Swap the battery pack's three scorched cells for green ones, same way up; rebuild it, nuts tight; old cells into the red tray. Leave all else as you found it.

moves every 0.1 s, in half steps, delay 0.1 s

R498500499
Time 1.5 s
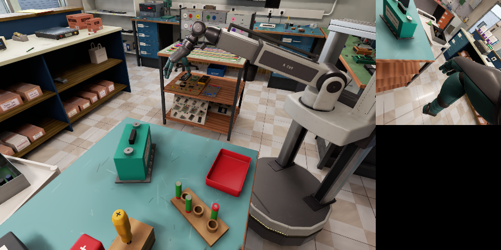C536 R484598487500600500408500461093t515490622i521603619m504605623r487605619l472601598e532553496

R498496499
R498486499e501484498
R501472498e500472500
R501460498e500458500
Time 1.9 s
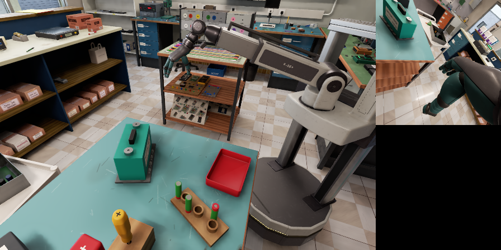C536 R484594487500600500408500461093t515490622i521603619m504605623r487605619l472601598e532550496

R498450499e500450500
R498450499e498450499
R498454499e500454500
R498462499e500462500
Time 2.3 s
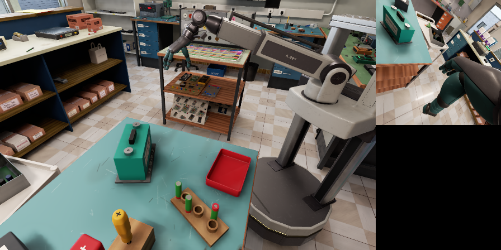C536 R484584487500600500408500461093t515490622i521603619m504605623r487605619l472601598e532540496

R498466499e498466501
R498464499e500462500
R498458499e501456498
R498456499e501454498
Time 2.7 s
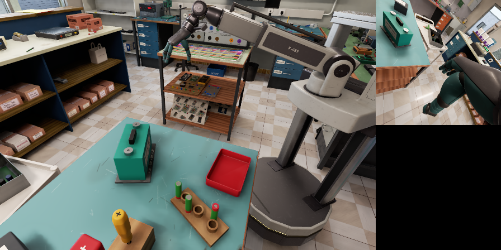C536 R484576487500600500408500461093t515490622i521603619m504605623r487605619l472601598e532532496

R500456500e500456500
R501456498e500456500
R499458498e500458500
R498470499e500468500
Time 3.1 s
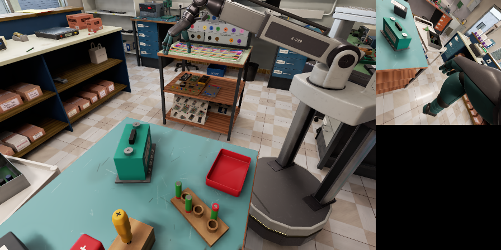C536 R484566487500600500408500461093t515490622i521603619m504605623r487605619l472601598e532522496

R498484499
hold
hold
hold
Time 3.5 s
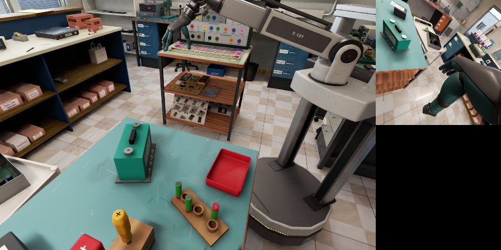C536 R484564487500600500408500461093t515490622i521603619m504605623r487605619l472601598e532520496

R498500499
hold
B501498502
B503492507
B507484515
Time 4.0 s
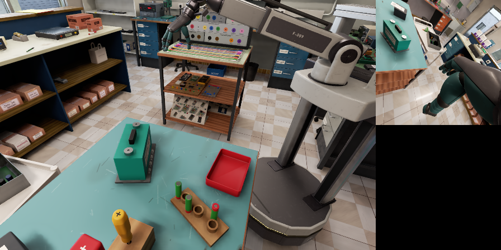C536 R483564486500600500408500460093t515490622i521603619m504605623r487605619l472601598e531520496

B510476522
B514468529
B517461536
B521455543
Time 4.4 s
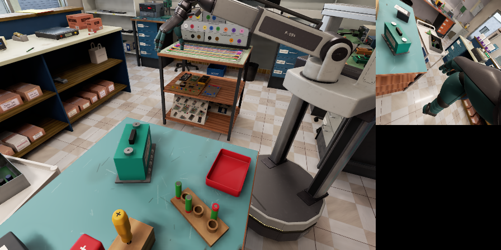C536 R473564480500600500412500453093t515490622i521603619m504605623r487605619l472601598e519520494

B523450547
B525445552
B527441555
B529438559
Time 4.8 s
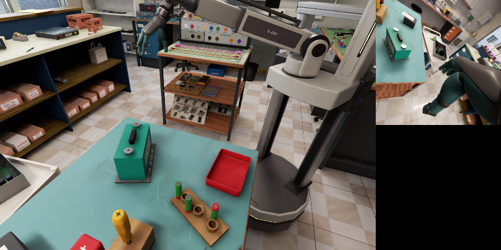C536 R455564467500600500420500440093t515490622i521603619m504605623r487605619l472601598e499520488

B530436560
B531435561
B531434562
B530436561
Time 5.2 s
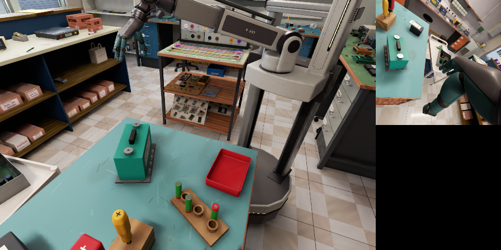C536 R436564449500600500432500427093t515490622i521603619m504605623r487605619l472601598e476520477

B529437560
B528441556
B526446551
B523450547
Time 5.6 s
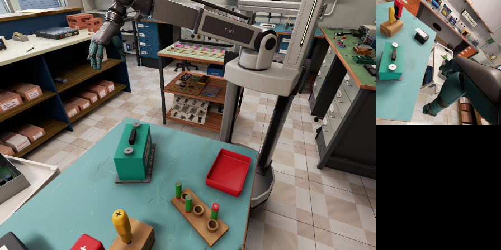C536 R422564429500600500445500417093t515490622i521603619m504605623r487605619l472601598e457520463

B520455542
B517461537
B514469530
B510476523
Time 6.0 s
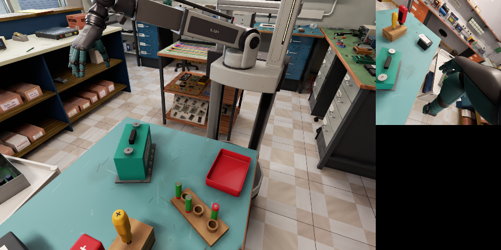C536 R415565414500600500454500411093t515490622i521603619m504605623r487605619l472601598e447520452

B507484515
B503492507
hold
hold
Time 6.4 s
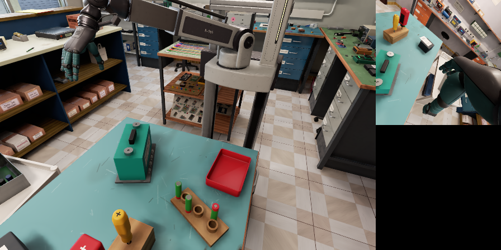C536 R414564410500600500457500410093t515490622i521603619m504605623r487605619l472601598e444520449

hold
hold
hold
hold
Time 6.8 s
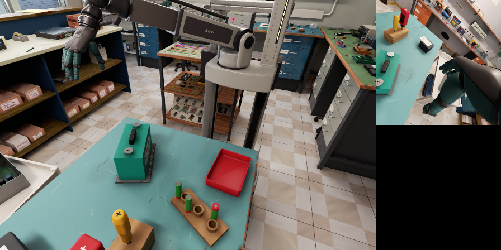C536 R414564410500600500457500410093t515490622i521603619m504605623r487605619l472601598e444520449

Ri501500500r500490503l500497501
Ri502500500m501500500r500466500l501481506
Ri502500500m502500500r502439482l505454501
Rm502500500r504441460l509440479
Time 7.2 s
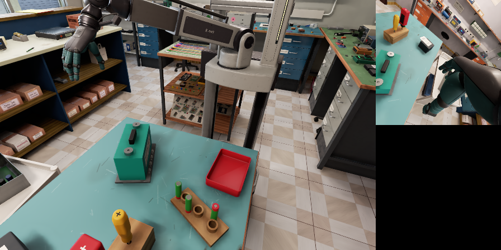C536 R414564410500600500457500410093t515490622i523603619m505605623r486567619l473579605e444520449

Rr505467465l509454468
Rr502489480l506479476
Rr500498492
Rt500501500m500499500r500498493l501499494
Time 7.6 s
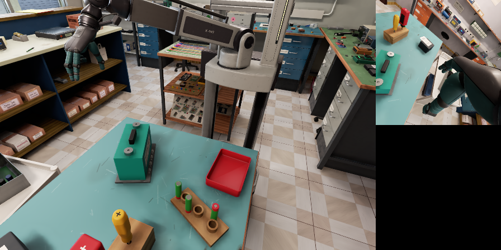C536 R414564410500600500457500410093t515490622i523603619m506605623r491533583l481533576e444520449

R502498499500506500500t500504500i500497501m500496500
R505494497500516500500t500508500i500494502m500493500
R512498495500534500500t500510500i500491503m500490500
R521508494500554500500t500510500i500492502m500489500
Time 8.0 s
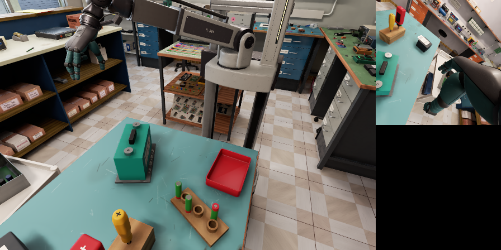C536 R415564410500600500446500416085t515498622i523597621m506598623r491532578l481533571e448520448

R532522491500568500500t500510500i500491502m500489500
R541534487500574500500t500511500i500491501m500489500
R546544485500576500500t500510500i500490501m500489500
R548546485502576501500t500507500i500490500m500489500
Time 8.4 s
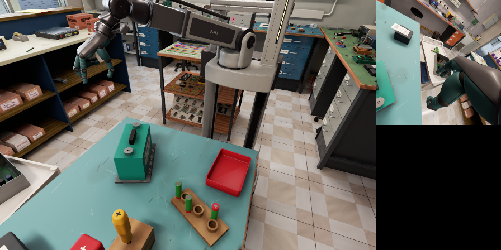C536 R424570408501600500411500454059t515511622i523585623m506583623r491532578l481533571e465526440

R545544489502576501500t500505500i500489500m500490500
R541542487502576501500t500505500i500490500m500495500
R539540489500576500500t500506500i500496500m500496500
R539542489500576500500t500507500i500497500
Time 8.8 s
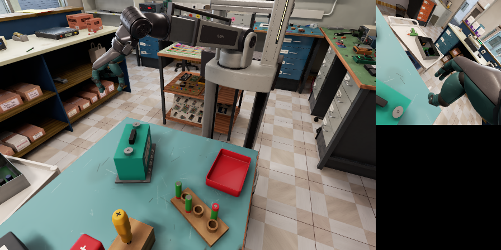C536 R433579405500600500400500508041t515518622i523574623m506574623r491532578l481533571e477533426

R541544487502574499500t500505499i500494500m500494499r500499499l501500499
R544546486502574499500t500498500i500499500m500499500l501500500
R546550487501576498500t499500500i501500500
R546552487501576498500t500502500i500502500
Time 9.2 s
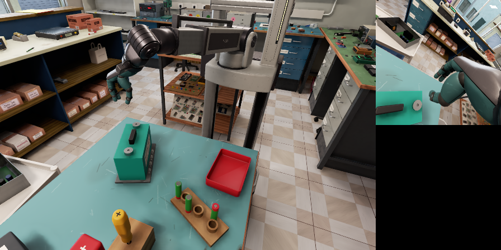C536 R442589403499600499419500558036t515520622i524572623m506571623r491531578l482532570e482541411

R539548489501574496500t500503500
R530540490501568496500
R519532493501552496500
R509526497501532496500
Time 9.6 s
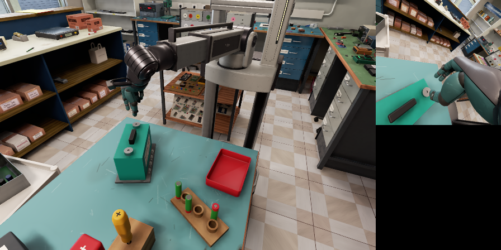C536 R449597401499600500454500589034t515523622i523572623m506572623r491531578l482532570e479548399

R504516499501516498500
hold
R500502500
R498502499
hold
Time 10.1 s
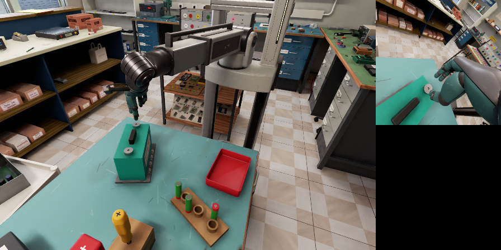C536 R450599401500600500461500592034t515523622i523572623m506572623r491531578l482532570e478550398

hold
hold
R499500498
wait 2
R501512498
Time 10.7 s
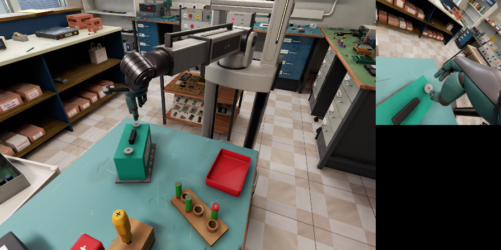C536 R450599401500600500461500592034t515523622i523572623m506572623r491531578l482532570e478550398

R504526495
R504534495
R501536498
R498536499
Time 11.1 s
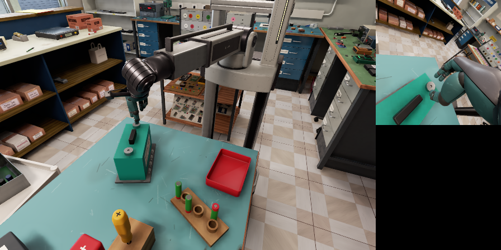C536 R450605400500600500461500592034t515523622i523572623m506572623r491531578l482532570e478555397

R498532499
R498526499
R498522499
R498512499
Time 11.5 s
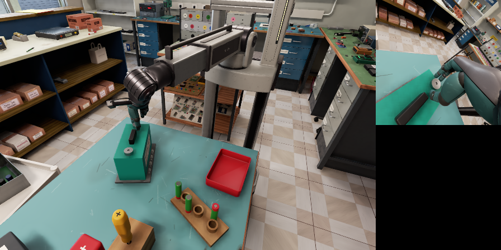C536 R450611400500600500461500592034t515523622i523572623m506572623r491531578l482532570e478560397

hold
R498508499
hold
Ri500497500m500498500
R498506499502498499500t500503501i500493500m500495500
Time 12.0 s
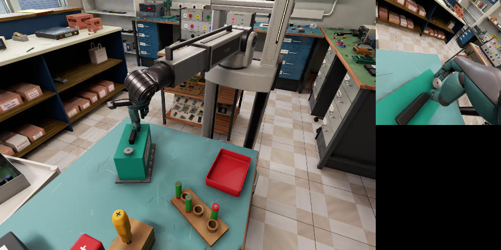C536 R450611400500600499461501592033t515523622i523572623m506571623r491531578l482532570e478560398

R498506499504496499500m500495500
Rt499504500i500493499m500495500
R498506499502496501500t499505500i500498500m500500499
R498504499502494501500t499506500
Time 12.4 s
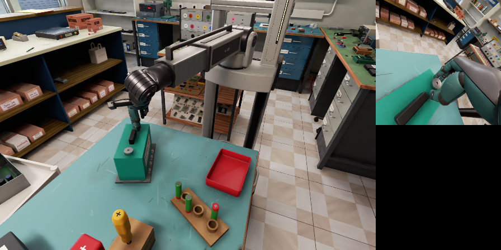C536 R450611400500600500458500591028t516524622i524567623m506568623r491531578l482532570e478560398

Rt499506500m500501500
R499504498502496501500t499506499
R498502499t499507499
R498502499502496499500
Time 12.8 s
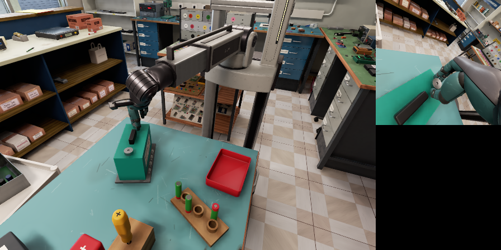C536 R450611400500600500456500590024t515529622i524568624m506569623r491531578l482532570e479560398

R498500499501494498500t500503499i500493499m500498499
R498500499500492500500t501510496i499489498m500494498r500500497l501500498
R498498499500484500500t502517494i498487498m500491497r500499496l502499496
R500498500500450500500t501514495i498491498m500494498r500499496
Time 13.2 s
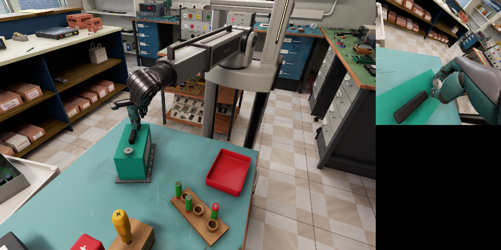C536 R450611400501600500450500586021t515530622i524565623m506567622r491531576l482532568e480559399

R500498500500412500500r500499496l502499496
R500498500500394500500t500515495i499492498r500499496l501499496
R500498500499390502500t500517494i499491498m500494498r500499496l501499496
R500500500498388501500t500519493i499489498m500493498r500499496l501500496
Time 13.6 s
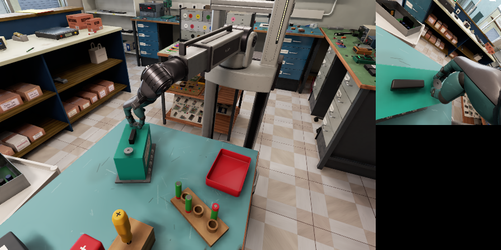C536 R450611400501600501406501534020t516530622i524564623m506566622r492529572l483530563e490559415

R500500500498394501500t501520493r500499496l501500496
R500498500499412502500r500499496
R498498499499436502500m500492497r500499496l500500498
R498498499498464499500
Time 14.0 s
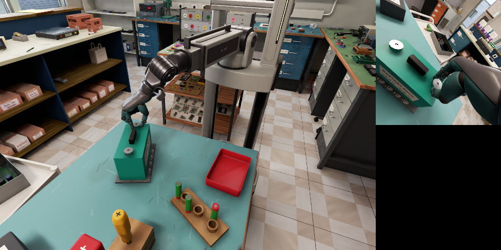C536 R450611400500600501404500471019t516530622i524563623m506566622r492528567l483530558e491559431

Rt501519493r500500497l500501499
hold
hold
R496498501t500510497i499495499m500496499
R495500503t500501500i500501500m500501500r500500501l500499500
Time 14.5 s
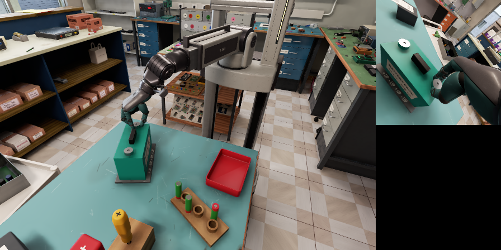C536 R450611400500600500406500466020t516529622i525563623m506566622r492528565l483531557e490559433

R493500502t500499500
R491500502i500501500m500501500
R481500507t499500499i500501500m500501500
R469500512m500502500
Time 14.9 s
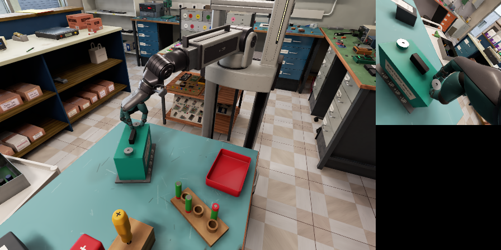C536 R449611401500600500406501466027t517524623i525565623m506567622r492528566l483530557e489559433

R466500511t498501499i500503500m500503500
R470500503t498505499m500502500
R475500493t500507498m500499500
R480500482t502508498
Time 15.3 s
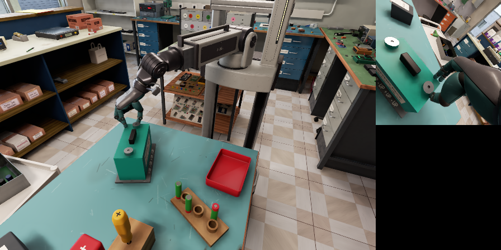C536 R443610402500600500406501466033t512520622i525567623m506569622r492528566l483530557e484559434

R487500473t503509498
R497500470t506508499
R507502469t508506499
R517502472t510502500
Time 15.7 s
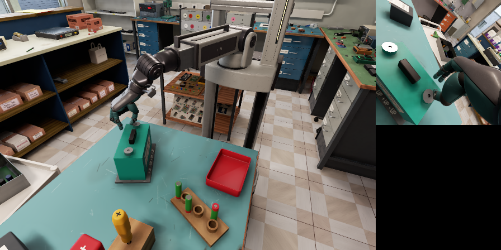C536 R441610398500600500406500465020t511533619i525568623m506568622r492528566l483530557e482559430

R523502480t509496502
R526504491t506492503
R524504503t503489504
R519502514t501488503
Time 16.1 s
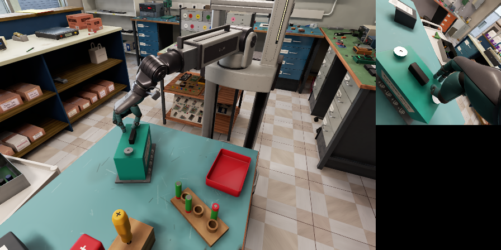C536 R446610395500600500406500466019t522534620i525568623m506568622r492528566l483530557e486559428

R510502524t498488503
R502502528t495489502
R491502529t492492501
R482502526t491497500
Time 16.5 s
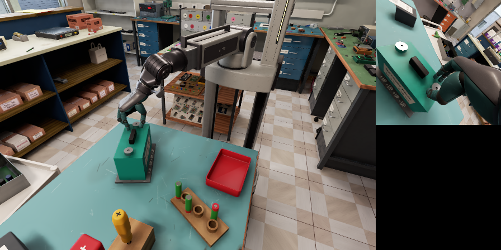C536 R447610400500600500406500466035t522518623i525568623m506568622r492528566l483530557e488559433

R476502516t491502500
R474500505t493506499
R477500493t496507499
R482500484t499508499
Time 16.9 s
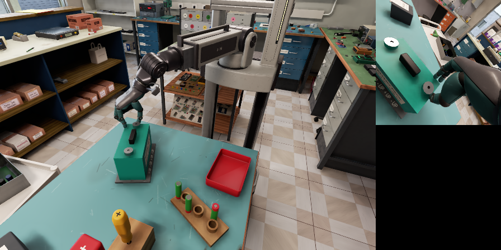C536 R443610402500600500406501466033t511520622i525568623m506568622r492528566l483530557e484559434

R490500476t502507499
R498500470t504507499
R507500469t508506499
R517502472t512504500
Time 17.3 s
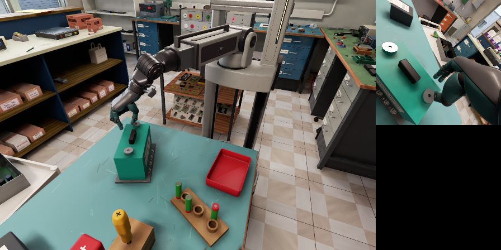C536 R441610398500600501406500465022t506531620i525568623m506568622r492528566l483530557e482559429

R525502480t513498501
R526504491t512492503
R524504503t507488504
R521504515t503487504
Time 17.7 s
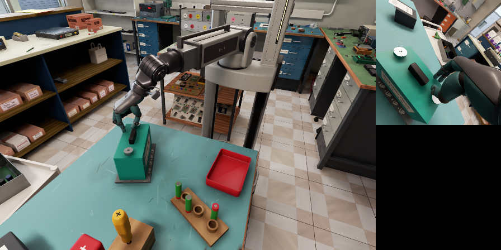C536 R446610395500600500406500466019t522533620i525568623m506568622r492528566l483530557e486559428

R521502527t499487503
R519502533t496490502
R512500522t495494500
Rt495501499i500502500r500500503l500501504
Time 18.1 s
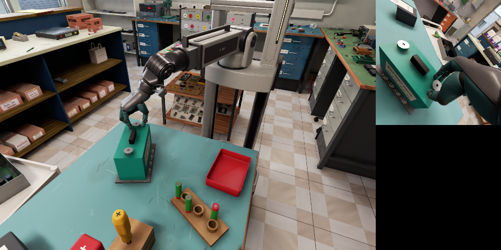C536 R450610401500600500406500466033t520520623i525568623m506568622r492528566l483530557e490559433

R498500499t496505499i499502500m500501500r500501505l500500505
Rr500501505l500501510
R496500501r500500504l500501506
R482500505t499502500r499502505l500501505
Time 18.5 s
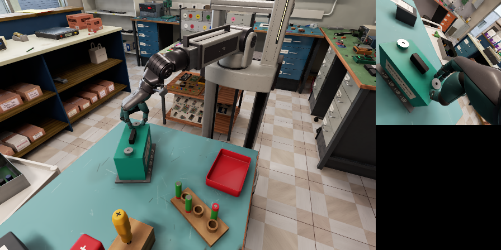C536 R450610401500600500406500466030t516525622i524570623m506569622r492529573l483531565e490559433

R468500509r499502505l500502504
R466500509l500501502
R470502502t500505499l500501502
R476502491t501507499l500500502
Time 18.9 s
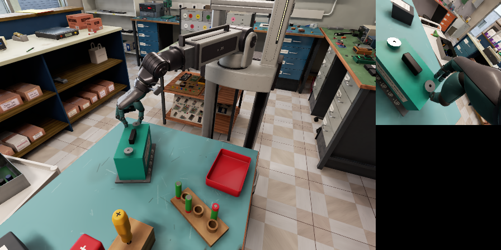C536 R444610403501600500406501466033t513521623i524570623m506569622r491531578l482532568e485559434

R480500482t502508499
R489500474t504508499
R497500470t506508499
R507500469t508506499
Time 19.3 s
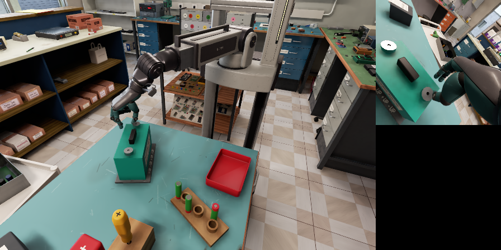C536 R441610399500600501406501466025t509529621i524570623m506569622r491531578l482532570e482559431

R517502470t510502500
R525504480t509496501
R526504491t507492502
R524502503t503489503
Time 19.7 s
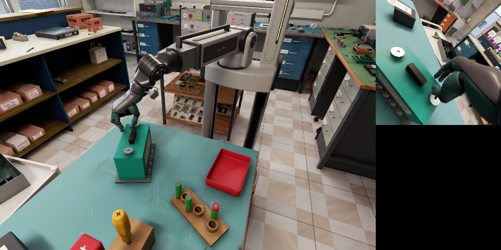C536 R445610395500600500406500466018t520536619i524570623m506569622r491531578l482532570e485559428

R521502515t500487503
R512502522t497487503
R502502528t494488502
R491502529t492492501
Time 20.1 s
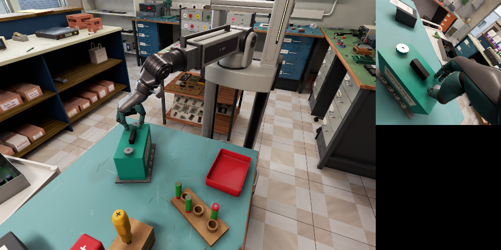C536 R448610399500600500406500466032t524522622i524570623m506569622r491531578l482532570e488559431

R484502526t490497501
R476502516t490503500
R474500505t492507499
R477500493t497507499
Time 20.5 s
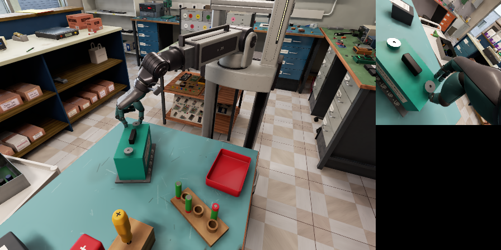C536 R444610403500600500406501466035t512519623i524570623m506569622r491531578l482532570e485559434

R482500484t500507499
R490502476t503505499
R498500472t505505499
R509500471t508504500
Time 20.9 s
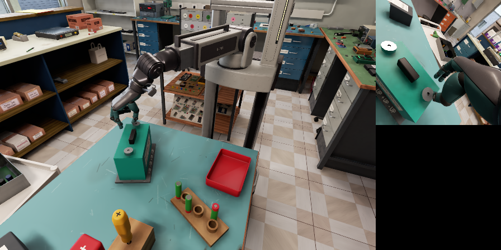C536 R441610399500600501406501466028t506526621i524570623m506569622r491531578l482532570e482559431

R517500472t511502500
R525502478t512497502
R528504490t511491503
R526504504t507488504
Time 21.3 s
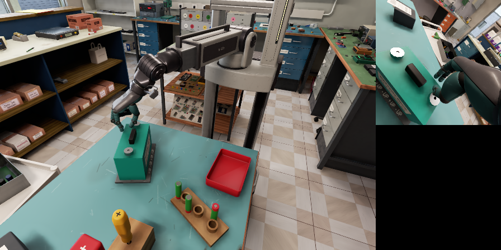C536 R445610395500600500406500466019t519535620i524570623m506569622r491531578l482532570e485558428

R518504516t502487503
R510502524t498487502
R502502528t495490502
R493502529t493493501
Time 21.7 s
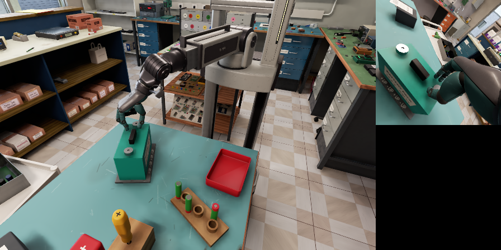C536 R448610399500600500406500466033t524522623i524570623m506569622r491531578l482532570e488559431

R484500526t491498500
R476500516t490503499
R473500506t492507499
R476502495t496508499
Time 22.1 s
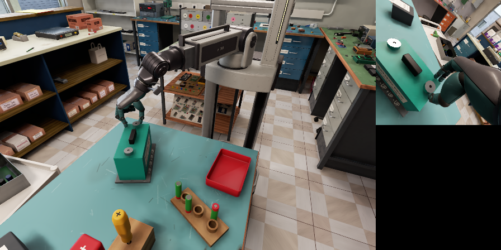C536 R444610403500600500406501466036t513518623i524570623m506569622r491531578l482532570e485559434

R482500484t499508499
R490500476t501507499
R498500470t504506499
R507500471t507506499
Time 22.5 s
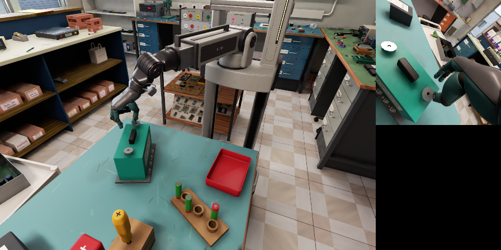C536 R441610399500600501406501466028t506526621i524570623m506569622r491531578l482532570e482558431

R516502474t510503500
R525502480t511498502
R528504490t510492503
R526504504t507488504
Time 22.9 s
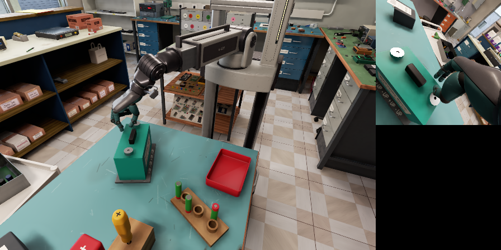C536 R445609395500600500406500466018t517537619i524570623m506569622r491531578l482532570e485558428

R520504516t503486504
R519502529t499486503
R519502533t496488502
R511502524t493492501
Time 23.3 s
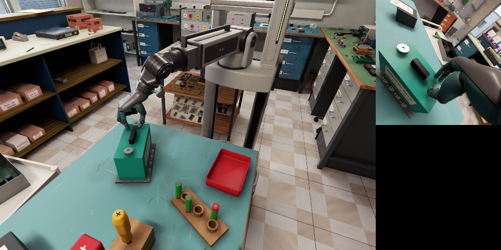C536 R449610399500600500406500466032t521522623i524570623m506569622r491531578l482532570e490558432

Rt494499500
Rt496504499l500500501
R500500500t498506499
R500500500
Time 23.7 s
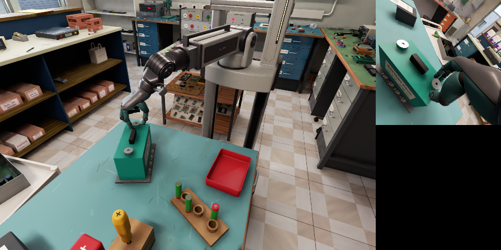C536 R450610401500600500406500466031t515524622i524570623m506569622r491531578l482532570e490558433

hold
R489500501
R475500507
R466500509
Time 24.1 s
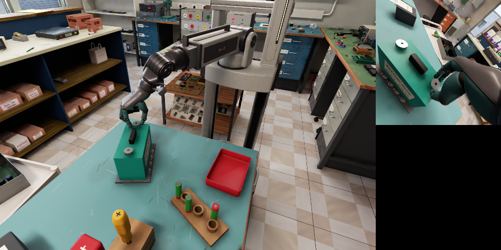C536 R448610402500600500406501466031t515523623i524570623m506569622r491531578l482532570e488558434

R467500505
R471500498t501506499
R477502487t502508499
R485502479t503509499
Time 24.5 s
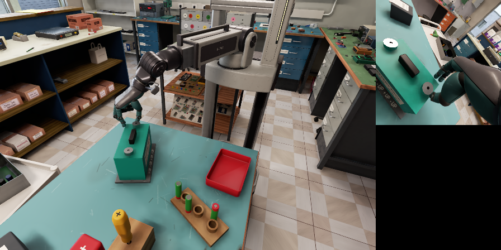C536 R442610402501600501406501466033t512521623i524570623m506569622r491531578l482532570e483558433

R494500471t505509498
R503500468
R512500468t509505499
R520502475t510499501
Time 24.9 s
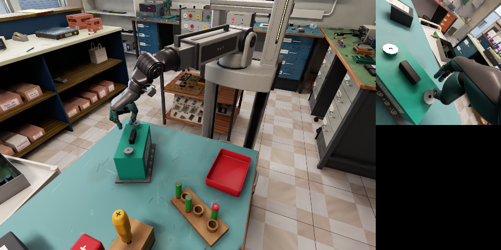C536 R442609397500600501406500465019t512535619i524570623m506569622r491531578l482532570e483558429

R525504485t509493502
R526504497t506490503
R522502509t502488503
R515502519t499488503
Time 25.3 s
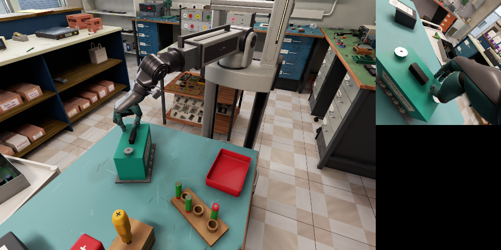C536 R446609396500600500406500466022t523533620i524570623m506569622r491531578l482532570e487558428

R506502527t495488503
R498502529t493490502
R488502528
R479502521t490500500
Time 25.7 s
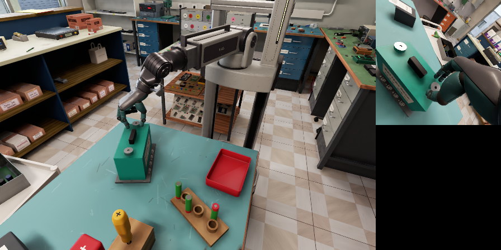C536 R447609401500600500406500466037t521517623i524570623m506569622r491531578l482532570e487558433

R476500511t491505499
R475500499t494507499
R479500487t497507499
R485500479t502505499
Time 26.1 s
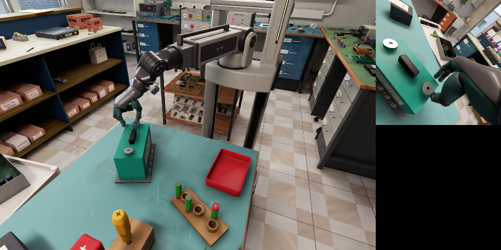C536 R442609402501600500406501466032t510522622i524570623m506569622r491531578l482532570e483558433

R494500473t504504500
R504502472t507503500
R512502472t509501501
R521504477t509496501
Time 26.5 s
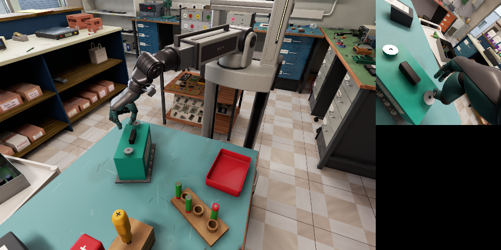C536 R442609397500600500406500466020t512534620i524570623m506569622r491531578l482532570e483558429

R525504487t507492502
R525504499t504489503
R522502511t500488503
R520502523t497491502
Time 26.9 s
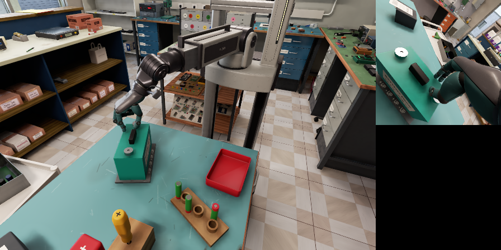C536 R447609396500600500406500466028t521526622i524570623m506569622r491531578l482532570e487558428

R518502530t495495500
R515500527t495498500
R506500514t497503499
Rt498504499
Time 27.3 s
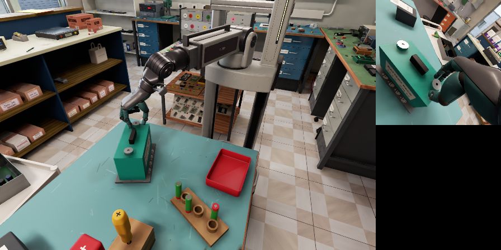C536 R450609401500600500406500466033t516521623i524570623m506569622r491531578l482532570e490558433

Rt499504499
hold
Rt500504500i500495500m500498501
R499500498500498500500t500505500i500493499m500496500
R499500498500496500500i500492499m500495500
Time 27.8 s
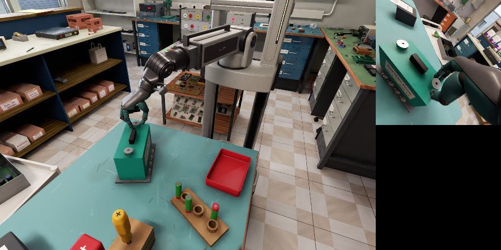C536 R450609401500600500406500466026t515527622i524567623m506568623r491531578l482532570e490558433

R498500499500496500500t500499500i500498500m500495500
R500502500500496500500m500495500
R500502500500496500500t500502500m500500499
R500502500500494500500t501509498i499495499m500497498r500500498l501500499
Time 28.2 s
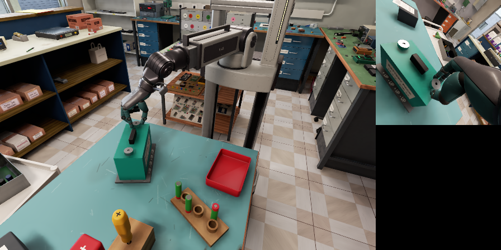C536 R450609401500600500407500463023t515526622i524566623m506563623r491531578l482532570e490558434

R501500498500492500500t501515495i499492498m500494497r500499496l501499497
R499500498500480500500t502518494i498490498m500492497l502499496
R498500499500460500500t502516495i498489498r500499496l502499496
R498500499500448500500m499492497r500499496l502500496
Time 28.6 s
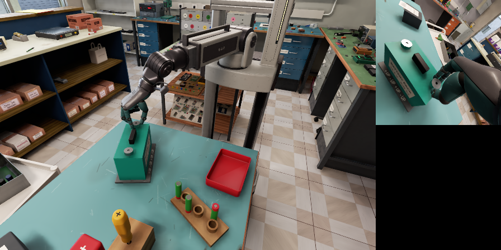C536 R450609401500600500412500452020t514529622i524565623m506563622r491530575l483531566e488558437

R498500499500444500500r500499496l501499496
R498498499500456500500r500499496l501499496
R500496500500478500500r500499496l500500497
R500492500r500499496l500500498
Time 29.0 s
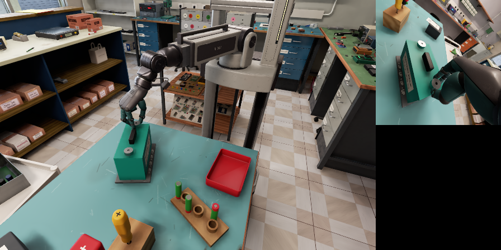C536 R449609401499600501433500426020t514529622i524564623m506562622r492529571l484530561e483558442

R500490500r500499496l500500498
R500490500501500498500r500499496l500501498
hold
Rm500494498r500500497l500501499
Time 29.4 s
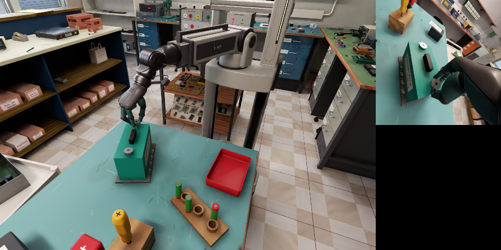C536 R450607401500600501434501425020t514528622i524564623m506562622r492528567l483531558e483557442

hold
hold
R498484501500502500500r500501498
R496472507500506500500
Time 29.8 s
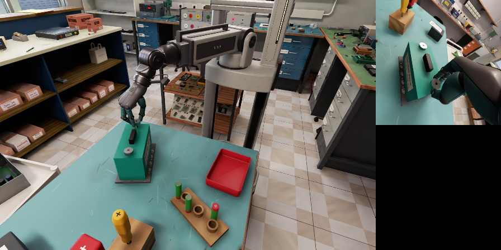C536 R450607401500600501434501425020t514528622i524564623m506562622r492528566l483531557e483556442

R492478519500524500500
R489494530500544500500
R487508536500554500500
R485520537500556500500
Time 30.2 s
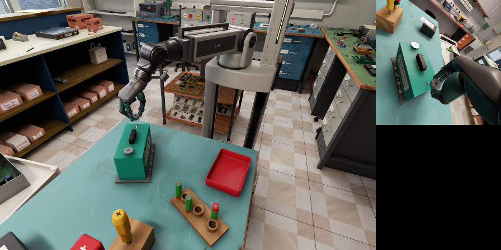C536 R448604406500600500419501441020t514528622i524564623m506562622r492529565l483531557e486554443

R484544539502554501500
R487568538502548501500
R488590534502540501500
R488602532502532501500
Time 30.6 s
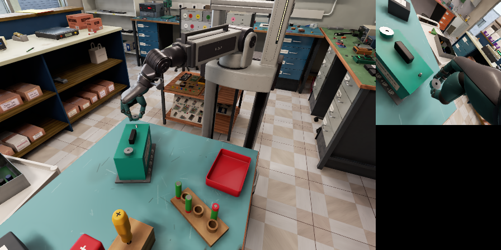C536 R446614414501600500403501474020t514528622i524564623m506562622r492529565l483531557e488564443

R488600528502526501500
R491590522500524500500
R493568515500522500500
R498546508502516501500
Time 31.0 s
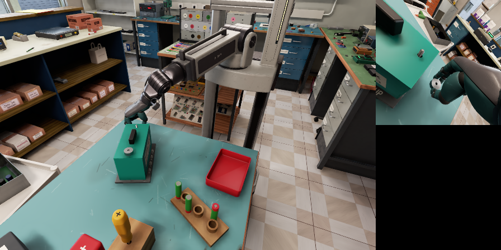C536 R444635420501600500400501493020t514528622i524564623m506562622r492529565l483531557e488579443

R499530502
R498520499
R499510498500500500500
hold
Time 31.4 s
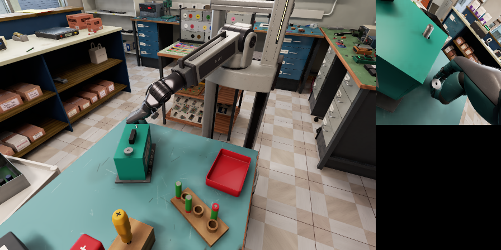C536 R444640421500600501400500498020t514528622i524564623m506562622r492529565l483531557e488583442

hold
hold
R499504498
R498506499
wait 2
R501504498t502513496i499493498m500496498r500500498
Rt501504499i500498500m500499500r500500499
R499502498t500499500i500501500m500501500r500500501
Rr500500501
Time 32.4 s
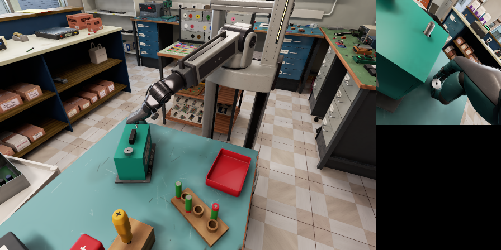C536 R444640420500600501400500498022t514527622i524565623m506563623r492528565l483531557e488583442

R498500499t500499500i500501500m500501500r500500499
R500496500m500501500r500500499
R501482498t500497500i500503500m500503500
R499464496t501495500i500507500m500507500r500500503l500500503
R499440489500506500500r500501506l500500504
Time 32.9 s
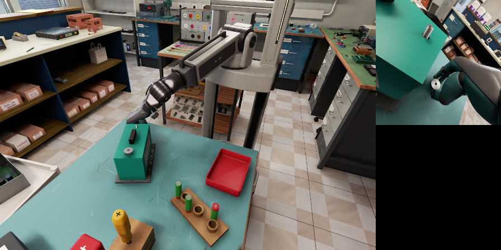C536 R444638420500600501400500498027t514525622i524568624m506566623r492528565l483531557e488580442

R501420482500512500500t501499500i500503499l500500509
R504408472500514500500t500501500m500502500r499502508l500500509
R505404464500516500500l499501508
R505404456500522500500l499501505
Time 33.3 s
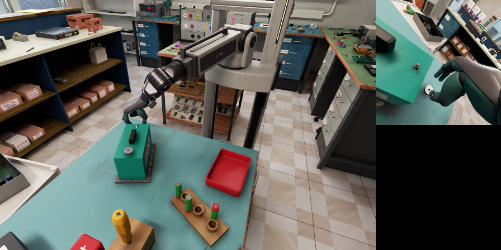C536 R444620416500600500400500506034t515523622i524572623m506572623r492530575l483531566e489565435

R505410447500530500500r500501502
R509430428500542500500l500501502
R513450410501554498500
R513472395501558498500
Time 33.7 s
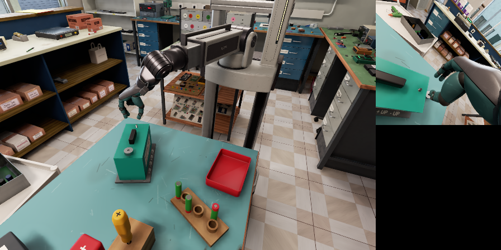C536 R446603403500600500405500532034t515523622i524572623m506572623r491531578l482532570e488552415

R514484391500558500500
R514494389502552501500
R514500391502548501500
R513506402501550498500
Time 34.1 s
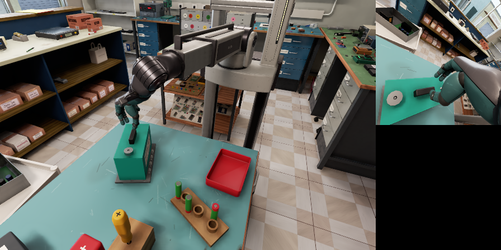C536 R449600381500600501425499566034t515523622i524572623m506572623r491531578l482532570e484551383

R512510418499550498500
R505520447498534499500
R502526473500516500500
R500520494
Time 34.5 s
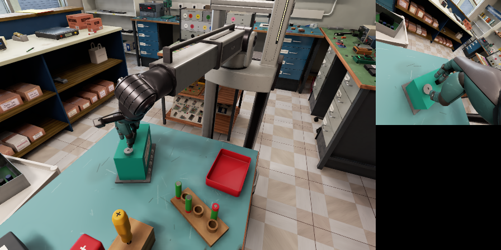C536 R451603366500600501448499585034t515523622i524572623m506572623r491531578l482532570e480554366

hold
hold
hold
hold
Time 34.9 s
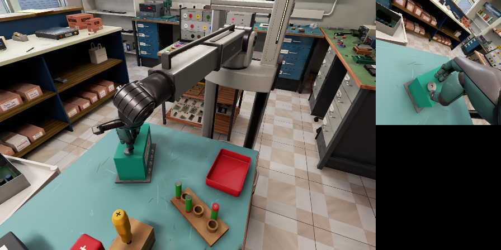C536 R451605366500600501448499586034t515523622i524572623m506572623r491531578l482532570e480555366

R501512498
R501524496
R499528496
R499524498
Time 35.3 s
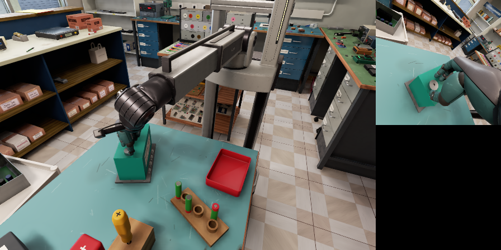C536 R452609365500600501448499586034t515523622i524572623m506572623r491531578l482532570e480558365

hold
R500504500
R498500499498500499500
hold
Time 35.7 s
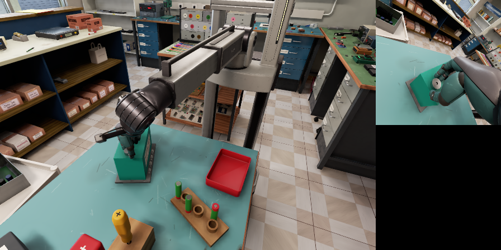C536 R452611365500600500448500586034t515523622i524572623m506572623r491531578l482532570e480559365

R498500501
hold
hold
R500500500500498500500t500504500i500499500m501497500
Rt500505500i500497500m501496500
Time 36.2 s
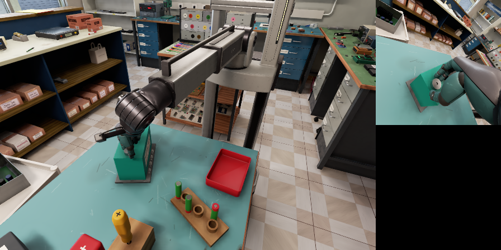C536 R452611365500600500448500585033t515524622i524572623m506571623r491531578l482532570e480559366

R500498500500496500500t500505500m500496500
R498498499500496500500t500505500i500497500m500496500
R498500499500496500500t500504500i500497500m500496500
R498500499500496500500t500499500m500501500
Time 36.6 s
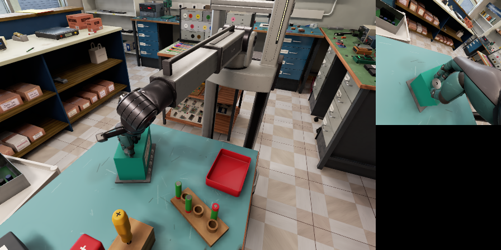C536 R452611365500600500446500584024t515529622i524568623m506567623r491531578l482532570e481559366

R498500499500496500500t500499500i500497501m500501500
R498500499500496500500
R500500500500496500500t501509498m500495499r500500499l501500500
R500500500500496500500t501513496i499497499m500493498r500499496l501499496
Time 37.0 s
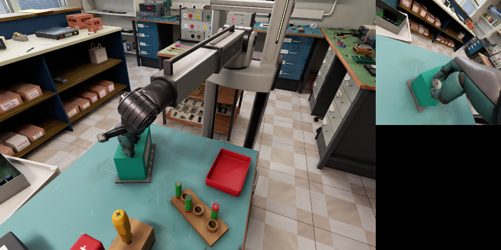C536 R452611365500600500443500582023t515529622i524567623m506568623r491531578l482532570e481559367

R498500501500492500500t501510497l502499496
R498498501500484500500t500510497i499496499r500499496l502499496
R499498502500456500500t501512496i499495499m499493498r500499496l502500496
R499500502500424500500t500514496i499494499r500499496l501499496
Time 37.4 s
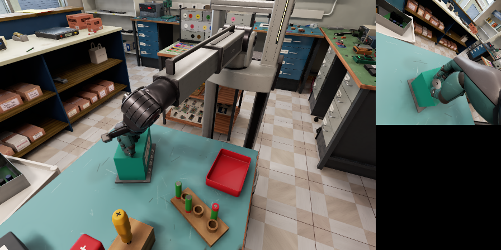C536 R452611365500600500431500572021t516530622i523566623m506566623r492530574l484531564e484559370

R499500504500406500500t499515495i499494498m500493497r500499496l501499496
R497500503500402500500t499517494i499493498m500493497r500499496l500499496
R497500503499402502500t499519493i499492498m500492497r500499496
R497500503498406501500r500499496l500500498
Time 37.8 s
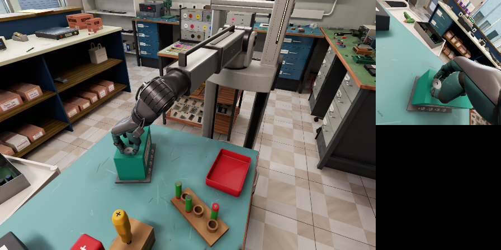C536 R452611365501600501401500511020t517530622i523566622m506566622r492529569l484530559e490559388

R497498503498420501500m500492497r500499496
R496498501498440499500t498519493r500500496l500501499
R496500501500466500500
hold
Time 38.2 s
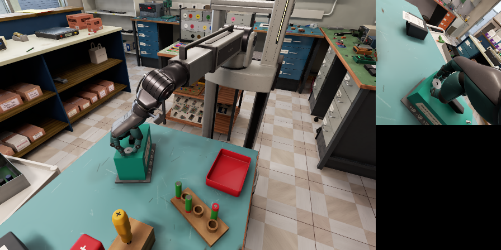C536 R452611365500600501406501467020t516530622i523566623m506566622r492528566l483531557e489559399

R498498501498498499500t498519493i499493498r500500497l501500500
hold
hold
R496500501t498514495i499495499m500493498
Rt499505499i500498500m500498500r500500499
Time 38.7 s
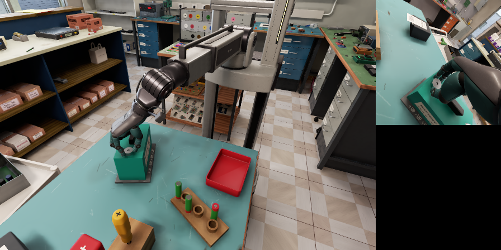C536 R452611365500600500406500466021t516530622i524566623m506566623r492528565l483531556e489559400

R495498503500500500500t500499500i500501500m500501500r500500501l500500501
hold
R496500501i500501500m500501500
Rt499500500i500501500m500501500r500500499
Rt499500499i500502500
R496500499i500501500
R492500500i500499500
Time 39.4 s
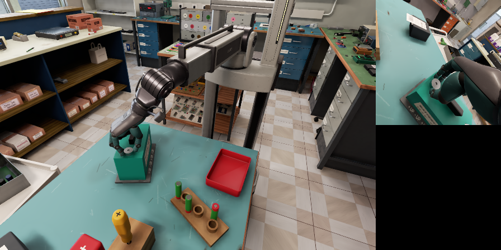C536 R451610365500600500406500466026t517527622i524569623m506568623r492528565l483531557e488559400

R482500505i500498500
R472500510i500498500
R468500509t498505499
R469500505t498509499
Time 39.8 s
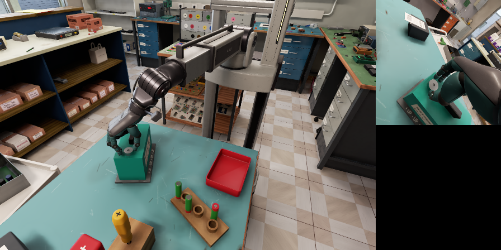C536 R448610367500600500406500466032t516520623i524567623m506568623r492528565l483531557e485559401

R473502494t500511498
R478502483t502511498
R489500474t504510498
R498500470t505507499
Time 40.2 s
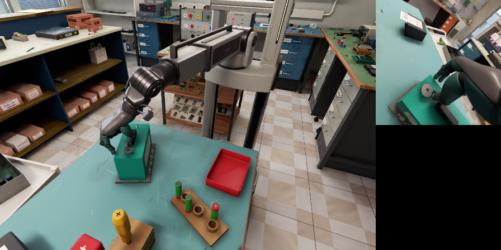C536 R443610366500600500406501466024t512528621i524566623m506568623r492528565l483531557e481559399

R509500471t506504500
R516502474t506499501
R522502482t506495502
R524502490t505492502
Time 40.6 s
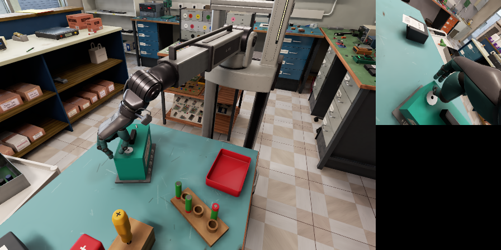C536 R444610360500600500406500466015t516537619i524566623m506568623r492528565l483531557e483559395

R524502503t503490503
R521502515t501489503
R511502524t498488503
R502502528t495487503
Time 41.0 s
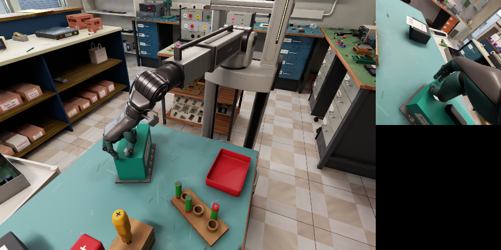C536 R449610361500600500406500466018t524534621i524566623m506568623r492528565l483531557e486559397

R491502529t492489502
R481502528t490494501
R476502518t489501499
R473500506t491507498
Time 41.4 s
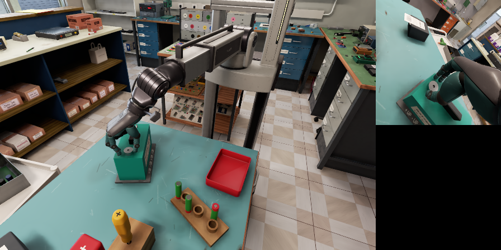C536 R447610367500600500406500466036t519516624i524566623m506568623r492528565l483531557e484559401

R475500494t494510498
R480500484t498510498
R490500476t501508499
R498500472t504507499
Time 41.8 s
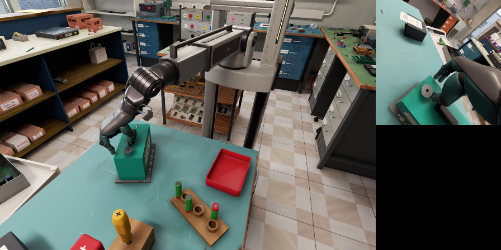C536 R443610365500600500406500466027t509525621i524566623m506568623r492528565l483531557e481559399

R508502473t506504500
R516502474t509502500
R522502482t510498502
R526502491t509493503
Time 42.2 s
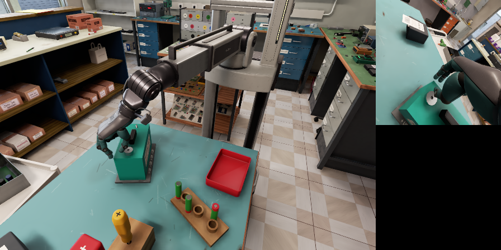C536 R444610360500600500406500466016t512536619i524566623m506568623r492528565l483531557e482558395

R525504506t506490503
R523504515t503488503
R521504527t500487503
R519502533t496487503
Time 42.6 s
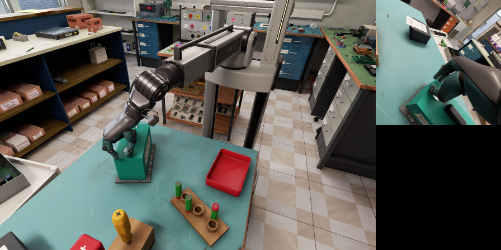C536 R449610361500600500406500466019t523533621i524566623m506568623r492528565l483531557e487559397

R511502526t493491502
R503500511t494497500r500500501l500500501
Rt496502499i500501500m500501500r500500503l500501504
Rt498503499
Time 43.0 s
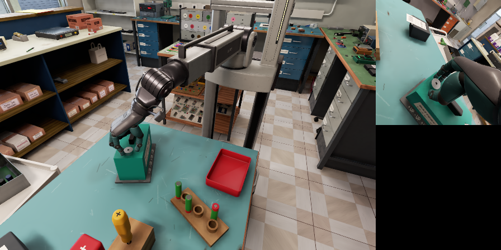C536 R451610365500600500406500466030t517522623i524567623m506568623r492528566l483531557e488559400

R496500501t499503499r500500503l500500502
R484500506r499501502l500500502
R470500510t500501500i500501500r499501503l500500502
R466500509l500500504
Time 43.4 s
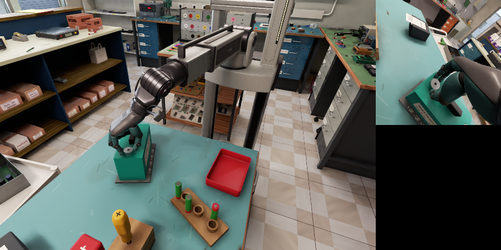C536 R449610366500600500406500466030t515523622i524567623m506569623r492529570l483531561e486559401

R470500503t500504500r500501503l500500504
R473500492t500507499
R480500484t502509499
R489500476t504510498l500500501
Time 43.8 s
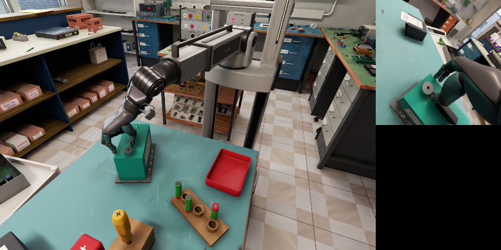C536 R444610367501600500406501466033t511521623i524568623m506569623r492530574l483531565e481559400

R497500470t506509498
R507502469t508507499
R517502472t510502500
R525502480t509497502
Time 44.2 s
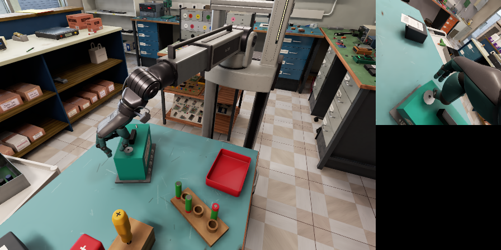C536 R443610362500600500406500466018t512535619i524568623m506569623r492530574l482531565e481558395

R526502491t507492502
R524502505t503490503
R519502514t500489503
R512504522t497488503
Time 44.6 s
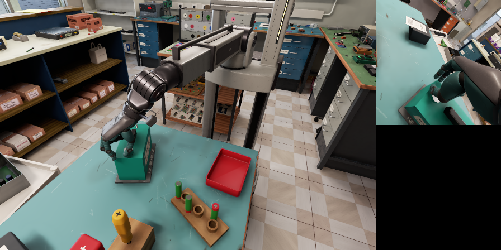C536 R448610360500600500406500466020t523534620i524568623m506569623r492530574l482531565e486558396

R502504528t494488503
R491502529t492490502
R482500526t490495501
R476500518t490501499
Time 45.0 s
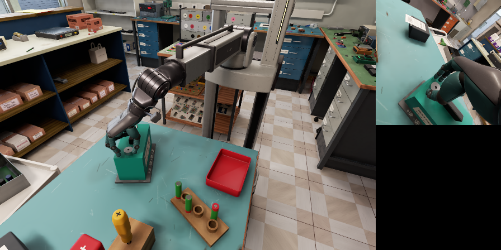C536 R448610365500600500406500466036t521517624i524568623m506569623r492530574l482531565e485558401

R473500506t492506498
R476500495t496507498
R482500484t499507499
R490500476t501506499
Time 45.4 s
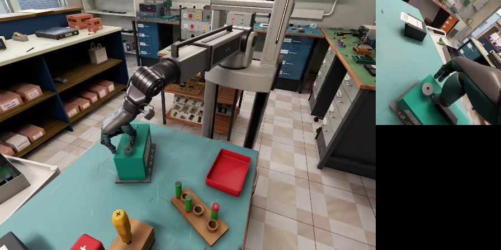C536 R444610366500600500406500466032t510521622i524568623m506569623r492530574l482531565e481558400

R498500472t504506500
R507502471t508506500
R516502474t511504500
R525502480t513499501
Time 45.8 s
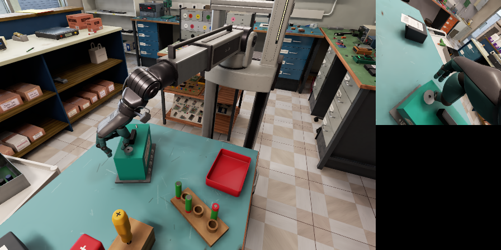C536 R443610362500600500406500466021t507532620i524568623m506569623r492530574l482531565e481558395

R528502490t511493503
R526504504t508489504
R521504515t503487503
R511502524t499487503
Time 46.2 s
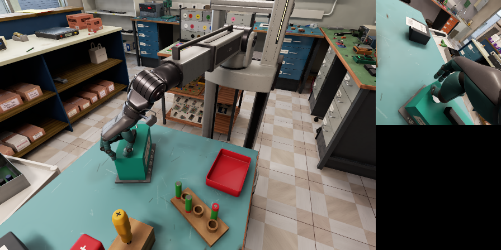C536 R448609360500600500406500466020t523533620i524568623m506569623r492530574l482531565e486558396

R502502528t496488502
R491502529t494492501
R484502526t492496501
R476500518t491501500
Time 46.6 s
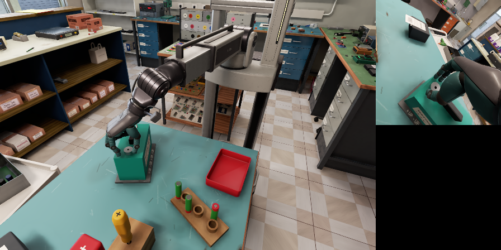C536 R448610365500600500406500466036t522517623i524568623m506569623r492530574l482531565e485558401

R473500506t492506499
R476500495t495508499
R482500484t498509499
R489500476t501508499
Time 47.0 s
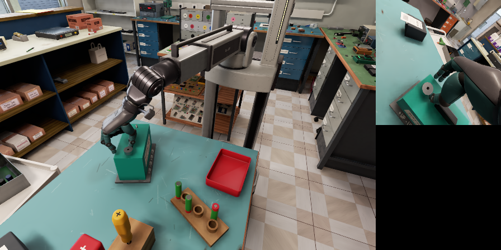C536 R444610367500600500406500466033t511520623i524568623m506569623r492530574l482531565e481558400

R498500472t504508499
R509500471t508508499
R517502472t511505499
R523502480t512499501
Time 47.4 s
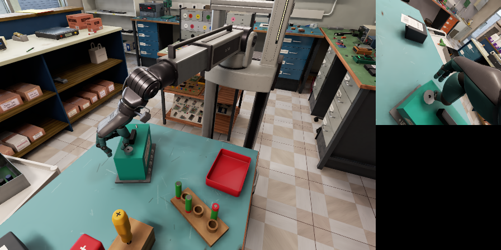C536 R443609362500600500406500466020t508533620i524568623m506569623r492530574l482531565e481558395

R526504491t511493502
R525504506t507490503
R523502515t503488503
R521502527t499487503
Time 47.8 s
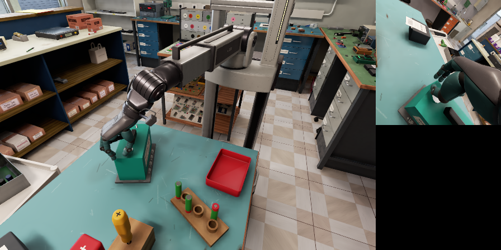C536 R448609360500600500406500466019t523534620i524568623m506569623r492530574l482531565e486558396

R519502533t495487503
R513502525t493491502
Rt494498501l500500502
Rt496504499r500501502l500501502
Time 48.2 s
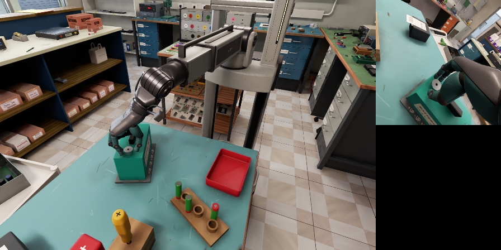C536 R451609365500600500406500466033t518521623i524568623m506569623r492530574l482531565e489558400

Rt498505499i500501500r500501503l500501502
R496500501l500501502
R482500505r500501502l500501504
R468500509
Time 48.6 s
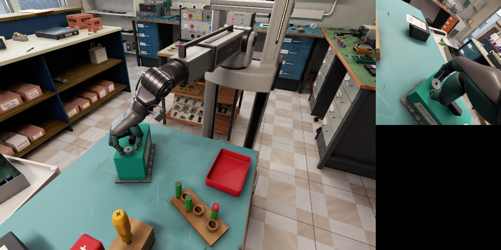C536 R451609366500600500406500466029t515525622i524569623m506569623r492531577l482532568e487558401

R466500509
R470500503t500505499
R475500494t501508499
R480500484t502509498
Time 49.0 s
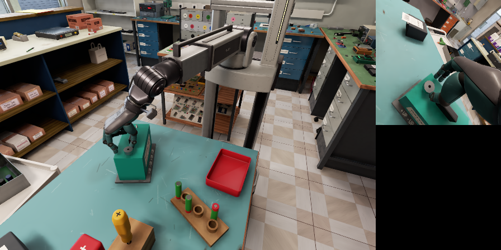C536 R445609367501600500406501466034t513520623i524569623m506569623r492532578l482532570e482558401

R487500475t503509498
R497500470t506509498
R507500469
R517502472t508501501
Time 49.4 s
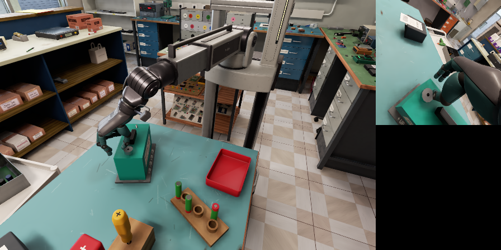C536 R443609363500600500406501466022t511532620i524569623m506569623r492532578l482532570e481558396

R522502482t508496502
R526502491t506492503
R524502503t504490503
R521502515t500488503
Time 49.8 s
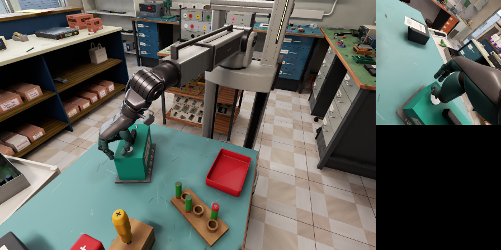C536 R447609360500600500406500466019t520535620i524569623m506569623r492532578l482532570e485558395

R511502524t497487503
R504502528t494487503
R491502529t491490502
R482502526t490496501
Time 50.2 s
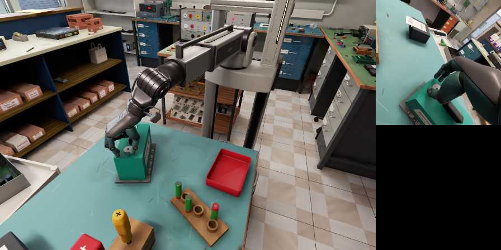C536 R449609364500600500406500466033t522521623i524569623m506569623r492532578l482532570e486558400

R476502516t492502500
R475502505t496505499
R477500493t500506499
R484500485t502506499
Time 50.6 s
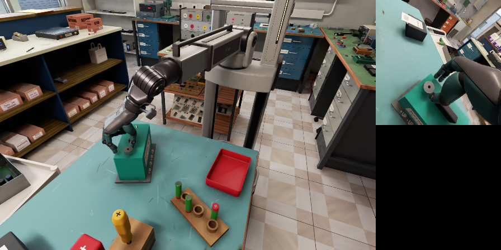C536 R444609367500600500406500466034t512520623i524569623m506569623r492532578l482532570e482558401

R490500478t504506499
R498500472t506505499
R509500469t509504499
R519502472t509499500
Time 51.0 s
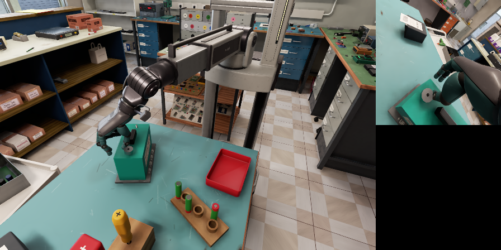C536 R442609363500600500406500466023t511531620i524569623m506569623r492532578l482532570e481558396

R524502482t506494502
R525502495t503491502
R523502507t500490503
R518502516t497491502
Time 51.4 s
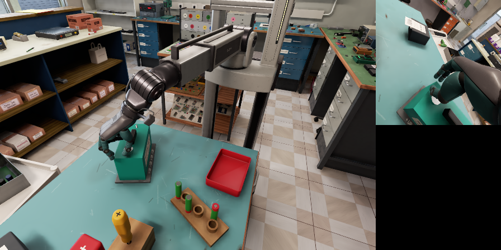C536 R447609360500600500406500466025t521529621i524569623m506569623r492532578l482532570e485558395

R510502522t496494502
R500502527t495497501
R490502526t494500500
R483500522t494503499
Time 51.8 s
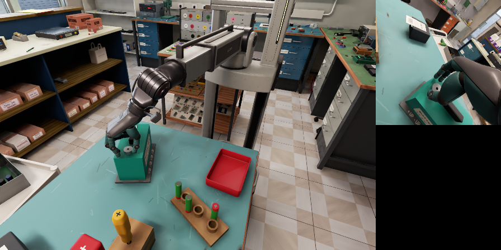C536 R449609365500600500406500466035t518519623i524569623m506569623r492532578l482532570e486558400

R477500514t496506499
R474500505t498507499
R475500493t500506499
R482500484t502505499
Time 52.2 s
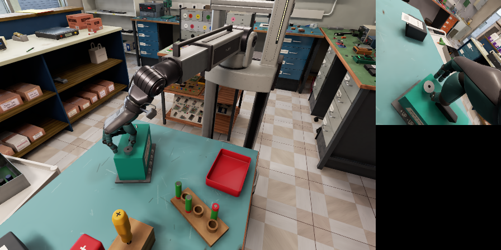C536 R445609367500600500406500466030t512524622i524569623m506569623r492532578l482532570e482558401

R490500476t503504499
R498500472
R509502471t507501500
R518502474t507497501
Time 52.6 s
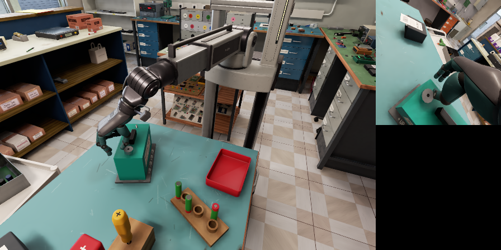C536 R442609363500600500406500466022t511532620i524569623m506569623r492532578l482532570e481558396

R524502484t507493502
R525502495t504489503
R523502507t501488503
R520502516t498489503
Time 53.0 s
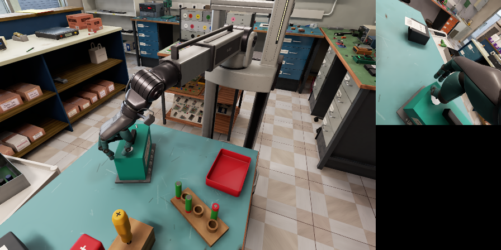C536 R447609360500600500406500466024t520530621i524569623m506569623r492532578l482532570e485558395

R519502527t496492502
R517502532t494496501
R510500522t495500500
Rt498504499
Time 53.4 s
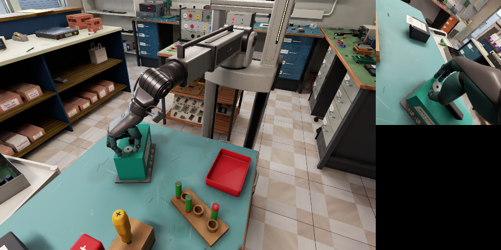C536 R451609365500600500406500466033t516521623i524569623m506569623r492532578l482532570e488558400

Rt499505499
Rt500504499
Rt500503499i500501500m500499500
R500500500500498500500t500505499i500498500m500495500
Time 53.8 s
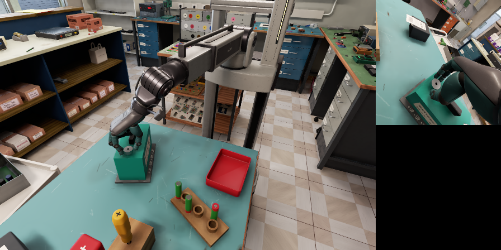C536 R451609365500600500406500466028t515526622i524569623m506569623r492532578l482532570e488558400

Rt500505500
R498502499500496500500m500495500
R498502499500496500500t500499500i500498500m500501500
R500502500500496500500i500497501m500501500
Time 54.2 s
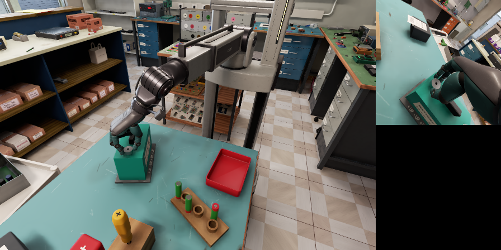C536 R451609365500600500407500464023t515528622i524567623m506565623r492532578l482532570e488558401

R500502500500496500500
R498500499500492500500t500506499i499500500m500496499
R498500499500486500500t501512497i499497499m500493498r500499496l501499498
R498500499500470500500t501515495i499495498m500492497l501499496
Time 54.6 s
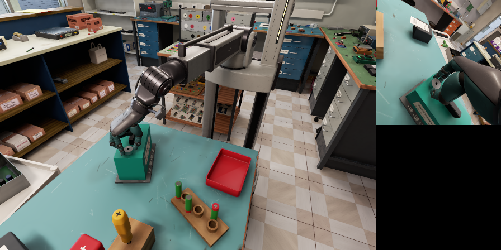C536 R451609365500600500409500458022t515529622i523567623m506565623r492532577l482532570e488558402

R498500499500454500500i499493498r500499496l502499496
R498500501500446500500t501515495i499492498m499490497r500499496l502500496
R498500499500448500500t502516495i499491498r500499496l502500496
R498496499500466500500r500499496l501499496
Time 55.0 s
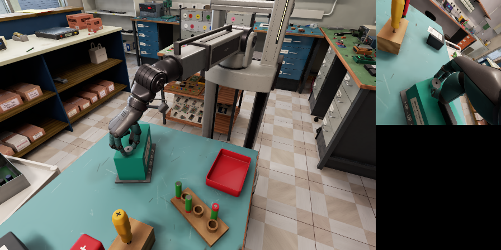C536 R451609366500600501429500429020t515530621i523566623m506564623r492530573l484531564e482558408

R498492499r500499496l500499496
R500490500t501516495r500499496l500499496
R500490500r500499496
Rr500499496l500501498
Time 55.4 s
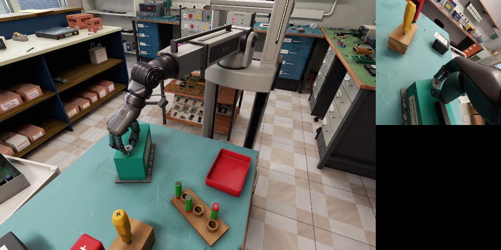C536 R451608366500600500434500425020t515530622i523566623m506564623r492529568l483530559e481557409

R498496499i499492498r500500496
hold
hold
R499484498m500491496r499500497l501500500
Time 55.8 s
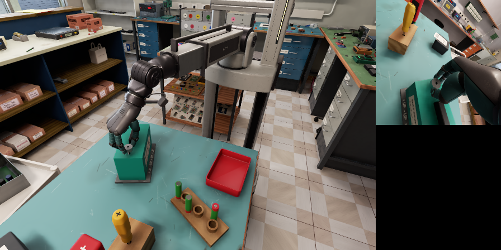C536 R451607366500600500433500425020t515530622i523566623m506563623r492529565l483531557e481556409

R500470492500504500500
R504476480500522500500
R508496467501542498500
R509514457500554500500
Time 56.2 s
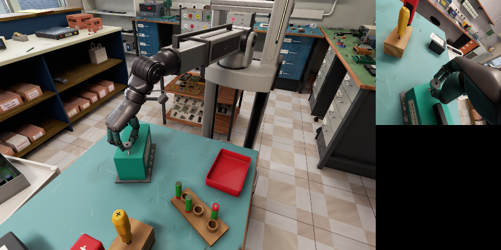C536 R452603362500600500423501436020t515530622i523566622m506563623r492529564l483531557e484553403

R508532454500560500500
R509554448500560500500
R511572443500558500500
R512584445500556500500t500517495
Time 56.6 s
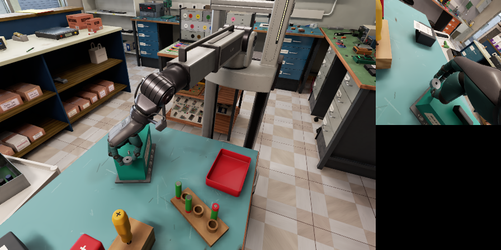C536 R454614351501600500403501474020t515530622i523566622m506563623r492529564l483531557e491562385

R511588449500554500500
R509588457500546500500
R507586464500540500500
R504568478500526500500
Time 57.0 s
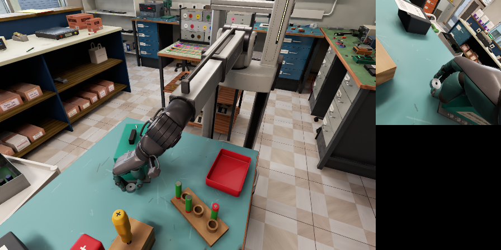C536 R456632342500600500400500509020t514530622i523566622m506563623r492529564l483531557e493578366

R502546488500514500500
R501528496
R500520500
R499512502500500500500
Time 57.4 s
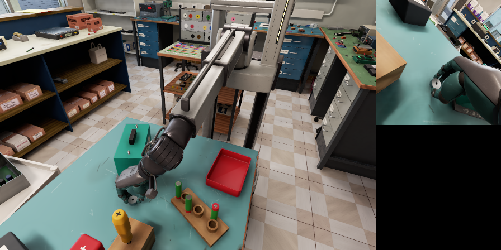C536 R457640340500600500401500515020t514530622i523566622m506563623r492529564l483531557e494585363

hold
hold
R498504499
hold
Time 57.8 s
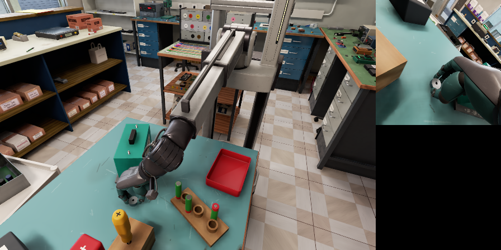C536 R457640340500600500401500515020t514530622i523566622m506563623r492529564l483531557e494585363

hold
Rt500513495i500495499m500493497r500500499
Rt500505499i500498500m500498499l500500501
R498502499t500499500i500501500m500501500r499500500l499500500
R498500499r499500500l501500500
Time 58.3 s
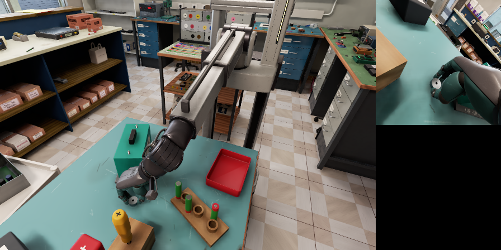C536 R457641340500600500401500515021t514529622i524567623m506564623r492529564l483531557e494585363

R498498499t500499500i500501500m500501500r500500499l501500500
R500494500t500499500r501500500
R499482502t500497500i500503500m500503500
R499468502
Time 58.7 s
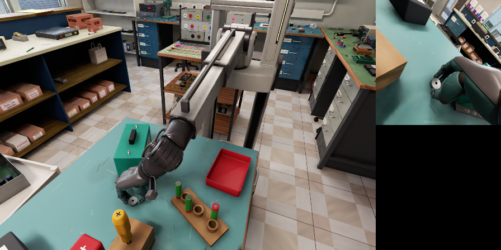C536 R457640340500600500401500515024t514527622i524568623m506566623r492529565l483531556e494584363

R497448510t500497500m500503500r499500503l500500502
R495430517500498500500t501499500i500501500m500502500l500499505
R493418531500496500500m500502500r499502509l500501507
R491414543500494500500l500500507
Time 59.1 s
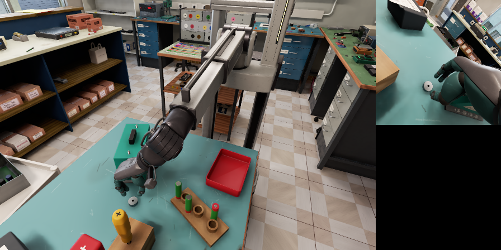C536 R456628343500600500401500514030t515525622i524571623m506569623r492529568l483530560e493572367

R490416555500494500500i500499500r500501505l500502508
R488422561500492500500r500501503
R487432571500490500500r500501503l500501505
R485442579500488500500l500501502
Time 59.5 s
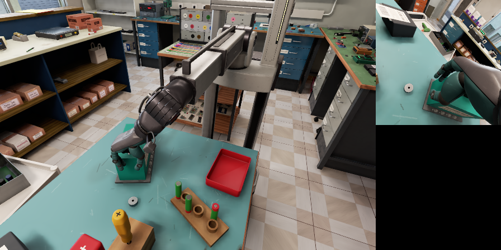C536 R455610355500600500400500509030t515525622i524570623m506570623r491531576l482532568e493557382

R484458587502488501500l500501502
R482470593502488501500
R484486589501490498500
R485498579500490500500l500500501
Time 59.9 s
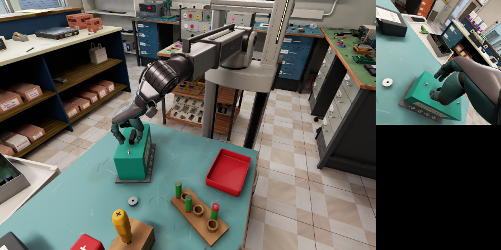C536 R452602373500600500400500500030t515525622i524570623m506570623r491531578l482532570e491552402

R491512552500492500500
R494522525
R495518509
hold
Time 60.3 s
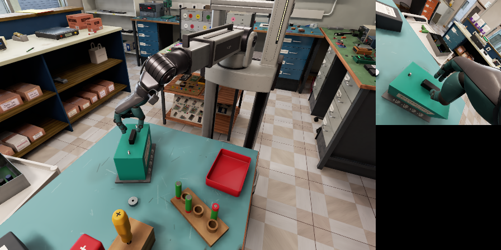C536 R450604383500600500400500495030t515525622i524570623m506570623r491531578l482532570e491554410

hold
hold
R501514498
R503530497
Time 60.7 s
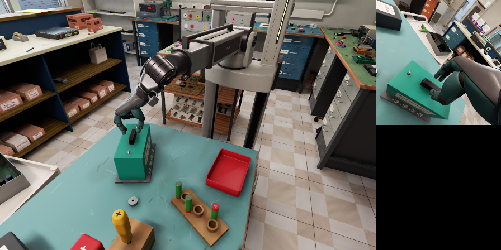C536 R450605383500600500400500495030t515525622i524570623m506570623r491531578l482532570e491555410

R501532496
R501526498
R500516500
hold
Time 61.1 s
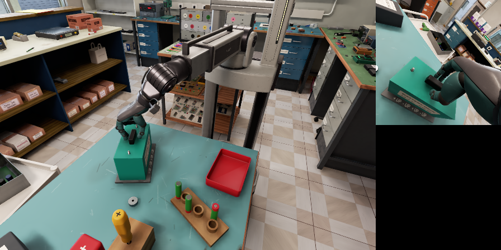C536 R451611383500600500400500495030t515525622i524570623m506570623r491531578l482532570e491560410

hold
Rt500504500i500499500m500497500
Rt500505500i500497500m500495500
Rt500505500m500495500
Rt500505500i500497500m500495500
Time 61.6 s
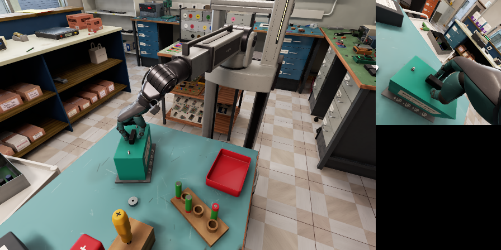C536 R451611383500600500400500495023t515529622i524567623m506566623r491531578l482532570e491559410

Rt500505500i500497500m500495500
Rt500505500i500497500m500495500
Rt500505500i500497500m501500500
R498502499t500505500i500497500
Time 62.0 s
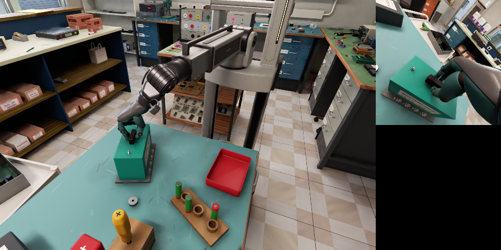C536 R451611383500600500400500495015t515533623i524564623m506562623r491531578l482532570e491559410

Rt500500499i500496499m500500499
Ri500498500
Rt501513495i499496499m499493497r500500498l501500499
Rt502524491i498491498m499488496r500499496l501499496
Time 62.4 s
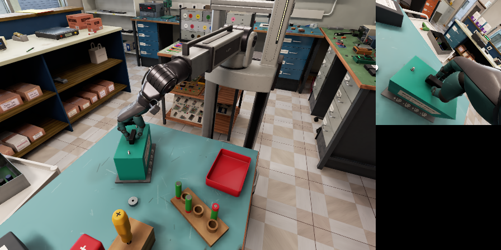C536 R451611383500600500400500496014t515533622i524562623m506562622r491531578l482532570e491560410

Rt504531486i498487496m499485494r500499496l502499496
Ri498486496m499485493r500499496l502499496
R498496499t504528486r500499496l501500496
R498486499r500499496l501499496
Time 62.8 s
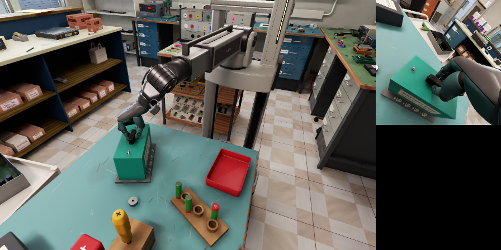C536 R451611383500600500400500495011t515536622i523562623m505562623r492530573l483531564e491559410

R498474499r500499496l501499496
R498466499r500499496l501500496
R498454499r500499496
R498440499r500499496l500500498
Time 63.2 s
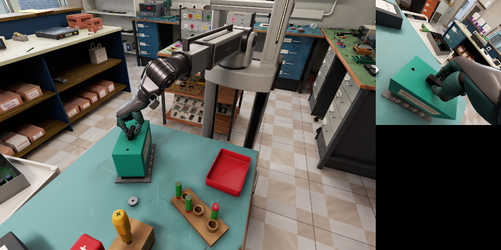C536 R450604383500600500400500495011t515536622i523562623m505562623r492529569l484531559e491554410

R500432500t503528486r500500496l500500498
R500430500
R498430499
R498432499m500484493r500500497
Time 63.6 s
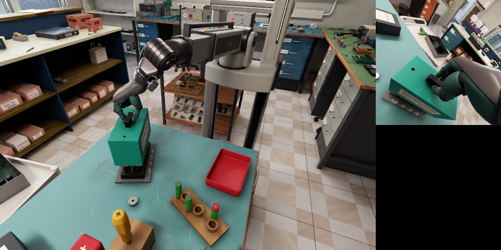C536 R451589383500600500400500496011t515536622i523562623m505562623r492529566l483531557e491542410

R498440499
R500452500
R498468499
hold
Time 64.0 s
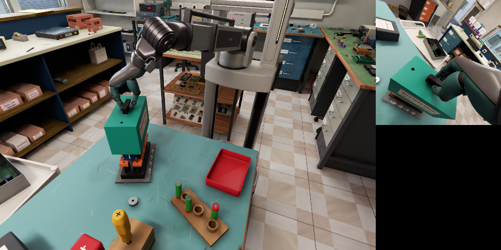C536 R451579383500600500400500495011t515536622i523562623m506562623r492528565l483531556e491533409

hold
hold
R490488491
R479478479500498500500
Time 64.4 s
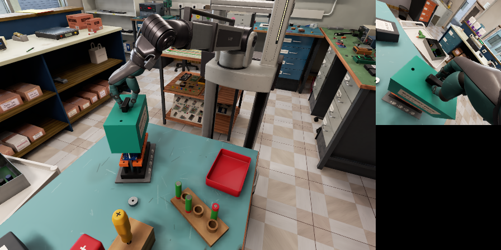C536 R450578382500600500400500495011t515536622i523562623m506562623r492528565l483531556e490532409

R456482458
R437496439500498500500t503527487m499484492
R426516428499498502500
R424532427499496502500
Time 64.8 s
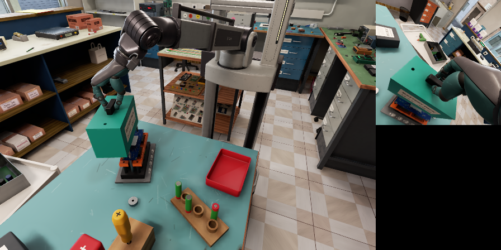C536 R438577371500600500400500494011t515536622i523562623m506561623r492528565l483531556e479531398

R430552433
R439566440499498502500
R450582451
R460594461
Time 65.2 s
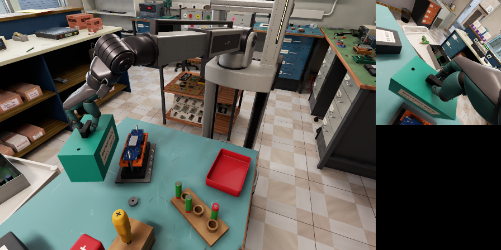C536 R425591359500600501400500492011t515536622i523562623m506561623r492528565l483531556e466542385

R467596469498498501500
R475588474
R484568485
R492548493
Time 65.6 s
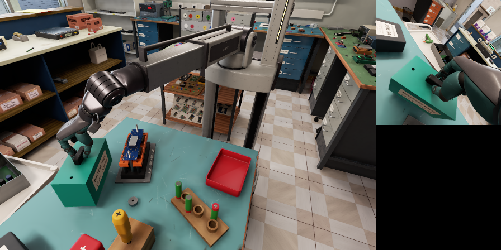C536 R419609353499600500400499491011t515536622i523562623m506561623r492528565l483531556e461558380

R496530499
R500520500
R500510500
hold
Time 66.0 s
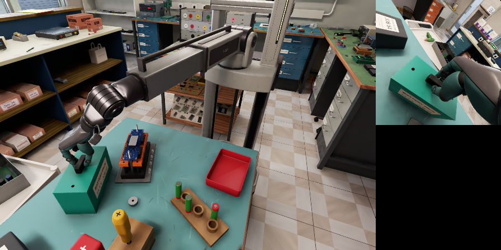C536 R419614353499600500400499491011t515536622i523562623m506561623r492528565l483531556e461562380

hold
R500502500
R500504500t502526488m500484492
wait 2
Rt500514495i499492498m499492496r500500499
Rt499500500i499500500m499500500r500500501
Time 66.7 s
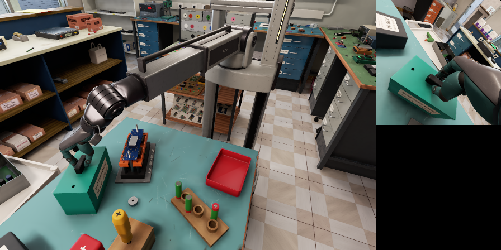C536 R419614353499600499400499492011t515536622i524562623m507562623r492528565l483531556e461562380

R500502500t500499500i500501500m499500500r499500500
Rm499500500r500500499
R500500500t500499500i500501500m500500499r500500499
R500496500t500499500m500501500
R500482500t500495500i500505500m500505500r500501500l500500501
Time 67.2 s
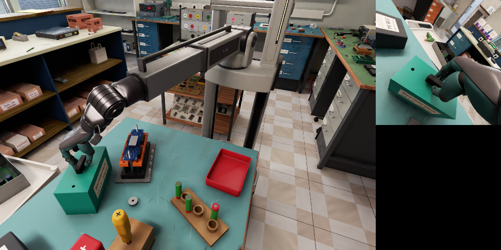C536 R419614353499600500400499491016t515534622i523564623m506564623r492528565l483531556e461562380

R503464503t500490500i500508500m500508500r500500503l499500505
R518450518t500490500i500508500m500507500r499502506l500499507
R537446538t500494500i500504500r499502506l499501507
R557464559502502501500r499501506l500501505
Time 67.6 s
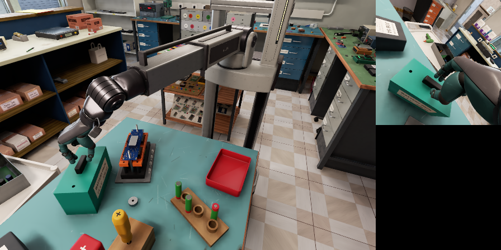C536 R421606356499600499400499492033t515524622i523573623m506572623r492530570l483530562e465554384

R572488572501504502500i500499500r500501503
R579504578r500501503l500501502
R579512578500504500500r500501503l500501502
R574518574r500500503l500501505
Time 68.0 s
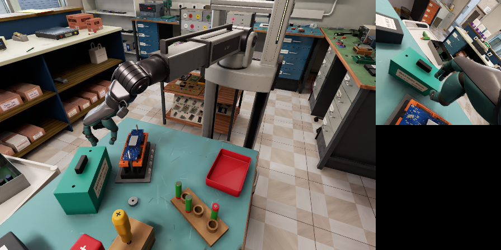C536 R437603371497600499400497493034t515523622i523572623m506572623r491531575l482531566e481554400

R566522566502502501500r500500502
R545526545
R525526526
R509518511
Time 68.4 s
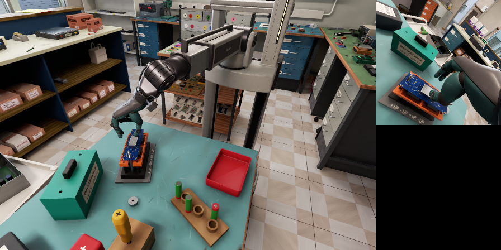C536 R449608383497600500400497495034t515523622i523572623m506572623r491531578l482532570e492558410

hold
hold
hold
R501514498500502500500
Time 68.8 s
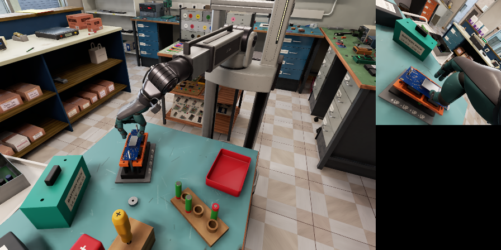C536 R450609383497600500400497495034t515523622i523572623m506572623r491531578l482532570e492559410

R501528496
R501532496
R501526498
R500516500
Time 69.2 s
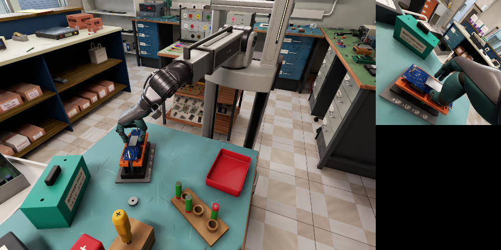C536 R450615383497600500400497496034t515523622i523572623m506572623r491531578l482532570e492564410

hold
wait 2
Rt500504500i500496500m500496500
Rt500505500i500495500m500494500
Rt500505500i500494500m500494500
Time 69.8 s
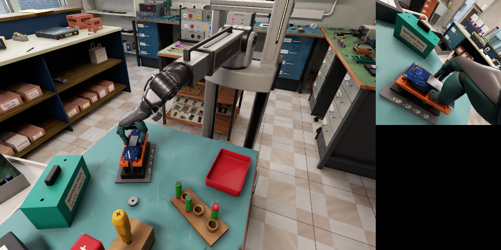C536 R450616383497600500400497496030t515525622i523570623m506570623r491531578l482532570e492564410

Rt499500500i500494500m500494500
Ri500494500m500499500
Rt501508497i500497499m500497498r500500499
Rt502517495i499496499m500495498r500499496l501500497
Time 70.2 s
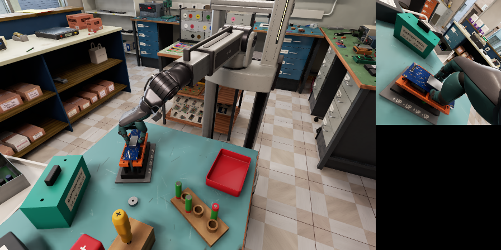C536 R450616383497600500400497496026t515524623i524564623m506566623r491531578l482532570e492564410

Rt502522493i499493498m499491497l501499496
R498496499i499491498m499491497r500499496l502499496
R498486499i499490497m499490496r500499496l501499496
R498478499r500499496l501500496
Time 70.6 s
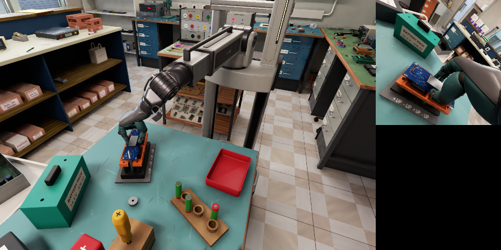C536 R450615383497600500400497496024t515526622i524565623m506565623r491530574l483531565e492563410

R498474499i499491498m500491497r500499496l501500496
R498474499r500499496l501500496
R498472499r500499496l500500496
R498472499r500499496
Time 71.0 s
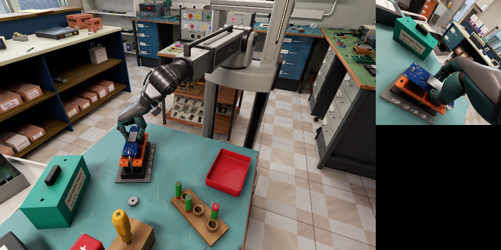C536 R450610383497600500400497496024t515525622i524564623m506564623r492529570l484531560e492558410

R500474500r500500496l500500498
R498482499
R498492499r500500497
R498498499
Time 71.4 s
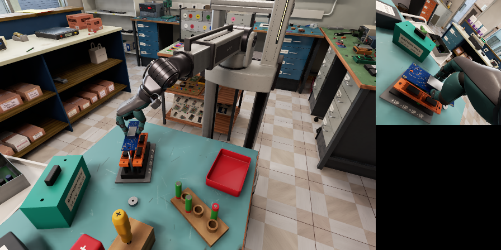C536 R450605383497600500400497496024t514525622i524564623m507565623r492529566l483531557e492555410

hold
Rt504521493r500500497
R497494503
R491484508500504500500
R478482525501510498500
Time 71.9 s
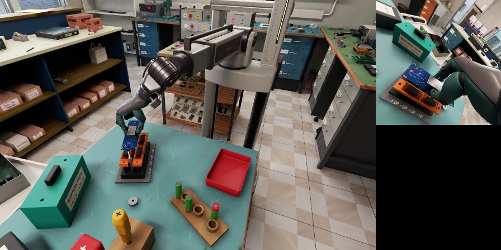C536 R450604384497600500400497496024t514525622i524564623m507564623r492528564l483531556e492554410

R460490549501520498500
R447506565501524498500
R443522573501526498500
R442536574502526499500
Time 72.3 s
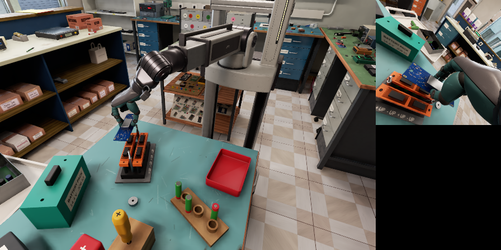C536 R442603394498600500400498510024t514525622i524564623m507564623r492528564l483531556e484554417

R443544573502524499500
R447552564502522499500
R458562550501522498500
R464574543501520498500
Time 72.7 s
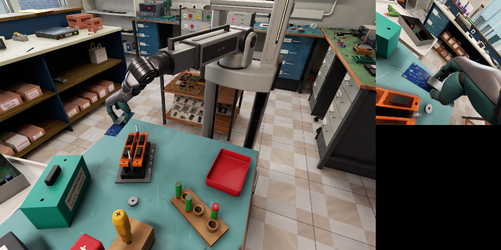C536 R431613409500600501404500527024t514525622i524564623m507564623r492528564l483531556e474563424

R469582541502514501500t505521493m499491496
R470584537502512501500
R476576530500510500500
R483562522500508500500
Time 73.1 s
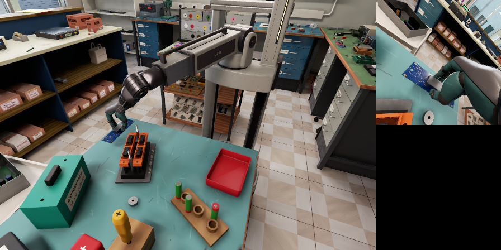C536 R425630418501600502407500537024t516525623i524564623m506564622r492528564l483531556e468577428

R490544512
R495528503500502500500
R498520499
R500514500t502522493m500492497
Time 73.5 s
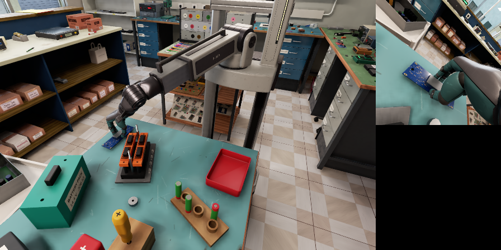C536 R423639420501600501408500540024t516525623i524564623m506564622r492528564l483531556e467583429

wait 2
R499504498
hold
Rt501511497i499496499m500496499r500500499
R500502500t501500500i501500500m500499500r500500501l500500501
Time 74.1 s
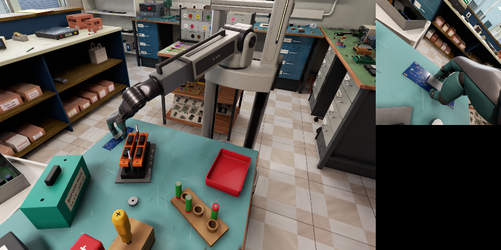C536 R423640420501600501408501540025t516525623i524565623m507564622r492528565l483531556e467584429

R500500500t500499500i500501500m500501500r499500500l500500499
R499500498t500499500r500500499l500500499
R499498498t500499500i500501500m500502500r500500499l501500500
Rt500499500i500502500m500502500l500500501
R500488500t500498500i500505500m500504500r500500503l500500502
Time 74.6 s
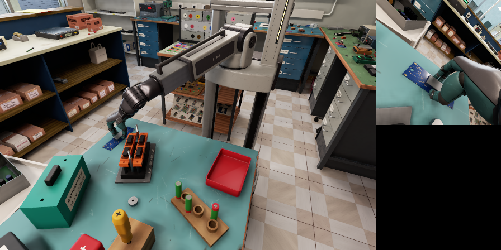C536 R423640420501600501408500540028t516523623i524566623m507566622r492528565l483531556e467584429

R500474500t499500499m500504500l500500505
R506454495502498501500r500502508l500500509
R515436486502494501500t499502499r500501506l500500508
R526424475502490501500t499501500m500501500l499501508
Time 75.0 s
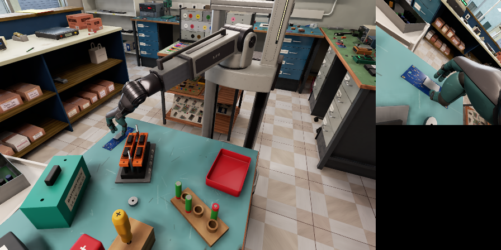C536 R424631419500600502408500538031t516523622i524570623m507570622r492529572l483531564e469576428

R538420465502486501500r499501503
R546416458502484501500r499501503l500502505
R550418452502480501500r500501503l500501502
R555426450502478501500r500501502l500501502
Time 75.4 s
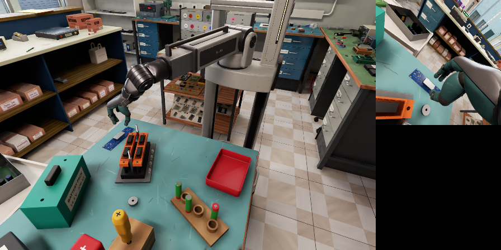C536 R433613411499600504404498527031t515524622i524570623m507570622r491530577l482532569e478562424

R560434447502478501500
R565458442501476502500
R570496435501470502500l501500501
R567530439501470502500
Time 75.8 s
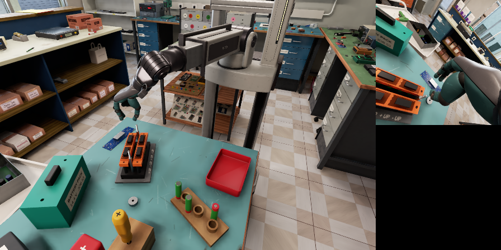C536 R447604398496600505400496509031t515524622i524570623m507570622r491531578l481532570e490555418

R558548446502474501500
R541550460500482500500
R523544478
R509528492
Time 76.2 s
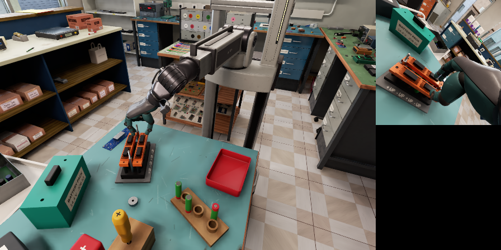C536 R456614390495600505400495495031t515524622i524570623m507570622r491531578l482532570e499563414

R501512498
hold
hold
R498514499
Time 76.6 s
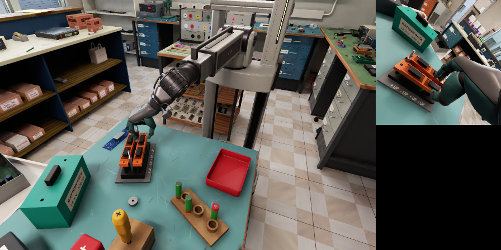C536 R457615390495600505400495496031t515524622i524570623m507570622r491531578l482532570e499564414

R496526499
R496528499
R498522499
R498518499
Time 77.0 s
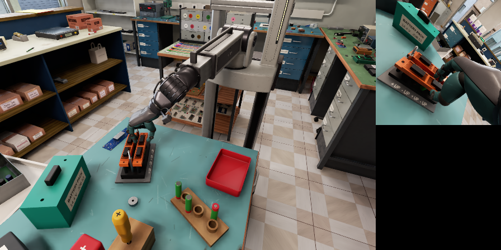C536 R456621390495600505400495496031t515524622i524570623m507570622r491531578l482532570e498568414

R498514499
R498510499
Rm500501501
hold
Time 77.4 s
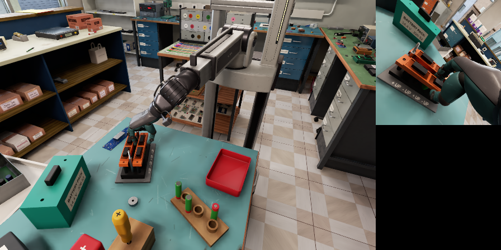C536 R456622390495600505400495496031t515524622i524570623m507569622r491531578l482532570e498570414

hold
Rt500504500i500497500m500502501
Rt500505500i500495500
Rt500505500
Rt500502500i499500500
Rt501510497i499493499m499495499r500500498l501500499
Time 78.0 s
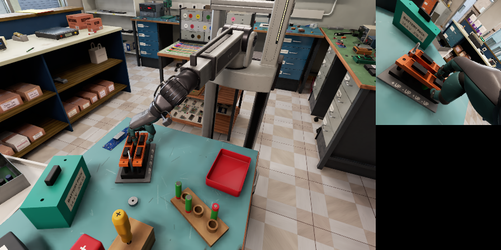C536 R456622390495600505400495496024t515529622i524568623m506568622r492531577l482532569e498570414

Rt502521492i498487497m499490497r500499496l501499497
Rt503529487i498483495m499485494l502499496
Rr500499496l502499496
R498500499504500501500i498483496m500485495r500499496l502500496
R499496498508500500500r500499496l501499496
R499492498508500500500r500499496l501499496
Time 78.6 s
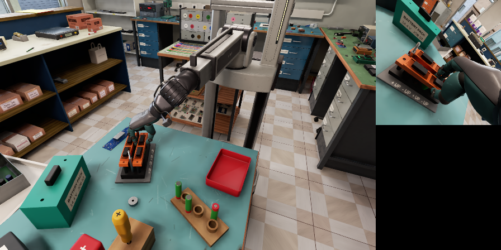C536 R456622390495600508400495496023t515529622i524568623m507568623r492530572l483531563e498570413

R499490498506500500500m499485494r500499496l501499496
R501490498504500499500r500499496
R501490498504502499500r500499496
R502492499504504501500r500499496l500501499
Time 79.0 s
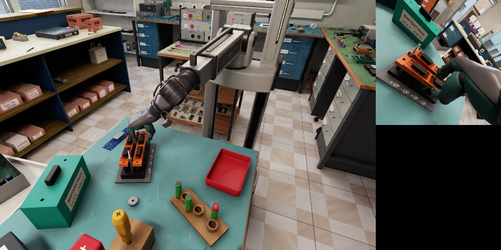C536 R456620390495599511400495496023t515529622i524568623m507568623r492528568l484530559e498568411

R502496499502506501500
R502500501
R502502501498502499500r500500497l500501499
R502504501498502499500
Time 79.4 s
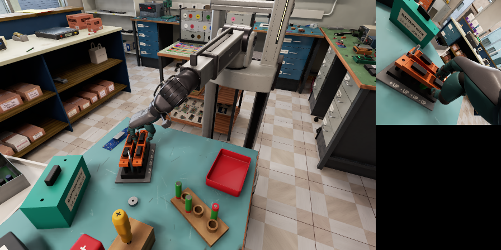C536 R457620389495599512400495499023t515530621i524568623m507568623r492528566l483531557e499568410

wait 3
Rt502514495i499491498m499492497
R500504500t500499500i500499500m500499500r500500501
Ri500501500m500501500r500500501
Rr500500499
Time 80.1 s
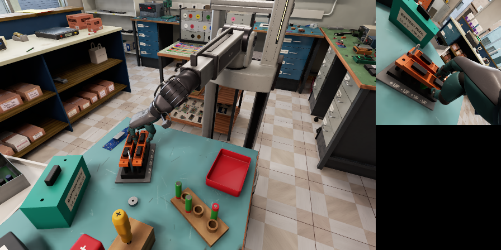C536 R457620390495599512400495500026t515528622i525569623m507569623r492528565l483531557e499569410

Rt500500499i500501500m500501500r500500499
R499500496t500499500
R499498483498500499500t500497500i500502500m500502500
R499498468m500502499
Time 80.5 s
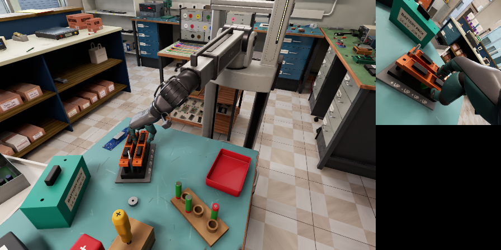C536 R457620388495599511400495500030t515527621i525571623m507571623r492528565l483531557e499568409

R501498456496502499500
R500498452496504501500i499500500m500499500r499501505l499501504
R500498450l499500508
R502498452496502499500i499499500r500501504l500500510
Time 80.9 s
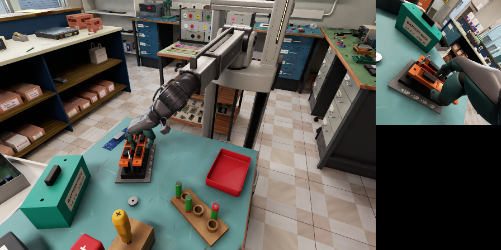C536 R457620379495599509400495501032t515525621i524572623m507572623r492529569l482532561e498568400

R500500465m500499500r500502506l500500507
R499506477m500498500
R500510487
R499512496m499498500r500500502l500501502
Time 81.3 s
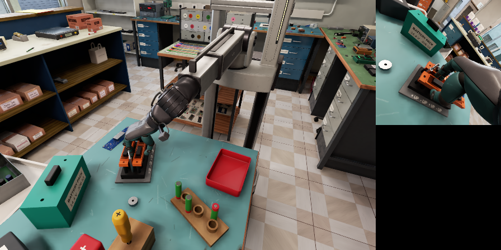C536 R457621373496600508400496502032t515525621i523571623m507572623r492530575l482531567e498569395

R498508499
R498504499
R500502500m500498499
hold
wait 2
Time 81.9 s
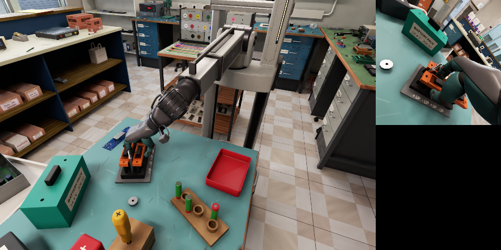C536 R457622373496600508400496502031t515525621i523571623m506571623r492530576l482532568e498570395

Rt500502501i500493500m500499500r499501501l500500502
Rt500503501i500491500
Rt500504500i500496499m500499500
Rt500505500
Rt500501500i500495500
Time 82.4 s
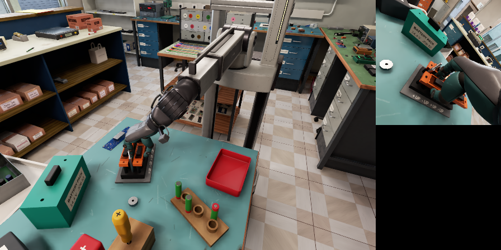C536 R457622373496600508400496502025t515529622i524568624m506570623r491531578l481532570e498570395

Rt501512496i499487498m500493498r500500498l501500499
Rt503523491i498481496m500487496r501499496l502499496
Rt504531486i497477494m499483494
R500498500t504531486m499485494r500499496l502500496
R500494500498500501500r500499496l502500496
R500490500r500499496l501500496
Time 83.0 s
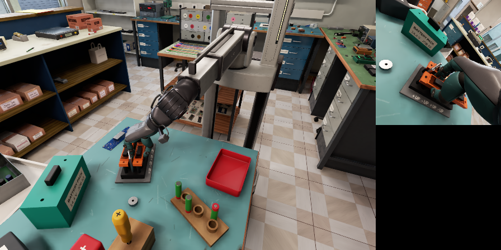C536 R457622373495600507400495502023t515529622i525566623m506568622r492530573l483531564e498570395

R502486501t504531485r500499496l501499496
R500484500498500499500r500499496l500499496
R500486500r500499496
R500488500r500499496l500500498
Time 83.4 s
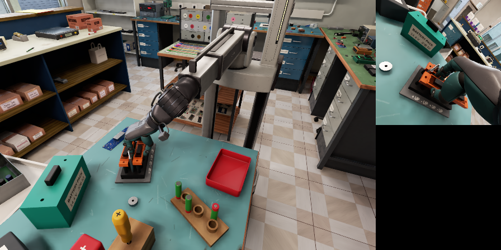C536 R457620373495600506400495503023t515529622i526566623m506568622r492529568l483530559e498568396

Rr500500496l500501498
hold
hold
R498482499t506532485r500500497
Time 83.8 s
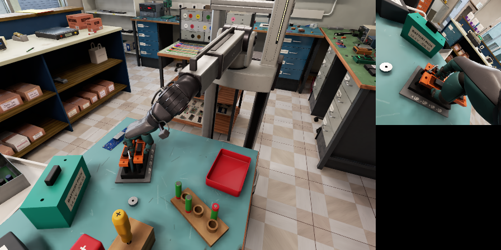C536 R457619373495600506400495503023t514529622i526565623m506568622r492529565l483531557e498567396

R502462501
R516446501498500499500
R536446498
R559488497499504498500
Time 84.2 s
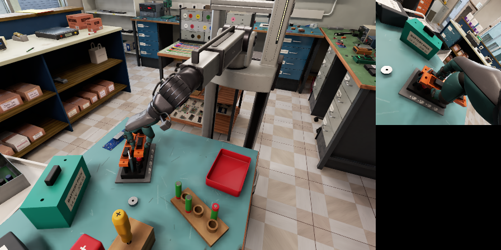C536 R461609373495600505400495503023t514529622i526566623m506568622r492528564l483531556e501559397

R576538496497506495500
R570578496
R553596497499502498500
R536598498
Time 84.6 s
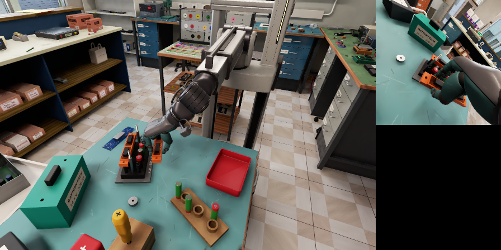C536 R475623372497600503400497506023t514529622i526566623m506568622r492528564l483531556e513570396

R528588498499502498500t507532485i495479494
R517566499
R508546500
R502530501
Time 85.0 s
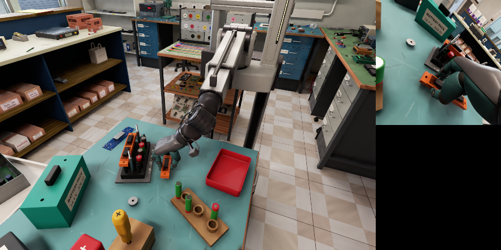C536 R480638372498600502400498507023t516528622i523566623m506567622r492528564l483531556e516582396

R500522500m500488495
R498510499
hold
hold
Rt502517494i499489498m500494498r500500499
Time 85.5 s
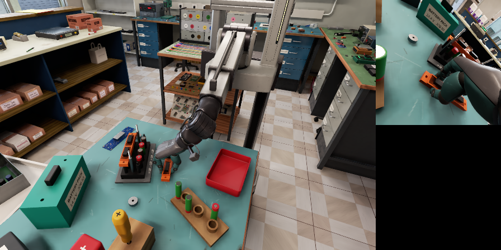C536 R480640372498600502400498507023t516529622i523566623m506567622r492528564l483531556e516584396

Rt499500500i499500500m499500500r500501500
R498500499t500499500i500501500m500501500r499500500
R498498499r500500499
R498498499t501500500i500501500m500501500r500500499
R498494499t501500500
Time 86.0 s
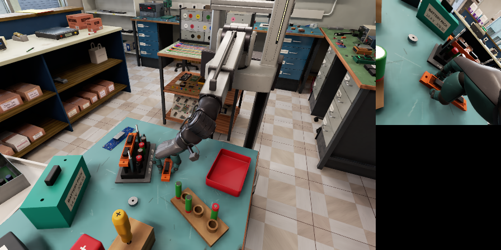C536 R480640372498600503400498507028t516526622i523568624m506569622r492529564l483531557e516584396

R498484499t500496500i500505500m500504500r500500501l500500501
R498472499t499492499i500509499m500508500r500500505l500500502
R498458499t499494499i500506499r499501509l500500505
R498446499t499497500i500502499m500503500l500501508
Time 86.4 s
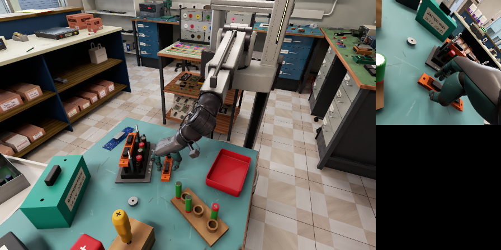C536 R480635372498600503400498506041t515520622i523576624m506576623r492529569l483531559e516580396

R498442499r499502507l499501507
R499442502m500498501r500502505l499501507
R500442500t500501500m500498500l500501505
R498446499r500501502l500500504
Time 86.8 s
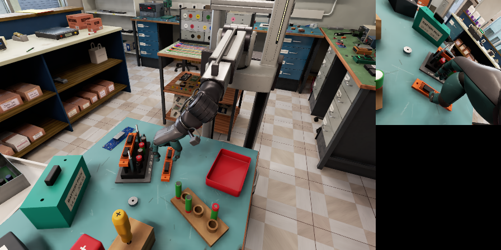C536 R480622372498600502400498507041t515519622i523575623m506575623r492531577l482532568e516569396

R498456499l500500502
R498466499
R498482499l500500501
hold
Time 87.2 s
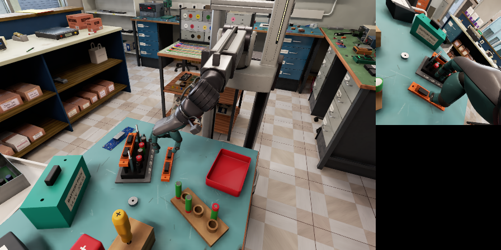C536 R480614372498600502400498507040t515520622i523575623m506575623r491532578l482532570e516563396

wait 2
Rt500497501i500504500m500497499
Rt500488502i498514500m499485493
Rt500478501i495522497m499474485
Rt500475499i494522495m500468470
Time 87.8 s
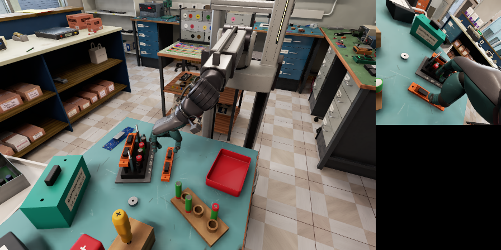C536 R480615372498600503400498507051t515508624i521589623m505559615r491532578l482532570e516563397

Rt500482498i494514496m501478473
Rm501490485
Rm501497493
Ri500501500
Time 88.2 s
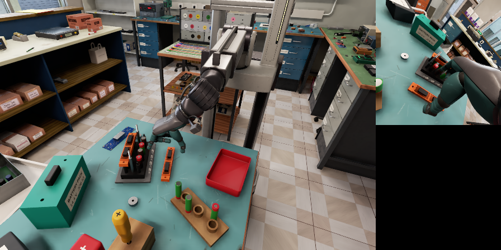C536 R480615372498600503400498507064t515490622i515603619m506537590r491532578l482532570e516563397

R496498499500502500500t500502500i500499501m500499497
R488492498499508502500t500506500i500495501
R476488497501518502500t500509500i500492502
R449488495501530504500t500510500i500492502
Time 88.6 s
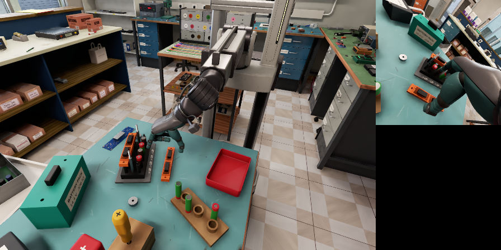C536 R478613372497600503401497513056t515496622i515598620m506536587r491532578l482532570e515562394

R423492493500538506500t500510500
R411502492500546506500t500511500i500496501
R417514490498548506500t500511500i500495501
R445524494498532506500t500508500i500495501
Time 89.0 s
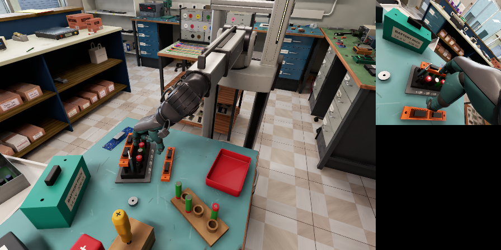C536 R461613370494600504410493543039t515509622i515591622m506536587r491532578l482532570e500563383

R471528498t500506500i500493501
R490518499502502501500t500504500i500492501
Rt500504500i500490501
R500502500500500500500t500504500i499489500
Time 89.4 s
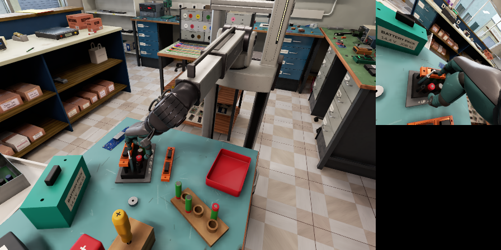C536 R457617370493600504413492548028t515516622i516582623m506536587r491532578l482532570e497567381

Rt500504500i499489500
R500500500t500505500i500492500
Rt500506500
Rt500497500i500495500
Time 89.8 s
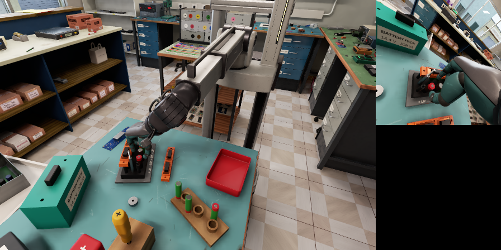C536 R458617370493600504413492548016t515522622i515571623m506536587r491532578l482532570e497567381

Rt501509497i502486497m500499497r500499497l501500498
R498504499t500503500i500501500m500501500r500499500l500500501
R500516500m500501501
R501524498r500500501
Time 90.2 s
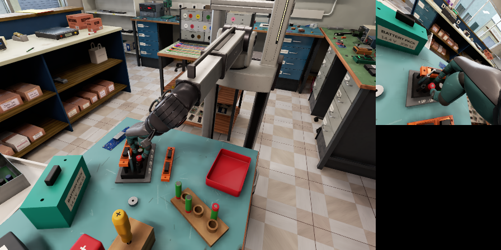C536 R458619370493600504413492548011t515525622i516568623m506537586r491531578l482532570e497568381

R501526498
R498522499
R498522501
R498518499
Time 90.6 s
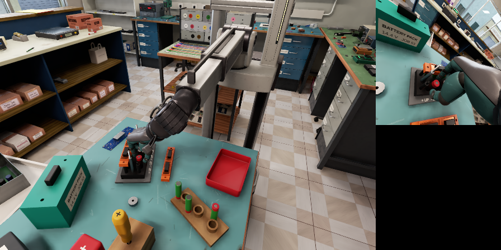C536 R458624370493600504413492548013t515525622i515570623m506537587r491531579l481532571e497572381

R498510499
hold
hold
Rt500503500i500498500
Rt500506500i500495500
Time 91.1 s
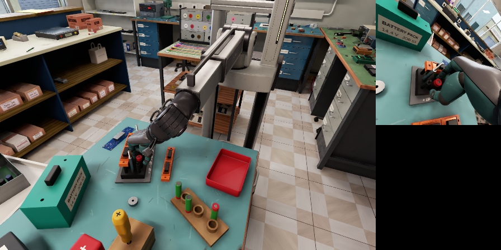C536 R458625370493600504413492548013t515525622i515570623m506537587r491531579l481532571e497573381

R500500500t500506500i500494500
Rt500506499i501494499
Rt500505500i499500500
Rt500504500i500501500
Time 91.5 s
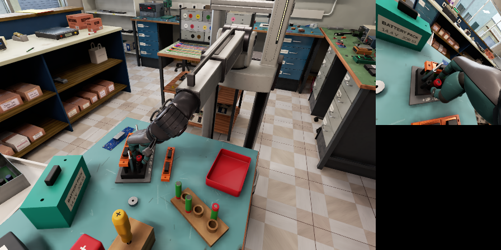C536 R458625370493600504413492548004t515532622i516566623m506537587r491531579l481532571e497573381

Rt500504500i500502500
Rt500504500
Rt500502500
Rt501507497i501491499m500499499r500500498l501500499
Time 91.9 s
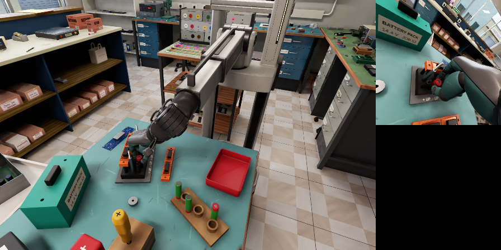C536 R458625370493600504413492548002t515536622i515568623m506537587r491531579l481532571e497573381

Rt502517492i503480496m500498496r500499496l502500497
Rt503525487i504472491r500499496l502499496
Rm500498496r500499496l502499496
R498496499t503527487i505472491m501498496r500499496l502499496
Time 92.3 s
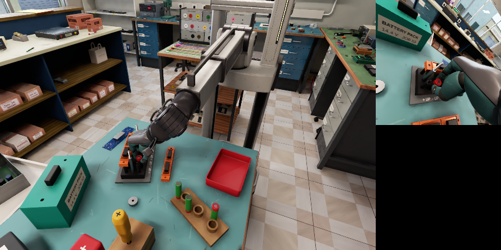C536 R458625370493600504413492548000t515537621i515565623m506535584r492530575l483531567e497574381

R498494499m501498496r500499496l501499496
R498490499m500499496r500499496l501499496
R500488500i505473491m500499496r500499496l501500497
R500486500m500499496r500499496l501500497
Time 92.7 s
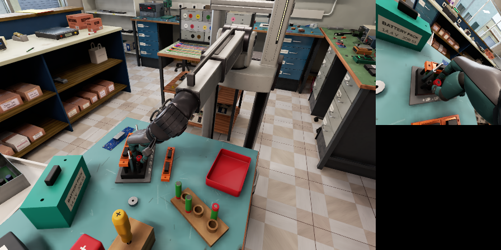C536 R458625370493600504413492548000t515536622i515564622m507533579r492529571l484530562e497573381

R499486502m500499496r500499496
R499486502m500499496r500499496l500500498
R499486502
R500480500m500500497r500500497l500501499
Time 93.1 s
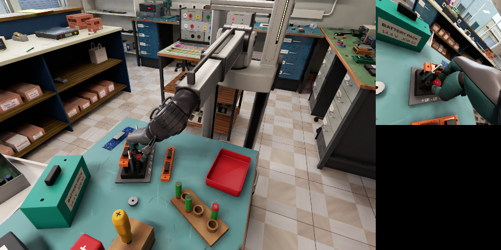C536 R458623370493600504413492548000t515537622i515564622m507532574r492528567l484530558e497571381

R500478500
hold
Rm500500498r500501498l500501500
hold
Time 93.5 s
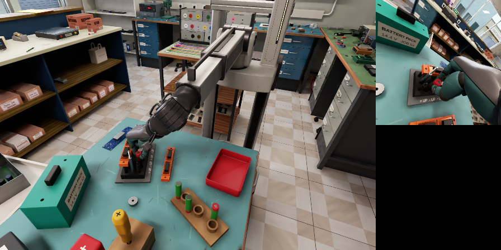C536 R458620370493600504413492548000t515537622i515564622m507532572r492528566l483531557e497569381

hold
R498484499t503526488i504474492r500500498
R498462499t503524488i504476492
R500436500t503523489i504477493
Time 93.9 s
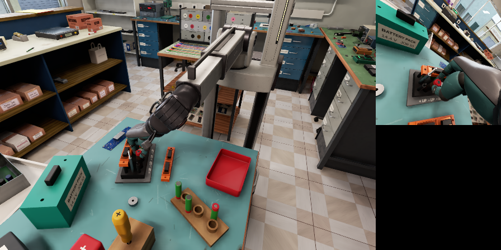C536 R458616370493600504413492548000t515536622i515564622m507532570r492529564l483531557e497566381

R504424499500498500500t503523490i504478494
R514424494500490500500t503522490
R526436489498480501500i502479494
R542464485496464501500t503522490
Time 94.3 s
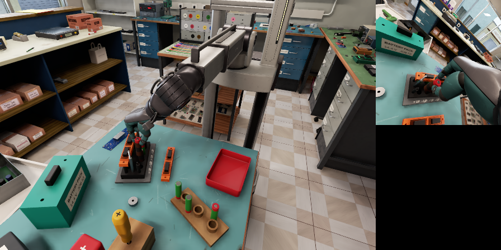C536 R461601368493600503409492542000t515536622i517563623m507532570r492529564l483531557e501553382

R553490483496450501500i502480494
R558506482496444501500i503481495
R560512482494442500500
R563514484492442500500
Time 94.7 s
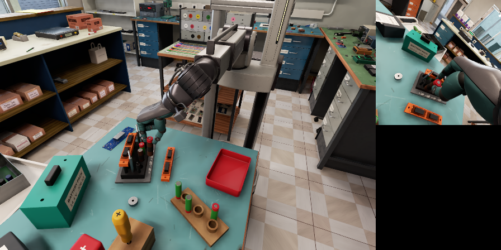C536 R473601364492600497400492505000t515536622i516563622m507532570r492529564l483531557e513553392

R569516487492442498500
R572516488495442496500
R576518490495442496500
R576518491493442496500
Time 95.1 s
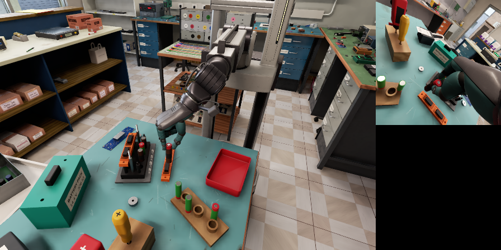C536 R489604361496599490407493464000t515536622i516563622m507532570r492529564l483531557e522556404

R573516495493444496500t504522491
R572516497495444494500
R574516497495442494500
R573516499495442494500
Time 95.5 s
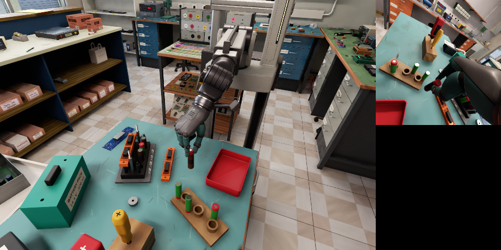C536 R505607360504599487429493430000t516535622i516563622m507532570r492529564l483531557e527559413

R574516504496442493500
R574516505496442493500
R577516507498442491500
R581518508498442491500
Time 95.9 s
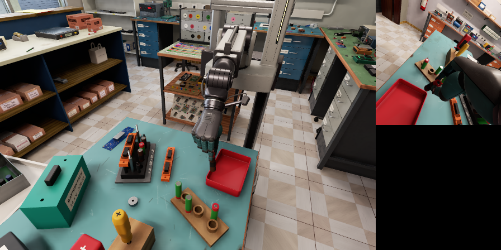C536 R522610361513599488464494407000t516535622i516563622m507532570r492529564l483531557e528561418

R584520511498442491500
R576522510498446491500
R562524508500452492500
R540524506502466494500
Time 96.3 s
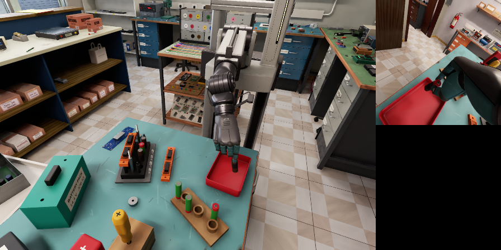C536 R538615363520598494501494400000t516535622i516563622m507532570r492529564l483531557e530565418

R520522504501482496500
R506514502501492498500
R500506500
R498502499501500498500
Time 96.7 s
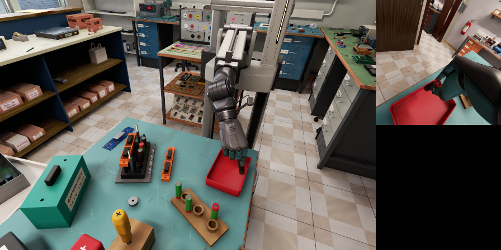C536 R541618364522598496510494401000t516535622i516563622m507532570r492529564l483531557e530568417

hold
R498502499t503522491i503483496
R495512496t503520491i503485496
R493526496500502500500t503519492i502486496
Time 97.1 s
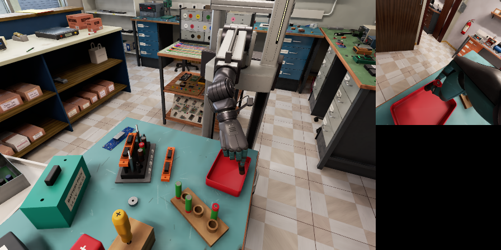C536 R541619364522597496509494401000t516535622i517563622m507532570r492529564l483531557e530569417

R495538496
R496542499t503518493i501487497
R490534499
R482522499t502517493
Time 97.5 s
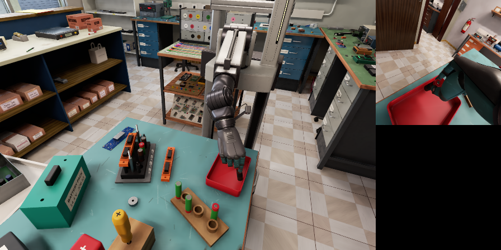C536 R540627363522597496508494401000t516535622i516563622m507532570r492529564l483531557e529575416

R474512496
R470510497
R470516495i502488497
R472520496
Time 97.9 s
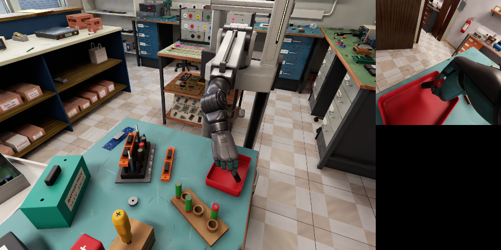C536 R535629363522597496508494401000t516536622i516564623m507532570r492529564l483531557e525577416

R472522496
R474522496
R478524497
R482526499500502500500
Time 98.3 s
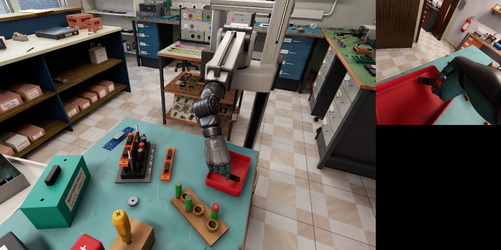C536 R530634362522597496508494401000t516537622i516565623m507532570r492529564l483531557e520581415

R484526497
R488524498i501485496
R494516498
hold
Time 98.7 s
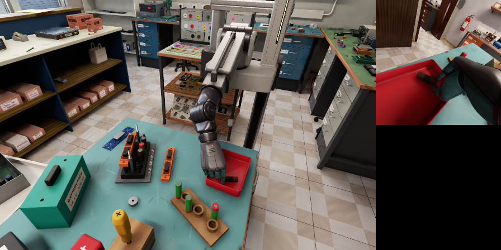C536 R528639362523597496508494400000t516537622i515565622m507532570r492529564l483531557e519585414

R498500499
hold
Rt501511496i502489498
Rt500504499i500496500r500500499
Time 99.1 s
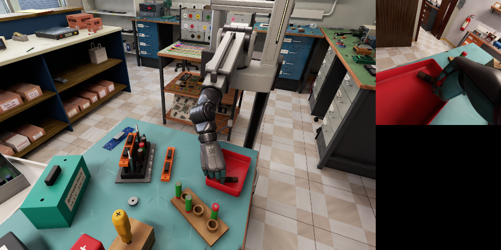C536 R528639362522597496508494400000t516537622i515566623m507532570r492529564l483531557e519585414

R498498499t500499500i500500499r500500501
R498496499i500500499r499500500
R498494499t500499500i500501500r500500499
R498480499r500500499
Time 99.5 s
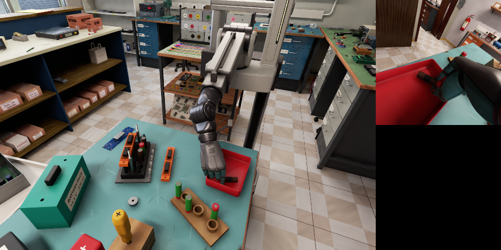C536 R528638362522597496508494400000t516535622i515567623m507532570r492529565l483531557e519585414

R498464499t500497500i500503500
R497446491499502502500t500493500i500506500m500500503r500500503l500499504
R495436475499506504500t499490500m500501507r500499505l500500504
R488434448500512508500m500500509r499502509l500500508
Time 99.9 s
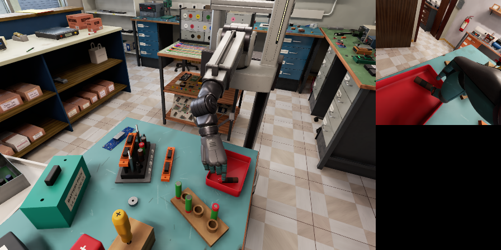C536 R527628360521598495506494400009t516528622i515572623m507532573r492528568l483531560e519576413

R482440421500518513500i500501500m499503510r499502507l500500505
R479448404500522515500i500499500r499501504l500500506
R479458397497524516500i500498500m500503505r500501503l500500504
R479470402497524518500m500501503r500501503l500500504
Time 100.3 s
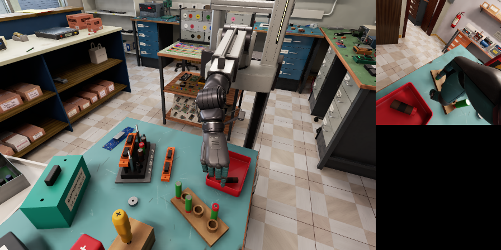C536 R523616341510599493492494401014t515524622i515572623m506535583r491530575l482531567e523566397

R482482409499524518500m500501503l500501502
R488504436500518515500r500501501l500501502
R492520464500512508500m500501502
R496518486l500501502
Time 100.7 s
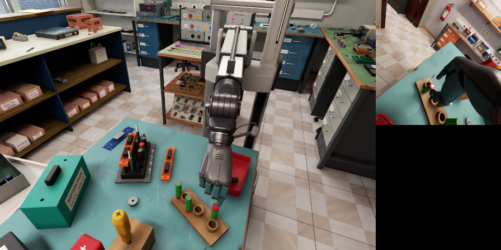C536 R520616327499600493479493402014t515524622i515571623m506536586r492531578l482531569e527566383

hold
hold
hold
hold
R490514499
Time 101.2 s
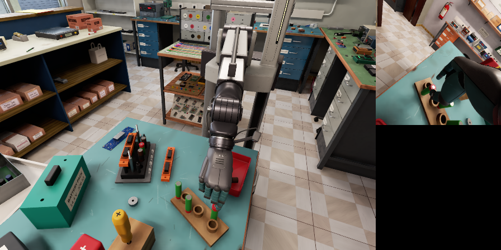C536 R520617327499600492479492403014t515524622i515571623m506536587r492532578l482532570e527566383

R486526498
R488528498
R494526500
R498526501
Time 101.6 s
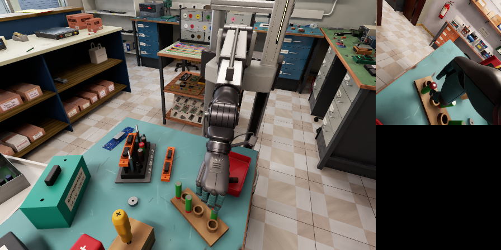C536 R518622327499600493479492403014t515524622i515571623m506536587r492532578l482532570e526571383

R500522500
R498512499
R498504499
hold
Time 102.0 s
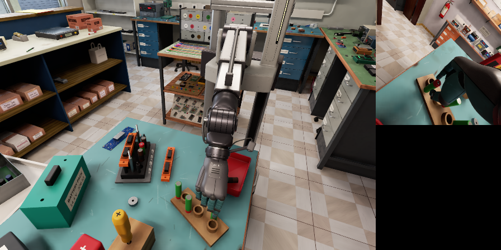C536 R518626327499600493479492403014t515524622i515571623m506536587r492532578l482532570e526574383

hold
Rt500503500i500498500
R500500500t500505500i500496500
Ri500496500
Rt500504500i500495500
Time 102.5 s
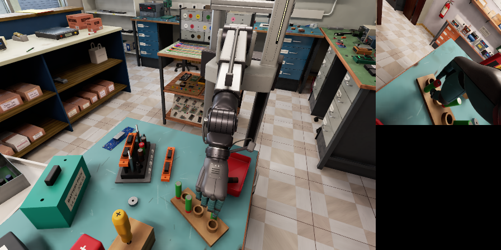C536 R518626327499600492479492403009t515528622i515568623m506536587r492532578l482532570e526574383

Rt499504500i500495499
Rt500504500i501495499
Rt500504500i500498500
Rt500502499i499503500
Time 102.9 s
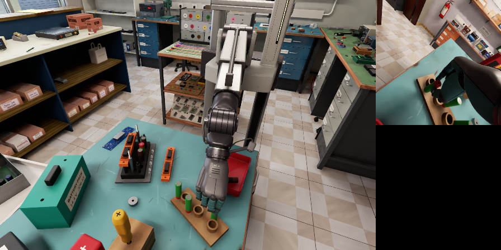C536 R518626327499600493479492403003t515532622i516564622m506536587r492532578l482532570e526574383

Rt501506498i501497500m500499498r500499498l501500499
Rt501506498i501494499m500498496r500499496l501499496
R498492499t500504498i500496499m500498496l502499496
R498478499t500507498i500494499m500498496r500499496l501499496
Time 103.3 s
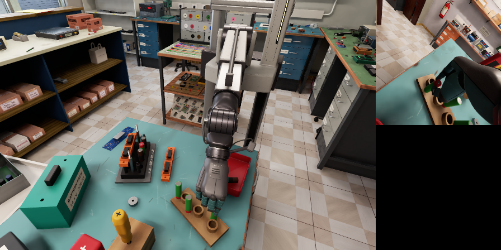C536 R518625327499600493479492403001t515534621i516564622m506535584r492531575l483531567e526573383

R498468499m500498496r500499496l501499496
R498466501i501493499m500498496r500499496
R498474501t501507498m500499496r500499496l501500497
Rt501509498m500499496r500499496
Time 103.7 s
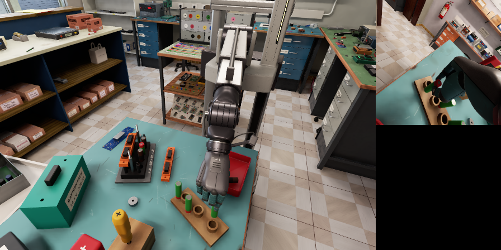C536 R518619327499600492479492403000t515534621i516563622m506533579r492530571l483530562e526568383

Rt501510497i501492498m500499496r500499496l501500498
Rt501512496i501490498m500499496r500499496l501500498
Rt502513495i502488497m500500496r500499496l500500498
R496492501500502500500t502515495i502486497r500500496
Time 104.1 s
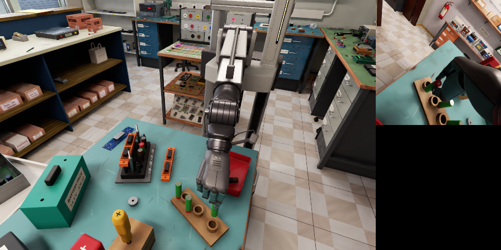C536 R518619327499600493479492403000t515535621i515564622m507532574r492528567l483530559e526568383

R493476504500506500500m500500497l500501499
R479458513500516500500t502514495m500500497r500500497l501501499
R463444524500530500500t502515494
R450442535501544498500
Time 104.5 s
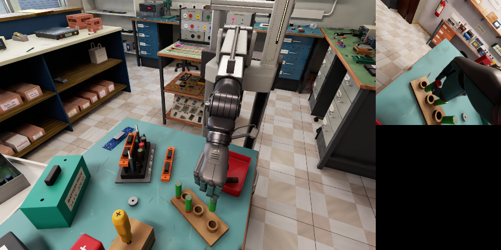C536 R514611329498600493467492406000t515535622i516563622m507532570r492528564l483531557e526561385

R442452539501552498500
R435464541500558500500
R430476546502558501500
R427484547502558499500
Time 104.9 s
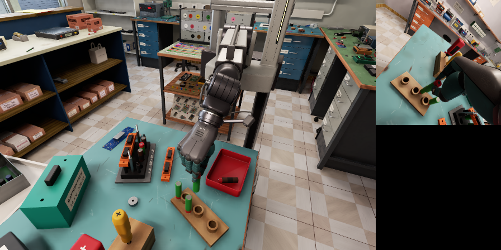C536 R502603338496600494433493426000t515535622i516563622m507532570r492528564l483531557e525554389

R427490547502558499500
R427494547500560500500
R429496548500560500500
R430496546502558499500
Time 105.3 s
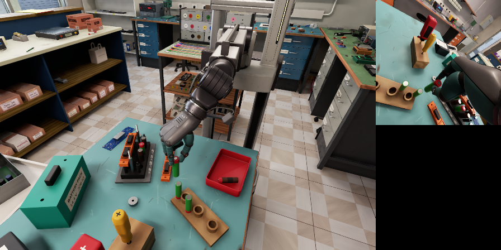C536 R487601348496600495409494460000t515535622i516563622m507532570r492528564l483531557e520553390

R430496546502558499500
R427494549502558501500
R421494554502558501500
R422496552502558499500
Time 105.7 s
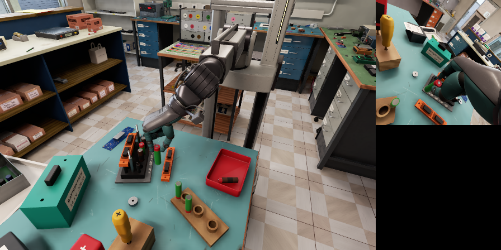C536 R472600359495600498400495500000t515535622i516563622m507532570r492528564l483531557e510551388

R430498546502558499500
R441500537501556498500
R452504529501552498500
R464514523502540499500
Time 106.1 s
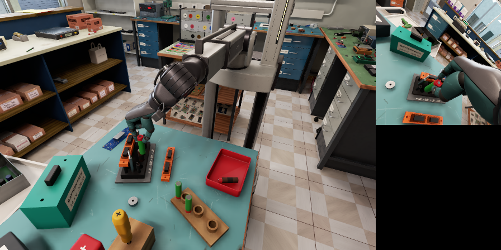C536 R460600368496600499408497540000t515535622i516563622m507532570r492528564l483531557e498551384

R477526514502520501500
R488524507
R495512503
hold
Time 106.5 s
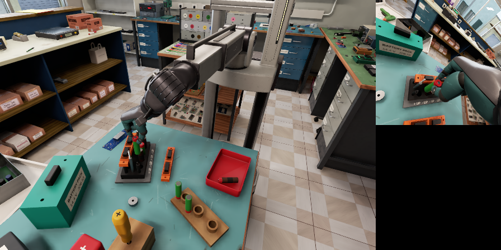C536 R457604370496600501412496548000t515535622i516563622m507532570r492528564l483531557e495554383

hold
R498512499501502498500
R498526501
R498536501
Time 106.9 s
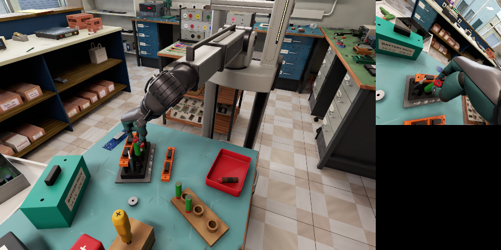C536 R457606370497600501413497548000t515535622i516563622m507532570r492528564l483531557e495556383

R498542499
R498546499
R500546500
R500538500
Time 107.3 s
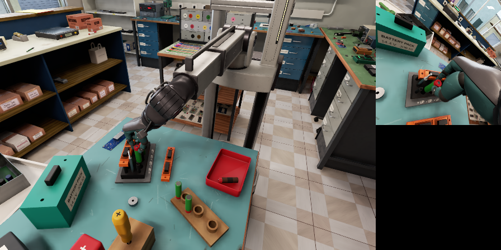C536 R457616370497600501413497548000t515535622i516563622m507532570r492528564l483531557e495564383

R498528499
hold
hold
R500500500
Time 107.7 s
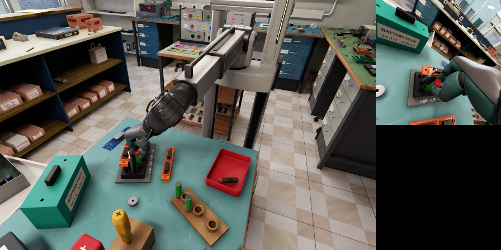C536 R457619370497600501413497548000t515535622i516563622m507532570r492528564l483531557e495568383

hold
hold
Rt503516494r499501498
R498500499
R498504501
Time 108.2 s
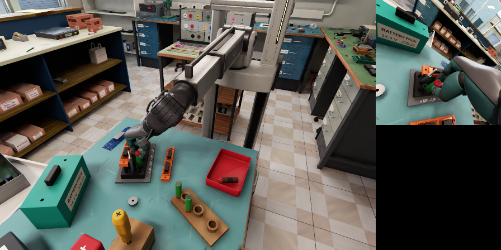C536 R457620370497600501413497548000t516535622i516563622m507532570r492529564l483531556e495568383

R498506501
R498508499
R498508499
R498506499
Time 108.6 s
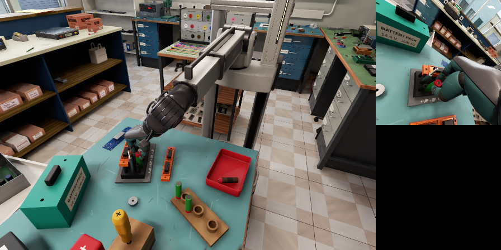C536 R457621370497600501413497548000t516534622i516563622m507532570r492529564l483531556e495569383

R498504499
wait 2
R498500499
hold
R498502499
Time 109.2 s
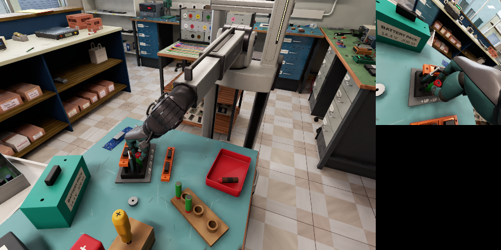C536 R457622370497600501413497548000t516534622i516563622m507532570r492529564l483531556e495570382

R498504499
hold
hold
hold
R500506500
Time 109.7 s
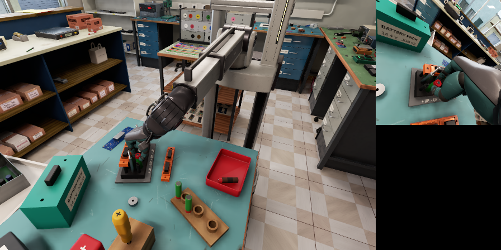C536 R457622370497600501413497548000t516534622i516563622m507532570r492529564l483531556e495570382

R500512500
R500516500
R498514499
R498508499t501516493i502488497
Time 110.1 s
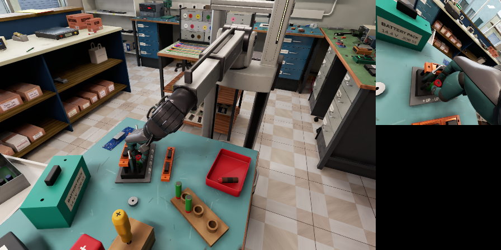C536 R457625370497600501413497548000t516535622i516563622m507532570r492529564l483531556e495572382

hold
hold
Rt501514494i502485496
Rt501510496i502488497r500500499
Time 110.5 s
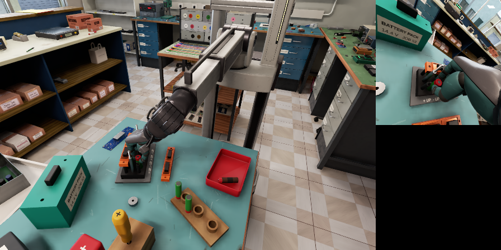C536 R457625370496600501413497548000t516536621i516564622m507532570r492529564l483531556e495573382

R500502500t500504499i500496499l500500501
Rt500501500i500501500r499500500l499500500
R501500498t500499500i500501500r499500500l501500500
R501500498i500501500r500500499l501500500
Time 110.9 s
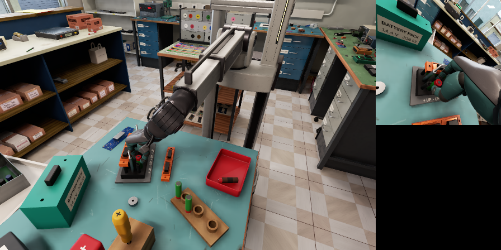C536 R457625370497600501413497548000t516535622i515566623m507532570r492529564l482531556e495573382

R501498498i500501500r501500500
Rt500497499i500503500
R500496500t500493500i500505500m500500503r500500503l500500502
R500492500t500492500m500501507r499500503l500500509
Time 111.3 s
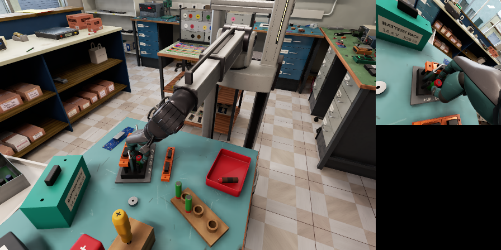C536 R457625370497600501413497548004t516531621i516569623m507532571r493529565l483531557e495572382

R500480500t500494501m500500509r499501509l500500506
R498468501500498500500i500500501m500503510l500501509
R498454508500494500500i500498500
R498448514500486500500m500502504r500501503l500501506
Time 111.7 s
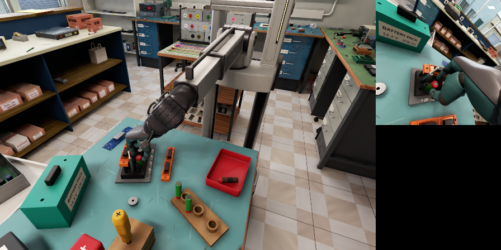C536 R457618370497600501412497547013t515525622i516571623m507534582r492530574l482531566e495567383

R499462516499464502500m500501503r500501503l500501502
R498480514501442502500i499500500m500501503l500501502
R499494516501432504500m499501503l500501502
R499498516499430504500
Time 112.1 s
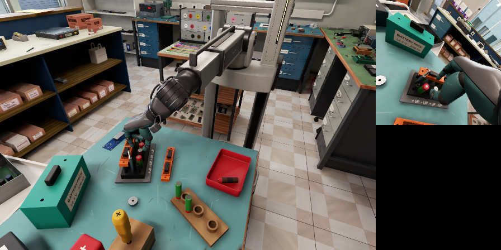C536 R457613374495600500401495513013t515525622i515570623m506536586r492531577l482532569e498562397

R499502518499428504500m500501501
R499504518499428504500
R499506516499432504500
R498508512499442502500
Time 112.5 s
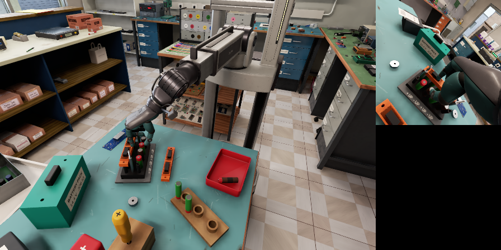C536 R457613377493600497408493462013t515525622i515570623m506537587r492531578l482532570e497563414

R498518512499464502500
R499526510500486500500
R498520506
hold
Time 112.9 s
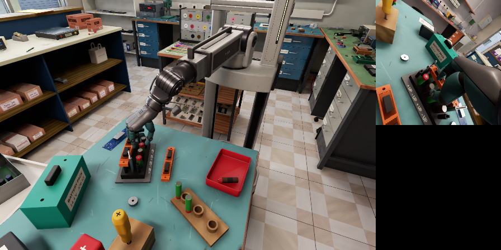C536 R457617379493600496415492448013t515525622i515570623m506537587r492531578l482532570e496566420

R498502499
hold
R499502498
R498512499
R498522501
R498526501
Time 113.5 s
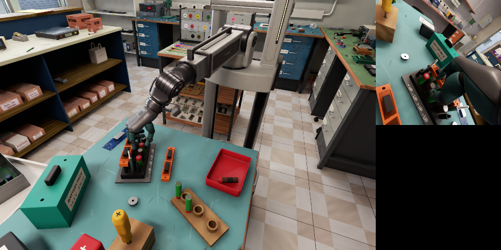C536 R457619379493600496415492448013t515525622i515570623m506537587r492531578l482532570e495568420

R498526499
R499522498
R499520498
hold
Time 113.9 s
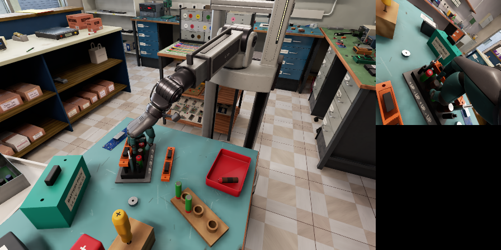C536 R457624379493600496415492448013t515525622i515570623m506537587r492531578l482532570e495572420

hold
R500500500
hold
Rt499502500
Rt499505500i500497500
Rt500505500
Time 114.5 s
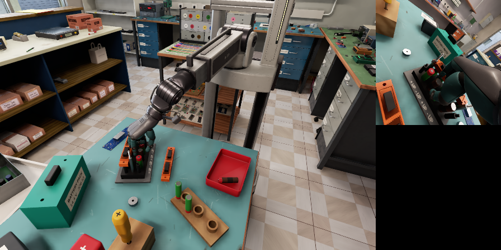C536 R457625379493600496415492448012t515526622i515570623m506537587r492531578l482532570e495573420

Rt500505500i500496500
Rt500504500i501495499
Rt500504500i500499500
Rt500504500i500501500
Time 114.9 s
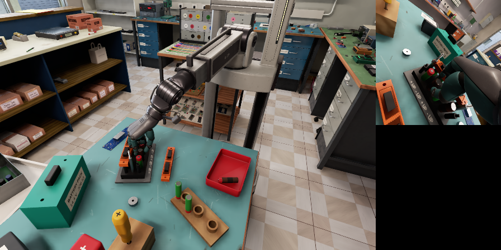C536 R457625379493600496415492448004t515532622i515566623m506537587r492531578l482532570e495573420

Rt500504500i500502500
Rt500504500
Rt500499500i500499500
Rt501509496i501488498m500499498r500500499l501500500
Rt502519491i503477494m500498496r500499496l501499496
Rt503525488i505471491m500498496
R498498499m500498496r500499496l502499496
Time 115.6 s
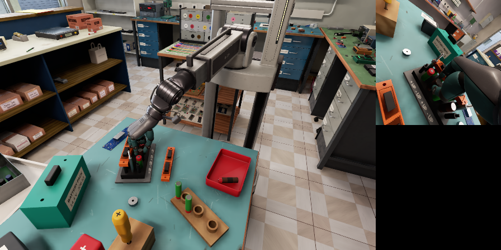C536 R457625379494600496415492448000t515537621i515565623m506535584r492530576l482532567e495573420

R498494499m500498496r500499496l502500496
R498490499m500499496r500499496l501500496
R500488500t504525487m500499496r500499496l501499496
R500486500i505474492m500499496r500499496l500499496
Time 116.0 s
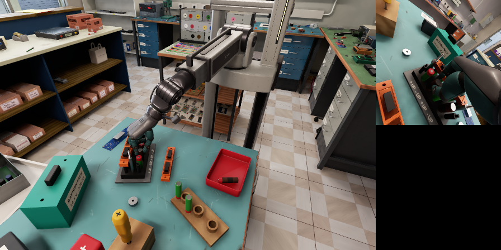C536 R457624379494600496415493448000t515536622i515564622m507533579r492529571l484531562e495572420

R500486500m500499496r500499496
R500486500i504475492m500499496r500499496l500500498
R500486500i504477492m500499496r500500496l500501498
R500480500
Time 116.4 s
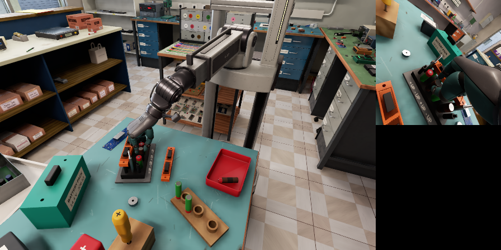C536 R457623379494600496415493448000t515535622i516563622m507532574r492528567l483530558e495571420

R500480500t503527487m500500497r500500497
R500486500
hold
R498500499
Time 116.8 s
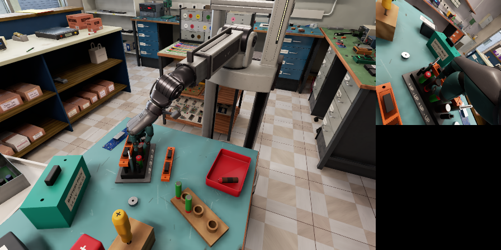C536 R457620379493600496415492448000t515536621i515564622m507532571r492528565l483531557e496569420

hold
R498498499t503524489m500500499r500501498
R498482499t503522490i504477493
R500462500t503521490i504478493
R502434501t502520491i503479494
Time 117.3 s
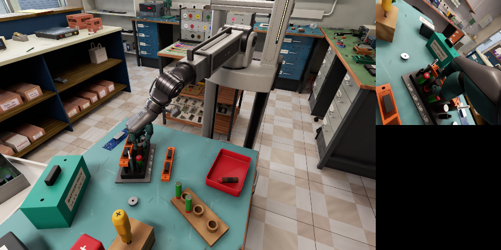C536 R457616379493600496415492448000t515536621i517564623m507532570r493529564l483531556e495565420

R509418498498498499500
R526428491497486497500i502480494r499500499
R547448483493472494500
R569480479490458491500
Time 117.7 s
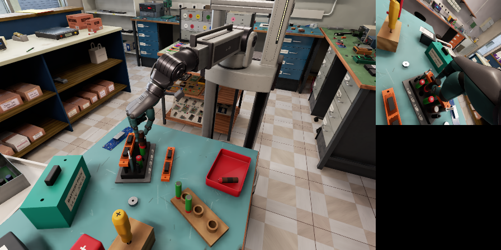C536 R463601377496600493420493440000t515537621i517565623m507532570r492529564l483531556e498554422

R588504478489450488500t503519492i502480494
R598518479489448486500
R603522483490448484500
R604526487490448484500
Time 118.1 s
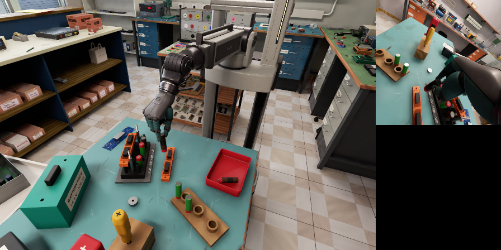C536 R484603373508599487446493416000t515536621i516564623m507532570r492529564l483531556e504556427

R605524492493448483500
R606524496495450482500
R607524499497450482500
R606524503497450482500
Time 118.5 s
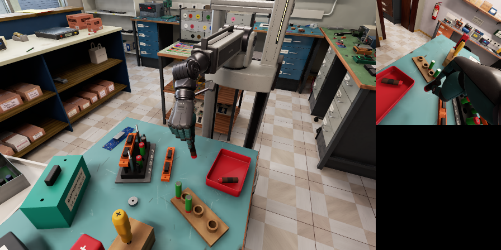C536 R507608372523597489479494402000t515536621i516564623m507532570r492529564l483531556e509561428

R607524507498450480500
R605522511501452482500
R604522515503454484500
R600526515503458484500
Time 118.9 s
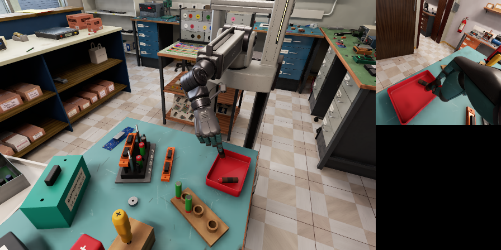C536 R530613374536593499513494401000t515536621i516564622m507532570r492529564l483531556e515566424

R588528514502464486500
R562528510503472489500
R534524506502482492500
R511516503
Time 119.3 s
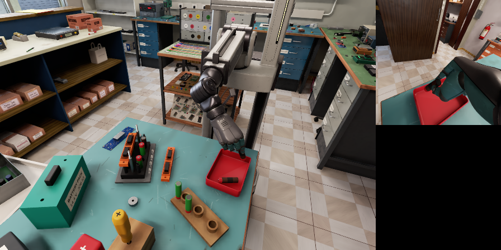C536 R544618377542590508532494406000t515536621i516564622m507532570r492529564l483531556e519572421

R500506500501498498500
hold
hold
R498514499t503517493i502482495
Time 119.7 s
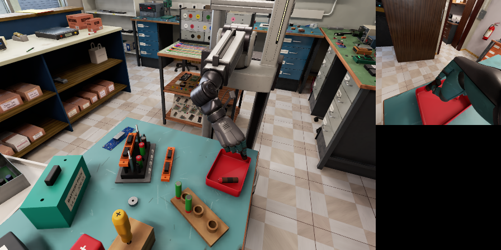C536 R544619377543590509533494406000t515536621i516564622m507532570r492529564l483531556e519572420

R499528498t504516494i502483496
R499540498t503515494i502484496
R496542499i502485496
R489534497t501515494i502487497
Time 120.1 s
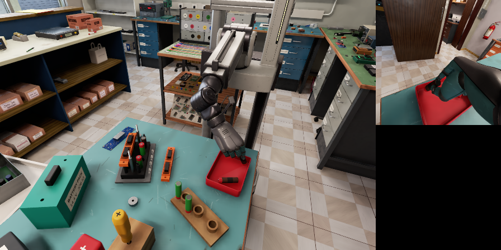C536 R545626377543590509533494406000t517535622i516563622m507532570r492529564l483531556e519579420

R481522492t501514494
R478518491i502488497
R476518491
R476522491t500514495
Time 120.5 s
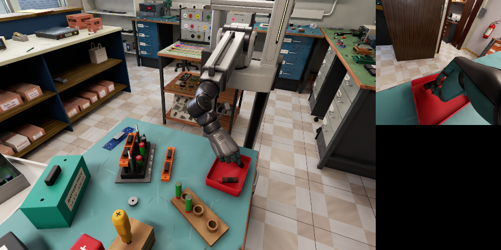C536 R540630375543590509533494406000t517535621i516563622m507532570r492529564l483531556e515582418

R478522489
R480524492
R483526493
R487526494
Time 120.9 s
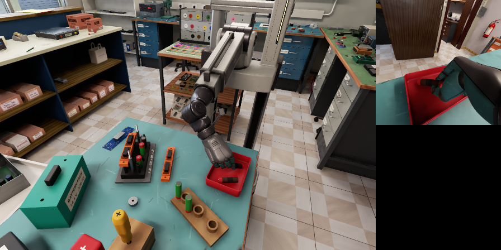C536 R536636373543590509533494406000t517535622i516563622m507532570r492529564l483531556e512587416

R489524495
R492514498
hold
hold
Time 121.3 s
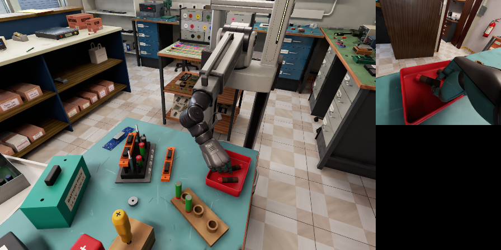C536 R535639373543590509533494406000t516535622i516563622m507532570r492529564l483531556e511589415

Rt500511496i501491498
R498498499t500504499i500497500r500500499
Rt500499500i500501500r499500500
R500494500r499500500
R500482500i500501500r500500499
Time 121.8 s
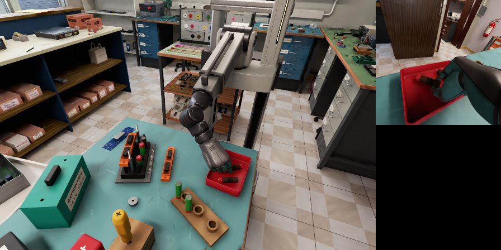C536 R535638373543590509533494406001t516533622i516565623m507532570r492528564l483531556e511589415

R498468499t500499500i500501500r500500499
R491456495t500497499i499503500
R483448488501506504500t500492499i500507500m500500503r500500503l500499504
R461448476500520513500t499492500i499506500m500501507r500499505l500500505
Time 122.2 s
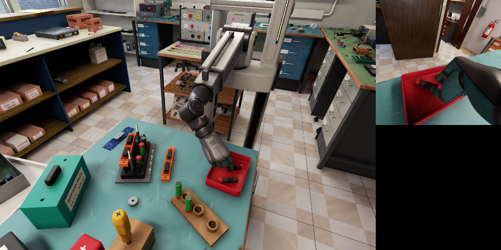C536 R534629372542590508532494405005t516530621i515568623m507532571r492528565l483531557e510581415

R443452462499532518500i500503500m500500509r500502508l500500506
R427462451497538522500m500503510r500501506l500500506
R422470447497538524500l500501508
R420474447497538524500m499503505r499502505l500502507
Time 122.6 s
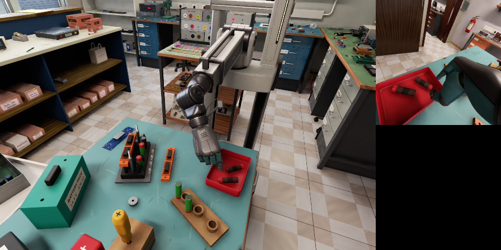C536 R519621363529596499508497400014t515524622i515571623m507534582r492529573l482531566e509571413

R419476444497538524500r499502504
R419476444497536522500m500501503
R421478445497536522500r500500501
R428482449499538525500
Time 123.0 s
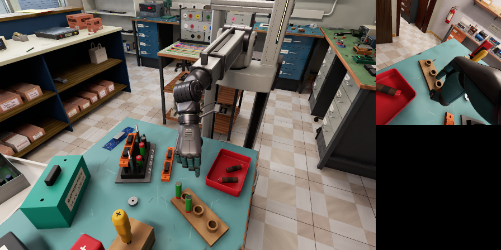C536 R502616351512599493482495402015t515524622i515571623m506536586r491531578l482532570e507566406

R438490456501538525500
R459504469501528519500l500500501
R476516482501514511500
R490516493501506504500
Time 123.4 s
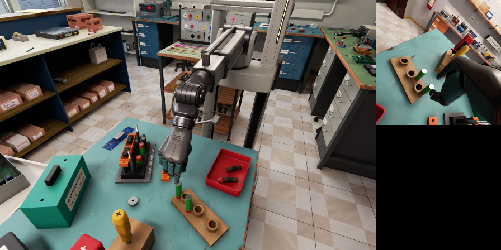C536 R492616345498600493464492407015t515524622i515571623m507536586r491531578l481532570e509566399

hold
hold
hold
R500514500
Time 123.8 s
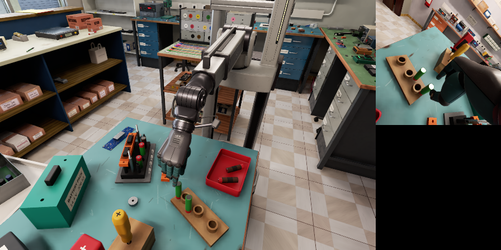C536 R492617344497600493463492407015t515524622i515571623m507536586r491531578l481532570e509567399

R499526502
R499530502
R498528499
R498526499
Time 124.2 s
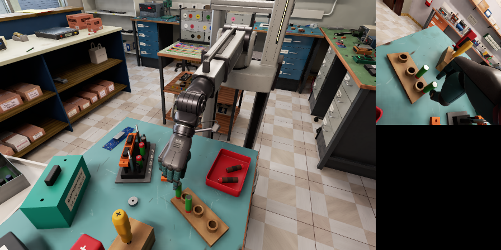C536 R492623345497600493463492407015t515524622i515571623m507536586r491531578l481532570e509571399

R498520499
R498512499
hold
hold
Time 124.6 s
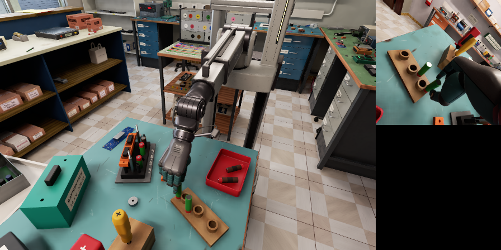C536 R492626345497600493463492407015t515524622i515571623m507536586r491531578l481532570e509574399

hold
Rt500503500i500497500
Rt500504500i500495500
Rt500504500i500495499
Rt499504500i500494499
Rt499504500i500497499
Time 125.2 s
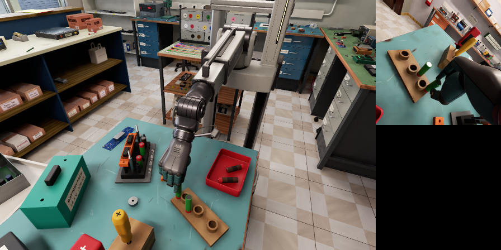C536 R492626345497600493463492407008t515528622i515566622m507536586r491531578l481532570e509574399

Ri500501500
Rt500504500
hold
Rt501504500
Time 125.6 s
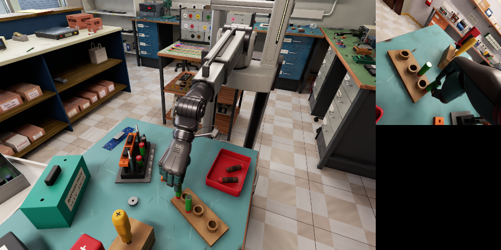C536 R492626345497600493463492407004t515532622i515566622m507536586r491531578l481532570e509574399

Rt500504500
Rt500499500i500502501
Rt500504498i500499500r500500499l501500500
Rt501511496i501491498m500498496r500499496l501499497
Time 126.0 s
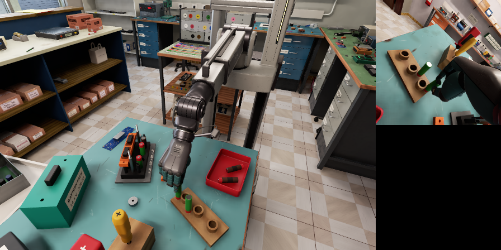C536 R492626345497600493463492407003t515534622i515568623m507536586r491531578l481532570e509574399

Rt502515495i502486497l502499496
R500492500m500498496r500499496
R500478500m500498496r500499496l502500496
R498468499m500498496r500499496l502500496
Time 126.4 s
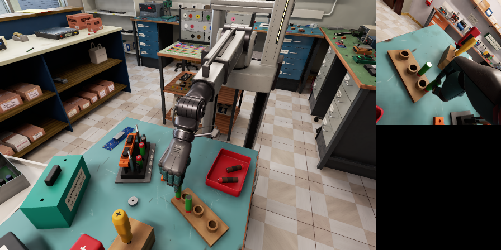C536 R492625345497600493463492407000t515537621i516566623m507534582r492530575l483531566e509572399

R498466499m500499496r500499496l501499496
R498474499t501512495m500499496r500499496l501499496
Rm500499496r500499496l500500496
Rm500499496r500499496
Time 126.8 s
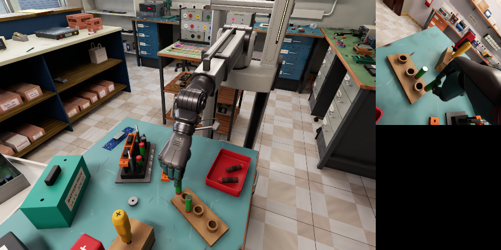C536 R492619345497600493463492407000t515537621i516566623m507532577r492529570l484530560e509568399

Rm500499496r500499496
Rm500500496r500500496l500501498
R495492503500502500500
R491482510500506500500
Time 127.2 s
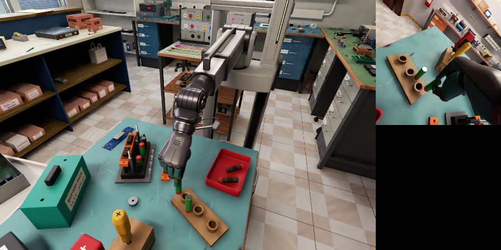C536 R492618345497600493463492407000t515537621i516566623m507532572r492528566l483531557e509567399

R477470520500514500500m500501498r500501498
R462462537501522498500
R447458551501526498500
R438456559500530500500
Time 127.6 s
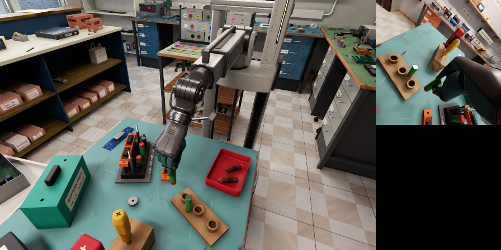C536 R485611352497600493450492413000t515537621i516566623m507533570r492529565l483532556e507561404

R433458563500530500500
R432460565500530500500
R430464565500532500500
R430470567502536501500
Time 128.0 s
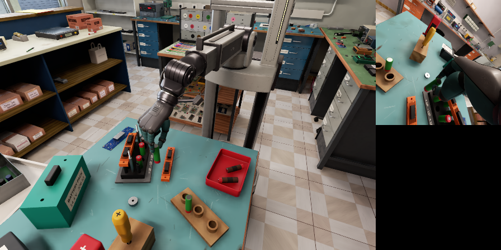C536 R471602366496600493432492427000t515537621i516566623m507533570r492529565l483532556e501554414

R430482565502538499500
R436498560500538500500
R451512544500530500500
R472522525502516501500
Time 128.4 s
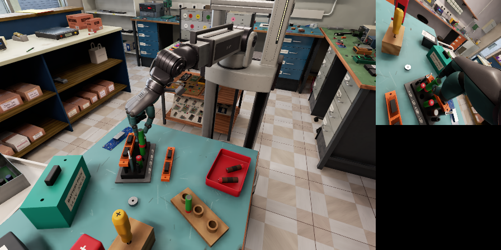C536 R459601378495600494416493446000t515537621i516566623m507533570r492529565l483532556e496553421

R486522511
hold
R498504499
hold
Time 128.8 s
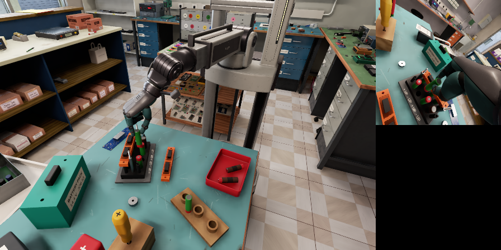C536 R457604380495600495415493448000t515537621i516566623m507533570r492529565l483532556e495555421

hold
R500512500499500502500
R500524500497502503500
R500536500
R498544499
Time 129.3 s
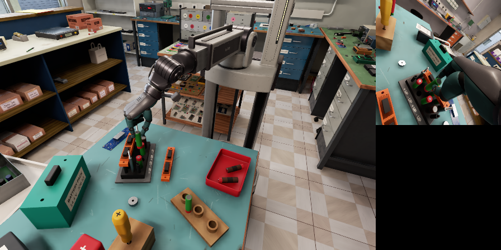C536 R457607380493600494415491449000t515537621i516566623m507533570r492529565l483532556e496560422

R498548499
R498546499
R498538499
R498528499
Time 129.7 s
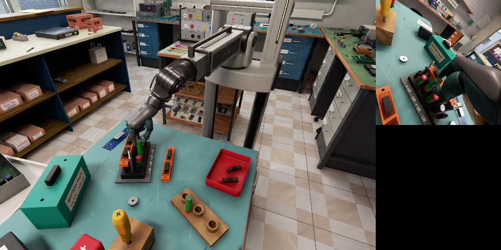C536 R457617380493600494415491449000t515537621i516566623m507533570r492529565l483532556e496567421

R500514500
hold
hold
R498500499
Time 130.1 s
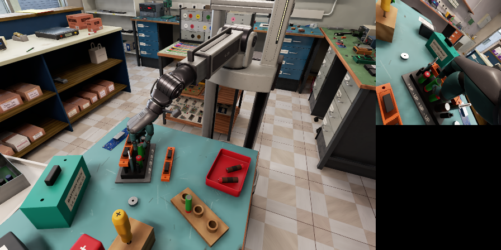C536 R457619380493600494415491449000t515537621i516566623m507533570r492529565l483532556e496569422

hold
R499504498
R499506498
R498508499
R498508499
R498508499
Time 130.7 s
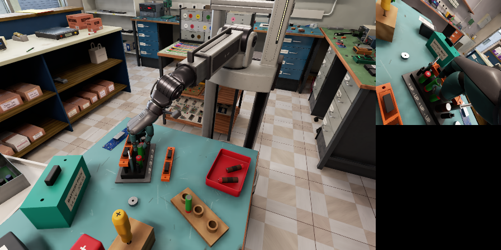C536 R457621380493600494415491449000t515537621i516566623m507533570r492529565l483532556e496570421

R498506499
R498504499
hold
hold
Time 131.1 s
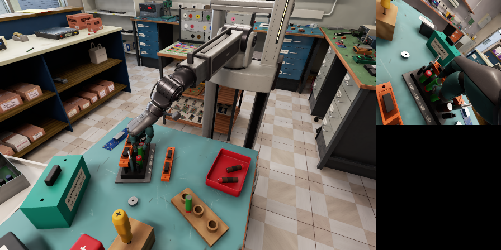C536 R457622380493600494415491449000t515537621i516566623m507533570r492529565l483532556e496571421

hold
R500508500
R501514498
R499518498
R499518498
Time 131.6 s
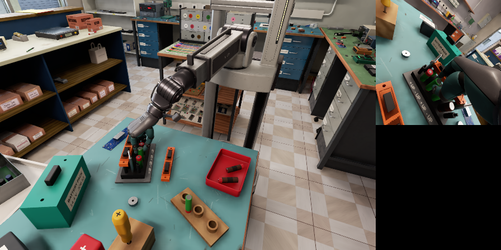C536 R457624380493600494415491449000t515537621i516566623m507533570r492529565l483532556e496573421

hold
hold
hold
R500502500t501508497i501490498
Rt500503499i500497499
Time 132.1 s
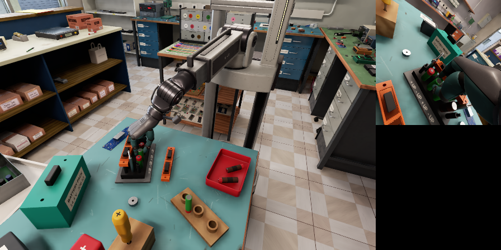C536 R457625380493600494415491449000t515538621i516567623m507533570r492529565l483532556e496574421

R500500500t500499500i500501500r500500499
R501500502r500500501
Rt500499500r499500500
R500498500t500499500i500501500r500500499
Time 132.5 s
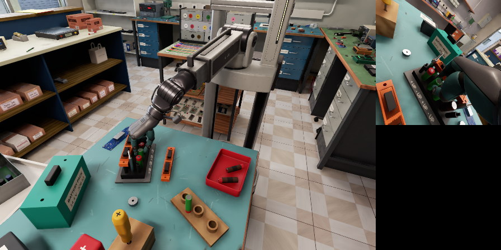C536 R458625380493600494415491449000t515536621i515569623m507533570r492529565l483532556e496573422

R500496500t500496500i500503500m500500501r500500501l500500501
R500492500r501500500
R498482499t500498500
R498468499
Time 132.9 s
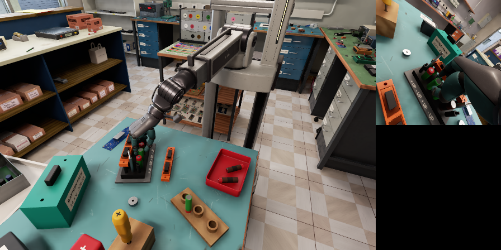C536 R458624380493600494415491449004t515533621i515571623m507533571r492529566l483531557e496572422

R498454508504498501500t500499500m500500502r499500501l500500502
R499446518511498505500t500494500m500500506r499501505l500499505
R498460535530496519500t500493501m500500508r499501506l500500505
R498480548547494531500m499502509l500501508
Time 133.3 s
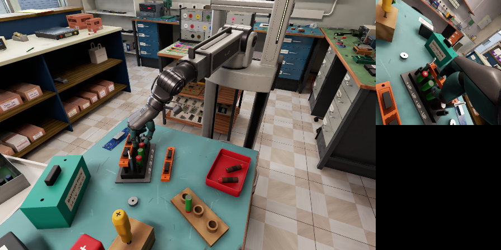C536 R458614383490599500416491447008t515529621i515572623m507533575r492529569l483531560e498564422

R498502549552494535500i499499500m499502507r500501503l499501505
R497514543548494533500m500503506r500501503l499501504
R498524529531496522500t500499500i500498500m500501503r500501503
R499528516514498508500m500501503r500501503l500501502
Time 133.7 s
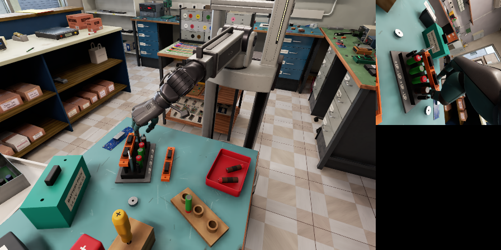C536 R457614394467589531420492440012t515526622i515571623m506535584r492530574l482532566e506568420

R498520508m500501502r500501503l501500504
Rm500501502
Rl500500501
Rl500500501
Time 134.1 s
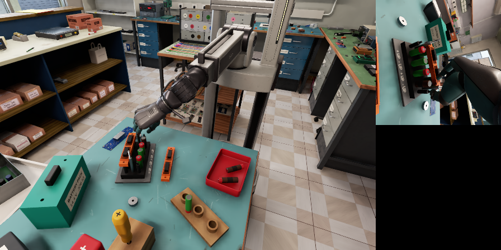C536 R457617396466588534421492440013t515525622i515570623m506536587r492532578l482532569e506570420

R498504499
R500514500
R501522498
R501526498
R500526500
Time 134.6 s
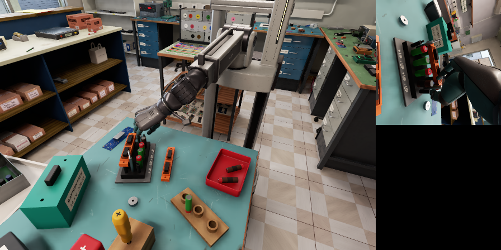C536 R457620396466588534421492440013t515525622i515570623m506536587r492532578l482532570e506573420

R498524499
R498520499
R498512499
hold
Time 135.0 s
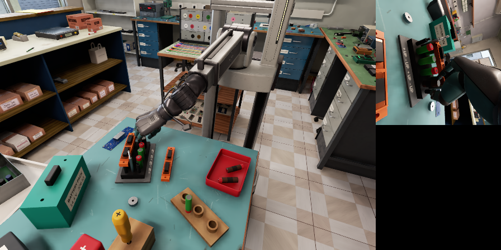C536 R457625396466588534421492440013t515525622i515570623m506536587r492532578l482532570e506576420

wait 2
Rt501503500i500499500
Rt501505500i500498500
R499500498t500505500i500498500
Rt500504500i500497500
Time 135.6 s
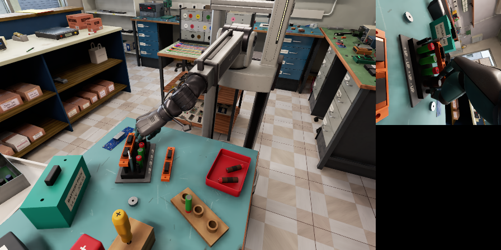C536 R457625396466588534421492440008t515529622i515568623m506536587r492532578l482532570e506576420

Rt500504500
Rt500504500i500497500
Rt500504500i501496499
Rt500504500i500499500
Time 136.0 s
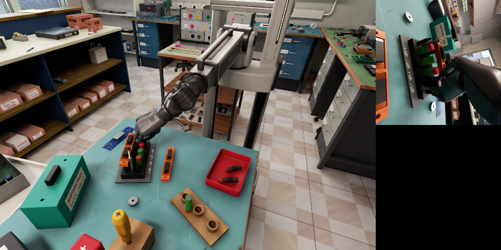C536 R457625395466588534421492440002t515534622i515566623m506536587r492532578l482532570e506576420

Rt500501500i500502500
Rt501508497i501491499m500500498r500499498l501500499
Rt502518492i503480495m500498496r500499496l501499497
R498502499t503525487i504473491m500498496l502499496
R498500499t503524488m500498496r500499496l502499496
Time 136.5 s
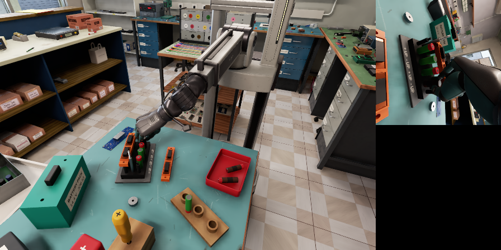C536 R457625396466588534421492440000t516536621i515564622m506535583r492531575l483531567e506576420

R500496500t503526488i505473491m500498496r500499496l502499496
R500492500m500499496r500499496l501499496
R498490499m500499496r500499496l501499496
R498488499m500499496r500499496
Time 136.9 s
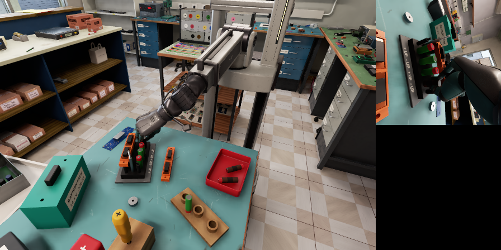C536 R457625396466588534421492440000t516536622i515564622m507533579r492530571l484530562e506576420

R501486498m500499496r500499496l500500498
R501486498m500499496r500499496
R500488500t502526487m500499496r500499496l500501499
R500488500
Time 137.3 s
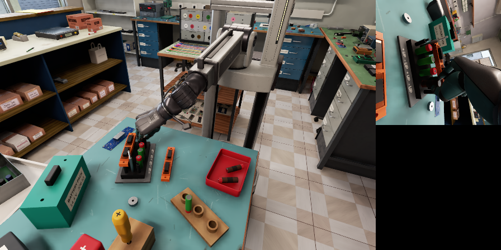C536 R457623396466588534421493440000t516536622i515564622m507532574r492528567l483530559e506574420

R501480498m500500497r500500497l501501499
R501482498
hold
Rm500501498r499500497l500500499
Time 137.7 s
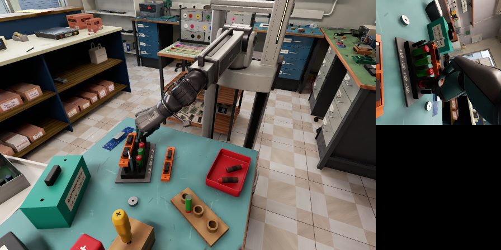C536 R457620396466588534421492440000t515536621i515564622m507532571r493528565l483531558e506572420

hold
hold
R498482499t503524489i504475492
R500462500t503522489i504476492r500501499
R501436498t503522490i504477493
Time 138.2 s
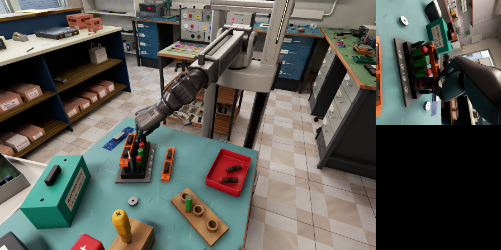C536 R457616396466588534421492440000t515536621i515564622m507533570r492528564l483531556e506569420

R502424492t503521490
R515424477495492494500t502521491i503478493
R529436461489482488500t502520491
R546466445482470482500i504479494
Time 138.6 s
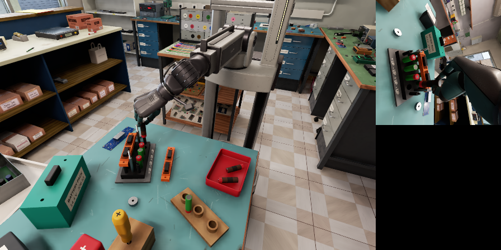C536 R461601391467590528424493435000t515536621i515564622m507533570r492529564l483531556e507556420

R559496436478462477500
R570516433479460473500
R575522437481462473500
R582528443483462474500
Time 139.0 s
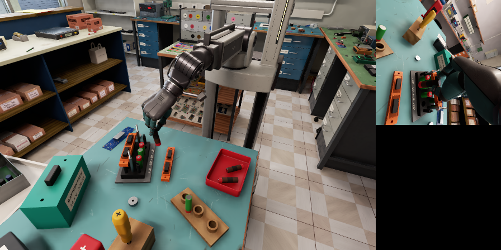C536 R475602376479597508443494418000t515537621i518564623m507533570r492529564l483531556e510554420

R585530448481462471500
R588530458483460466500t504519492
R591530467486458464500
R594530478490458464500
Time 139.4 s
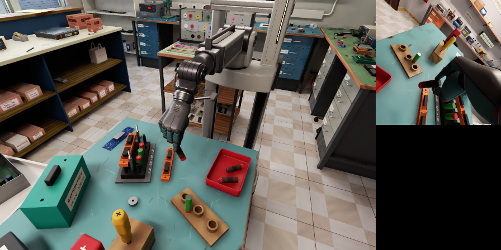C536 R495609367500600494467494406000t515537621i518564623m507533570r492529564l483531556e511559420

R598530488492458464500
R599528496494462465500
R599530505497464468500
R591532509498468470500
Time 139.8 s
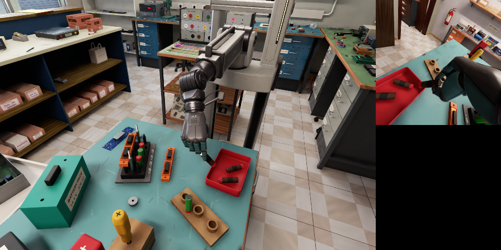C536 R517614365525597493493495400000t515536621i518564623m507533570r492529564l483531556e513566420

R579534509499472475500t505519492
R555534506499480481500
R526530504502488488500
R508520502
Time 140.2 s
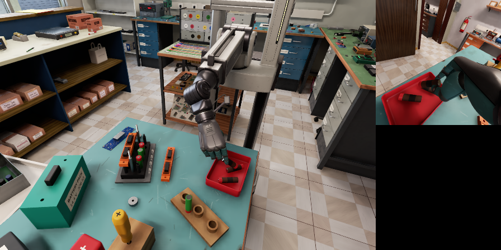C536 R530621367538592497507494400000t517536621i518564623m507533570r492529564l483531556e514573418

hold
R500502500
hold
R498504499t504518492i501480494
R498516501t503517493i500481495
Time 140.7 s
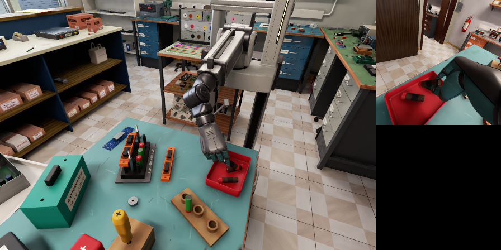C536 R530622367539592498508494400000t517536621i518564623m507533570r492529564l483531556e514574418

R499530502t503516494i500482495
R499540502t502515494i502484496
R498544499i502485496
R490538499t501515494
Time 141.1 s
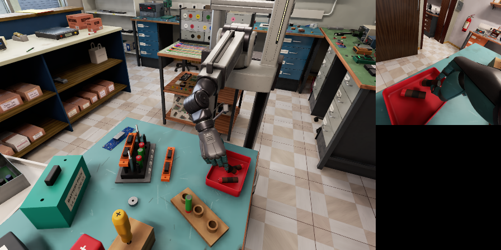C536 R530630367539592498508494400000t518535622i516564622m507533570r492529564l483531556e514580418

R484530497t500515494i502486496
R482526499
R484524497i502486497
R490516499
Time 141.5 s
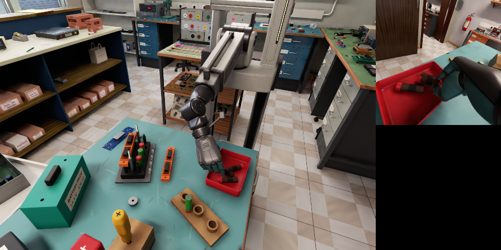C536 R527635367539592498508494400000t518536622i515564622m507533570r492529564l483531556e512585417

Rt500514495
R498504499500500500500
hold
hold
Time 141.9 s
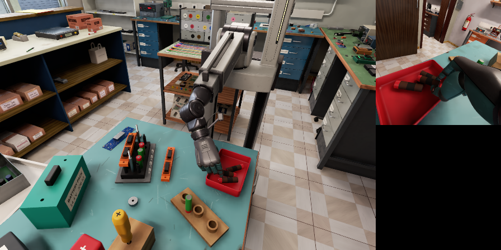C536 R527636367540592497508494400000t518535622i516563622m507533570r492529564l483531556e511586418

R498502499t499511496i501491498
R498500499t500504499i501497500
Rt500499500i500501500r500500501
R498496499r500500501
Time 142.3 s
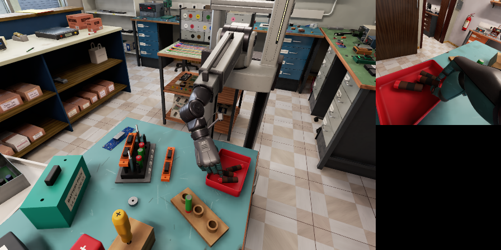C536 R527636367539592497508494400000t518533623i516563622m507533570r492529564l483531556e511586418

R498482499i499501500r500500499
R499466498t500500499i500501500r500500499
R494456492500504508500t500498499i499503500
R487452481501510519500t499492499i499507500m500500504r500500503l500500502
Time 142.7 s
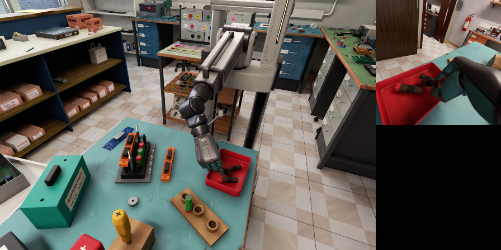C536 R526630366537593497507494400002t518532622i515565623m507533570r492529564l483530556e512580417

R472456460502518534500t498492500m500501505r499501507l500500508
R458458437503524547500i500504500m500502511r499501505l500500506
R448462422501526551500m500501506r499500503l500501509
R445466419501526551500t499499500m500500507r500501503
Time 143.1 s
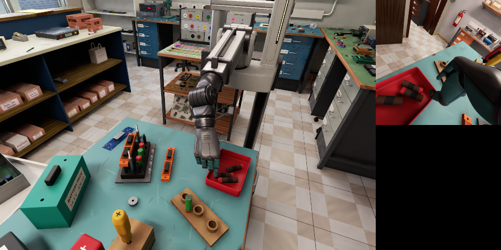C536 R518621355508600496493497400013t516524622i515571623m507534579r492530571l482530563e519569409

R444470416502526555500m500501506r500501503
R446472417501528559500r500501503l500502504
R453482427504528557500r500501503l500501502
R460492438507526552500m499501502l500501502
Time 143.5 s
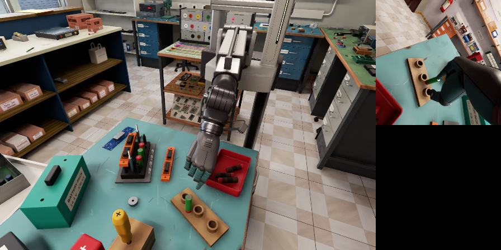C536 R505615339469595501476493403014t515524622i515572623m507535585r492531576l482532569e529566391

R473508458507518538500r500500502l500501502
R486518477504510520500m500501501
R492514491
R497506497
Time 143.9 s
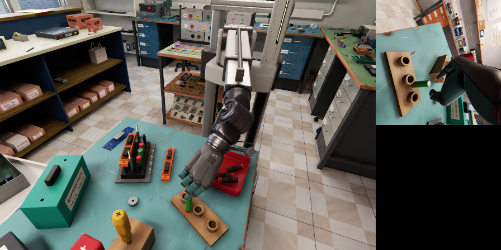C536 R501617333453588508469492405015t515524622i515572623m506536587r492531578l482533570e533570381

hold
hold
R496514499
R494528498
R496532499499500502500
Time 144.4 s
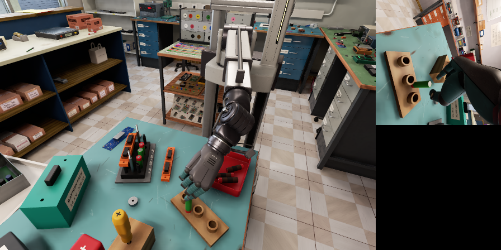C536 R501619333453588508469492405015t515524622i515572623m507536587r492531578l482533570e533573381

R498526499
R498524499
R498520499
R498512499
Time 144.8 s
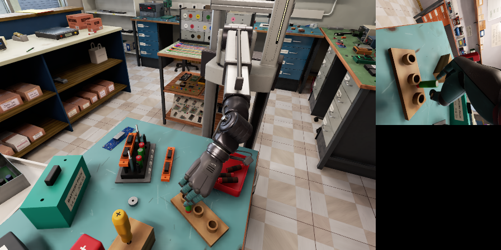C536 R501625333452587508469492405015t515524622i515572623m507536587r492531578l482533570e533577381

hold
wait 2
Rt500503500i500498500
Rt500504500i500496500
Rt500504500i500496500
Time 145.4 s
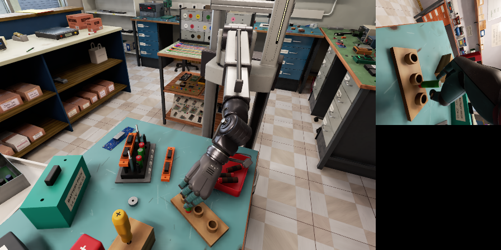C536 R501626333452587508469492405013t516525622i515570623m507536587r492531578l482533570e534578381

Rt499504500i500495499
Rt499504500i500495499
hold
Rt500504500i500501500
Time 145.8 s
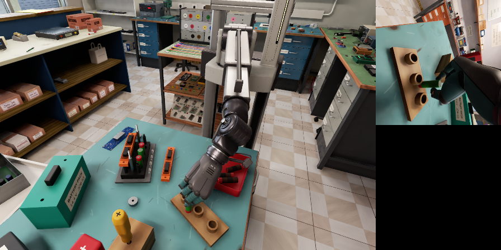C536 R501626333452587508469492405005t515530622i515564622m507536587r492531578l482533570e534578381

Rt500504500
Rt500504500
Rt500504500
Rt500501499i500503500
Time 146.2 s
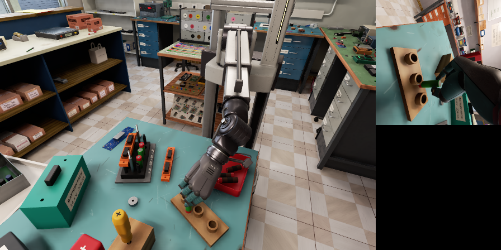C536 R501626333452587508469492405002t515534622i515566622m507536587r492531578l482533570e534578381

Rt501506498i501496500m500499498r500500497l501499499
Rt502511495i502490498m500498496r500499496l501499496
Rt502513495i502488497m500498496r500499496l502499496
R496492499t501513495i501488497m500498496r500499496l502500496
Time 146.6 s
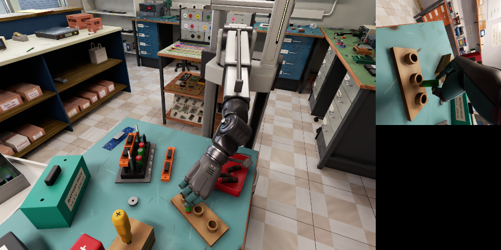C536 R501626333452587508469492405000t515537621i516566623m507535584r492531576l482532568e534578381

R496478501m500498496r500499496l502500496
R498470501m500499496r500499496l501499496
R498468499m500499496r500499496l501499496
R498476499m500499496r500499496l500499496
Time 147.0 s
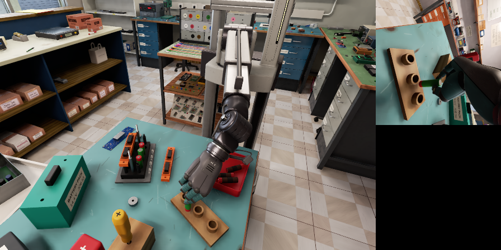C536 R500621333452587508469492405000t515537621i515566622m507533579r492529571l484531562e533573381

R498486499m500499496r500499496
Rm500499496r500499496l500500498
Rm500499496r500500496l500501498
hold
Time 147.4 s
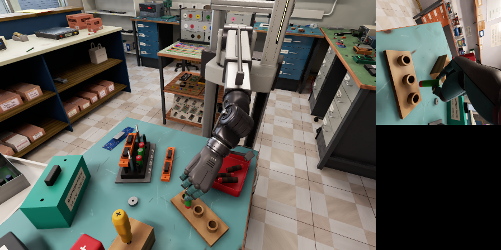C536 R500619333452587508469492405000t515537621i515566622m507532574r492528566l483531558e533572381

R494494505i502487498m500500497r500500497
R490482514501504498500
R477472529501510498500
R462468549500516500500
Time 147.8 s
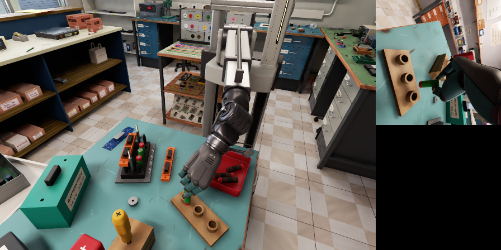C536 R498616336453588510466492406000t515537621i516565623m507532571r492528565l483531557e532569383

R451468567500518500500
R443470577500520500500
R440472580500522500500
R438472582502524501500
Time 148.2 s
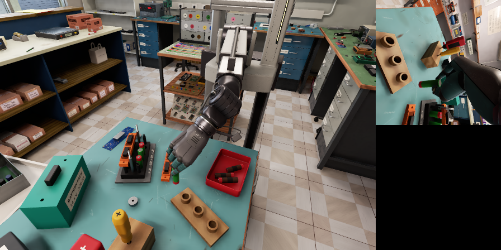C536 R488609351455588516453492412000t515536621i516565623m507532571r492528565l483531557e526564394

R438472580502524501500
R438472580502524501500
R438474582502522499500
R440474582501522498500
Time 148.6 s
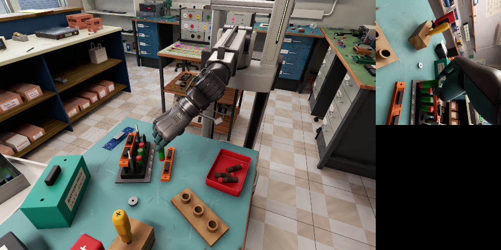C536 R475603369459588524439493421000t515536621i516565623m507532571r492528565l483531557e518558405

R438478582500522500500
R437484583502524501500
R441492578502526501500
R445502573502524501500
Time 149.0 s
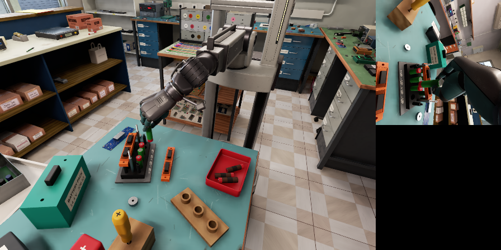C536 R463600387464588530426493433000t515536621i516565623m507532571r492528565l483531557e510556416

R456512556500518500500
R471522535500510500500
R487520515502504501500
R494512505
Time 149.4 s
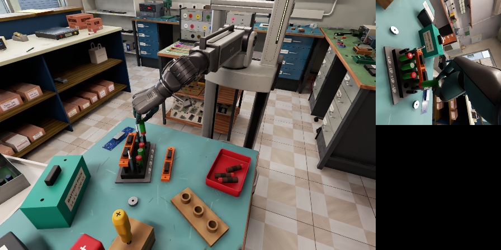C536 R457603396467588533421493440000t515536621i516565623m507532571r492528565l483531557e505558421

hold
hold
Rt503513495i501489497m500501499r499501498
R499506498499502502500
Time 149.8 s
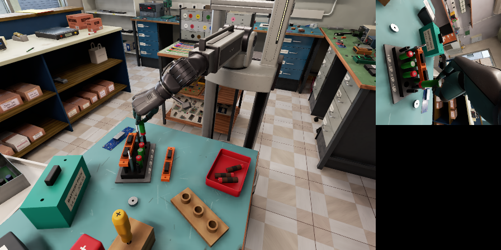C536 R457604396467588534421493440000t515537621i516565623m507532570r492528564l483531557e505559421

R499516498497502503500
R499528498497500503500
R498540499
R498546499
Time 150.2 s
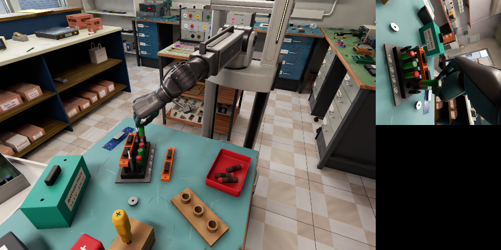C536 R457609396465588533420491440000t516537621i515565622m507533570r492529564l483531557e506564421

R498546499
R498542499
R498534499
R498522499t501512495
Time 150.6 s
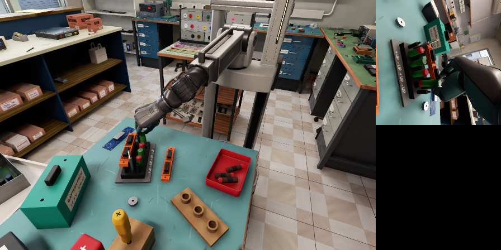C536 R457618396465588533420491440000t516537621i515565622m507533570r492529564l483531557e506571421

hold
hold
hold
R500502500
R502506501
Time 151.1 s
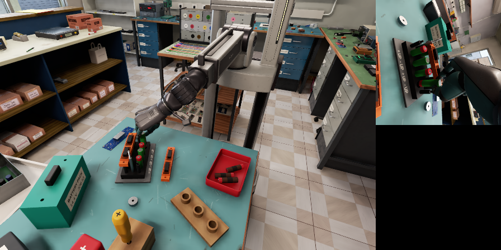C536 R457619396465588532420491440000t516537621i515566622m507533570r492529564l483531557e506572421

R502508501
R500508500
R498508499t500512496i502487498
R498508499
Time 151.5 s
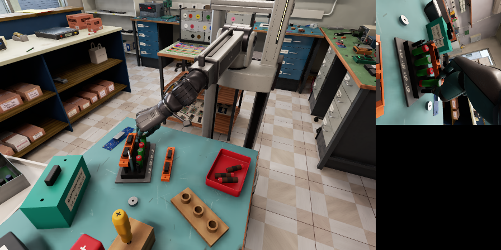C536 R457621396465588532420491440000t516537621i515566622m507533570r492529564l483531557e506573421

R498506499
hold
Rt501514494i501490497
hold
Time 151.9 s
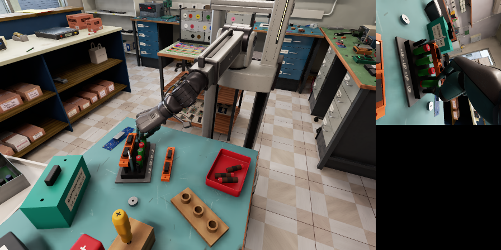C536 R457622396465588532420491440000t515536622i515564622m507533570r492529564l483531557e506574421

R498502499
R498508499
R498514499
R498518499
R498516499
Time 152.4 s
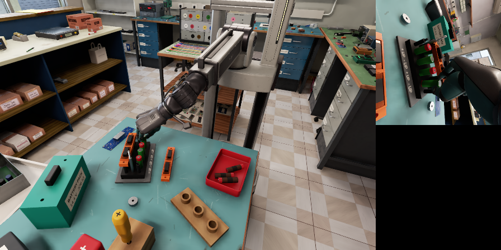C536 R457624396465588532420491440000t515536621i515564622m507533570r492529564l483531557e506576421

R498510499
hold
hold
R498502499t501507498i501494499r500500499
Rt500499500i500499500r500500501l501500500
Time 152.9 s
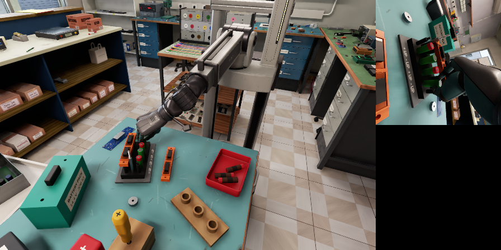C536 R457625396465588532420490440000t514536621i515565623m507533570r492529564l483531557e506577421

R500502500i500501500r499500500l499500500
R502500501r500500499l499500500
Rt501500500i500501500r500500499l501500500
R500498500t500499500i500501500l501500500
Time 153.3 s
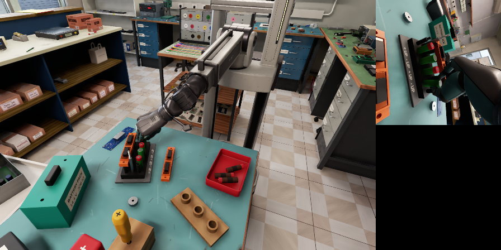C536 R458625396465588532420491440000t514534621i515567623m507533570r492529564l482531556e506577421

R500496500t500495500i500505500m500500501r500500501l501500501
R500492500t501492500i500507500m500502505r500501507l500499505
R498480499t501493500i500504500m500501510r500501506l500500509
R498464499i500501500m499502512l500501510
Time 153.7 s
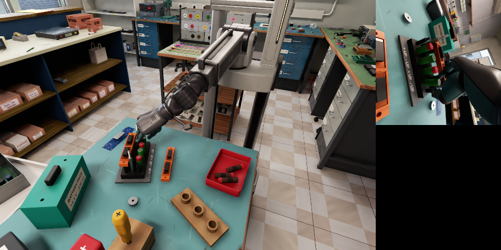C536 R458623396465588532420491440011t515527622i515572623m507534575r492529570l482530561e507575421

R498448501t500498500i500499500r500501503
R498442499i500498500m500501503r499501503l500501506
R498448499m500501503r499501503
R498460499m500501503r499501503
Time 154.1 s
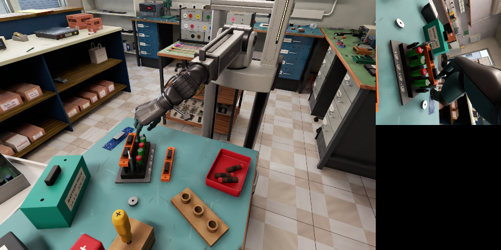C536 R458612396465588532420491440012t515526622i515571623m507535583r491531575l482531569e507566422

R498478499r500501502l501501502
Rm500501502r500500502
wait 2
Rt500498501i500502500m500500501
Rt500491502i501510500m499506511
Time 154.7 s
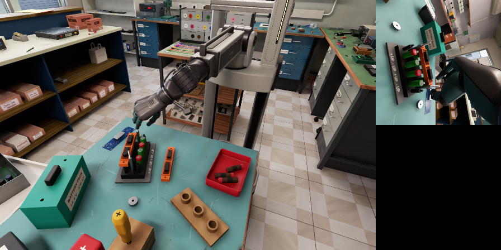C536 R458609396465588532420491440013t515525622i515571623m506536587r491531578l482532570e507564422

Rt500479502i504522499m498525528
Rt500471501i505528497m499547533
Rt500474498i506522496m501557522
Ri505512497m502543508
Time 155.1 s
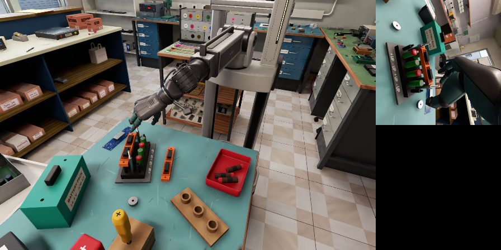C536 R458609396465588532420491440079t515496624i521599620m505582623r491531578l482532570e507564422

Rm501523500
hold
hold
R503494497494504498500t500504500i500497501m500496500
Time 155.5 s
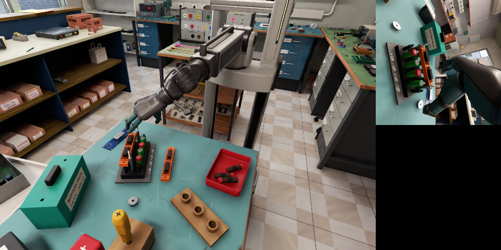C536 R458609396465588532420491440093t515490622i524603619m506604623r491531578l482532570e507564422

R511490491491512495500t500508500i500494502m500492500
R529502480484522489500t500511500i500491502m500489500
R545518468477532485500t500511500i500490502m500489500
R552528466470540481500t500511500i500491502m500489500
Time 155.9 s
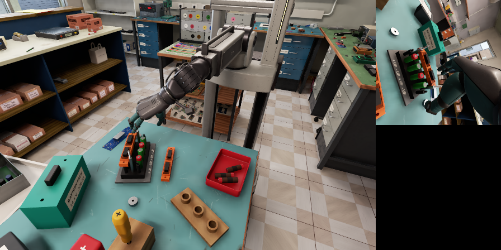C536 R464610392476593526412490454077t515501622i524594622m506593623r491531578l482532570e510563418

R550536467466544479500t500511500i500493501m500490500
R547554470470540483500t500509500i500492501m500490500
R545570470472534488500t500507500i500491500m500489500
R539574476475528493500t500505500i500490500m500490500
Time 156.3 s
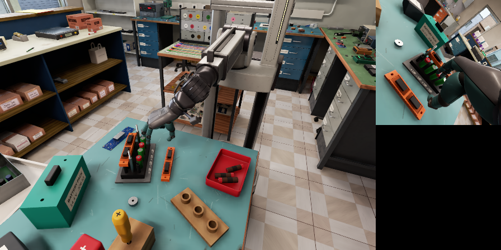C536 R475621385492599509402494483053t515513622i524583623m506580623r491531578l482532570e515569412

R530570482479524494500t500505500i500490500m500495500
R518554489487514496500t500506500i500495500m500497500
R506536493t500501500i500499500
R501518496t500500499i500498499m500496499r500500499l501500499
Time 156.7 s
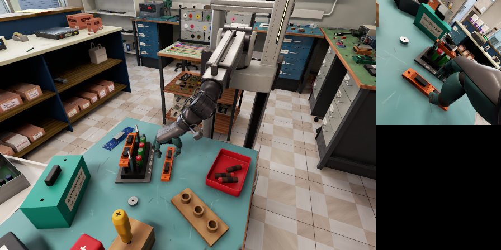C536 R480633382495600499400495495040t515519622i524575623m506573623r491531578l482532570e518579411

Rt500497500i500498500m501500500l500500501
Rt500501500l500500501
Rt500501500i500502500m500501500
R498500499500502500500t501508499i500498500m500497499r500500499l501500499
R500506500500506500500t500503500i500499500m499500500r499500500l501501500
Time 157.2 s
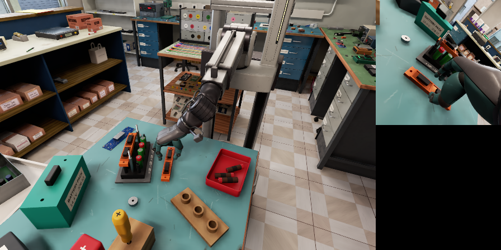C536 R480633382495600499400495495040t515519622i524574623m506573623r491531578l481532571e518579410

R502510501500512500500t500503500m500499500r500499500
R502518499501514498500t500508499i500496500m500497500r500499497l501500498
R501522498501512498500t500500501i500501500m500501500r501500500l500500501
R498524499t500498501i500501500r500501500
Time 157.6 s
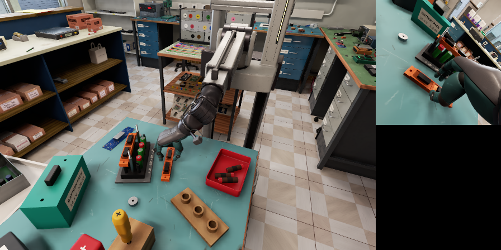C536 R481636382495600500400495503029t515526621i524571623m506570622r491531577l482532569e518582408

R498522501502502501500i500502500r500500501
R500516500
hold
R498500499
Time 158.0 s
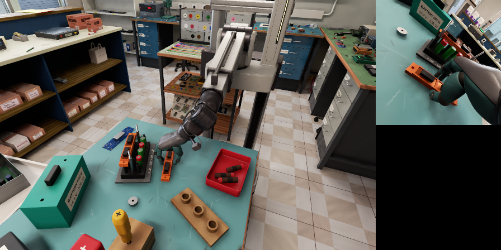C536 R481640382495600501400495505035t515523622i524573623m506573622r492531578l481532571e519585407

Rt500499500
Rt500503500i500499500m500499500
Rt500506500i500496500m500496500
Ri500496500
Rt500505500i500496500m500496500
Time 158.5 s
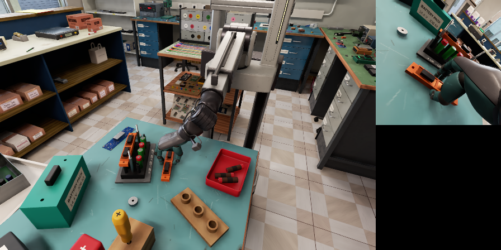C536 R481640382495600501400495505029t515526622i524570623m506570622r492531578l481532571e518585407

Rt500500499i500495500m500499500
Rt500506498i500498499m500498499r500500499l501500500
Rt501516495i499494499m500494498r500499496l501500497
Rt503525490i499490497m500489496l502499496
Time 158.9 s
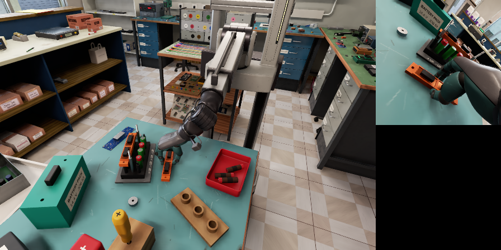C536 R481640382495600501400495505026t515527622i524568623m506569622r492531578l482532570e518585407

R498498499t503525490i498488497m500488496r500499496
R498488499i498487497m499487496r500499496l502500496
R498476499t503523491r500499496l502500496
R498470499r500499496l501499496
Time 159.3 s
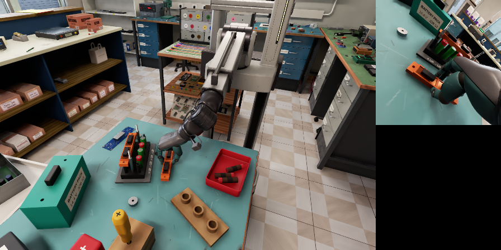C536 R481638382495600501400495505024t515530621i523569623m506569623r492530573l483531565e518582407

R500472500r500499496l501499496
R498482499
Rr500499496l501500497
hold
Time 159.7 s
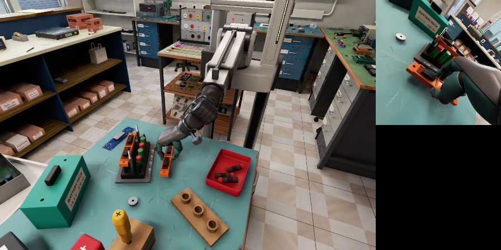C536 R481634382495600501400495505024t516530621i523568623m506568623r492529569l484530560e518579407

Rt502523491r500500496l500500498
R498498499
R494484500
R487464500500498500500r500500497l500501499
R472438502500496500500
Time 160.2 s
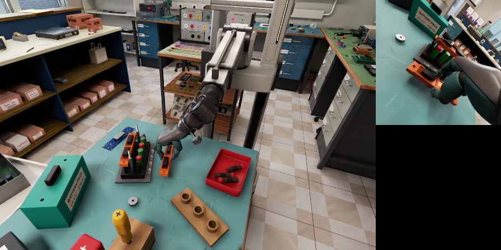C536 R480631382495600501400495505024t516530622i523568623m506568623r492528566l483530557e518576408

R458420502500494500500
R445412502500492500500
R435414501501490502500
R426424503501490502500
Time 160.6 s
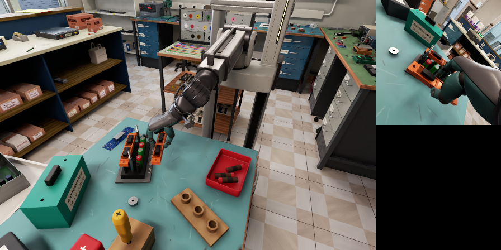C536 R471615383495600501400495500024t516530622i523568623m506568623r492528564l483531556e509562409

R422440502499490502500
R443482502499492502500
R468524501
R487550500500498500500
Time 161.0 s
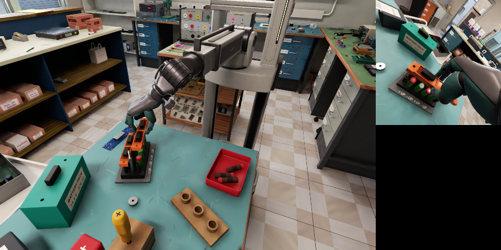C536 R457606383494600501400494493024t516530622i523568623m506568623r492528564l483531556e499558411

R496556499t501523491i499487497m500488495r499501499l501500501
R501548498
R500534500
R500516500
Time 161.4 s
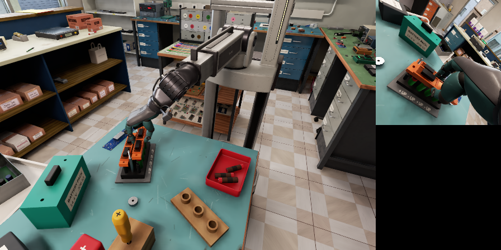C536 R457617383494600501400494493024t515530621i523568623m506568622r492529564l483531556e499566411

hold
hold
hold
R498502499499502502500
R499504498499506502500
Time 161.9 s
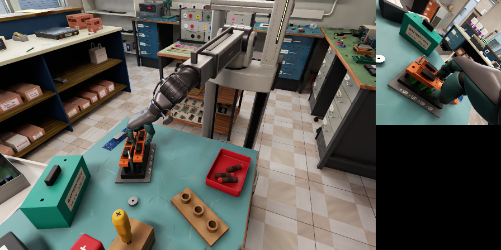C536 R457618383494600500400494493024t515530621i523568623m506568622r492529564l483531556e499567411

R499506498
R498506499
R498508499
R500508500
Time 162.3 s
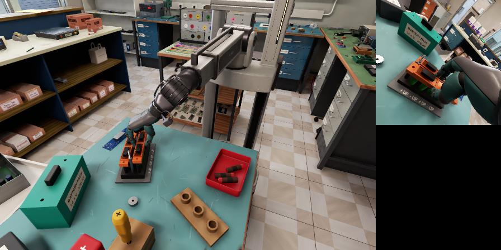C536 R457619383493600500400493495024t515530621i523568623m506568622r492529564l483531556e499568410

R500508500
R498508499
R498506499
hold
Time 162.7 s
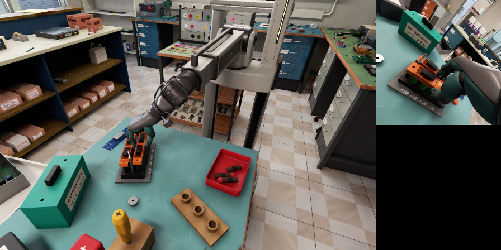C536 R457621383493600500400493495024t515530621i523568623m506568622r492529564l483531556e499569410

hold
R498504499
R498508499
R498510499
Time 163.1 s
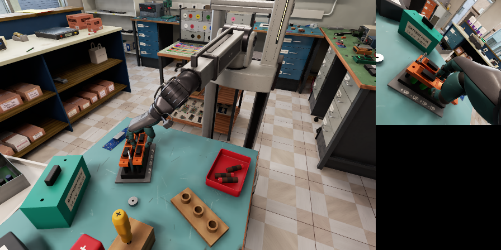C536 R457621383493600500400493495024t515530621i523568623m506568622r492529564l483531556e499570410

R500508500
hold
hold
hold
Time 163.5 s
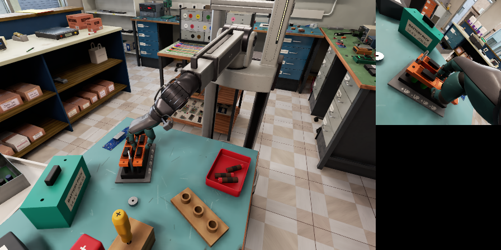C536 R457623383493600500400493495024t515529622i523569623m506569622r492529564l483531556e499571410

Rt501512497i499493499m500493498r500500499
R501502498t500501500i500501500m500501500r500500501l499500500
R502500499t500499500r499500500l499500500
R504500499r500500499l501500500
R504500499t500499500i500499500m500500499r500500499l501500500
R504498499t500499500i500499500m500499500
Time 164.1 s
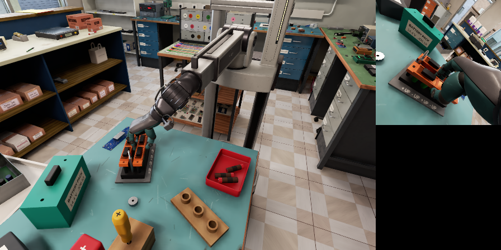C536 R457623383493600500400493495028t515528622i524572623m506572623r492529564l483531556e500571410

R504496499
R502492499
R502484499i499496499m500496499
R502476501
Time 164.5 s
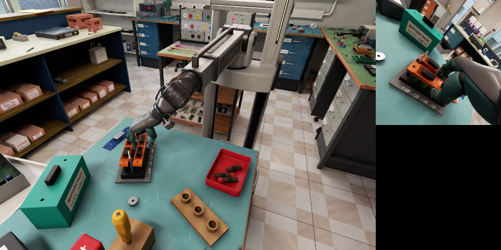C536 R458621383493600500400493495030t515528622i524573623m506573623r492529564l483531556e500569410

R500474500499500502500m500496498
R496476499499500504500
R486484498500500508500t500497500i501500500m500499500r500501506l500499505
R477494499500500515500m500501501l500499507
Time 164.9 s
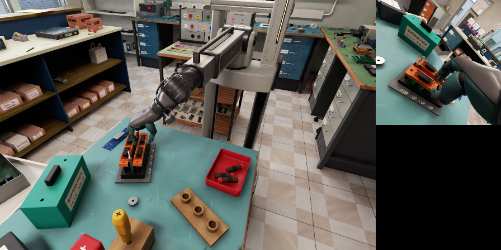C536 R457616383490600500401490495027t515527622i523570622m506569622r492529566l482531557e501566410

R473500498499500518500l500501507
R473502498498500520500r500501503l500501504
R480504498498500514500r500501503l500502508
R487508500500500508500r499501503
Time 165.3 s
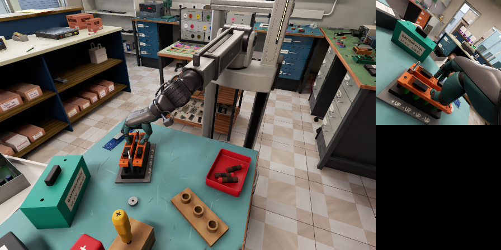C536 R452616383478598499403478495030t515525622i524570622m506570623r492530572l482531565e501570411

R494510500r499501503
R498510499r499501503
R498508499r500500502
hold
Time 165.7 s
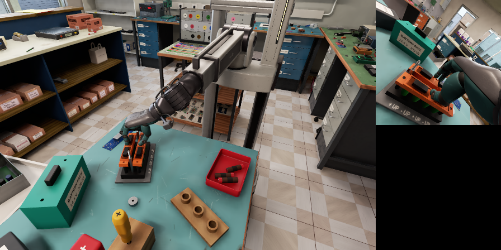C536 R451618383477597499403477495029t515526621i524570622m506570623r491532577l481532570e501572411

Rr500500501
Rt500498501
hold
hold
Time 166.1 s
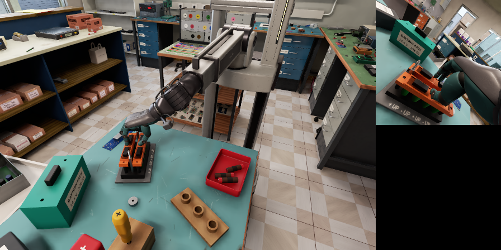C536 R451618383477597499403477495028t515526621i524570622m506570623r491532578l482532570e501572411

R498500499t500495501i500502500m500502500
R498492499t501494501
R498478499
R494464507500502500500t500498500
R476456530499510496500t500501500
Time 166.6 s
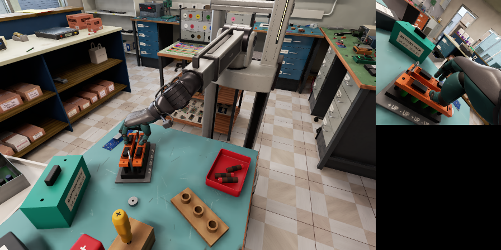C536 R451614383477597499403477496036t516521622i524572622m506572623r491532578l482532570e501568411

R454458555500518492500i500500501
R438470573500524487500
R434486580500528485500
R434514580498528485500
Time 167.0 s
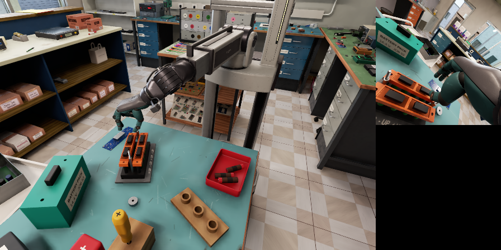C536 R441607396484599501402484509035t516522622i524572623m506572623r491532578l482532570e489560418

R435542577498526487500t499501500
R441564570499522489500
R448576562500518492500
R457582552500516494500
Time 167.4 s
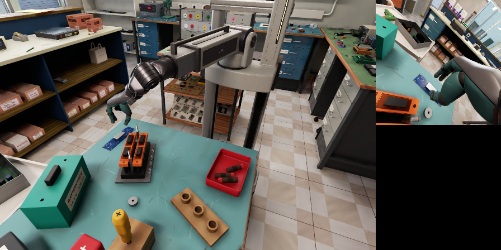C536 R429617412493600501404493527034t515523622i524572623m506572623r491532578l482532570e476568427

R466580542499512496500
R477564527499508496500
R487544515501506498500
R494522505
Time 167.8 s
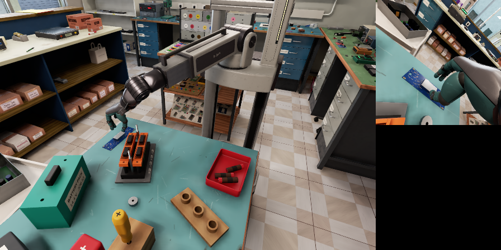C536 R423632420497600501406497534034t515523622i524572623m506572623r491532578l482532570e470578430

hold
R501500498500500500500
hold
hold
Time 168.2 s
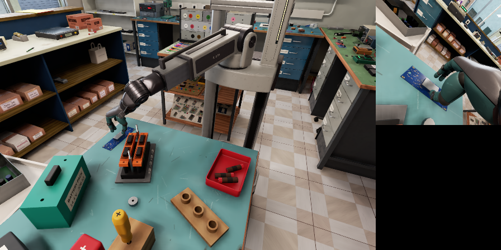C536 R423634420497600501406497535034t515523622i524572623m506572623r491532578l482532570e470579430

R498500499
R498502499500502500500
R499508498500506500500
R501516496500510500500
R501522496500510500500
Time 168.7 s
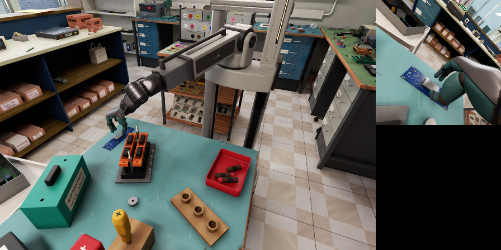C536 R423635420497600501408497539034t515523622i524572623m506572623r491532578l482532570e469580429

R499524498
R499522498501504498500
R501516498
R501508498500500500500
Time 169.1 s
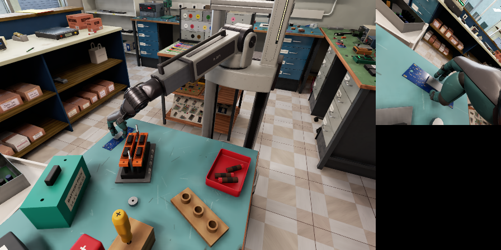C536 R423640420498600501409497542034t515523622i524572623m506572623r491532578l482532570e468584428

hold
hold
Rt500504500i500493500m500497501
Rt500506499i500492499m500496500
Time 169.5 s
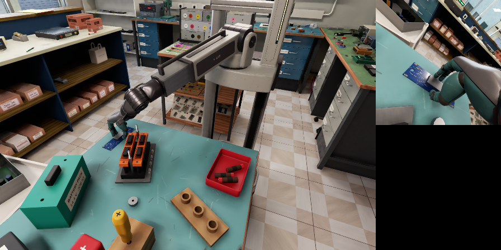C536 R423640420497600501409497542032t515524622i524570623m506571623r491532578l482532570e469584428

Rt500506500i500491499m500495500
Rt500500499i500498500m500494500
Rt500499500m500495500
Rm500495500
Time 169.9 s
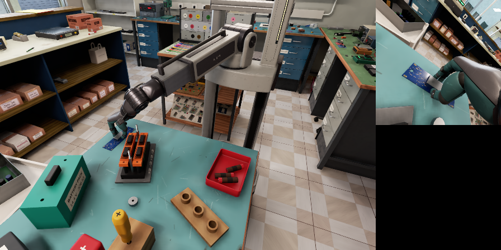C536 R423640420497600501409497542024t515526622i524565623m506565623r491532578l482532570e469584428

Rt501503499i499497499m500499499
Rt501511497i499493499m500496498r500499497l501500499
Rt502517495i499491498m500493497r500499496l502499496
Rt502519494i499490498m500492497r500499496
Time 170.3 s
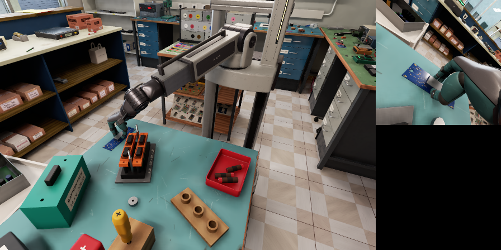C536 R423640420497600501409497542021t515528621i524563623m506564623r491531576l482532568e469584428

R498494499m499491497r500499496l502499496
R498482499i498490498r500499496l501499496
R500472500r500499496l501499496
R500470500r500499496l501500496
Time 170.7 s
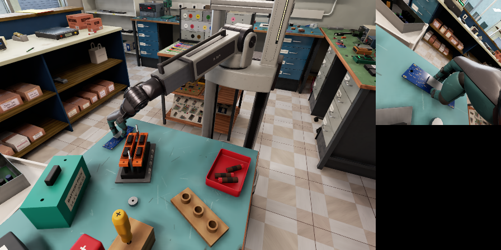C536 R423637420497600501409497542020t515528622i524562623m506563623r492530572l483530563e469582428

R500478500r500499496l501500497
R498488499r500499496l501500497
Rr500499496
R499500498r500500496l500501498
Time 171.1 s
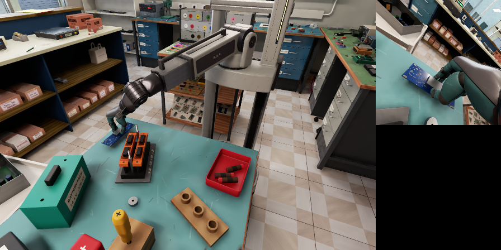C536 R423634420497600501409497542020t515528622i524562623m506563623r492528567l483530558e469579428

hold
hold
R501484496500498500500t501519494r500500497
R507464490500496500500
R517442478500492500500
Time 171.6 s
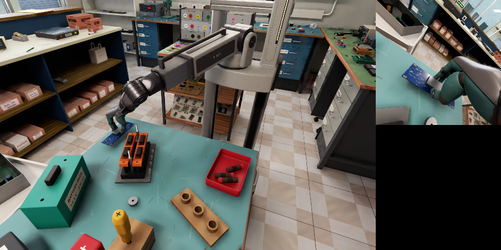C536 R424630419497600501409497540020t514528622i524562623m506563623r492529565l483531557e469576428

R526428464500488500500
R532420455500484500500
R536420450500480500500
R543430442500476500500
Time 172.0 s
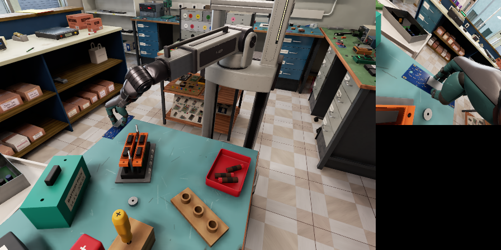C536 R430614410497600501405497530020t514528622i524562623m506563623r492529564l483531557e476563424

R550440430500474500500
R557452421498472499500
R558464419498472499500
R557480421500472500500
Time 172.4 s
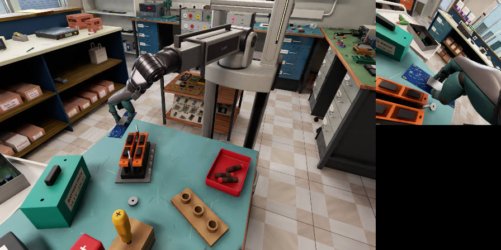C536 R442603394497600500401497511020t514528622i524562623m506563623r492529564l483531557e486554416

R553498428501472498500
R536512450499480498500
R516520474498488499500
R505516491
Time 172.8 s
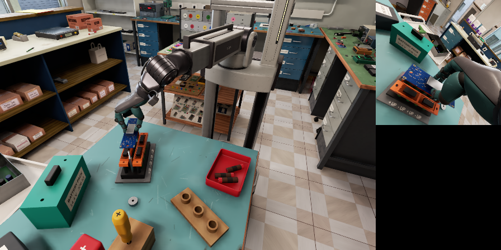C536 R450604383497600500400497496020t514528622i524562623m506563623r492529564l483531557e492555410

Rt503519494
hold
hold
R496504499499504498500
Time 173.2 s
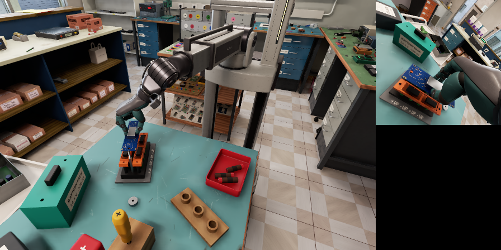C536 R450605383497600500400497495020t514528622i524562623m506563623r492529564l483531557e492556410

R496510499499508496500
R496512499
R498512499
R498512499
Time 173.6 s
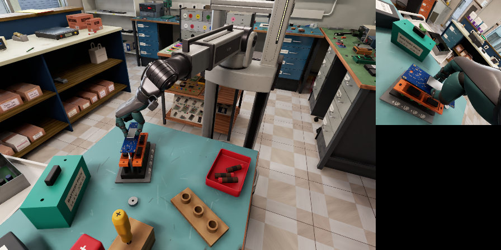C536 R450607383499600499400499499020t514528622i524562623m506563623r492529564l483531557e491557409

R500512500
hold
hold
hold
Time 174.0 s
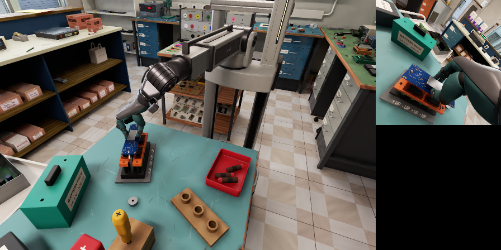C536 R450609383499600499400499499020t514528622i524562623m506563623r492529564l483531557e491558409

R498510499
R498520499
R498526499
R498524499
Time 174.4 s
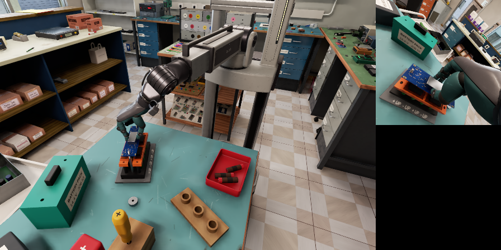C536 R450612383499600499400499499020t514528622i524562623m506563623r492529564l483531557e491561409

R499520498
R499514498
R498508499
hold
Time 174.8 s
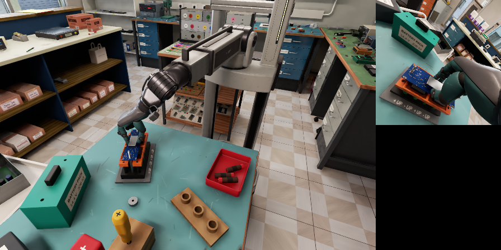C536 R450616383499600499400499499020t514528622i524562623m506563623r492529564l483531557e491564409

hold
Rt503514496i499494499m500494498
R500500500t501505499i500498500m500498500r500500499
Rt500499500i500501500m500501500r499500500l499500500
R498498499r499500500l500500499
Ri500501500m500501500r501500500l501500500
R498494499t500499500i500501500m500501500r501500500l501500500
R498480499t500497500i500503500m500503500
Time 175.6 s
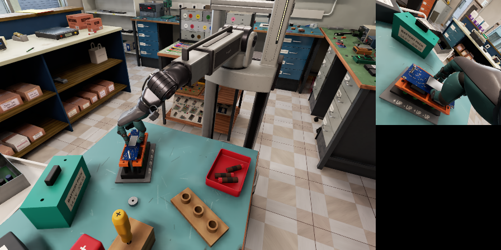C536 R450615383499600499400499499024t514526622i524564623m506565623r492529565l483531556e491563409

R495464496t500495500i500507500m500506500r499500503l500500502
R477456479500498500500t501497500r499501507l500500508
R454454457t501500500r499501505l500500506
R435464439501496498500t501502500r500501503l500501509
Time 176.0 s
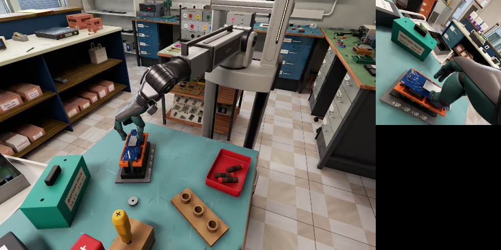C536 R447607380499600499400499498034t514522622i524570623m506570623r492529570l483531561e487556405

R424476427501496498500r500501503
R421486422500496500500r500501503l500501505
R421494424500496500500r500501503l500501504
R423502429500496500500r499501503
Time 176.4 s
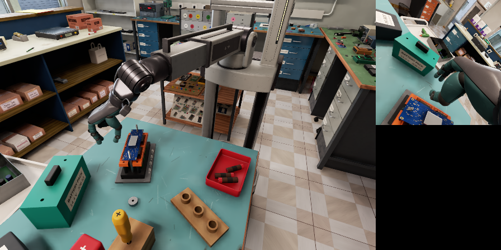C536 R431603365500600500400500495032t515523622i524571623m506571623r492531575l482531567e470552389

R432512436
R455522455498498499500r500500501l500501502
R476528476
R490518493
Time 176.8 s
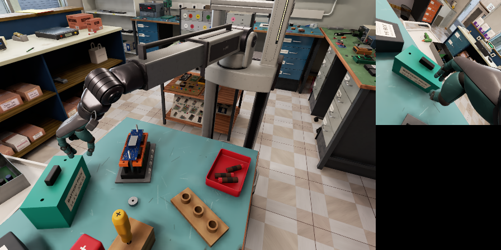C536 R419606353501600500400501493032t515524622i524571623m506571623r491531578l482532570e460555380

hold
hold
hold
hold
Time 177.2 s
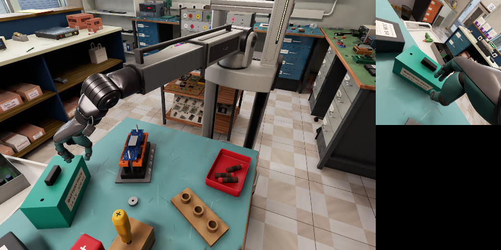C536 R418607353501600500400501493032t515524622i524571623m506571623r492531578l482532570e459556380

hold
R501500502 B501500500
R504500507 B504500500
R504500514 B507500500
R505502518 B510501500
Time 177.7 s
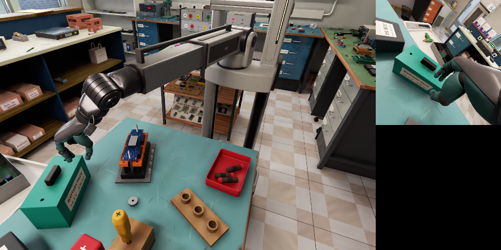C536 R418607353500600500400500493032t515524622i524571623m506571623r492531578l482532570e460556380

R507502519 B512501500
R509502519 B512501500
R506502516 B510501500
R502500513 B507500500
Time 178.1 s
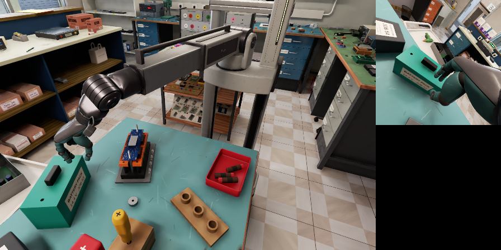C536 R418608353500600500400500493032t515524622i524571623m506571623r492531578l482532570e460556380

R502498507
hold
hold
hold
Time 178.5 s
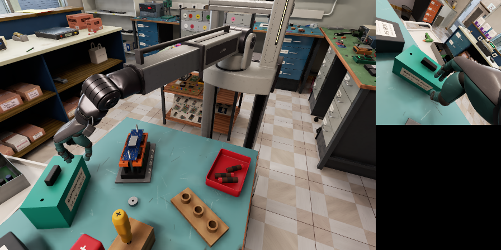C536 R418607353501600500400500493032t515524622i524571623m506571623r492531578l482532570e460556380

hold
R493490496
R484480489
R466480473
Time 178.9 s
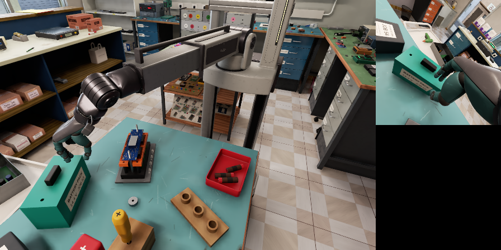C536 R417605352501600500400501493032t515524622i524571623m506571623r492531578l482532570e458554379

R451488460500498500500
R444502456
R448510459
R462518472
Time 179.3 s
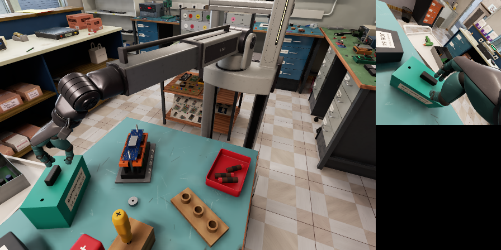C536 R406605344501600500400501492032t515524622i524571623m506571623r492531578l482532570e448554370

R479520485
R493514496
hold
R500500500
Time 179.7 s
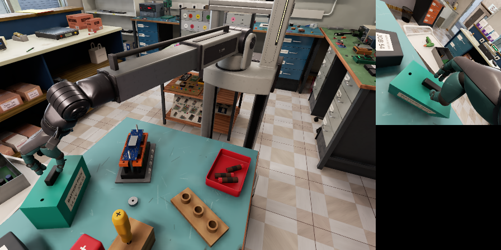C536 R403608342501600500400501492032t515524622i524571623m506571623r492531578l482532570e445556368

hold
R500502500
R498514499502498501500
R498526499
R498530501
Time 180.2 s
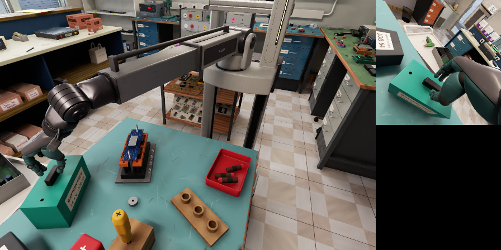C536 R403611342500600501400500492032t515524622i524571623m506571623r492531578l482532570e445559368

R498526501
R498514499
hold
R500500500
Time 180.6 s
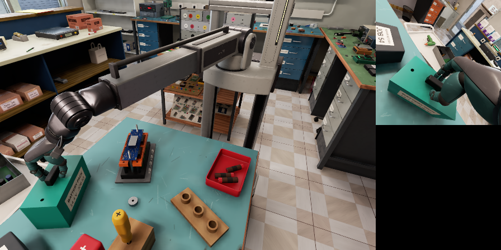C536 R403614342500600501400500492032t515524622i524571623m506571623r492531578l482532570e445562368

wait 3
Rt500504500i500495500m500496500
Rt500505500i500494500m500494500
Rt500505500i500493500m500494500
Rt500505500i500494500m500494500
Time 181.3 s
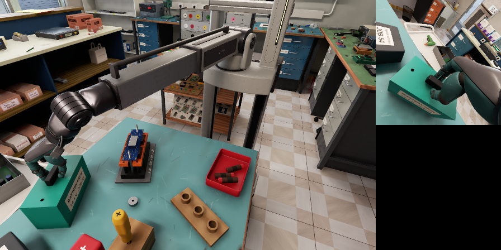C536 R403614342500600501400500492022t515528622i524565623m506566623r492531578l482532570e445562368

Rt500504500i500494499m500494500
Rt500504500i500495499m500494500
Rt500505500i500499500m500494500
Rt500506498i499499500m500497498
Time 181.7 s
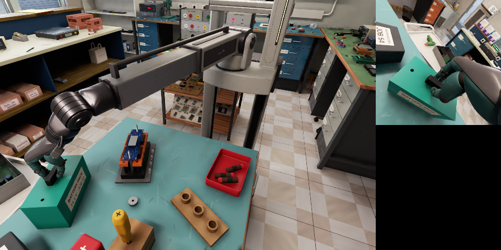C536 R403614342500600501400500492014t515531623i524561622m506560624r492531578l482532570e445562368

Rt502517493i498494498m500492495r500499496l501499498
Rt503527487i498488496m499487492l502499496
R500492500t503528487i498486496m499485493r500499496
R500476500m499484493r500499496l502499496
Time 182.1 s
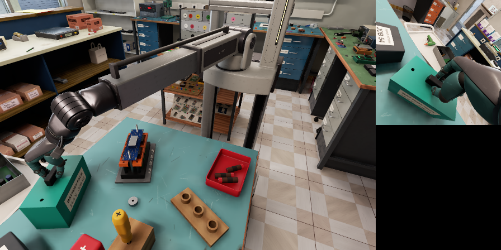C536 R403614342500600501400500492011t516534621i524560622m506560623r492531575l483531567e445562368

R500464500r500499496l501499496
R500462500t503527487m499485493r500499496l501499496
R500470500t503528486r500499496l501500496
Rr500499496l501500497
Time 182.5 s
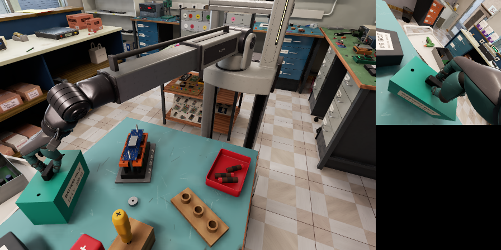C536 R403607342500600501400500492011t515533622i523559622m506559623r492529570l483530561e445556368

Rr500499496l501500497
Rr500499496l500500498
hold
R503490503r500500497l500501499
R510476509
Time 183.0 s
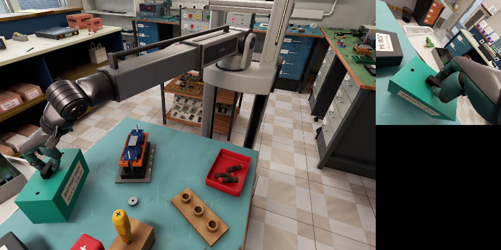C536 R403607342500600501400500492011t515533622i523559622m506559623r492528566l483530558e446555368

R523460521
R541450537r500501498
R557446553
R566442559500502500500
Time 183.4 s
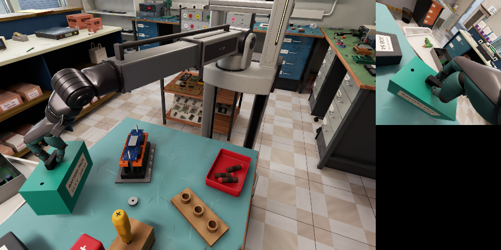C536 R409598347500600500400500492011t515533622i523559622m506559623r492529565l483531557e453547376

R569444563500502500500
R569444561
R571446563500500500500
R569444561
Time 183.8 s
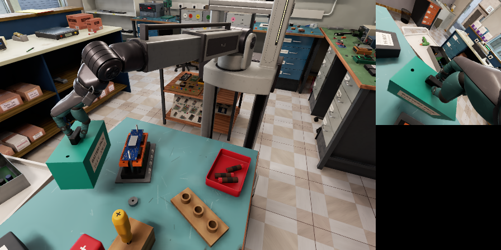C536 R424586360499600500400499492011t515533622i523559622m506559623r492529564l483531557e468538389

R571448563
R573456564501502498500
R573470564
R571488563
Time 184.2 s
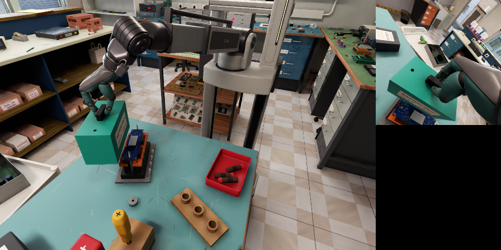C536 R440576374499600499400499493011t515533622i523559622m506559623r492529564l483531557e483530402

R556504550
R534518531
R517518513500500500500
R505510504
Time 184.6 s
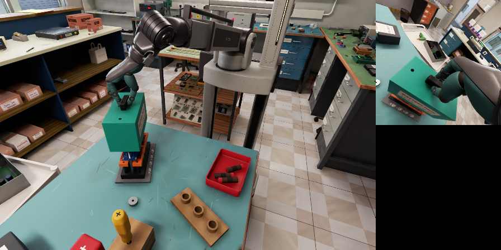C536 R450578383499600499400499493011t515533622i523559622m506559623r492529564l483531557e491533410

hold
hold
hold
R498516499
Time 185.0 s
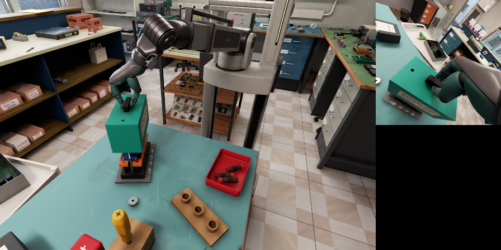C536 R451579383499600499400499493011t515533622i523559622m506559623r492529564l483531557e491533410

R498532499
R496544499501502498500
R496546499
R498540499
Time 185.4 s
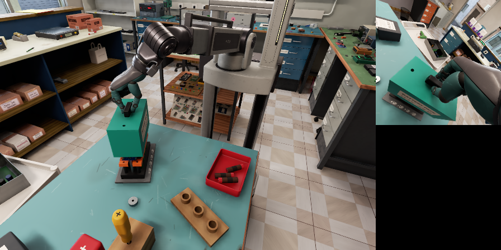C536 R450586383500600499400500494011t515533622i523559622m506559623r492529564l483531557e491540410

R500534500
R500526500
R498520499
R498510499
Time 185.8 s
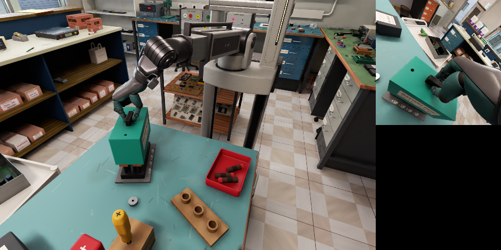C536 R450593383500600499400500494011t515533622i523559622m506559623r492529564l483531557e491545410

hold
hold
R498512499
R498526499502500501500
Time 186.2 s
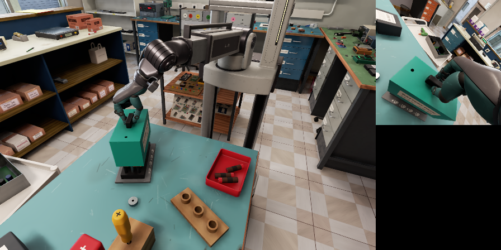C536 R450594383500600499400500494011t515533622i523559622m506559623r492529564l483531557e491546410

R498538499
R501542498
R501536498
R500528500
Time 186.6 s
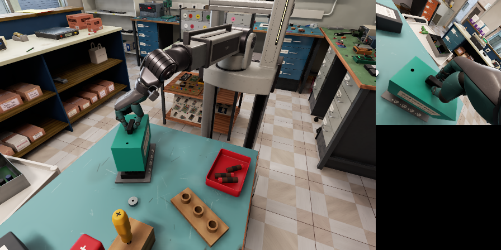C536 R450602383500600500400500494011t515533622i523559622m506559623r492529564l483531557e491553410

R498520499
R498516499
hold
hold
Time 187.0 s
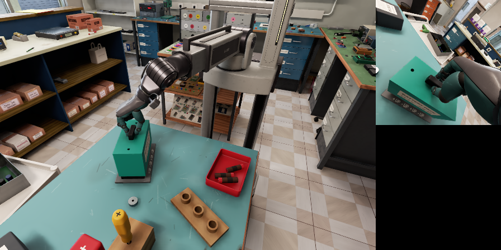C536 R450607383500600500400500494011t515533622i523559622m506559623r492529564l483531557e491556410

hold
hold
R498502499
R498506499
R498508501
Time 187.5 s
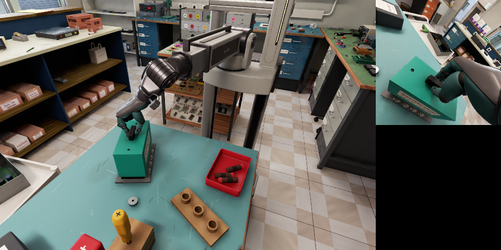C536 R450607383500600500400500494011t515533622i523559622m506559623r492529564l483531557e491557410

R498508501
R498504499
hold
hold
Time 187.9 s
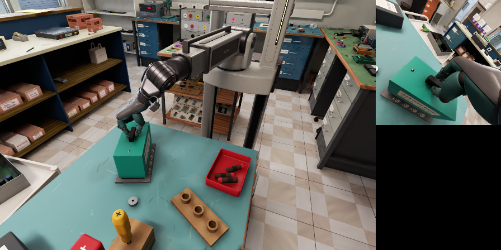C536 R450608383500600500400500494011t515533622i523559622m506559623r492529564l483531557e491558410

Rt502527487i498488496r499500498
R500500500
R500504500
R498510499
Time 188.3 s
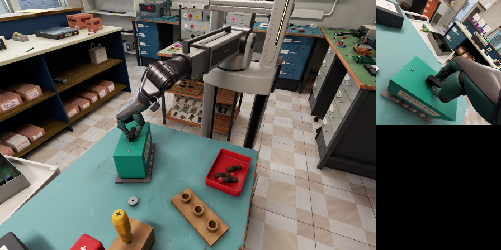C536 R450609383500600500400500494011t515533622i523560622m506559623r492529564l483531557e491558410

R498512499
R498510499
R498506499
hold
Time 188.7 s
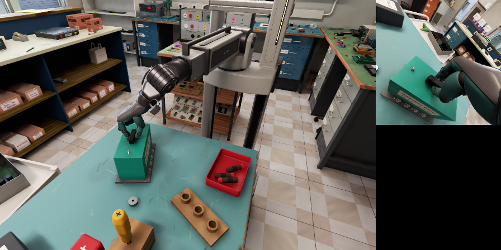C536 R450611383500600500400500494011t515533622i523560622m506559623r492529564l483531557e491560410

hold
Rt501514495i499494499m500492497r500500499
R498500499t500501500i500501500m500501500r501500500l501500500
Rt500499500r499500500l499500500
R499498498r499500500l499500500
Rt500500499i500501500m500501500l500500501
R500494500t500500499i500501500l501500500
R500482500t500496500i500505500m500505500l501500501
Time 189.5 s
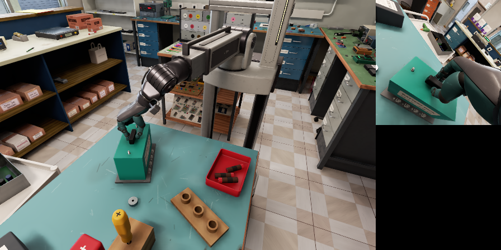C536 R450611383500600500400500494016t515531622i523562623m506561623r492529565l482531557e491559410

R499468498t500492500i500510500m500509499r500500505l501500506
R501460484500496500500t500491500i500512500m500510499r500501510l500500509
R505458464500490500500t500495500i500508500
R509480436500482500500i500503500m500503500r500502506l500501507
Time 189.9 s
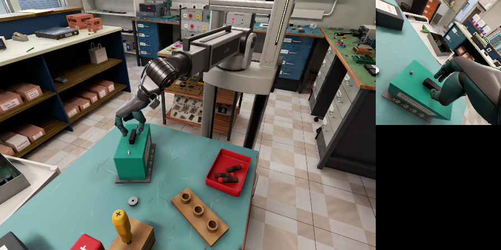C536 R451603381500600500400500492034t515523622i523573623m506571623r492529572l482531563e491553407

R511506414500476500500i500499500r500501503l500502506
R513520402500476500500r500501503l500501502
R513526402500478500500l500501502
R511546414498478499500
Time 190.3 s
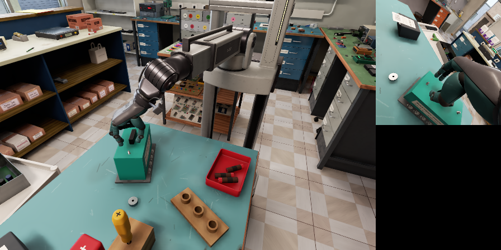C536 R453604363499600500403500477036t515522622i523573623m506573623r492531577l482532569e491555393

R510566426498480499500l500500502
R508578438498482499500
R507582442500484500500
R507582450500486500500
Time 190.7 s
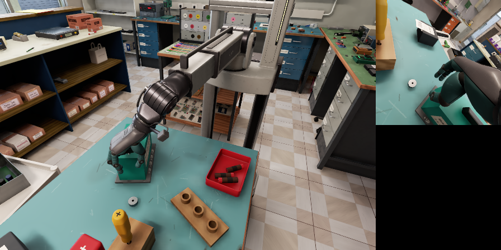C536 R455618348500600500407500463035t515522622i523573623m506573623r492531578l482532570e491567383

R504574459498490499500
R503556476498494499500
R502538488
R499520498500498500500
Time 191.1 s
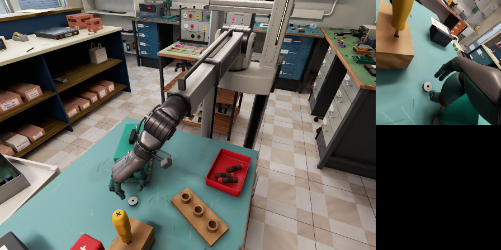C536 R456632340500600500410500457035t515522622i523573623m506573623r492531578l482532570e490578378

R498506499
hold
hold
R499514498
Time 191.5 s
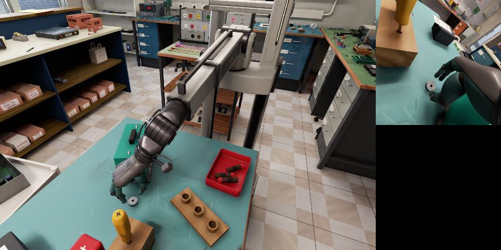C536 R456634340500600500410500457035t515522622i523573623m506573623r492531578l482532570e490579378

R499528498
R499530498
R500524500
R500514500
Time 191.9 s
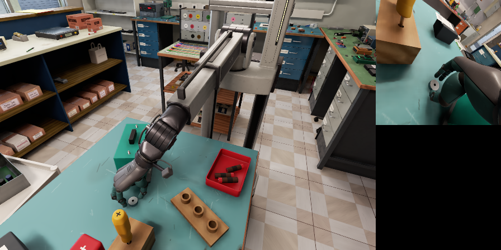C536 R456639340500600500410500457035t515522622i523573623m506573623r492531578l482532570e490584378

hold
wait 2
Rt500503500i500497500m500497500
Rt500504500i500496500m500496500
Rt500504500i500496500m500496500
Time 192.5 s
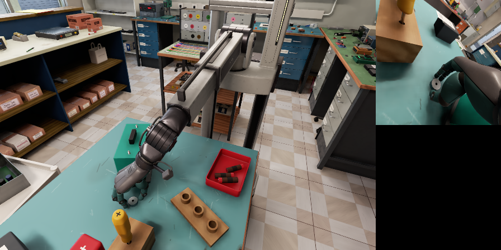C536 R457640340500600500410500457031t515524622i523570623m506570623r492531578l482532570e490584378

Rt500504500i500496500m500496500
Rt500503500i500496500m500496500
Rt500503500i500496500m500496500
Rt500499500i501500500m500495500
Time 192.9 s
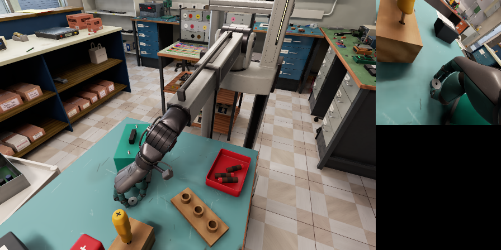C536 R457640340500600500410500457024t515527622i523566623m506566623r492531578l482532570e490584378

Rt500504499i500498499m500499499
Rt501512497i499495499m500497498r500499497l501500497
Rt501514496i499494499m500496498r500499496l502499496
R498494499m500495498r500499496
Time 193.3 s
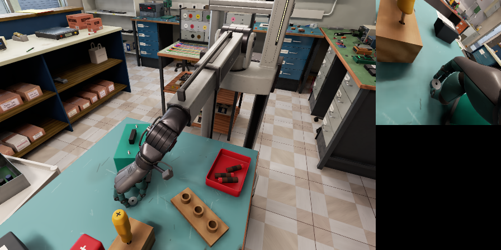C536 R457640340500600500410500457022t515529622i524566623m506566622r492530576l482532568e490584378

R498484499i499492498m500493498r500499496l502499496
R498478499r500499496l501499496
R498476501t501512496r500499496l501499496
R499482502t501513496r500499496l501500496
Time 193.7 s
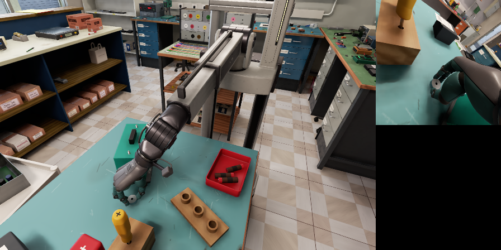C536 R456636340500600500410500457021t515529621i524565623m506565623r492529572l483530563e490581378

R500492500t501514496r500499496
Rt501515495r500499496l500500498
R498500499t502517494i499491498m499492497r500499496l500500498
Rr500500496
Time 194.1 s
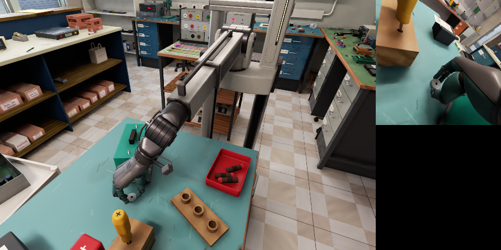C536 R456635340500600500410500457021t515529621i524565623m506565623r492528568l483530559e490580378

Rl500501499
R498496499r500500497l500501499
R497486503501494498500
R497470510501486498500
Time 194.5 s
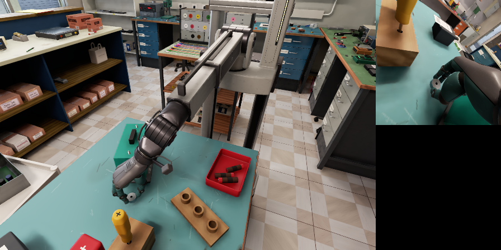C536 R456634340500600500411500455021t515529621i524565623m506565623r492528565l483531557e490579378

R494448521498476499500
R490426533498468499500r500501498
R489414543500464500500
R489410545500464500500
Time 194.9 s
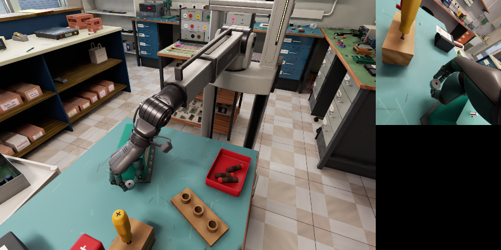C536 R455619346500600500422500437021t515529621i524565623m506565623r492528564l483531557e486567389

R488426540500458500500
R489442536500450500500
R487454544500444500500
R486460554500444500500
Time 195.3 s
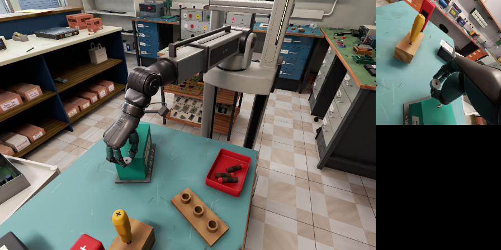C536 R453606355500600500448500415021t515529621i524565623m506565623r493529564l483531557e478555402

R486468554500446500500
R486480548501452498500
R491494531501466498500
R493506515501480498500
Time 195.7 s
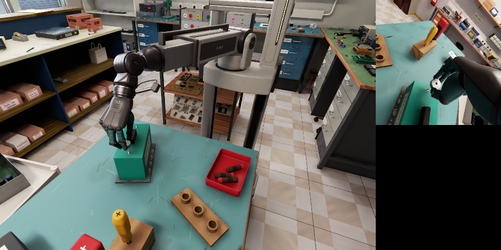C536 R451601365500600499479499402021t515529621i524565623m506565623r493529564l483531557e469551412

R496508505
hold
R500500500
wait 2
R501508498
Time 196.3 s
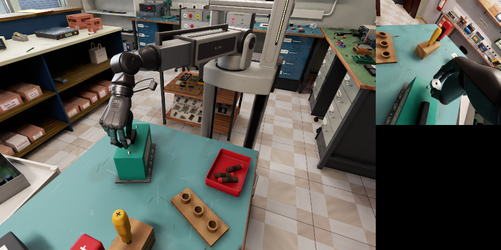C536 R450602366501600500482500402021t515529621i524565623m506565623r493529564l483531557e468552413

R502516499
R502520499502498501500
R502520499
R502518499
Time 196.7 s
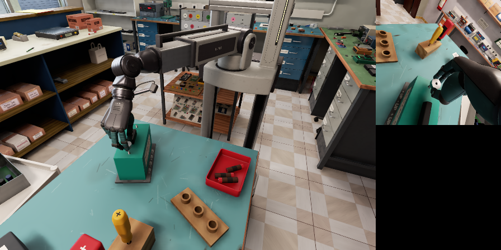C536 R451605366501600500483501401021t515529621i524565623m506565623r493529564l483531557e468555412

R502514501
R500512500
R498510499
hold
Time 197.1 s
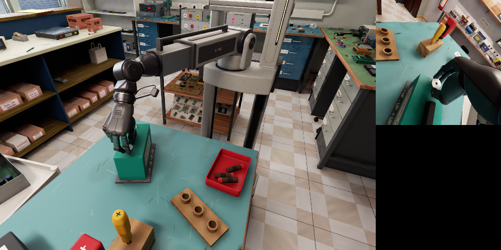C536 R451608366500600500483500401021t515529621i524565623m506565622r493529564l483531557e468557412

hold
hold
hold
R498502499500506500500
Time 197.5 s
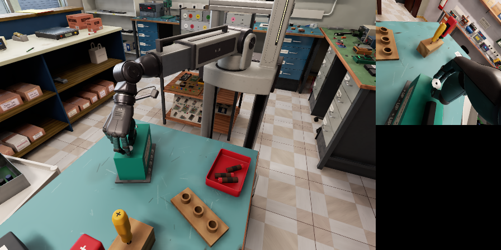C536 R451609366500600500483501401021t515529621i524566623m506565623r493529564l483531557e468557412

R499504498500512500500t501516495i498489498r499500499
R497504497500522500500
R497504497500534500500
R496504499500554500500
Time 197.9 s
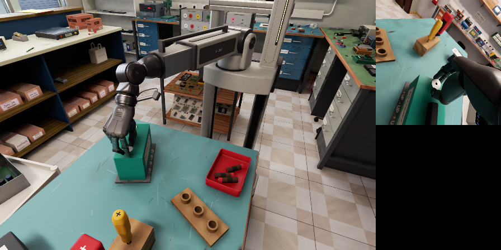C536 R451609365501600500468500405021t515528622i524564623m506564622r492529564l483531556e472558412

R498504499500572500500
R498504499501580502500
R499504498501580502500
R499504498502582501500
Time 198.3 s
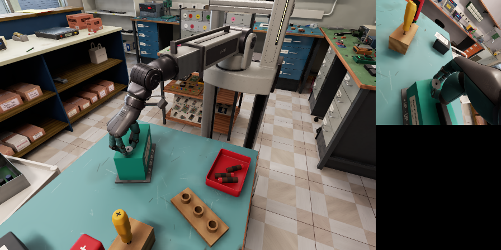C536 R451609365500600500424500435021t514528622i524564623m506564622r492529564l483531556e484558407

R498504499500576500500
R496502499500548500500
R496502499502518501500
hold
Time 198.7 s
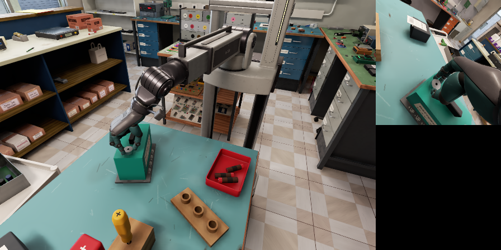C536 R451609365500600500406500466021t514528622i523564623m506564622r492529564l483531556e488558400

hold
Rt502513496i499494498m500495498
Rt501505499i500498500m500498500
R496502499t500499500i500501500m500501500r500500499
R493502496r500500499
R488502484i500501500m500501500r499500500
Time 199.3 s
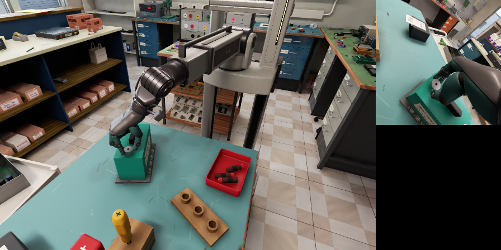C536 R451609365500600500406500467025t514525622i524565623m506565622r492528564l483531556e488558399

R485502473t500501500i500501500m500502500r499500500
R481502471t502502499i500503500m500503500r500500499
R480502477t502506499r500500499
R476500489t501509498
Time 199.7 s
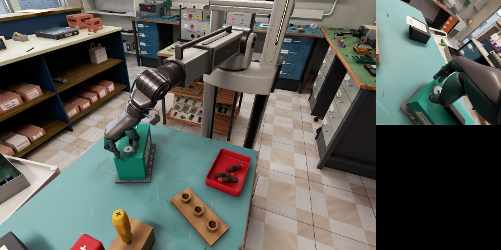C536 R448609360500600500406501467036t515516623i524567623m506567622r492528564l483531557e485558394

R473500498t500512498
R472500510t497513497
R475502522t495512497
R483502530t490510498
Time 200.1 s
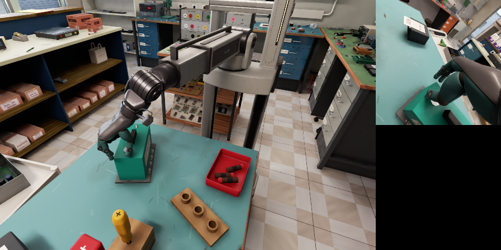C536 R444609361500600500406500467025t524527621i524568623m506568622r492528564l483531557e482558395

R492500533
R504502528t488496501
R513502521t492492502
R520502510t496492502
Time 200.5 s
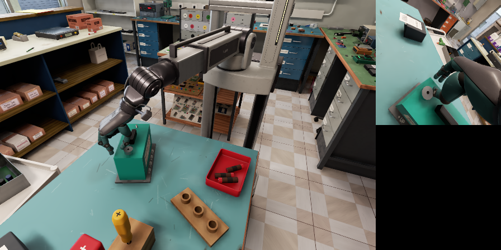C536 R444609367500600500406500467021t510531620i524568623m506568622r492528564l483531557e482558400

R523500501t501493502
R520500489t504496501
R516500480t506497501
R511502472t507498501
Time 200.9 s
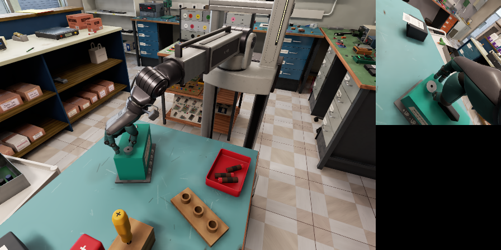C536 R448609365500600500406500466030t507523622i524568623m506568622r492528564l483531557e486558400

R503502470t509501500
R492502470t510505500
R482500476t508508499
R477500487t505510498
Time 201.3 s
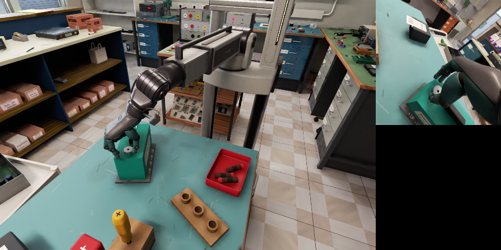C536 R448609360500600500406500466036t517517623i524568623m506568622r492528564l483531557e485558395

R473500498t501511498
R474500511t498511498
R477500520t495509498
R484502526t492506499
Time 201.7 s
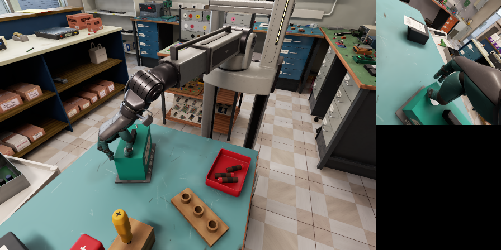C536 R444609361500600500406500467023t524530620i524568623m506568622r492528564l483531557e482558395

R493502531t490500500
R504502528t489495501
R512502522t490490502
R519502512t492487503
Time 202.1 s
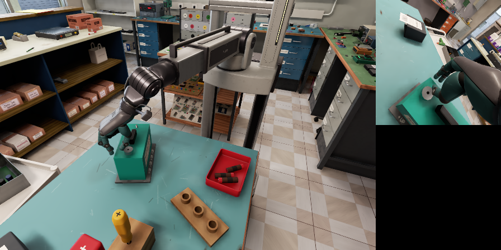C536 R444609366500600500406500467018t513535619i524568623m506568622r492528564l483531557e482558400

R525502501t496487503
R530502492t499490502
R531502486t501494501
R522500490t504499501i500501500r500500502l500500502
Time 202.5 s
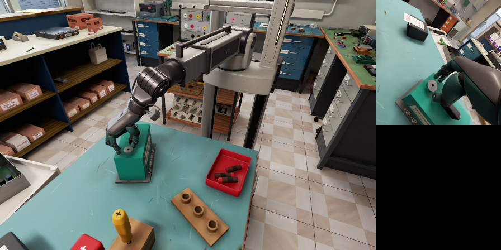C536 R450610366500600500406500467032t509521622i524568623m506568622r492528564l483531557e488558400

Rt505504500m500501500r500501505l500499505
Rt505505500r500501505l500501506
Rr499502509l500501507
R497500497l500501504
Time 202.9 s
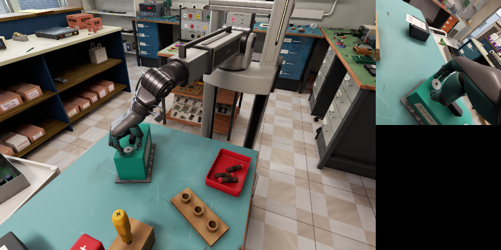C536 R451610365500600500406500467029t514525622i524569623m506569622r492530571l482531563e489558400

R490500484r499502506l500500506
R483500474l500501506
R479500473t501502500r500501502
R478502477t502506499
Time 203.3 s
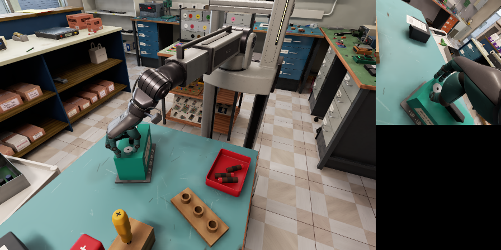C536 R449609361500600500406501466036t514518623i524569623m506569622r491532578l482532569e486558396

R474502488t501510498m501501500
R473502498t499512498
R474500511t497512498
R477500522t495511498
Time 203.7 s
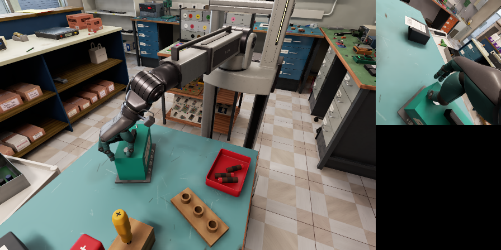C536 R445610360501600500406501467029t522526622i524569623m507570622r491532578l482532570e482558394

R483500530t492507498
R493502531t490501499
R504502528t491495501
R512502522t494492502
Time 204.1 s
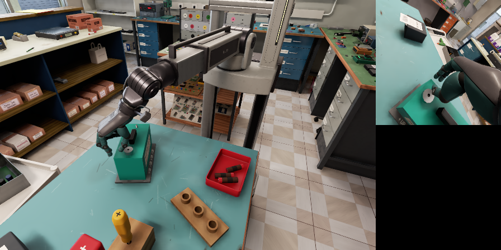C536 R443610366500600500406500467020t513534620i524569623m507570622r491532578l482532570e481558399

R520502510t498492502
R523502499t500492502
R520500489t503495501
R518500480t505496501
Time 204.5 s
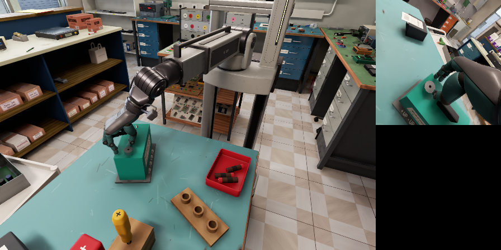C536 R447610367500600500406500466028t508527621i524569623m507570622r491532578l482532570e485558401

R512500472t507497501
R503500468t509500501
R492500470t510504500
R482502476t509509499
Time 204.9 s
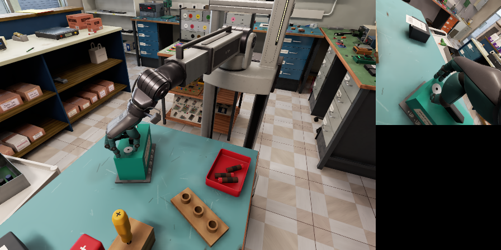C536 R449610361500600501406500466037t514517623i524569623m507570622r491532578l482532570e486558396

R475502486t506511498
R471500498t502512498
R474500509t499511498
R478500518t496509498
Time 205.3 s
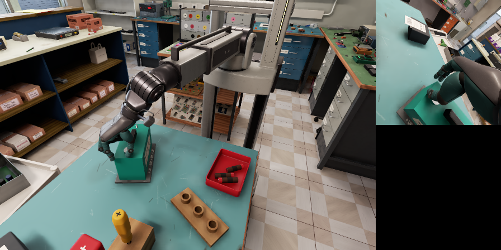C536 R445610360500600500406500467028t523527622i524569623m507570622r491532578l482532570e482558394

R486500527t493505499
R493500531t491500500
R504502528t490495501
R512502522t491491502
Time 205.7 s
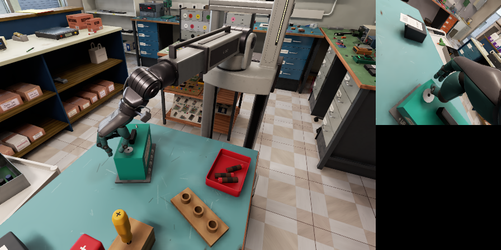C536 R443610366500600500406500467017t517537619i524569623m507570622r491532578l482532570e481558400

R520502510t493489503
R523502501t496487503
R522502488t499487503
R519502479t503489503
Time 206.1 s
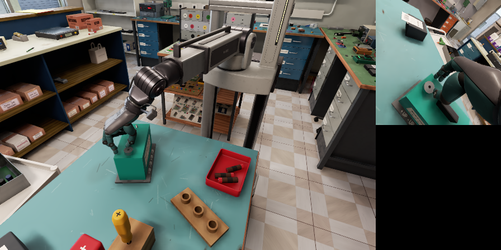C536 R447610366500600500406500467027t508527621i524569623m507570622r491532578l482532570e485558401

R512502472t506493502
R503502470t508498501
R492502472t509502500
R484500476t508507500
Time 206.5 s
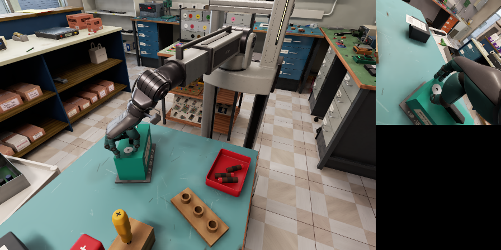C536 R449610361500600501406500466039t512515623i524569623m507570622r491532578l482532570e486559396

R477500487t506510499
R473500498t503512498
R474500511t500513498
R475500520t496512497
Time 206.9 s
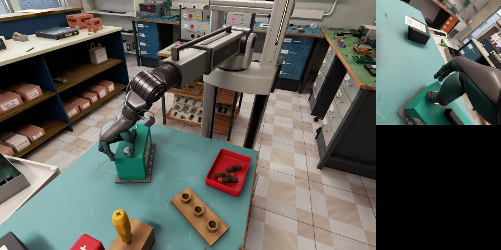C536 R445610360500600500406501467033t524522623i524569623m507570622r491532578l482532570e482559395

R482500526t493510498
R491500531
R504502528t488498501
R512502522t489494502
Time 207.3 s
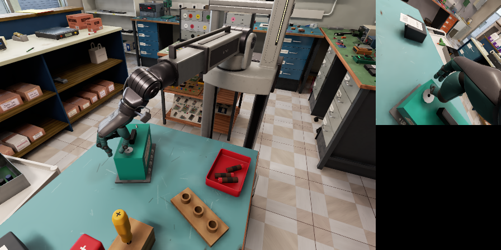C536 R443610365500600500406500467017t519537619i524569623m507570622r491532578l482532570e481558399

R519504512t491490502
R524502503t495488503
R531502493t499490502
R533500487t502492502
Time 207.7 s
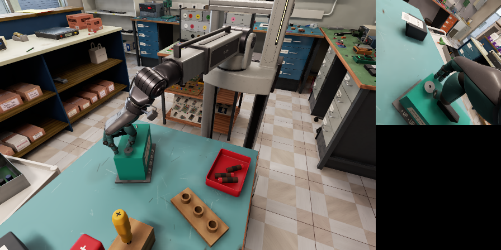C536 R448610367500600500406500467028t508527621i524569623m507570622r491532578l482532570e486559401

R522500490t505495501
Rt505500500
Rt504502500
Rt502503500
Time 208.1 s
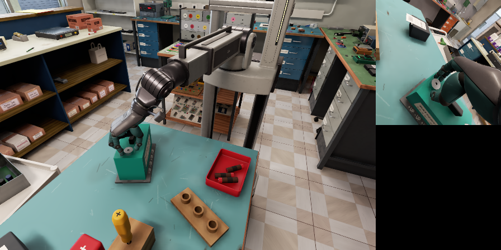C536 R451610365500600500406500467031t514524622i524569623m507570622r491532578l482532570e489559400

R497500495
R491502483
R483502472
R480502471
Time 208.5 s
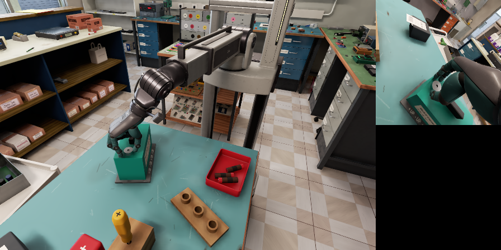C536 R450610363500600500406500466034t513520623i524569623m507570622r491532578l482532570e487559397

R480500477t502506499
R474502488t502510498
R471502500t500511498
R474502511t498512497
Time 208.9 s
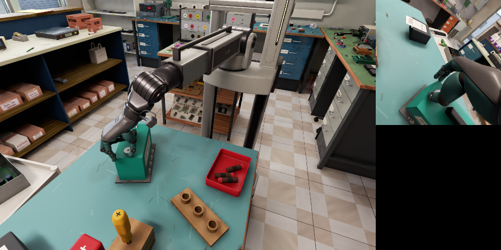C536 R446610359501600500406501467033t520521623i524569623m507570622r491532578l482532570e483559394

R477500522t495511498
R483500530t492507498
R492500533t490502500
R504502528t491496501
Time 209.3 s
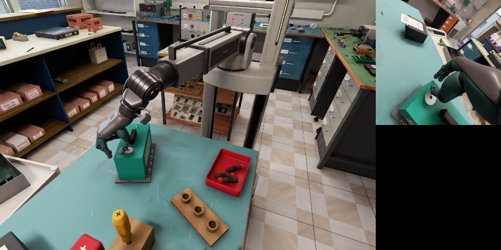C536 R443610364500600500406500467018t517536619i524569623m507570622r491532578l482532570e481559398

R515502521t493493502
R520502510t496491502
R523502501t499491502
R530500492t502492502
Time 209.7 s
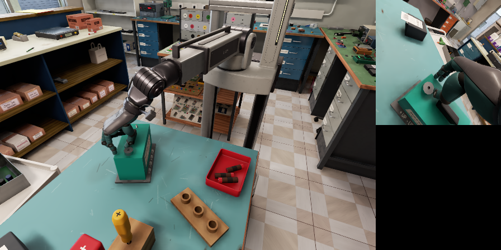C536 R446610367500600500406500467026t509528621i524569623m507570622r491532578l482532570e485559401

R533500487t504494501
R522500488t506496501
Rt504500500
R500500500t502503500
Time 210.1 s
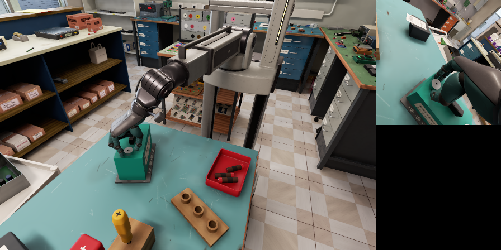C536 R451610365500600500406500467031t514523622i524569623m507570622r491532578l482532570e489559400

hold
hold
hold
R498500499500502500500t501504500i500495500m500497501
R498500499500504500500t500506500i500493500m500496501
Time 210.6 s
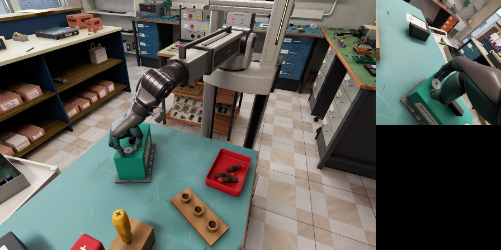C536 R451610365500600500406500467027t515526622i524568623m507569623r491532578l482532570e489559400

R498500499500504500500t500503500i500493499m500495500
R498500499500504500500t500500499i500498500m500494500
R500500500500506500500t501503499i500498500m500498500
R500500500500516500500t501509498i499496499m499498499r500499499
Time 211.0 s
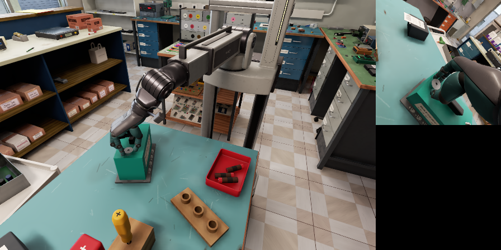C536 R451610365500600500404500470024t514526622i524565623m507565624r491532578l482532570e489559399

R501502498500546500500t501512497i499494499m499496498r500499496l501499497
R501502498500580500500t501509498
R501500498500596500500r500499496l502499496
R499500498501600498500t502509498i499493499m500494498r500499496l502500496
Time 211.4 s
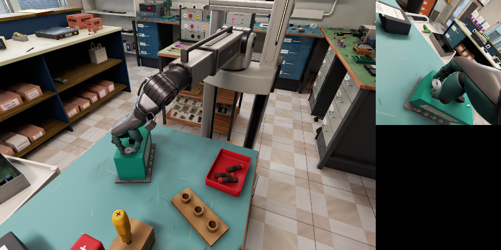C536 R452610365500600499402500519022t514528622i524565623m506566623r491531575l483531566e491559387

R501500498502600499500t503510497r500499496l501500496
R501500498502600499500t503511497r500499496l501499496
R499500496502600499500r500499496l501500496
R499500496501594498500r500499496
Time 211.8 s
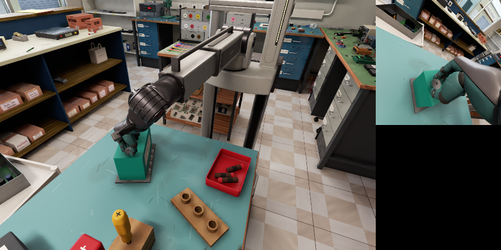C536 R451610365500600500439500580021t514529622i525564623m506566623r491529570l483530561e482559368

R499500498501558498500t502510497r500499496l500500498
R501500498501522498500m500493497r500500496l500500498
R501500498501504498500r500500496
hold
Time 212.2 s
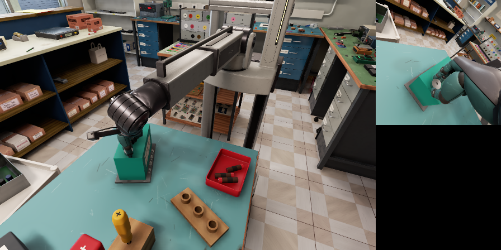C536 R451610365500600500463500593021t515529622i525564623m507566623r492529566l483531557e477559363

Rt501507498i499495499m500495498
R501500498501498498500t500502500i500498500m500498500r500500499
R501500498501494498500t500499500i500501500m500501500r500500501
R501500498500490500500
R501500498500480500500t500499500i500501500m500501500
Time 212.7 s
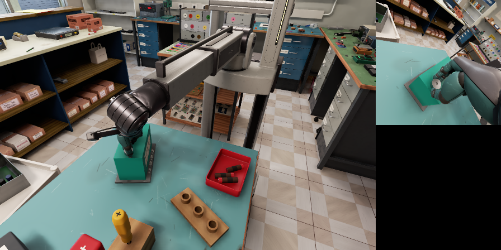C536 R452610365500600500460500592024t515528622i525566623m507568624r492529567l483531557e477559363

R500500500498446499500t500499500
R499500502498410499500t500497500i500502500m500503500
R499500502500392500500i499503500
R498500501499390502500i499503499
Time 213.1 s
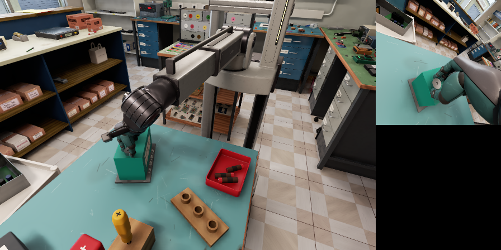C536 R452610365501600500424501565028t514526622i525569624m507570624r492529567l483531557e487559375

R497502503499388502500r500500501l500500502
R497500503499388502500m500499500r500501505l500500506
R498500501498388499500i500499500m500499499r500502505l500499507
R498500501498388499500t501501499m500499499r500502505l499501508
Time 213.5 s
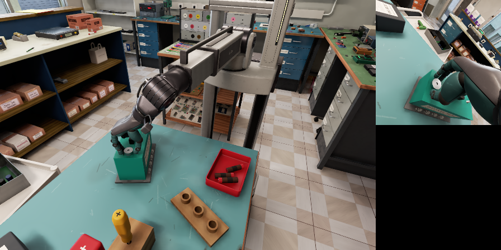C536 R452610365501600501401501490030t514525622i524571623m507571624r492529570l483531561e490559396

R498500501498390499500l499501505
R496500501498390501500m500499500r499501503l500501503
R496498501496390499500r499501503l500501502
R496498501496388499500t500500501l500501502
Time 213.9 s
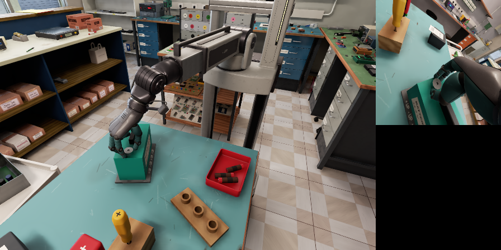C536 R451611365500600502438501422028t515526621i524569623m507570623r491531575l482531567e478559410

R494498498496388499500l500501502
R494498498498388499500r500500501l500501502
R494498498499390498500
R496498499499388498500l500500502
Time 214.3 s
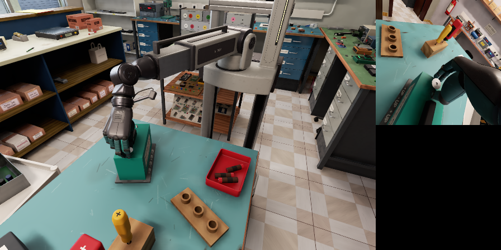C536 R451610365499600501513501401028t515526622i524569623m507569623r491532578l482532569e458559409

R497500497499388498500
R497500497501388498500
R497500497501388498500
R499498498501392498500
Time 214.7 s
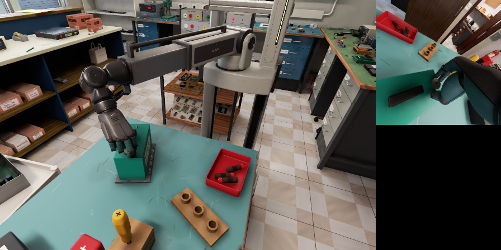C536 R451611365499600500580501441028t515526622i524569623m507569623r491532578l481532570e443559394

R499498498501410496500
R499498498503436497500
R498500499502466499500
hold
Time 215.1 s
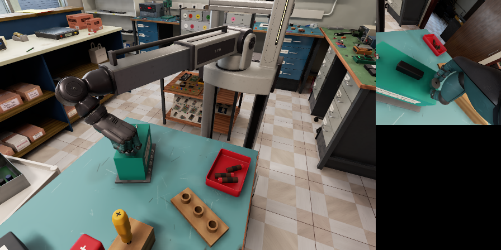C536 R451610364500600500600500494028t515526622i524569623m507569623r491532578l481532570e439559381

R500500500500498500500
hold
hold
Rt500503500i500498500m500498500
R500500500500504500500t500506500i500495500m500495500
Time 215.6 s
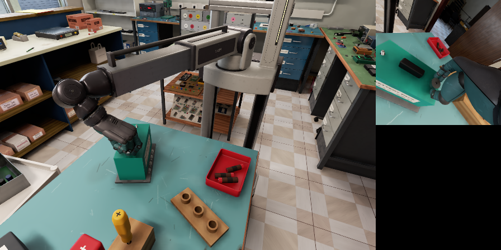C536 R451610364500600500600500496028t515526622i524569623m507569623r491532578l481532570e439559381

R499500502i500495500m500495500
R499500502500504500500t500501500i499500500m500495500
R498500501500508500500t501504498i499497499m500499499r500499499
R498500501500516500500t501509497i499494499m499497498r500499496l501500498
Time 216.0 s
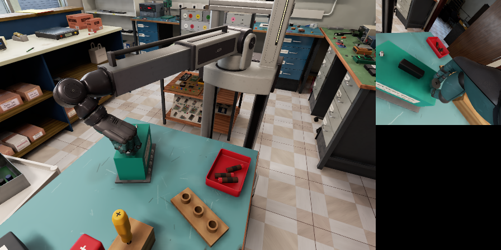C536 R451610365500600500600500493023t515529623i524568623m507565623r491532578l481532570e439559382

R499500502500550500500t502511497i499493499m499496498l502499496
R499500502500588500500m500495498r500499496
R499500502500608500500r500499496l502500496
R499500502500610500500r500499496l502500496
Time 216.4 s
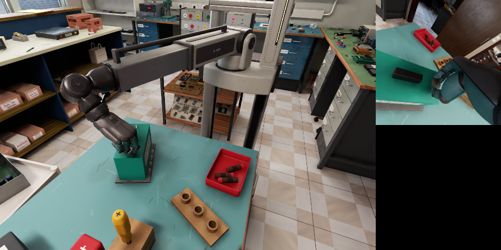C536 R451610365500600501587500451021t514530622i524567623m506565623r491531575l483531566e443559396

R501500502498610499500r500499496l501500496
R501500502498610499500r500499496l501499496
R502500501499610502500r500499496l500499496
R502500501499610502500r500499496
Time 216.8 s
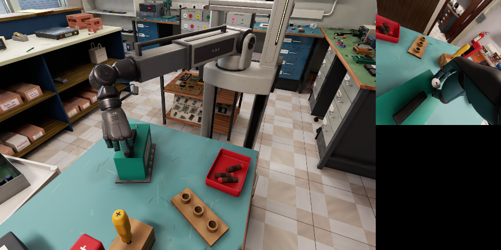C536 R451610365501600501525501403021t514530622i524566623m507565622r491529570l483530561e459559410

R502500501499610502500r500499496l500500498
R502500501499610502500r500500496l501501498
R502500499499610502500
R502500499499612502500t506509497r500500497
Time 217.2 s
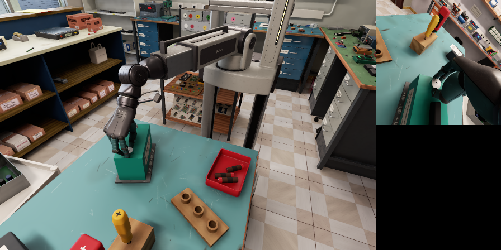C536 R451610366501600501448501414021t512530622i524566623m507566623r492529566l483531557e479559410

R501500498501612502500
R501500498501604502500
R501498498501566504500
R499498498501526502500t507510498r500500498
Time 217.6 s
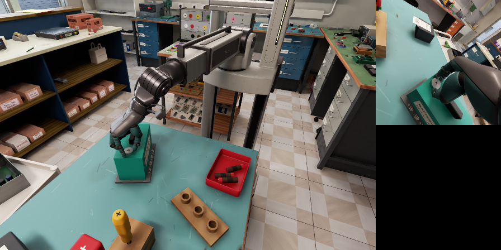C536 R452610366501600500404501472021t512530622i524566623m507566623r492528565l483531556e490559398

hold
hold
R501500498500546500500t510513496i499494499m499493498r500501498l500500501
R501500498500584500500t510520493i498490498m499490497l500500502
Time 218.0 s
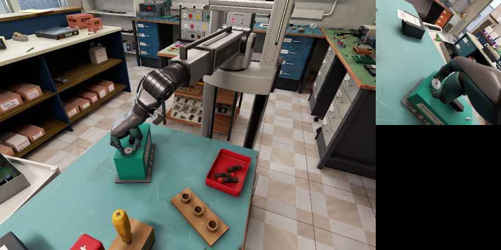C536 R451610366500600500402500479022t512529622i524566623m507566623r492528565l483531556e490559395

R501500498502566501500t507521492i498489497m499489496
R498500499502526501500t505519493l501500501
Ri498488497
hold
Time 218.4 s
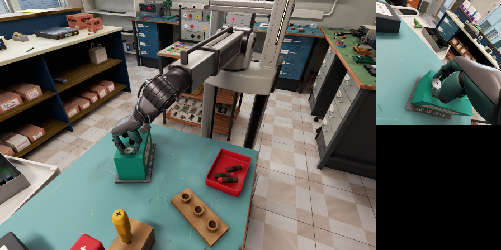C536 R452610365500600500401500517020t514531622i525566623m506566623r492529564l483531557e491559387

Rt507520492
hold
R498500501
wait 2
R498500501500546500500
R498498501500582500500
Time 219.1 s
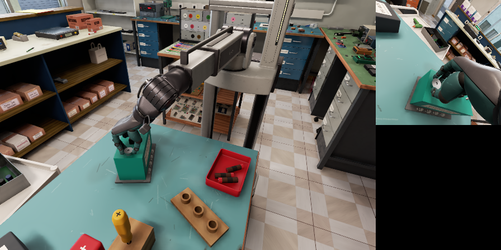C536 R452610366500600500404500527019t515531622i525566623m506564622r492529564l483531557e490559384

R497498497500566500500
hold
Rt511520493
hold
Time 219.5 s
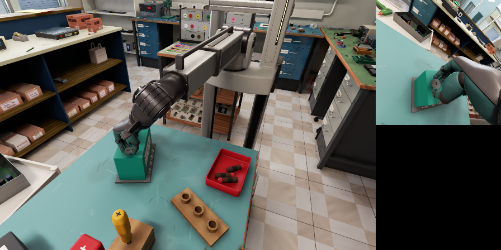C536 R452610365500600500415500553019t511530622i525565623m506565622r492529564l483531557e488559377

R498500499502508501500t512521492i497490497
R498500499500532500500
R499500498500552500500
R497498497500540500500t513521492
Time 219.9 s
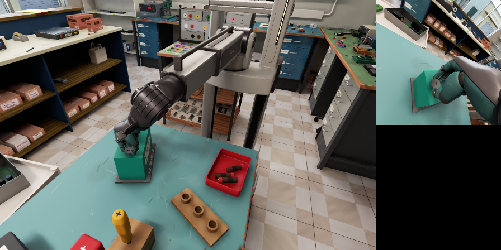C536 R452610365500600500427500569019t511531622i524565623m506565622r492529564l483531557e485559372

R496498499501516498500
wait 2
R496498499500502500500t511516495i498491498m500493498
Rt504505499i499497500m500498500r500500499l500500501
R496496499t500499500i500501500m500501500r500501500l499500500
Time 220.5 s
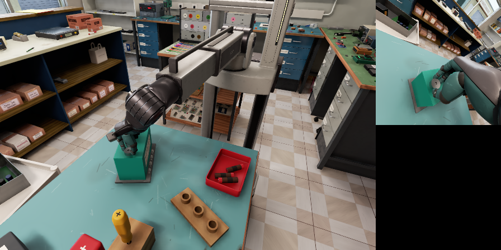C536 R452610365500600500432500573020t510530622i525566623m506565623r492529564l483531557e484559370

R498494499r499500500l501500500
R498484499t501500500i500501500r500499500l501500500
R498472499t501500500i500501500m500501500r500499500
R498468499t501497500i500503500m500503500r500500501l500500502
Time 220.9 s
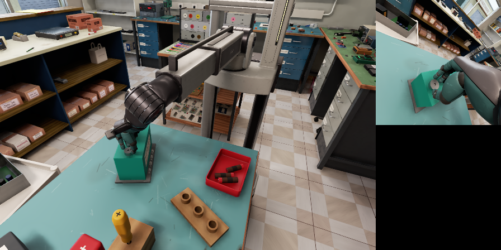C536 R452607365500600500432500574023t510529622i525567623m506566623r492529565l483531556e484556370

R498472499t503493500i500507500m500507500r500500503l500499505
R500484500t504494500i499506500r499501509l500500509
R500494500i499503500l500500505
Rr499502506l500502508
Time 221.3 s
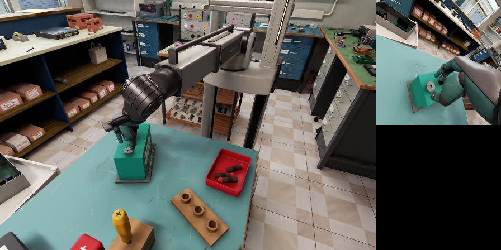C536 R452603365500600500432500574036t514522622i524573623m506573623r492529573l483530564e484553370

Rt501499500r500501503l500502506
Rr500501503l500501503 B499500500
Rt501500500l500501502 B491503500
Rl500501502 B480506500
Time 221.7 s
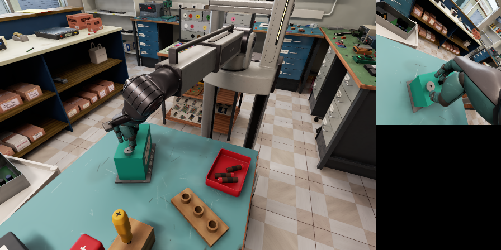C536 R452603365500600500432500574036t515522622i524573623m506573623r491531577l482532568e485552371

Rr500500501l500501502 B472508500
B476507500
B488504500
Rl500500501
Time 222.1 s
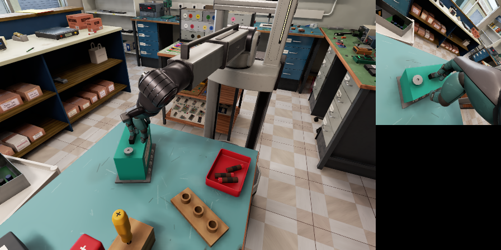C536 R460602374500600500432500574036t515522622i524573623m506573623r491531578l482533570e491552378

hold
R496502499
hold
hold
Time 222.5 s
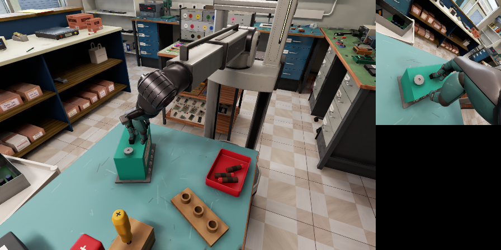C536 R459603373500600500432500574036t515522622i524573623m506573623r491531579l482532570e491553378

hold
hold
R496490507500494500500
R492480520500486500500
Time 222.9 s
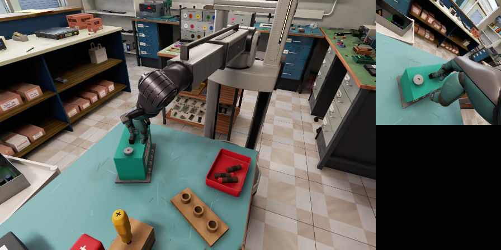C536 R459602373500600500431500573036t515522622i524573623m506573623r491531579l482532570e491552378

R484482547500470500500
R474492574500454500500
R469504591500444500500
R467514597500440500500
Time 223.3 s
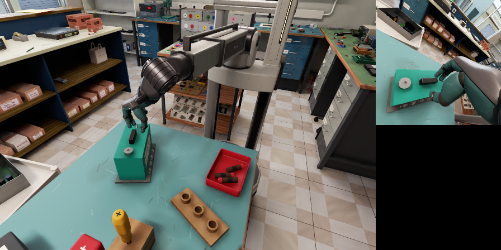C536 R454600387501600500413500549036t515522622i524573623m506573623r491531579l482532570e492550399

R467524597499444502500
R467532595499448502500
R471544583499448502500
R475556568500448500500
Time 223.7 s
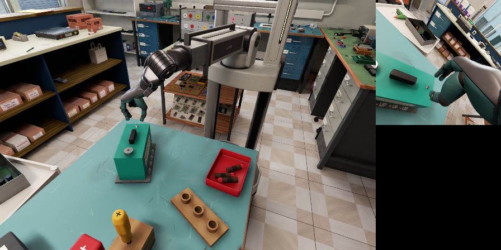C536 R448607407500600500401500511036t515522622i524573623m506573623r491531579l482532570e491556427

R479574554500458500500
R484588547500472500500
R487590538500480500500
R488582532500482500500
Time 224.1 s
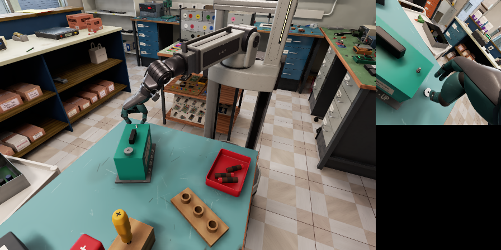C536 R445624417501600500401501486036t515522622i524573623m506573623r491531579l482532570e489570442

R492562520499486502500
R495542511500492500500
R497522503500496500500
hold
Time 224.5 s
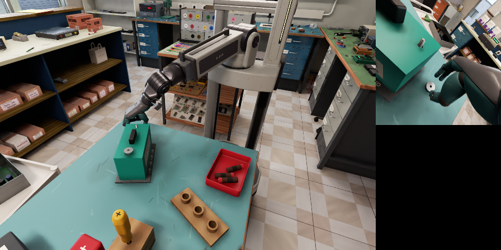C536 R443634421500600500402500479036t515522622i524573623m506573623r491531579l482532570e487578447

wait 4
R499500498
hold
R501500498
hold
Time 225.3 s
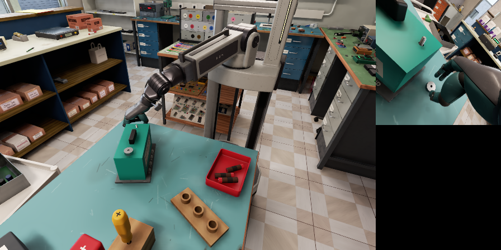C536 R444634420500600500402500479036t515522622i524573623m506573623r491531579l482532570e488578447

hold
R499514498
R499528498
R499530498
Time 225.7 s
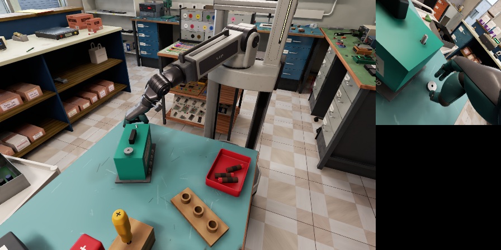C536 R444637420500600500402500479036t515522622i524573623m506573623r491531579l482532570e488580446

R500524500
R500514500
hold
hold
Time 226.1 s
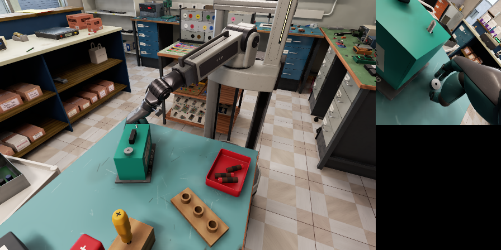C536 R444640420500600500402500479036t515522622i524573623m506573623r491531579l482532570e488583447

Rt500502500i500498500m501499500
Rt500505500i500495500m501496500
Ri500495500m500496500
Rt500504500i500495500m500496500
Rt500504500i500495500m500496500
Rt500504500i500495500m500496500
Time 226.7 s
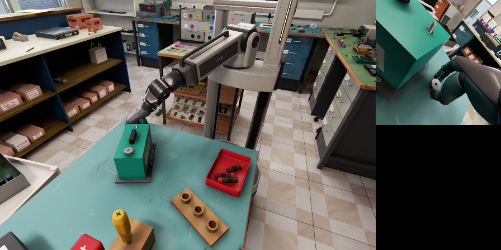C536 R444640420500600500402500479026t515527622i524567623m506568623r491531579l482532570e488583447

Rt500499500i500499500m500496500
Rm500496501
R499502498m500495500
Rt501506498i500495499m500499499r500500499
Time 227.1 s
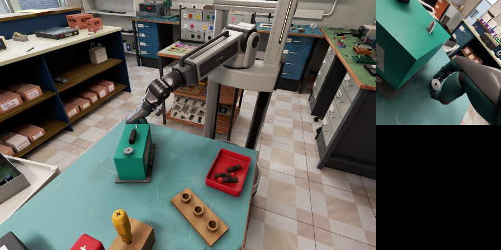C536 R444640420500600500402500479024t515526622i524566623m506564623r491531579l482532570e487583446

Rt501511497i499493499m500499498r500499497l501500498
Rt501511497m500498498r500499496l501499496
R498498499t501511498i499493499m500496499r500499496l502499496
R500490500t502512497i499492498m499495498r500499496l502499496
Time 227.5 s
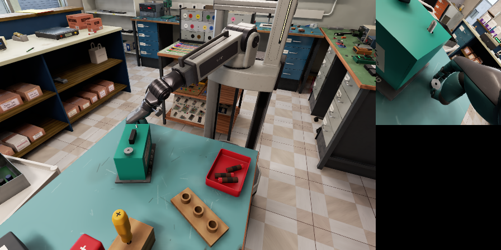C536 R444640420500600500402500479021t514528622i524565623m507564622r491530576l482532567e487583446

R500482500t502513496r500499496l501500496
R499476498r500499496l501499496
R499478498t502513496r500499496l501499496
R498488499i498491498r500499496l501500496
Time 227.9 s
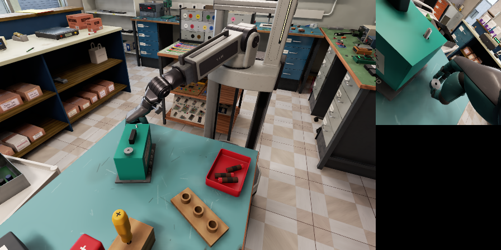C536 R444636420500600500402500479020t515529622i524565623m506563622r492529572l484531562e488579447

R500496500t502514496i498490498m500495499r500499496l500500497
Rt502516495i498489498m500494498r500499496
Rt502518494i498488497r500500496l500500498
R499498498
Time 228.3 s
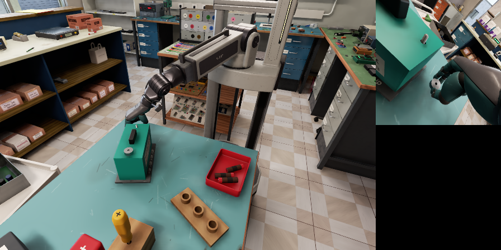C536 R444635420500600500402500479020t514529622i524565623m506563622r492528567l483530558e488579447

R499488496500494500500r500500497
R500472494500486500500r500501497
R502448488500474500500
R504426478500466500500
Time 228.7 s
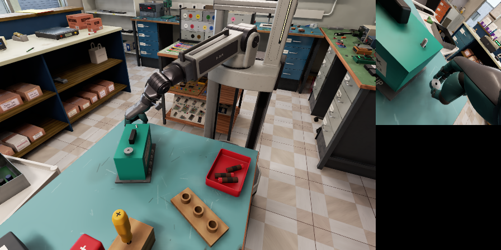C536 R444631419500600500404500472020t514529622i523565623m506563622r492528565l483531556e487574448

R507410471500462500500
R505406468500458500500
R504424472500452500500
R505446476498448499500
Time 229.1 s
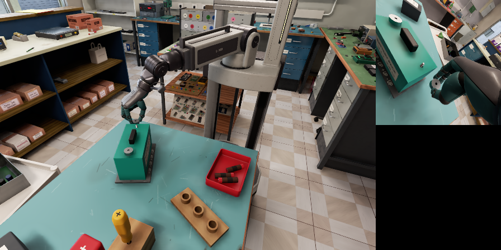C536 R445612414500600500416500446020t514529622i523565623m506563622r492529564l483531556e485559449

R506464475499446498500
R505474470501444498500
R505476464500444500500
R508476461498444499500
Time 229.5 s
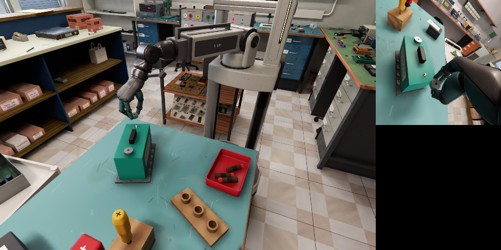C536 R446604408500600501444500417020t514529622i523565623m506563622r492529564l483531556e477554448

R508484465498448499500
R504492472501454498500
R501502482501466498500
R499506489498480499500
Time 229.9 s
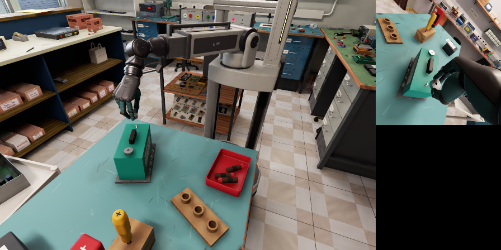C536 R448601401500600500476500403020t514529622i523565623m506563622r492529564l483531556e470552444

R501506496498492499500
hold
hold
Rt504517494
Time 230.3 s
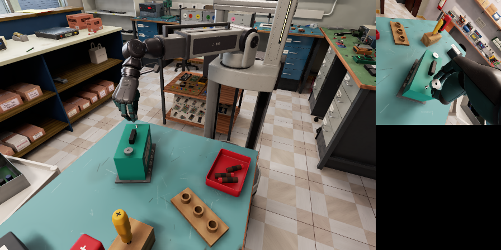C536 R448602401500600499482499402020t514529622i523565623m506563622r492529564l483531556e469552445

R499502498
R501508498
R502516499
R504518499t502514496i499489498m500495498
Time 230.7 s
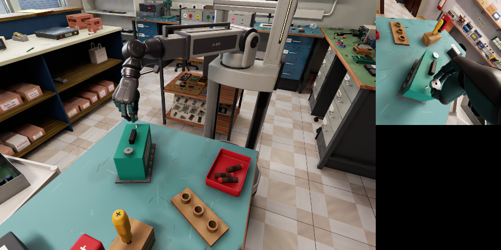C536 R448603401500600500482500402020t515529622i523565623m506563622r492529564l483531556e469554444

R504518499t502512497i499490498m500497499
R504518499502498501500
R502516499i499491498
R501512498i499492498
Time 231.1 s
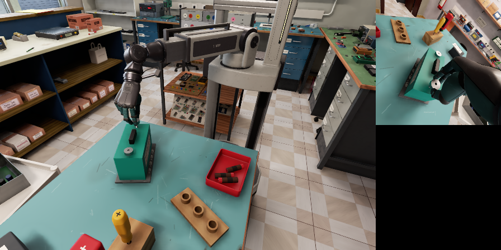C536 R449607401500600500483500401020t514528622i524564623m506562622r492529564l483531556e470557444

R499510498
R498508499t503514496
Rt503513496i498492498
Rt503514496i498491498
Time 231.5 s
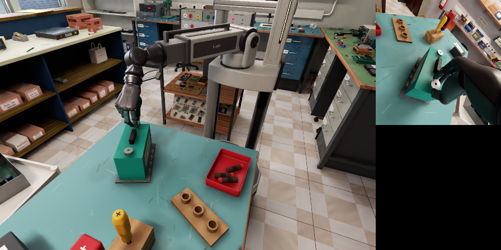C536 R449609401500600500483500401020t514528622i524564623m506563622r492529564l483531556e470558444

R500500500t503513496
hold
hold
R498500499500506500500
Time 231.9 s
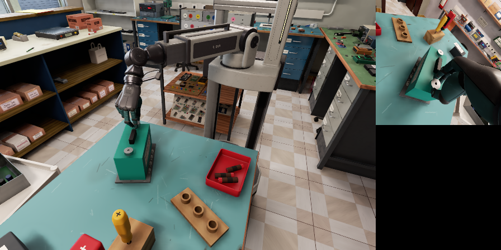C536 R449609401500600500483500401020t515529622i524565623m506563622r492529564l483531556e470558444

R498502499500512500500
R501504498500522500500
R501504498500534500500
R500502500500554500500t502514496i498489498m500495498
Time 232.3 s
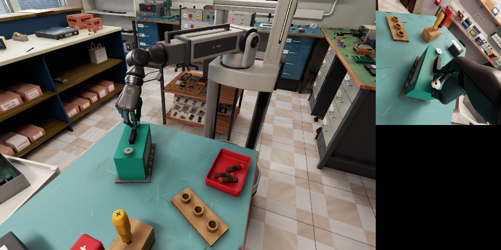C536 R449609401500600500471500404020t514529622i524565623m506563622r492529564l483531556e474558444

R501502498500570500500t503515495i498488497m500494498
R501502498500578500500t504517494i498487497m500493497
R501502498500580500500
R501502498502580501500
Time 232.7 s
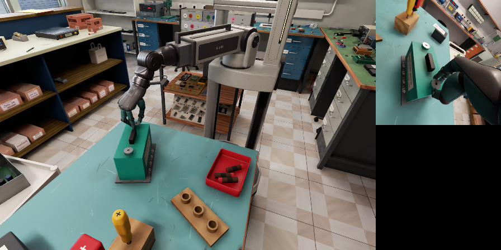C536 R450609401501600500428500430019t513529622i524564623m506563622r492529564l483531556e486558440

R501502498502574501500m500494498
R501502498502548501500
R501502498500520500500
R499502498
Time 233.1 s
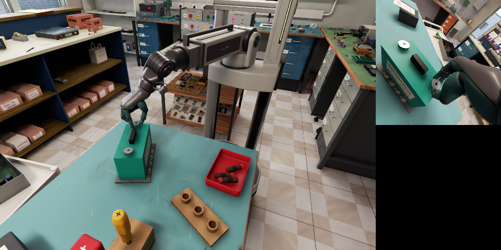C536 R450609401500600500406500466019t513529622i524564623m506563622r492529564l483531556e490558433

hold
Rt504513496i498491498m500495498
Rt501505499i499497500m500499500r500500499
R499500498t501500500i500501500m500501500r500499500
R497500497t500499500r499500500
R493500494i500501500m500501500r500500499
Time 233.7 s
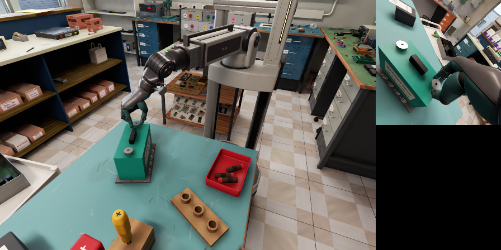C536 R450609401500600500406500467022t513527622i524565623m506564623r492528565l483531556e490558433

R490500484t501500500i500501500m500501500r500501499
R485502473t501499499i500503500m500503500
R482502470t503501499i500503500m500503500
R480502475
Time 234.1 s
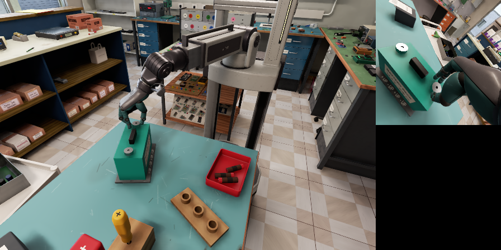C536 R448609397501600500406501467034t510517623i524567623m506566623r492529565l483531556e488558429

R475502486t504510499
R471502498t501512498i500501500m500501500
R472500510t498514498
R477500522t494513497
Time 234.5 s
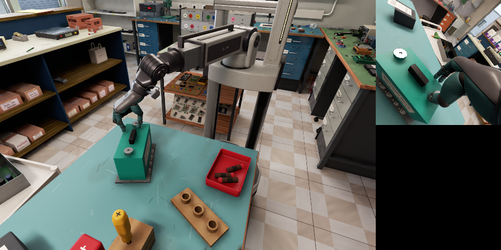C536 R444609395501600500406501467034t520519622i524569623m506568623r492529565l483531556e484558427

R483502530t490510498
R492502533t488503499
R504502528t489496501
R513502521t492493502
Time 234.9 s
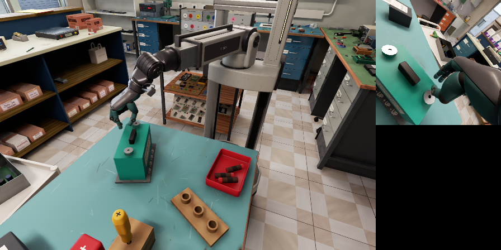C536 R441609400501600500406501467018t514535619i524569623m506568623r492529565l483531556e483558432

R520500510t498493502i500501500r500500502l500500502
R523500501t503494502r500500503l499501504
R520500489t505496501i500501500
R517502478t505497501r500500503l500500502
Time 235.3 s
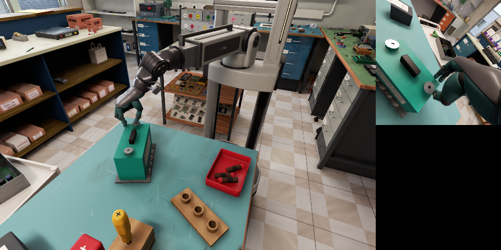C536 R445609402500600500406500467027t509527621i524570623m506568623r492529567l483531559e487558434

R511502470t507498501l500500501
R503502468500500500500t509501500l501499502
R492502470t510505500
R482502476t508509499
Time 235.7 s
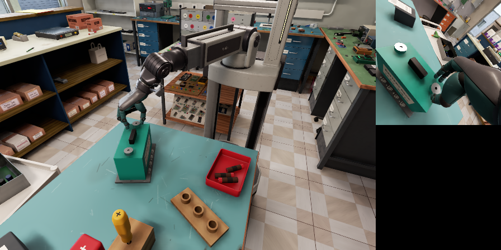C536 R448609397500600500406500467037t512517623i524570623m506568623r492529570l483531561e488558429

R477500487t505511498
R474500496t501512498
R474500509t498511498
R478500518t495509498
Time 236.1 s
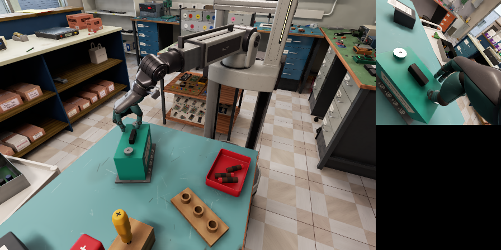C536 R444609395500600500406500467030t522524622i524570623m506568623r492529570l483530561e484558427

R484500526t492506499
R493502529t490500500
R505502526t490495501
R512502522t492491502
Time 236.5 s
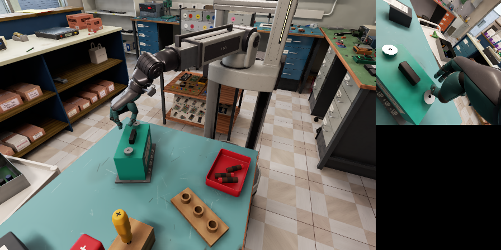C536 R441609400500600500406500467018t517536619i524570623m506568623r492529570l483530561e483558432

R519502512t494489503
R525504501t497488503
R530502492t500491502
R531500486t502493501
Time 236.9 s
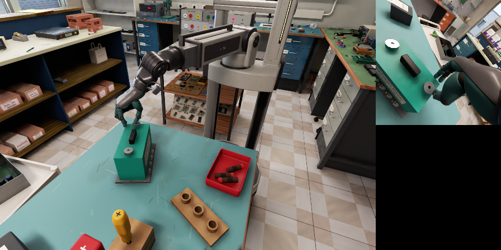C536 R446610402500600500406500467028t508526622i524570623m506568623r492529570l483530561e488558434

R522500488t504497500
Rt504503500m500501500r499501502l500500502
Rt504504500r499502505
Ri500499500r499502505l499502505
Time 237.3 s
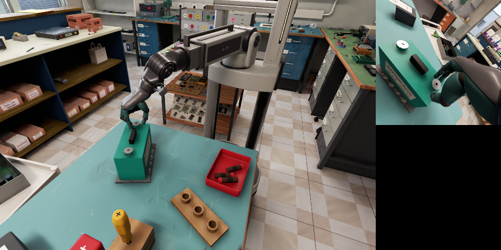C536 R450610401500600500406500467031t513523622i524570623m506568623r492529571l483530562e491558433

R497500497t501502500r500501503l499502505
R490500484r500501503l499502506
R483500472l500501502
R480500469l500500502
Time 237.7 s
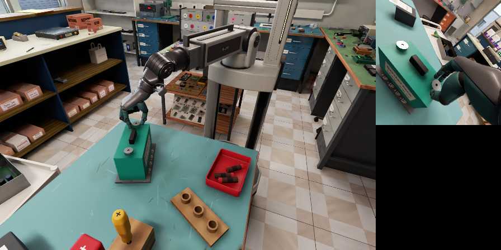C536 R449609399500600500406500467032t513522623i524569623m506569623r491531577l482532568e489558430

R478502477t503507499
R474502488t502511498
R473502498t500512497l500500501
R474502511t497512497
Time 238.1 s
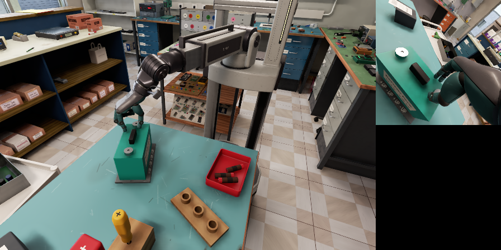C536 R445609395501600500406501467034t519520623i524569623m506569623r491532578l482532569e485558427

R477502522t495510498
R483500528t492506499
R493500529t491500500
R505502526t492495501
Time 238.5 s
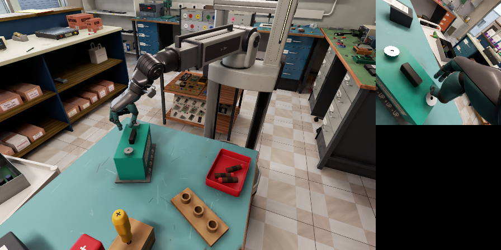C536 R441609399500600500406500467018t518535619i524569623m506569623r491532578l482532570e483558431

R515502521t494493502
R520502510t497493502
R523502501t500491502
R520502489t502493501
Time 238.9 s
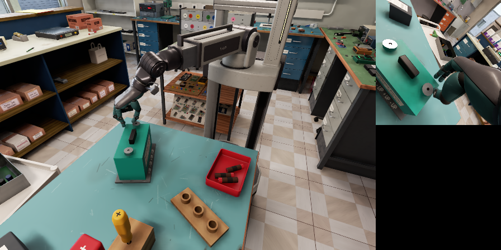C536 R444610402500600500406500467024t510530621i524569623m506569623r491532578l482532570e486559434

R517500478t504494501
R513500471t506496501
R503500468t509499501
R492502470t510504501
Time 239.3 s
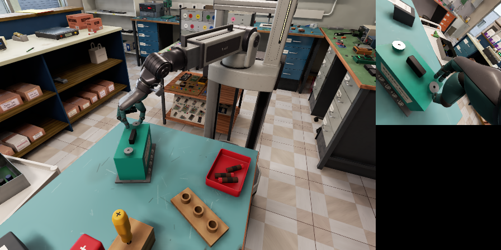C536 R448610399500600500406500467036t508518622i524569623m506569623r491532578l482532570e488558430

R482502476t509508500
R477502487t506511499
R474500496t503513498
R474500509t499513498
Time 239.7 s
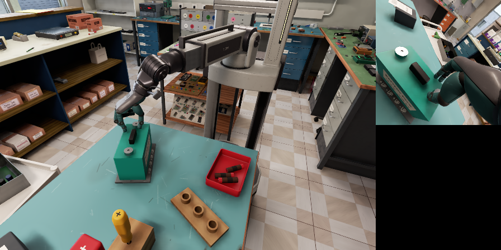C536 R445610395501600500406501467034t521520623i524569623m506569623r491532578l482532570e485559427

R476500518t496511498
R484500526t493507498
R493500529t491501500
R505502526t490495501
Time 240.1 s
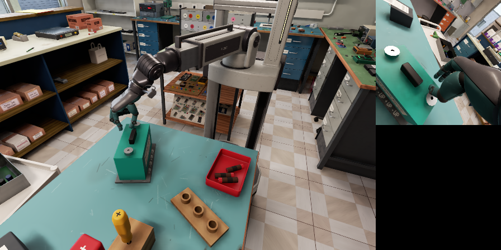C536 R441610399500600500406500467018t521536619i524569623m506569623r491532578l482532570e483558431

R513502521t491492502
R519502512t493489502
R523502501t496487503
R522502488t500487503
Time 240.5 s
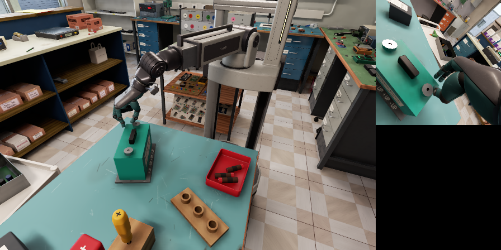C536 R444610402500600500406500467021t510533620i524569623m506569623r491532578l482532570e486559434

R519502479t503488503
R512502472t506492502
R503502468t509497501
R492502470t509502500
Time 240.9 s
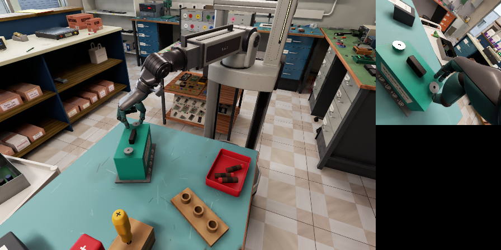C536 R448610399500600500406500467037t508517623i524569623m506569623r491532578l482532570e488559430

R484502476t508507499
R477500487t506510499
R474500496t503512498
R474500509t500513498
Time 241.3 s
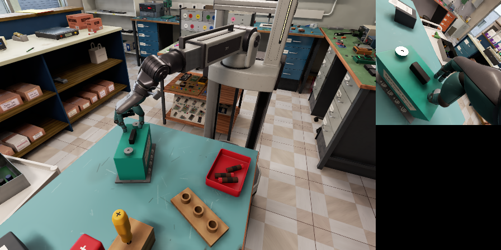C536 R445610395501600500406501467037t520517623i524569623m506569623r491532578l482532570e485559427

R475500520t497513498
R484500526t493509498
R491500531t491505499
R504502528t489498501
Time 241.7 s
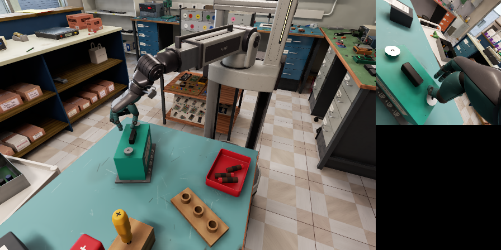C536 R441610399500600500406500467019t523535619i524569623m506569623r491532578l482532570e483559431

R512502522t490493502
R520502510t491490503
R525502501t495488503
R531502493t498487503
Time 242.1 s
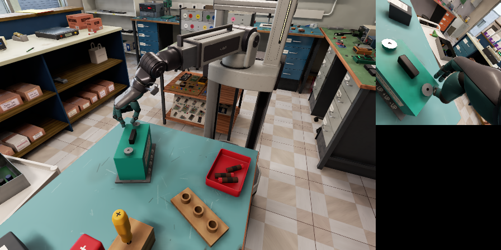C536 R444610402500600500406500467020t510534620i524569623m506569623r491532578l482532570e486559434

R533502487t502488503
R524502489t505492502
R508500494t505499500
Rt504503499
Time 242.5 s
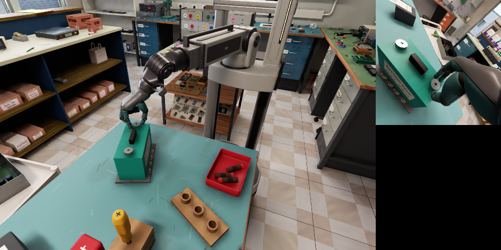C536 R450610401500600500406500467033t512521623i524569623m506569623r491532578l482532570e491559433

Rt503504499
R497502497l501500501
R490502484
R483500472
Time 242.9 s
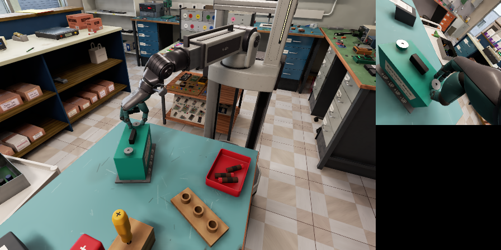C536 R449610400500600500406500467029t515524622i524569623m506569623r491532578l482532570e490559432

R480500469t500503500
R478500477t501507499
R474502488t501510498
R473502498t499512498
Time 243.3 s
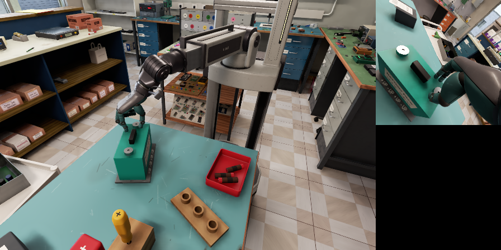C536 R446610395501600500406501467036t517518623i524569623m506569623r491532578l482532570e486559427

R474500511t497513498
R477500520t494511498
R483500528t491507498
R495502532t491500500
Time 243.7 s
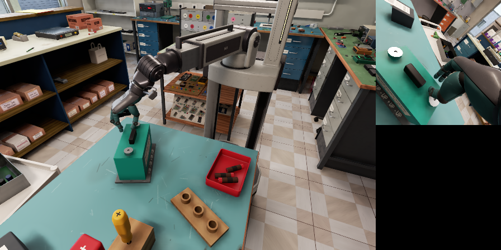C536 R441610397500600500406500467020t519534620i524569623m506569623r491532578l482532570e483559429

R506502527t493496501
R513502521t496494501
R518502510t499492502
R523502501t501492502
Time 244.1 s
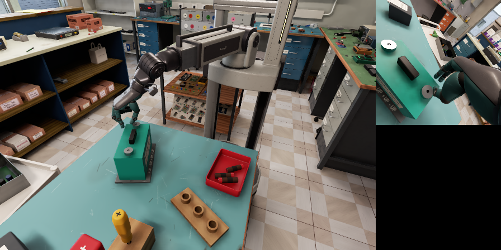C536 R443610402500600500406500467022t511531620i524569623m506569623r491532578l482532570e485559434

R530500490t503494501
R536500486t505494501
R525500487t507496501
Rt507499501
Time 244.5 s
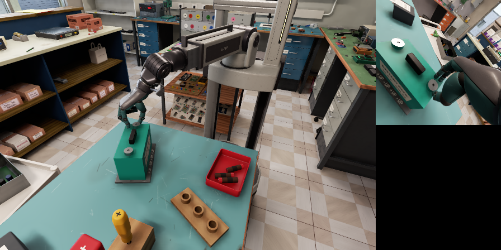C536 R449610401500600500406500467030t512524622i524569623m506569623r491532578l482532570e490559433

Rt502501500
Rt500502500
hold
R500500500500498500500t499501500
R500500500500496500500
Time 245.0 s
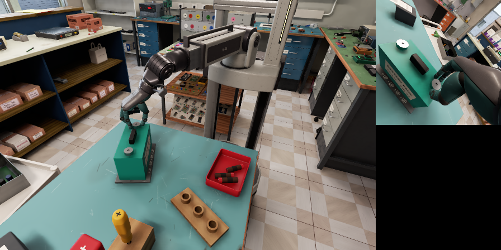C536 R450610401500600500406500467029t516525622i524569623m506569623r491532578l482532570e491559433

R498500499500492500500
R498502499500480500500
R500502500500448500500
R500502500501418498500
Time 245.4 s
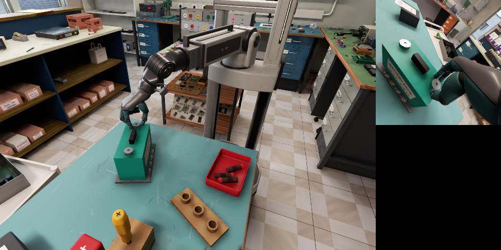C536 R450611401500600500411500455028t515525622i524569623m506569623r491532578l482532570e488559437

R498500499500402500500
R496498499498398499500
R496498499498396499500
R494498498498396499500
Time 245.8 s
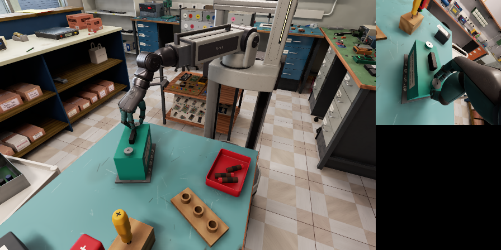C536 R450610401500600501460501408028t515525622i524569623m506569623r491532578l482532570e474559444

R497500497498396499500
R497500497499396498500
R497500497501396498500
R497500497501404498500
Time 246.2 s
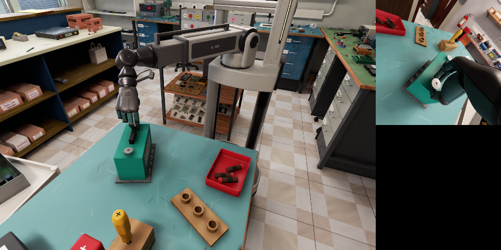C536 R449610401499600500534500406028t515525622i524569623m506569623r491532578l482532570e455559439

R499500498501440498500
R500500500501476498500
Ri500500499
hold
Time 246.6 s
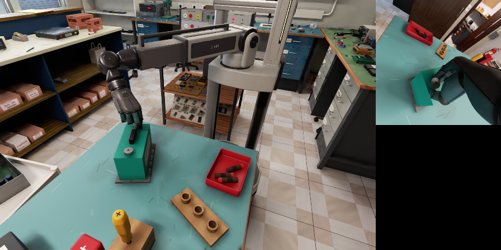C536 R449610400500600499565500424029t515525622i524569623m506569623r491532578l482532570e448559434

Rt500502500i500495500m500499500
R499500498502502499500t500505500i500497500m500496500
R501500498502504499500t500505500i500501500
R500500500500504500500t500505500m500496501
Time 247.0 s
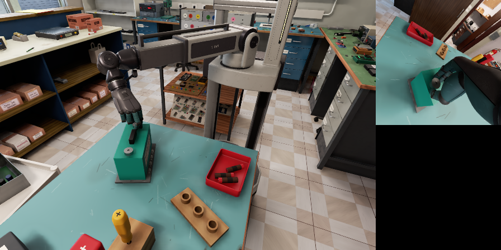C536 R449610400500600500565500424024t515528622i524568623m506567623r491532578l482532570e448559434

R500500500500504500500t500503499i499496500m501500500
R500502500500508500500t501507497i499493499m500497498r500499497l501500498
R501502498500516500500t501505498i500495499m500497498r500499496l501499497
R500502500500548500500t501506498r500499496l501499496
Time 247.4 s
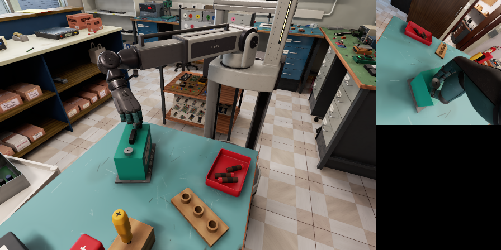C536 R449610400500600500561500420023t515529622i524567623m506566623r492531577l482532569e450559435

R500500500500584500500t502507498r500499496l501499496
R502500501500600500500r500499496l501500497
R502500499500604500500t502508498i499495499m500497499r500499496l501500497
R502500499501606502500t503509498m500496499r500499496l501500497
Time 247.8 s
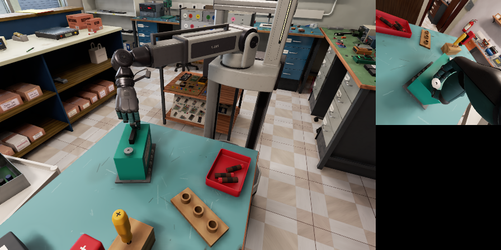C536 R449610401501600501506501400022t514529622i524567623m506566622r492530572l483531564e466559443

R502500499501606502500r500499496l501500496
R501500498499606502500r500499496
R501500498499598502500r500499496l501500497
R501500498499564502500r500500496
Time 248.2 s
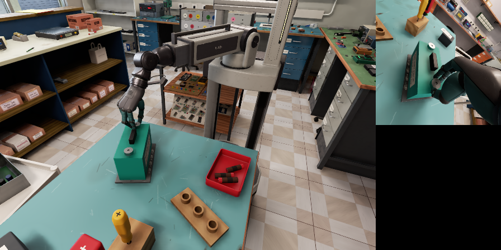C536 R450610401501600501435501424022t515529622i525567623m506566623r492529568l483531560e484559441

hold
R499500498
Rr500500497l500501499
hold
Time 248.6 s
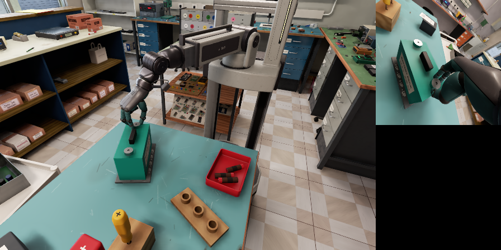C536 R450610401501600500422501437022t514529622i524567623m506566623r492529565l483531557e486559439

hold
hold
hold
hold
R501502498500544500500t504511496i498494499m500495498l501500501
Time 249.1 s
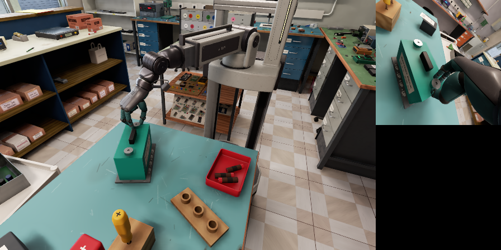C536 R450610401501600500423501437022t514529622i524566623m506566623r492529564l483531556e486559439

R501500498500582500500t505518494i498491498m500492497l501500502
R501500496501566502500t505519493i498489498m500491497l501500501
R499500496
hold
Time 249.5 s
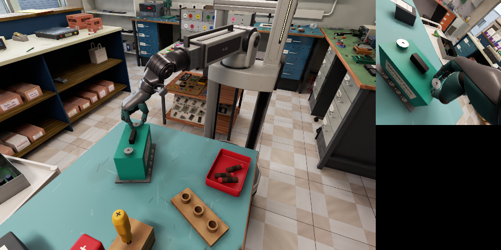C536 R450610401500600500404500472020t515530622i524566623m506565622r493529564l483531557e491559431

Rt505519493
R499500498500508500500
R499500498501544498500
R499500498501578498500
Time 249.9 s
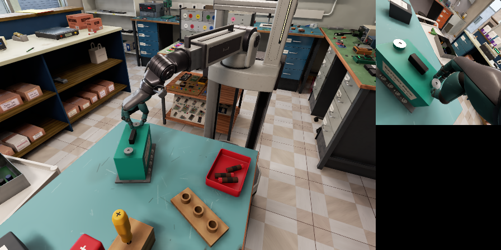C536 R450610401500600500403500477020t515530622i524566623m506565623r493529564l483531557e492559429

R499500496500562500500
R499500498499526502500
hold
hold
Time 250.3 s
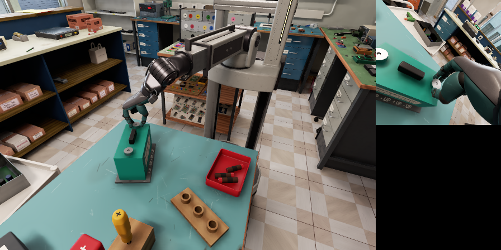C536 R450610401500600500401500511020t513530622i524566623m506565623r493529564l483531557e493559422

R499500498502538499500t508519493m499491496
R499500498502568499500
R499500496500554500500
hold
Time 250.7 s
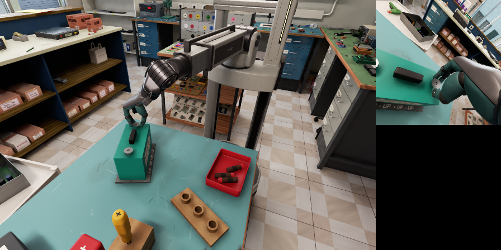C536 R450610401500600500408500539019t512530621i524565623m506564622r493529564l483531557e491559413

Rt511519493m500493497
hold
R499500498500508500500
R499500496500542500500
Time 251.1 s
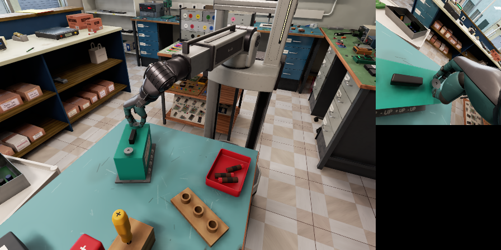C536 R450610401500600500410500543019t512531621i524565623m506564622r493529564l483531557e491559413

R497500495501570498500
R497500495502556499500
Rt512518493i497489497
R497500497500506500500
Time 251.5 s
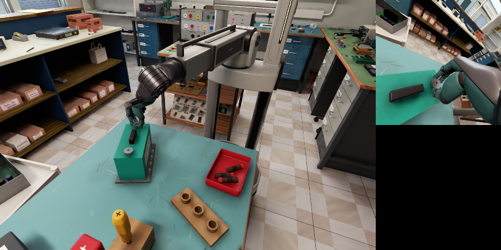C536 R450610400500600501430500571019t511531621i524565623m506565622r493529564l483531557e486559404

hold
hold
R499500498500532500500
R497500497500558500500
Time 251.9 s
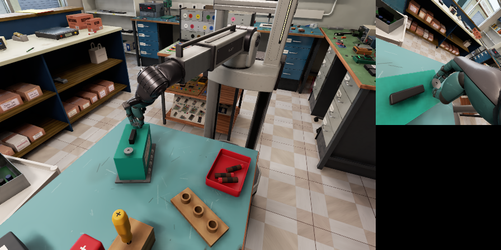C536 R450610401500600500432500573019t512531621i523566623m506565622r493529564l483531557e485559402

R497500497501548498500
hold
hold
hold
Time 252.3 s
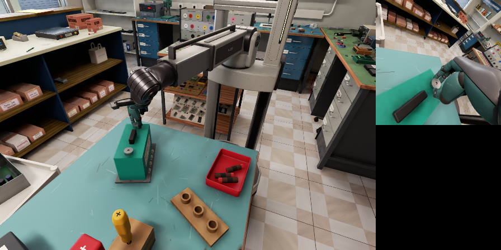C536 R450610400501600500453500588019t510531621i524566623m506565622r493529564l483531557e480559398

R497500497500526500500
R497500497500544500500
R497500497500536500500
R497498497
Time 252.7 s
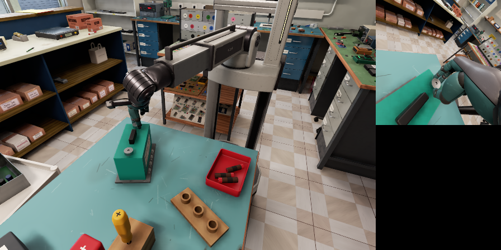C536 R450611400500600500469500595019t509532621i524566623m506565622r493529564l483531557e476559395

hold
hold
Rt509509498i498494499m500495499
Rt501500500i500501500m500501500r500500499
R497496497t500499500r500500499
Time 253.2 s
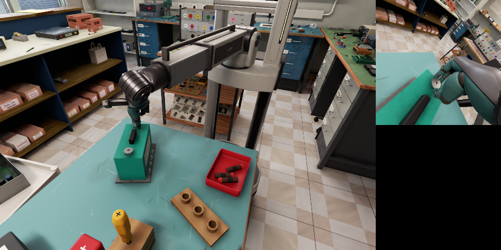C536 R450610400500600500472500596020t508531621i524567623m506566622r493529564l483531557e476559395

R497494497t501499500r499500500
R498484499t501499500i499500500m500500499r499500500
R498472499r500500499
R500464500500494500500t501495500i500504500m500504500r500500501l500500501
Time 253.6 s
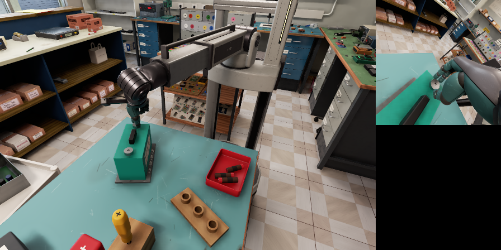C536 R450607400500600500473500596023t508530621i524568623m506567622r492529564l483531557e475556395

R499460502500486500500t503491501i500508500m500509501r500500503l500500502
R495452511500476500500t505488501i500511500m501512501r499501509l500500509
R489446522500470500500t504490501l500499508
R480444540500466500500t503494500l500501508
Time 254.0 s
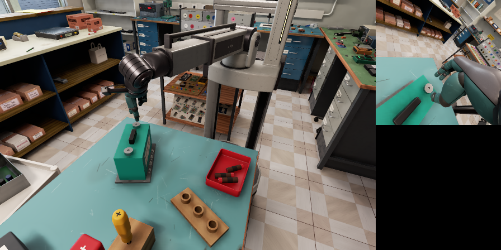C536 R449597402501600500458500591045t513518622i524578623m506579623r492529572l483531564e478547400

R473448555502468501500t502497500r500501503
R472452558502470501500r500501503l500502504
R476458553500472500500r500501503l500501502
R480468540500480500500l500501502
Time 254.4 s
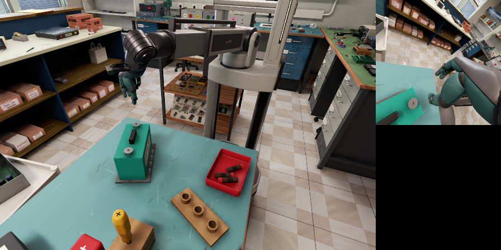C536 R444586414501600500438500579050t515515622i524580623m507580623r492531577l482532568e479539414

R486478525499488502500l500500502
R493490510501494502500l500500502
hold
R499502498500500500500
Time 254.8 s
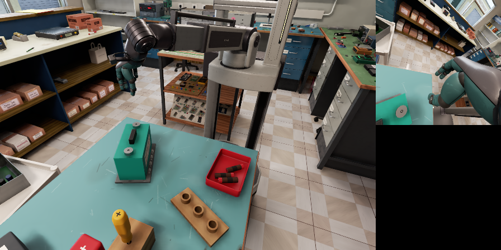C536 R442583417500600501434499575050t515515622i524580623m507580623r492531578l482532570e479537418

hold
hold
hold
hold
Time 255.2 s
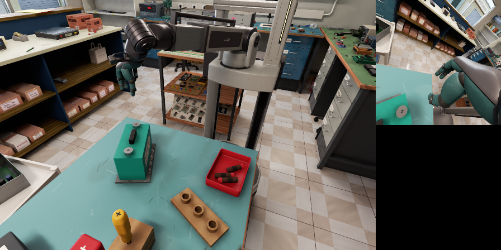C536 R442584417500600500434500575050t515515622i524580623m507580623r492531578l482532570e479537418

hold
hold
hold
hold
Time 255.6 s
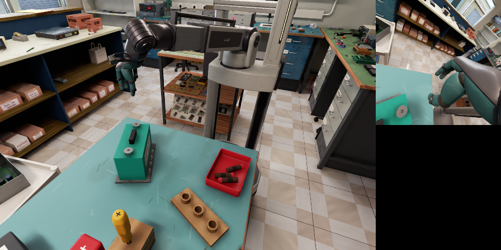C536 R442584417500600500434500575050t515515622i524580623m507580623r492531578l482532570e479537418

hold
hold
hold
hold
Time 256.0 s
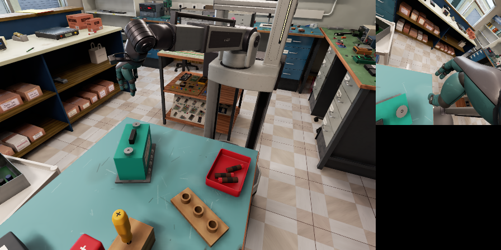C536 R442584417500600500434500575050t515515622i524580623m507580623r492531578l482532570e479537418

done
